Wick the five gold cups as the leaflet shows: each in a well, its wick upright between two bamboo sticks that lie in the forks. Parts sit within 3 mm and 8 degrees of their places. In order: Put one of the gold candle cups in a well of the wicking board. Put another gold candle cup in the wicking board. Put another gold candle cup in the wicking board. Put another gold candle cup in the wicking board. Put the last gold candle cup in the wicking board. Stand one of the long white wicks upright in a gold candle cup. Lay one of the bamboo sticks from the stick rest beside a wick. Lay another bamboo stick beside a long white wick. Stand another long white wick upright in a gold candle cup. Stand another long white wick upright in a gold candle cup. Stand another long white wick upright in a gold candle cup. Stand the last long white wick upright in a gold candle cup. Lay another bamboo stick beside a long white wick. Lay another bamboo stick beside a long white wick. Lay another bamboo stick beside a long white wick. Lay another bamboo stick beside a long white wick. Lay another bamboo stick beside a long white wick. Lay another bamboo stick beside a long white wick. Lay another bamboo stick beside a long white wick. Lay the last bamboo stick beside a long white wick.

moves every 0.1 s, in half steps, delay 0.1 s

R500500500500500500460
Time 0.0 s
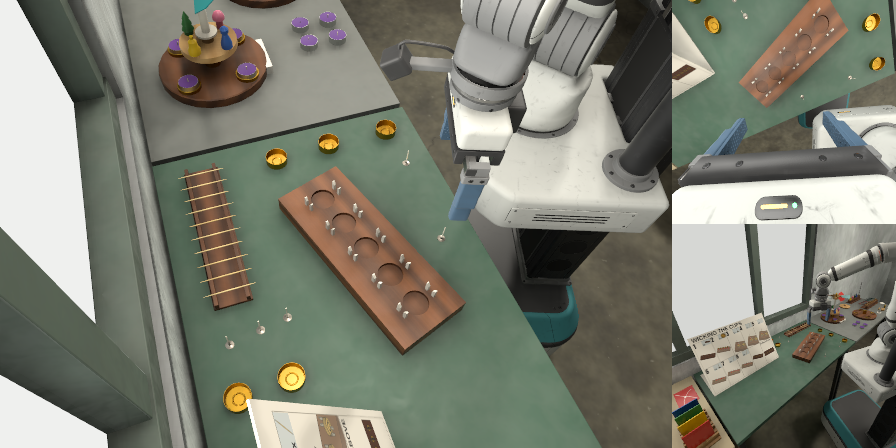C557 R537618345500600501503499600110e587525415

R500504509500500500460
R496512524499498498460
R492526554500494496460
R488542585499490494460
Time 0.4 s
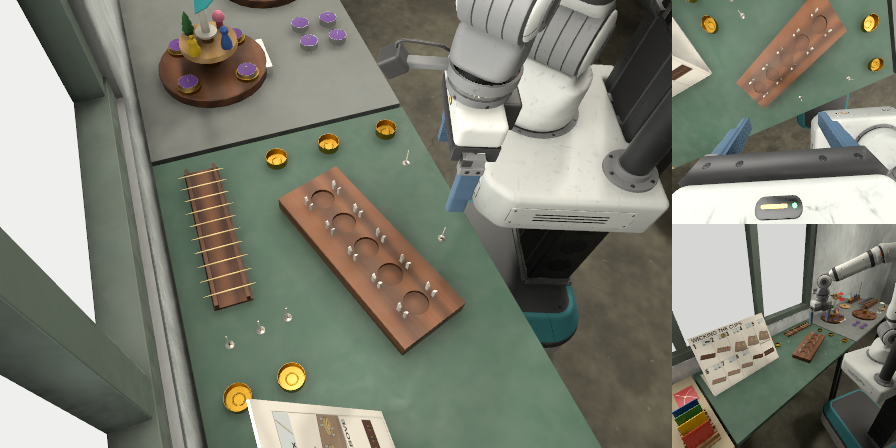C557 R537620348501600500502500600092e588525416

R485556612501486493460
R483564626500482491500
R482566634501480488500
R481566636503478488500
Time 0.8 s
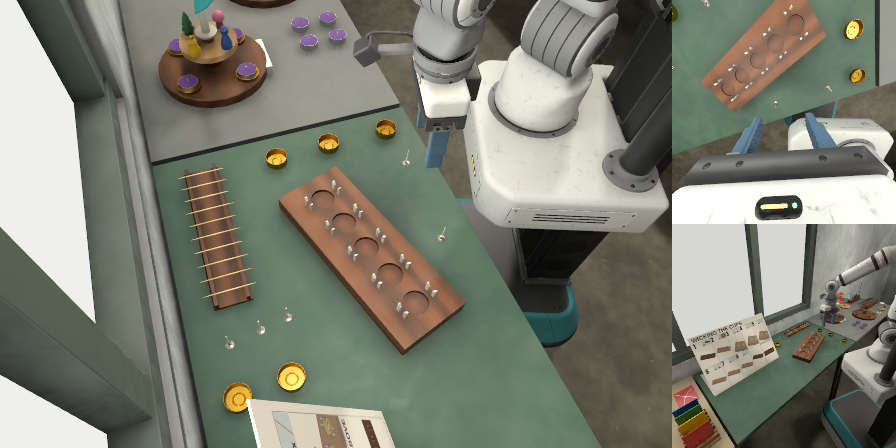C557 R534631370507600500492500600056e590524421

R483568637505478487500
R483570635505478487500
R482576634505478487500
R481584627506478489500
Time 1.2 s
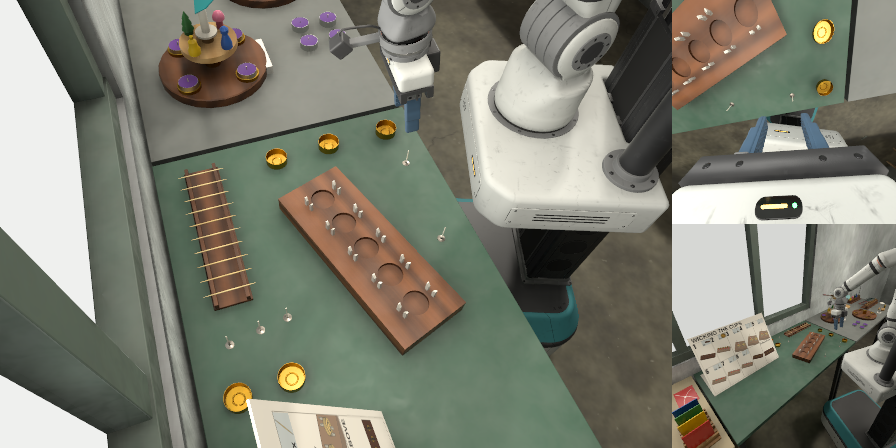C557 R530645397517599503477501597048e586524421

R485596608507480490500
R488604585505482491500
R494594553504488494500
R495570528503492497500
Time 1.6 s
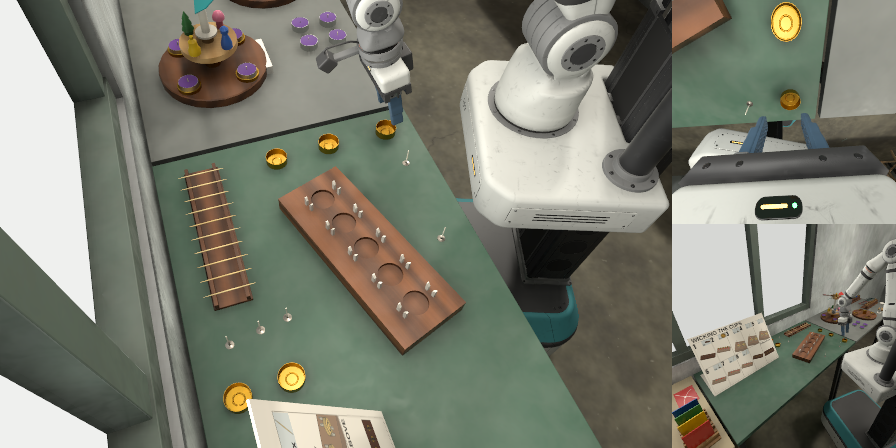C557 R528664417524597507465501594048e567528420

R498538510
R499516503
hold
hold
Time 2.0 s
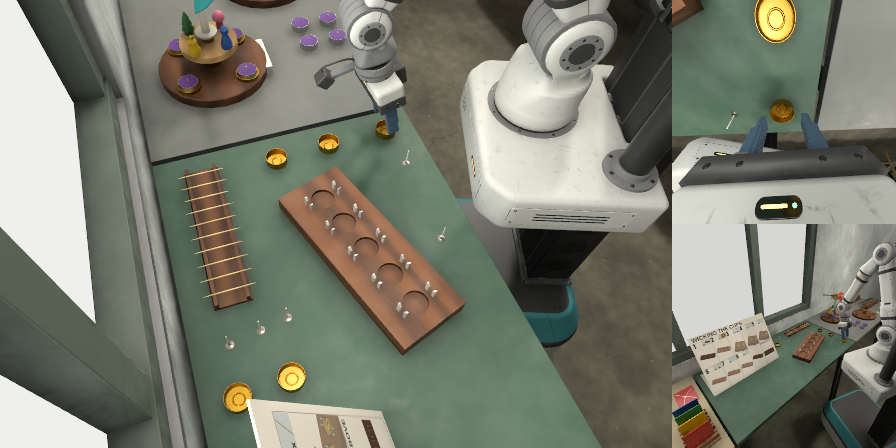C557 R528671419524597509463501593048e556532419

R499500498
R501510497
R502522495
R501524497502500499500
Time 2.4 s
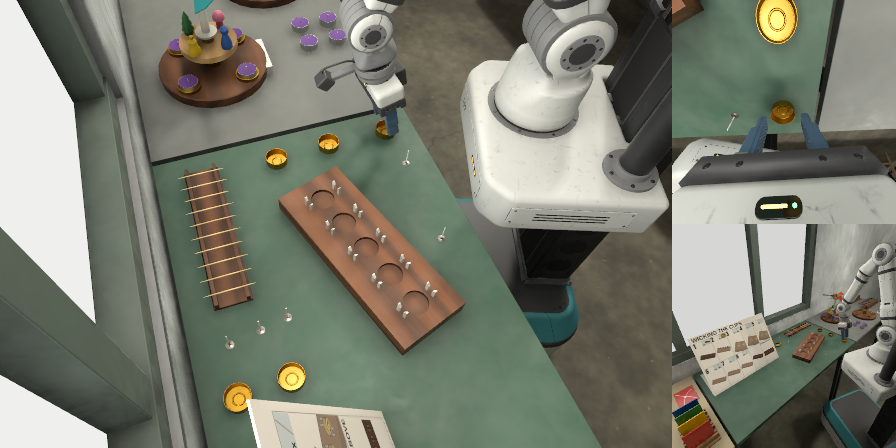C557 R528672419524597509463501593048e556532419

R499518498
R500510500
R500506500
hold
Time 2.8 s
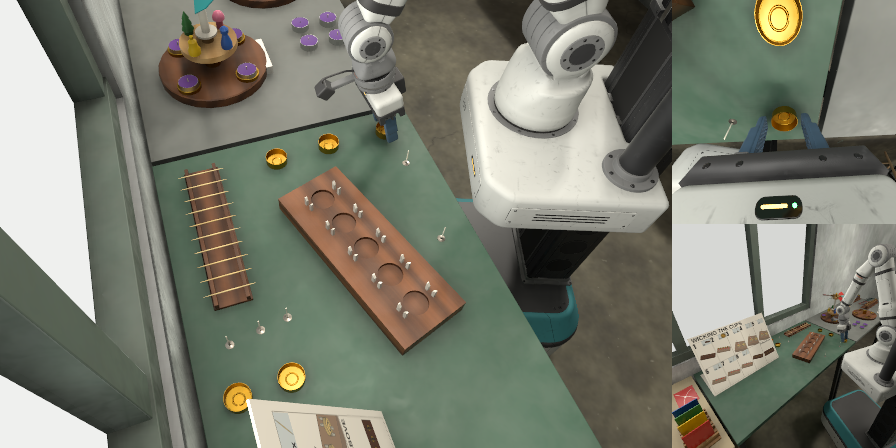C557 R528676418524596510463500593048e551534418

hold
R500500500500500500486
hold
hold
hold
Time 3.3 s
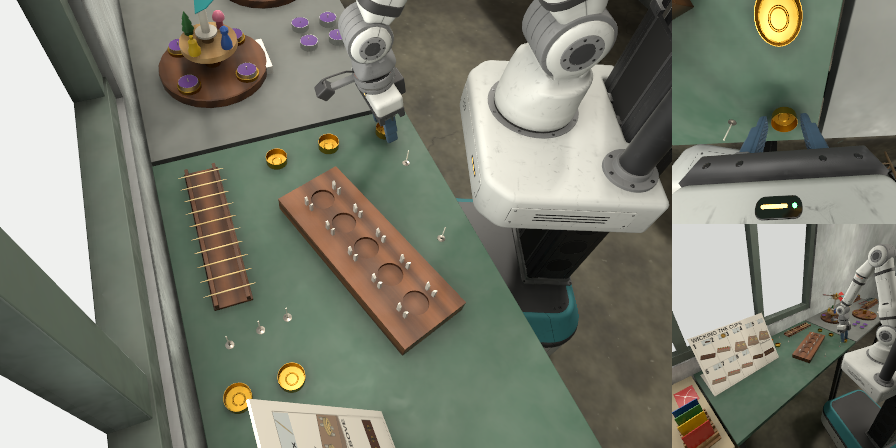C557 R528676418524596510463500593042e551534418

hold
hold
R499482498
R498464495
R485444476
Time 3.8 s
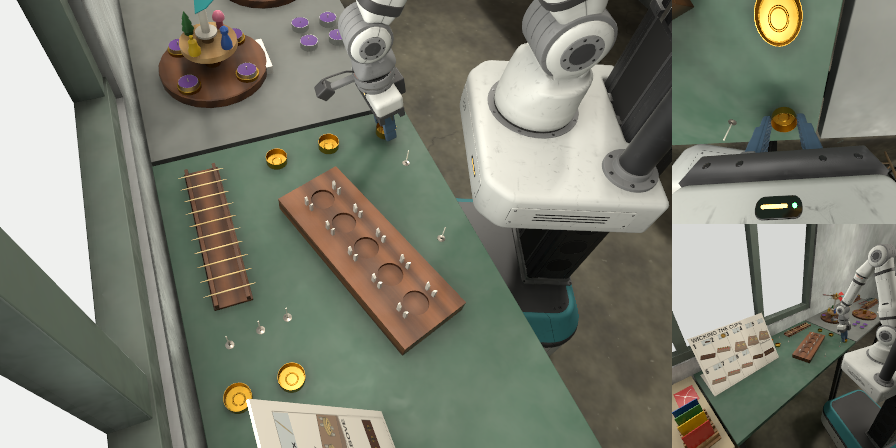C557 R528675418525596510463500593037e552534418

R469440451
R445448417
R430464395
R421480380
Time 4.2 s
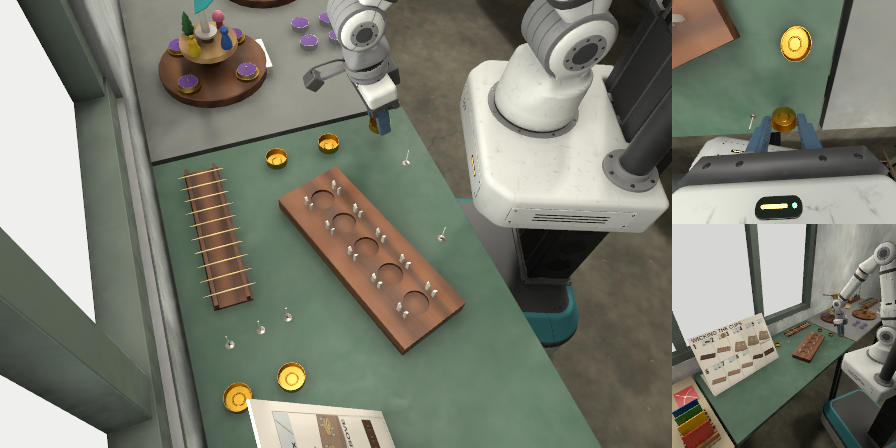C557 R522664409524597510463499593037e559531416

R418490377498500501500
R423498384
R430504395
R449510422
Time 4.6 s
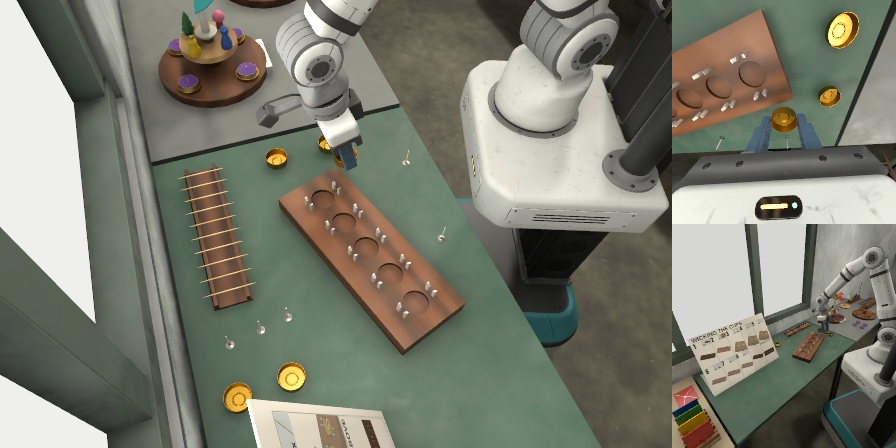C557 R506661386524597510462499593037e550536405

R468514453
R486512480
hold
R499500498
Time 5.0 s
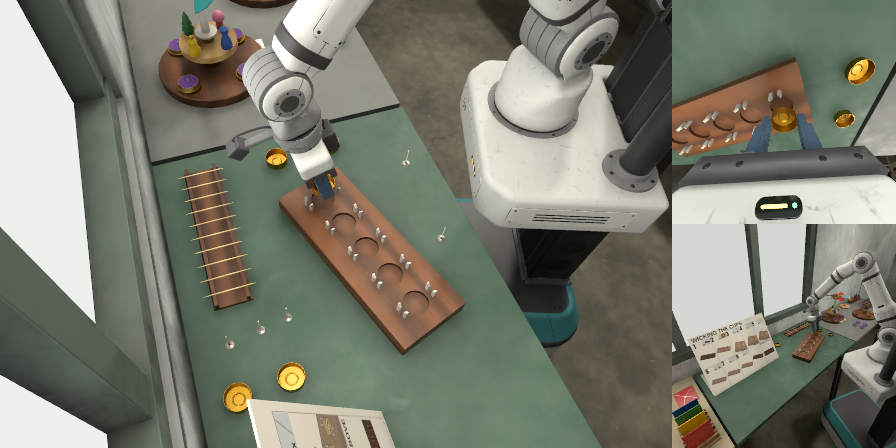C557 R499663375524597510463500593037e544541399

hold
hold
hold
hold
R502512499
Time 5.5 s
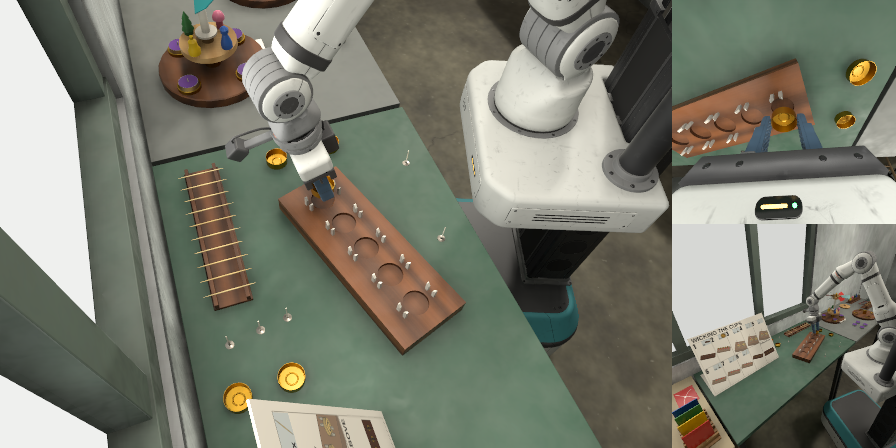C557 R498663374524597510463500593037e544541399

R501524497
R501528497
R499522498
R500516500
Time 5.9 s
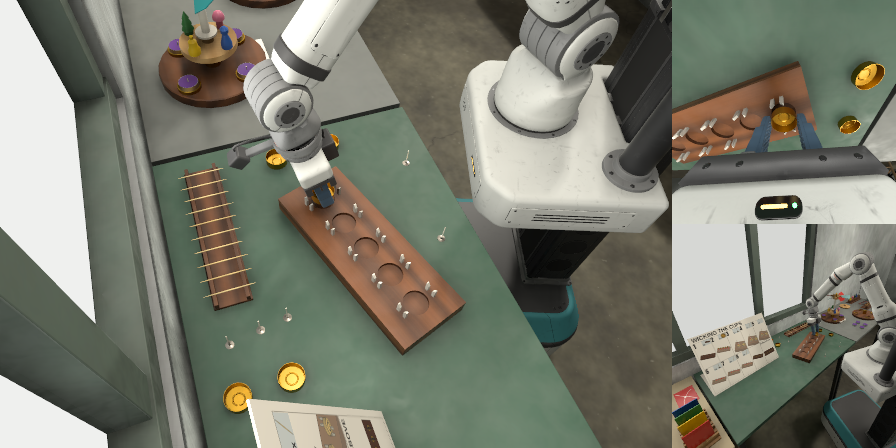C557 R499667374524597510463500593037e542543398

R500514500
R501512502
R500508500
R500504500
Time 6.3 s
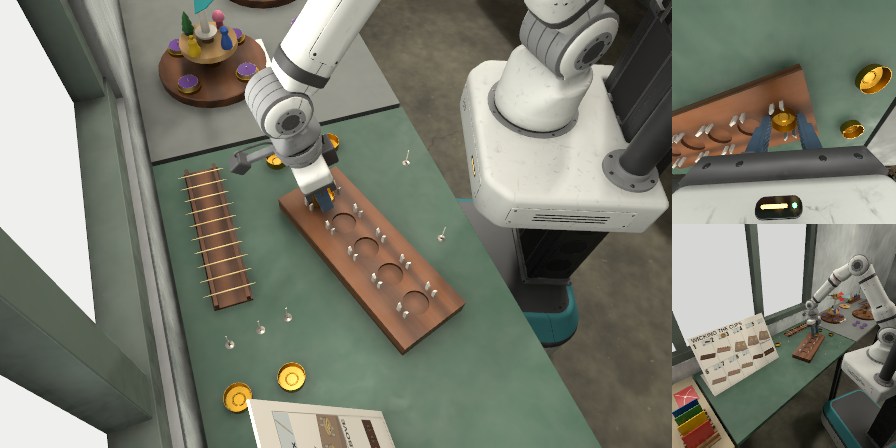C557 R499670374524597510463500593037e540544397

hold
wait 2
R500500500500500500511
hold
hold
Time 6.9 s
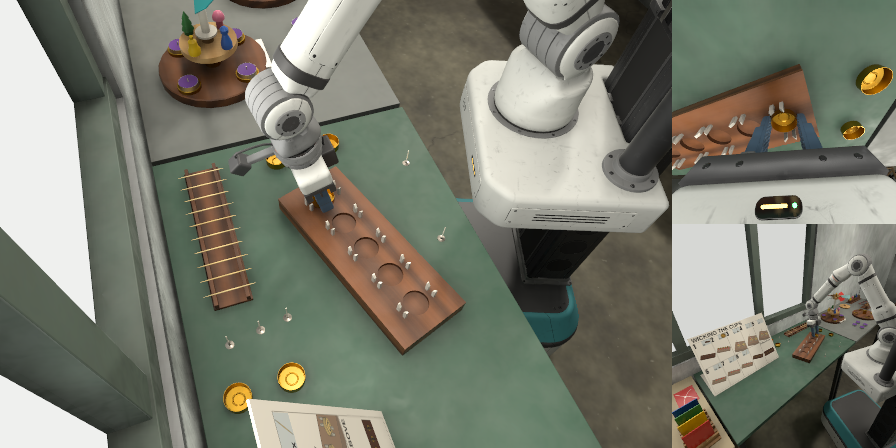C557 R498671374524597510463500593037e540545397

hold
R500492500
R501480502
R491472513497496503500
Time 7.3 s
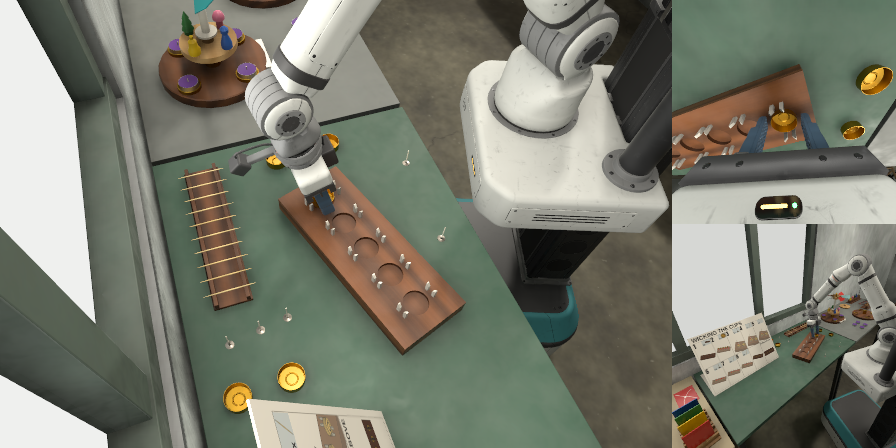C557 R498670374524597510463500593048e540544397

R476474533497490508500
R452488559493484514500
R433504584490476522500
R424518594487474526500
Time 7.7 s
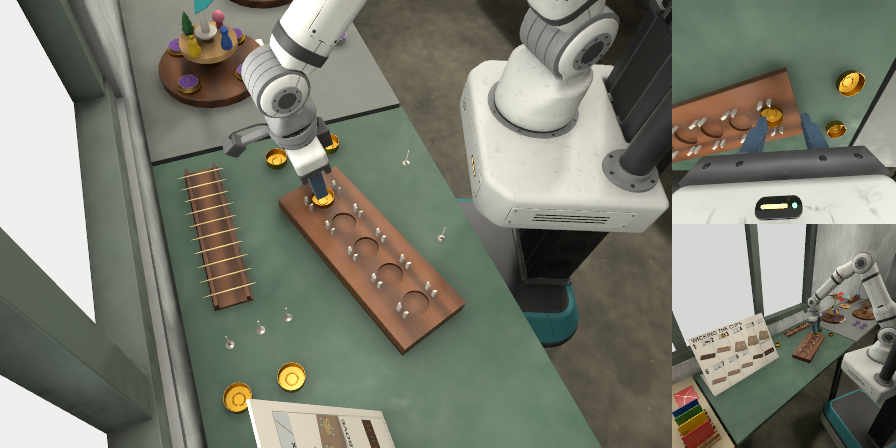C557 R494666380518598508457500590048e542542401

R427524590488474523500
R443526572490478518500
R460524547494486511500
R480516524497494508500
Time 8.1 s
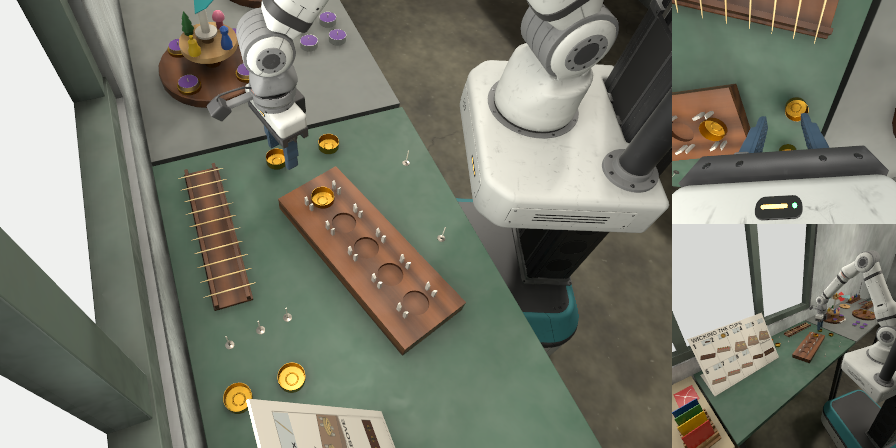C557 R480670397503600502442501582048e538542411

R493508508
hold
hold
R500500500
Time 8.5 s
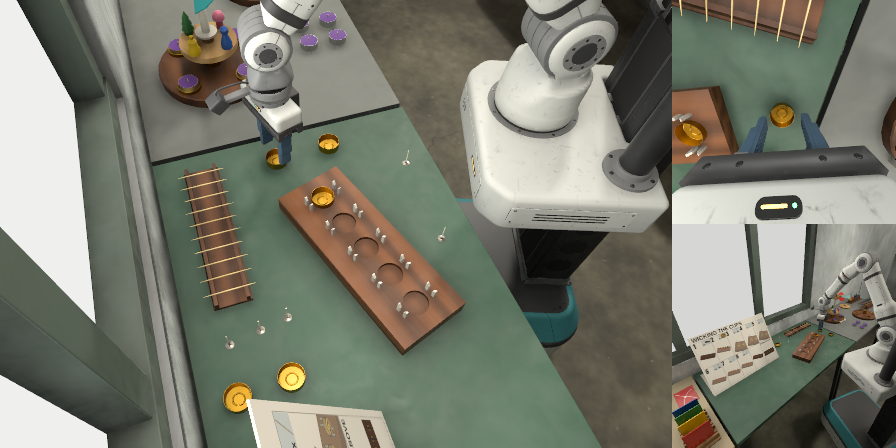C557 R477672400500600500440500580048e537543413

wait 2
R501510497
R502518495499500498500
R502520495
R499514498
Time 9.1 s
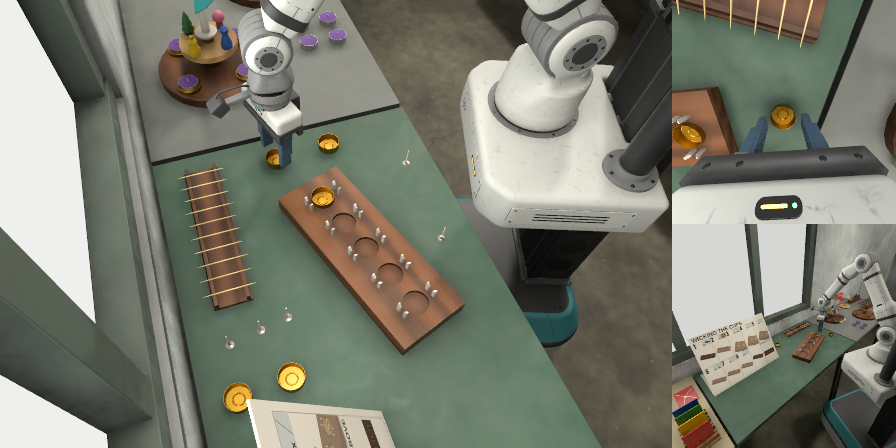C557 R478674400500600500440500580048e536544412

R500508500
R500504500
R500502500
R500500500500500500486
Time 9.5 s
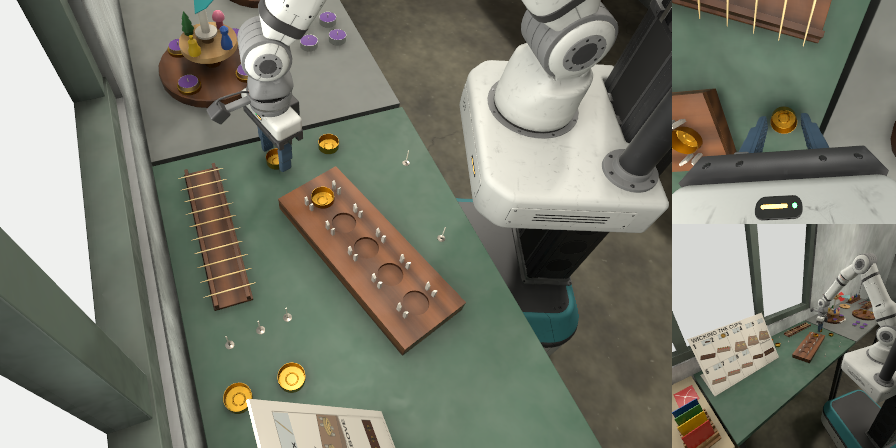C557 R478676400500600500440500580048e534545412

R500500500
hold
hold
hold
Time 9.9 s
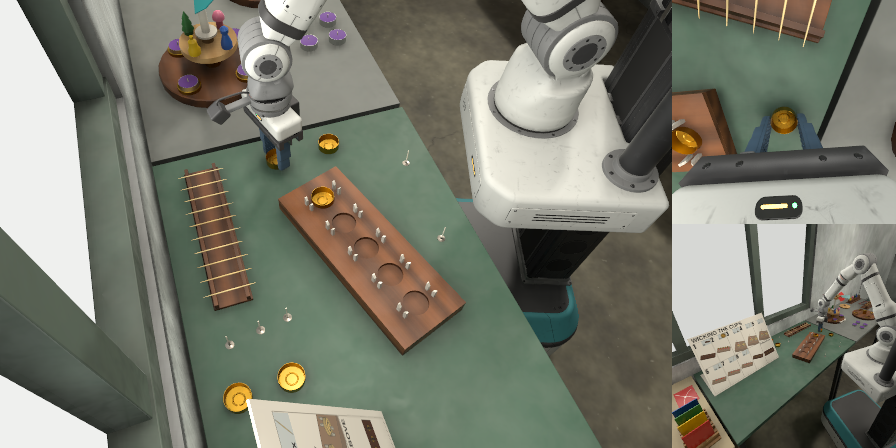C557 R478677400500600500440500580036e534545412

hold
R502486499
R505468496
R515448480
R533440461
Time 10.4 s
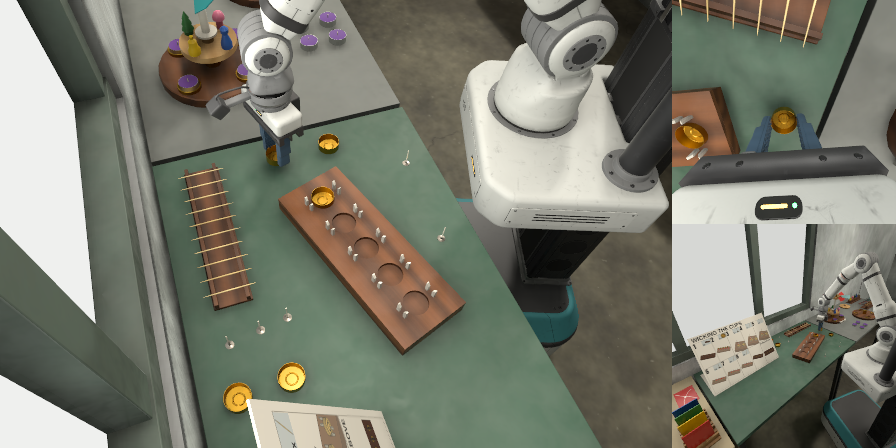C557 R478673399500600500440500580036e536544412

R553446434
R572460412
R582478396
R587488392
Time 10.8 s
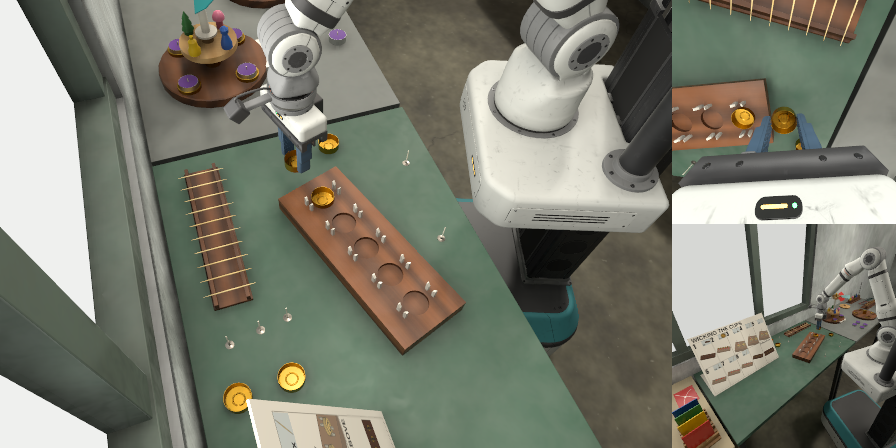C557 R489663385500600500440500580036e548537408

R584496400
R574500411
R552506435
R530512460
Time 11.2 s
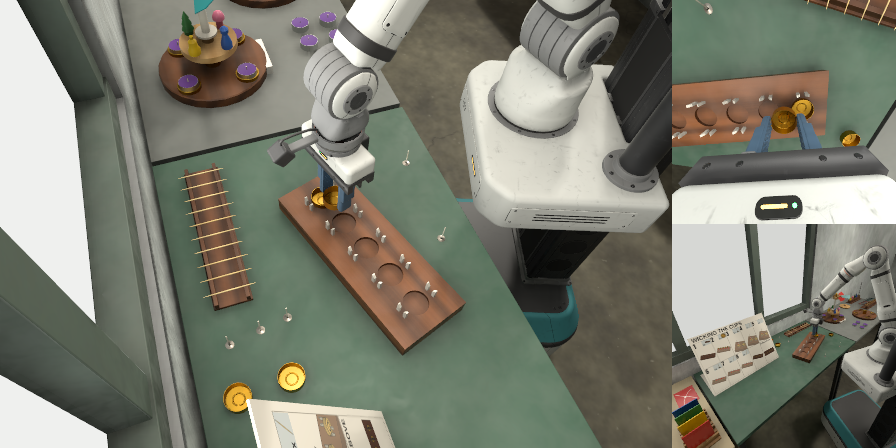C557 R505662366500600501440499580036e557534401

R512512483
R505506496
hold
hold
hold
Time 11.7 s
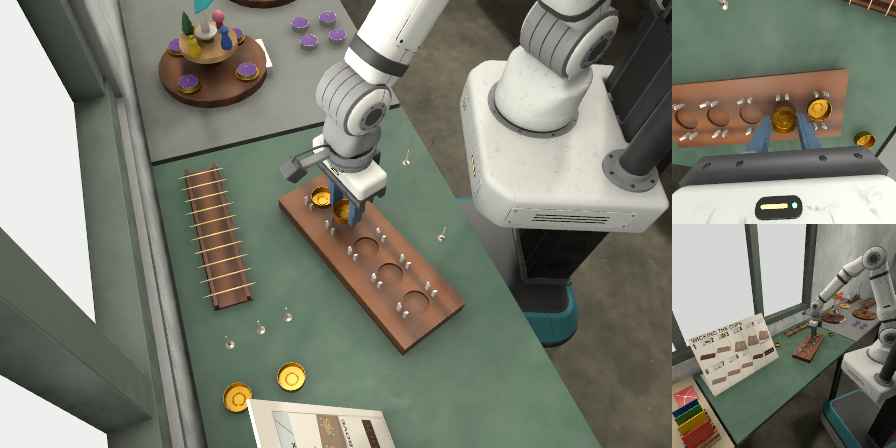C557 R508664363500600500440500580036e557535398

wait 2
R500512500
R500526500
R500530500
R500522500
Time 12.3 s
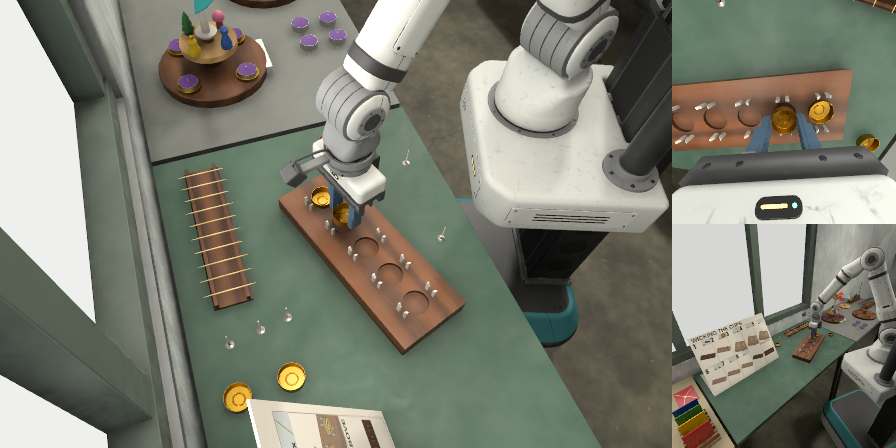C557 R507667363500600500440500580036e556536397

R500514500
R500512500
R500512500
R500510500
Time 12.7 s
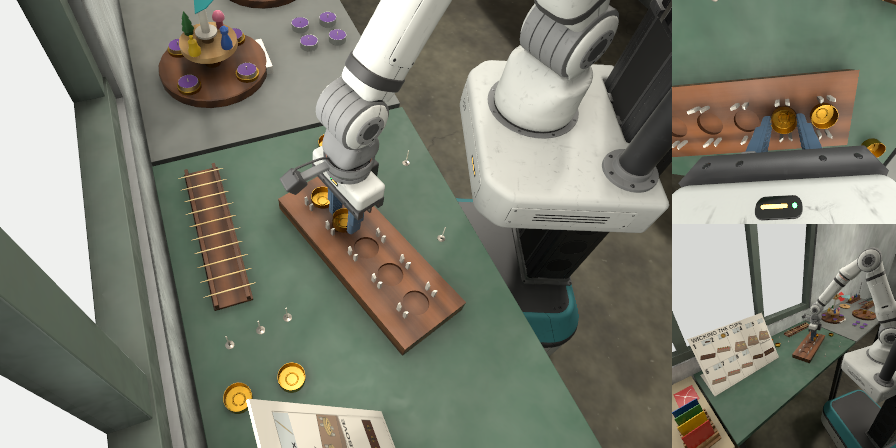C557 R507670363500600500440500580036e554537396

hold
hold
hold
R500500500498500501512
hold
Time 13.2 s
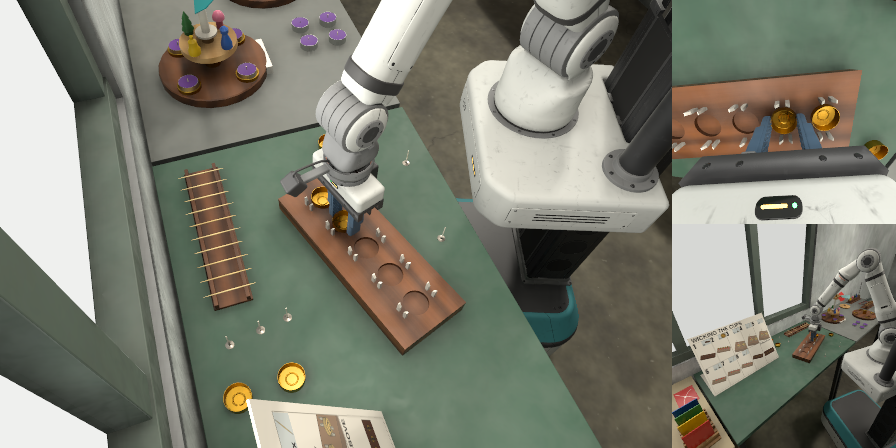C557 R507671363500600500440500580036e553538395

hold
hold
R501492502
R501478502
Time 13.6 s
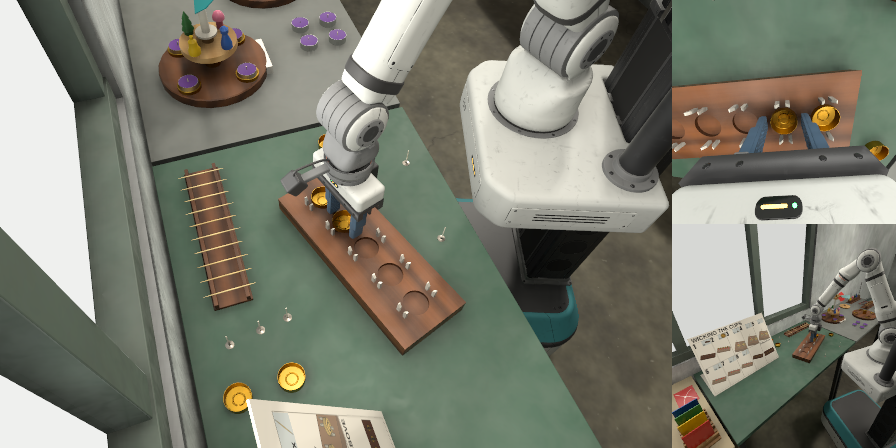C557 R507671363500600499440501580048e553538395

R499466516
R494462540
R488472576
R485490606
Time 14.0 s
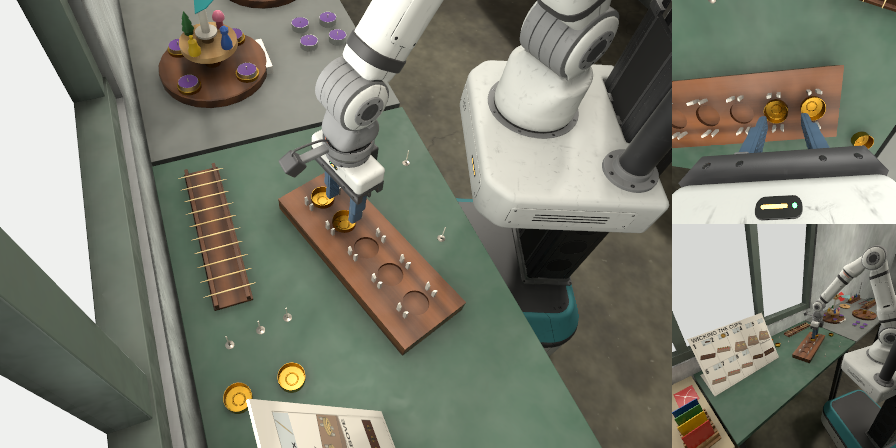C557 R507665368500600499440501580048e556535399

R481508627502500499500
R480520634
R482528629
R484530619
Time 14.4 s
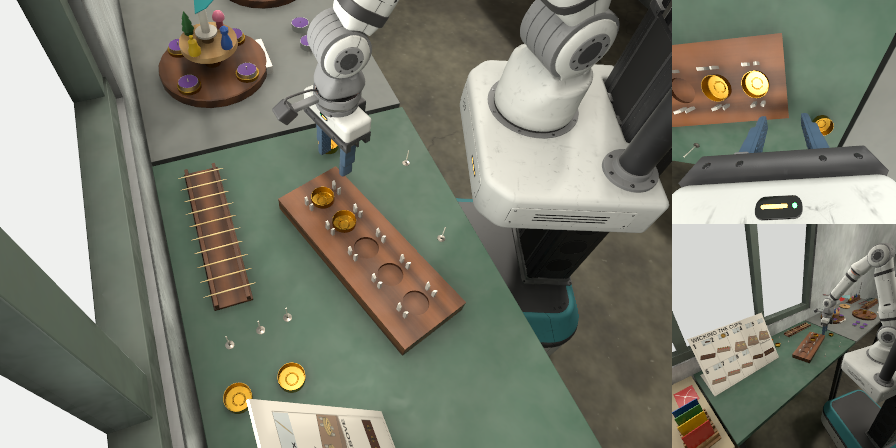C557 R503666392501600499440501580048e556533410

R488528594503500501500
R491524561
R496518530
R499510512
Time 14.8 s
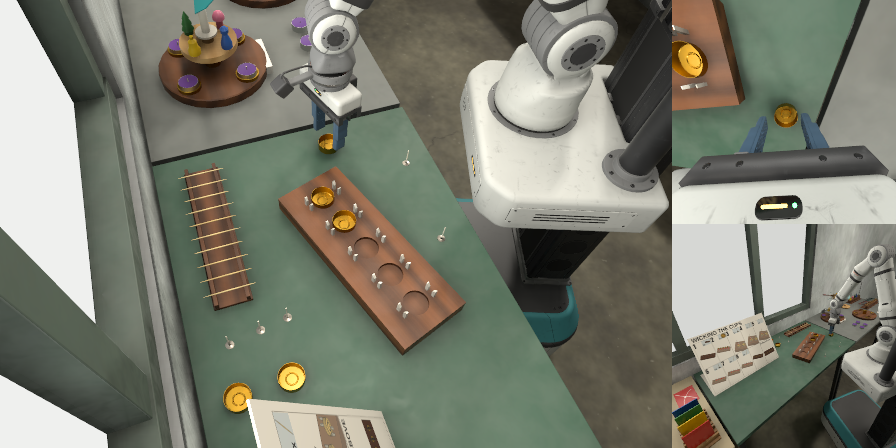C557 R501672409500600499440501580048e551534417

hold
hold
hold
hold
R501510497
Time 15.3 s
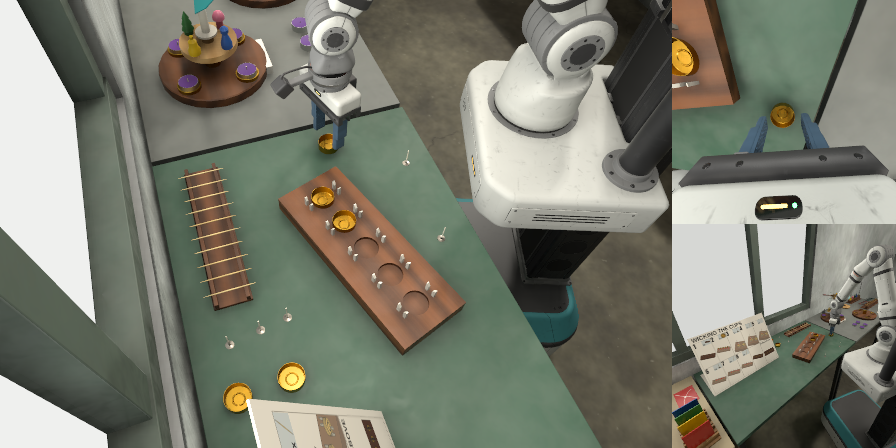C557 R501672410500600500440500580048e550535417

R501518497
R501520497
R499514498
R500510500
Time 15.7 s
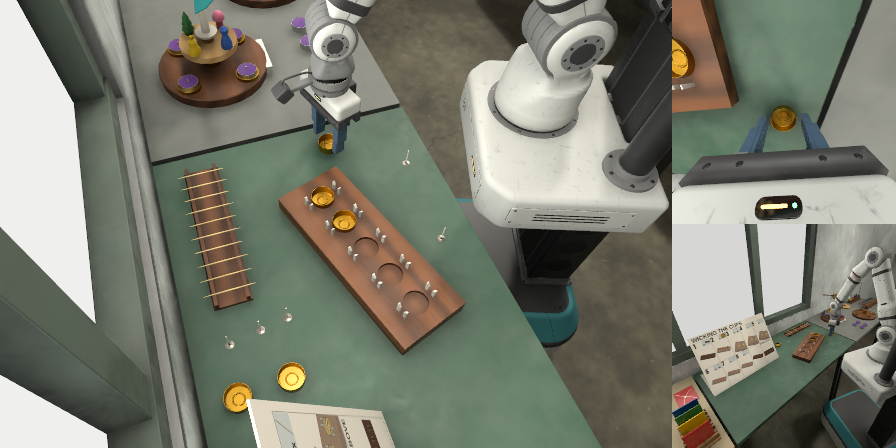C557 R501675409500600500440500580048e547536417

hold
hold
hold
R502500499500500500486
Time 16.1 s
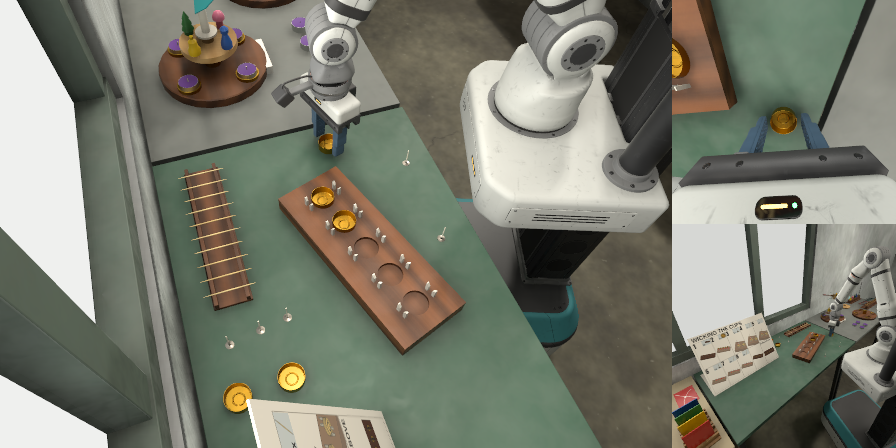C557 R501676409500600500440500580048e546537417

hold
hold
hold
hold
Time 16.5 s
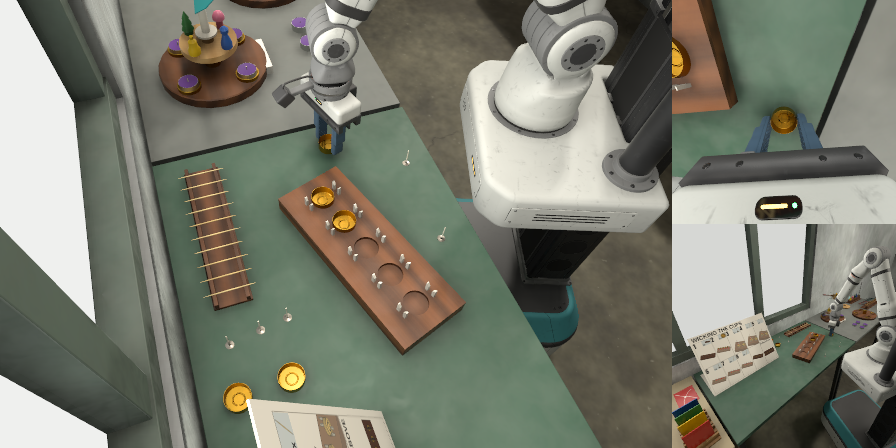C557 R501677409500600500440500580037e546537416

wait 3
R499486498
R500470496
R505448478
R514438454
R522444418
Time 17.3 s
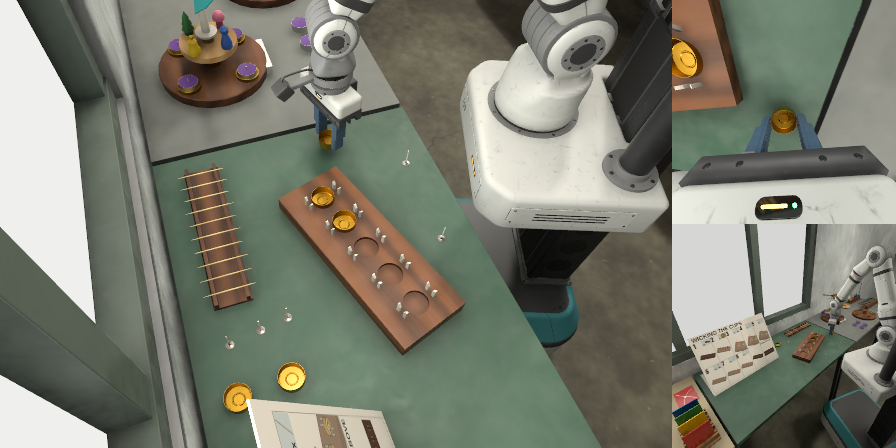C557 R501671408500600500440500580037e551534416

R530460392
R533478375
R534486368
R535492365
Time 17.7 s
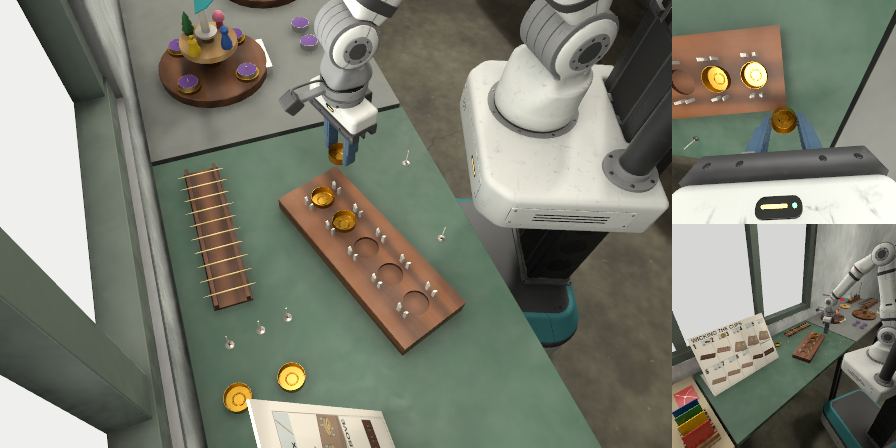C557 R506662388500600501440499580037e560531410

R536496367
R534502377497500499500
R530506392
R521512425
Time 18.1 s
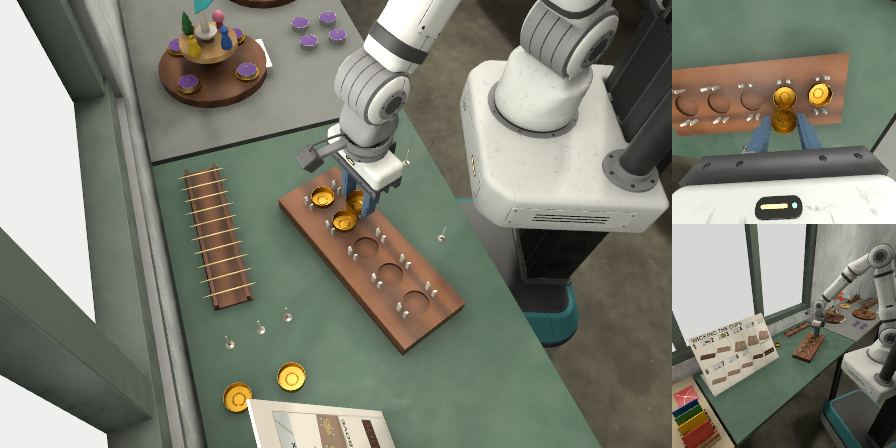C557 R513661362500600501440499580037e562533400

R512514455
R504512480
R501506493
hold
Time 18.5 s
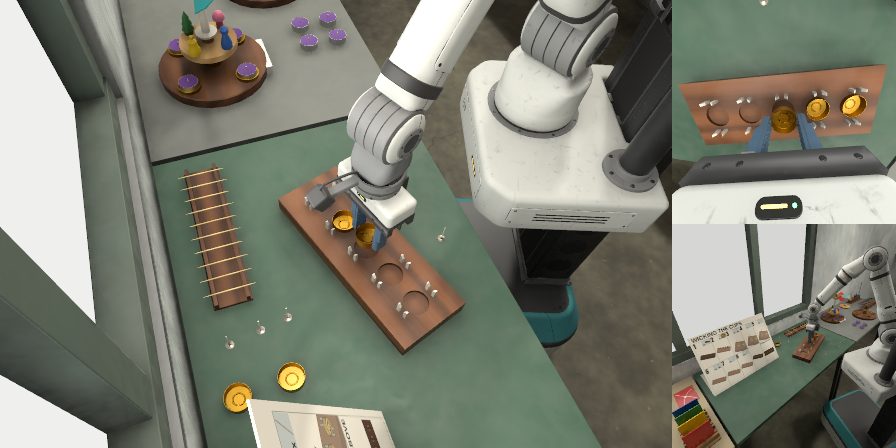C557 R516663351500600500440500580037e561535393

hold
hold
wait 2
R500512500
R500526500500498500500
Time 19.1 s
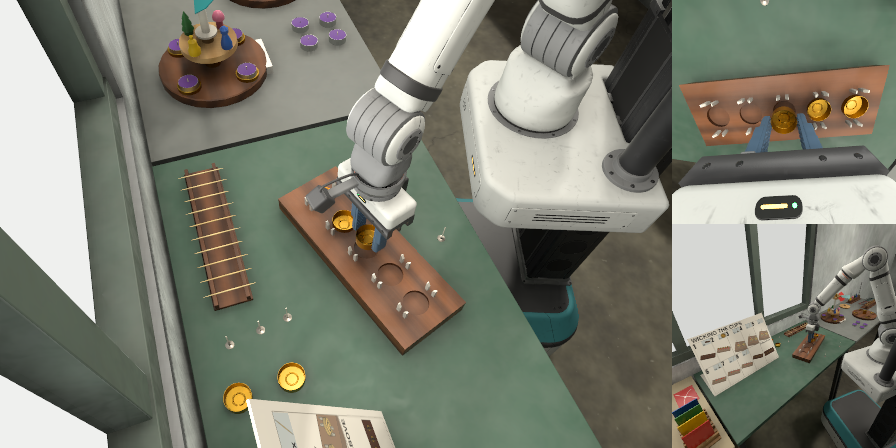C557 R516664351500600500440500580037e561535393

R500530500
R501522502
R500514500
R500512500
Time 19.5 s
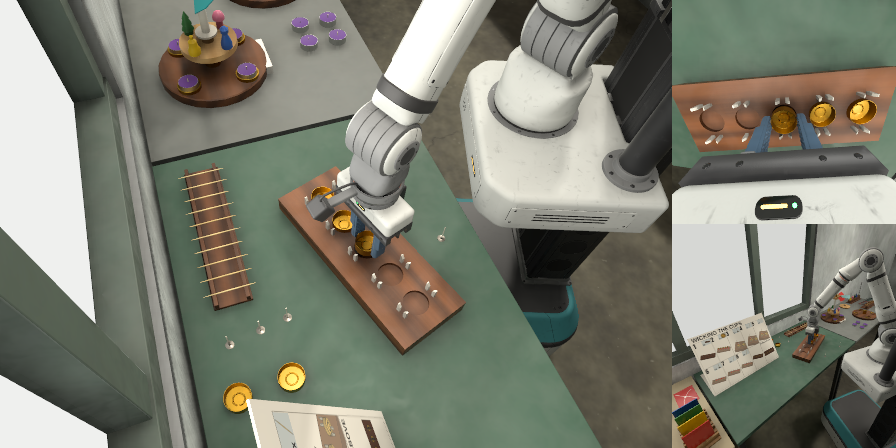C557 R516669351500600500439500580037e558537391

R500512500
R500510500
hold
hold
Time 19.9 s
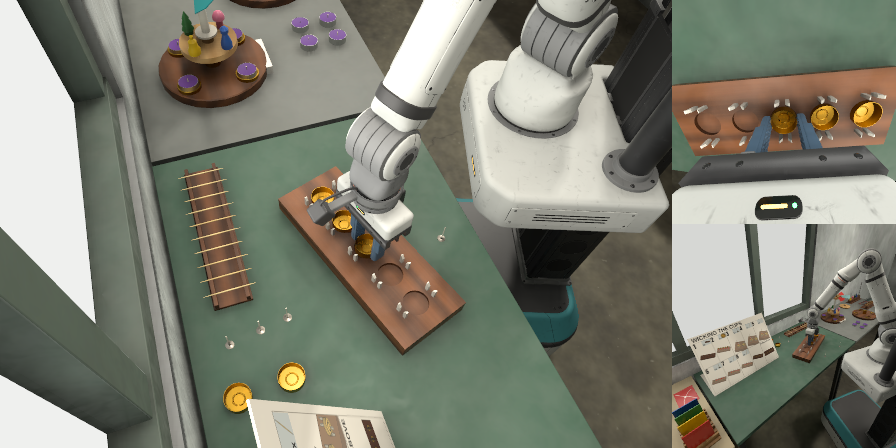C557 R516671351500600500439500580037e557538390

hold
R500500500500500500511
hold
hold
hold
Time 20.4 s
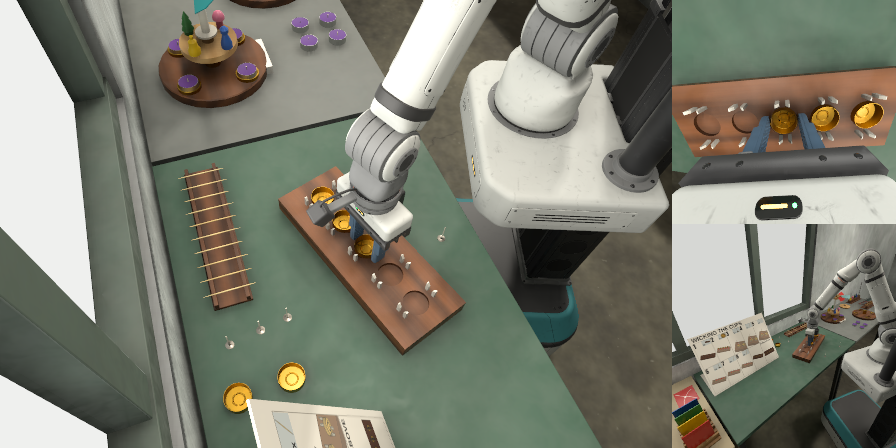C557 R516671351500600500439500580045e557538390

R500490500
R499474498
R485464482498500501500
R464462455497500503500
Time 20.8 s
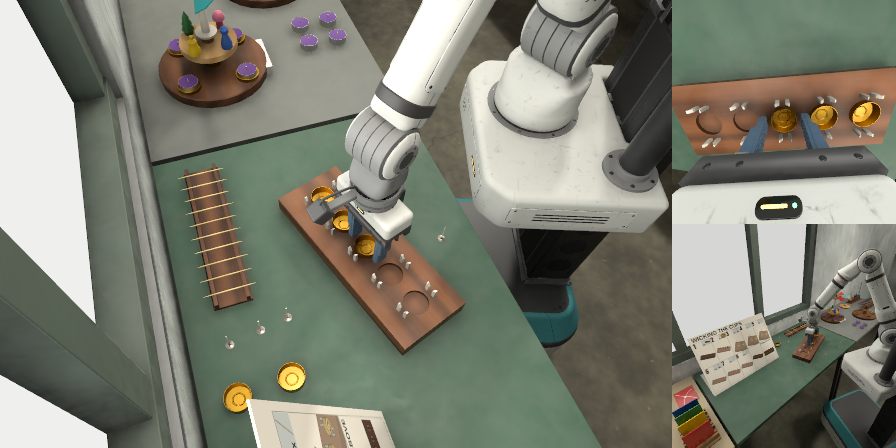C557 R516669351500600500439500580048e558537391

R438474423497500503500
R419490399496500506500
R408506386496500506500
R405512383494500507500
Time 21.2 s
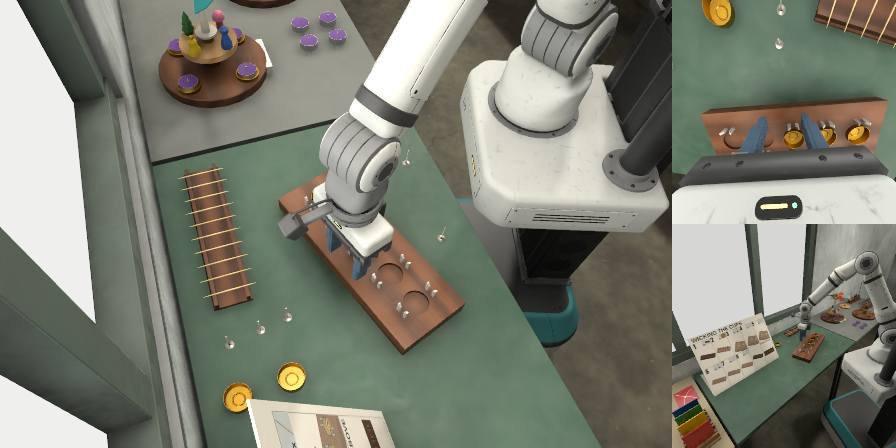C557 R505664338497600498439500580048e555541386

R406516380493500508500
R404516381493500508500
R408518386493500508500
R414522394494500507500
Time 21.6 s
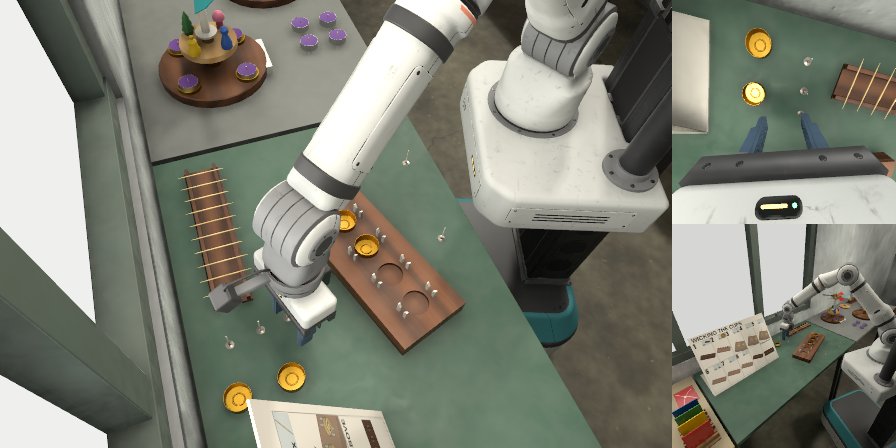C557 R486666314493600495439500580048e544555372

R431524415496500506500
R454526442
R476518471497500503500
R491508489
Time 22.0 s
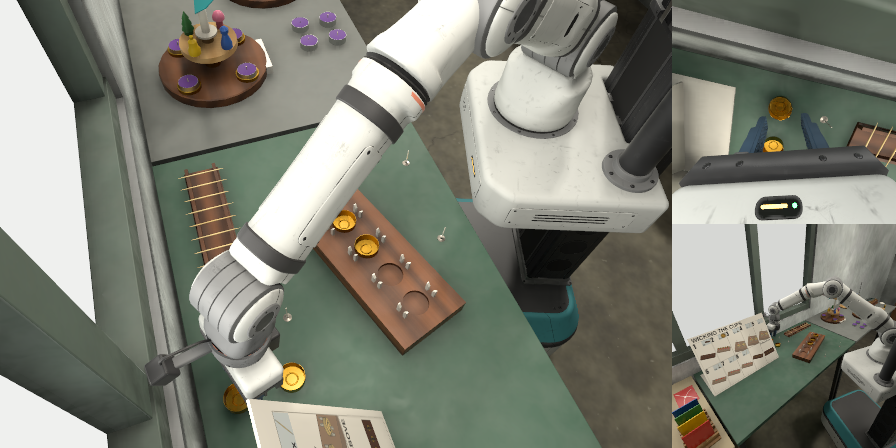C557 R472671297490599493439500580048e535572362

hold
R500500500
hold
hold
hold
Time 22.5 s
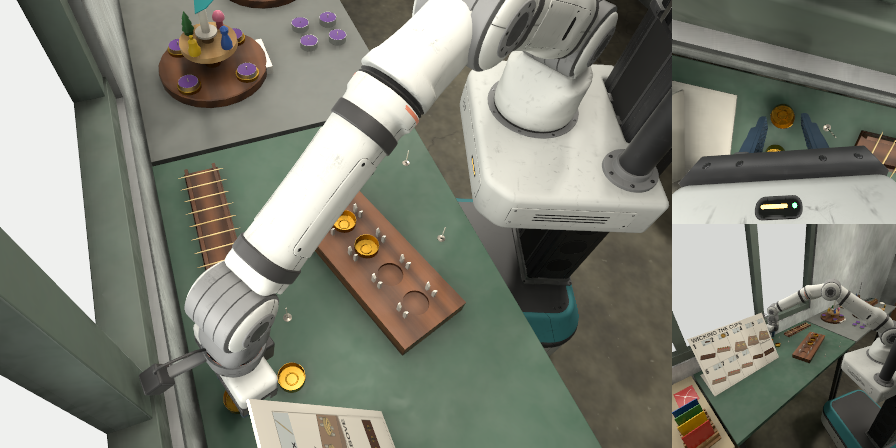C557 R471672295489599492439500580048e535574361

R501510497
R500518496
R500522496
R499516498
R500510500
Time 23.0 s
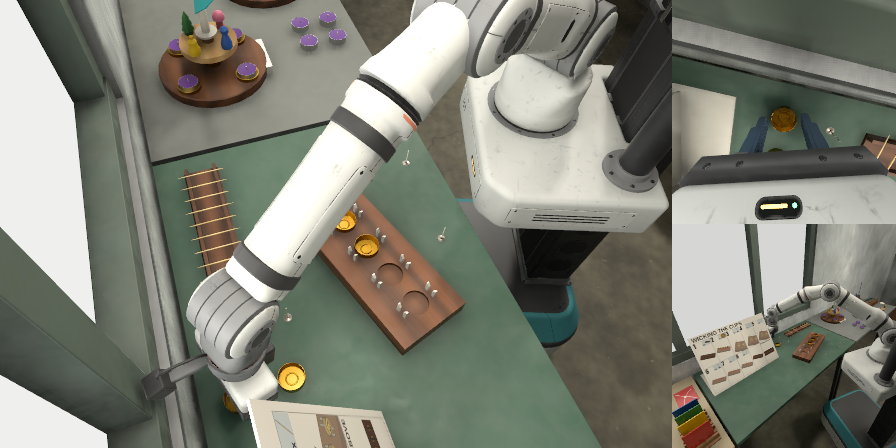C557 R471675294489599492439500580048e534575360

R500504500
hold
R500500500500500500487
hold
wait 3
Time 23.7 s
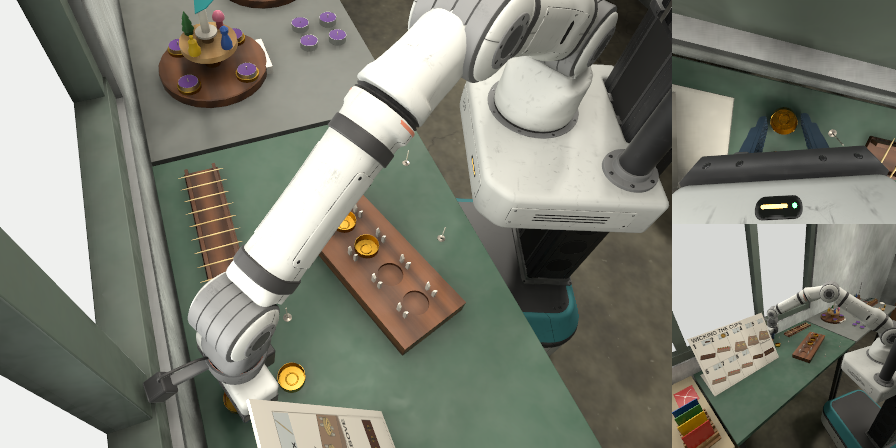C557 R471677294489599492439500580048e534576360

hold
hold
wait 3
R503482501
R507464506
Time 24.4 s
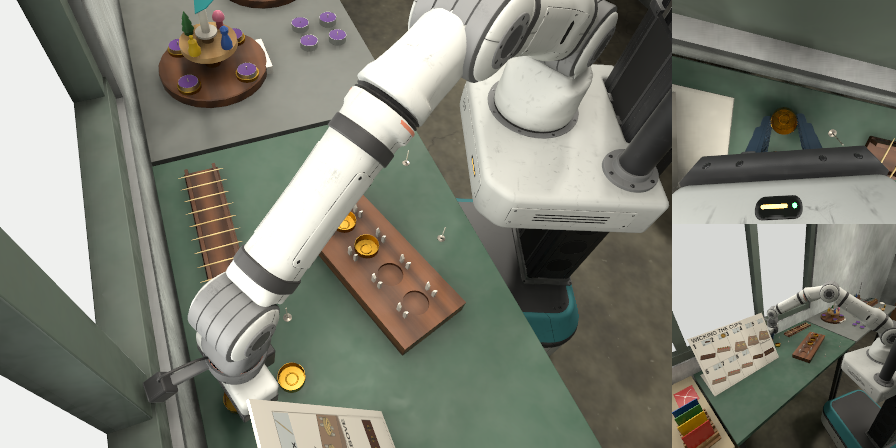C557 R471677294489599492439500580036e534576360

R525440521
R550434543
R581442566
R603462585
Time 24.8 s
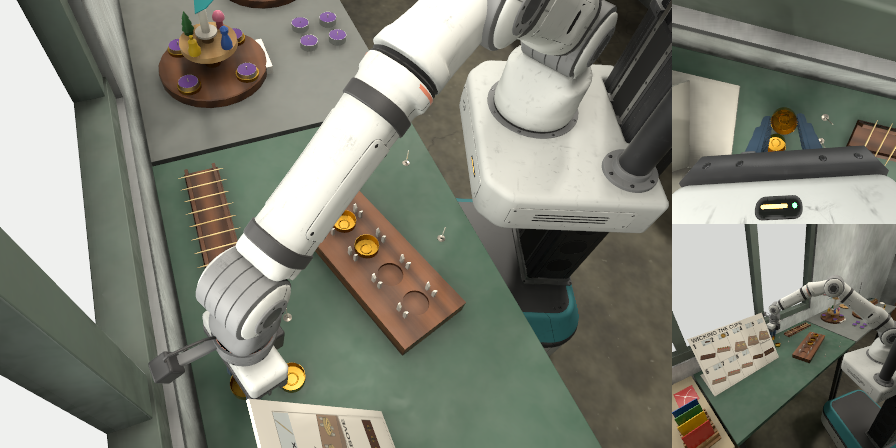C557 R476667298489599491439500580036e539566364

R614482595
R616490599
R617494598
R617496596
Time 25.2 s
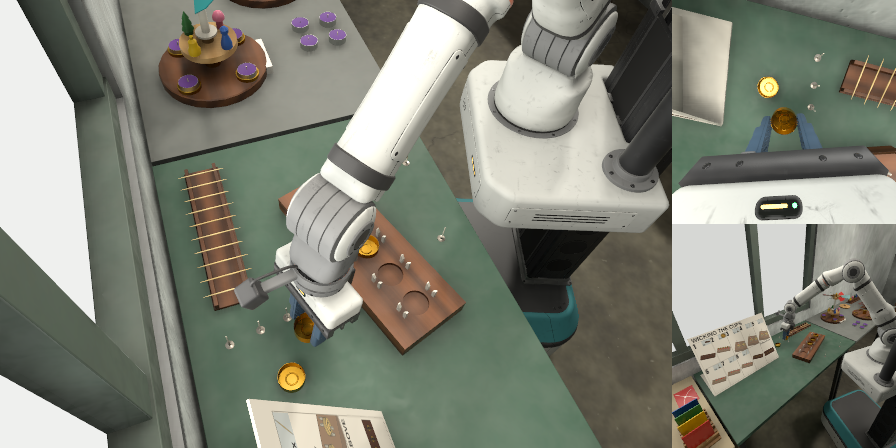C557 R497662316489599491439500580036e552546377

R610500593
R597506583
R571512560
R543516537
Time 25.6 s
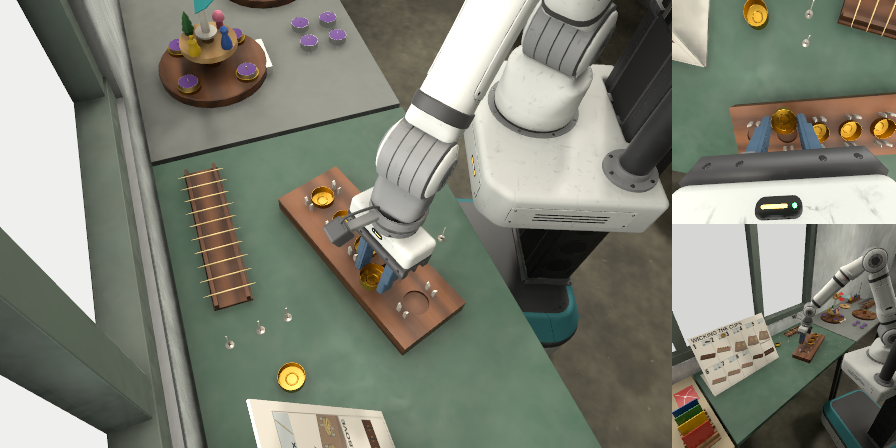C557 R519661335488599491439500580036e566535389

R518512516
hold
hold
hold
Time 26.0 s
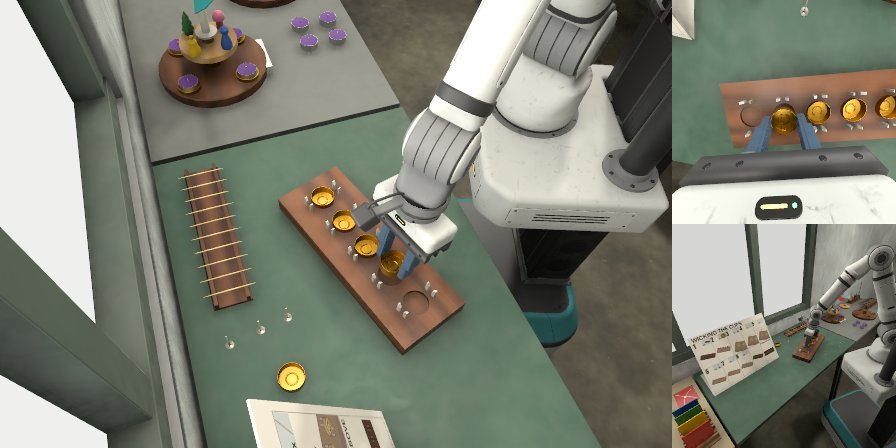C557 R525663340489599491439500580036e568533391

hold
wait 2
R500514500
R500526500
R500530500
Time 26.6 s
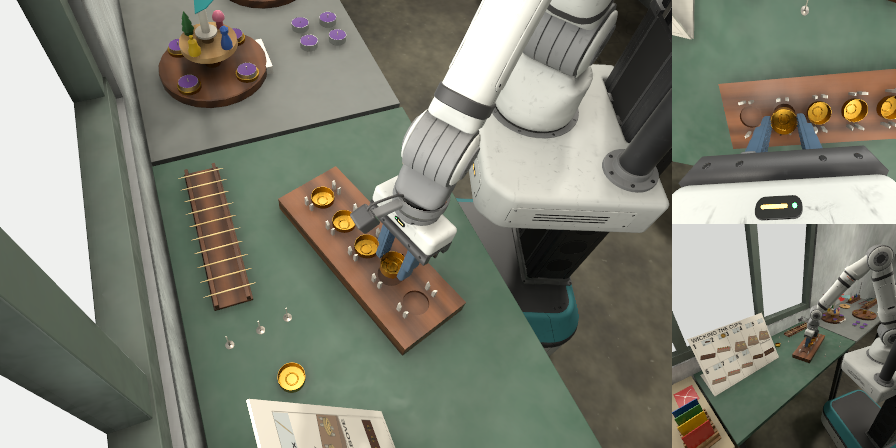C557 R525665340489599492439500580036e568534391

R500522500
R500516500
R500514500
R500512500
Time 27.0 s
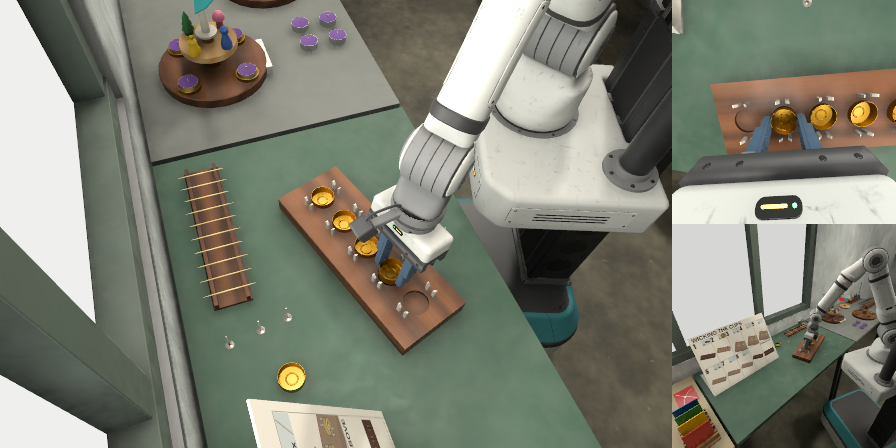C557 R525670340489599492439500580036e565536388

R500508500
hold
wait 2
R500500500500502500512
hold
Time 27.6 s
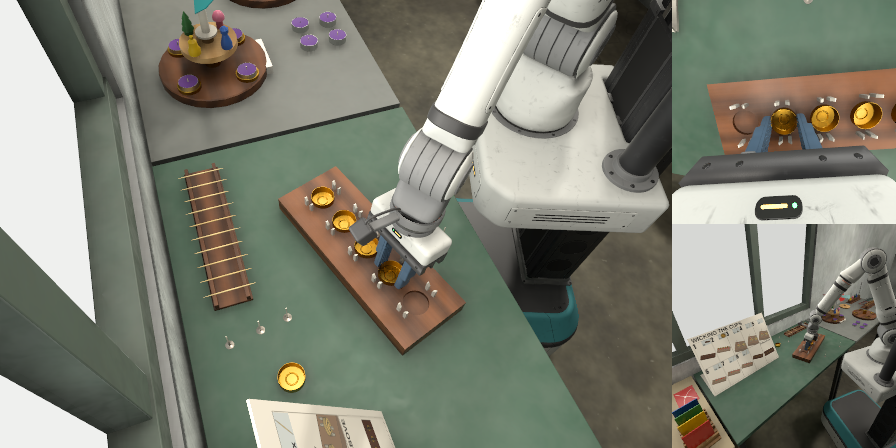C557 R525671340489599492439500580036e564536386

R500500500500500500500
hold
hold
hold
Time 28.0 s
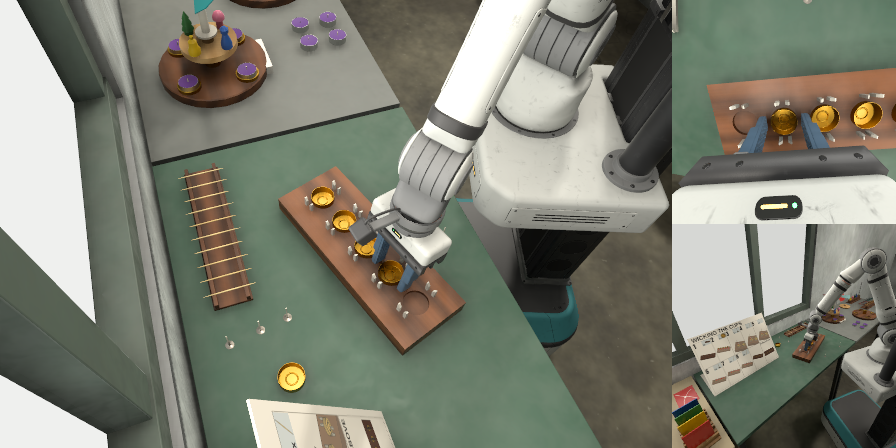C557 R525671340489599492440500580048e564537386

R500492500
R499478498
R486468484
R466466463501500497500
R439480438504500494500
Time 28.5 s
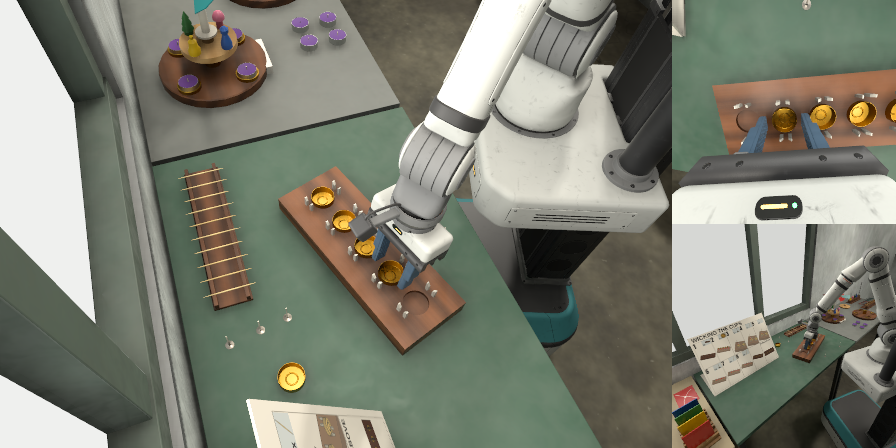C557 R524667339489599491440500580048e565535388

R417496415507500492500
R405510403507500490500
R403518397507500490500
R407520402505500491500
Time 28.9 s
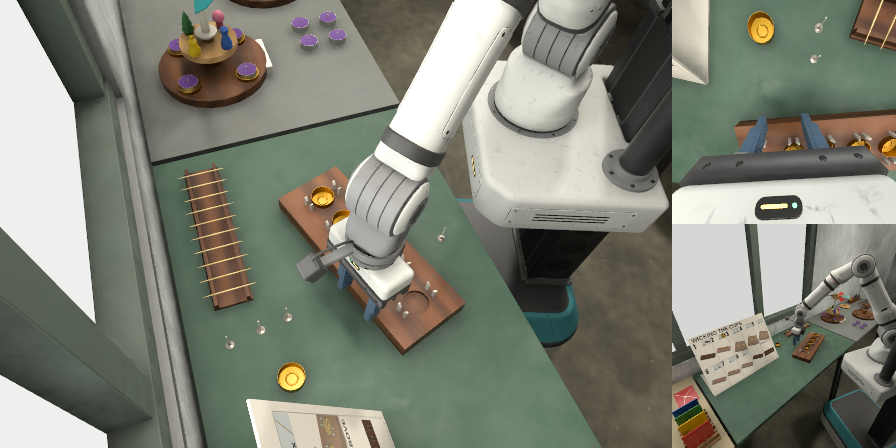C557 R509666323494600496440500580048e556544378

R414524407506500493500
R432524428
R454524453502500499500
R476516476500500500500
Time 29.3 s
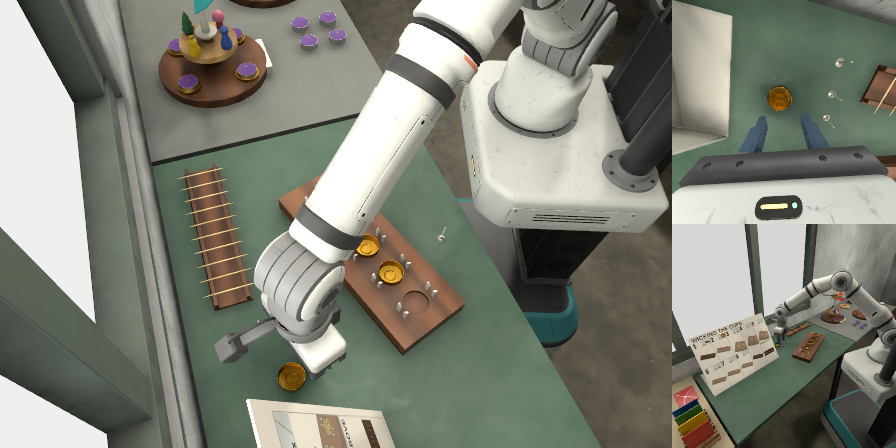C557 R492670305500600500440500580048e543561365

R491508491
hold
hold
hold
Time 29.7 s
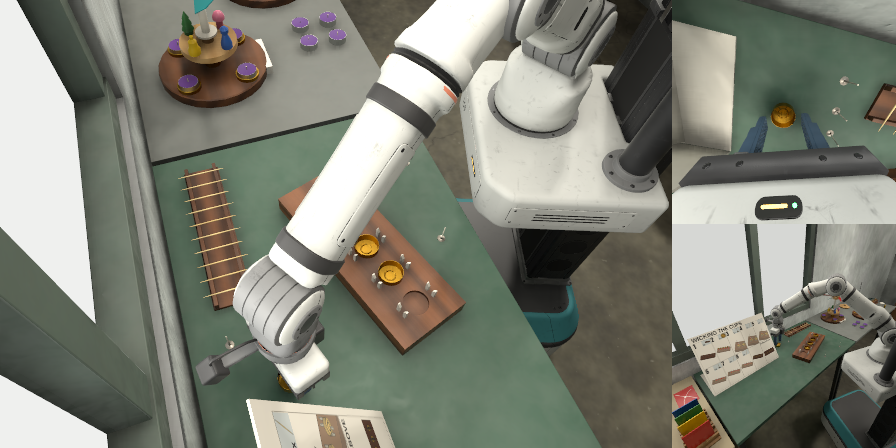C557 R489672302500600500440500580048e541566363

hold
R499510498
R499518498
R499522498
R500516500
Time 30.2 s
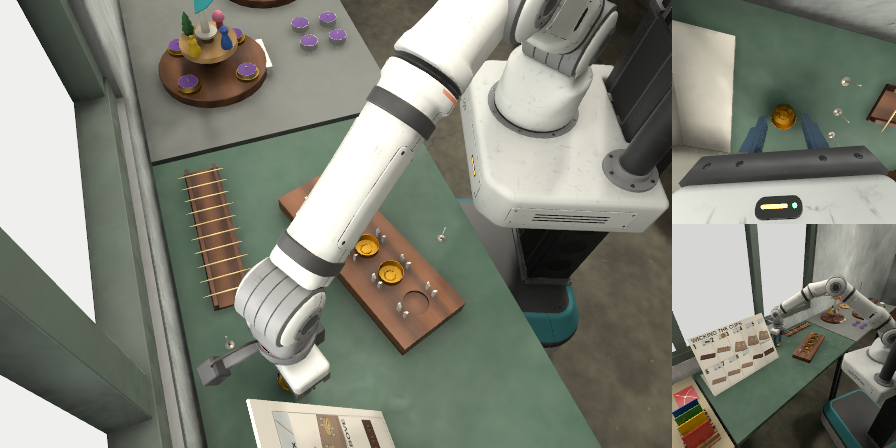C557 R489674302500600500440500580048e541567362

R500510500
R500506500
hold
R502500499500500500486
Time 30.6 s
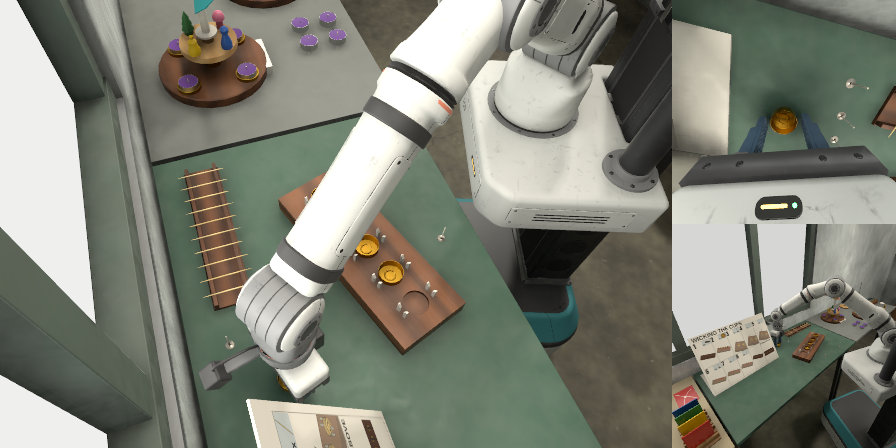C557 R489677302500600500440500580048e540568361

hold
R500498500
hold
hold
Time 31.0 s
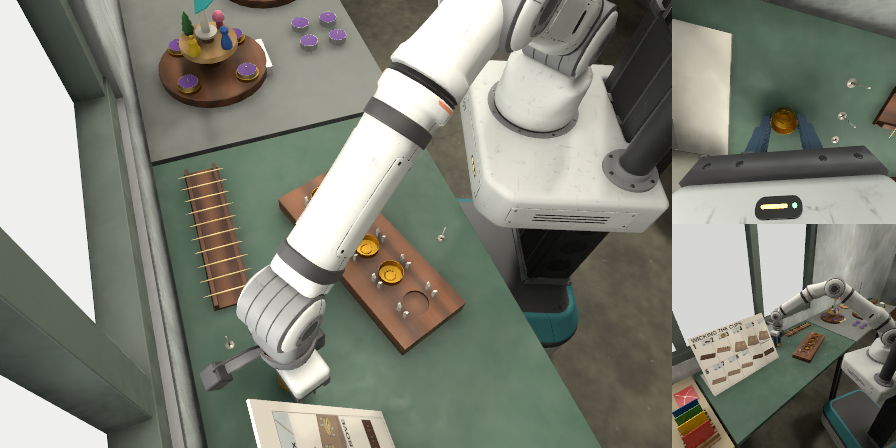C557 R489677302500600500440500580037e540568361

hold
R503484501
R506466504
R526444514
R551438530
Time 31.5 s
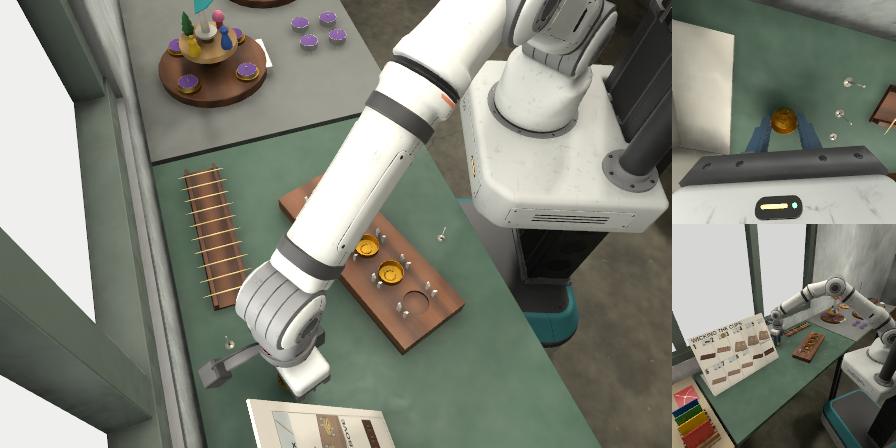C557 R489674302500600500440500580037e541566362

R582444549
R606462564
R623480571
R625488572
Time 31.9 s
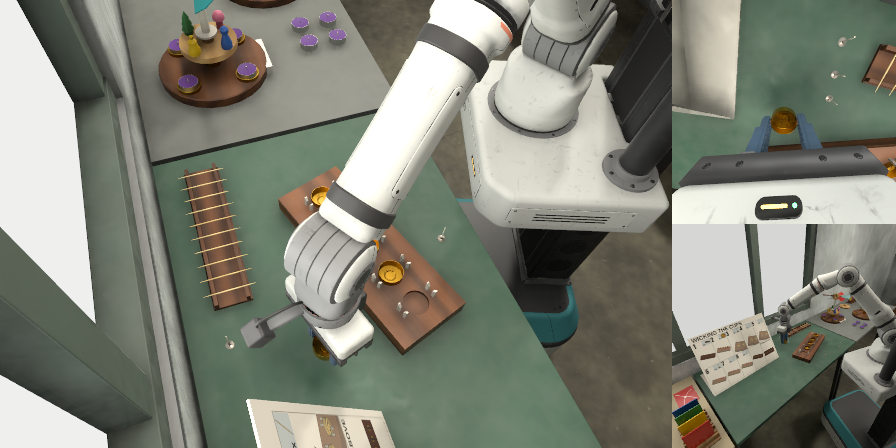C557 R504663311500600500440500580037e551551371

R620496570
R606500564
R576508547
R547512527
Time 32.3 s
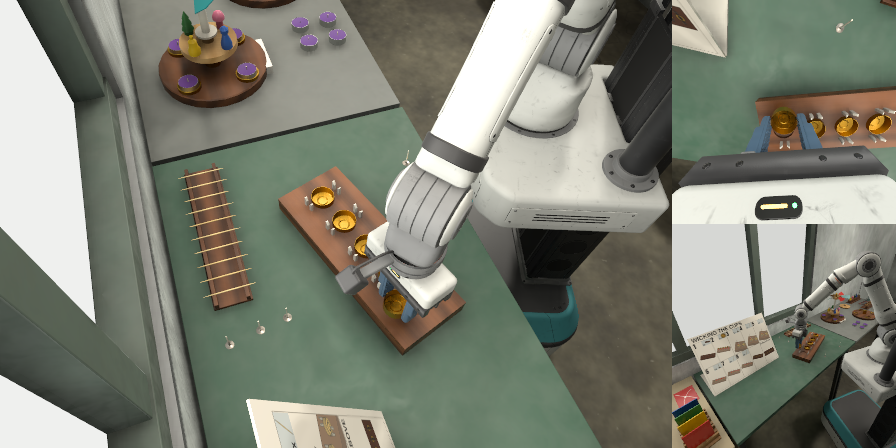C557 R527662325499600500440500580037e565539381

R520510511
hold
R500500500
hold
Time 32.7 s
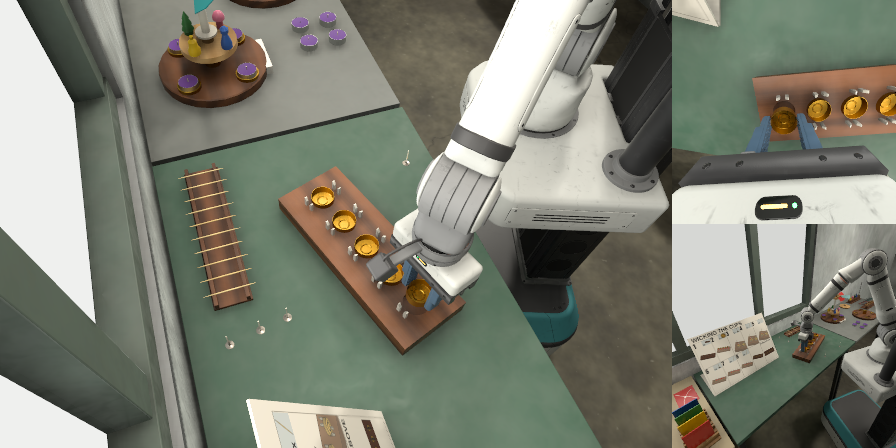C557 R533664328500600500440500580037e568537382

hold
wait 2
R500514500
R501526502
R501530502
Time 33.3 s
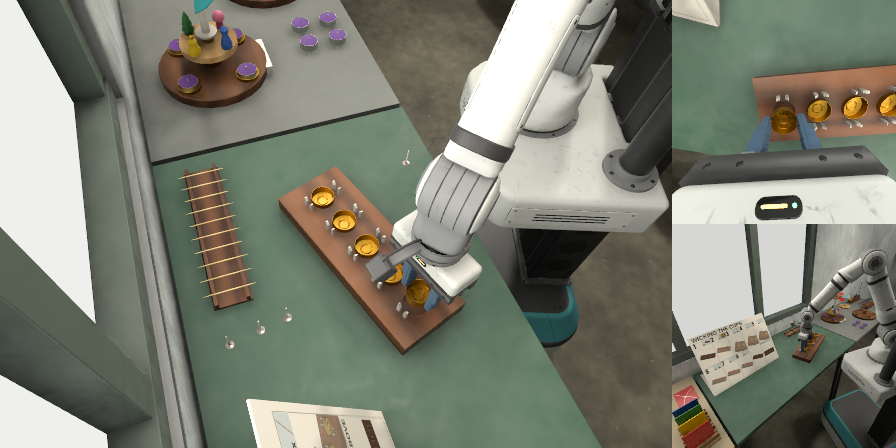C557 R533664328500600500440500580037e567538382

R500520500
R500516500
R500514500
R500510500
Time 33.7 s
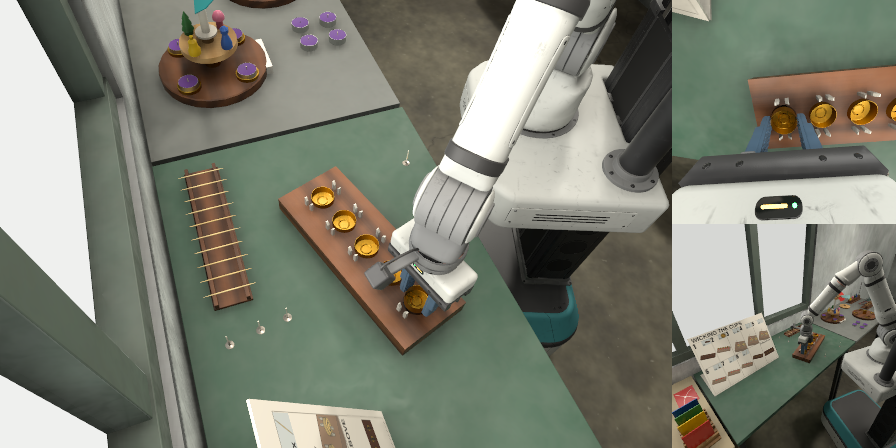C557 R533669328500600500440500580037e566539379

R500506500
R500504500
hold
hold
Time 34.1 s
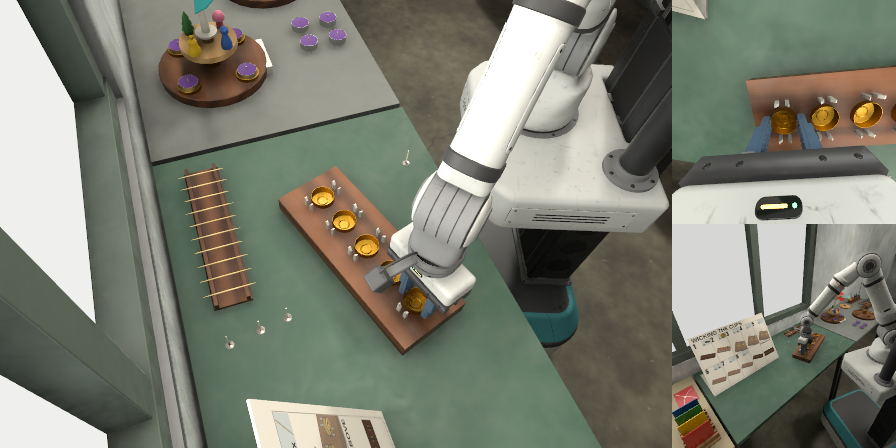C557 R533671328500600500440500580037e565540378

hold
R500500500500500500511
hold
hold
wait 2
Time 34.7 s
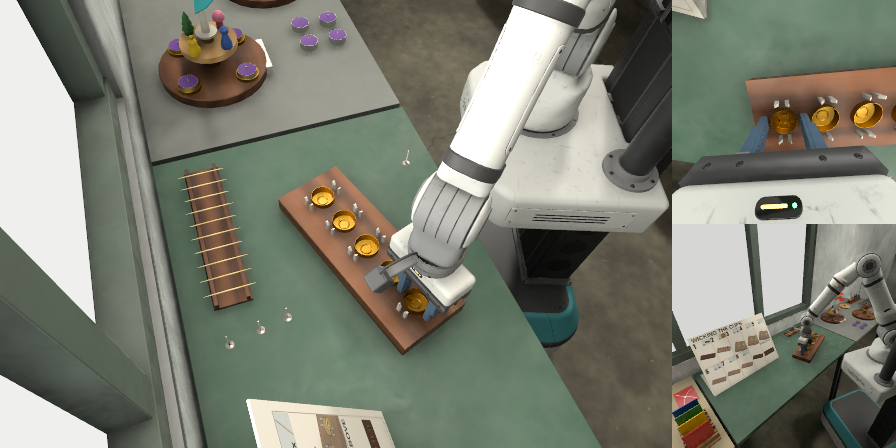C557 R533671328500600500440500580048e565540378

hold
R500492500
R501480502
R507470515500500500464
R518468540
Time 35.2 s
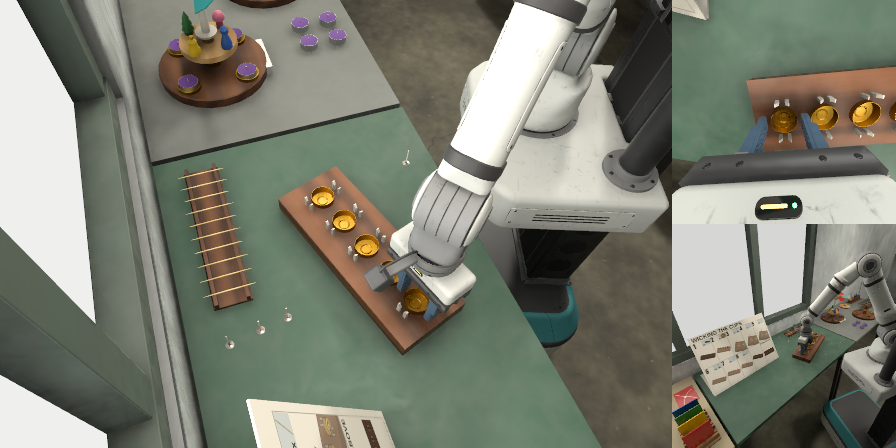C557 R533670328500600500440500580048e566540379

R531476572
R543488599
R548502610
R546510606
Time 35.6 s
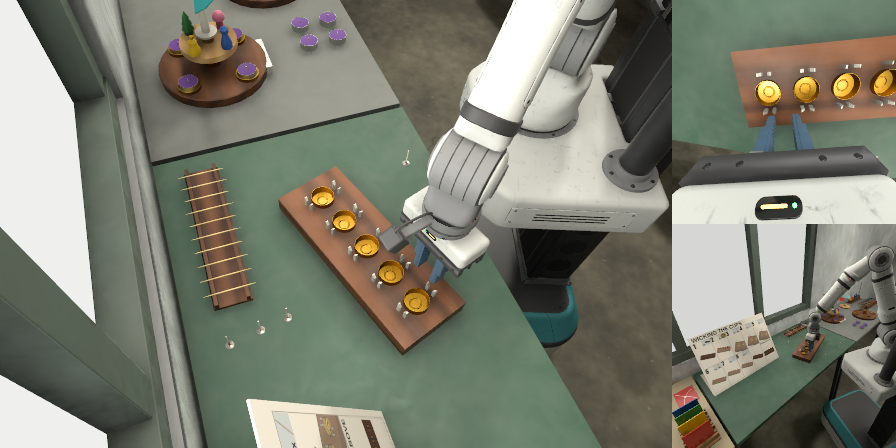C557 R539665341500600500440500580018e571533389

R536514585
R524516557
R513512529
R505506511
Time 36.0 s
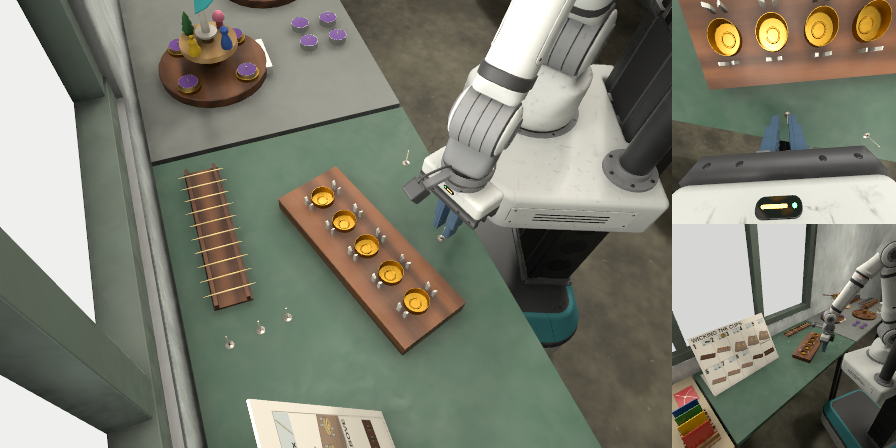C557 R546667358500600500440500580012e575529398

hold
hold
hold
hold
R500512500
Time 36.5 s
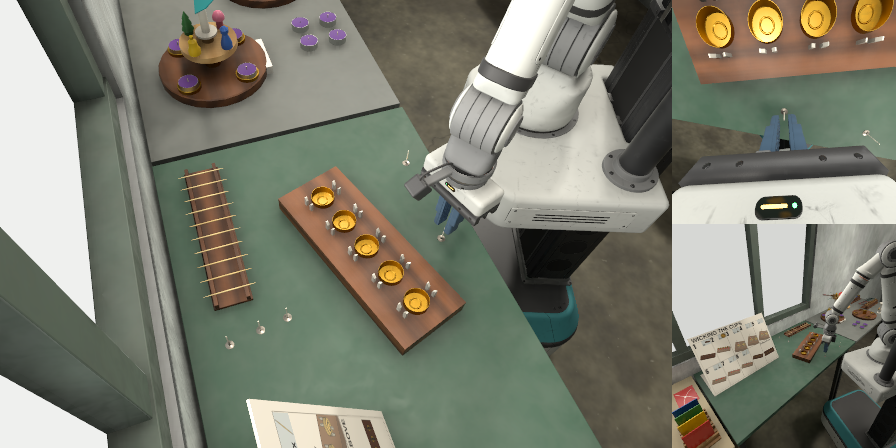C557 R547668360500600500440500580012e575529398

R499524498
R499528498
R500520500
R501512502
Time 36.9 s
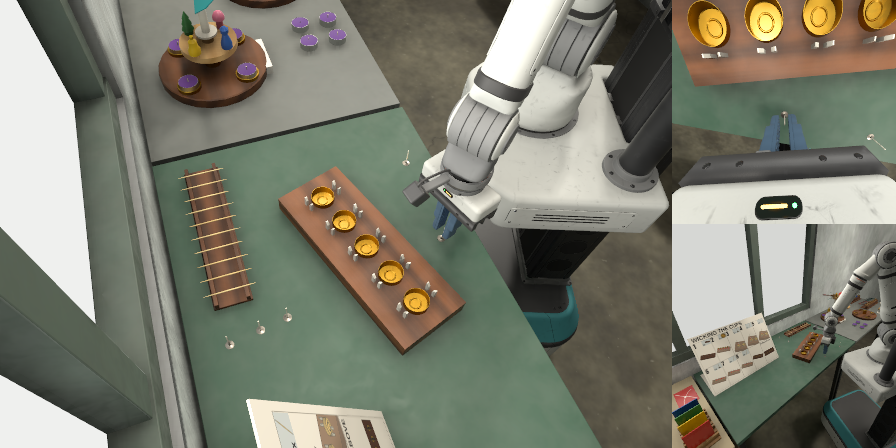C557 R547672359500600500440500580012e573531395

hold
hold
hold
R500500500500500500488
hold
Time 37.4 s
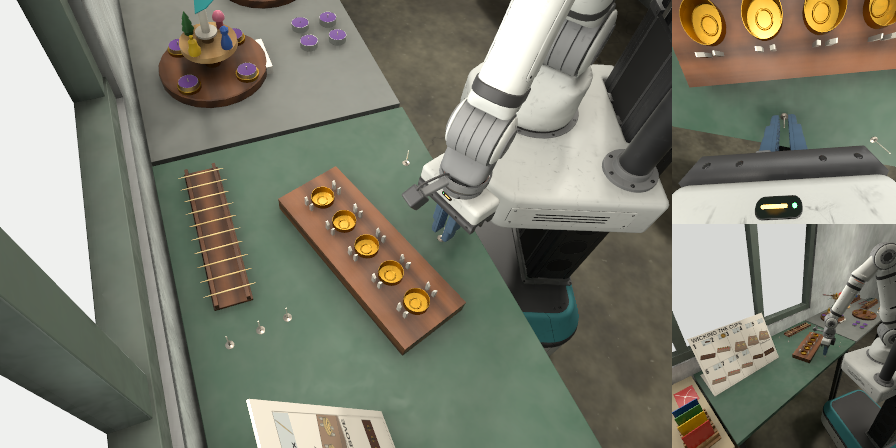C557 R547673360500600500440500580012e572531394

hold
hold
hold
hold
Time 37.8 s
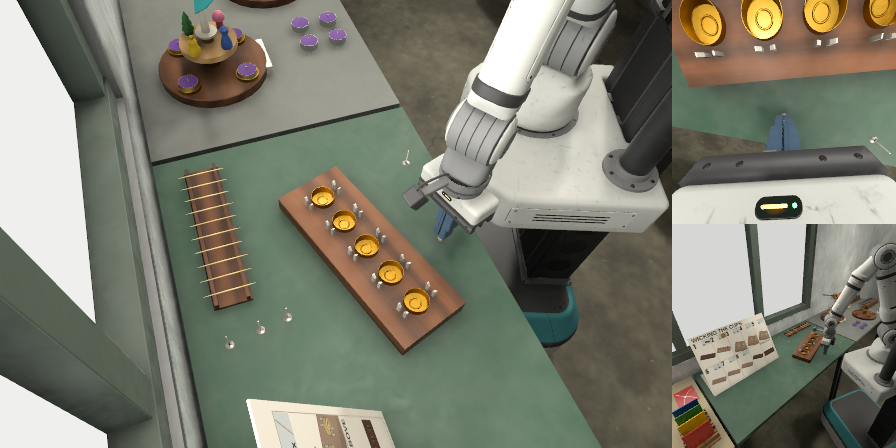C557 R547673360500600500440500580001e572532394

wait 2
R499484498
R498466495
R490448478
R480442456
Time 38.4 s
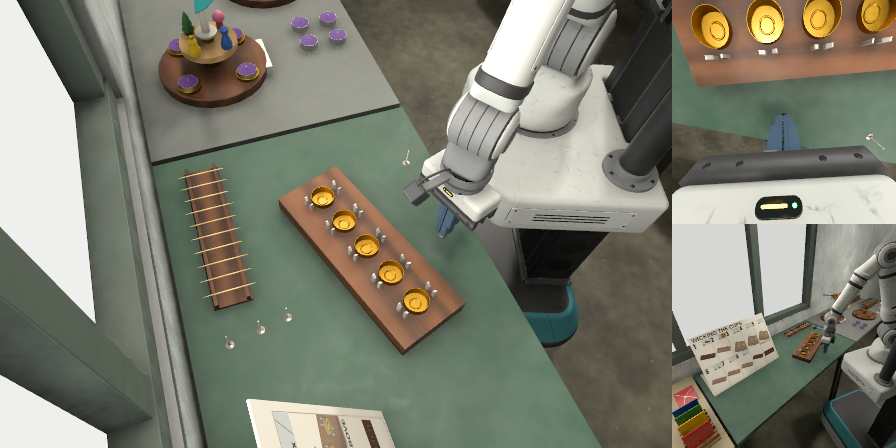C557 R547669359500600500440500580000e574530396

R464448422
R454462398
R449478387
R453490392
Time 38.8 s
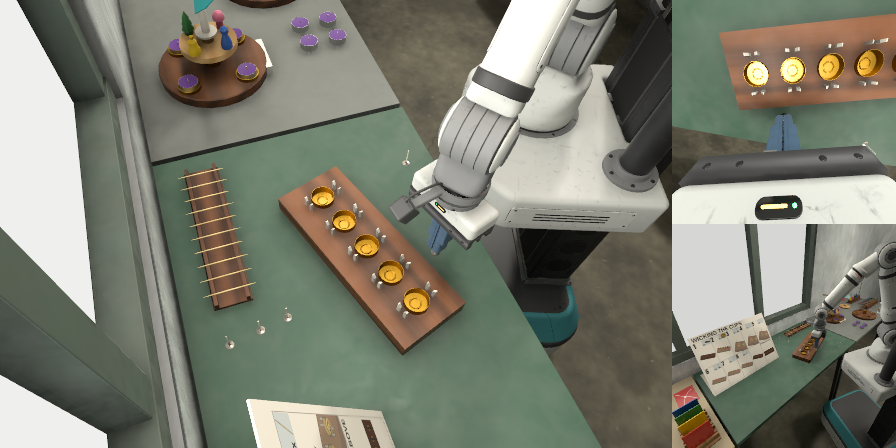C557 R539660343500600500440500580000e574530395

R465500419
R477508449
R490508478
hold
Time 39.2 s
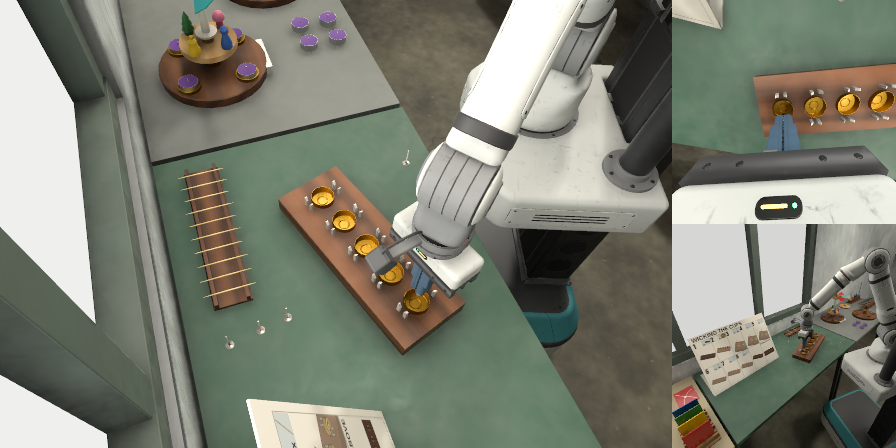C557 R533660328500600500440500580000e569536385

hold
hold
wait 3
R500514500
R500528500
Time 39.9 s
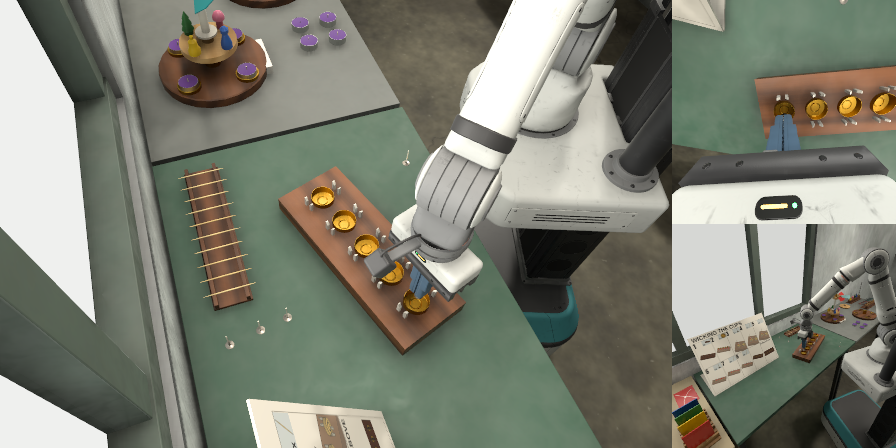C557 R533660328500600500440500580000e568536384

R501534502
R501526502
R501518502
R499512498
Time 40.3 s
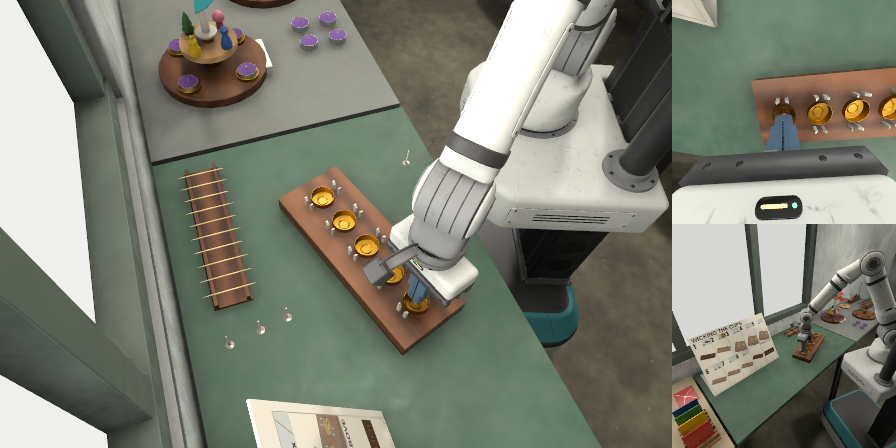C557 R533666328500600500440500580000e567538381

hold
R500502500500500500514
R501500502500500500512
hold
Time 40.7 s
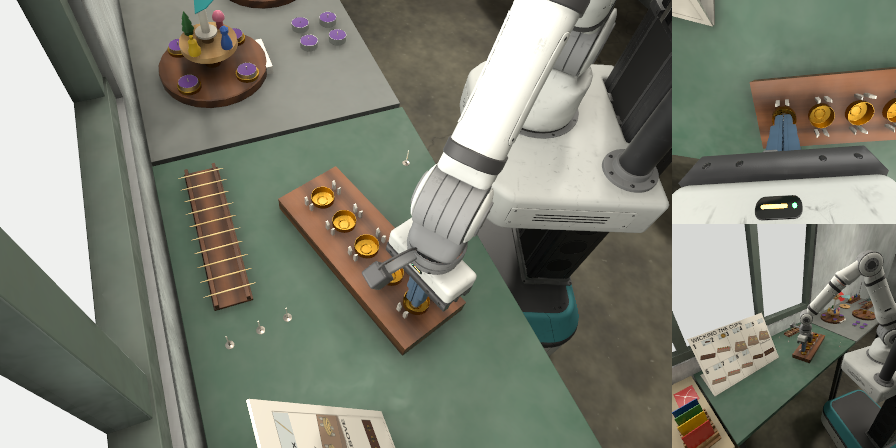C557 R533667328500600500440500580000e566539380

hold
hold
hold
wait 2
R500484500
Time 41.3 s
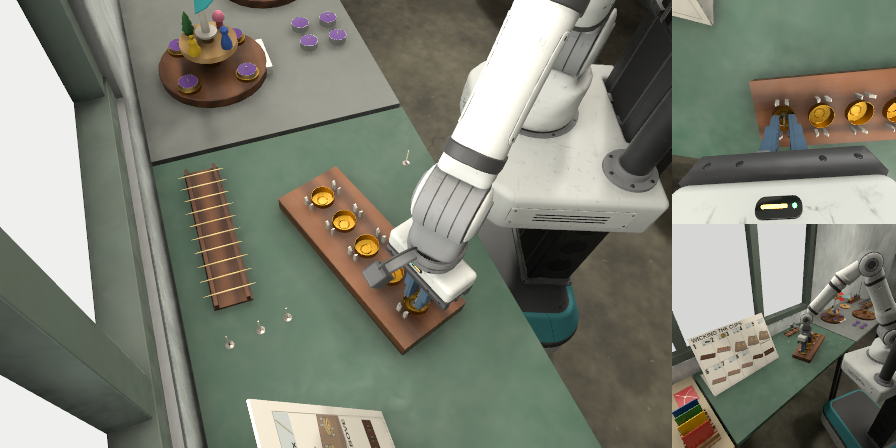C557 R533667328500600500440500580012e566539380

R496466500
R475452503500504500500
R445452505500508500497
R404472511500514500507
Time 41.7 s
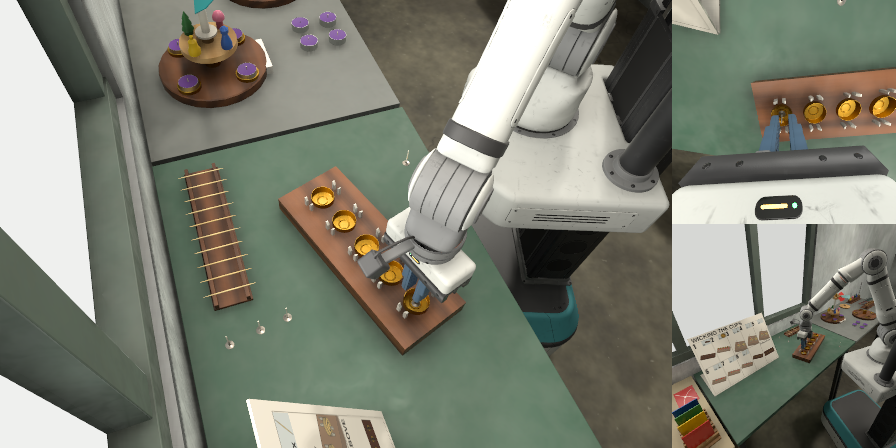C557 R530661328500600500441500581012e567537383

R375496515500518500500
R356518517500520500500
R354526516500522500500
R354528516501522502500
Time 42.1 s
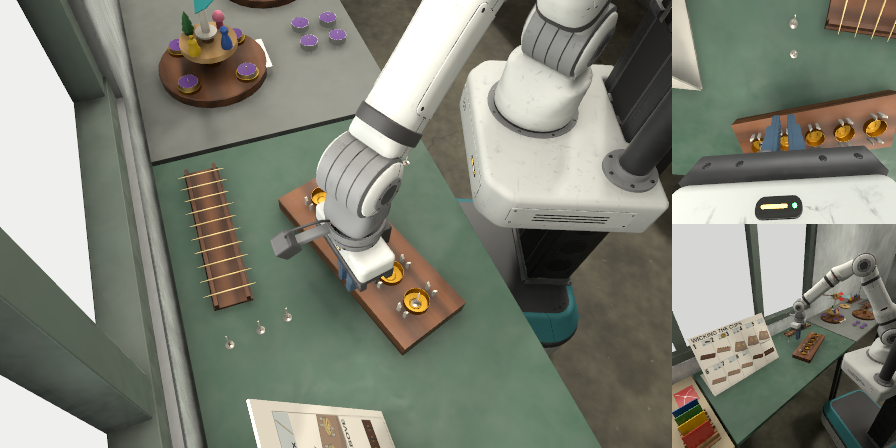C557 R505660331501600500451501587009e556541383

R356530517501522502500
R364532516501520502500
R379534514499516503500
R414532509499510503500
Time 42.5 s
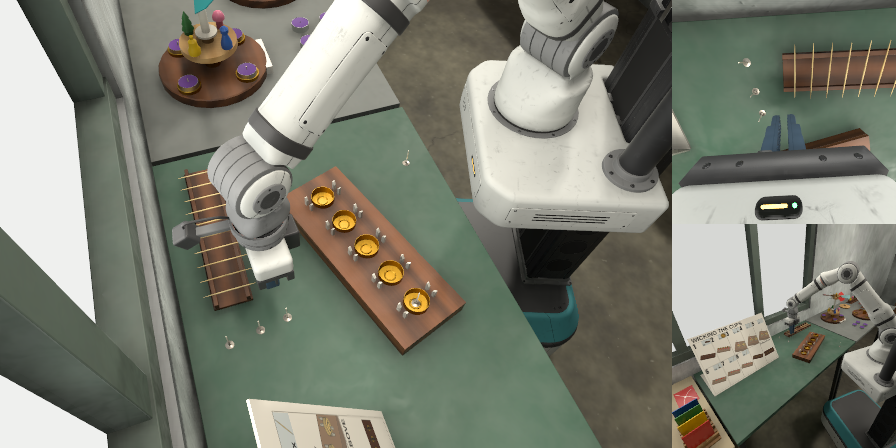C557 R477666334501600500465500594009e539553381

R450526505
R478514501501502502500
R494506501
hold
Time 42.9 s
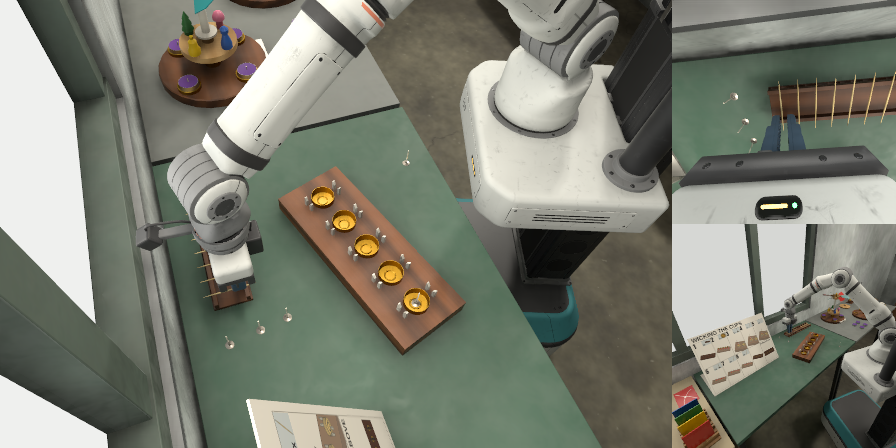C557 R467671335500600500468500595009e531561380

hold
hold
hold
R501508497
R499516494
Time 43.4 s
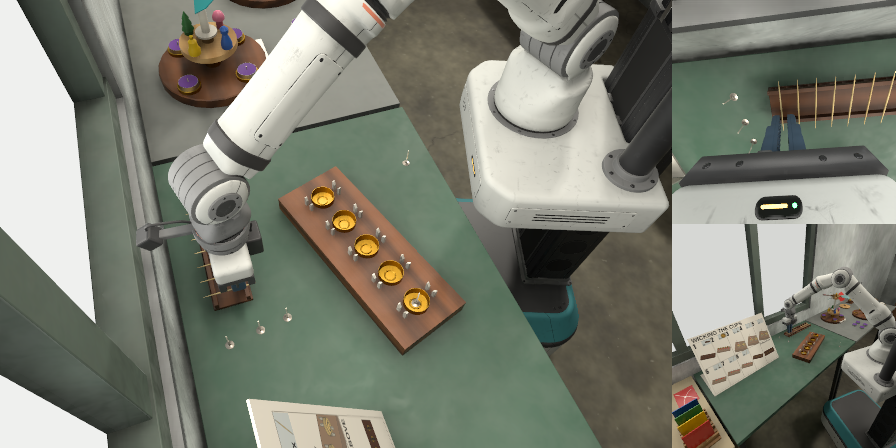C557 R468671335500600500468500595009e531561380

R500518496
R499512498
R500506500
R500504500
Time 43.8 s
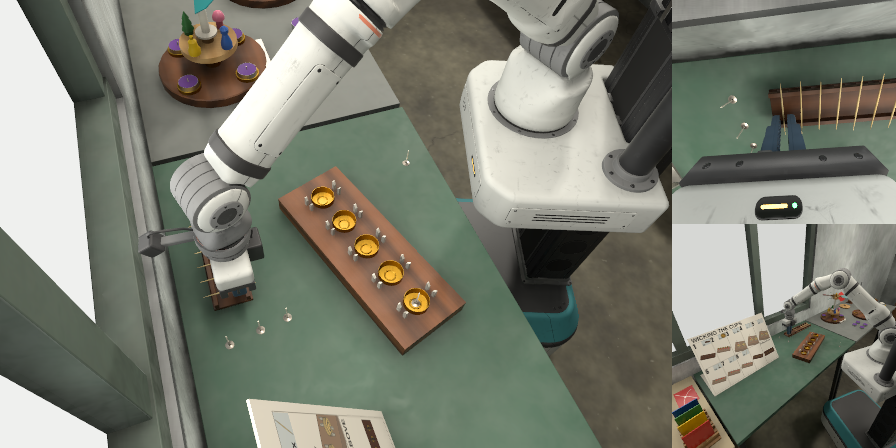C557 R467674334500600500468500595009e530562379

hold
R500502500500500500491
R500500500
hold
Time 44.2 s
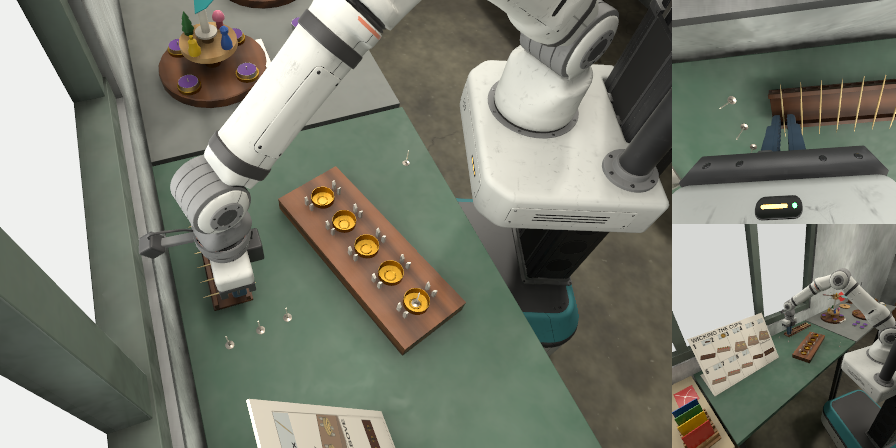C557 R467674334500600500468500595004e530562379

hold
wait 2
R502484499
R508464498500498500500
R534440498500494500500
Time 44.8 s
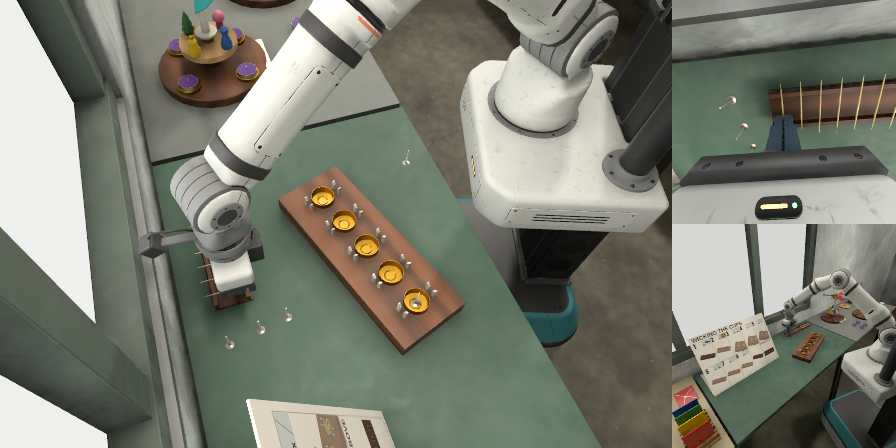C557 R468674334500600500468500595001e530562379

R566432494500490500500
R604444492500486500500
R632466490500482500500
R647486490500480500500
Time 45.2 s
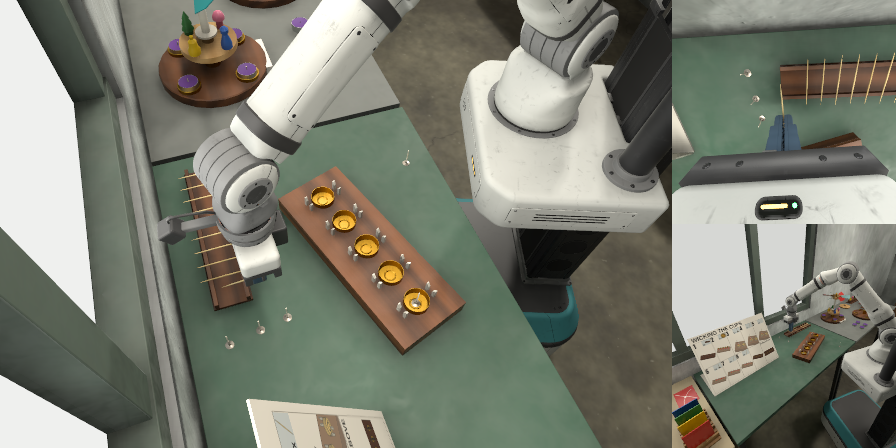C557 R479662333500600500462500593001e540552381

R651492488500478500500
R651496488499478498500
R649498489501480497500
R643502490501482497500
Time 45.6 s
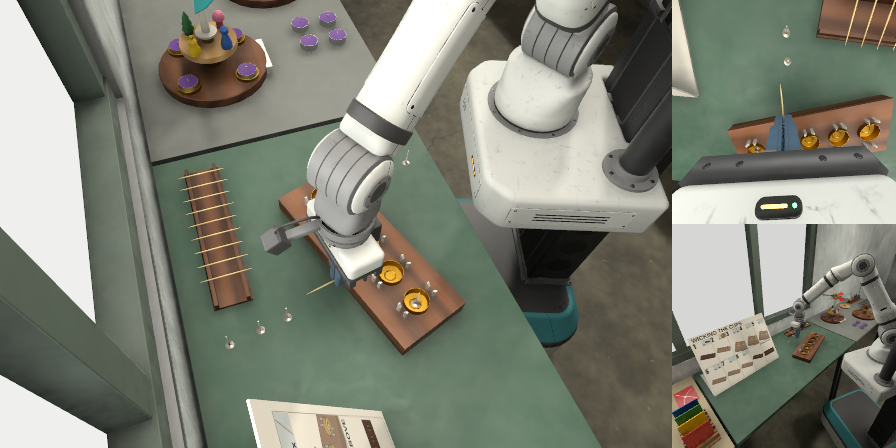C557 R509660331499600500449500586001e557540384

R627506490499486498500
R592512493499490498500
R555516495
R524514495
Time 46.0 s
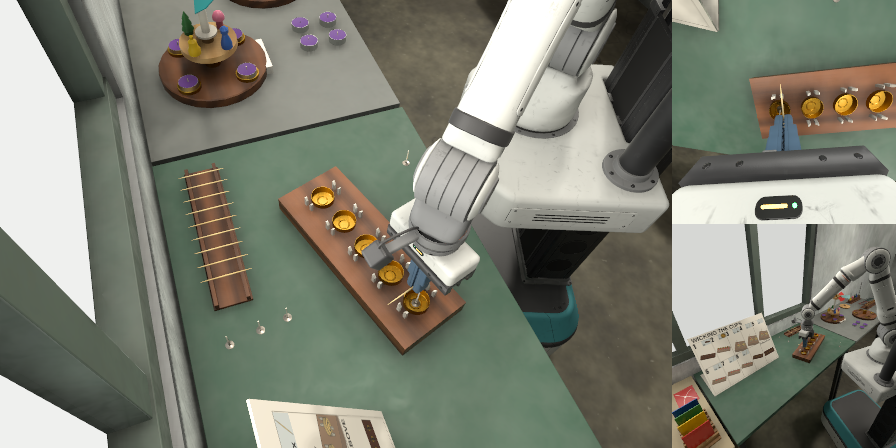C557 R534661330499600500441500580001e569536385

hold
hold
hold
hold
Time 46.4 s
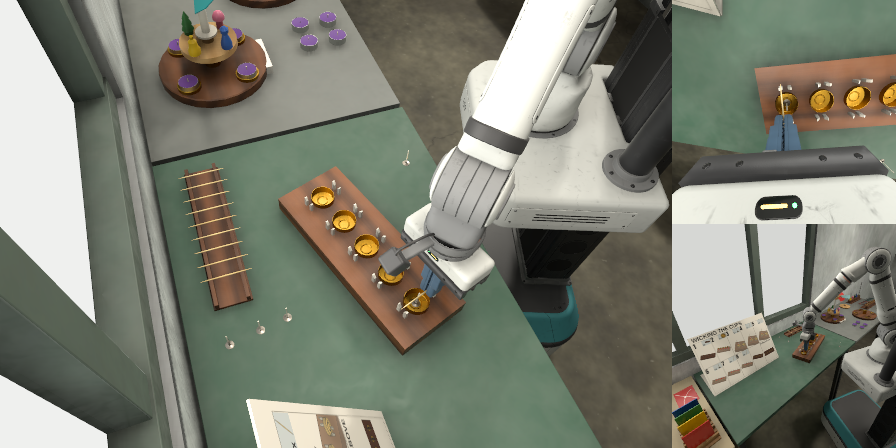C557 R537662329500600500440500580001e570536384

hold
R498512501
R498524501
R498530501
R499524503
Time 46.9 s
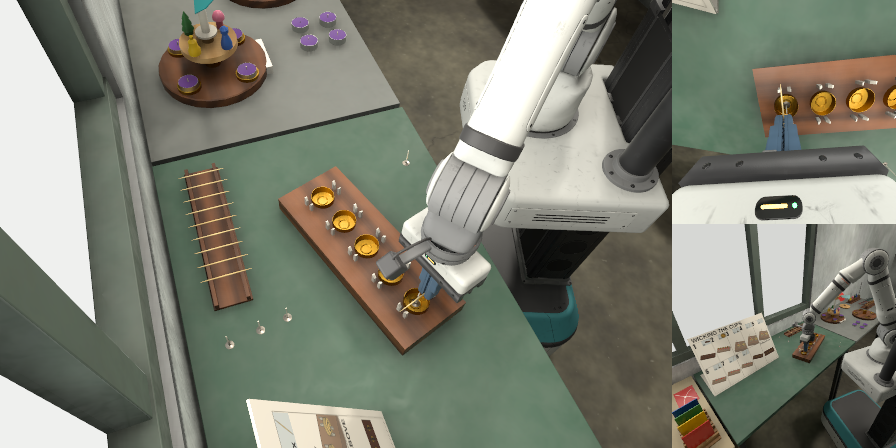C557 R537665329500600500440500580001e569537383

R499518503
R499514503
R498508501
R498504501500498500514
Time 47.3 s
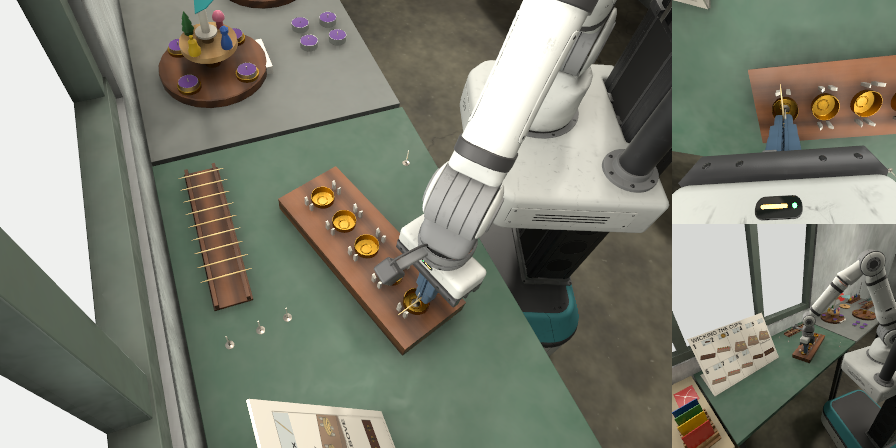C557 R536669330500600500440500580001e567538380

R500502500500498500508
R500500500500500500500
hold
hold
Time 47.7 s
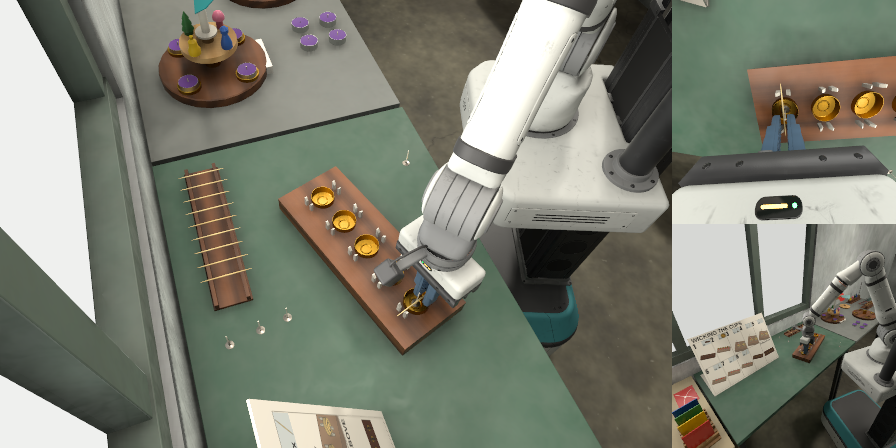C557 R536669330500600500440500580008e567539380

hold
R500486500
R498470501
R484452503500502500500
R461448507500506500500
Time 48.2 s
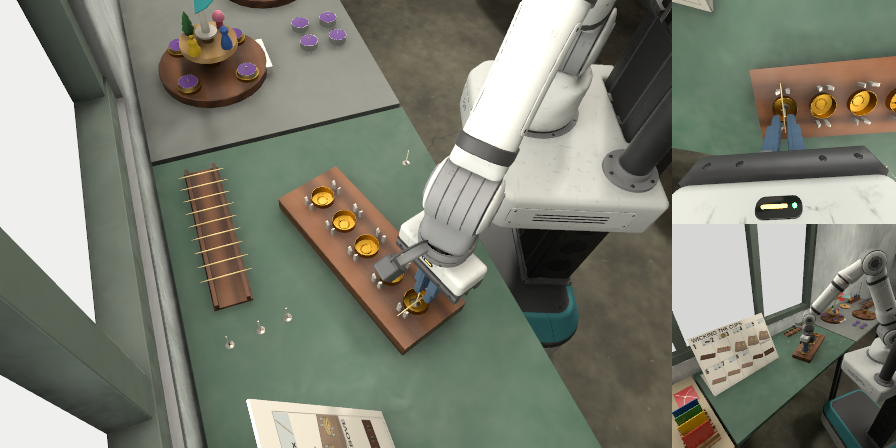C557 R536666330500600500440500580008e568537382

R424462513500510500500
R394482518500514500500
R373504521500516500500
R366514519501518502500
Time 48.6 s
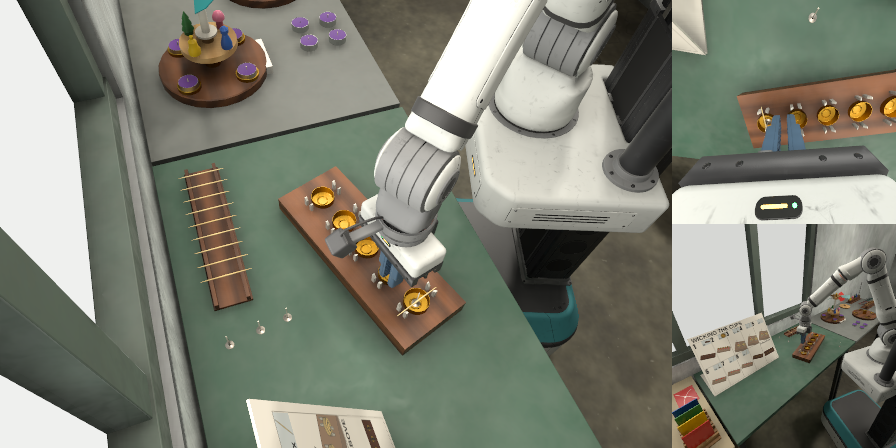C557 R519659332500600499446501584008e564537386

R365520522501518502500
R362522521501520502500
R362524521500518500500
R366526519500518500500
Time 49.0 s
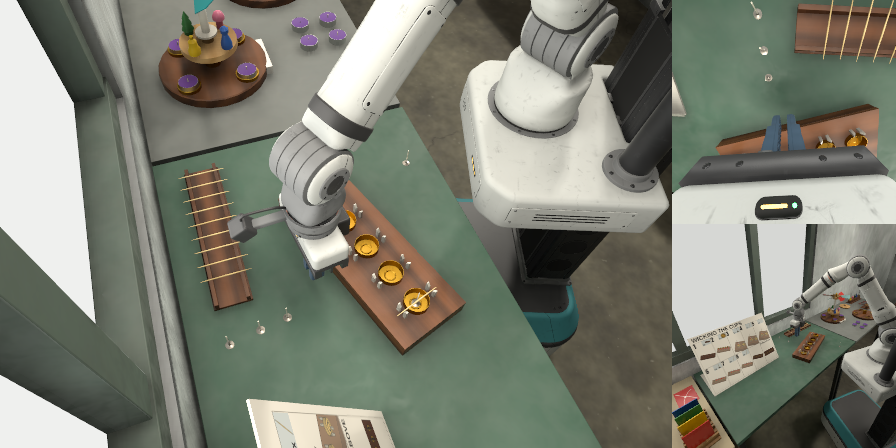C557 R492663336500600500458500591008e549544384

R377528519501516502500
R394528518501512502500
R426526512501508502500
R457522507
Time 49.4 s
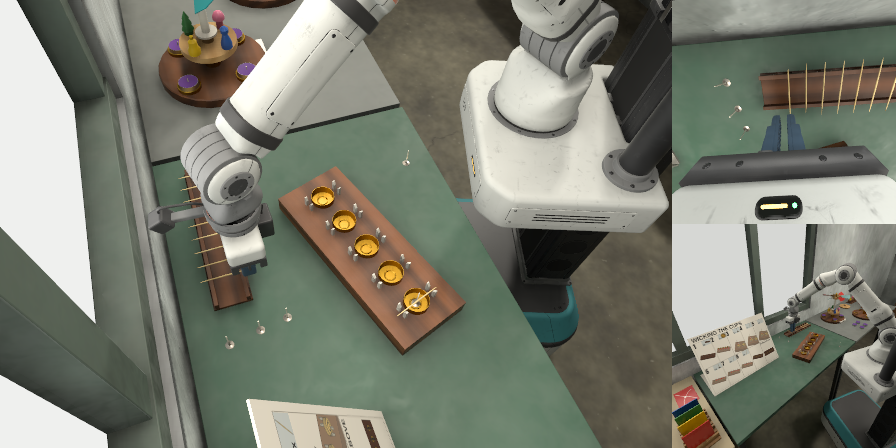C557 R469668340501600500467500594008e534556383

R483514501
hold
hold
hold
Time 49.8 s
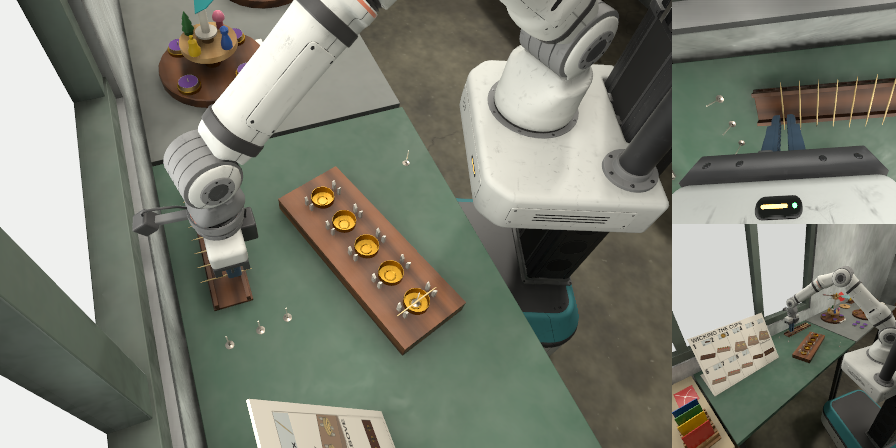C557 R465671340500600500468500595008e530560382

hold
R500508500
R502514499
R502516499
R499510498
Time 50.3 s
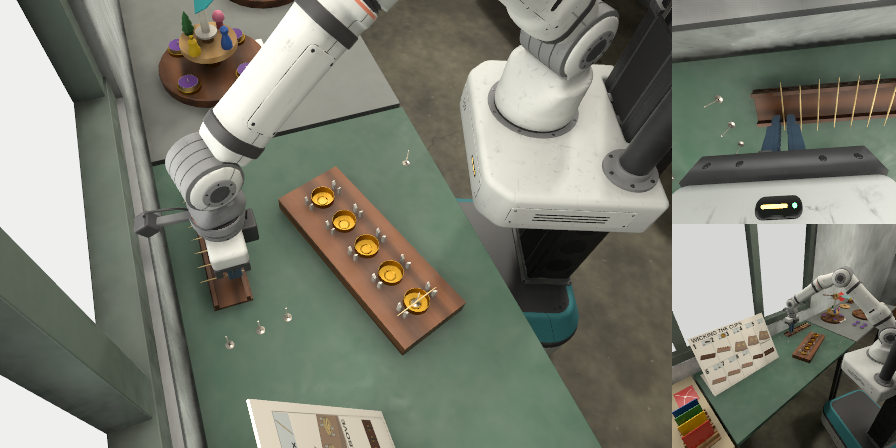C557 R466672340500600500468500595008e529560382

R500506500
R500504500
hold
hold
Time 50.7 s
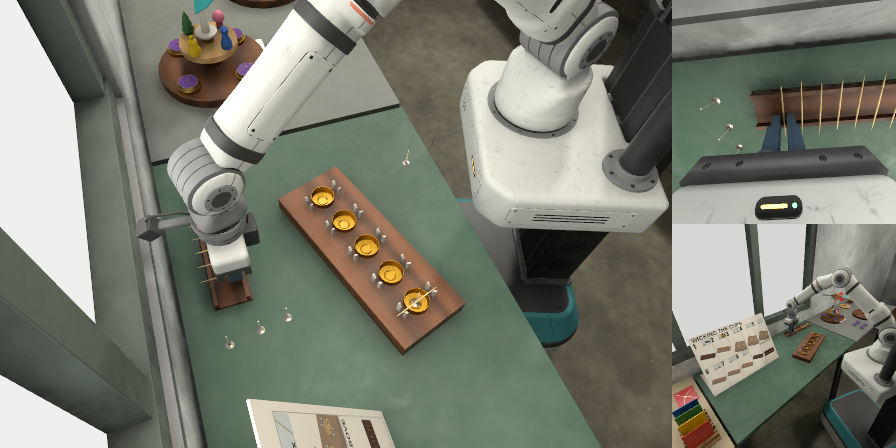C557 R466674340500600500468500595008e529561382

R500500500500500500491
hold
hold
hold
hold
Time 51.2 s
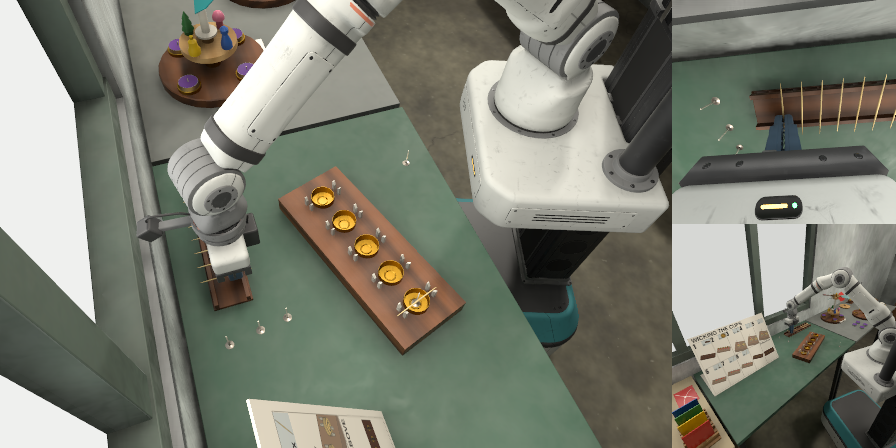C557 R466674340500600500468500595002e529561382

hold
R502484499
R508464498500498500500
R533440496500494500500
R565432492500490500500
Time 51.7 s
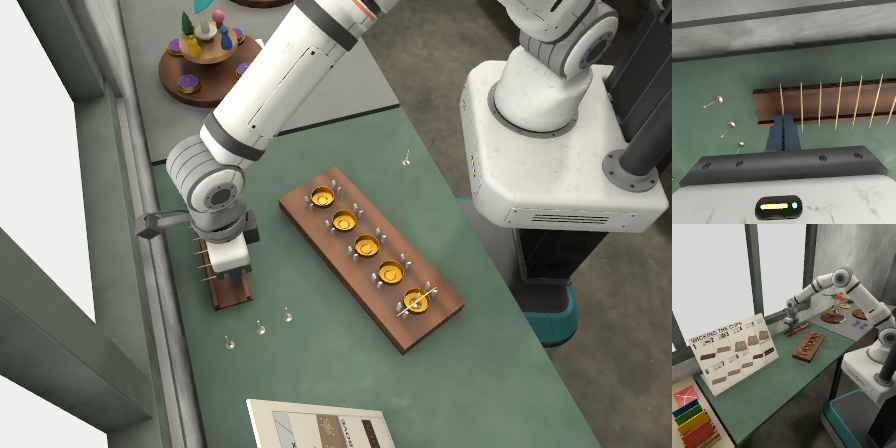C557 R466671340500600500467500594001e530560382

R606444487500486500500
R633464483500482500500
R649484480500480500500
R651490479500480500500
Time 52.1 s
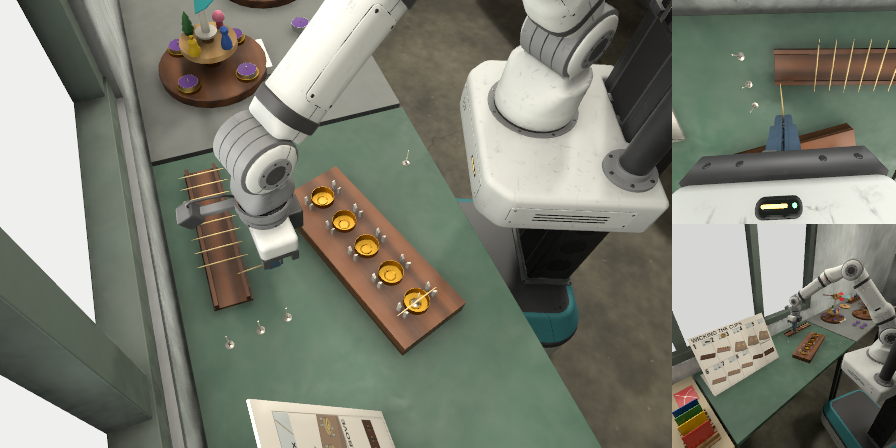C557 R484661338500600500459500591001e544547385

R651496479499480498500
R649496480501480497500
R643502481501482497500
R629506483499484498500
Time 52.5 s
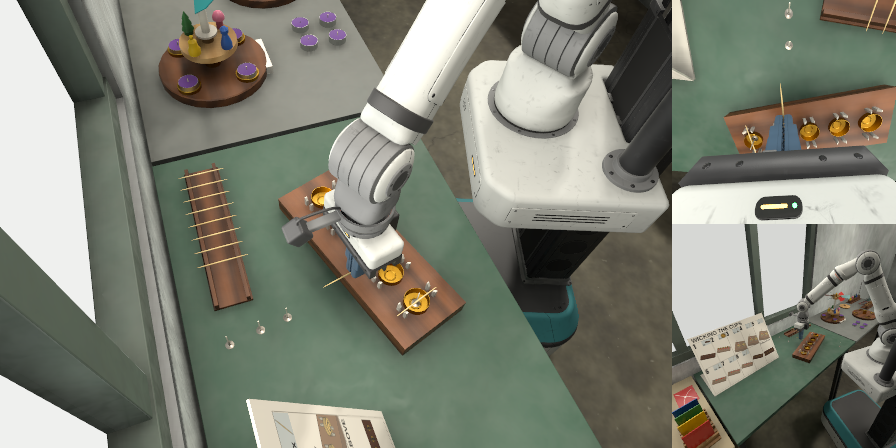C557 R514659334499600500447500585001e560538386

R594512488499490498500
R556516492
R524512495
R508506498500498500500
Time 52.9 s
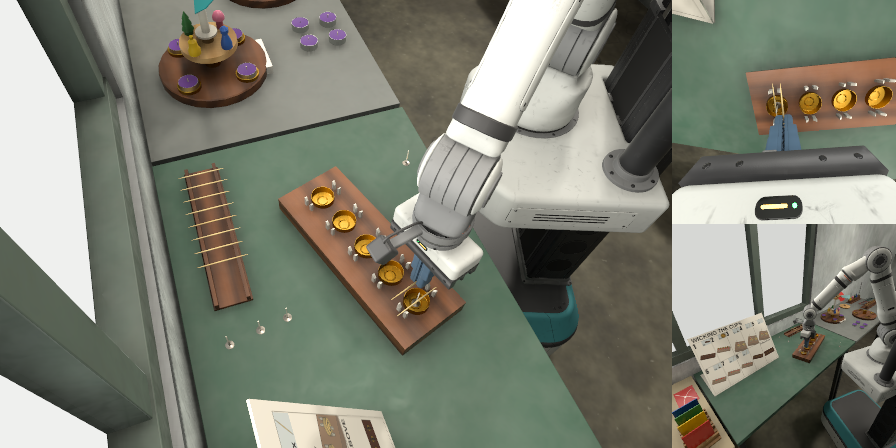C557 R534661332500600500440500580001e569535386

R502500499500498500500
hold
hold
hold
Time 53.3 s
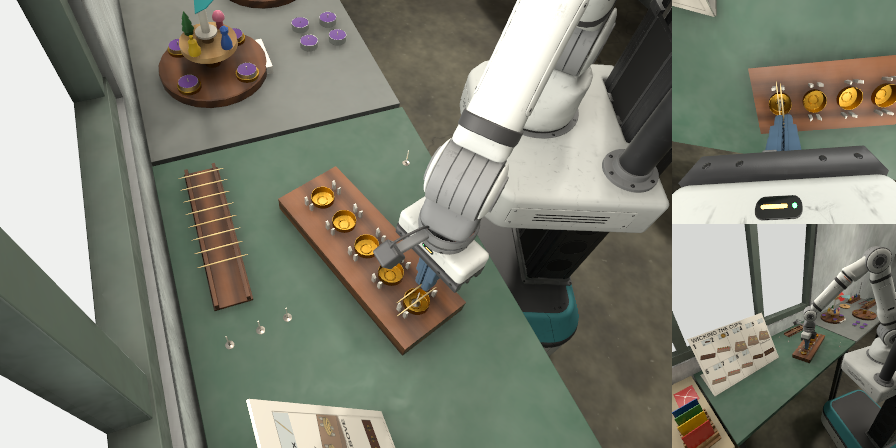C557 R535662331500600500440500580001e570535385

R500512500
R500524500
R502530499
R502524499
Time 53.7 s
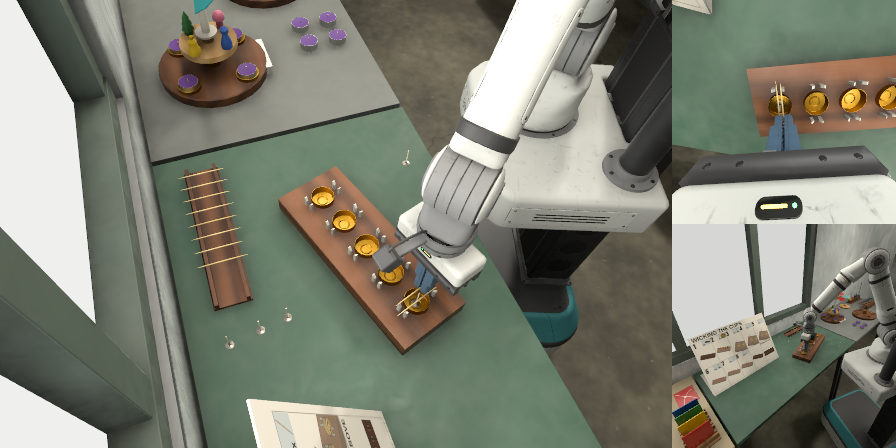C557 R535665331500600500440500580001e569536384

R503518497
R501514497
hold
R500504500500500500514
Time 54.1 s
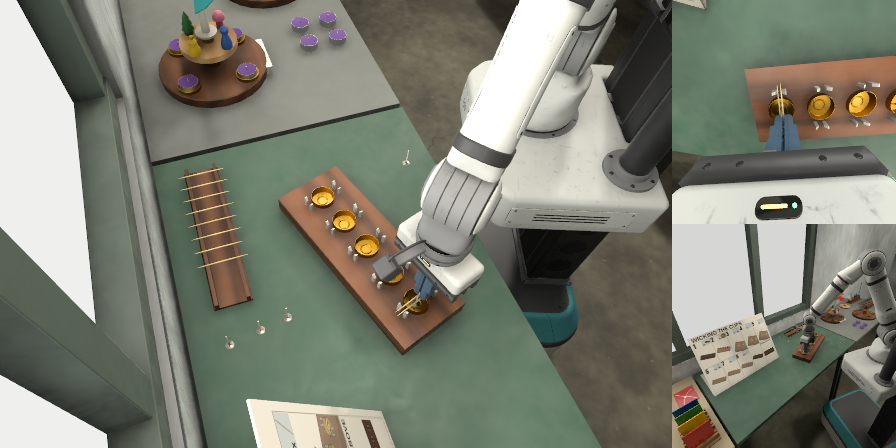C557 R536669331500600500440500580001e567538381

R500500500500500500508
hold
hold
hold
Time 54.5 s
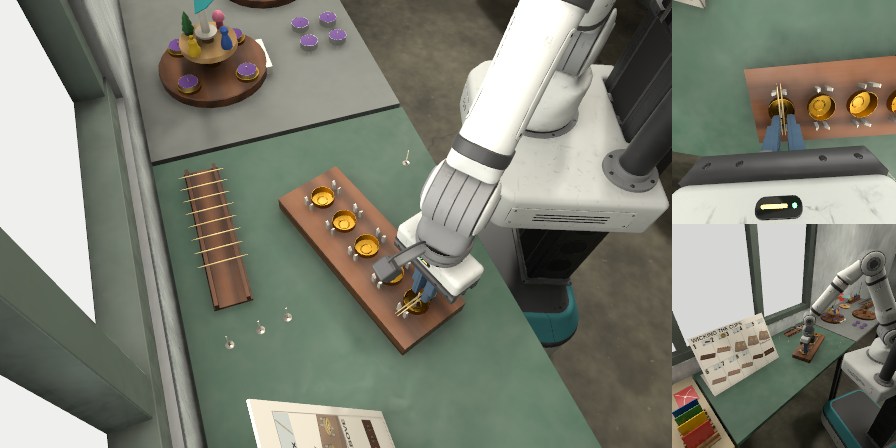C557 R536669331500600500440500580008e567538381

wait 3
R500486500
R500468500
R497444497
R491432489500500500503
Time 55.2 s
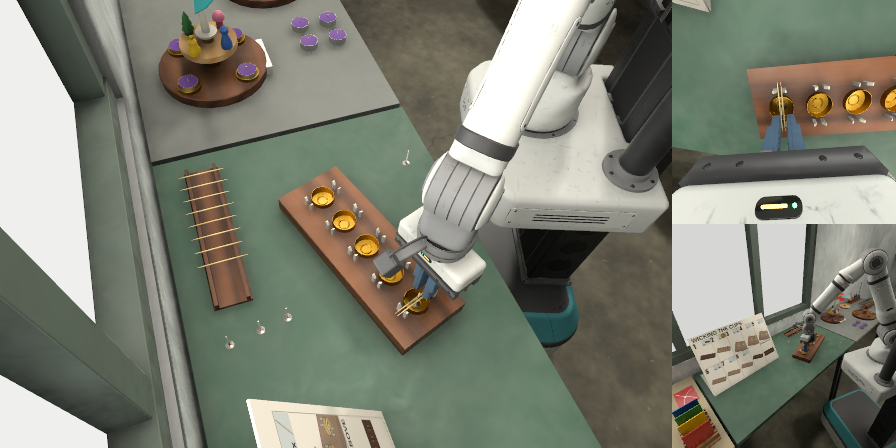C557 R536665331500600500440500580008e568537383

R471444471
R450472459
R416500459
R388514467
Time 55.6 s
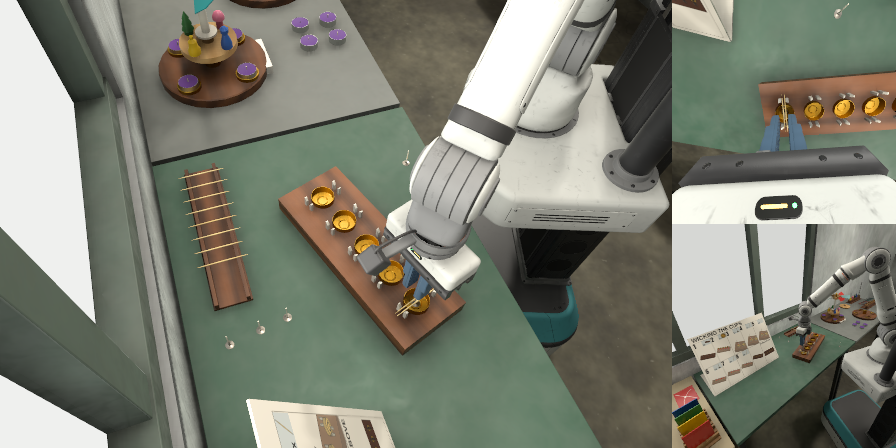C557 R529656325500600500439500580011e569536385

R370520480
R366524486
R364526492
R363528494
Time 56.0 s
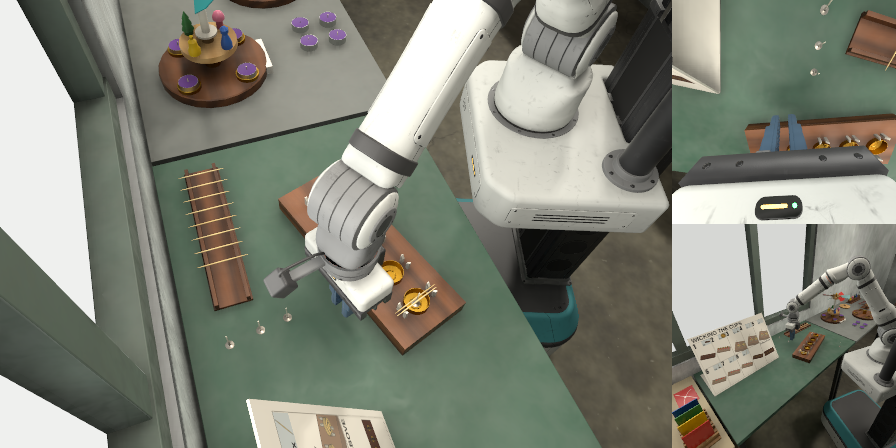C557 R503660321501600500440500580011e555545378

R372530495
R390530495
R424528497
R455524498
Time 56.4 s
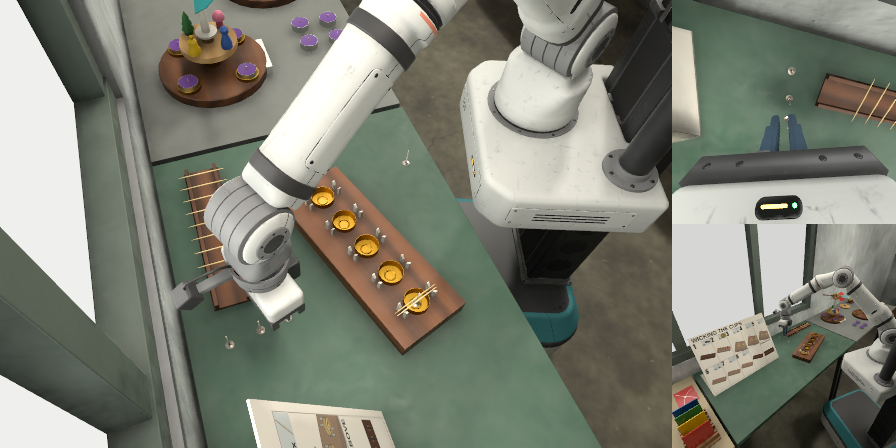C557 R479666320501600500440500580011e539558374

R482514499
hold
R500500500
hold
hold
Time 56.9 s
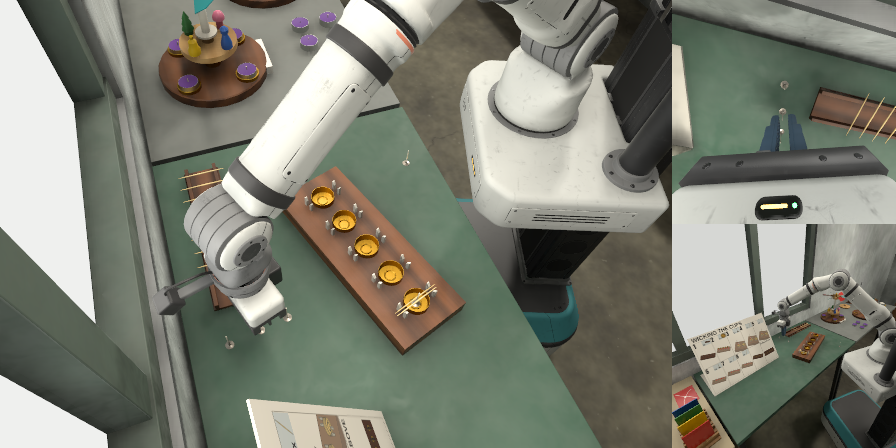C557 R475668319500600500440500580011e535562372

R501512497
R502524495
R502528495
R501520497
R501510502
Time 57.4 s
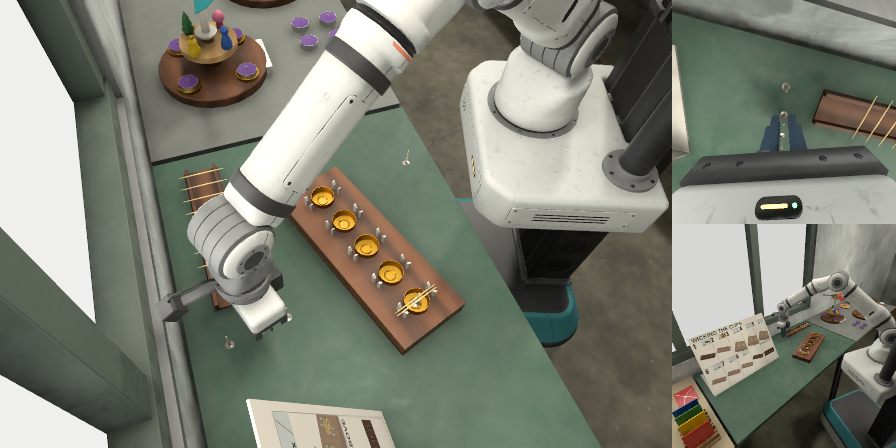C557 R476672319500600500440500580011e534564371

R501506502
hold
hold
R500500500500500500488
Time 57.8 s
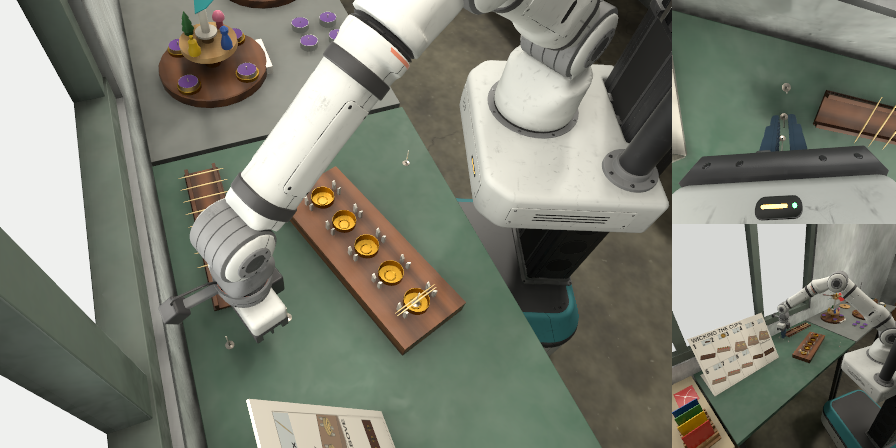C557 R476673319500600500440500580011e534564371

hold
hold
hold
hold
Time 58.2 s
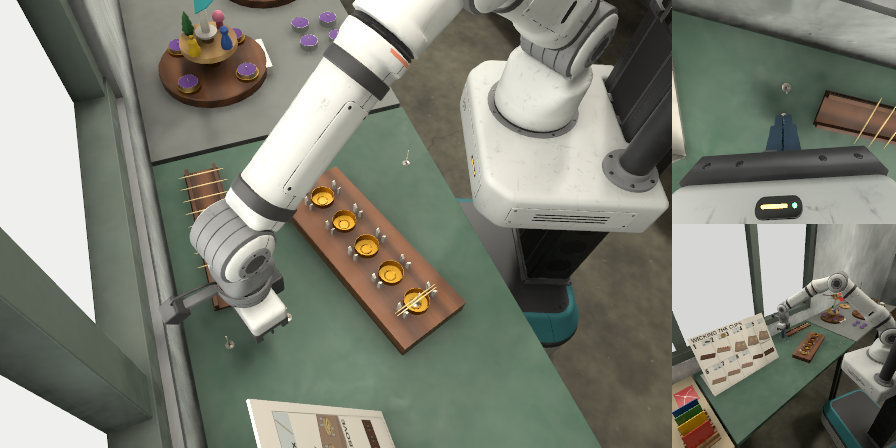C557 R476674319500600500440500580001e534564371

hold
R502482499
R507464501
R527444512
R555438523
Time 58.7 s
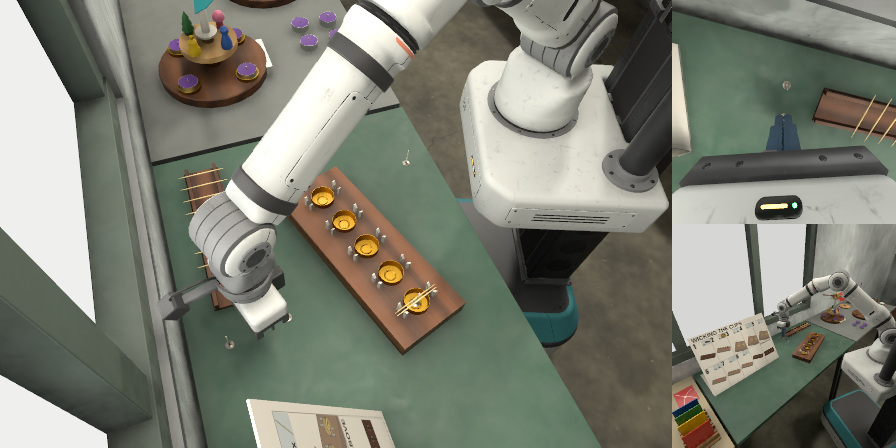C557 R477669319500600500440500580001e535563372

R590444538
R616460548
R633478556
R634488558
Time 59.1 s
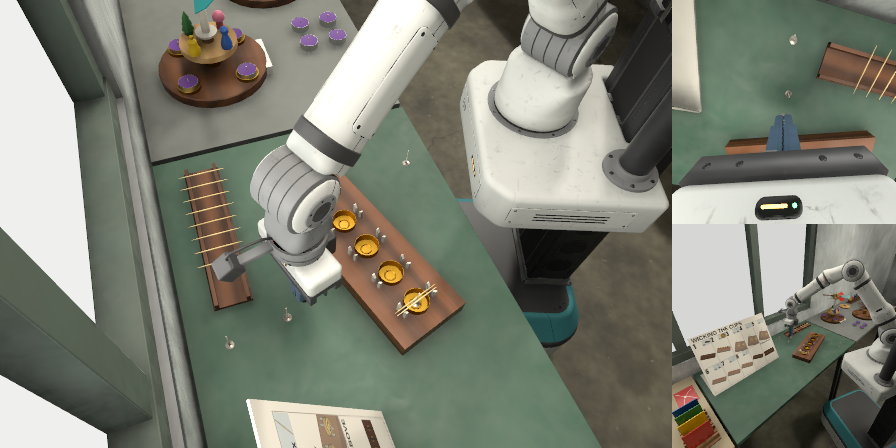C557 R495659327500600500440500580001e547548379

R628496554
R614500547
R584508534
R552512522
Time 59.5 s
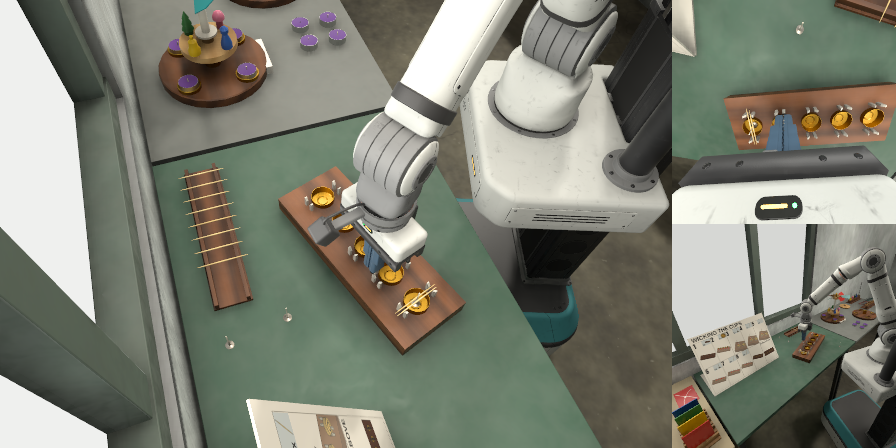C557 R519659337499600500439500580001e562537388

R522510510
R508504503
hold
hold
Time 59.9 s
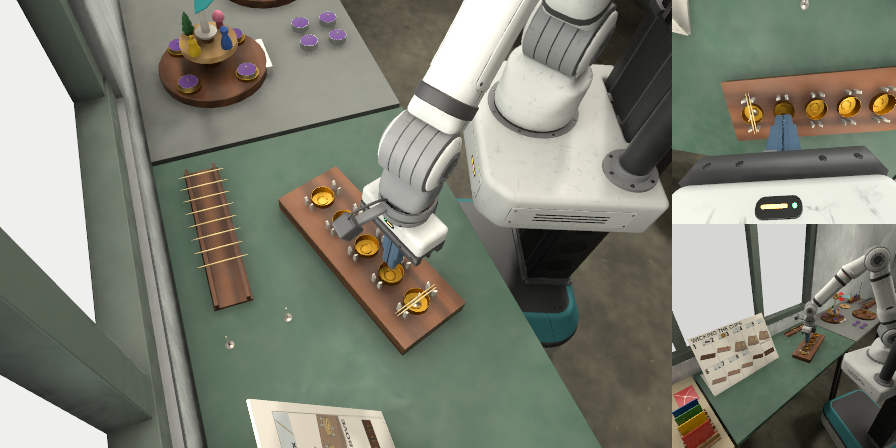C557 R524660339500600500440500580001e565535390

hold
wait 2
R500514500
R502528499
R502534499
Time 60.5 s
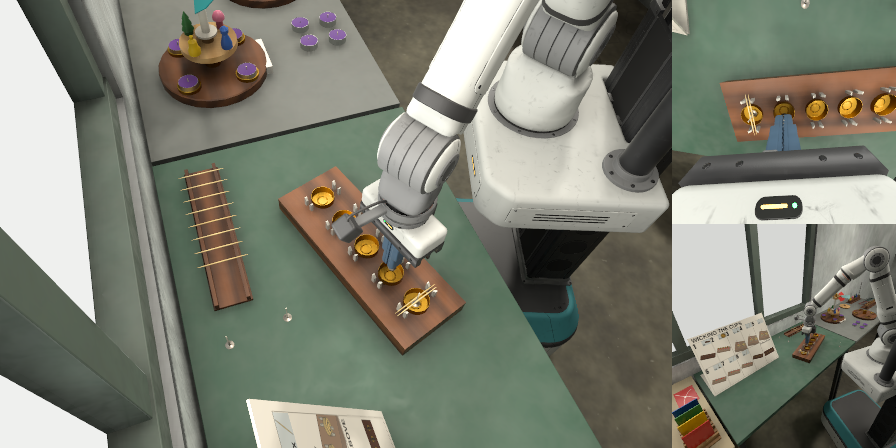C557 R524662339500600500440500580001e565535389

R500526500
R500518500
R500512500
hold
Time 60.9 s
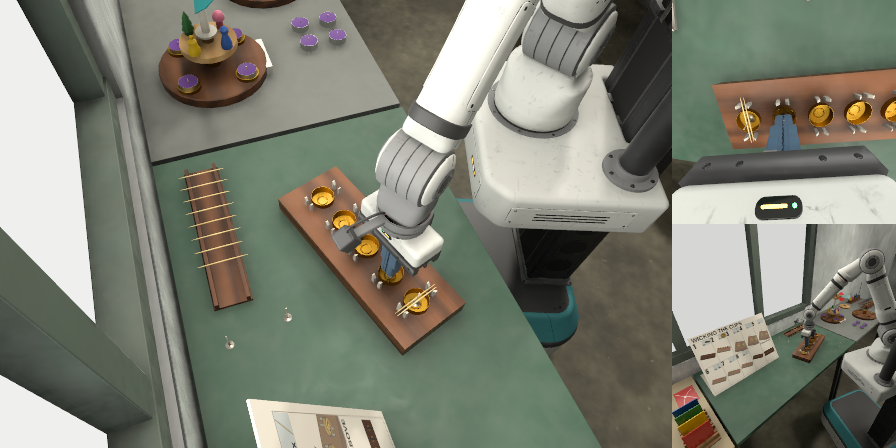C557 R524667339500600500440500580001e563537386

R501502502500500500514
R501500502500500500511
R500500500
hold
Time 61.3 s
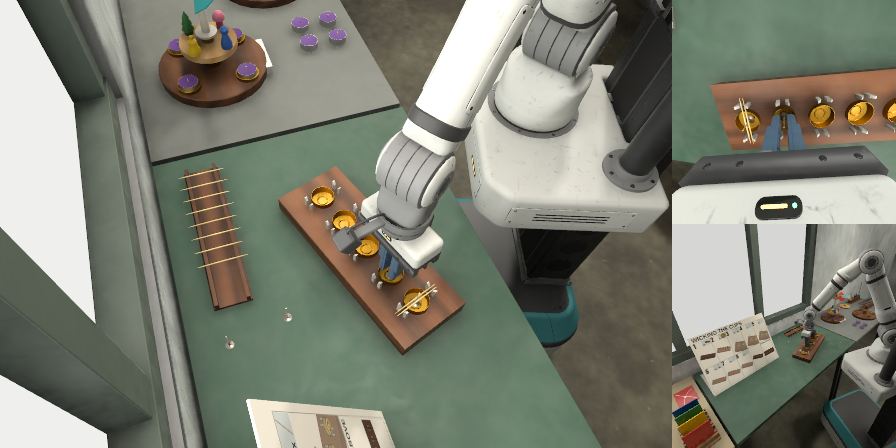C557 R524667339500600500440500580011e562538386

hold
hold
R500486500
R497470499
R485454496
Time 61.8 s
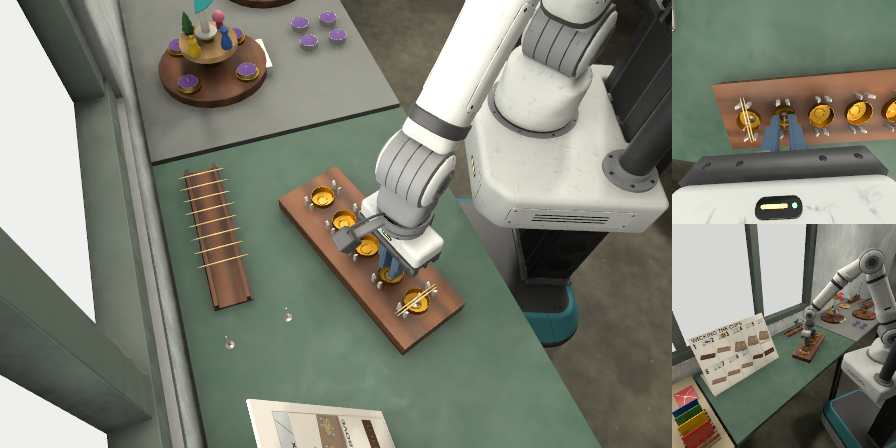C557 R524666339500600500440500580011e563537386

R466452489
R436468474
R409492465
R387516459
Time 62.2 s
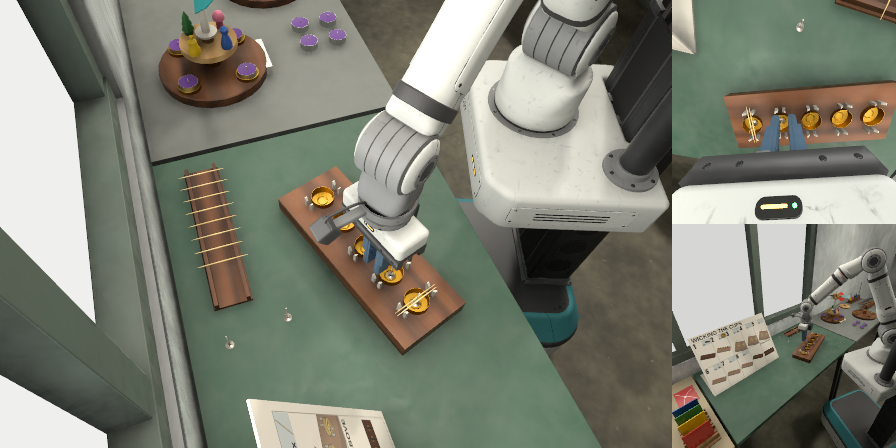C557 R515658336500600500440500580011e562536388

R382530457
R389536458
R401536462
R431530474
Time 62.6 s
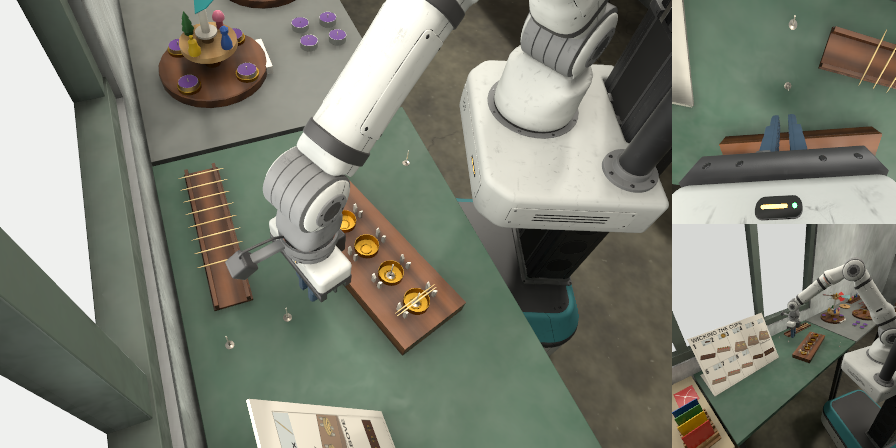C557 R493664327501600500440500580011e548548380

R458524486
R484514494
hold
hold
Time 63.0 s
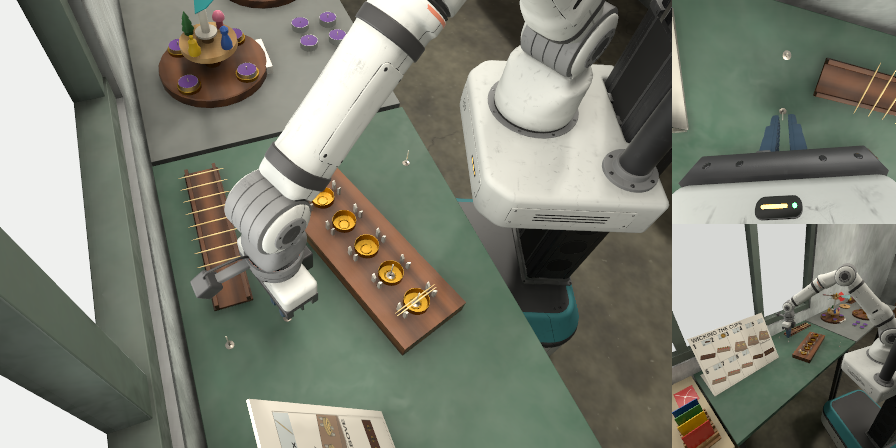C557 R485668324500600500439500580011e541555376

hold
hold
R501512497
R502524495
R503528497
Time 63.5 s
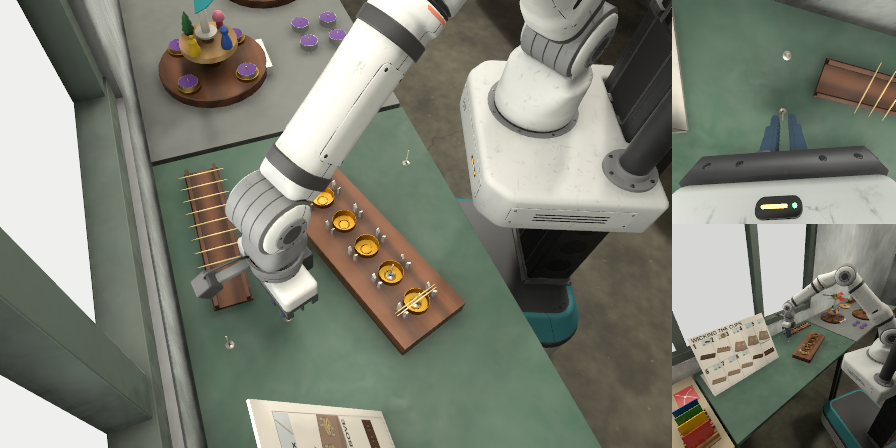C557 R485669324500600500440500580011e541555375

R499520498
R500510500
R500506500
hold
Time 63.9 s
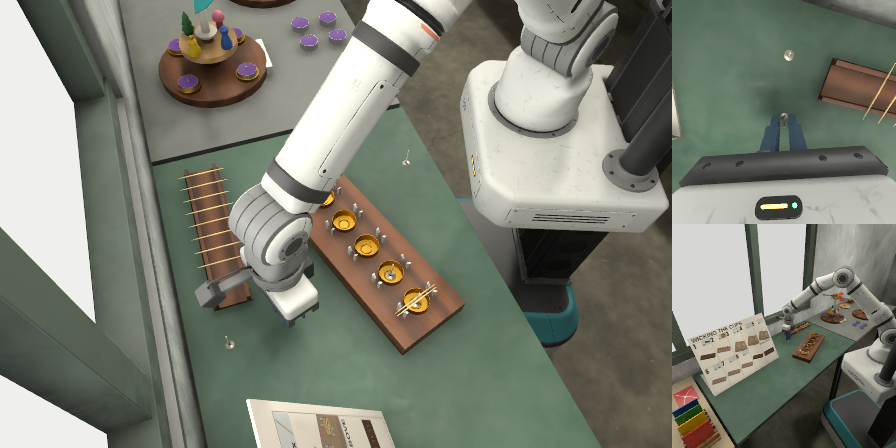C557 R485673324500600500440500580011e539557374

R500500500500500500488
hold
hold
hold
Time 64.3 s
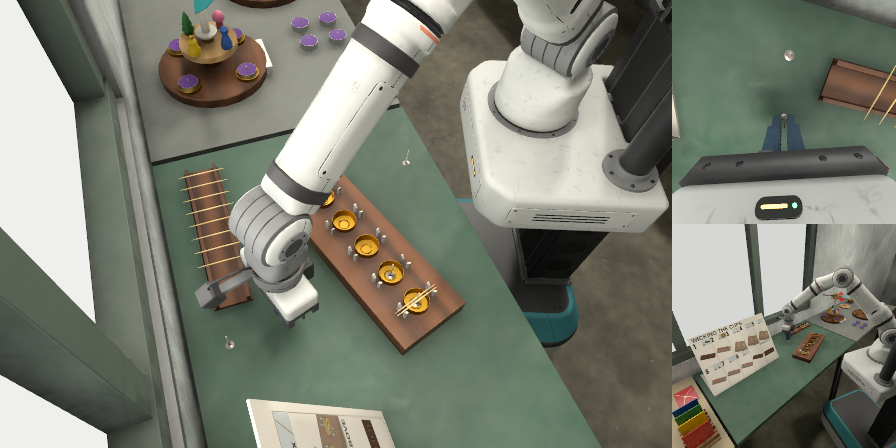C557 R485673324500600500440500580003e539558374

hold
hold
R503482501
R507462506
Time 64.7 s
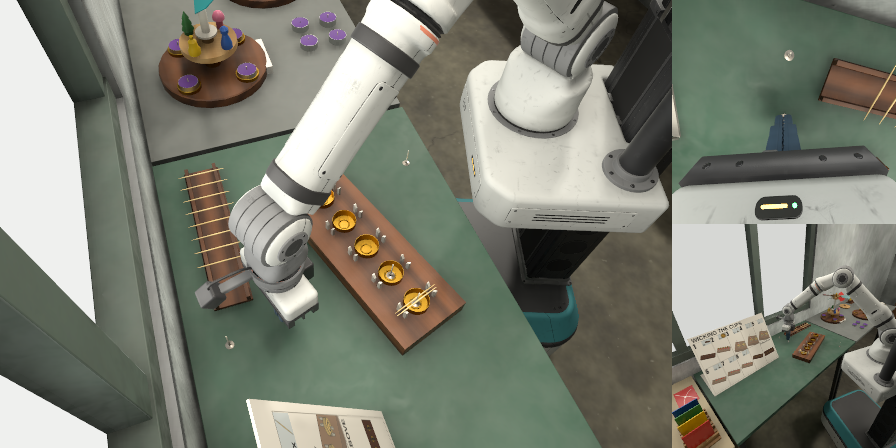C557 R485673324500600500440500580001e539558374

R525444521
R545440541
R575448567
R596462586
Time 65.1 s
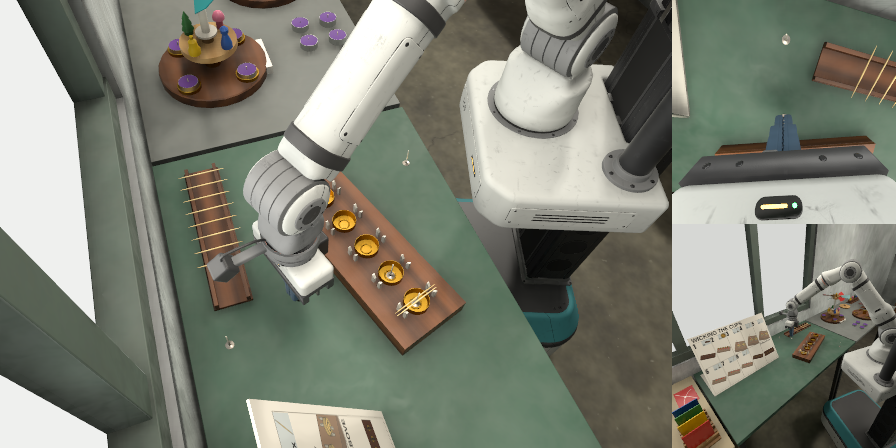C557 R491663329500600500440500580001e545550379

R604478593
R599490587
R574502565
R548510542
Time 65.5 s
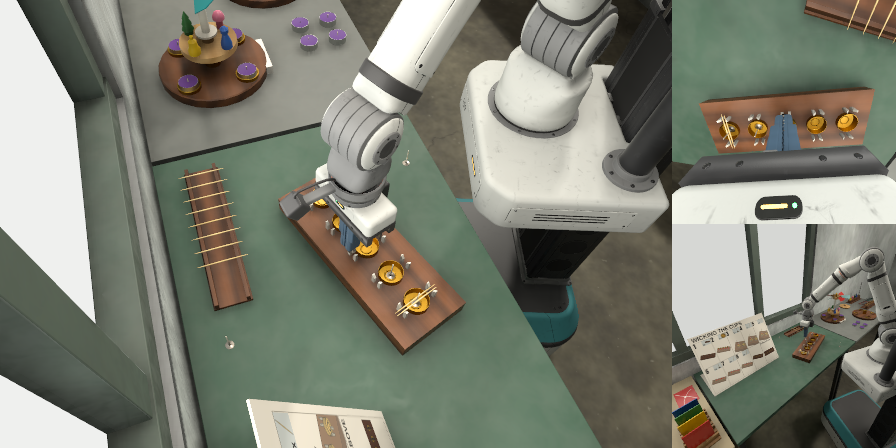C557 R511659347500600500440500580001e559536392

R520510520
hold
hold
hold
hold
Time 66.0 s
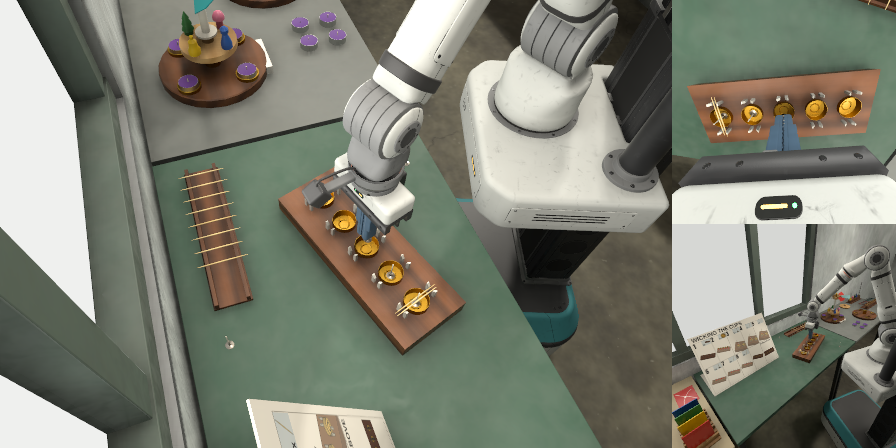C557 R515660351500600500440500580001e562534395

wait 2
R502514499
R502526499
R502532499
R500526500
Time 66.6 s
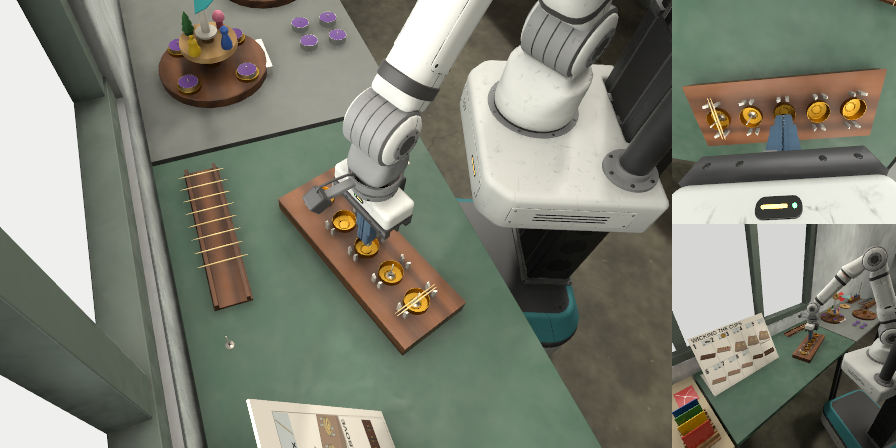C557 R515664350500600500440500580001e561535393

R500520500
R500512500
R500506500
R500502500500500500514
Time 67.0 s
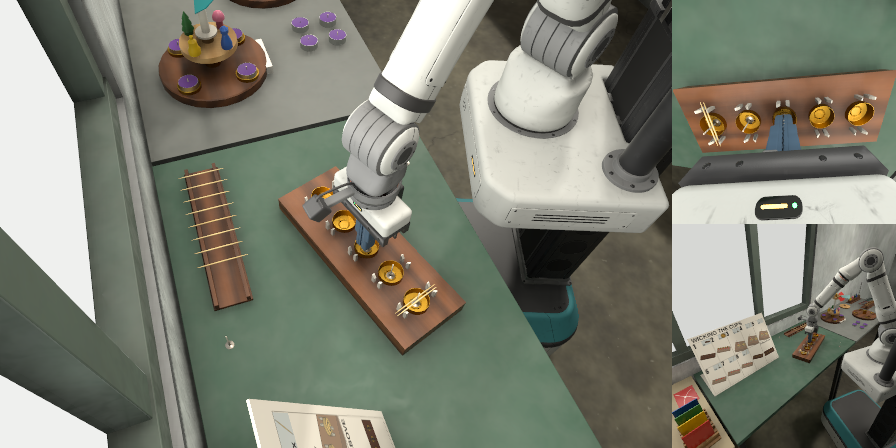C557 R515667350500600500440500580001e559537391

R500500500500500500511
hold
hold
hold
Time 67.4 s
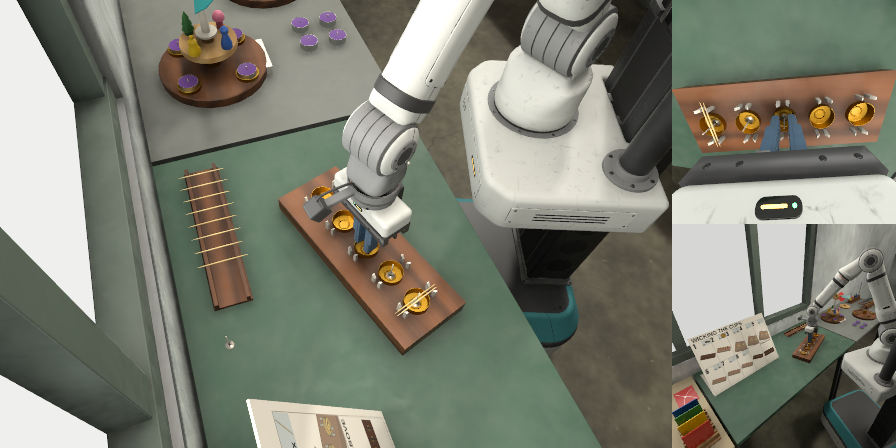C557 R515667350500600500440500580011e558537391

hold
R500484500
R497470499
R481458487498500501500
R458462471497500503500
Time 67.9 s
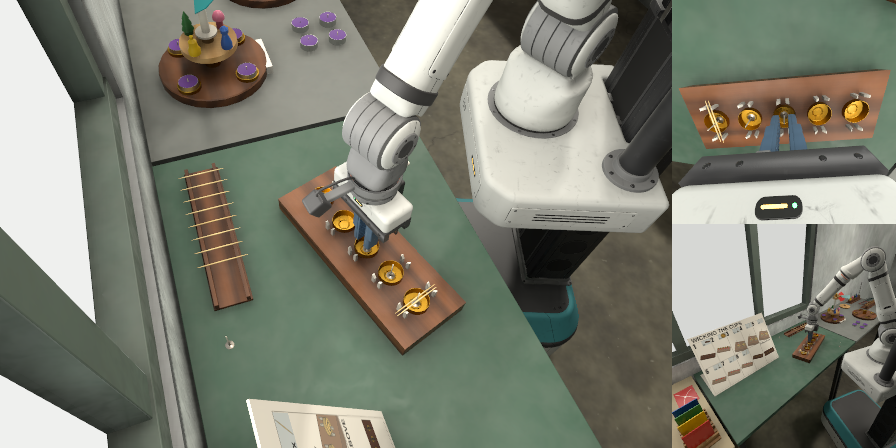C557 R515664350500600500440500580011e560536392

R428476447497500503500
R405492431496500506500
R388506419494500507500
R385512416493500510500
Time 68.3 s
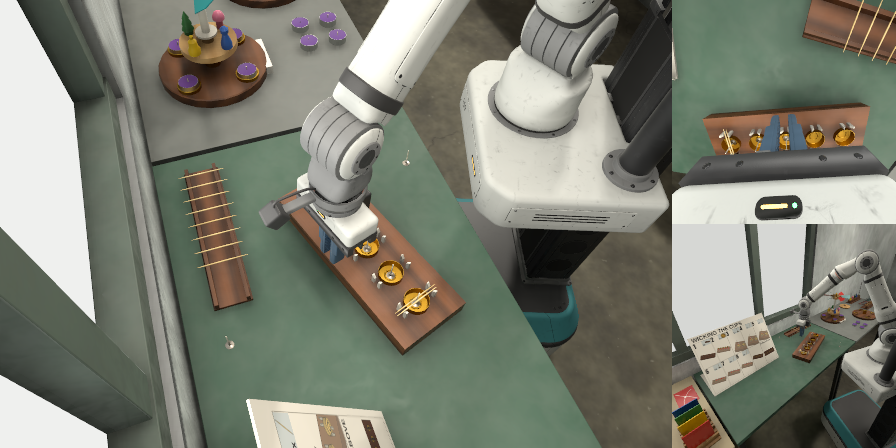C557 R499660339497600497439500580011e555539389

R385516416493502510500
R386520418493502510500
R395522425494500507500
R408524434494500507500
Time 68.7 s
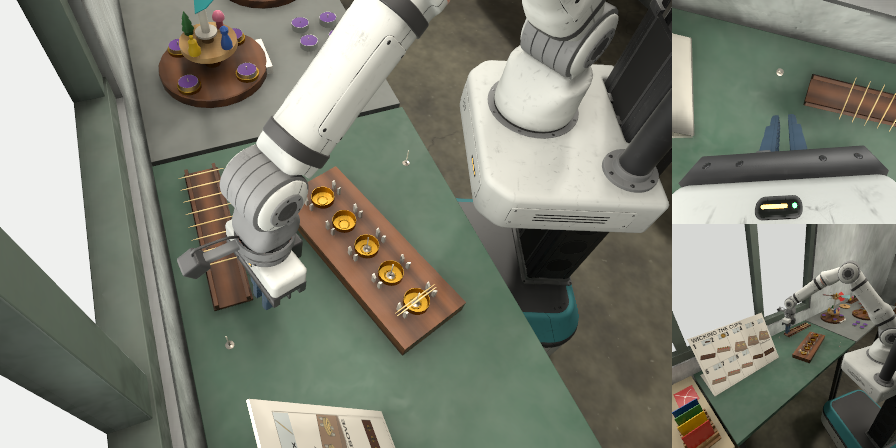C557 R477663323492599494440500580011e542552379

R434524451
R461522472497500503500
R483512488
R496504495
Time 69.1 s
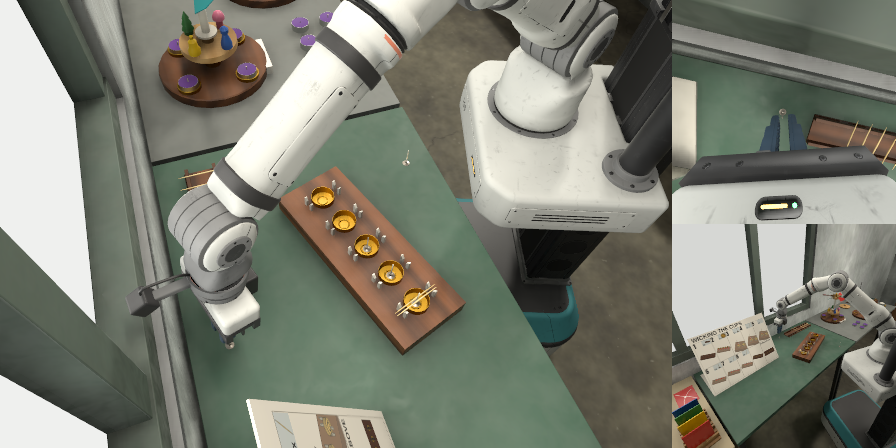C557 R465668314490599492440500580011e533564372

hold
hold
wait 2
R501512497
R501524497
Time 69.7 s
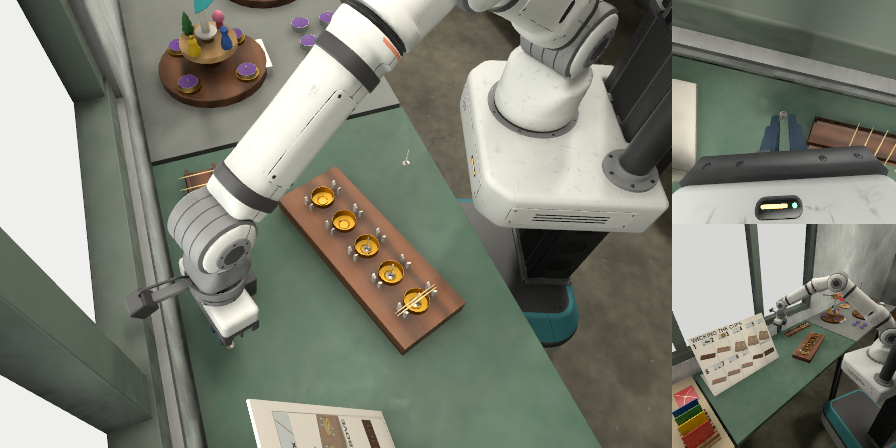C557 R465668314489599491440500580011e533565372

R501528497
R501518497
R502510499
R500506500
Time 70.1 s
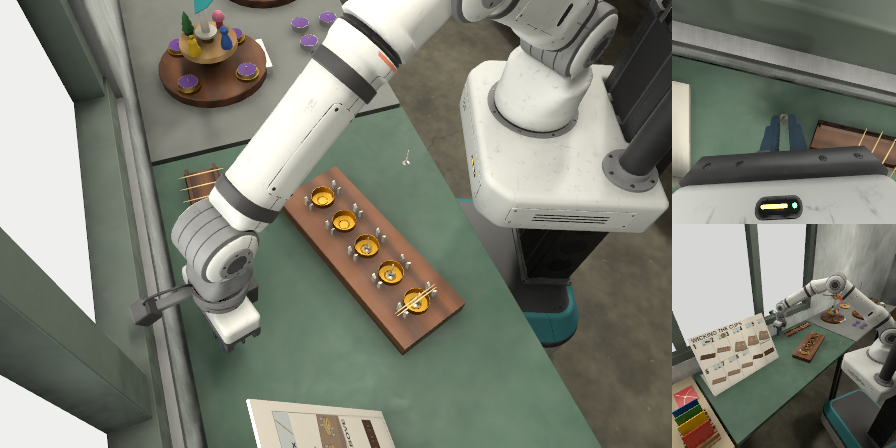C557 R465672313489599492440500580011e532567371

hold
R500500500
R500500500500500500488
hold
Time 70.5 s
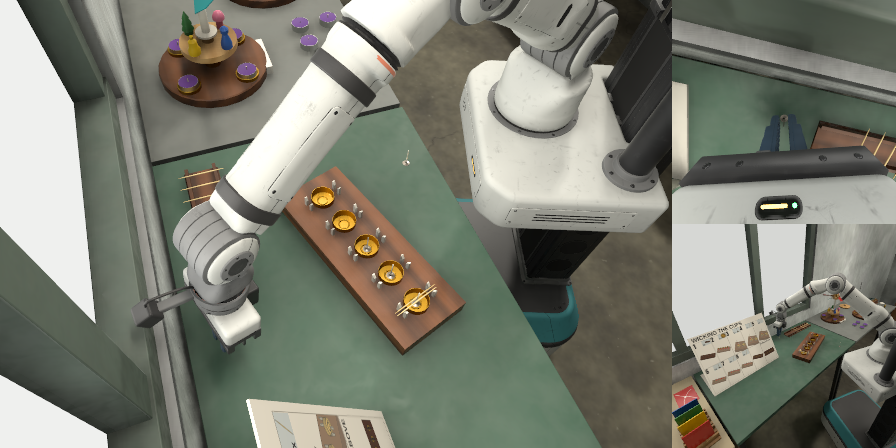C557 R465673313489599491440500580011e532567370

hold
hold
hold
hold
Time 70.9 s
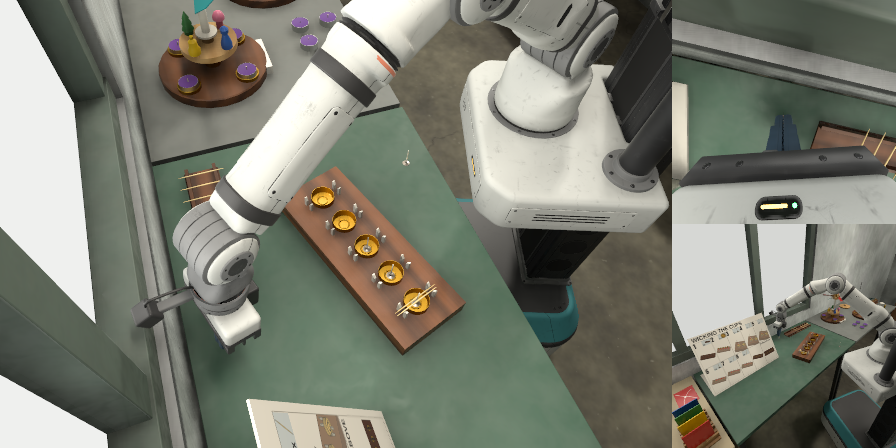C557 R465673313489599491440500580000e532567370

R503484501
R504466505
R518444520
R536434541
R561442571
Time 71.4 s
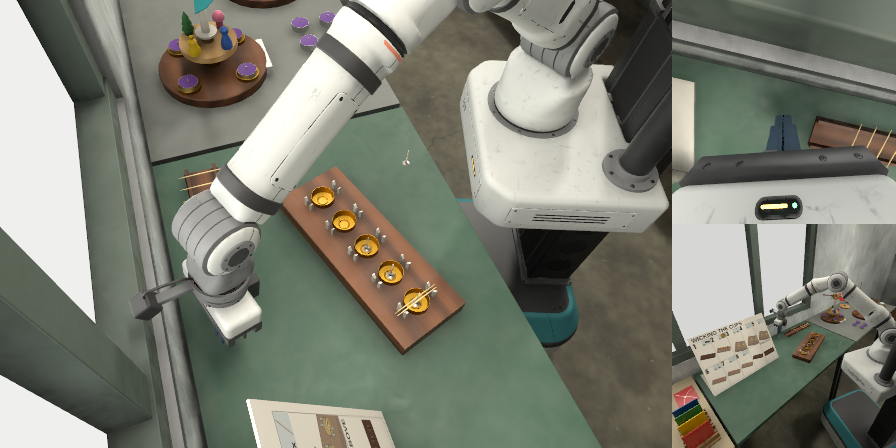C557 R466667314489599491440500580000e534563373

R577460592
R588478607
R592486610
R595492611
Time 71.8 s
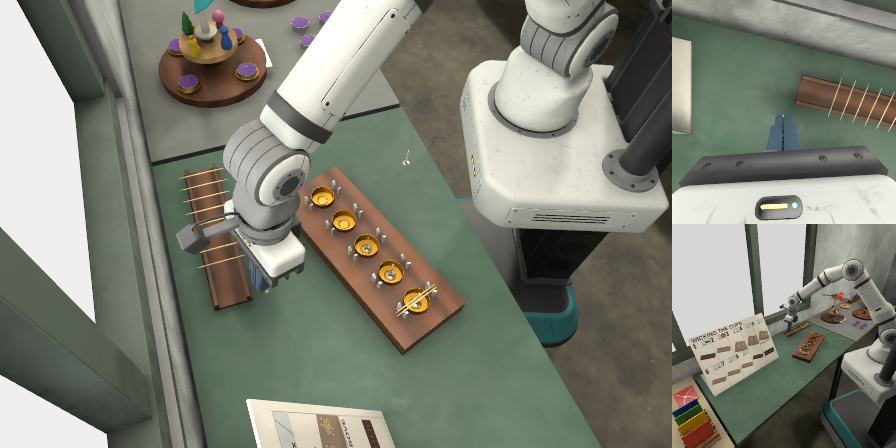C557 R480658331489599491440500580000e545546384

R594496609
R589500602
R578506590
R553512564
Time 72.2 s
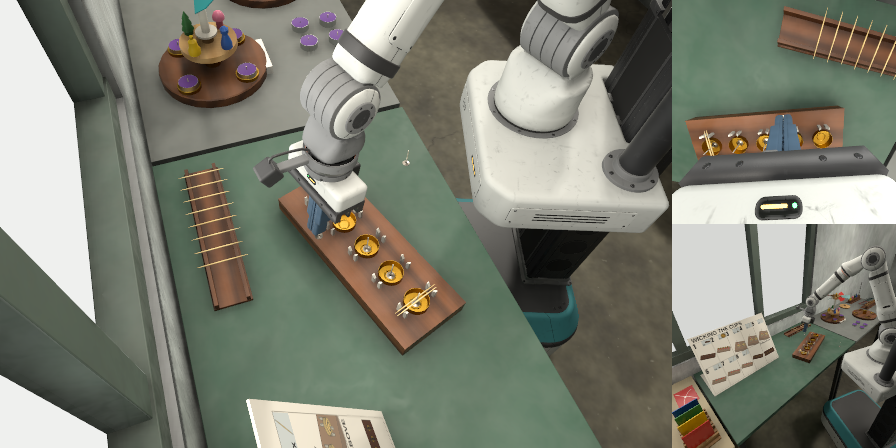C557 R499657353489599491440500580000e559534398

R531514539
R514510516
hold
R501500502
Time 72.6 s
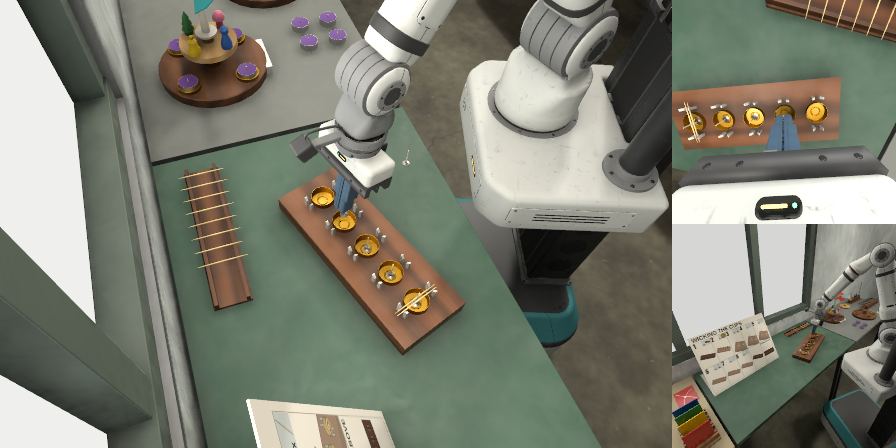C557 R507660362489599491440500580000e563531403

hold
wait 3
R500514500
R502528499
R502534499
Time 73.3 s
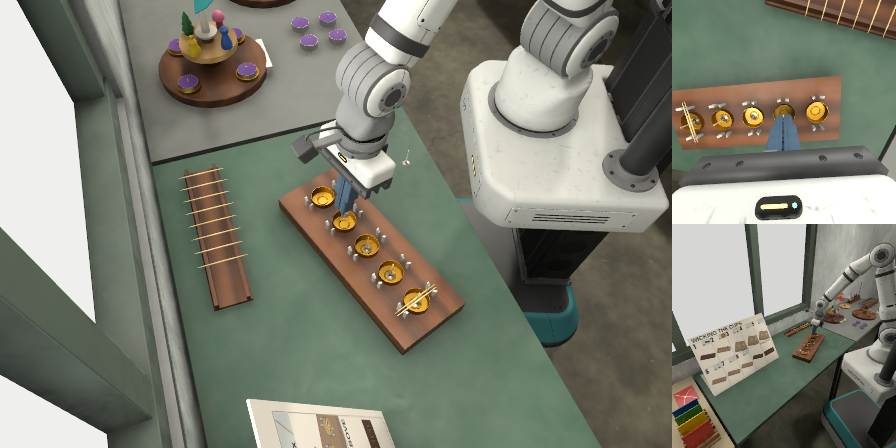C557 R507661362489599491440500580000e563532402

R500528500
R500520500
R500512500
hold
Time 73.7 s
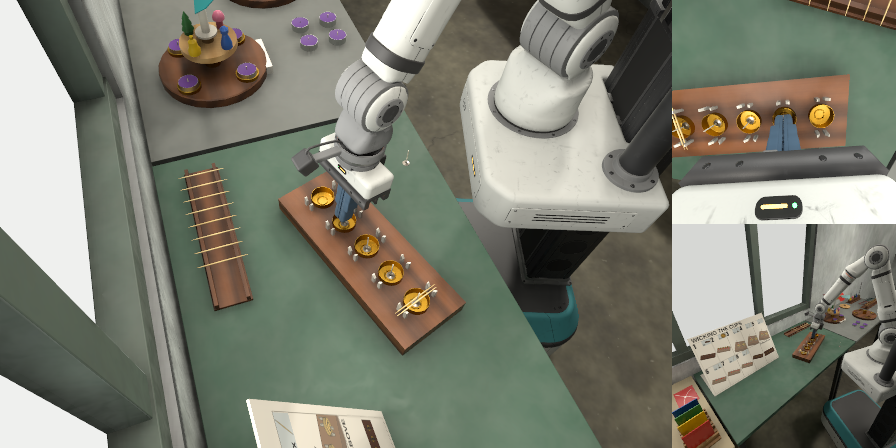C557 R507667362489599491440500580000e559534399

R500502500500500500514
R500500500500500500512
hold
hold
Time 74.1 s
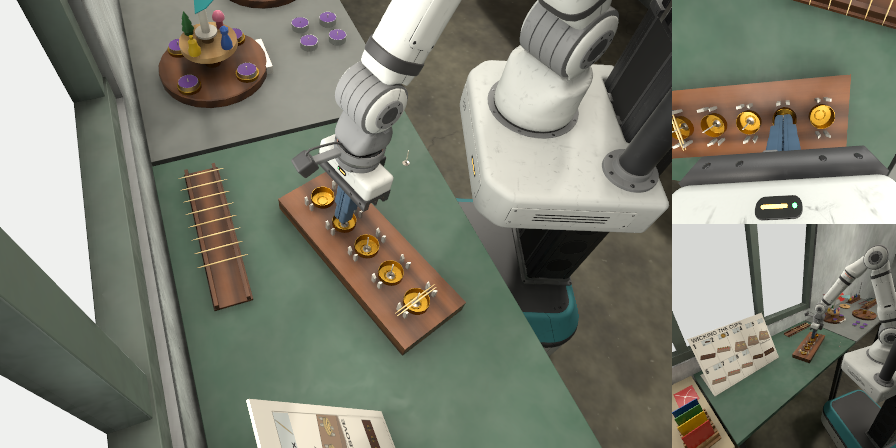C557 R507667362489599491440500580000e559534399

R500500500
hold
hold
hold
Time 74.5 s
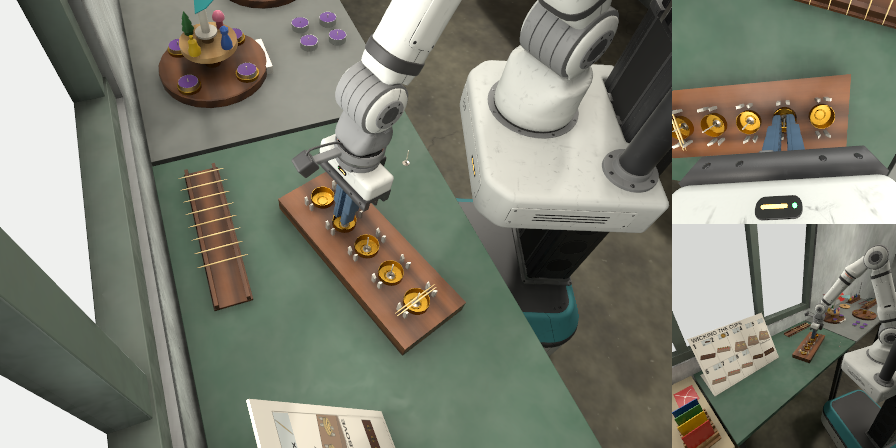C557 R507667362489599491440500580011e559534399

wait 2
R500486500
R503472503
R515464518503500497500
R528468538507500492500
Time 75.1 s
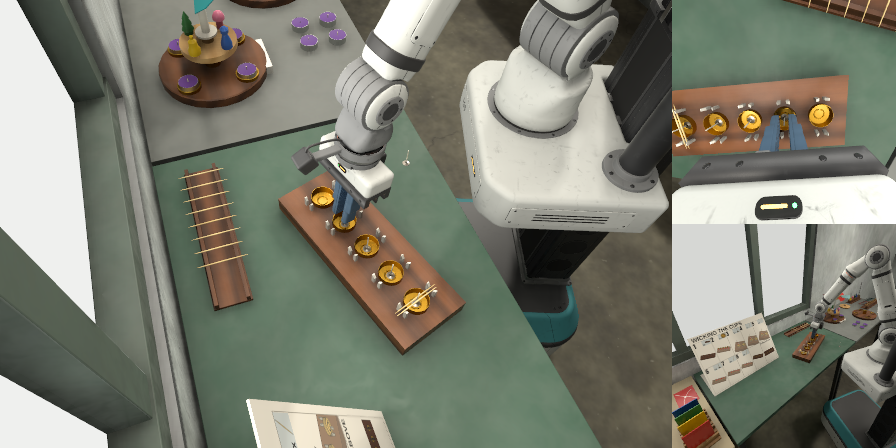C557 R507664362489599491440500580012e560533400

R549484568513500485500
R569500594516500477500
R583514609520500471500
R585520613523500470500
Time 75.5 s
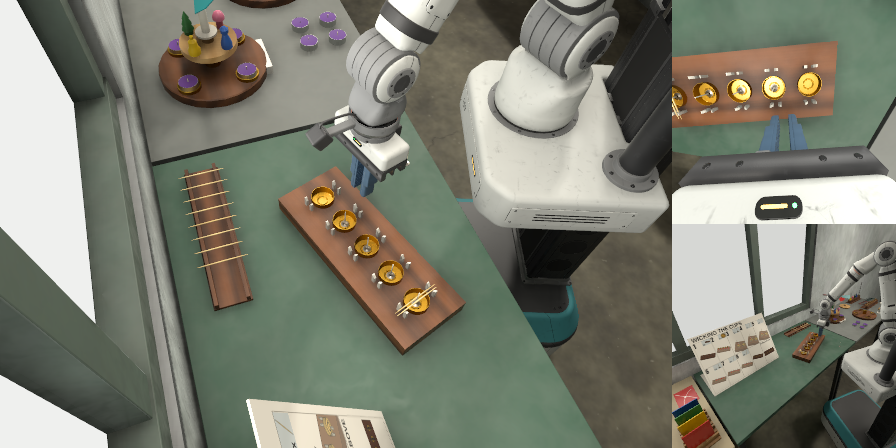C557 R516661374498600499440500580012e566530407

R579526605522500472500
R568526592518500476500
R549524563513500485500
R528522538507500492500
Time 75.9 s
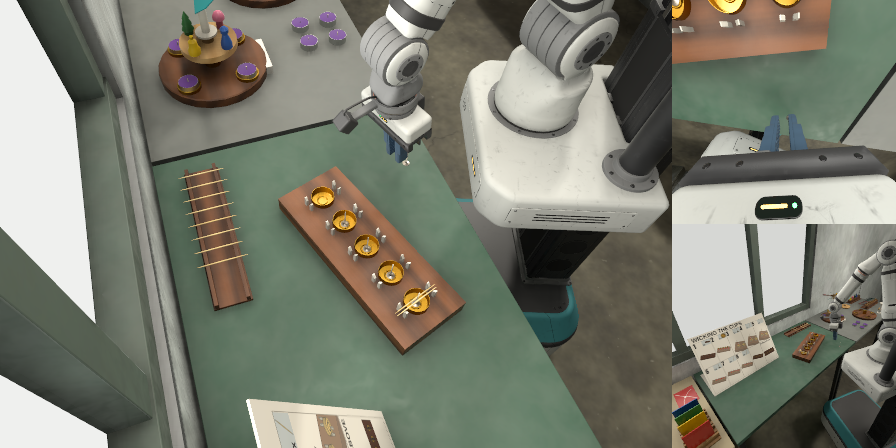C557 R532665395517598512440501580012e566529410

R511514515
hold
hold
hold
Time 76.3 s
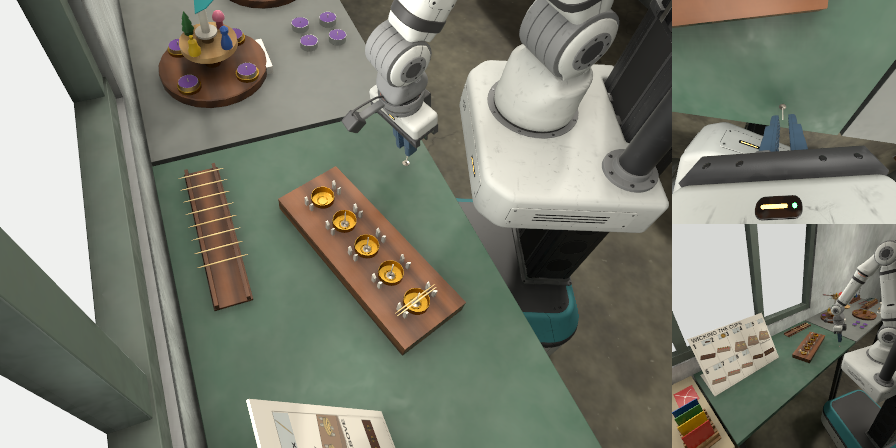C557 R535668400520597515440500580012e564530410

hold
R502510499
R504522498
R502526499
R499520498
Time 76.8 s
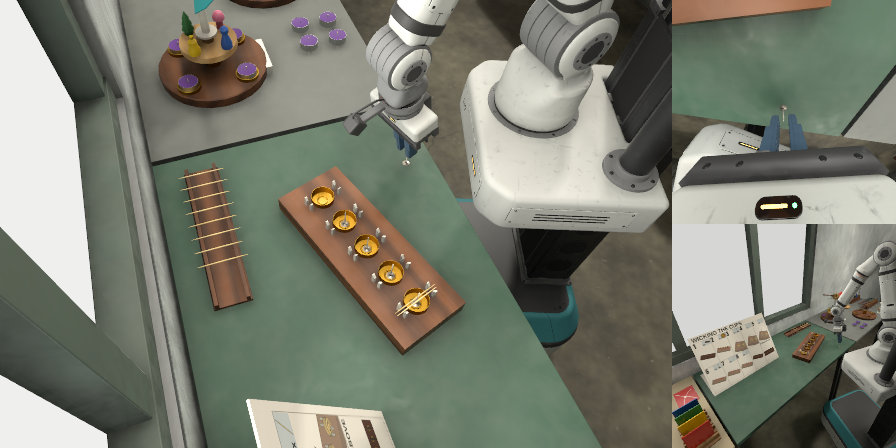C557 R536670400520597515440500580012e562531409

R499510498
R500504500
hold
hold
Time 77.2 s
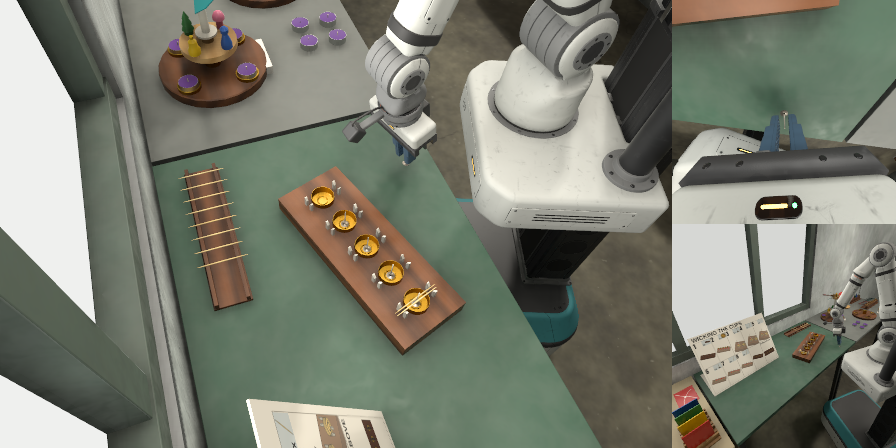C557 R535673399520597515440500580012e559532408

hold
R500500500500500500488
hold
hold
hold
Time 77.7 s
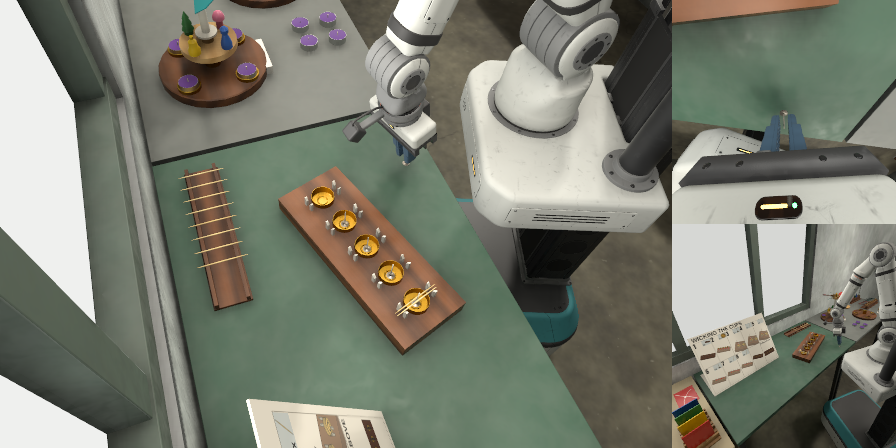C557 R536673400520597515440500580006e559532408

hold
hold
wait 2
R499486498
R497470497
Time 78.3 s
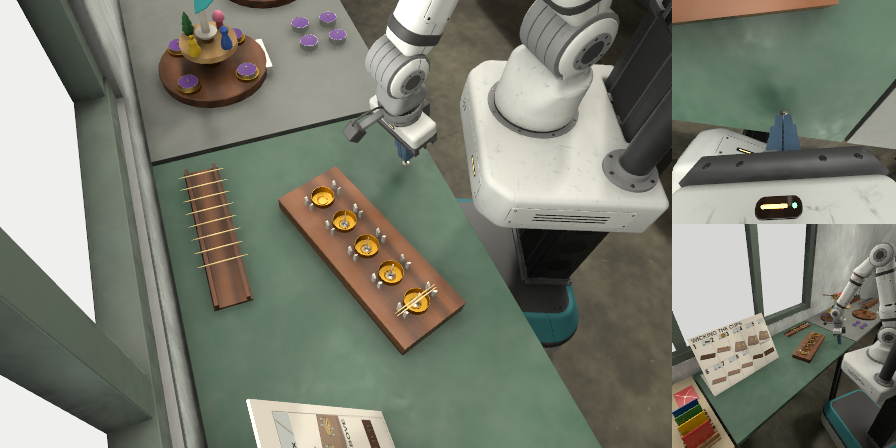C557 R536673400520597515440500580000e559532408

R483450486
R462442475
R433446454
R411460440
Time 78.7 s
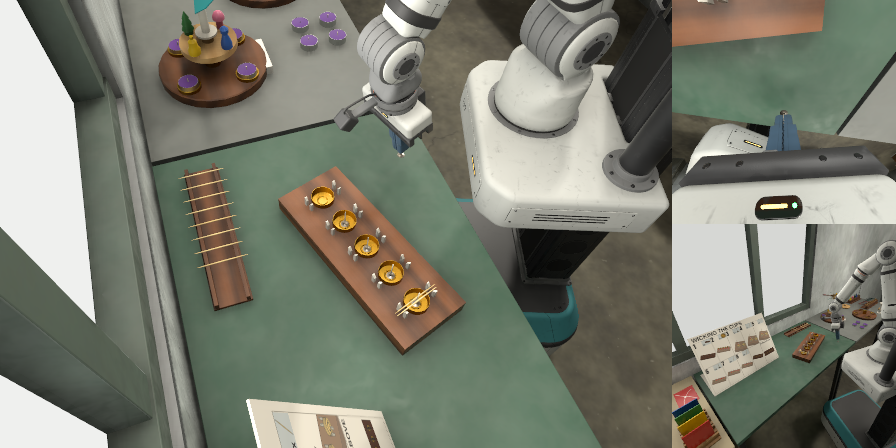C557 R530663396520597515440500580001e565529410

R396476426
R391486425
R398496430
R408502439500500500500
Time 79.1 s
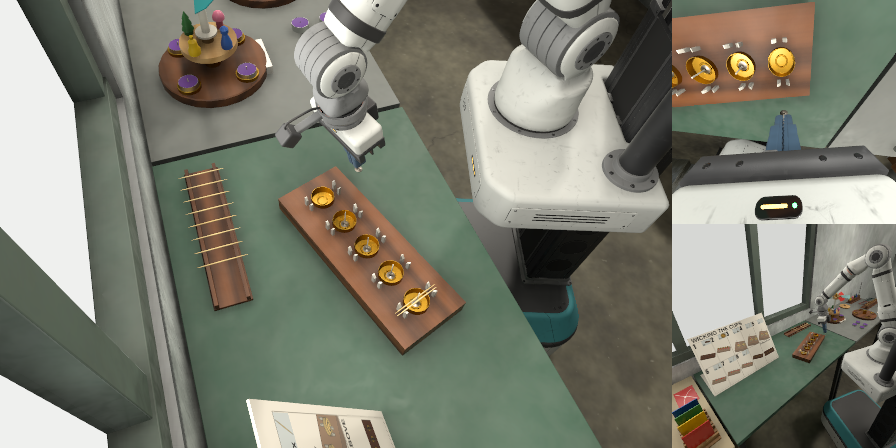C557 R510658382521597515440500580001e557534404

R436508457
R462510474
R484508490
hold
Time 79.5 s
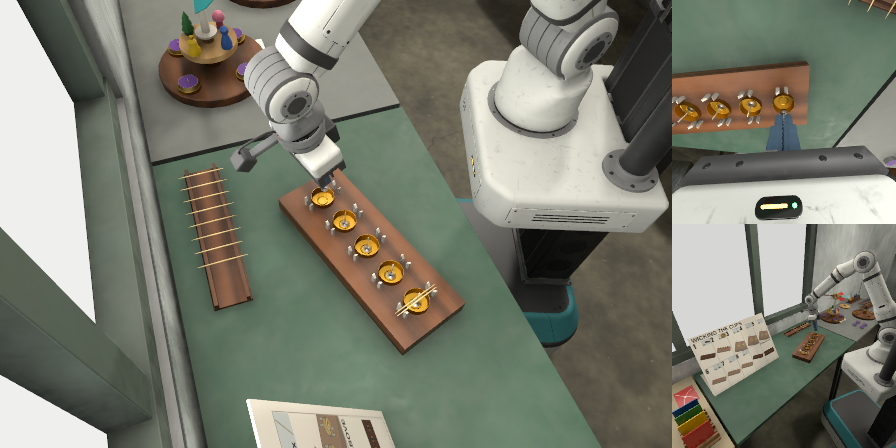C557 R498660374521597516440500580001e547540398

hold
hold
hold
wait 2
R502514499
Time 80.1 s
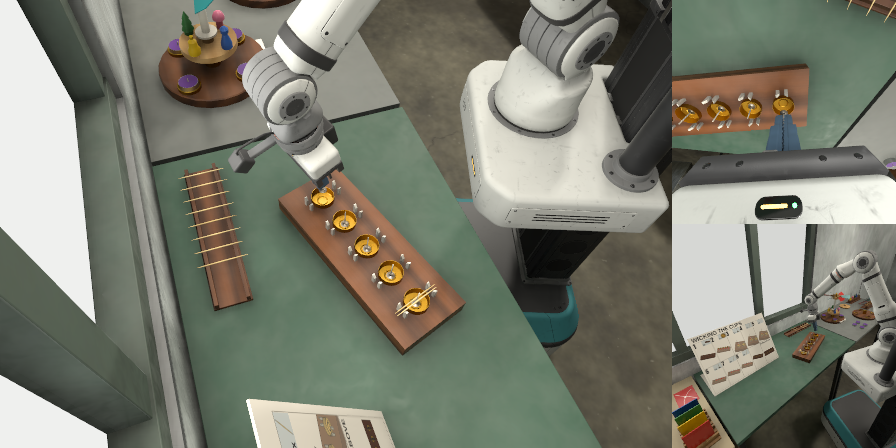C557 R498660374521597515440500580001e546540398

R502526499
R502532499
R500526500
R500518500
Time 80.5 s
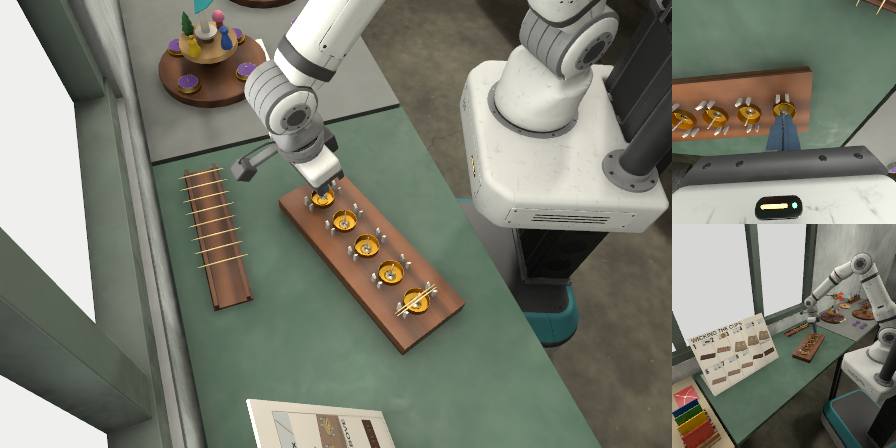C557 R498665374521597515440500580001e544542397

R500512500
R500506500
R500502500500500500514
R500500500500500500511
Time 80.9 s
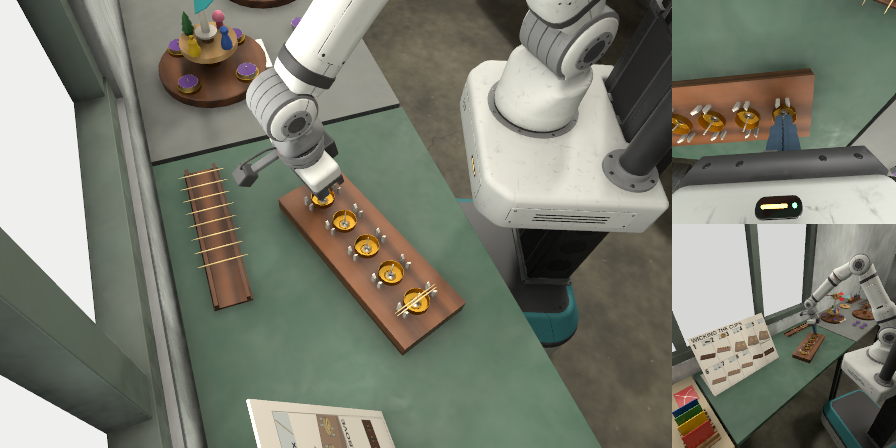C557 R498667374521597515440500580001e543543396

hold
hold
hold
hold
R500486500
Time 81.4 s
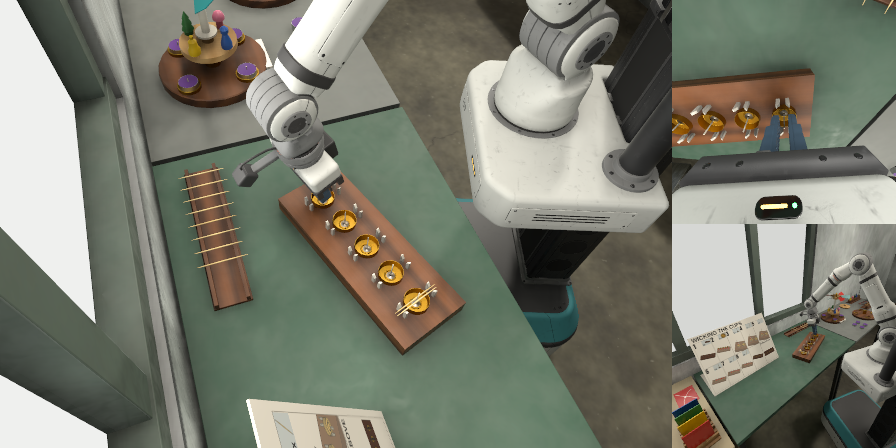C557 R498667374521597516440500580011e543543396

R497474497
R485466487499504503500
R469470475495508504503
R441486452492514510500
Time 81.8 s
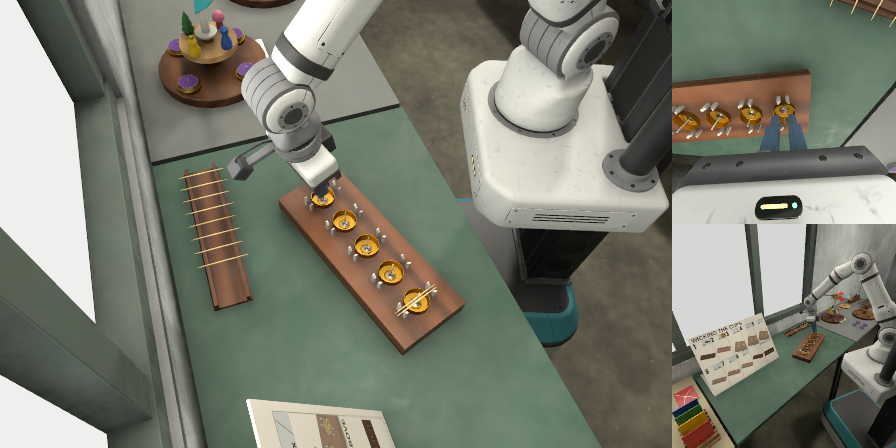C557 R496662372520597515441500581011e544542397

R417504434490522516500
R400522420489528520495
R395530418489530520500
R404534425489528520500
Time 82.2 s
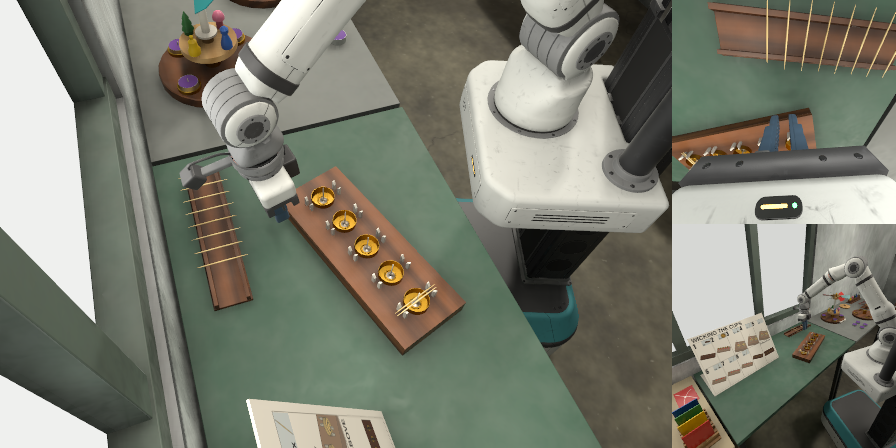C557 R479663359511599506455500589009e539547393

R417532434490522518500
R442528454495514513500
R465522472497508508500
R486514489
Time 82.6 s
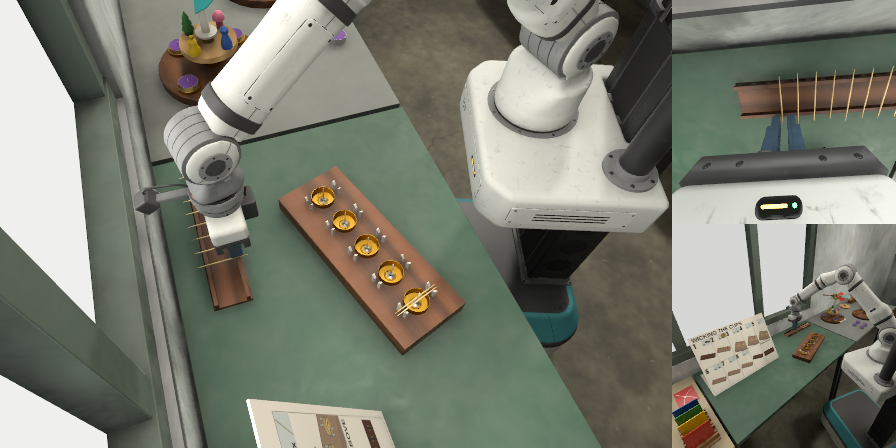C557 R465670347501600501467500594009e530557386

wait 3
R500500500
hold
hold
R500508500
R500516500
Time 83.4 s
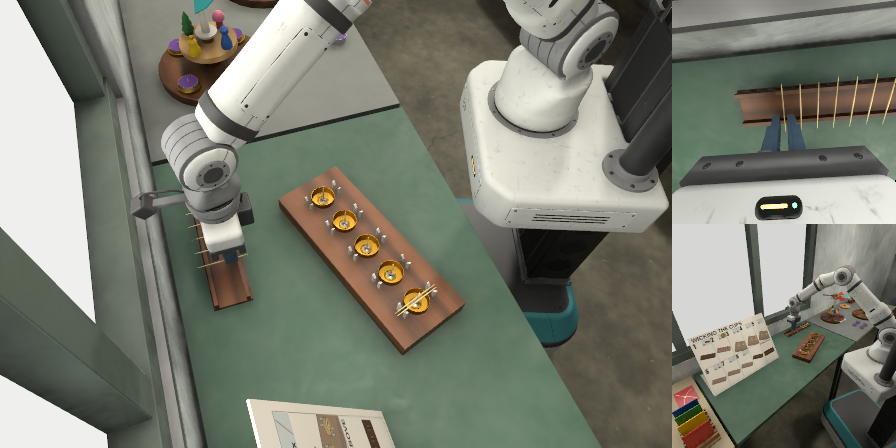C557 R463671346500600500468500595009e529559386

R500518500
R500512500
R501506502
R501504502
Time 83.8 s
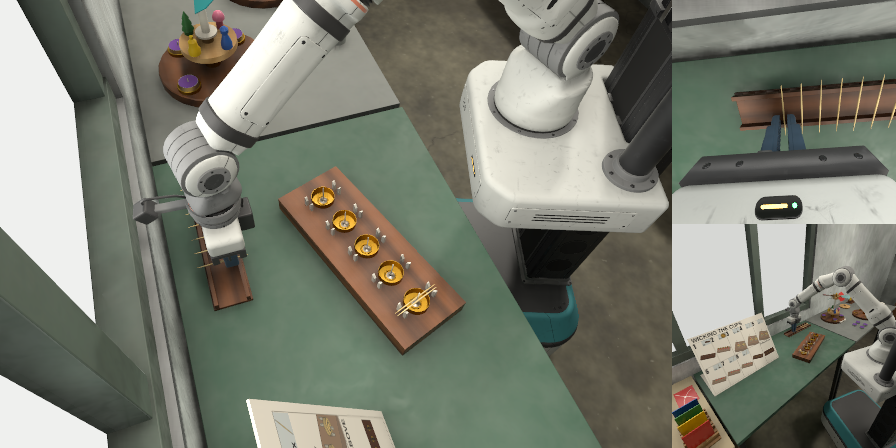C557 R463674346500600500468500595009e528560385

hold
hold
R500500500500500500491
hold
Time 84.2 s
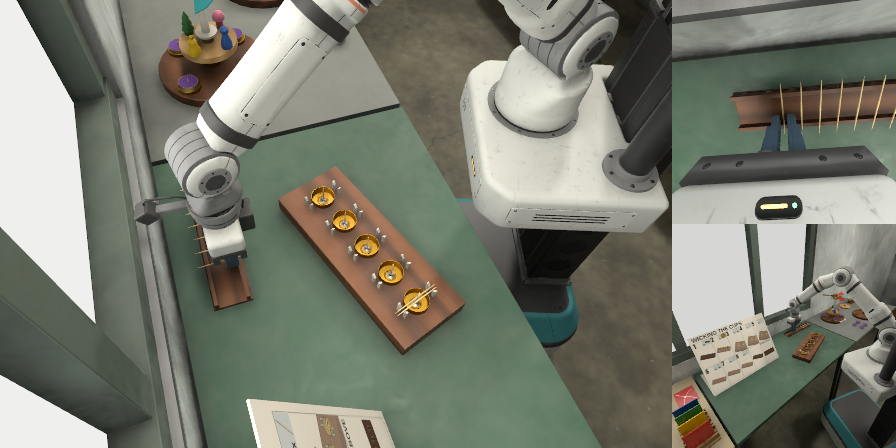C557 R463674347500600500468500595009e528560385

hold
hold
hold
hold
R502484499
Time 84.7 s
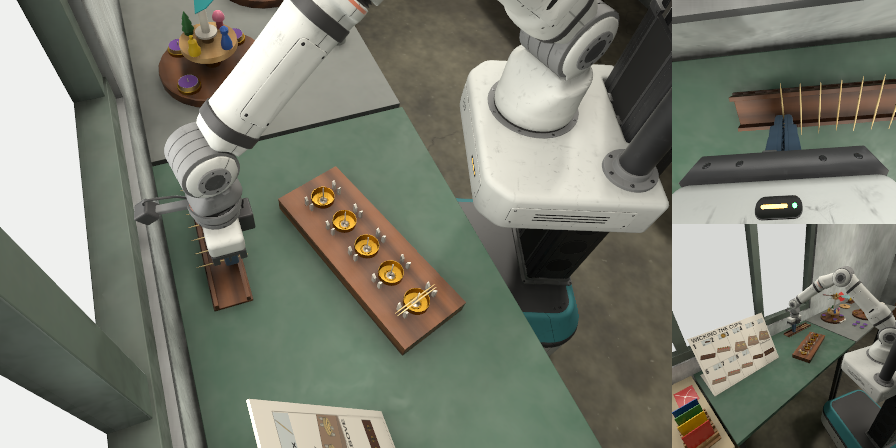C557 R463674347500600500468500595001e528560385

R507466497500498500500
R529444496500494500500
R557436496500490500500
R593444493500486500500
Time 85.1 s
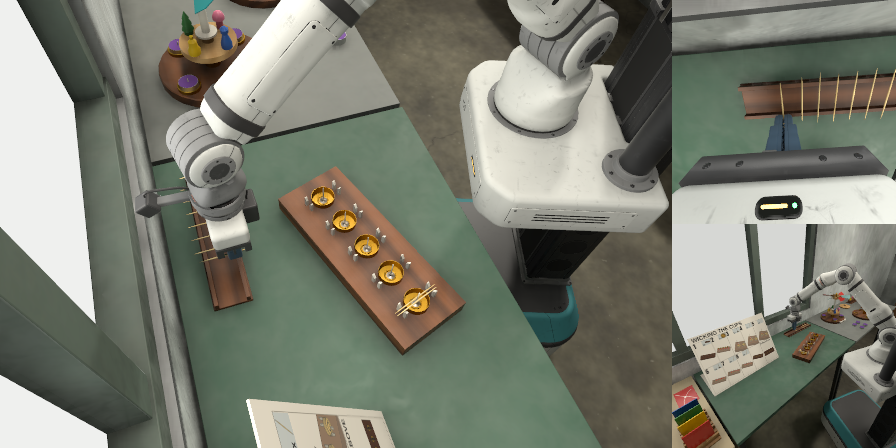C557 R467667346500600500465500594001e531557386

R624462487500482500500
R640482484500480500500
R645490486500478500500
R645496486499480498500
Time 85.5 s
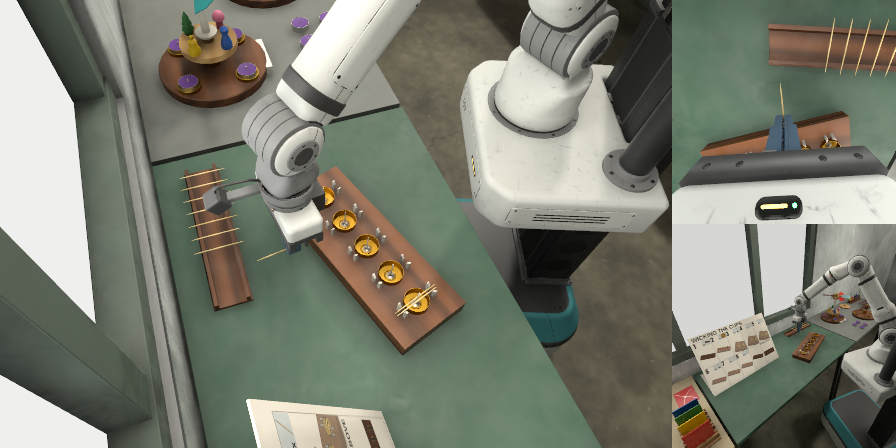C557 R491660344499600500454500589001e546544388

R643498485499480498500
R635502487499482498500
R620506489502486499500
R586512491502490499500
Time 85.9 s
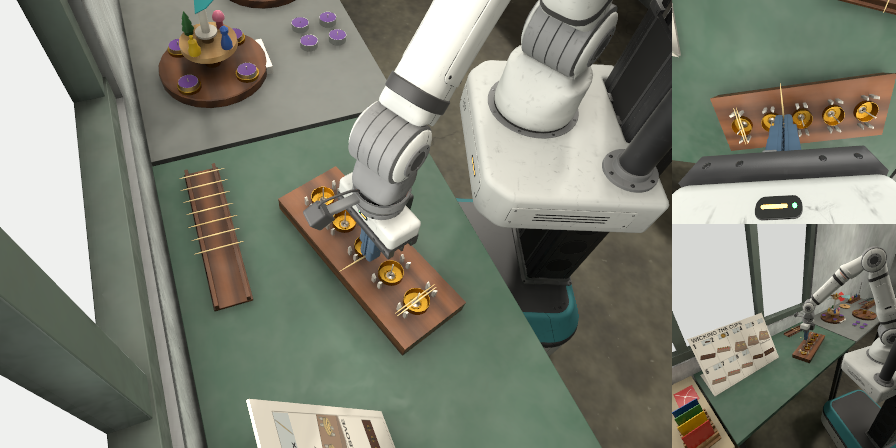C557 R519660341499600500443500582001e562536390

R550514495499494498500
R522512499
hold
hold
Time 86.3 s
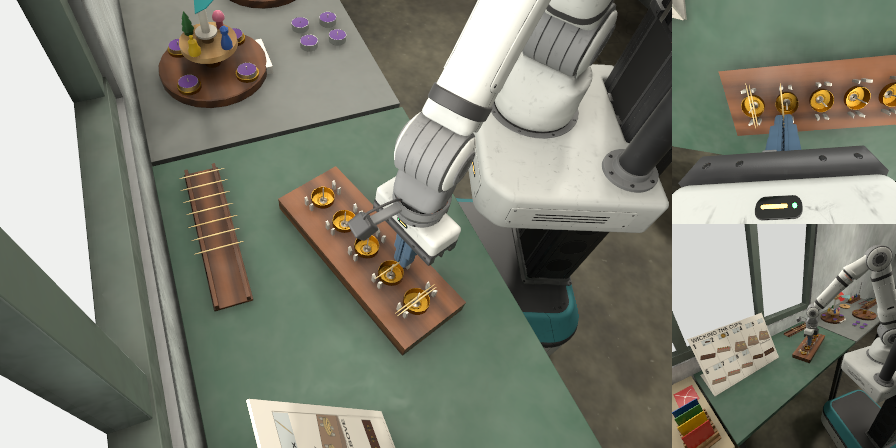C557 R529662341500600500440500580001e567534390

hold
hold
R498512501
R498524501
R499530503
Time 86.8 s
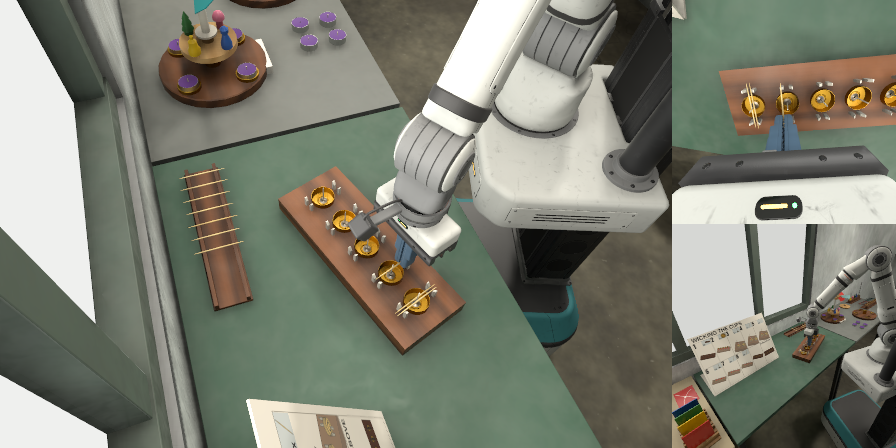C557 R529663341500600500440500580001e567534389

R497526503
R497518503
R496514502
hold
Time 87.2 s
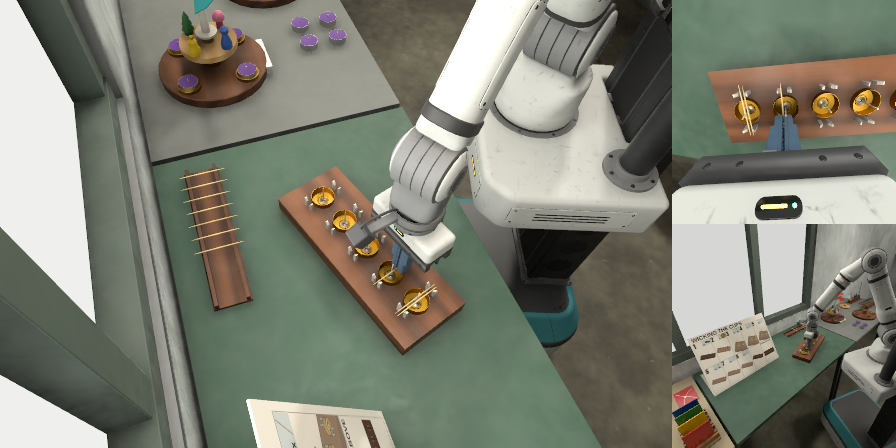C557 R528668341500600500440500580001e564536387

R500504500500500500514
R502502499500500500508
hold
R500500500
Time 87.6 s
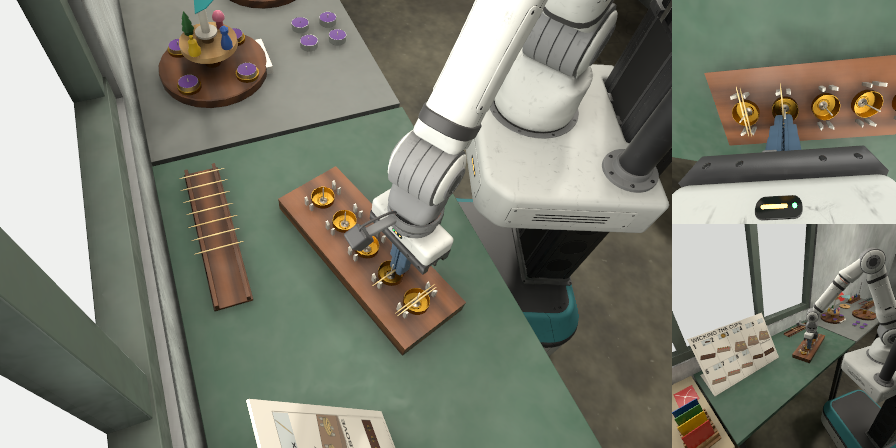C557 R528669341500600500440500580004e564537386

hold
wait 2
R500484500
R500468500
R494450501
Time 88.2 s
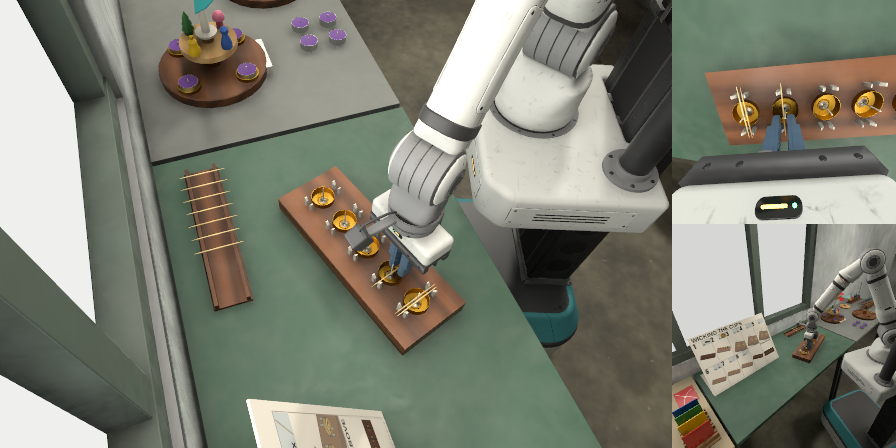C557 R528669341500600500440500580008e564537386

R480446505500504500500
R447456509500508500500
R413478516500510500500
R384502520500514500500
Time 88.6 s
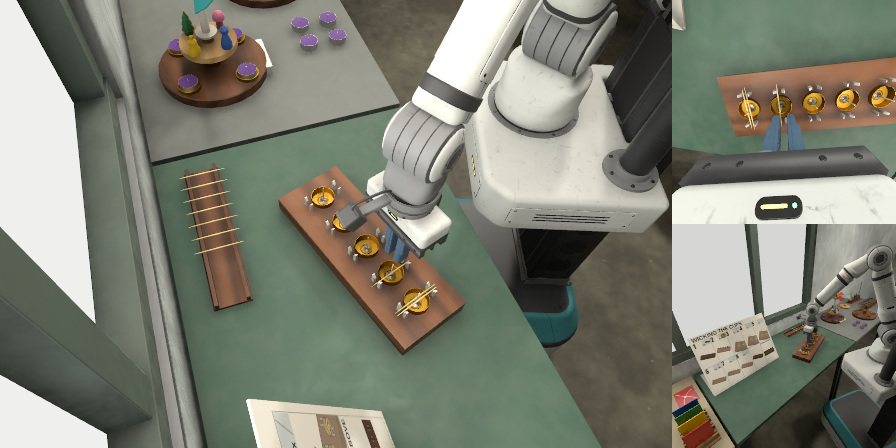C557 R524659342500600500442500581008e566534392

R370516524502518499500
R364522525501520502500
R361524524501520502500
R364526525501520502500
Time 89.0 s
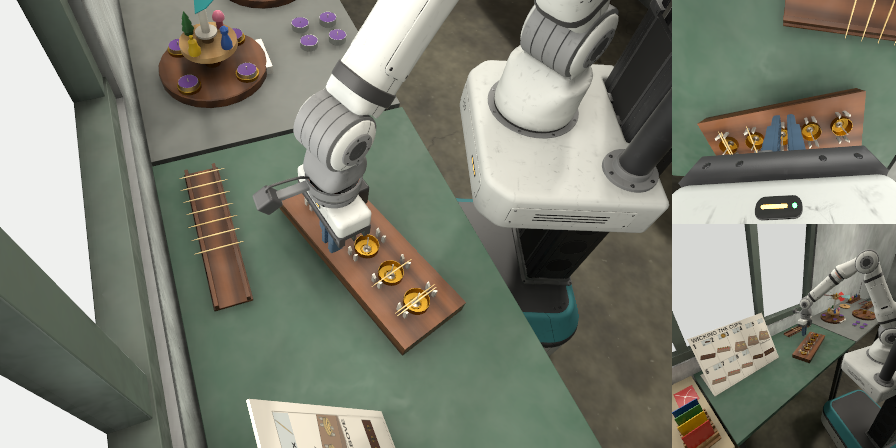C557 R499660346501600500451501587008e552540390

R366528524501520502500
R376530522501518502500
R392530519501514502500
R424530513500510500500
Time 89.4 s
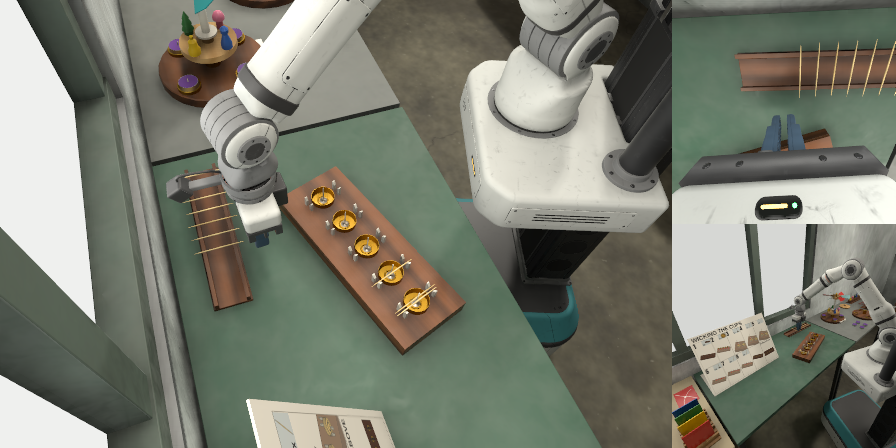C557 R472666351501600500464500593008e536551389

R457524507
R481514502499502503500
hold
hold
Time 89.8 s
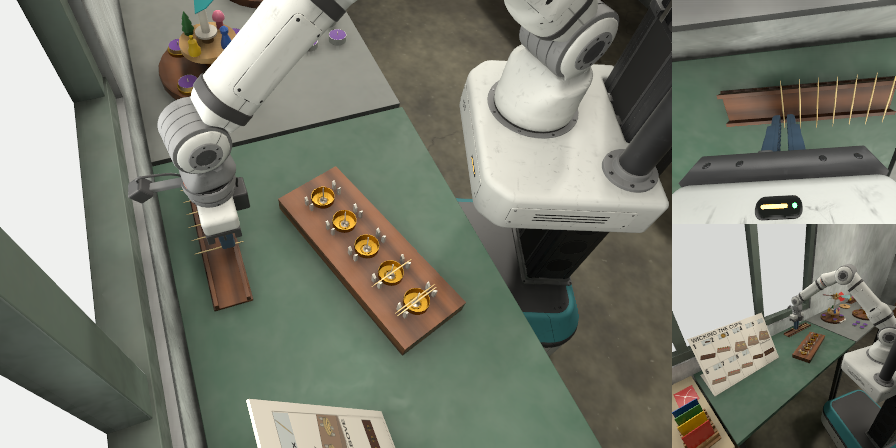C557 R461671353501600500468500595008e528558389

hold
hold
R502508499
R502516499
R502518499
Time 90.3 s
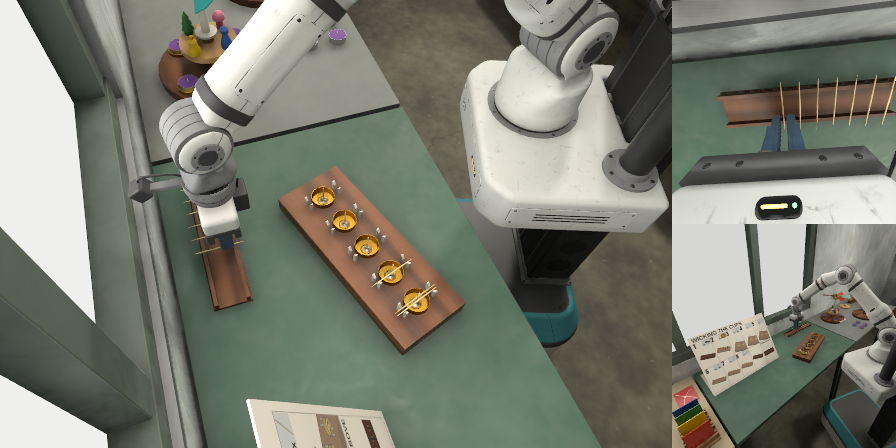C557 R461671353500600500468500595008e528558389

R500512500
R500506500
R500504500
hold
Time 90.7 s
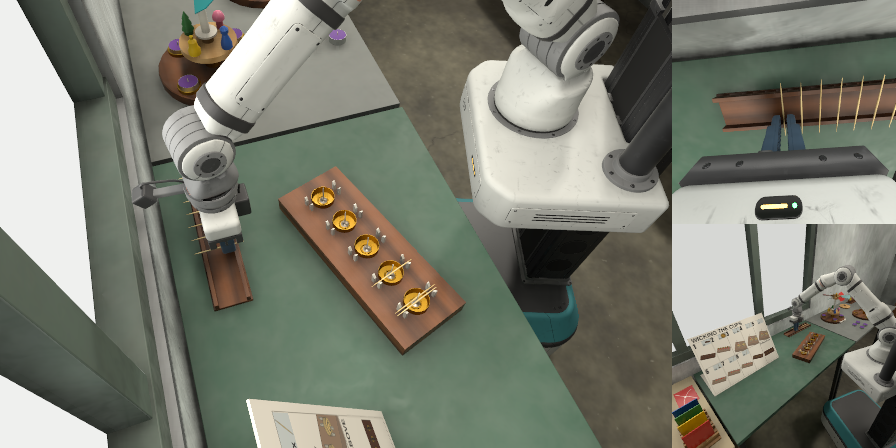C557 R461674353500600500468500595008e527559388

R500502500500500500491
hold
hold
hold
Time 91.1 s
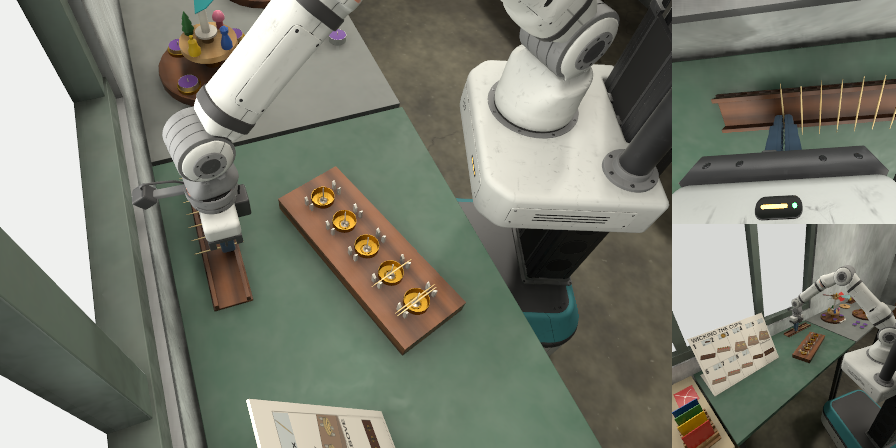C557 R461674352500600500468500595002e527559388

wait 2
R502486499
R506470499500498500500
R522450501500494500500
R546440499500490500500
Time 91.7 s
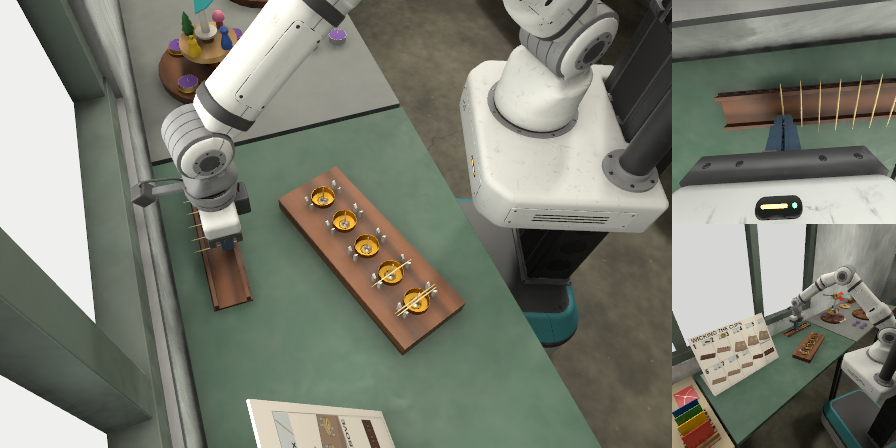C557 R462672352500600500468500595001e528558388

R581444498500486500500
R609460499500484500500
R627478499500480500500
R632488499500478500500
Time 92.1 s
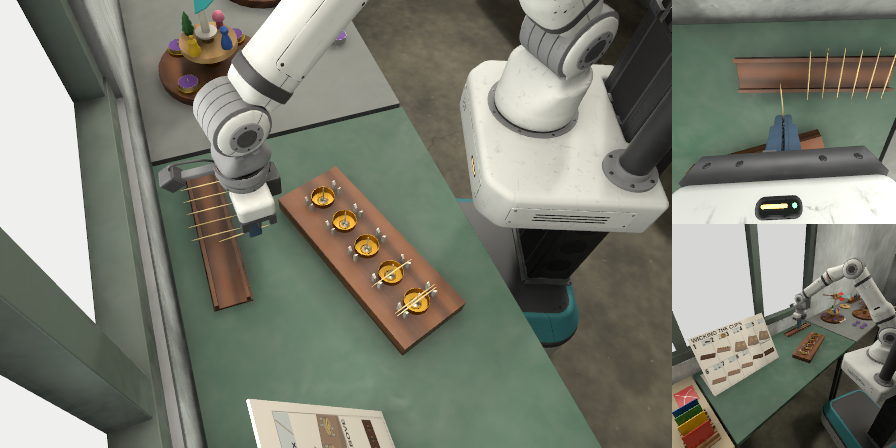C557 R476662352499600500459500591001e540547391

R633494498501478497500
R633496498501480497500
R623500499499482498500
R607506499500486500500
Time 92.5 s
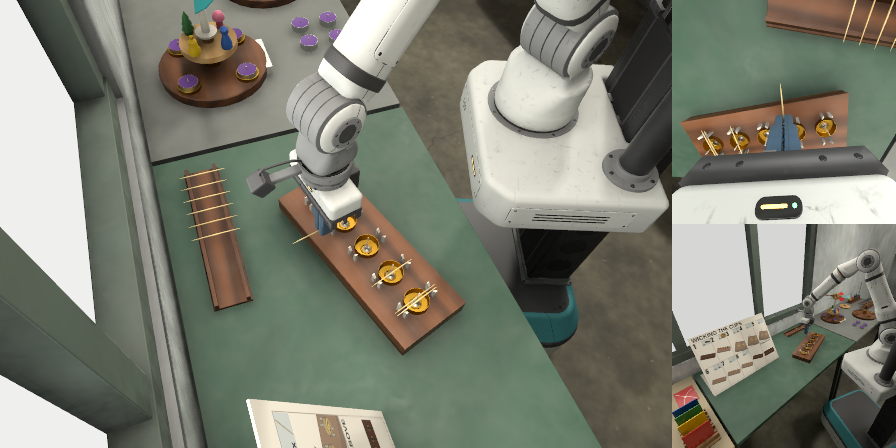C557 R502660352500600500446500584001e556537394

R575512501499490498500
R546514499501494497500
R517508499
R506504499
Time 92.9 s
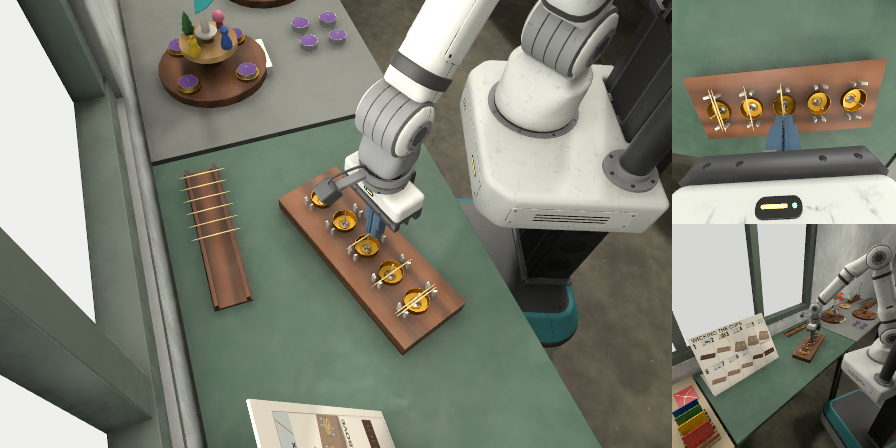C557 R519662352500600500440500580001e564533395

hold
hold
hold
R498512501
R498524501
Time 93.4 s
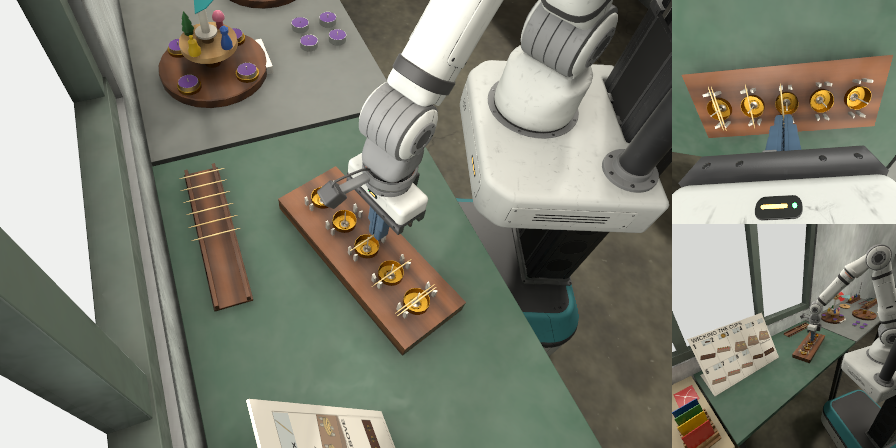C557 R520662352500600500440500580001e564534395

R498530501
R499526503
R499518503
R499514503
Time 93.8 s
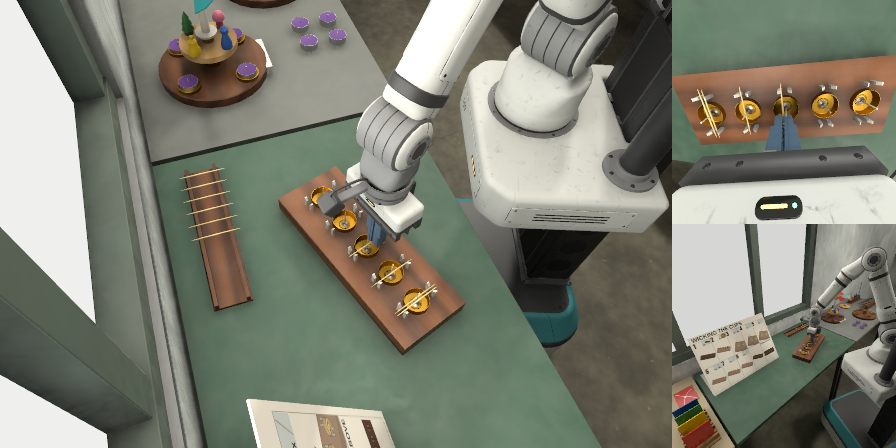C557 R519668353500600500440500580001e561535392

R498508501
R500506500500500500515
R499502498500500500508
hold
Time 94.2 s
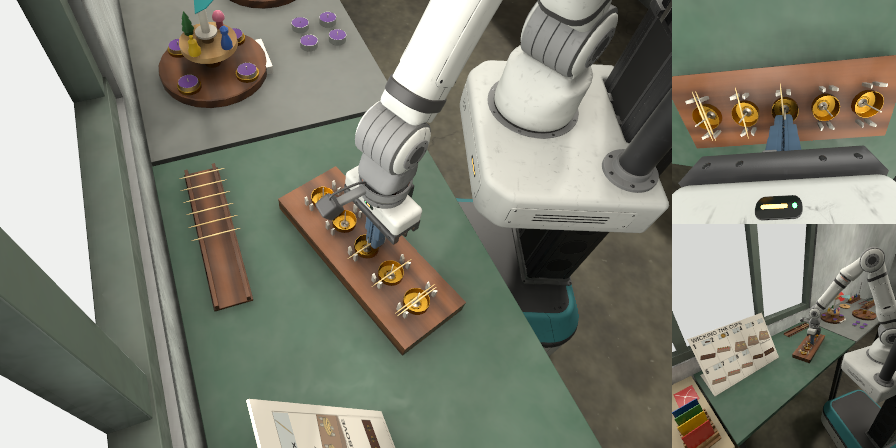C557 R519669353500600500440500580001e560536391

hold
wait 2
R500482500
R498464501
R490448502498502501500
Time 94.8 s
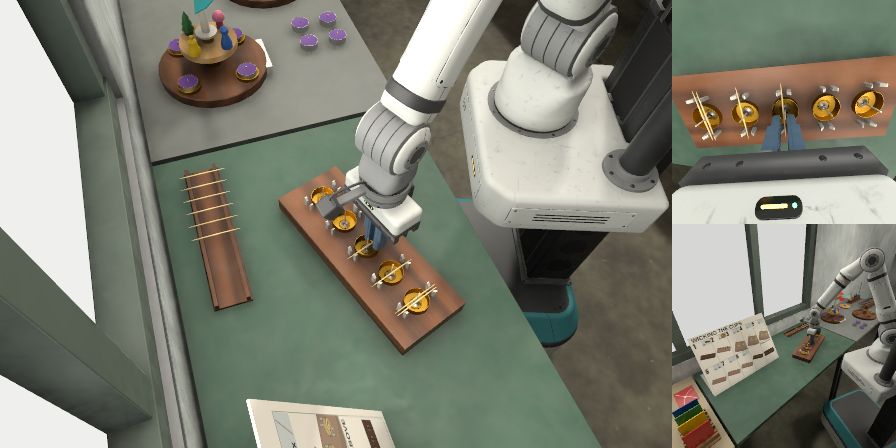C557 R519669353500600500440500580008e560536392

R473448504500504500500
R435464508500510500500
R397486510500514500500
R368510514500520500500
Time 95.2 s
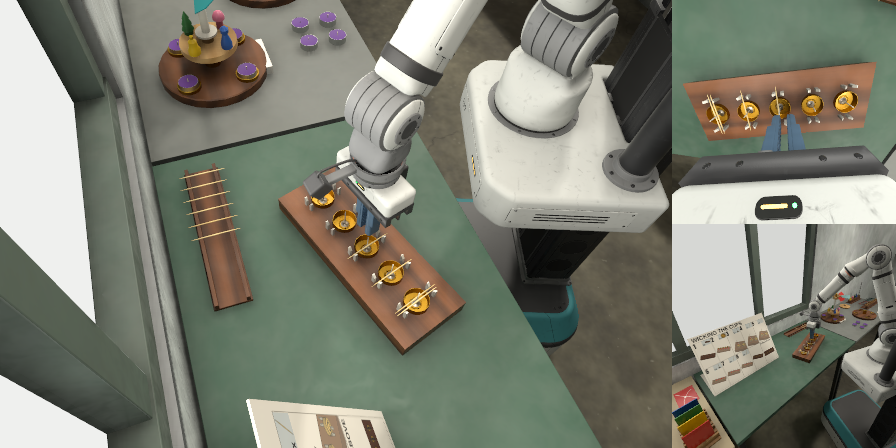C557 R513659353500600500442500582008e562534396

R358522516502524499500
R354528516501524502500
R355532515501524502500
R363534514501522502500
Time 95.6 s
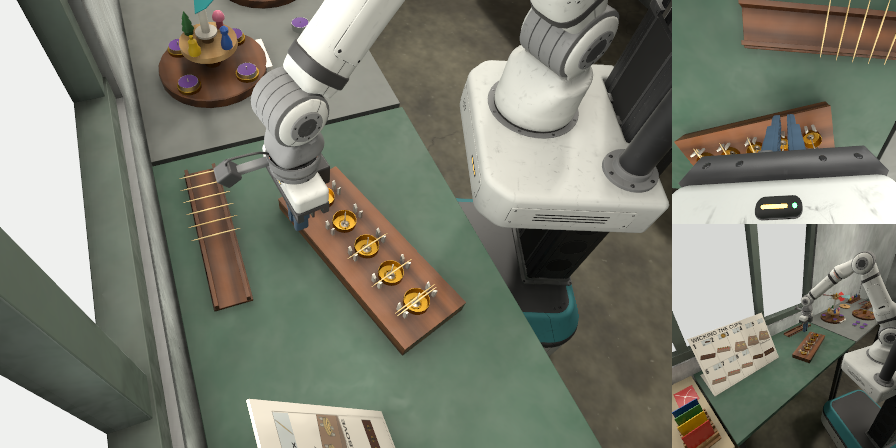C557 R486662356501600500455500589008e545542394

R381534513501518502500
R414532509499512503500
R449526504
R478516501500502500500
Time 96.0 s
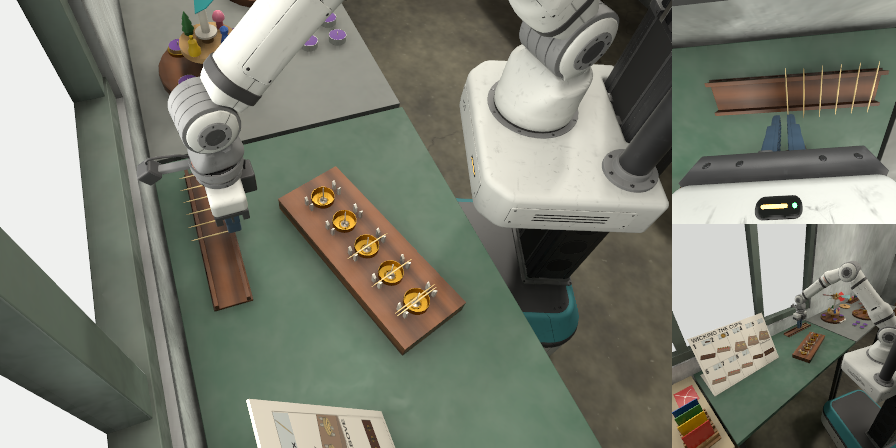C557 R462669359500600500467500594008e529555392

R494506501500502500500
hold
hold
hold
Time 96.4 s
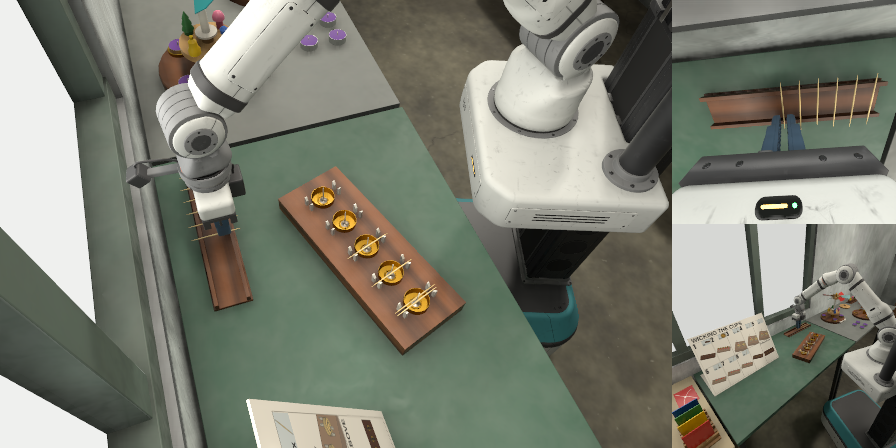C557 R459671359500600500468500595008e527557392

hold
R499508498
R499514498
R500516500
R500512500
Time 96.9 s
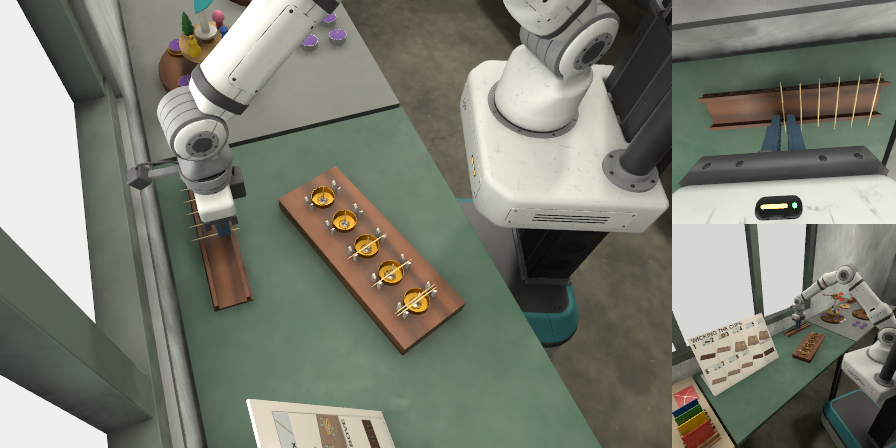C557 R459672359500600500468500595008e526558391

hold
R500504500
R500502500
R500502500500498500491
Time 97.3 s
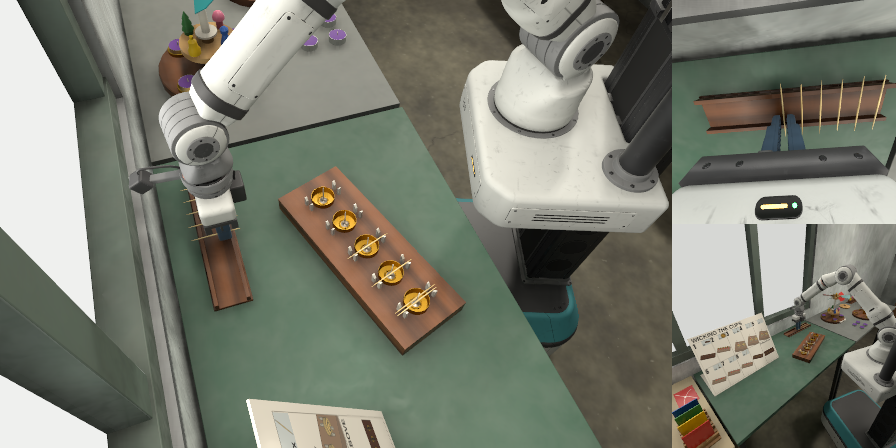C557 R459674358500600500468500595008e526559391

R500500500
hold
hold
hold
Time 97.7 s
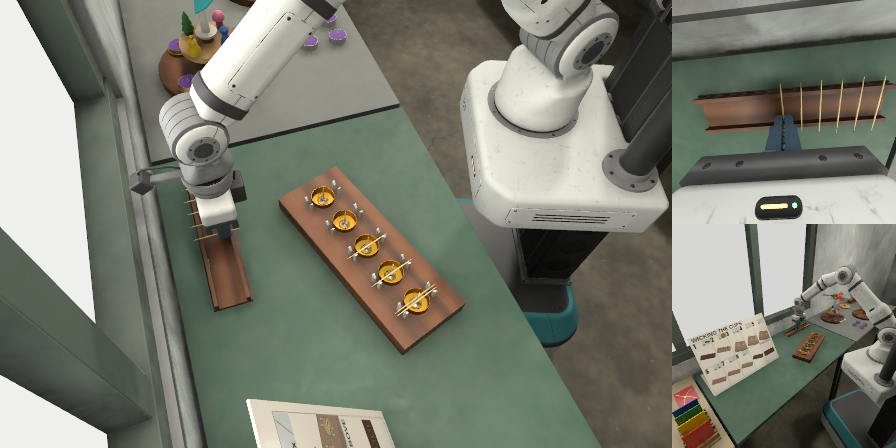C557 R459674359500600500467500595001e526559391

hold
R502484499
R507466501500498500500
R529446502501494502500
R558438507500488500500
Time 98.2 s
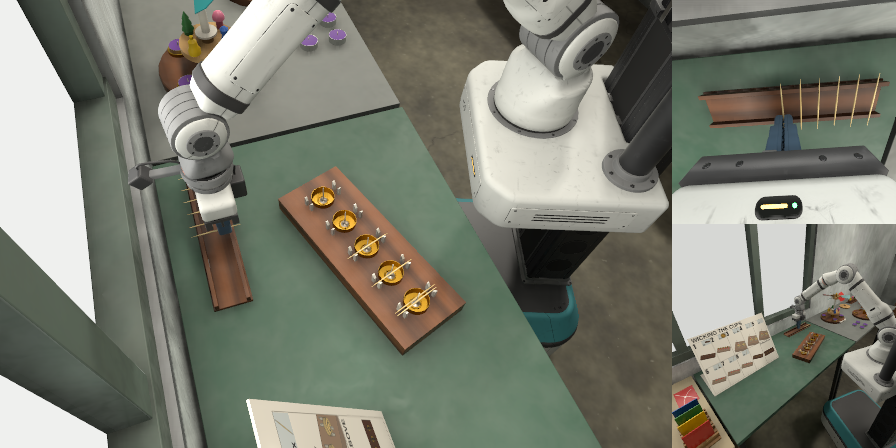C557 R460670359500600500467500594001e527557392

R596446509500482500500
R624464512500476500500
R640482513500474500500
R643492514502474499500
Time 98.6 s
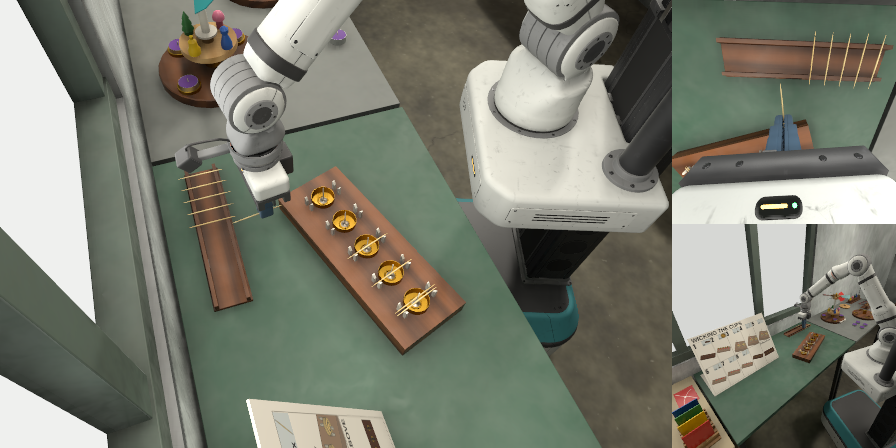C557 R480661361499600500454500589001e541545395

R636498515501476497500
R624504512501480497500
R590510509499488498500
R555514506500492500500
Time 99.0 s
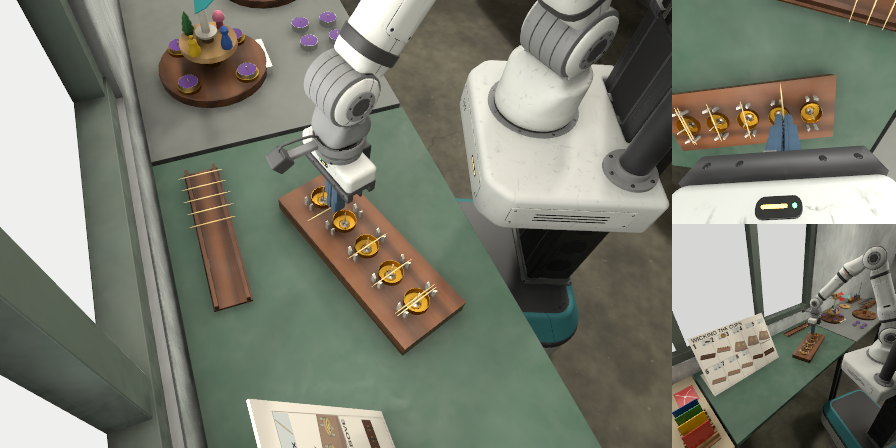C557 R506661363500600500441500581001e557535399

R523510503
hold
hold
hold
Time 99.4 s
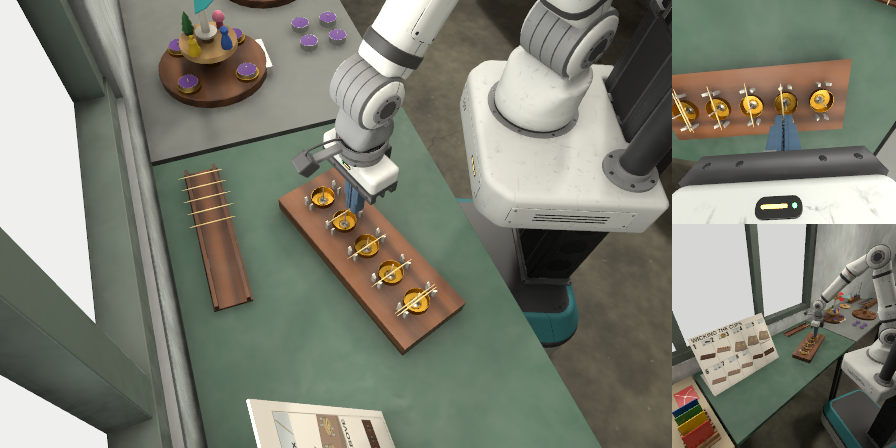C557 R511662364500600500439500580001e561533400

hold
R499512498
R499524498
R500530500
R499524503
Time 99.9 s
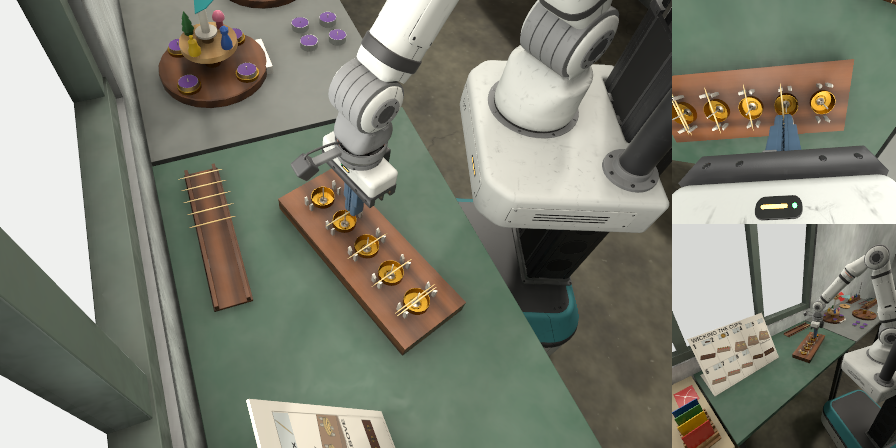C557 R511665364500600500440500580001e559534399

R499518503
R499514503
R498508501
R500506500500500500514
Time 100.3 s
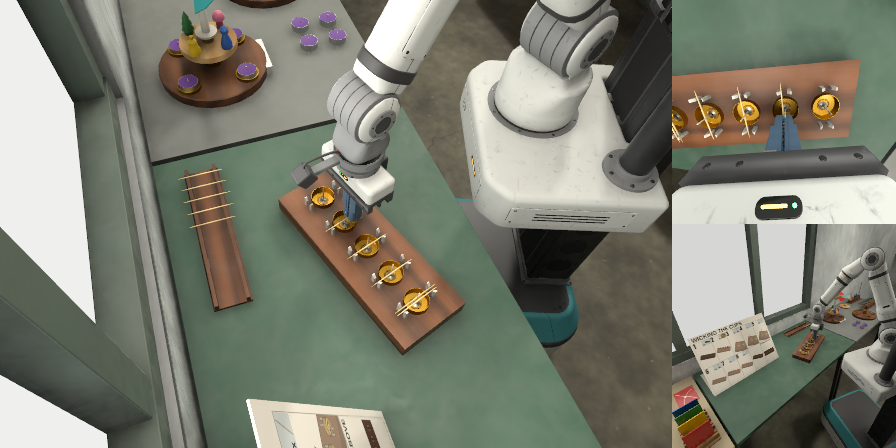C557 R511668364500600500440500580001e556536397

R500502500500500500508
hold
hold
hold
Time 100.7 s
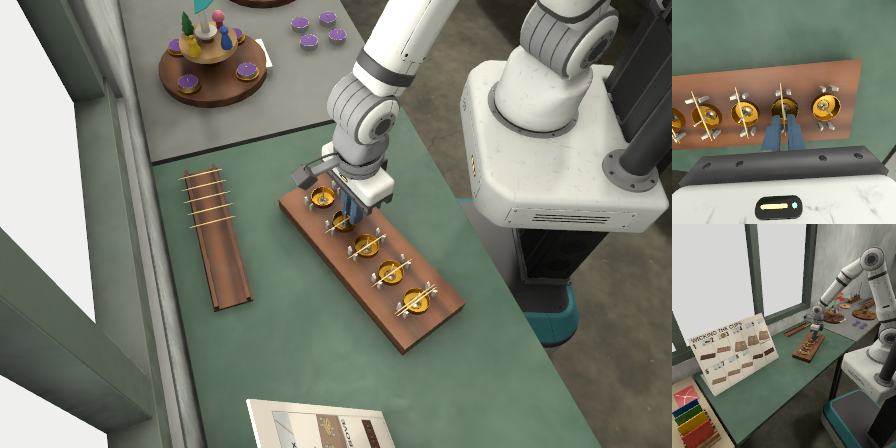C557 R510669364500600500440500580008e556536397

hold
R500486500
R497472499500502500500
R487452500500504500500
R470446501500506500500
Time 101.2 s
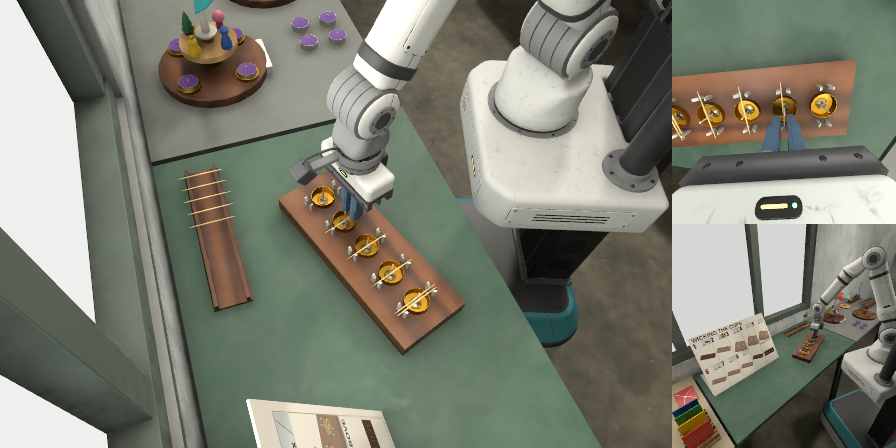C557 R510666364500600500440500580008e557535398

R435458501500512500500
R404482502500516500500
R380508502499520498500
R374522503500522500500
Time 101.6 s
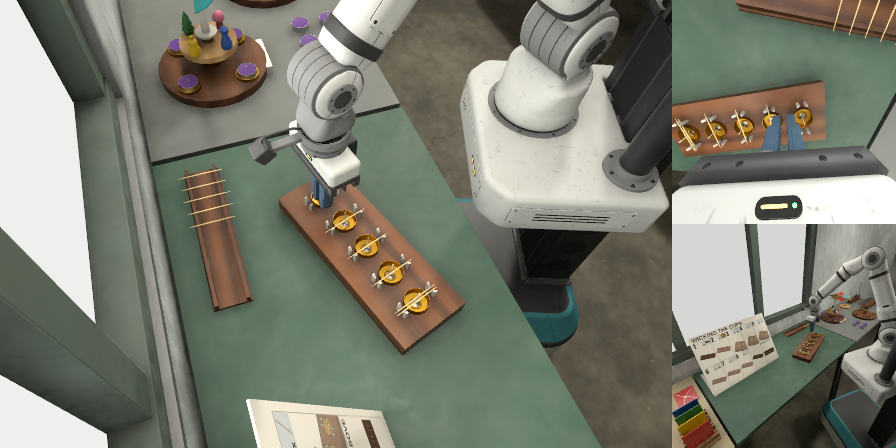C557 R496659364500600500447500585008e555535400

R371530502500524500500
R371532502501524502500
R383534503501520502500
R400534502501516502500
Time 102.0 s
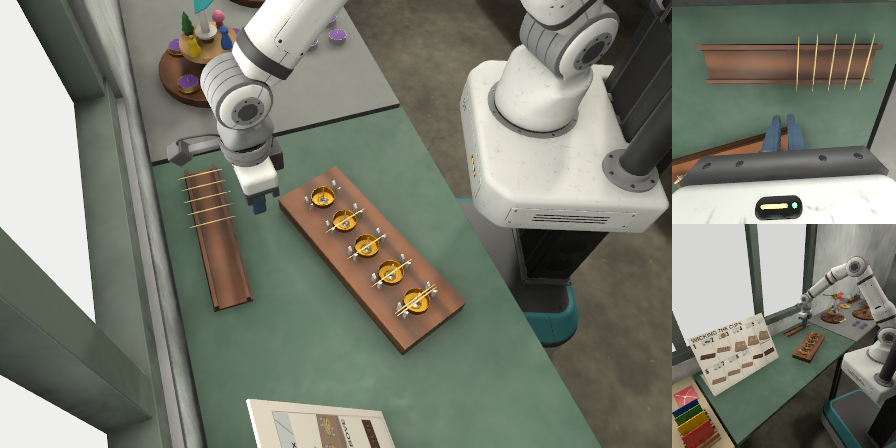C557 R470665365501600500462500592008e538546396

R430530501498510501500
R458524499498506501500
R485512500
R497504499
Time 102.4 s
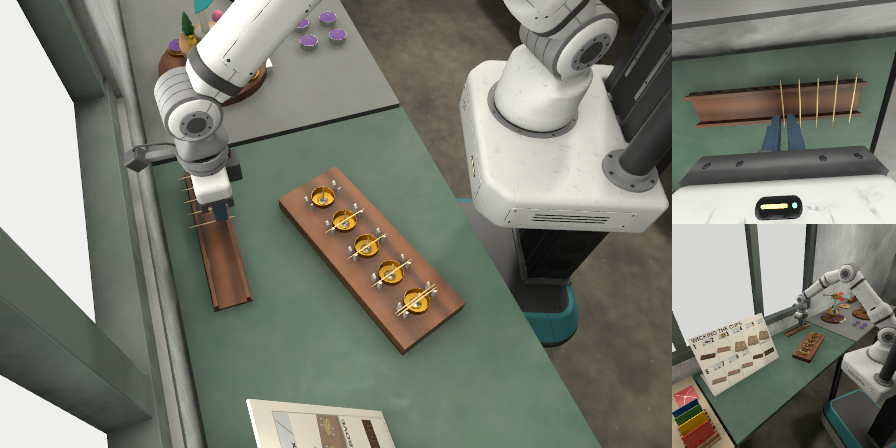C557 R457671365501600500468501595008e526556395

R500500500501500502500
R500500500
hold
hold
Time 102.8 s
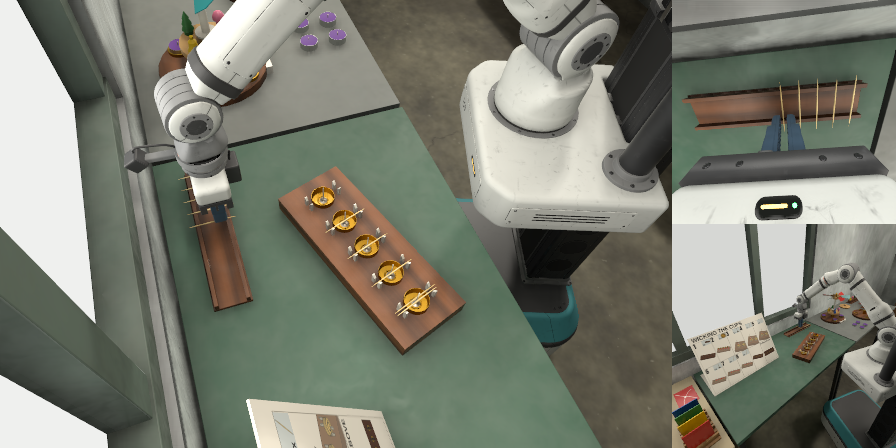C557 R457671365500600500468500595008e526557395

hold
R500508500
R499514498
R499516498
R499512498
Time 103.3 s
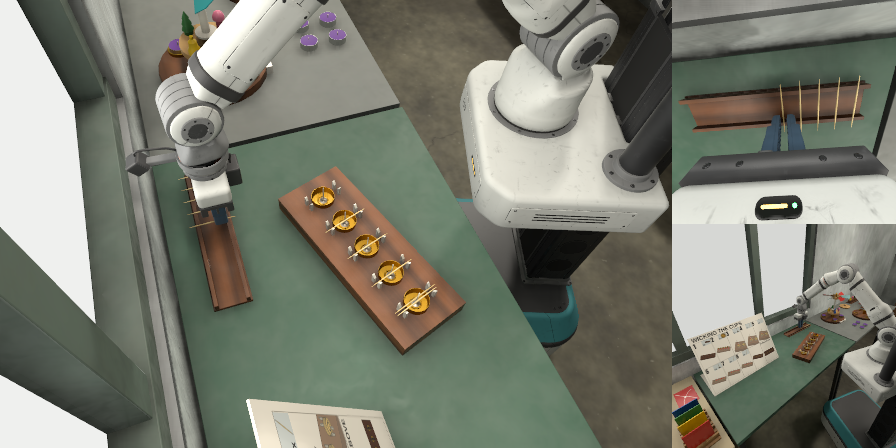C557 R457673365500600500468500595008e525558394

hold
R503504501
hold
hold
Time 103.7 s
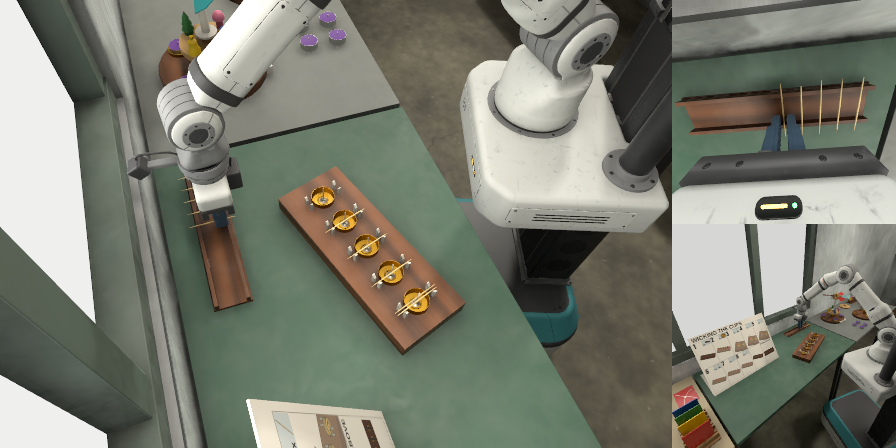C557 R457674365500600500468500595008e525558394

R500500500
R500500500500500500491
hold
hold
hold
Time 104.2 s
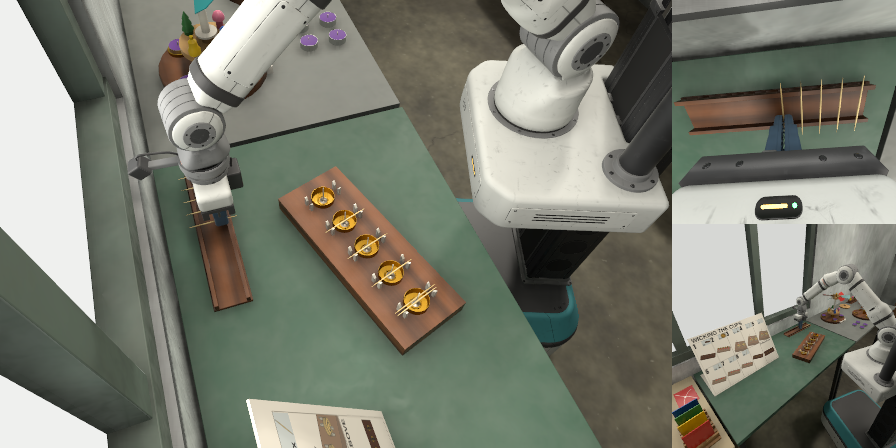C557 R457674365500600500468500595002e525558394

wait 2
R500486500500498500500
R504470500
R522450505500494500500
R545442512500488500500
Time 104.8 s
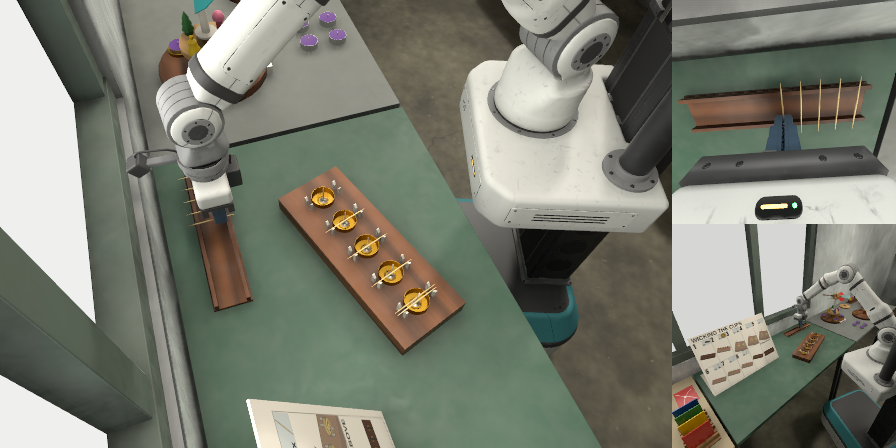C557 R457672365500600500467500594001e526557395

R579448519500482500500
R606462524500478500500
R625478529500474500500
R630488531500472500500
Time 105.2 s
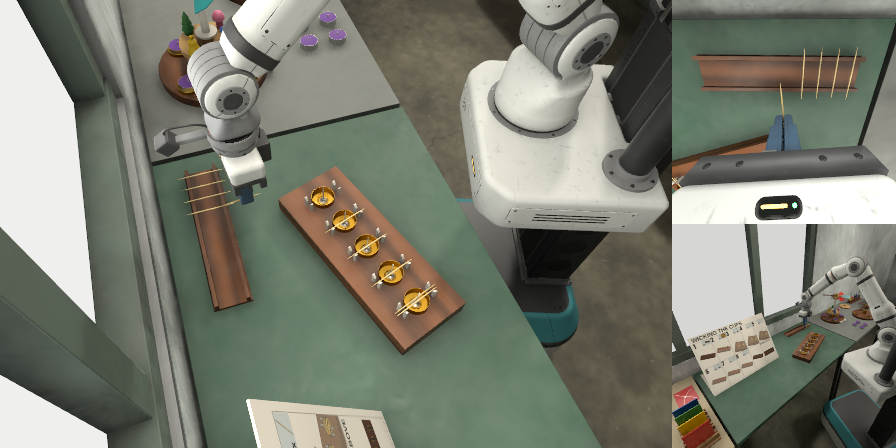C557 R472662368500600500457500590001e538545399

R625496529502476499500
R611502526501480497500
R579508519501486497500
R547512512
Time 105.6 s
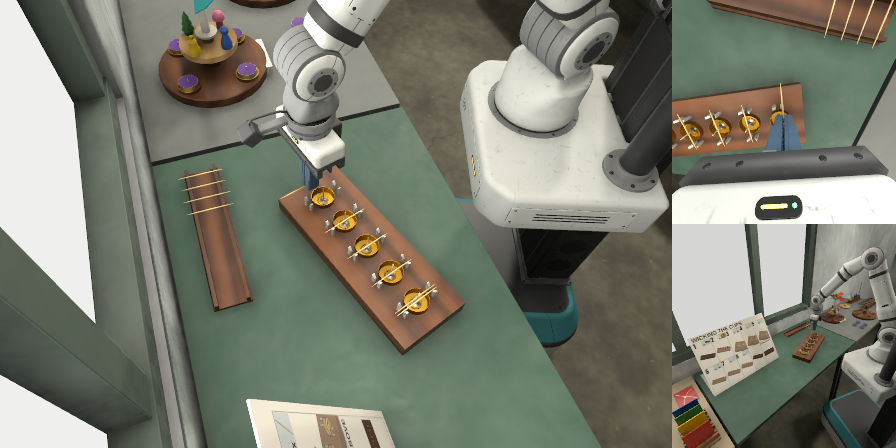C557 R496661374499600500442500582001e554535404

R520510504
hold
hold
R498500501500498500500
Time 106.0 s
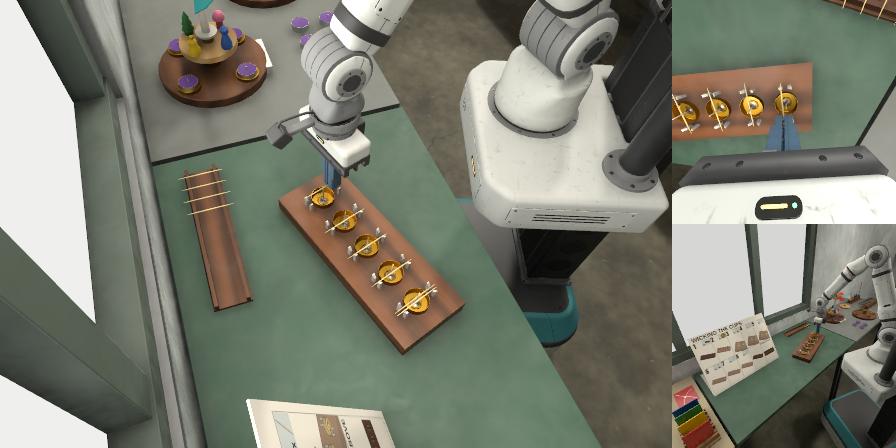C557 R502662375500600500440500580001e557534404

hold
R500500500500500500500
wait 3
R500512500
R500522500
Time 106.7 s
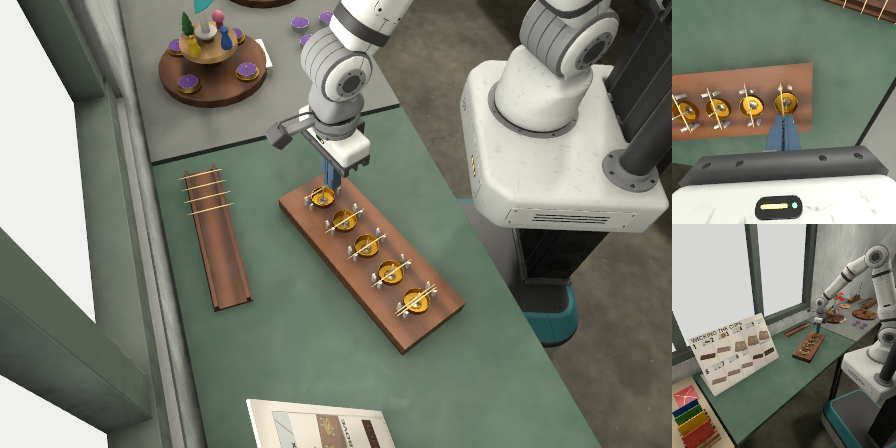C557 R502662375500600500440500580001e556534404

R498528501
R499524503
R499520503
R499514503
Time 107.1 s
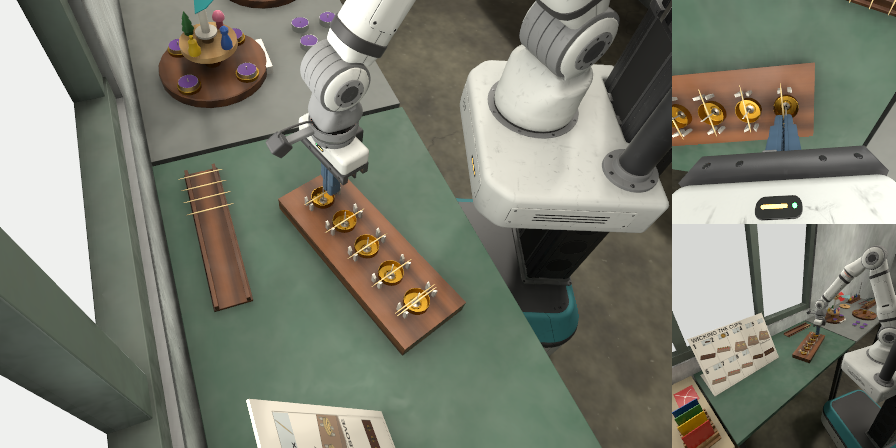C557 R502667375500600500440500580001e553535403

R498508501
R500504500500500500514
R500500500500500500508
R500500500
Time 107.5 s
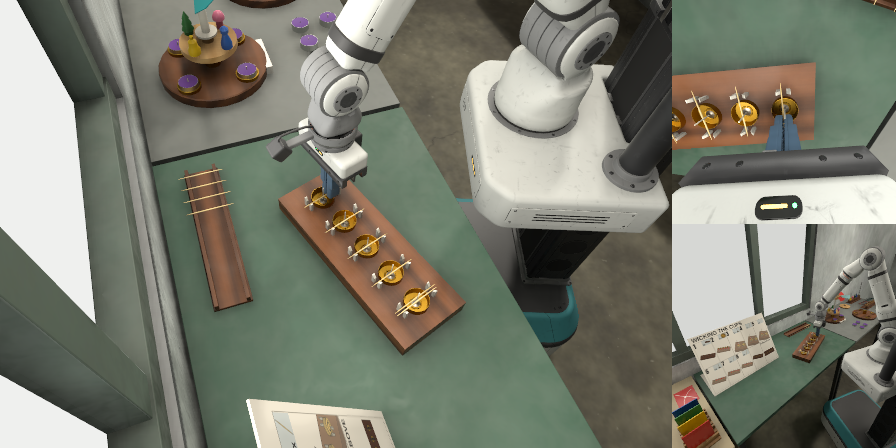C557 R502669376500600500440500580003e552536402

hold
hold
hold
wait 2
R500486500
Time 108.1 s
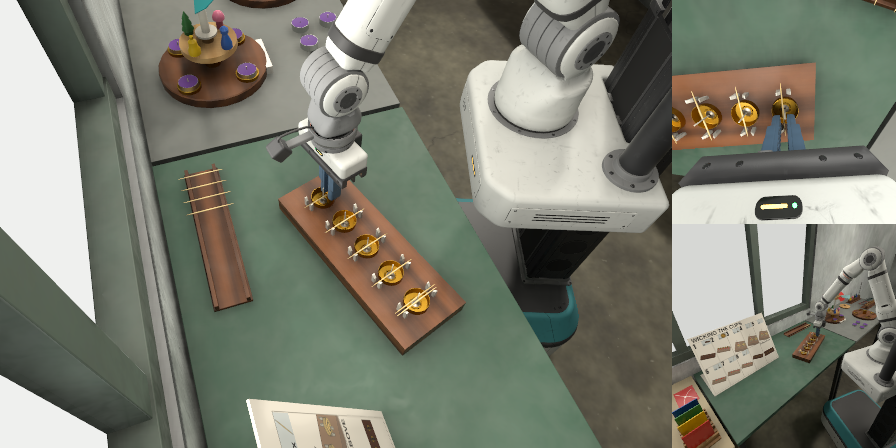C557 R502669376500600500440500580008e552536402

R500472500
R496454500500502500500
R487450500500504500500
R458458495500508500500
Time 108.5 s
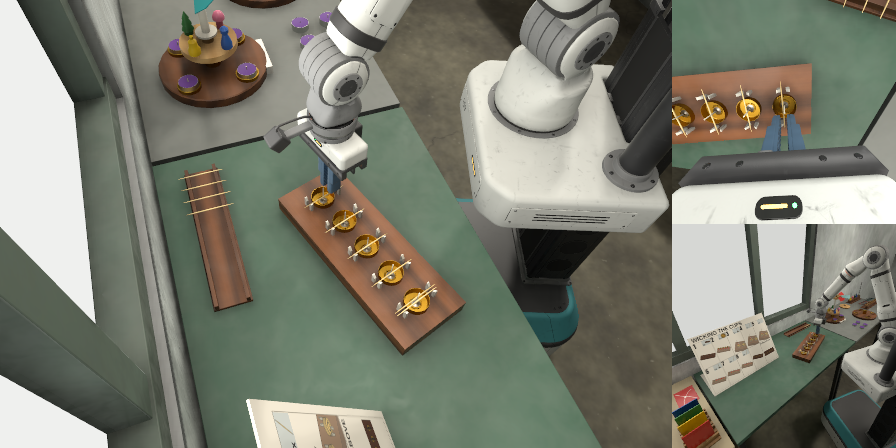C557 R501663376500600500440500580008e555535404

R426476492500512500500
R394498489500518500500
R378512488500524500500
R372522488500526500500
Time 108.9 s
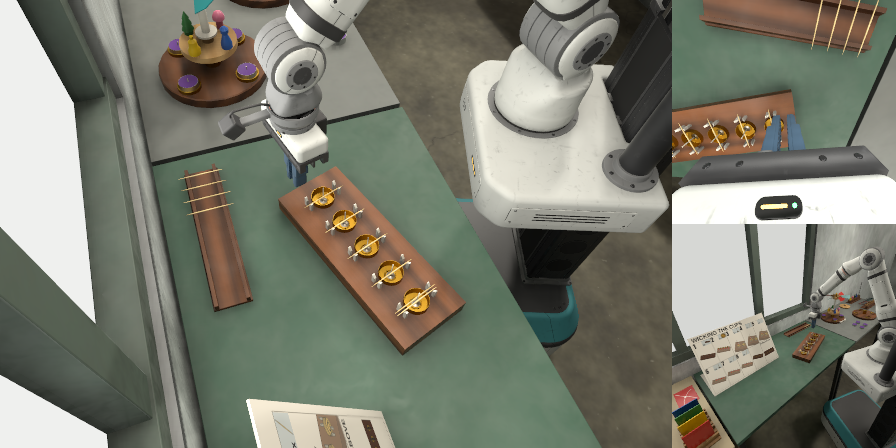C557 R485659374500600500449500586008e550537403

R373528487500526500500
R387536488500522500500
R405540490499518503500
R439540492499512503500
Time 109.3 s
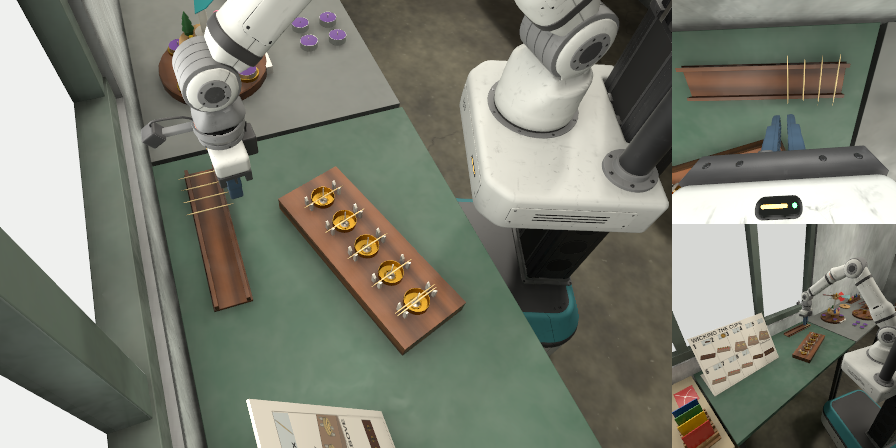C557 R461665371501600500463500593008e532550399

R470532496501508502500
R492518497
R497506499
R500500500498500501500
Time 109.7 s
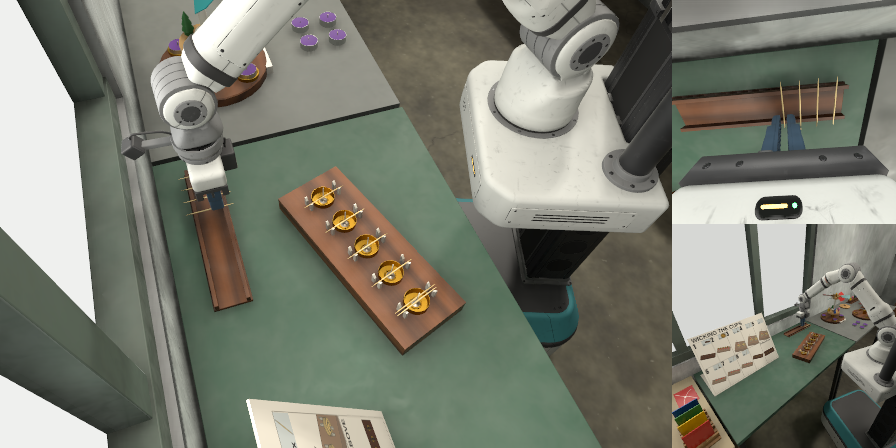C557 R455671371500600501468500595008e525557398

hold
hold
R502508499
R502516499
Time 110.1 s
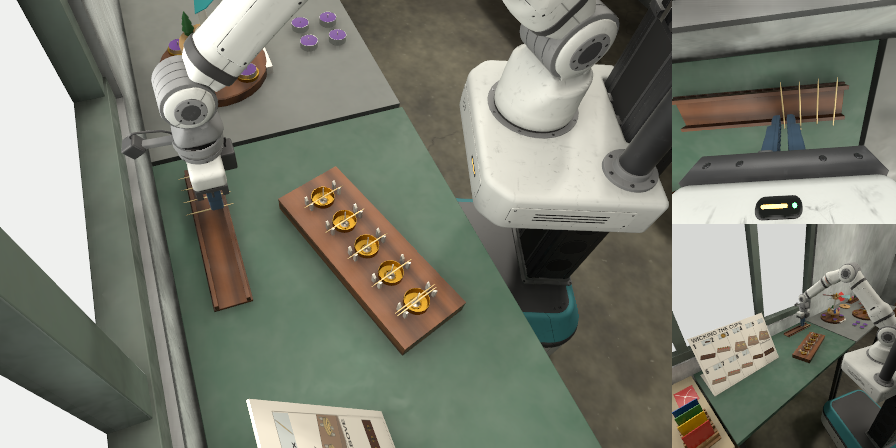C557 R455671371500600500468500595008e525557398

R500518500
R500512500
R501506502
hold
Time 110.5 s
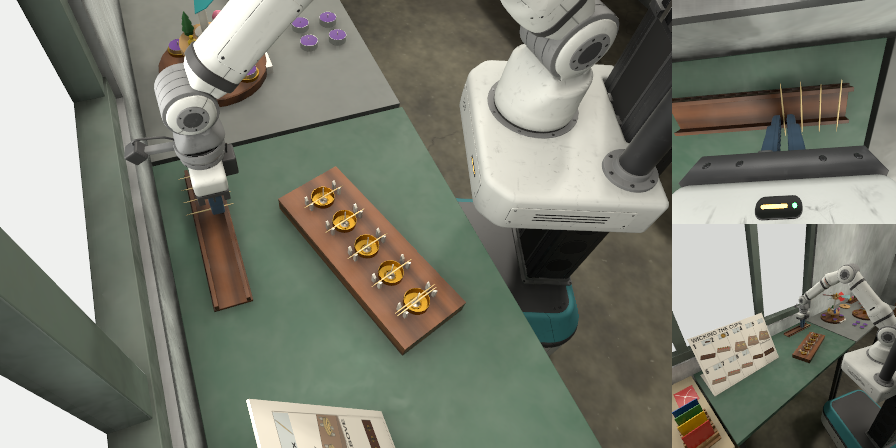C557 R455674371500600500468500595008e524558397

R500502500
R500502500500500500491
hold
R500500500
hold
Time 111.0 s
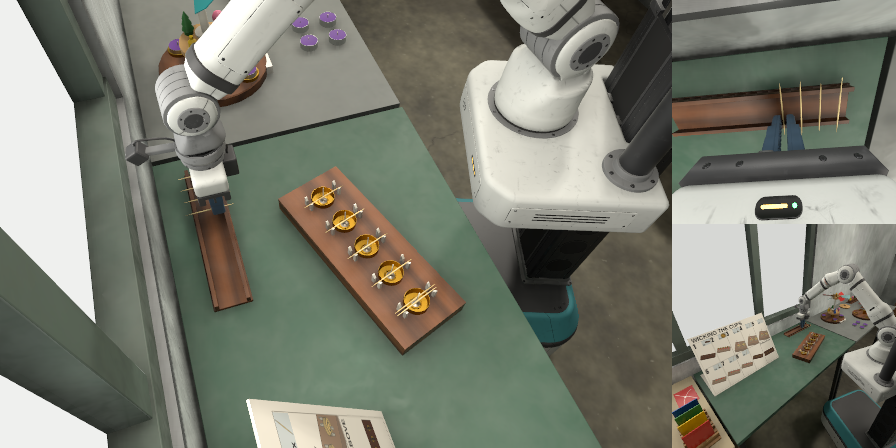C557 R455674371500600500468500595003e524558397

hold
hold
R502486499
R505468498500498500500
R526444490500494500500
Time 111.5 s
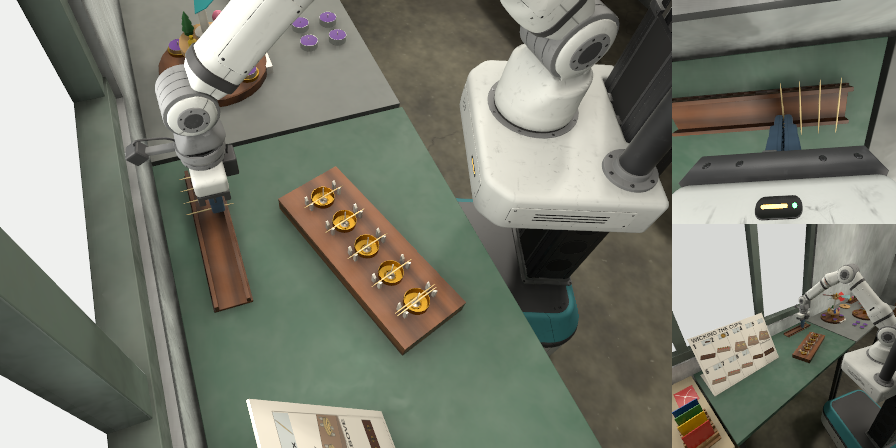C557 R455674371500600500468500595001e524558397

R550434479500492500500
R585442465500490500500
R612462456500486500500
R629480450500484500500
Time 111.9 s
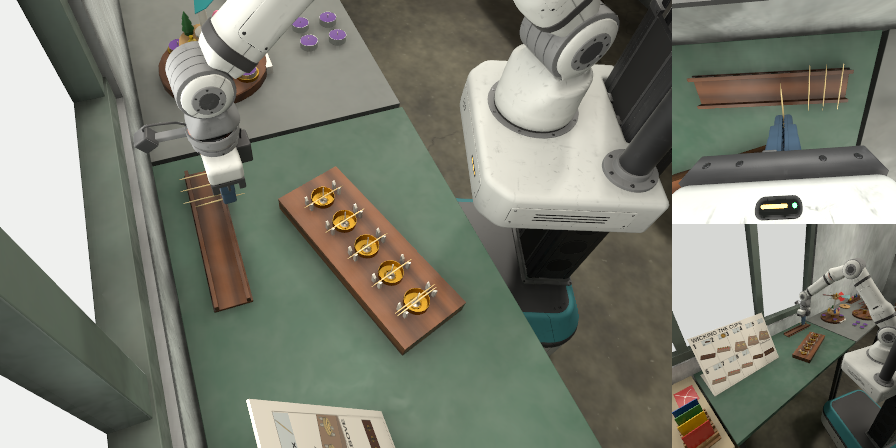C557 R464662367500600500464500593001e534549398

R630490447500482500500
R631494449499482498500
R633496448499482498500
R633496448499482498500
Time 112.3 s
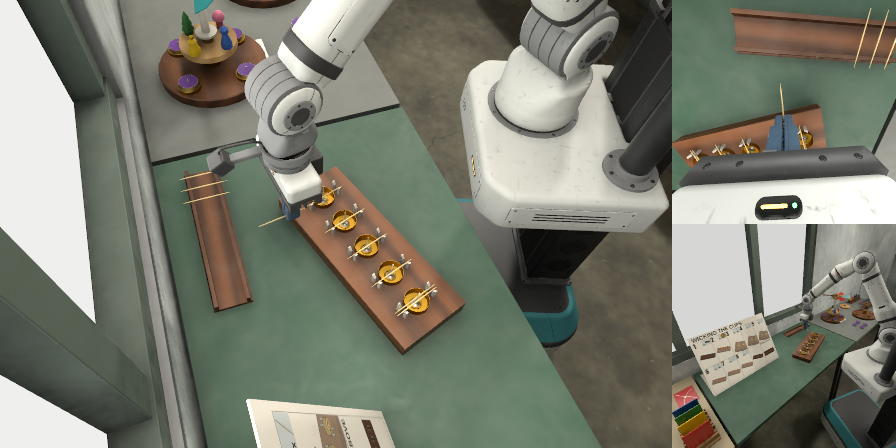C557 R490660357499600500453500588001e549540395

R630498447500484500500
R621502451499486498500
R608506457501488497500
R576512470
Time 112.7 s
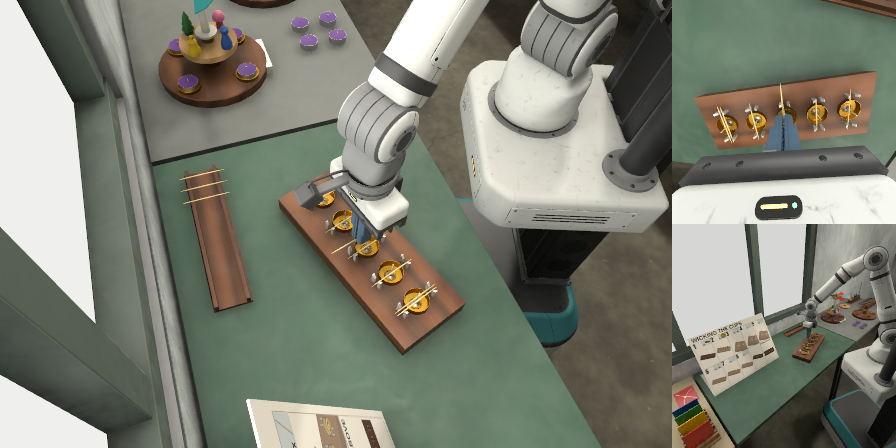C557 R516659347499600500443500582001e563534393

R545516479499496498500
R518512492
hold
hold
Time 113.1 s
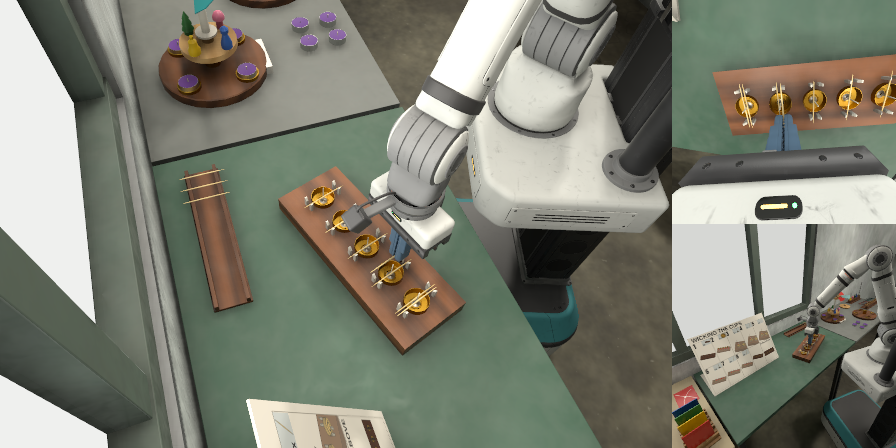C557 R527662343500600500440500580001e567534391

hold
hold
R500512500
R500526500
R502532499
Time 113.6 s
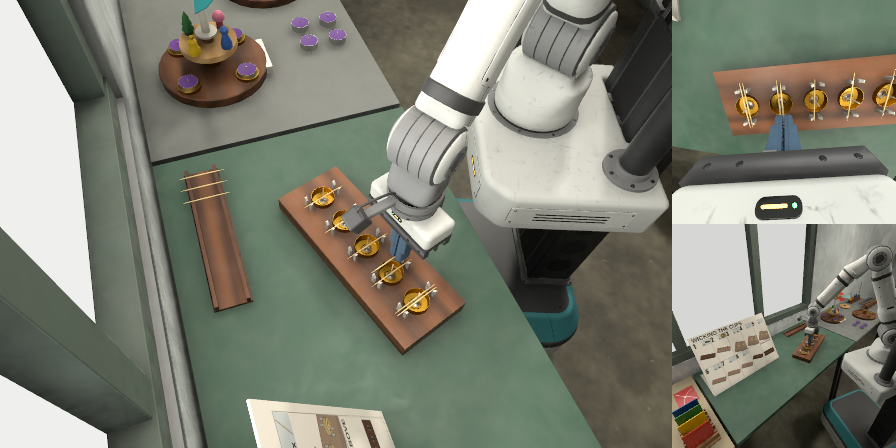C557 R527662343500600500440500580001e566534391

R501526497
R503518497
R501514497
hold
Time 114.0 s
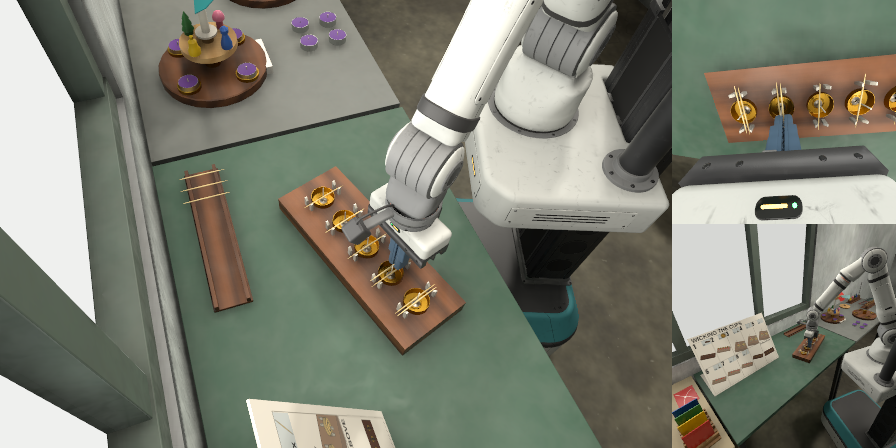C557 R527668342500600500440500580001e564536387

R500502500500500500514
R500500500500500500508
hold
hold
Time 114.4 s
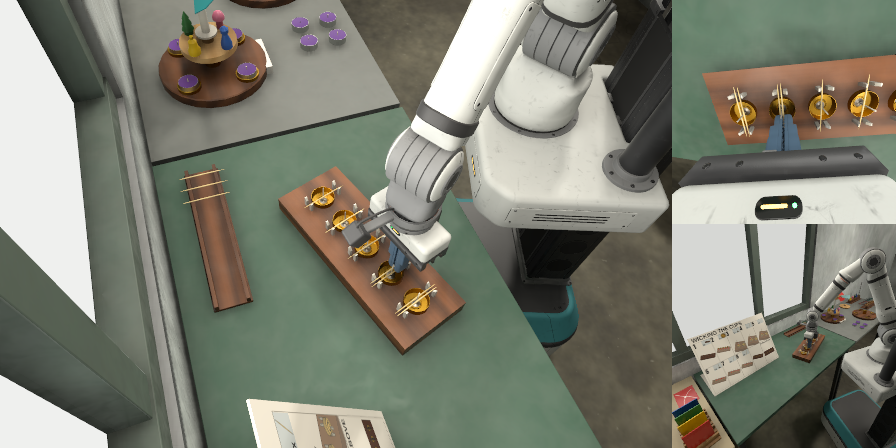C557 R527669342500600500440500580003e563537387

hold
hold
hold
hold
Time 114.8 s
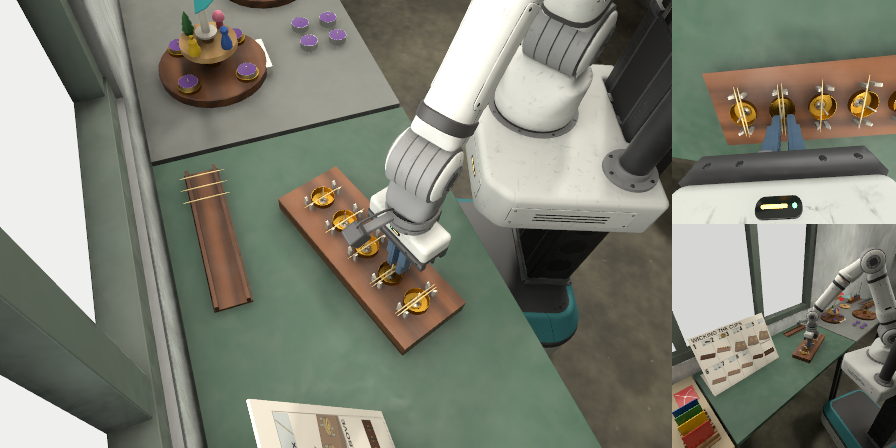C557 R527669342500600500440500580008e563537387

R501484502
R499466503
R495438509500502500500
R487424519500504500500
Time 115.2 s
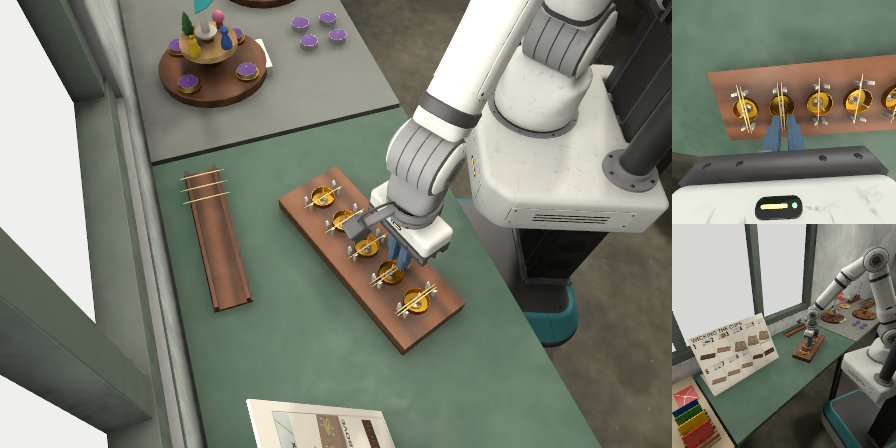C557 R527664342500600500440500580008e565535389

R468438541500508500500
R446470560500510500500
R413502568502512499500
R388514567501514502500
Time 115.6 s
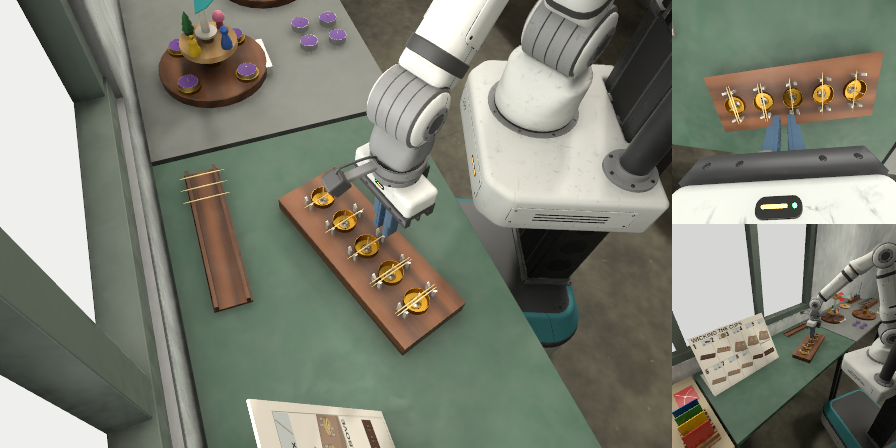C557 R519654351500600499445501583008e568531398

R372524561501516502500
R367526554501516502500
R364528549502516499500
R363528547503516501500
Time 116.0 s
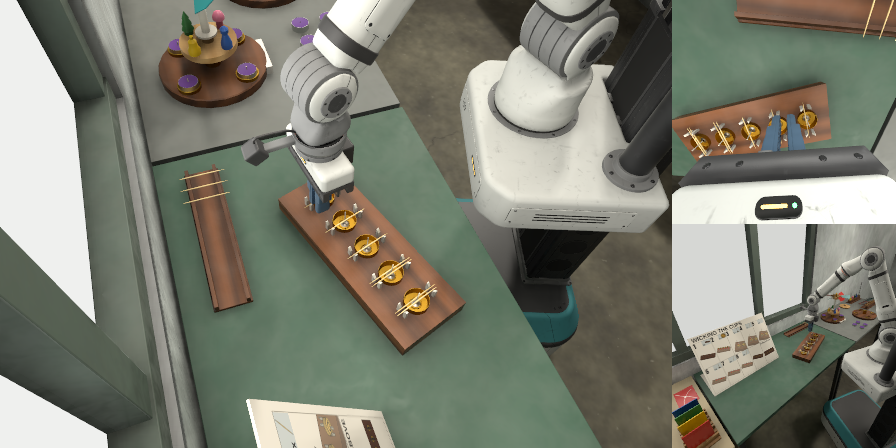C557 R494659363500600499454501589008e555536399

R363530547501516502500
R367532545501516502500
R375534544501514502500
R389534537501510502500
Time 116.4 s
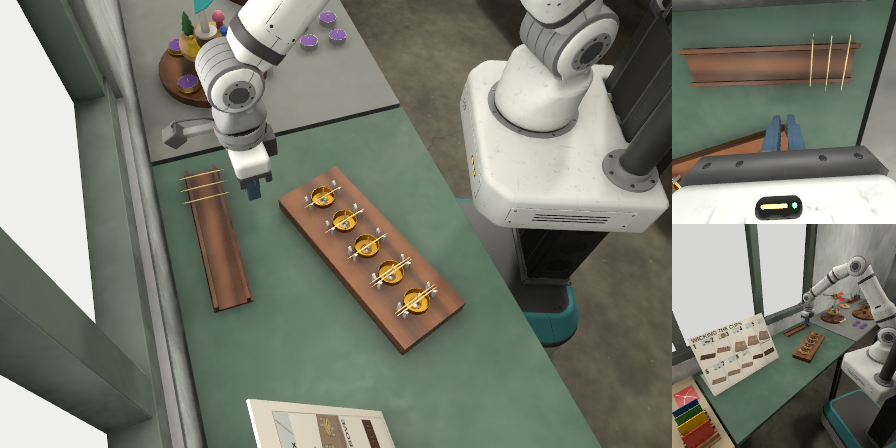C557 R468665372501600500464500593008e536546400

R422532527501506502500
R454526514499504503500
R482516504
R494506501
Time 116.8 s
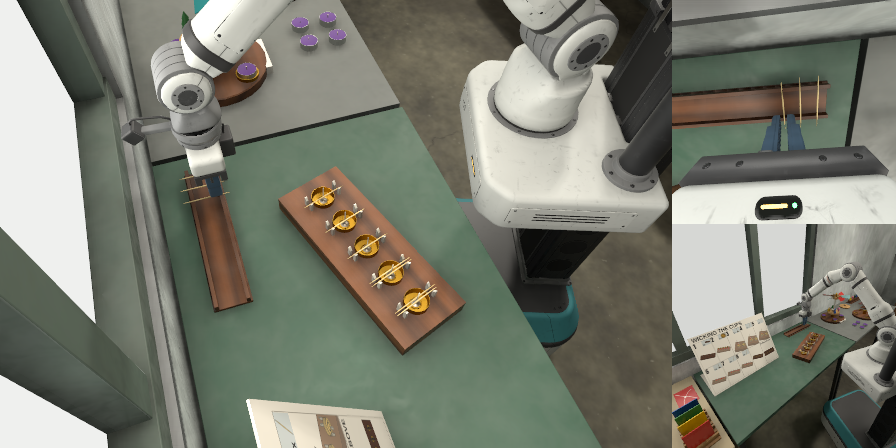C557 R454670377500600500468500595008e525556401

hold
hold
hold
R502508499
R501514497
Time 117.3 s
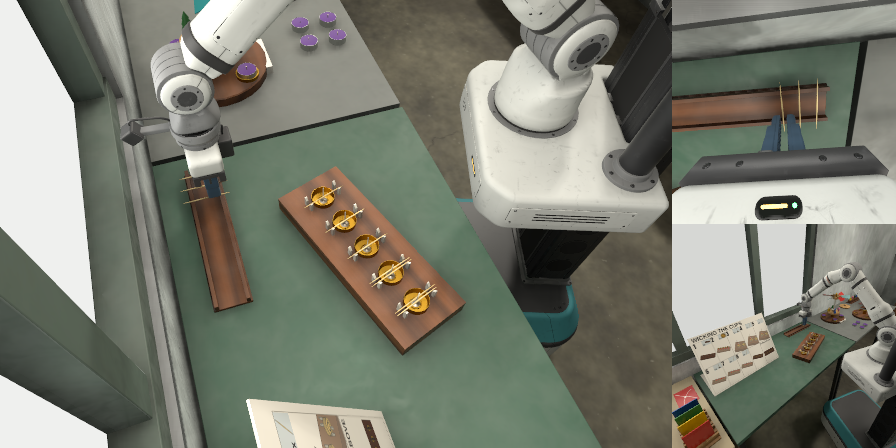C557 R453671377500600500468500595008e524557401

R501516497
R499512498
R500508500
R500504500
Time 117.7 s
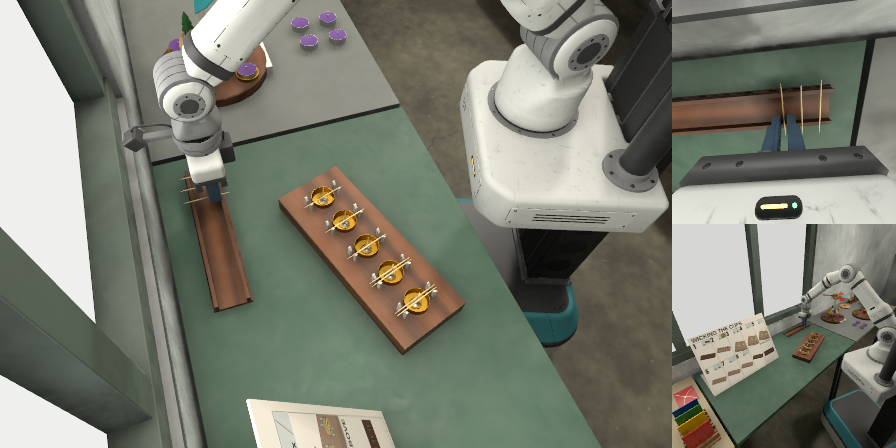C557 R453674376500600500468500595008e523558400

hold
R501500502500500500491
hold
R500500500
hold
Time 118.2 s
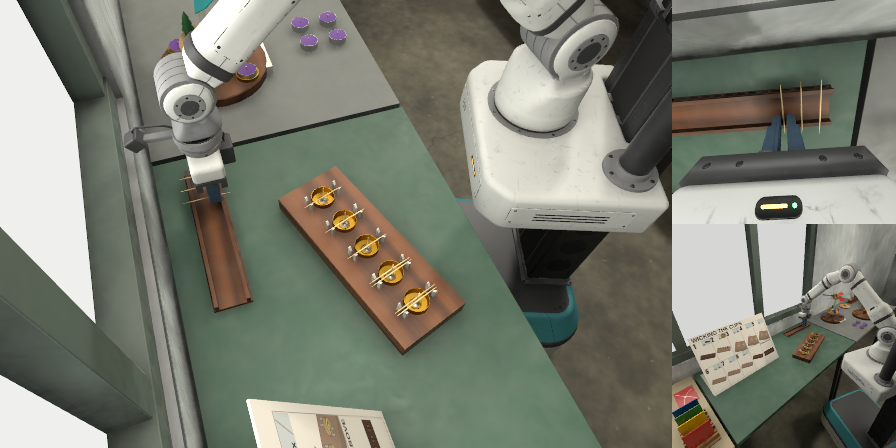C557 R453674377500600500468500595003e523558400

hold
hold
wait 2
R502484499
R507464497500498500500
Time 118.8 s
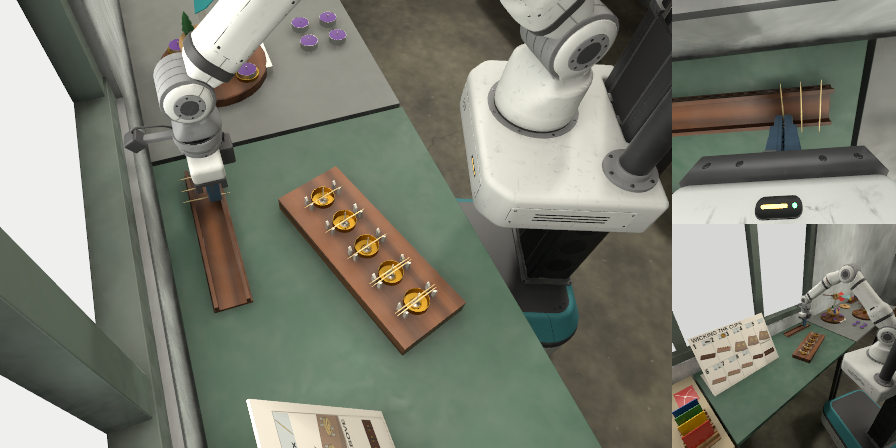C557 R453674376500600500468500595001e523558400

R531442490500494500500
R560434482500490500500
R594444466500486500500
R623464457500482500500
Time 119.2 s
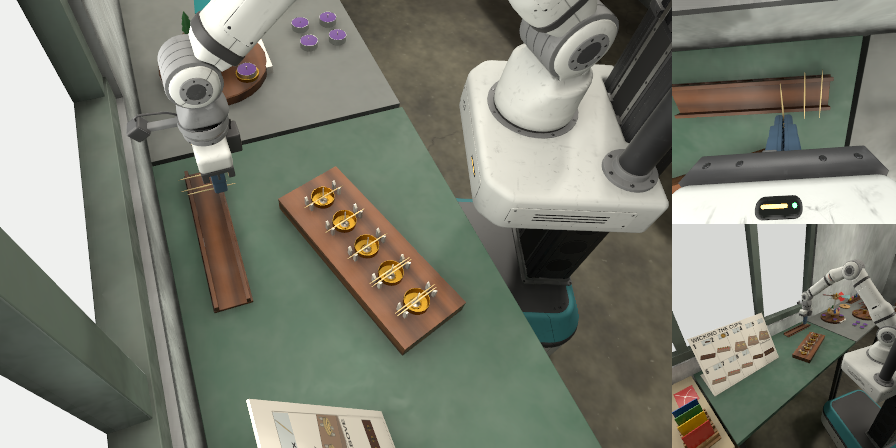C557 R459665375500600500465500594001e530551401

R639482452502480499500
R642488450501480497500
R642494450499480498500
R640498451499480498500
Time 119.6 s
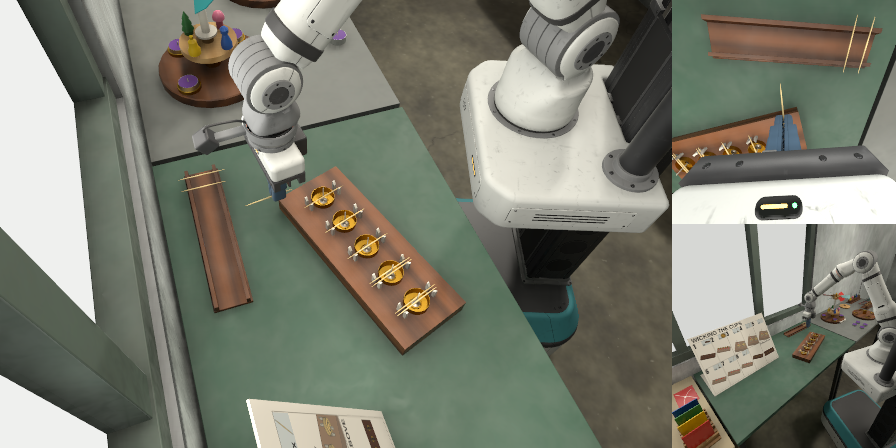C557 R485659366499600500453499588001e547540399

R635502454499482498500
R619506457499484498500
R587512469499490498500
R553514482499494498500
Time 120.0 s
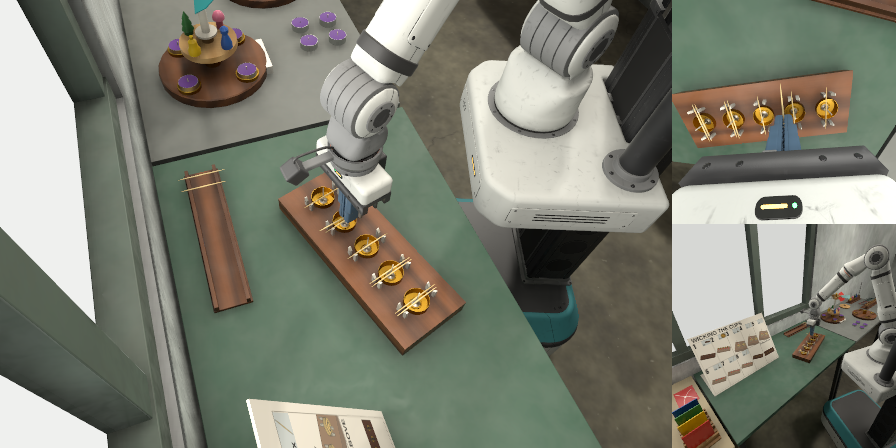C557 R511660357500600500442500582001e561534397

R523512492
hold
hold
hold
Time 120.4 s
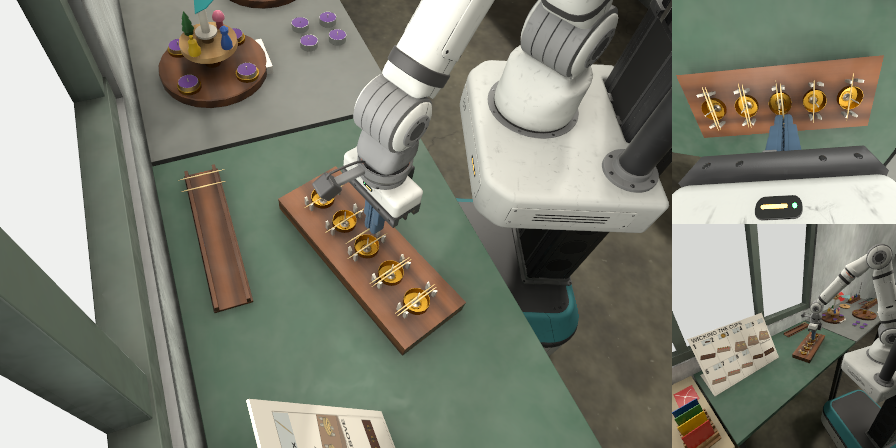C557 R518662354500600500440500580001e563533396

hold
R500512500
R500524500
R501530497
R501526497
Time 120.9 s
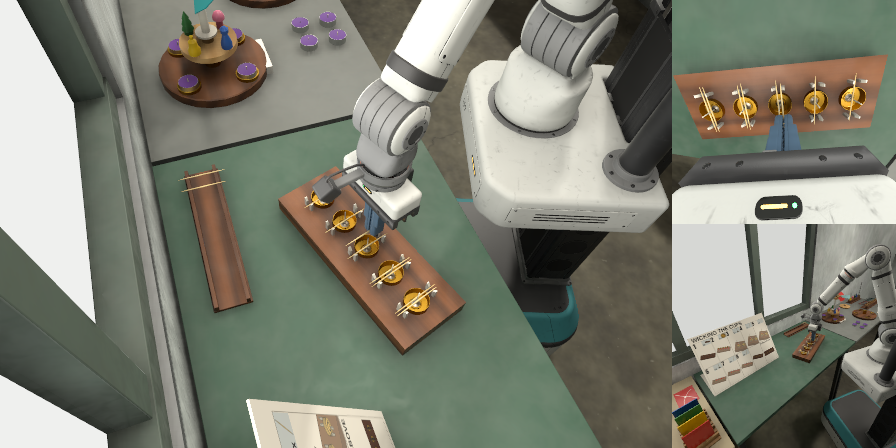C557 R518664354500600500440500580001e562534395

R503520497
R501512497
R502506499
R500504500501498502515
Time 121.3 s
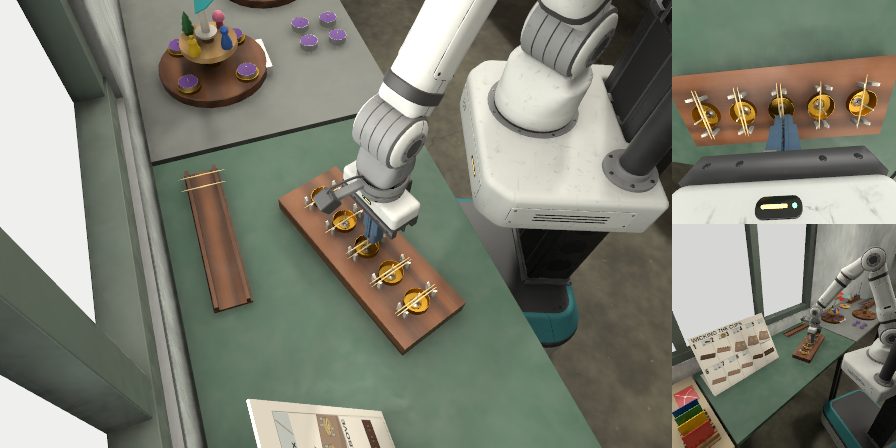C557 R518668354500600500440500580001e560536393

R500502500501498502508
R500500500500500500500
hold
R500500500
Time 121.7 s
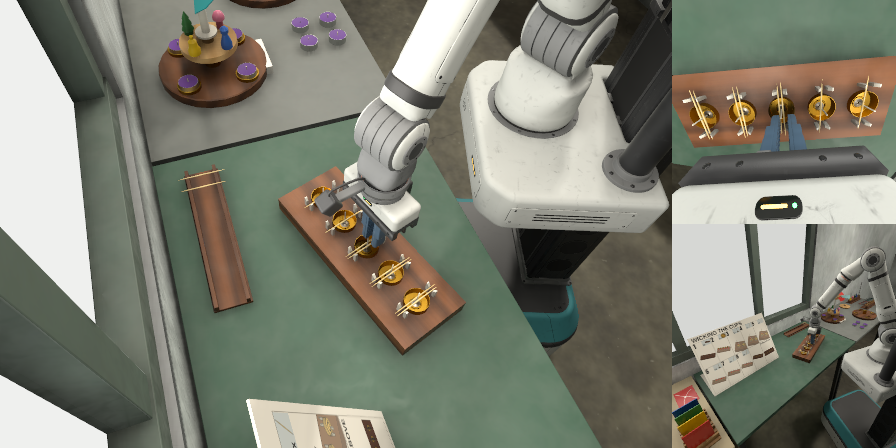C557 R518669354500600500439500580012e560536392

hold
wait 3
R500484500
R499466503
R491446515500502500500
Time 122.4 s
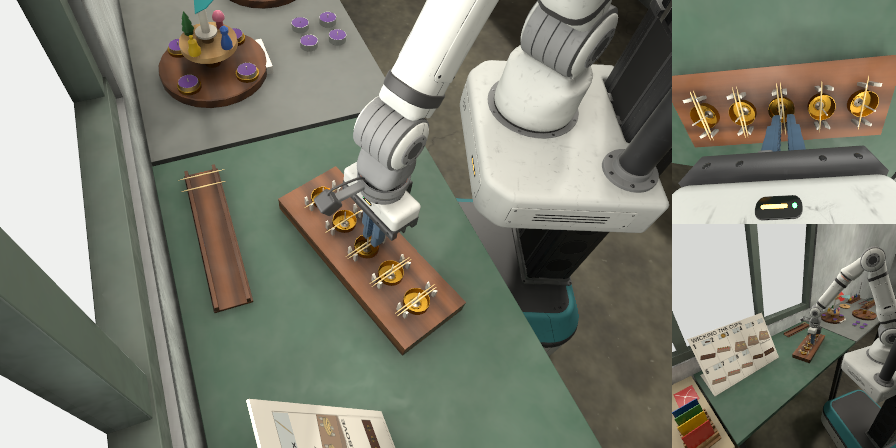C557 R518668354500600500440500580008e560536393

R479442531500506500500
R451462551500510500500
R423490564500512500500
R393512564502516499500
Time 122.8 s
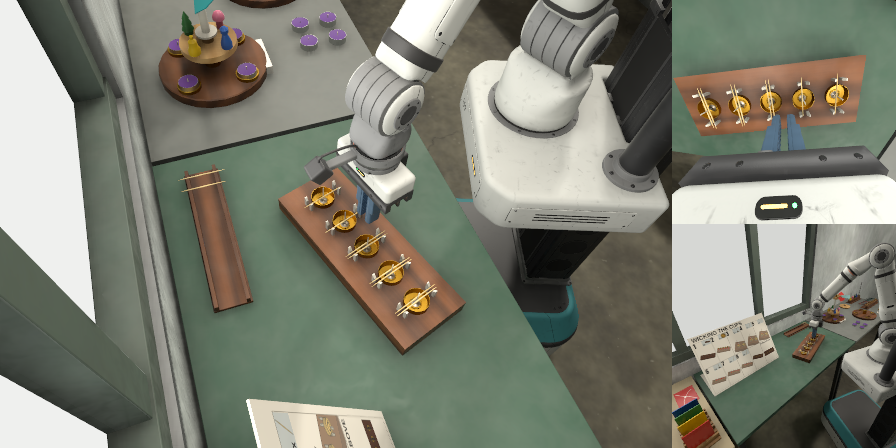C557 R514658359500600500443500582008e564532400

R374518557502518499500
R363520552501520502500
R359522547501520502500
R360524544501518502500
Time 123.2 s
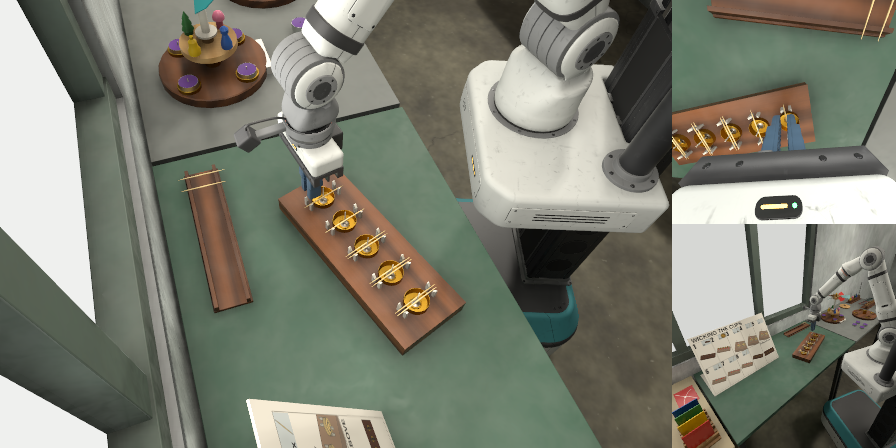C557 R491661371501600500453501588008e550537402

R361526542501518502500
R369528540501516502500
R384530535501514502500
R416530523
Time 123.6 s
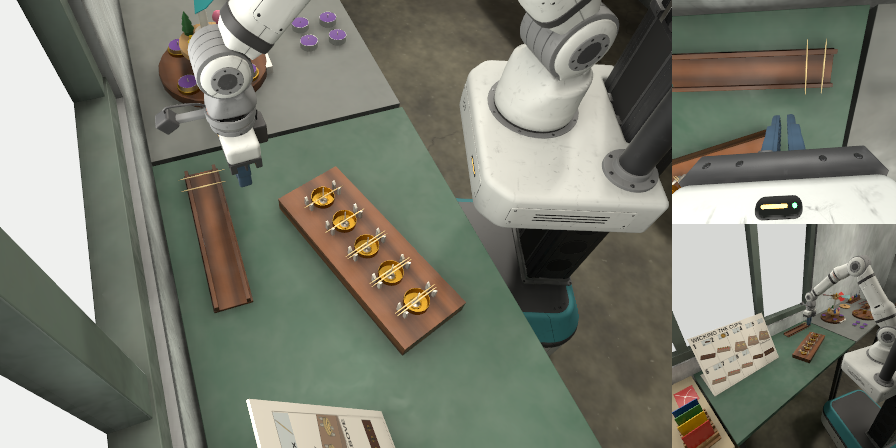C557 R463666379500600500464500593008e532549403

R450526512501506502500
R478514505
hold
R500500500
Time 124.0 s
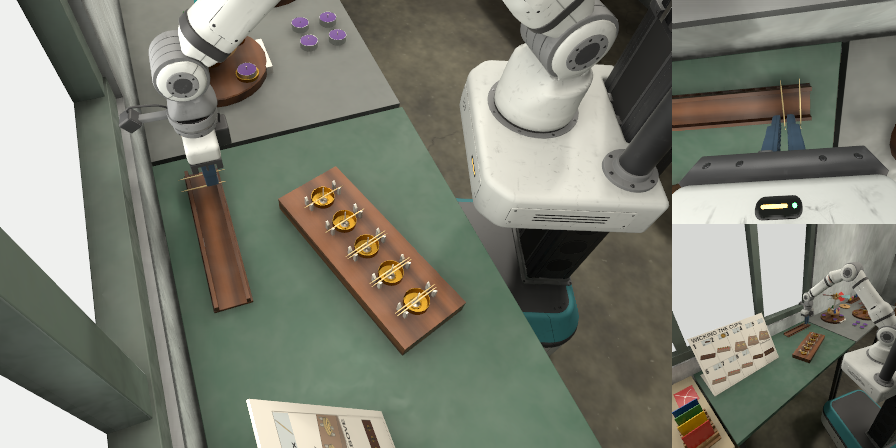C557 R451671383500600500468500595008e523557404

hold
hold
hold
R499508498
R499516498500498500500
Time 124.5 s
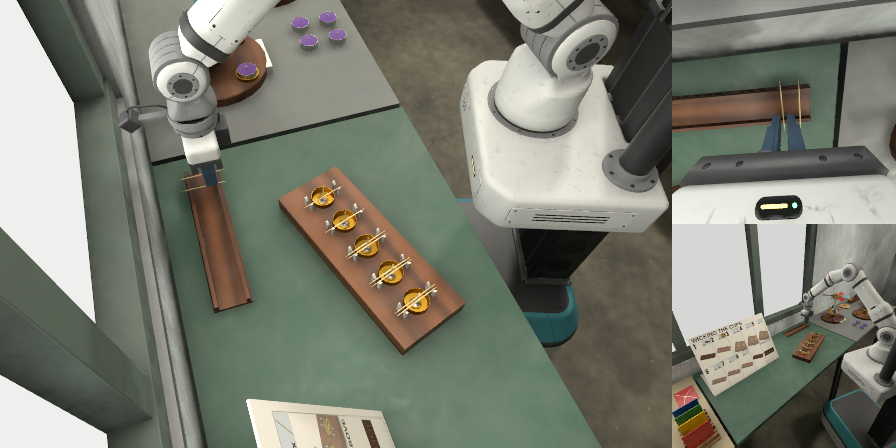C557 R451671383500600500468500595008e523557404

R499518498
R500512500
R502506499
R502504499
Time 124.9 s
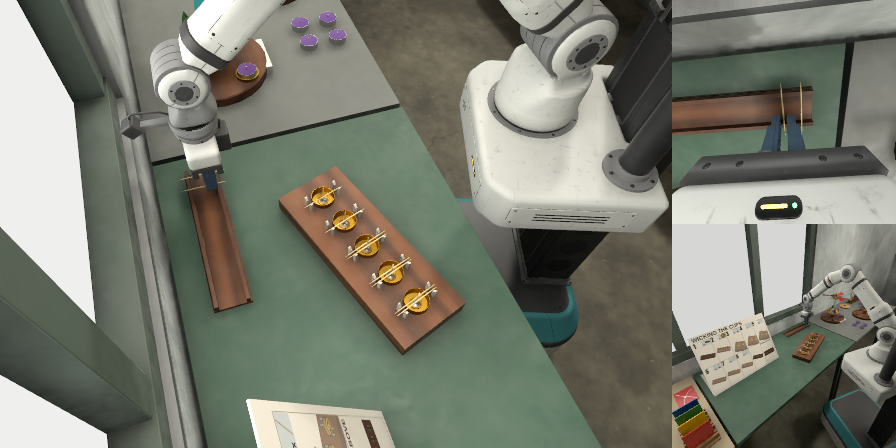C557 R451674382500600500468500595008e522558403

R500502500
hold
R500500500500500500491
hold
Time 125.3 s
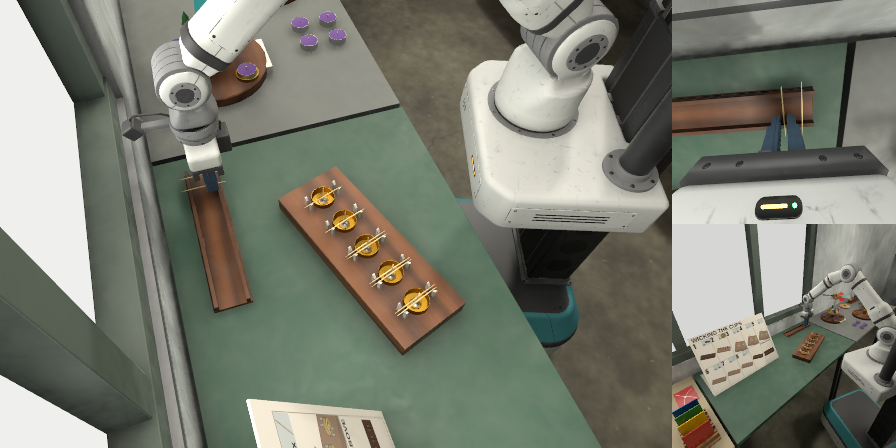C557 R451674382500600500468500595009e522558403

hold
hold
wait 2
R501486502
R504470500500498500500
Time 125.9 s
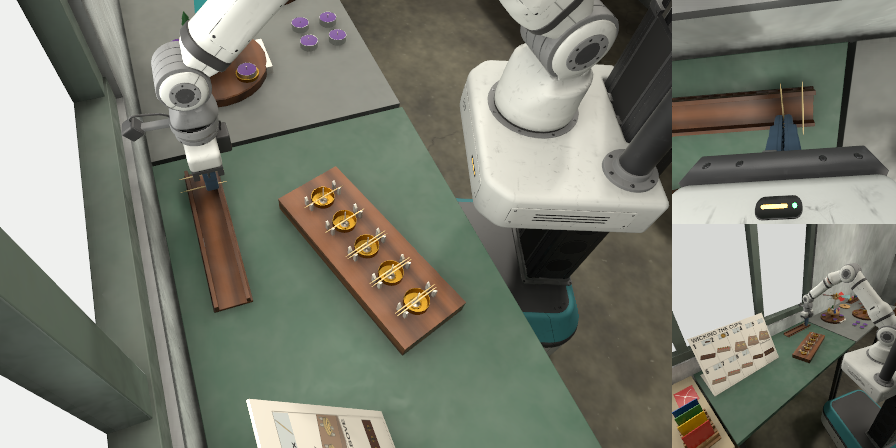C557 R451674382500600500468500595001e522558403

R523448494500496500500
R549438487500492500500
R581442476500486500500
R609460468500482500500
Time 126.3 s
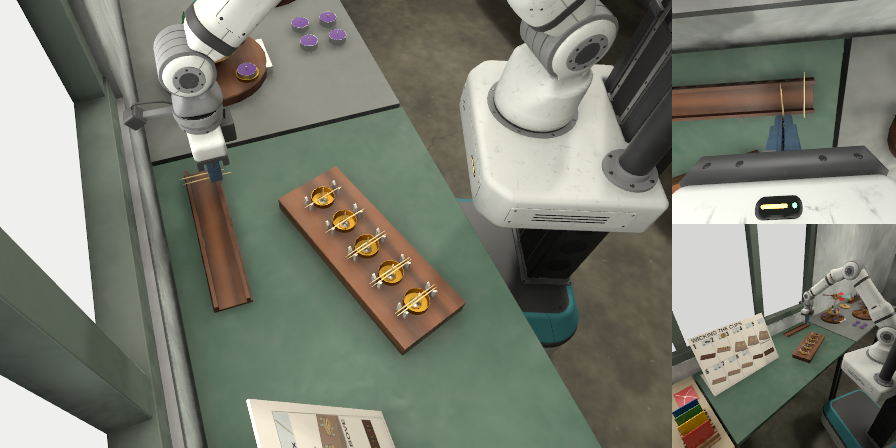C557 R456666381500600500465500594001e528552404

R626478462499480498500
R632488462499478498500
R632492462499478498500
R632496462500478500500
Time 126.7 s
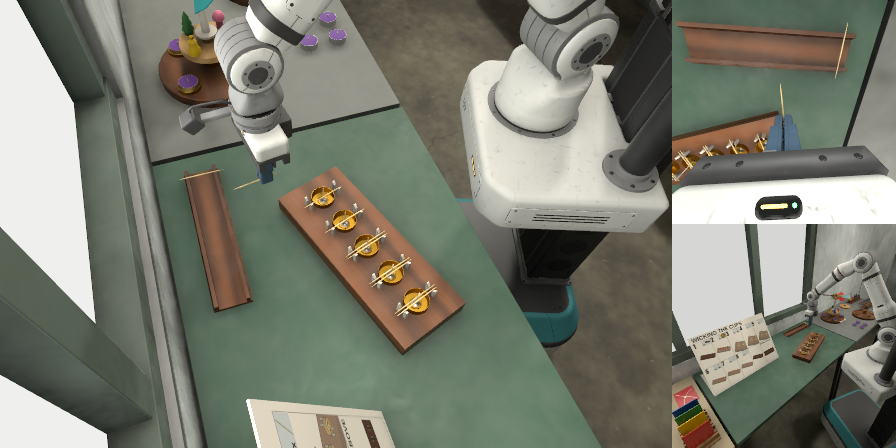C557 R479660375500600500453500588001e544540403

R622500464500482500500
R607506469499486498500
R575510477501492497500
R544514486501494497500
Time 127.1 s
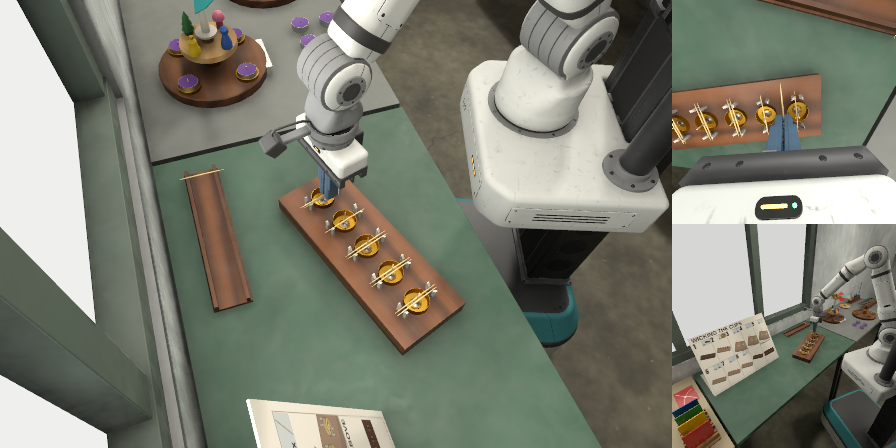C557 R503660368499600500442500581001e558534402

R519510494
hold
hold
hold
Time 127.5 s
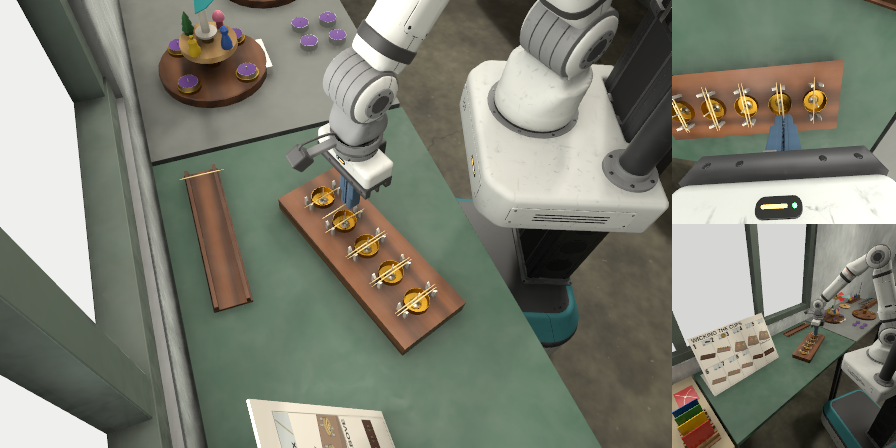C557 R509662366500600500440500580001e560533401

hold
R500512500
R500524500
R501530497
R501526497
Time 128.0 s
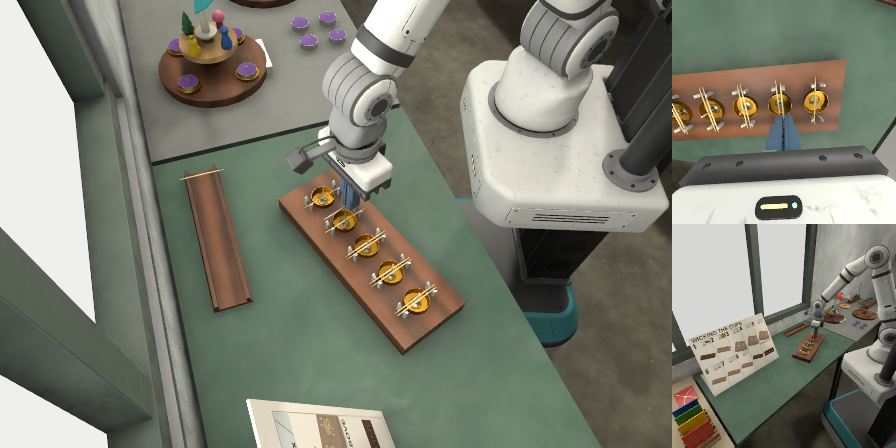C557 R509664366500600500440500580001e559534400

R503520497
R501514497
hold
R500504500500500500514
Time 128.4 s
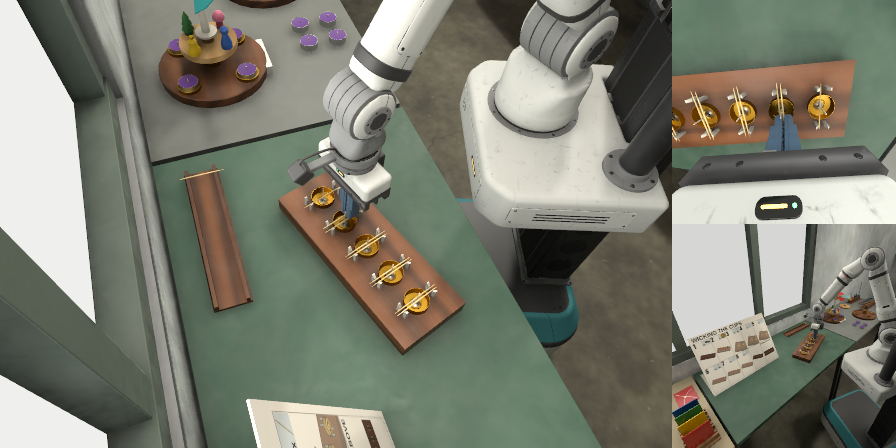C557 R510668365500600500440500580001e556536398

R500502500500500500508
hold
hold
hold
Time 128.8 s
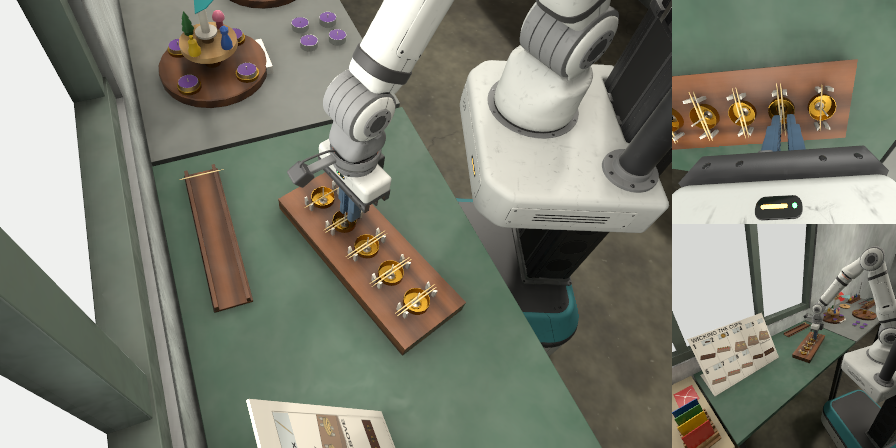C557 R510669365500600500440500580008e556536397

hold
hold
R500484500
R499468503
R494450511498504501500
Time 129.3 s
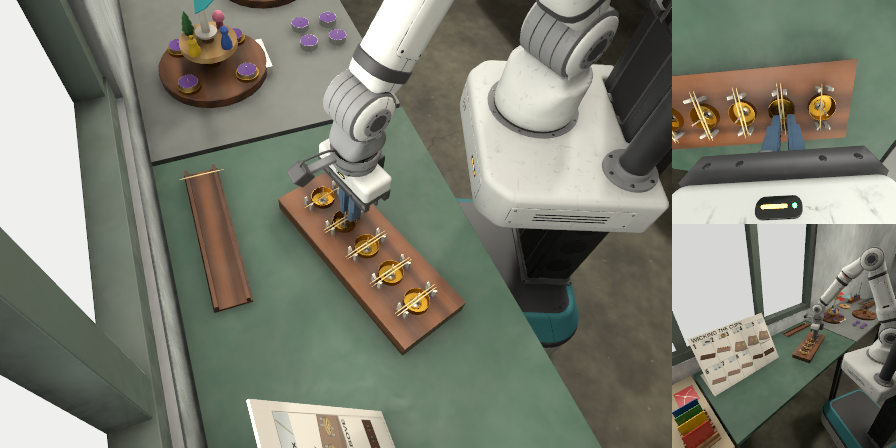C557 R510668365500600500440500580008e556536398

R485444525498506501500
R464460543500508500500
R442486555502510499500
R411508556502514499500
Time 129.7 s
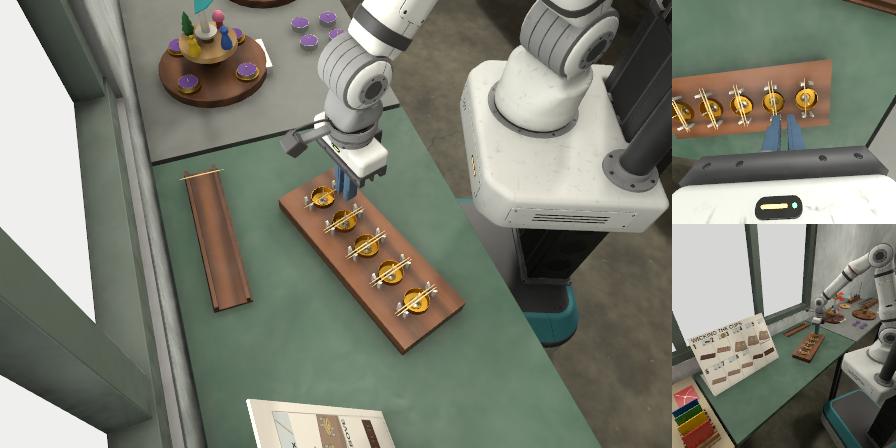C557 R506658370500600499442500582008e561532404

R386516550500518500500
R372522543501520502500
R368524538501520502500
R366524535501520502500
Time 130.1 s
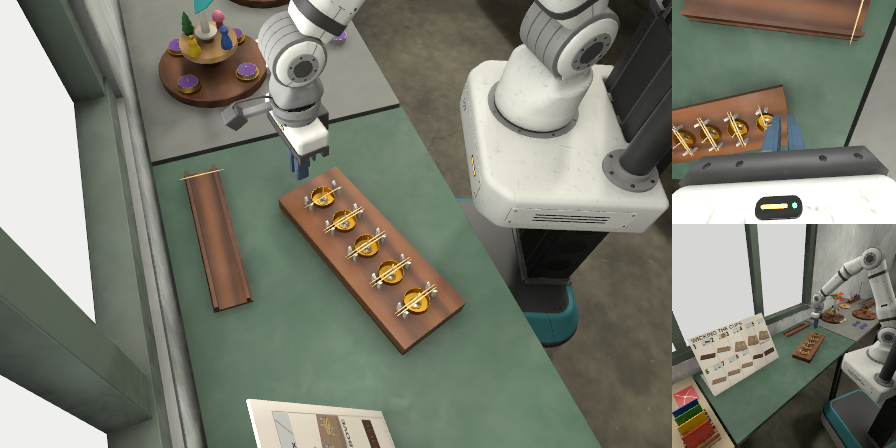C557 R486661380500600500452501588008e548538405

R367526532500520500500
R377528530500516500500
R394530524501512502500
R426528516501508502500
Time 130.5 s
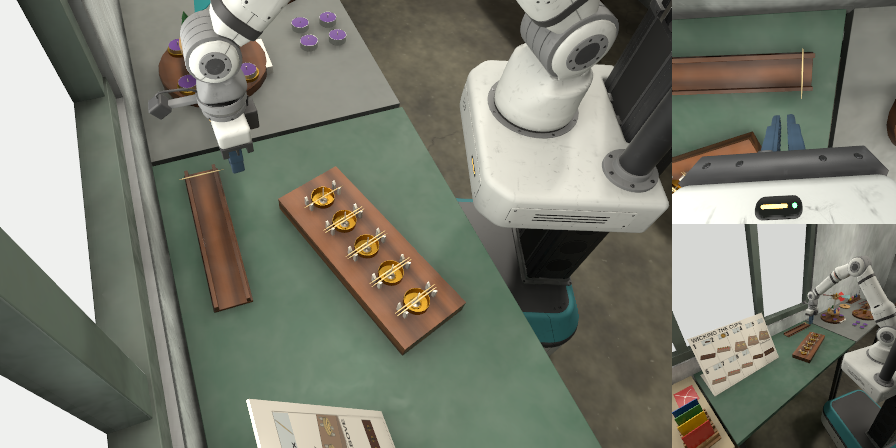C557 R460666386501600500464501593008e530550406

R458524508501506502500
R482514504
hold
hold
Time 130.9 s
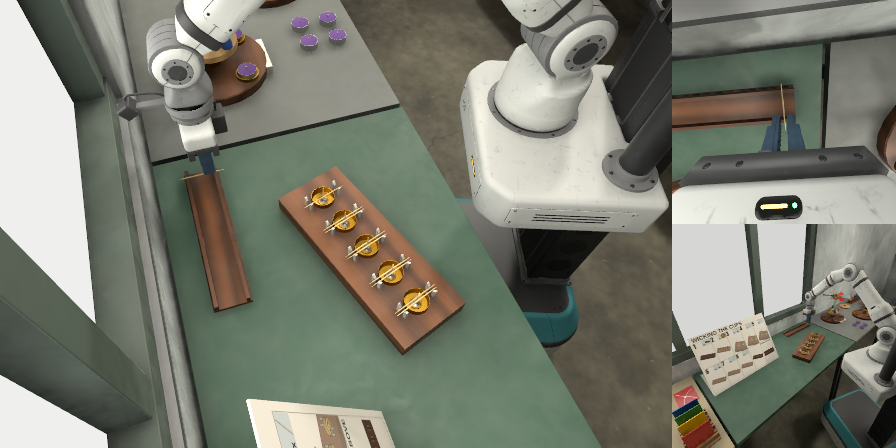C557 R449671389501600500468500595008e522557407

hold
hold
R499508498
R499516498
R499518498
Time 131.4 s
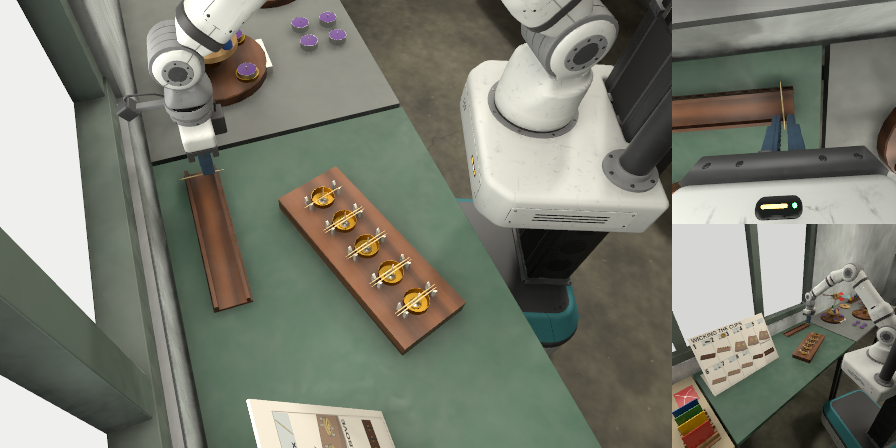C557 R449672389500600500468500595008e522557407

R500510500
R500506500
hold
R500502500
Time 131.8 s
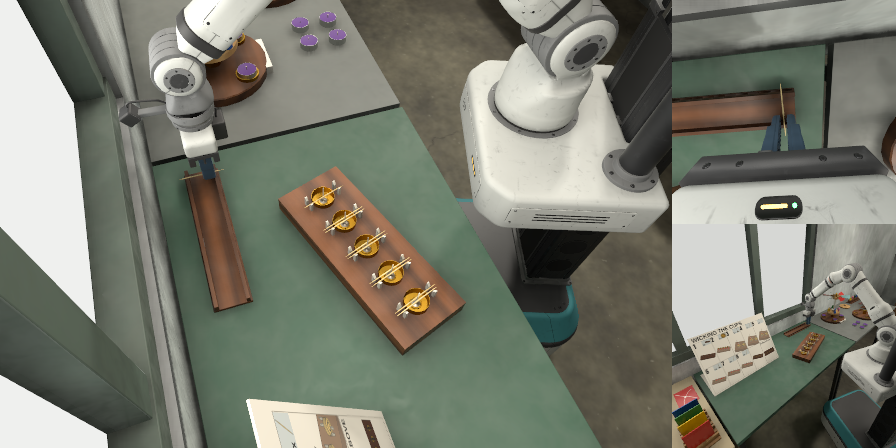C557 R449674389500600500468500595008e521559406

R500500500500500500491
hold
hold
hold
hold
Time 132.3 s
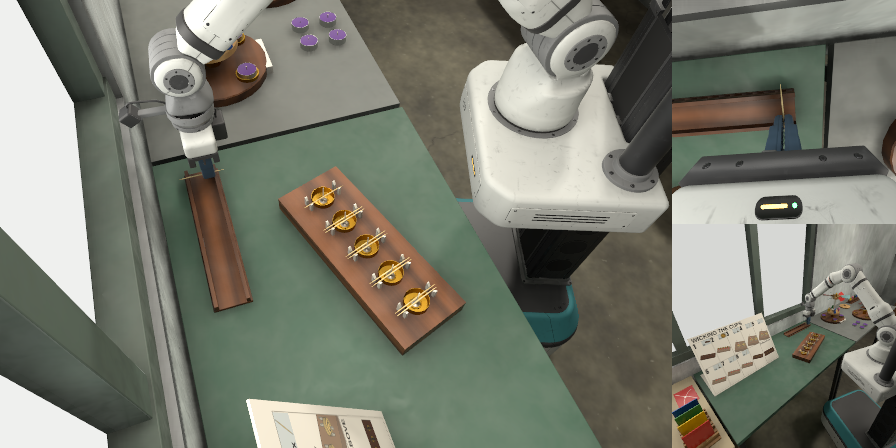C557 R449674389500600500468500595002e520559406

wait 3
R503484501500498500500
R508466498500496500500
R530444493500492500500
R558438487500488500500
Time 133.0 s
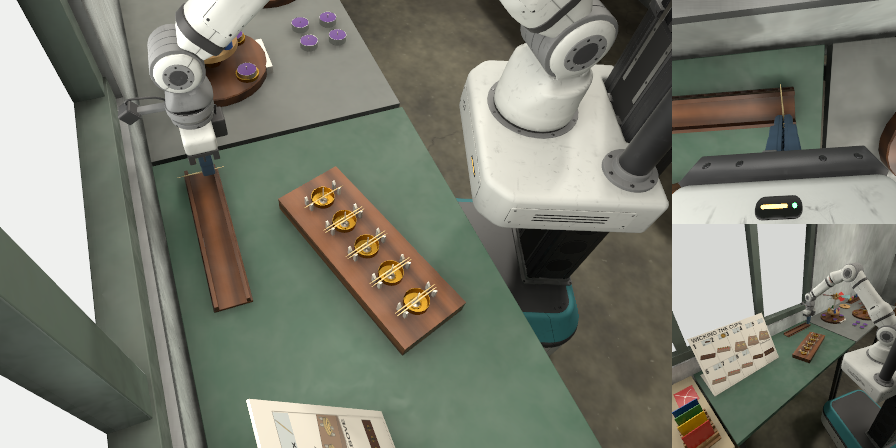C557 R449671389500600500467500594001e522557407

R596446478500482500500
R624464472500478500500
R639480467500476500500
R643488468500474500500
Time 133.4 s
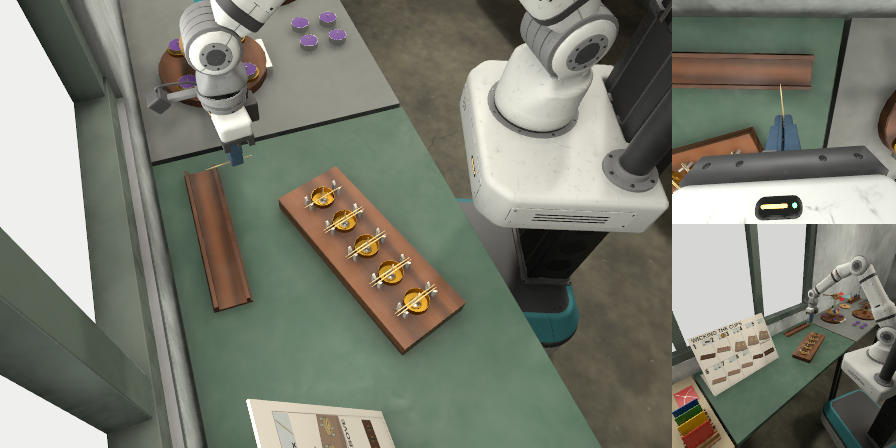C557 R466661385500600500457500590001e536545406

R638496470500476500500
R624502472499480498500
R589510479499488498500
R553512487501492497500
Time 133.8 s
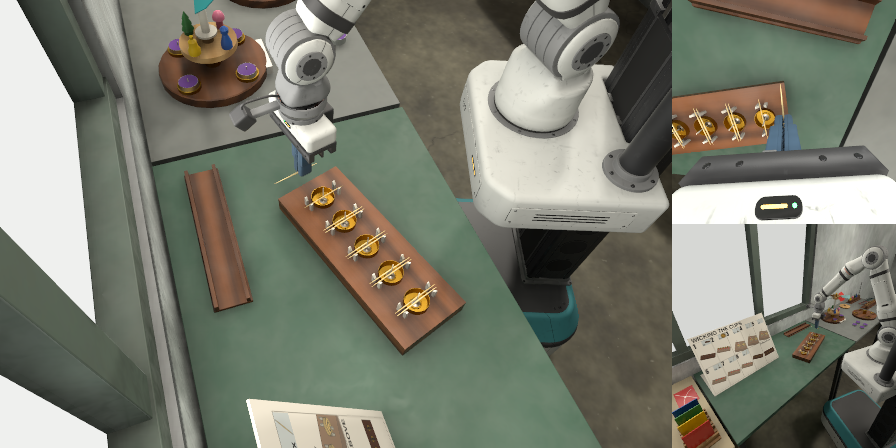C557 R493660379499600500443500582001e553535406

R523510494
R508504498
hold
hold
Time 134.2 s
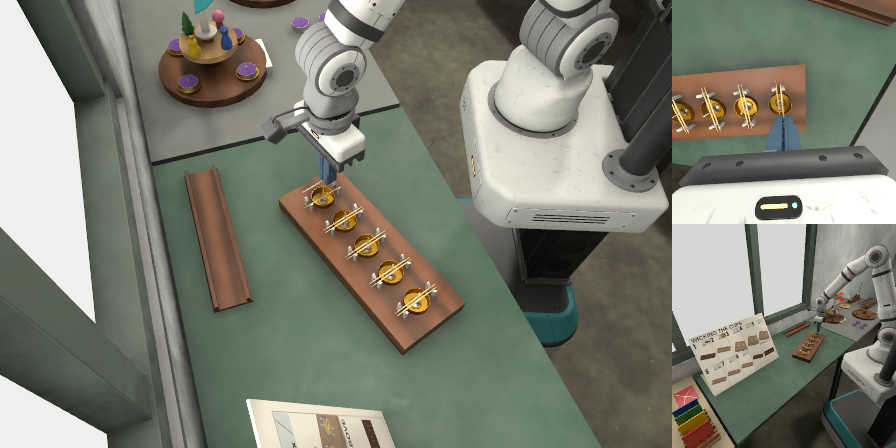C557 R501662377500600500440500580001e556534405

hold
R500512500
R501524497
R501530497
R501526497
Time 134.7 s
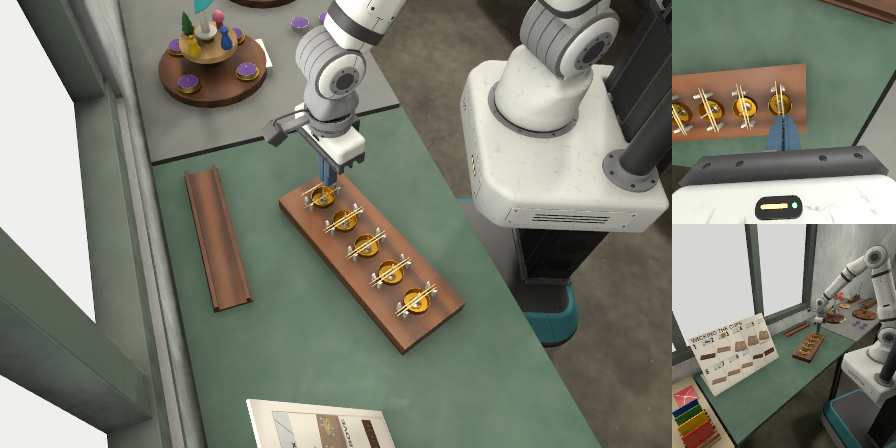C557 R501664377500600500440500580001e555534404

R502518499
R504514498
R502508499
R502504499498502501514
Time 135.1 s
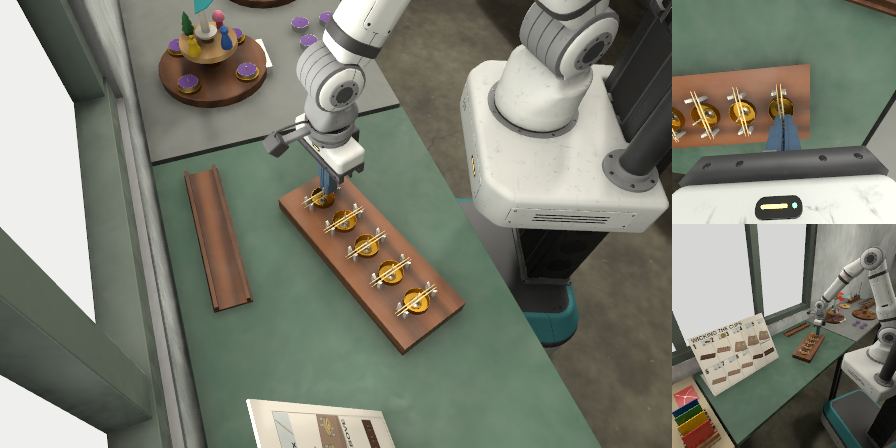C557 R501668377500600500440500580001e552536403

R500500500498502501508
R500500500500500500500
hold
hold
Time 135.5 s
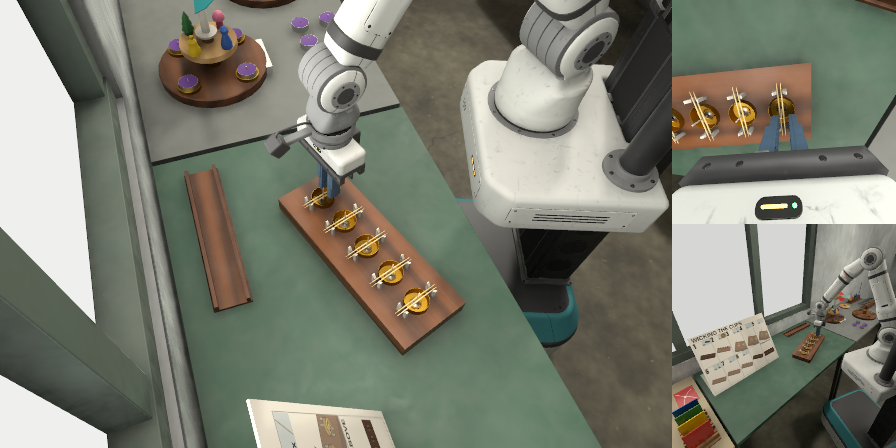C557 R501669377500600500440500580009e552536403

hold
R500488500
R500474500
R500458500
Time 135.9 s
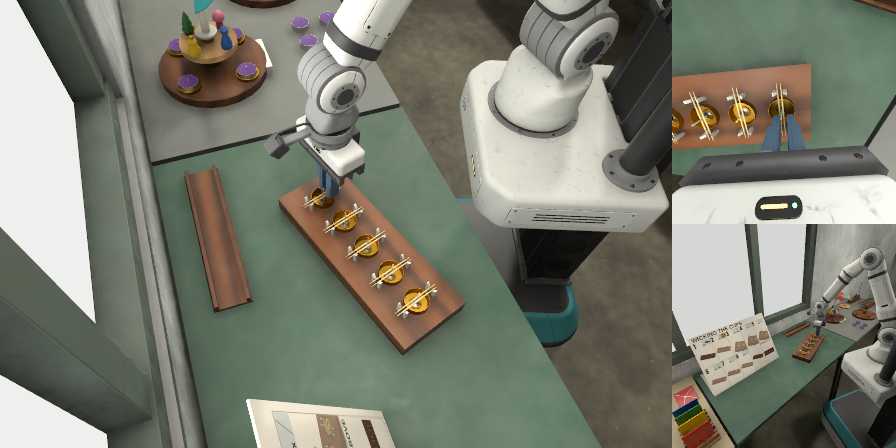C557 R501668377500600500440500580008e552536403

R502448499500500500540
R506436495500500500540
R514426487500500500540
R524424476500500500540
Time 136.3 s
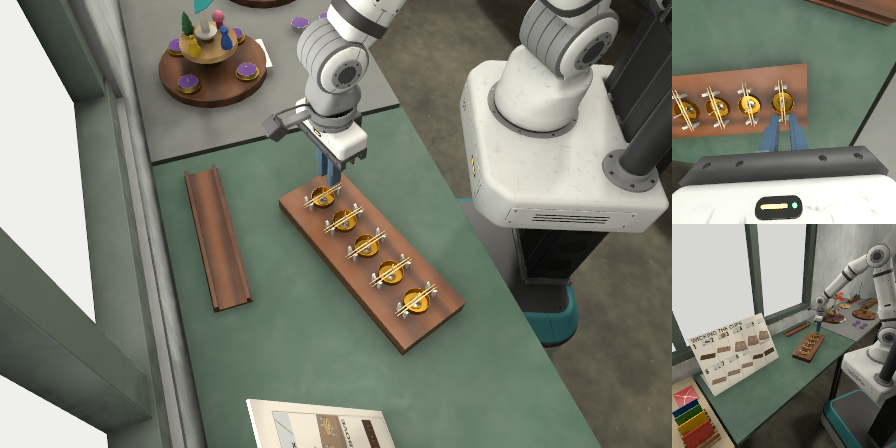C557 R501658376500600500440500580018e559532406

R529428467500500500540
R531444466500500500540
R527460472500500500540
R518478481499500498540
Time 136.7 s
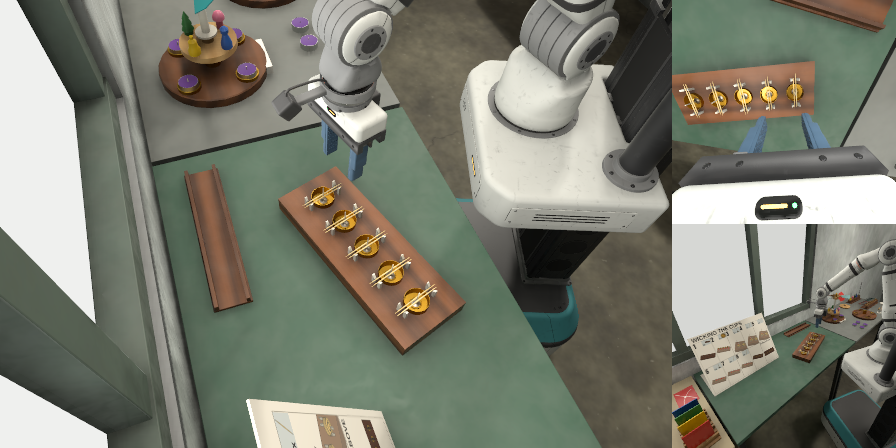C557 R507644371499600500440500580054e570528409

R510488489499500498540
R502496495499500498538
R502500499500500500500
hold
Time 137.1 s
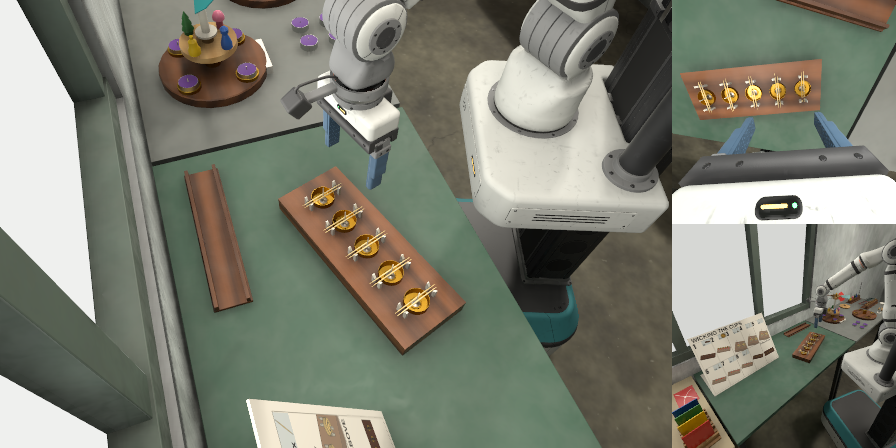C557 R509641368500600500440500580090e572528410

hold
hold
hold
hold
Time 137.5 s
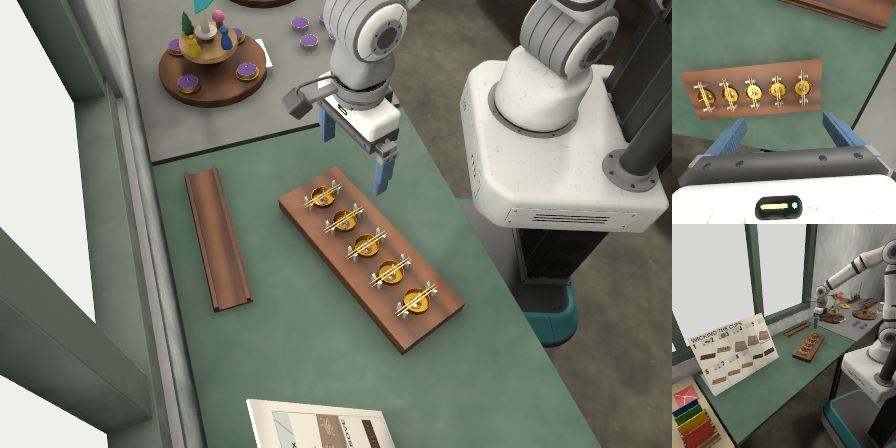C557 R509641368500600500440500580110e572528410

hold
hold
hold
hold
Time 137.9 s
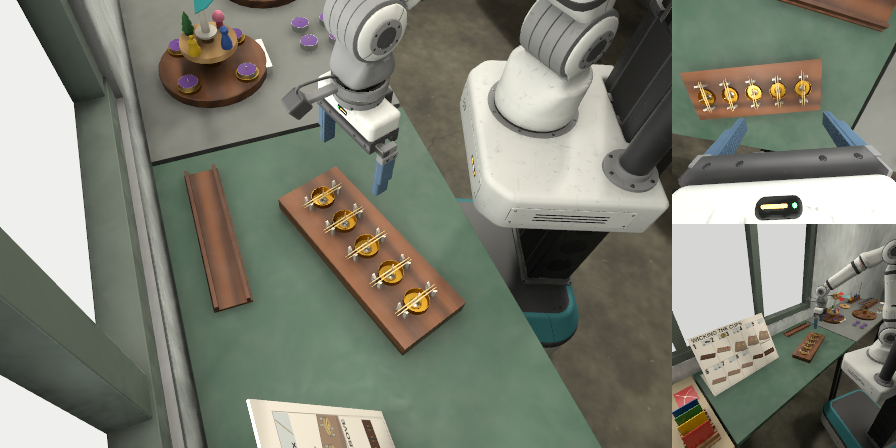C557 R509641368500600500440500580110e572528410

hold
hold
hold
hold
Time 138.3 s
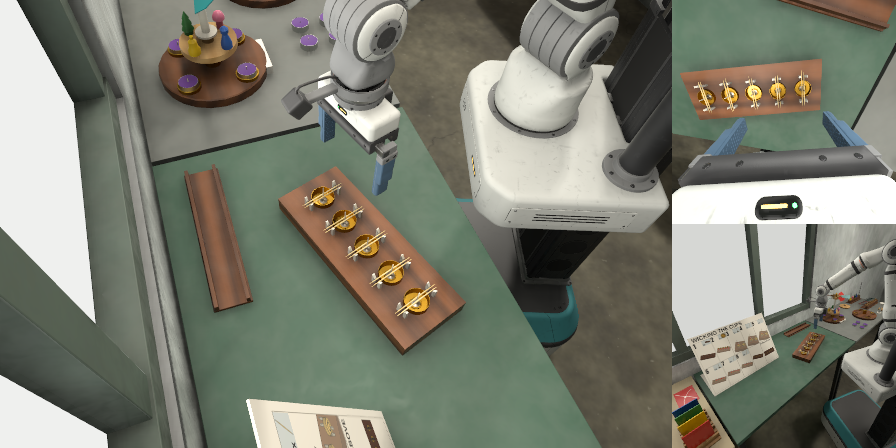C557 R509641368500600500440500580110e572528410

done
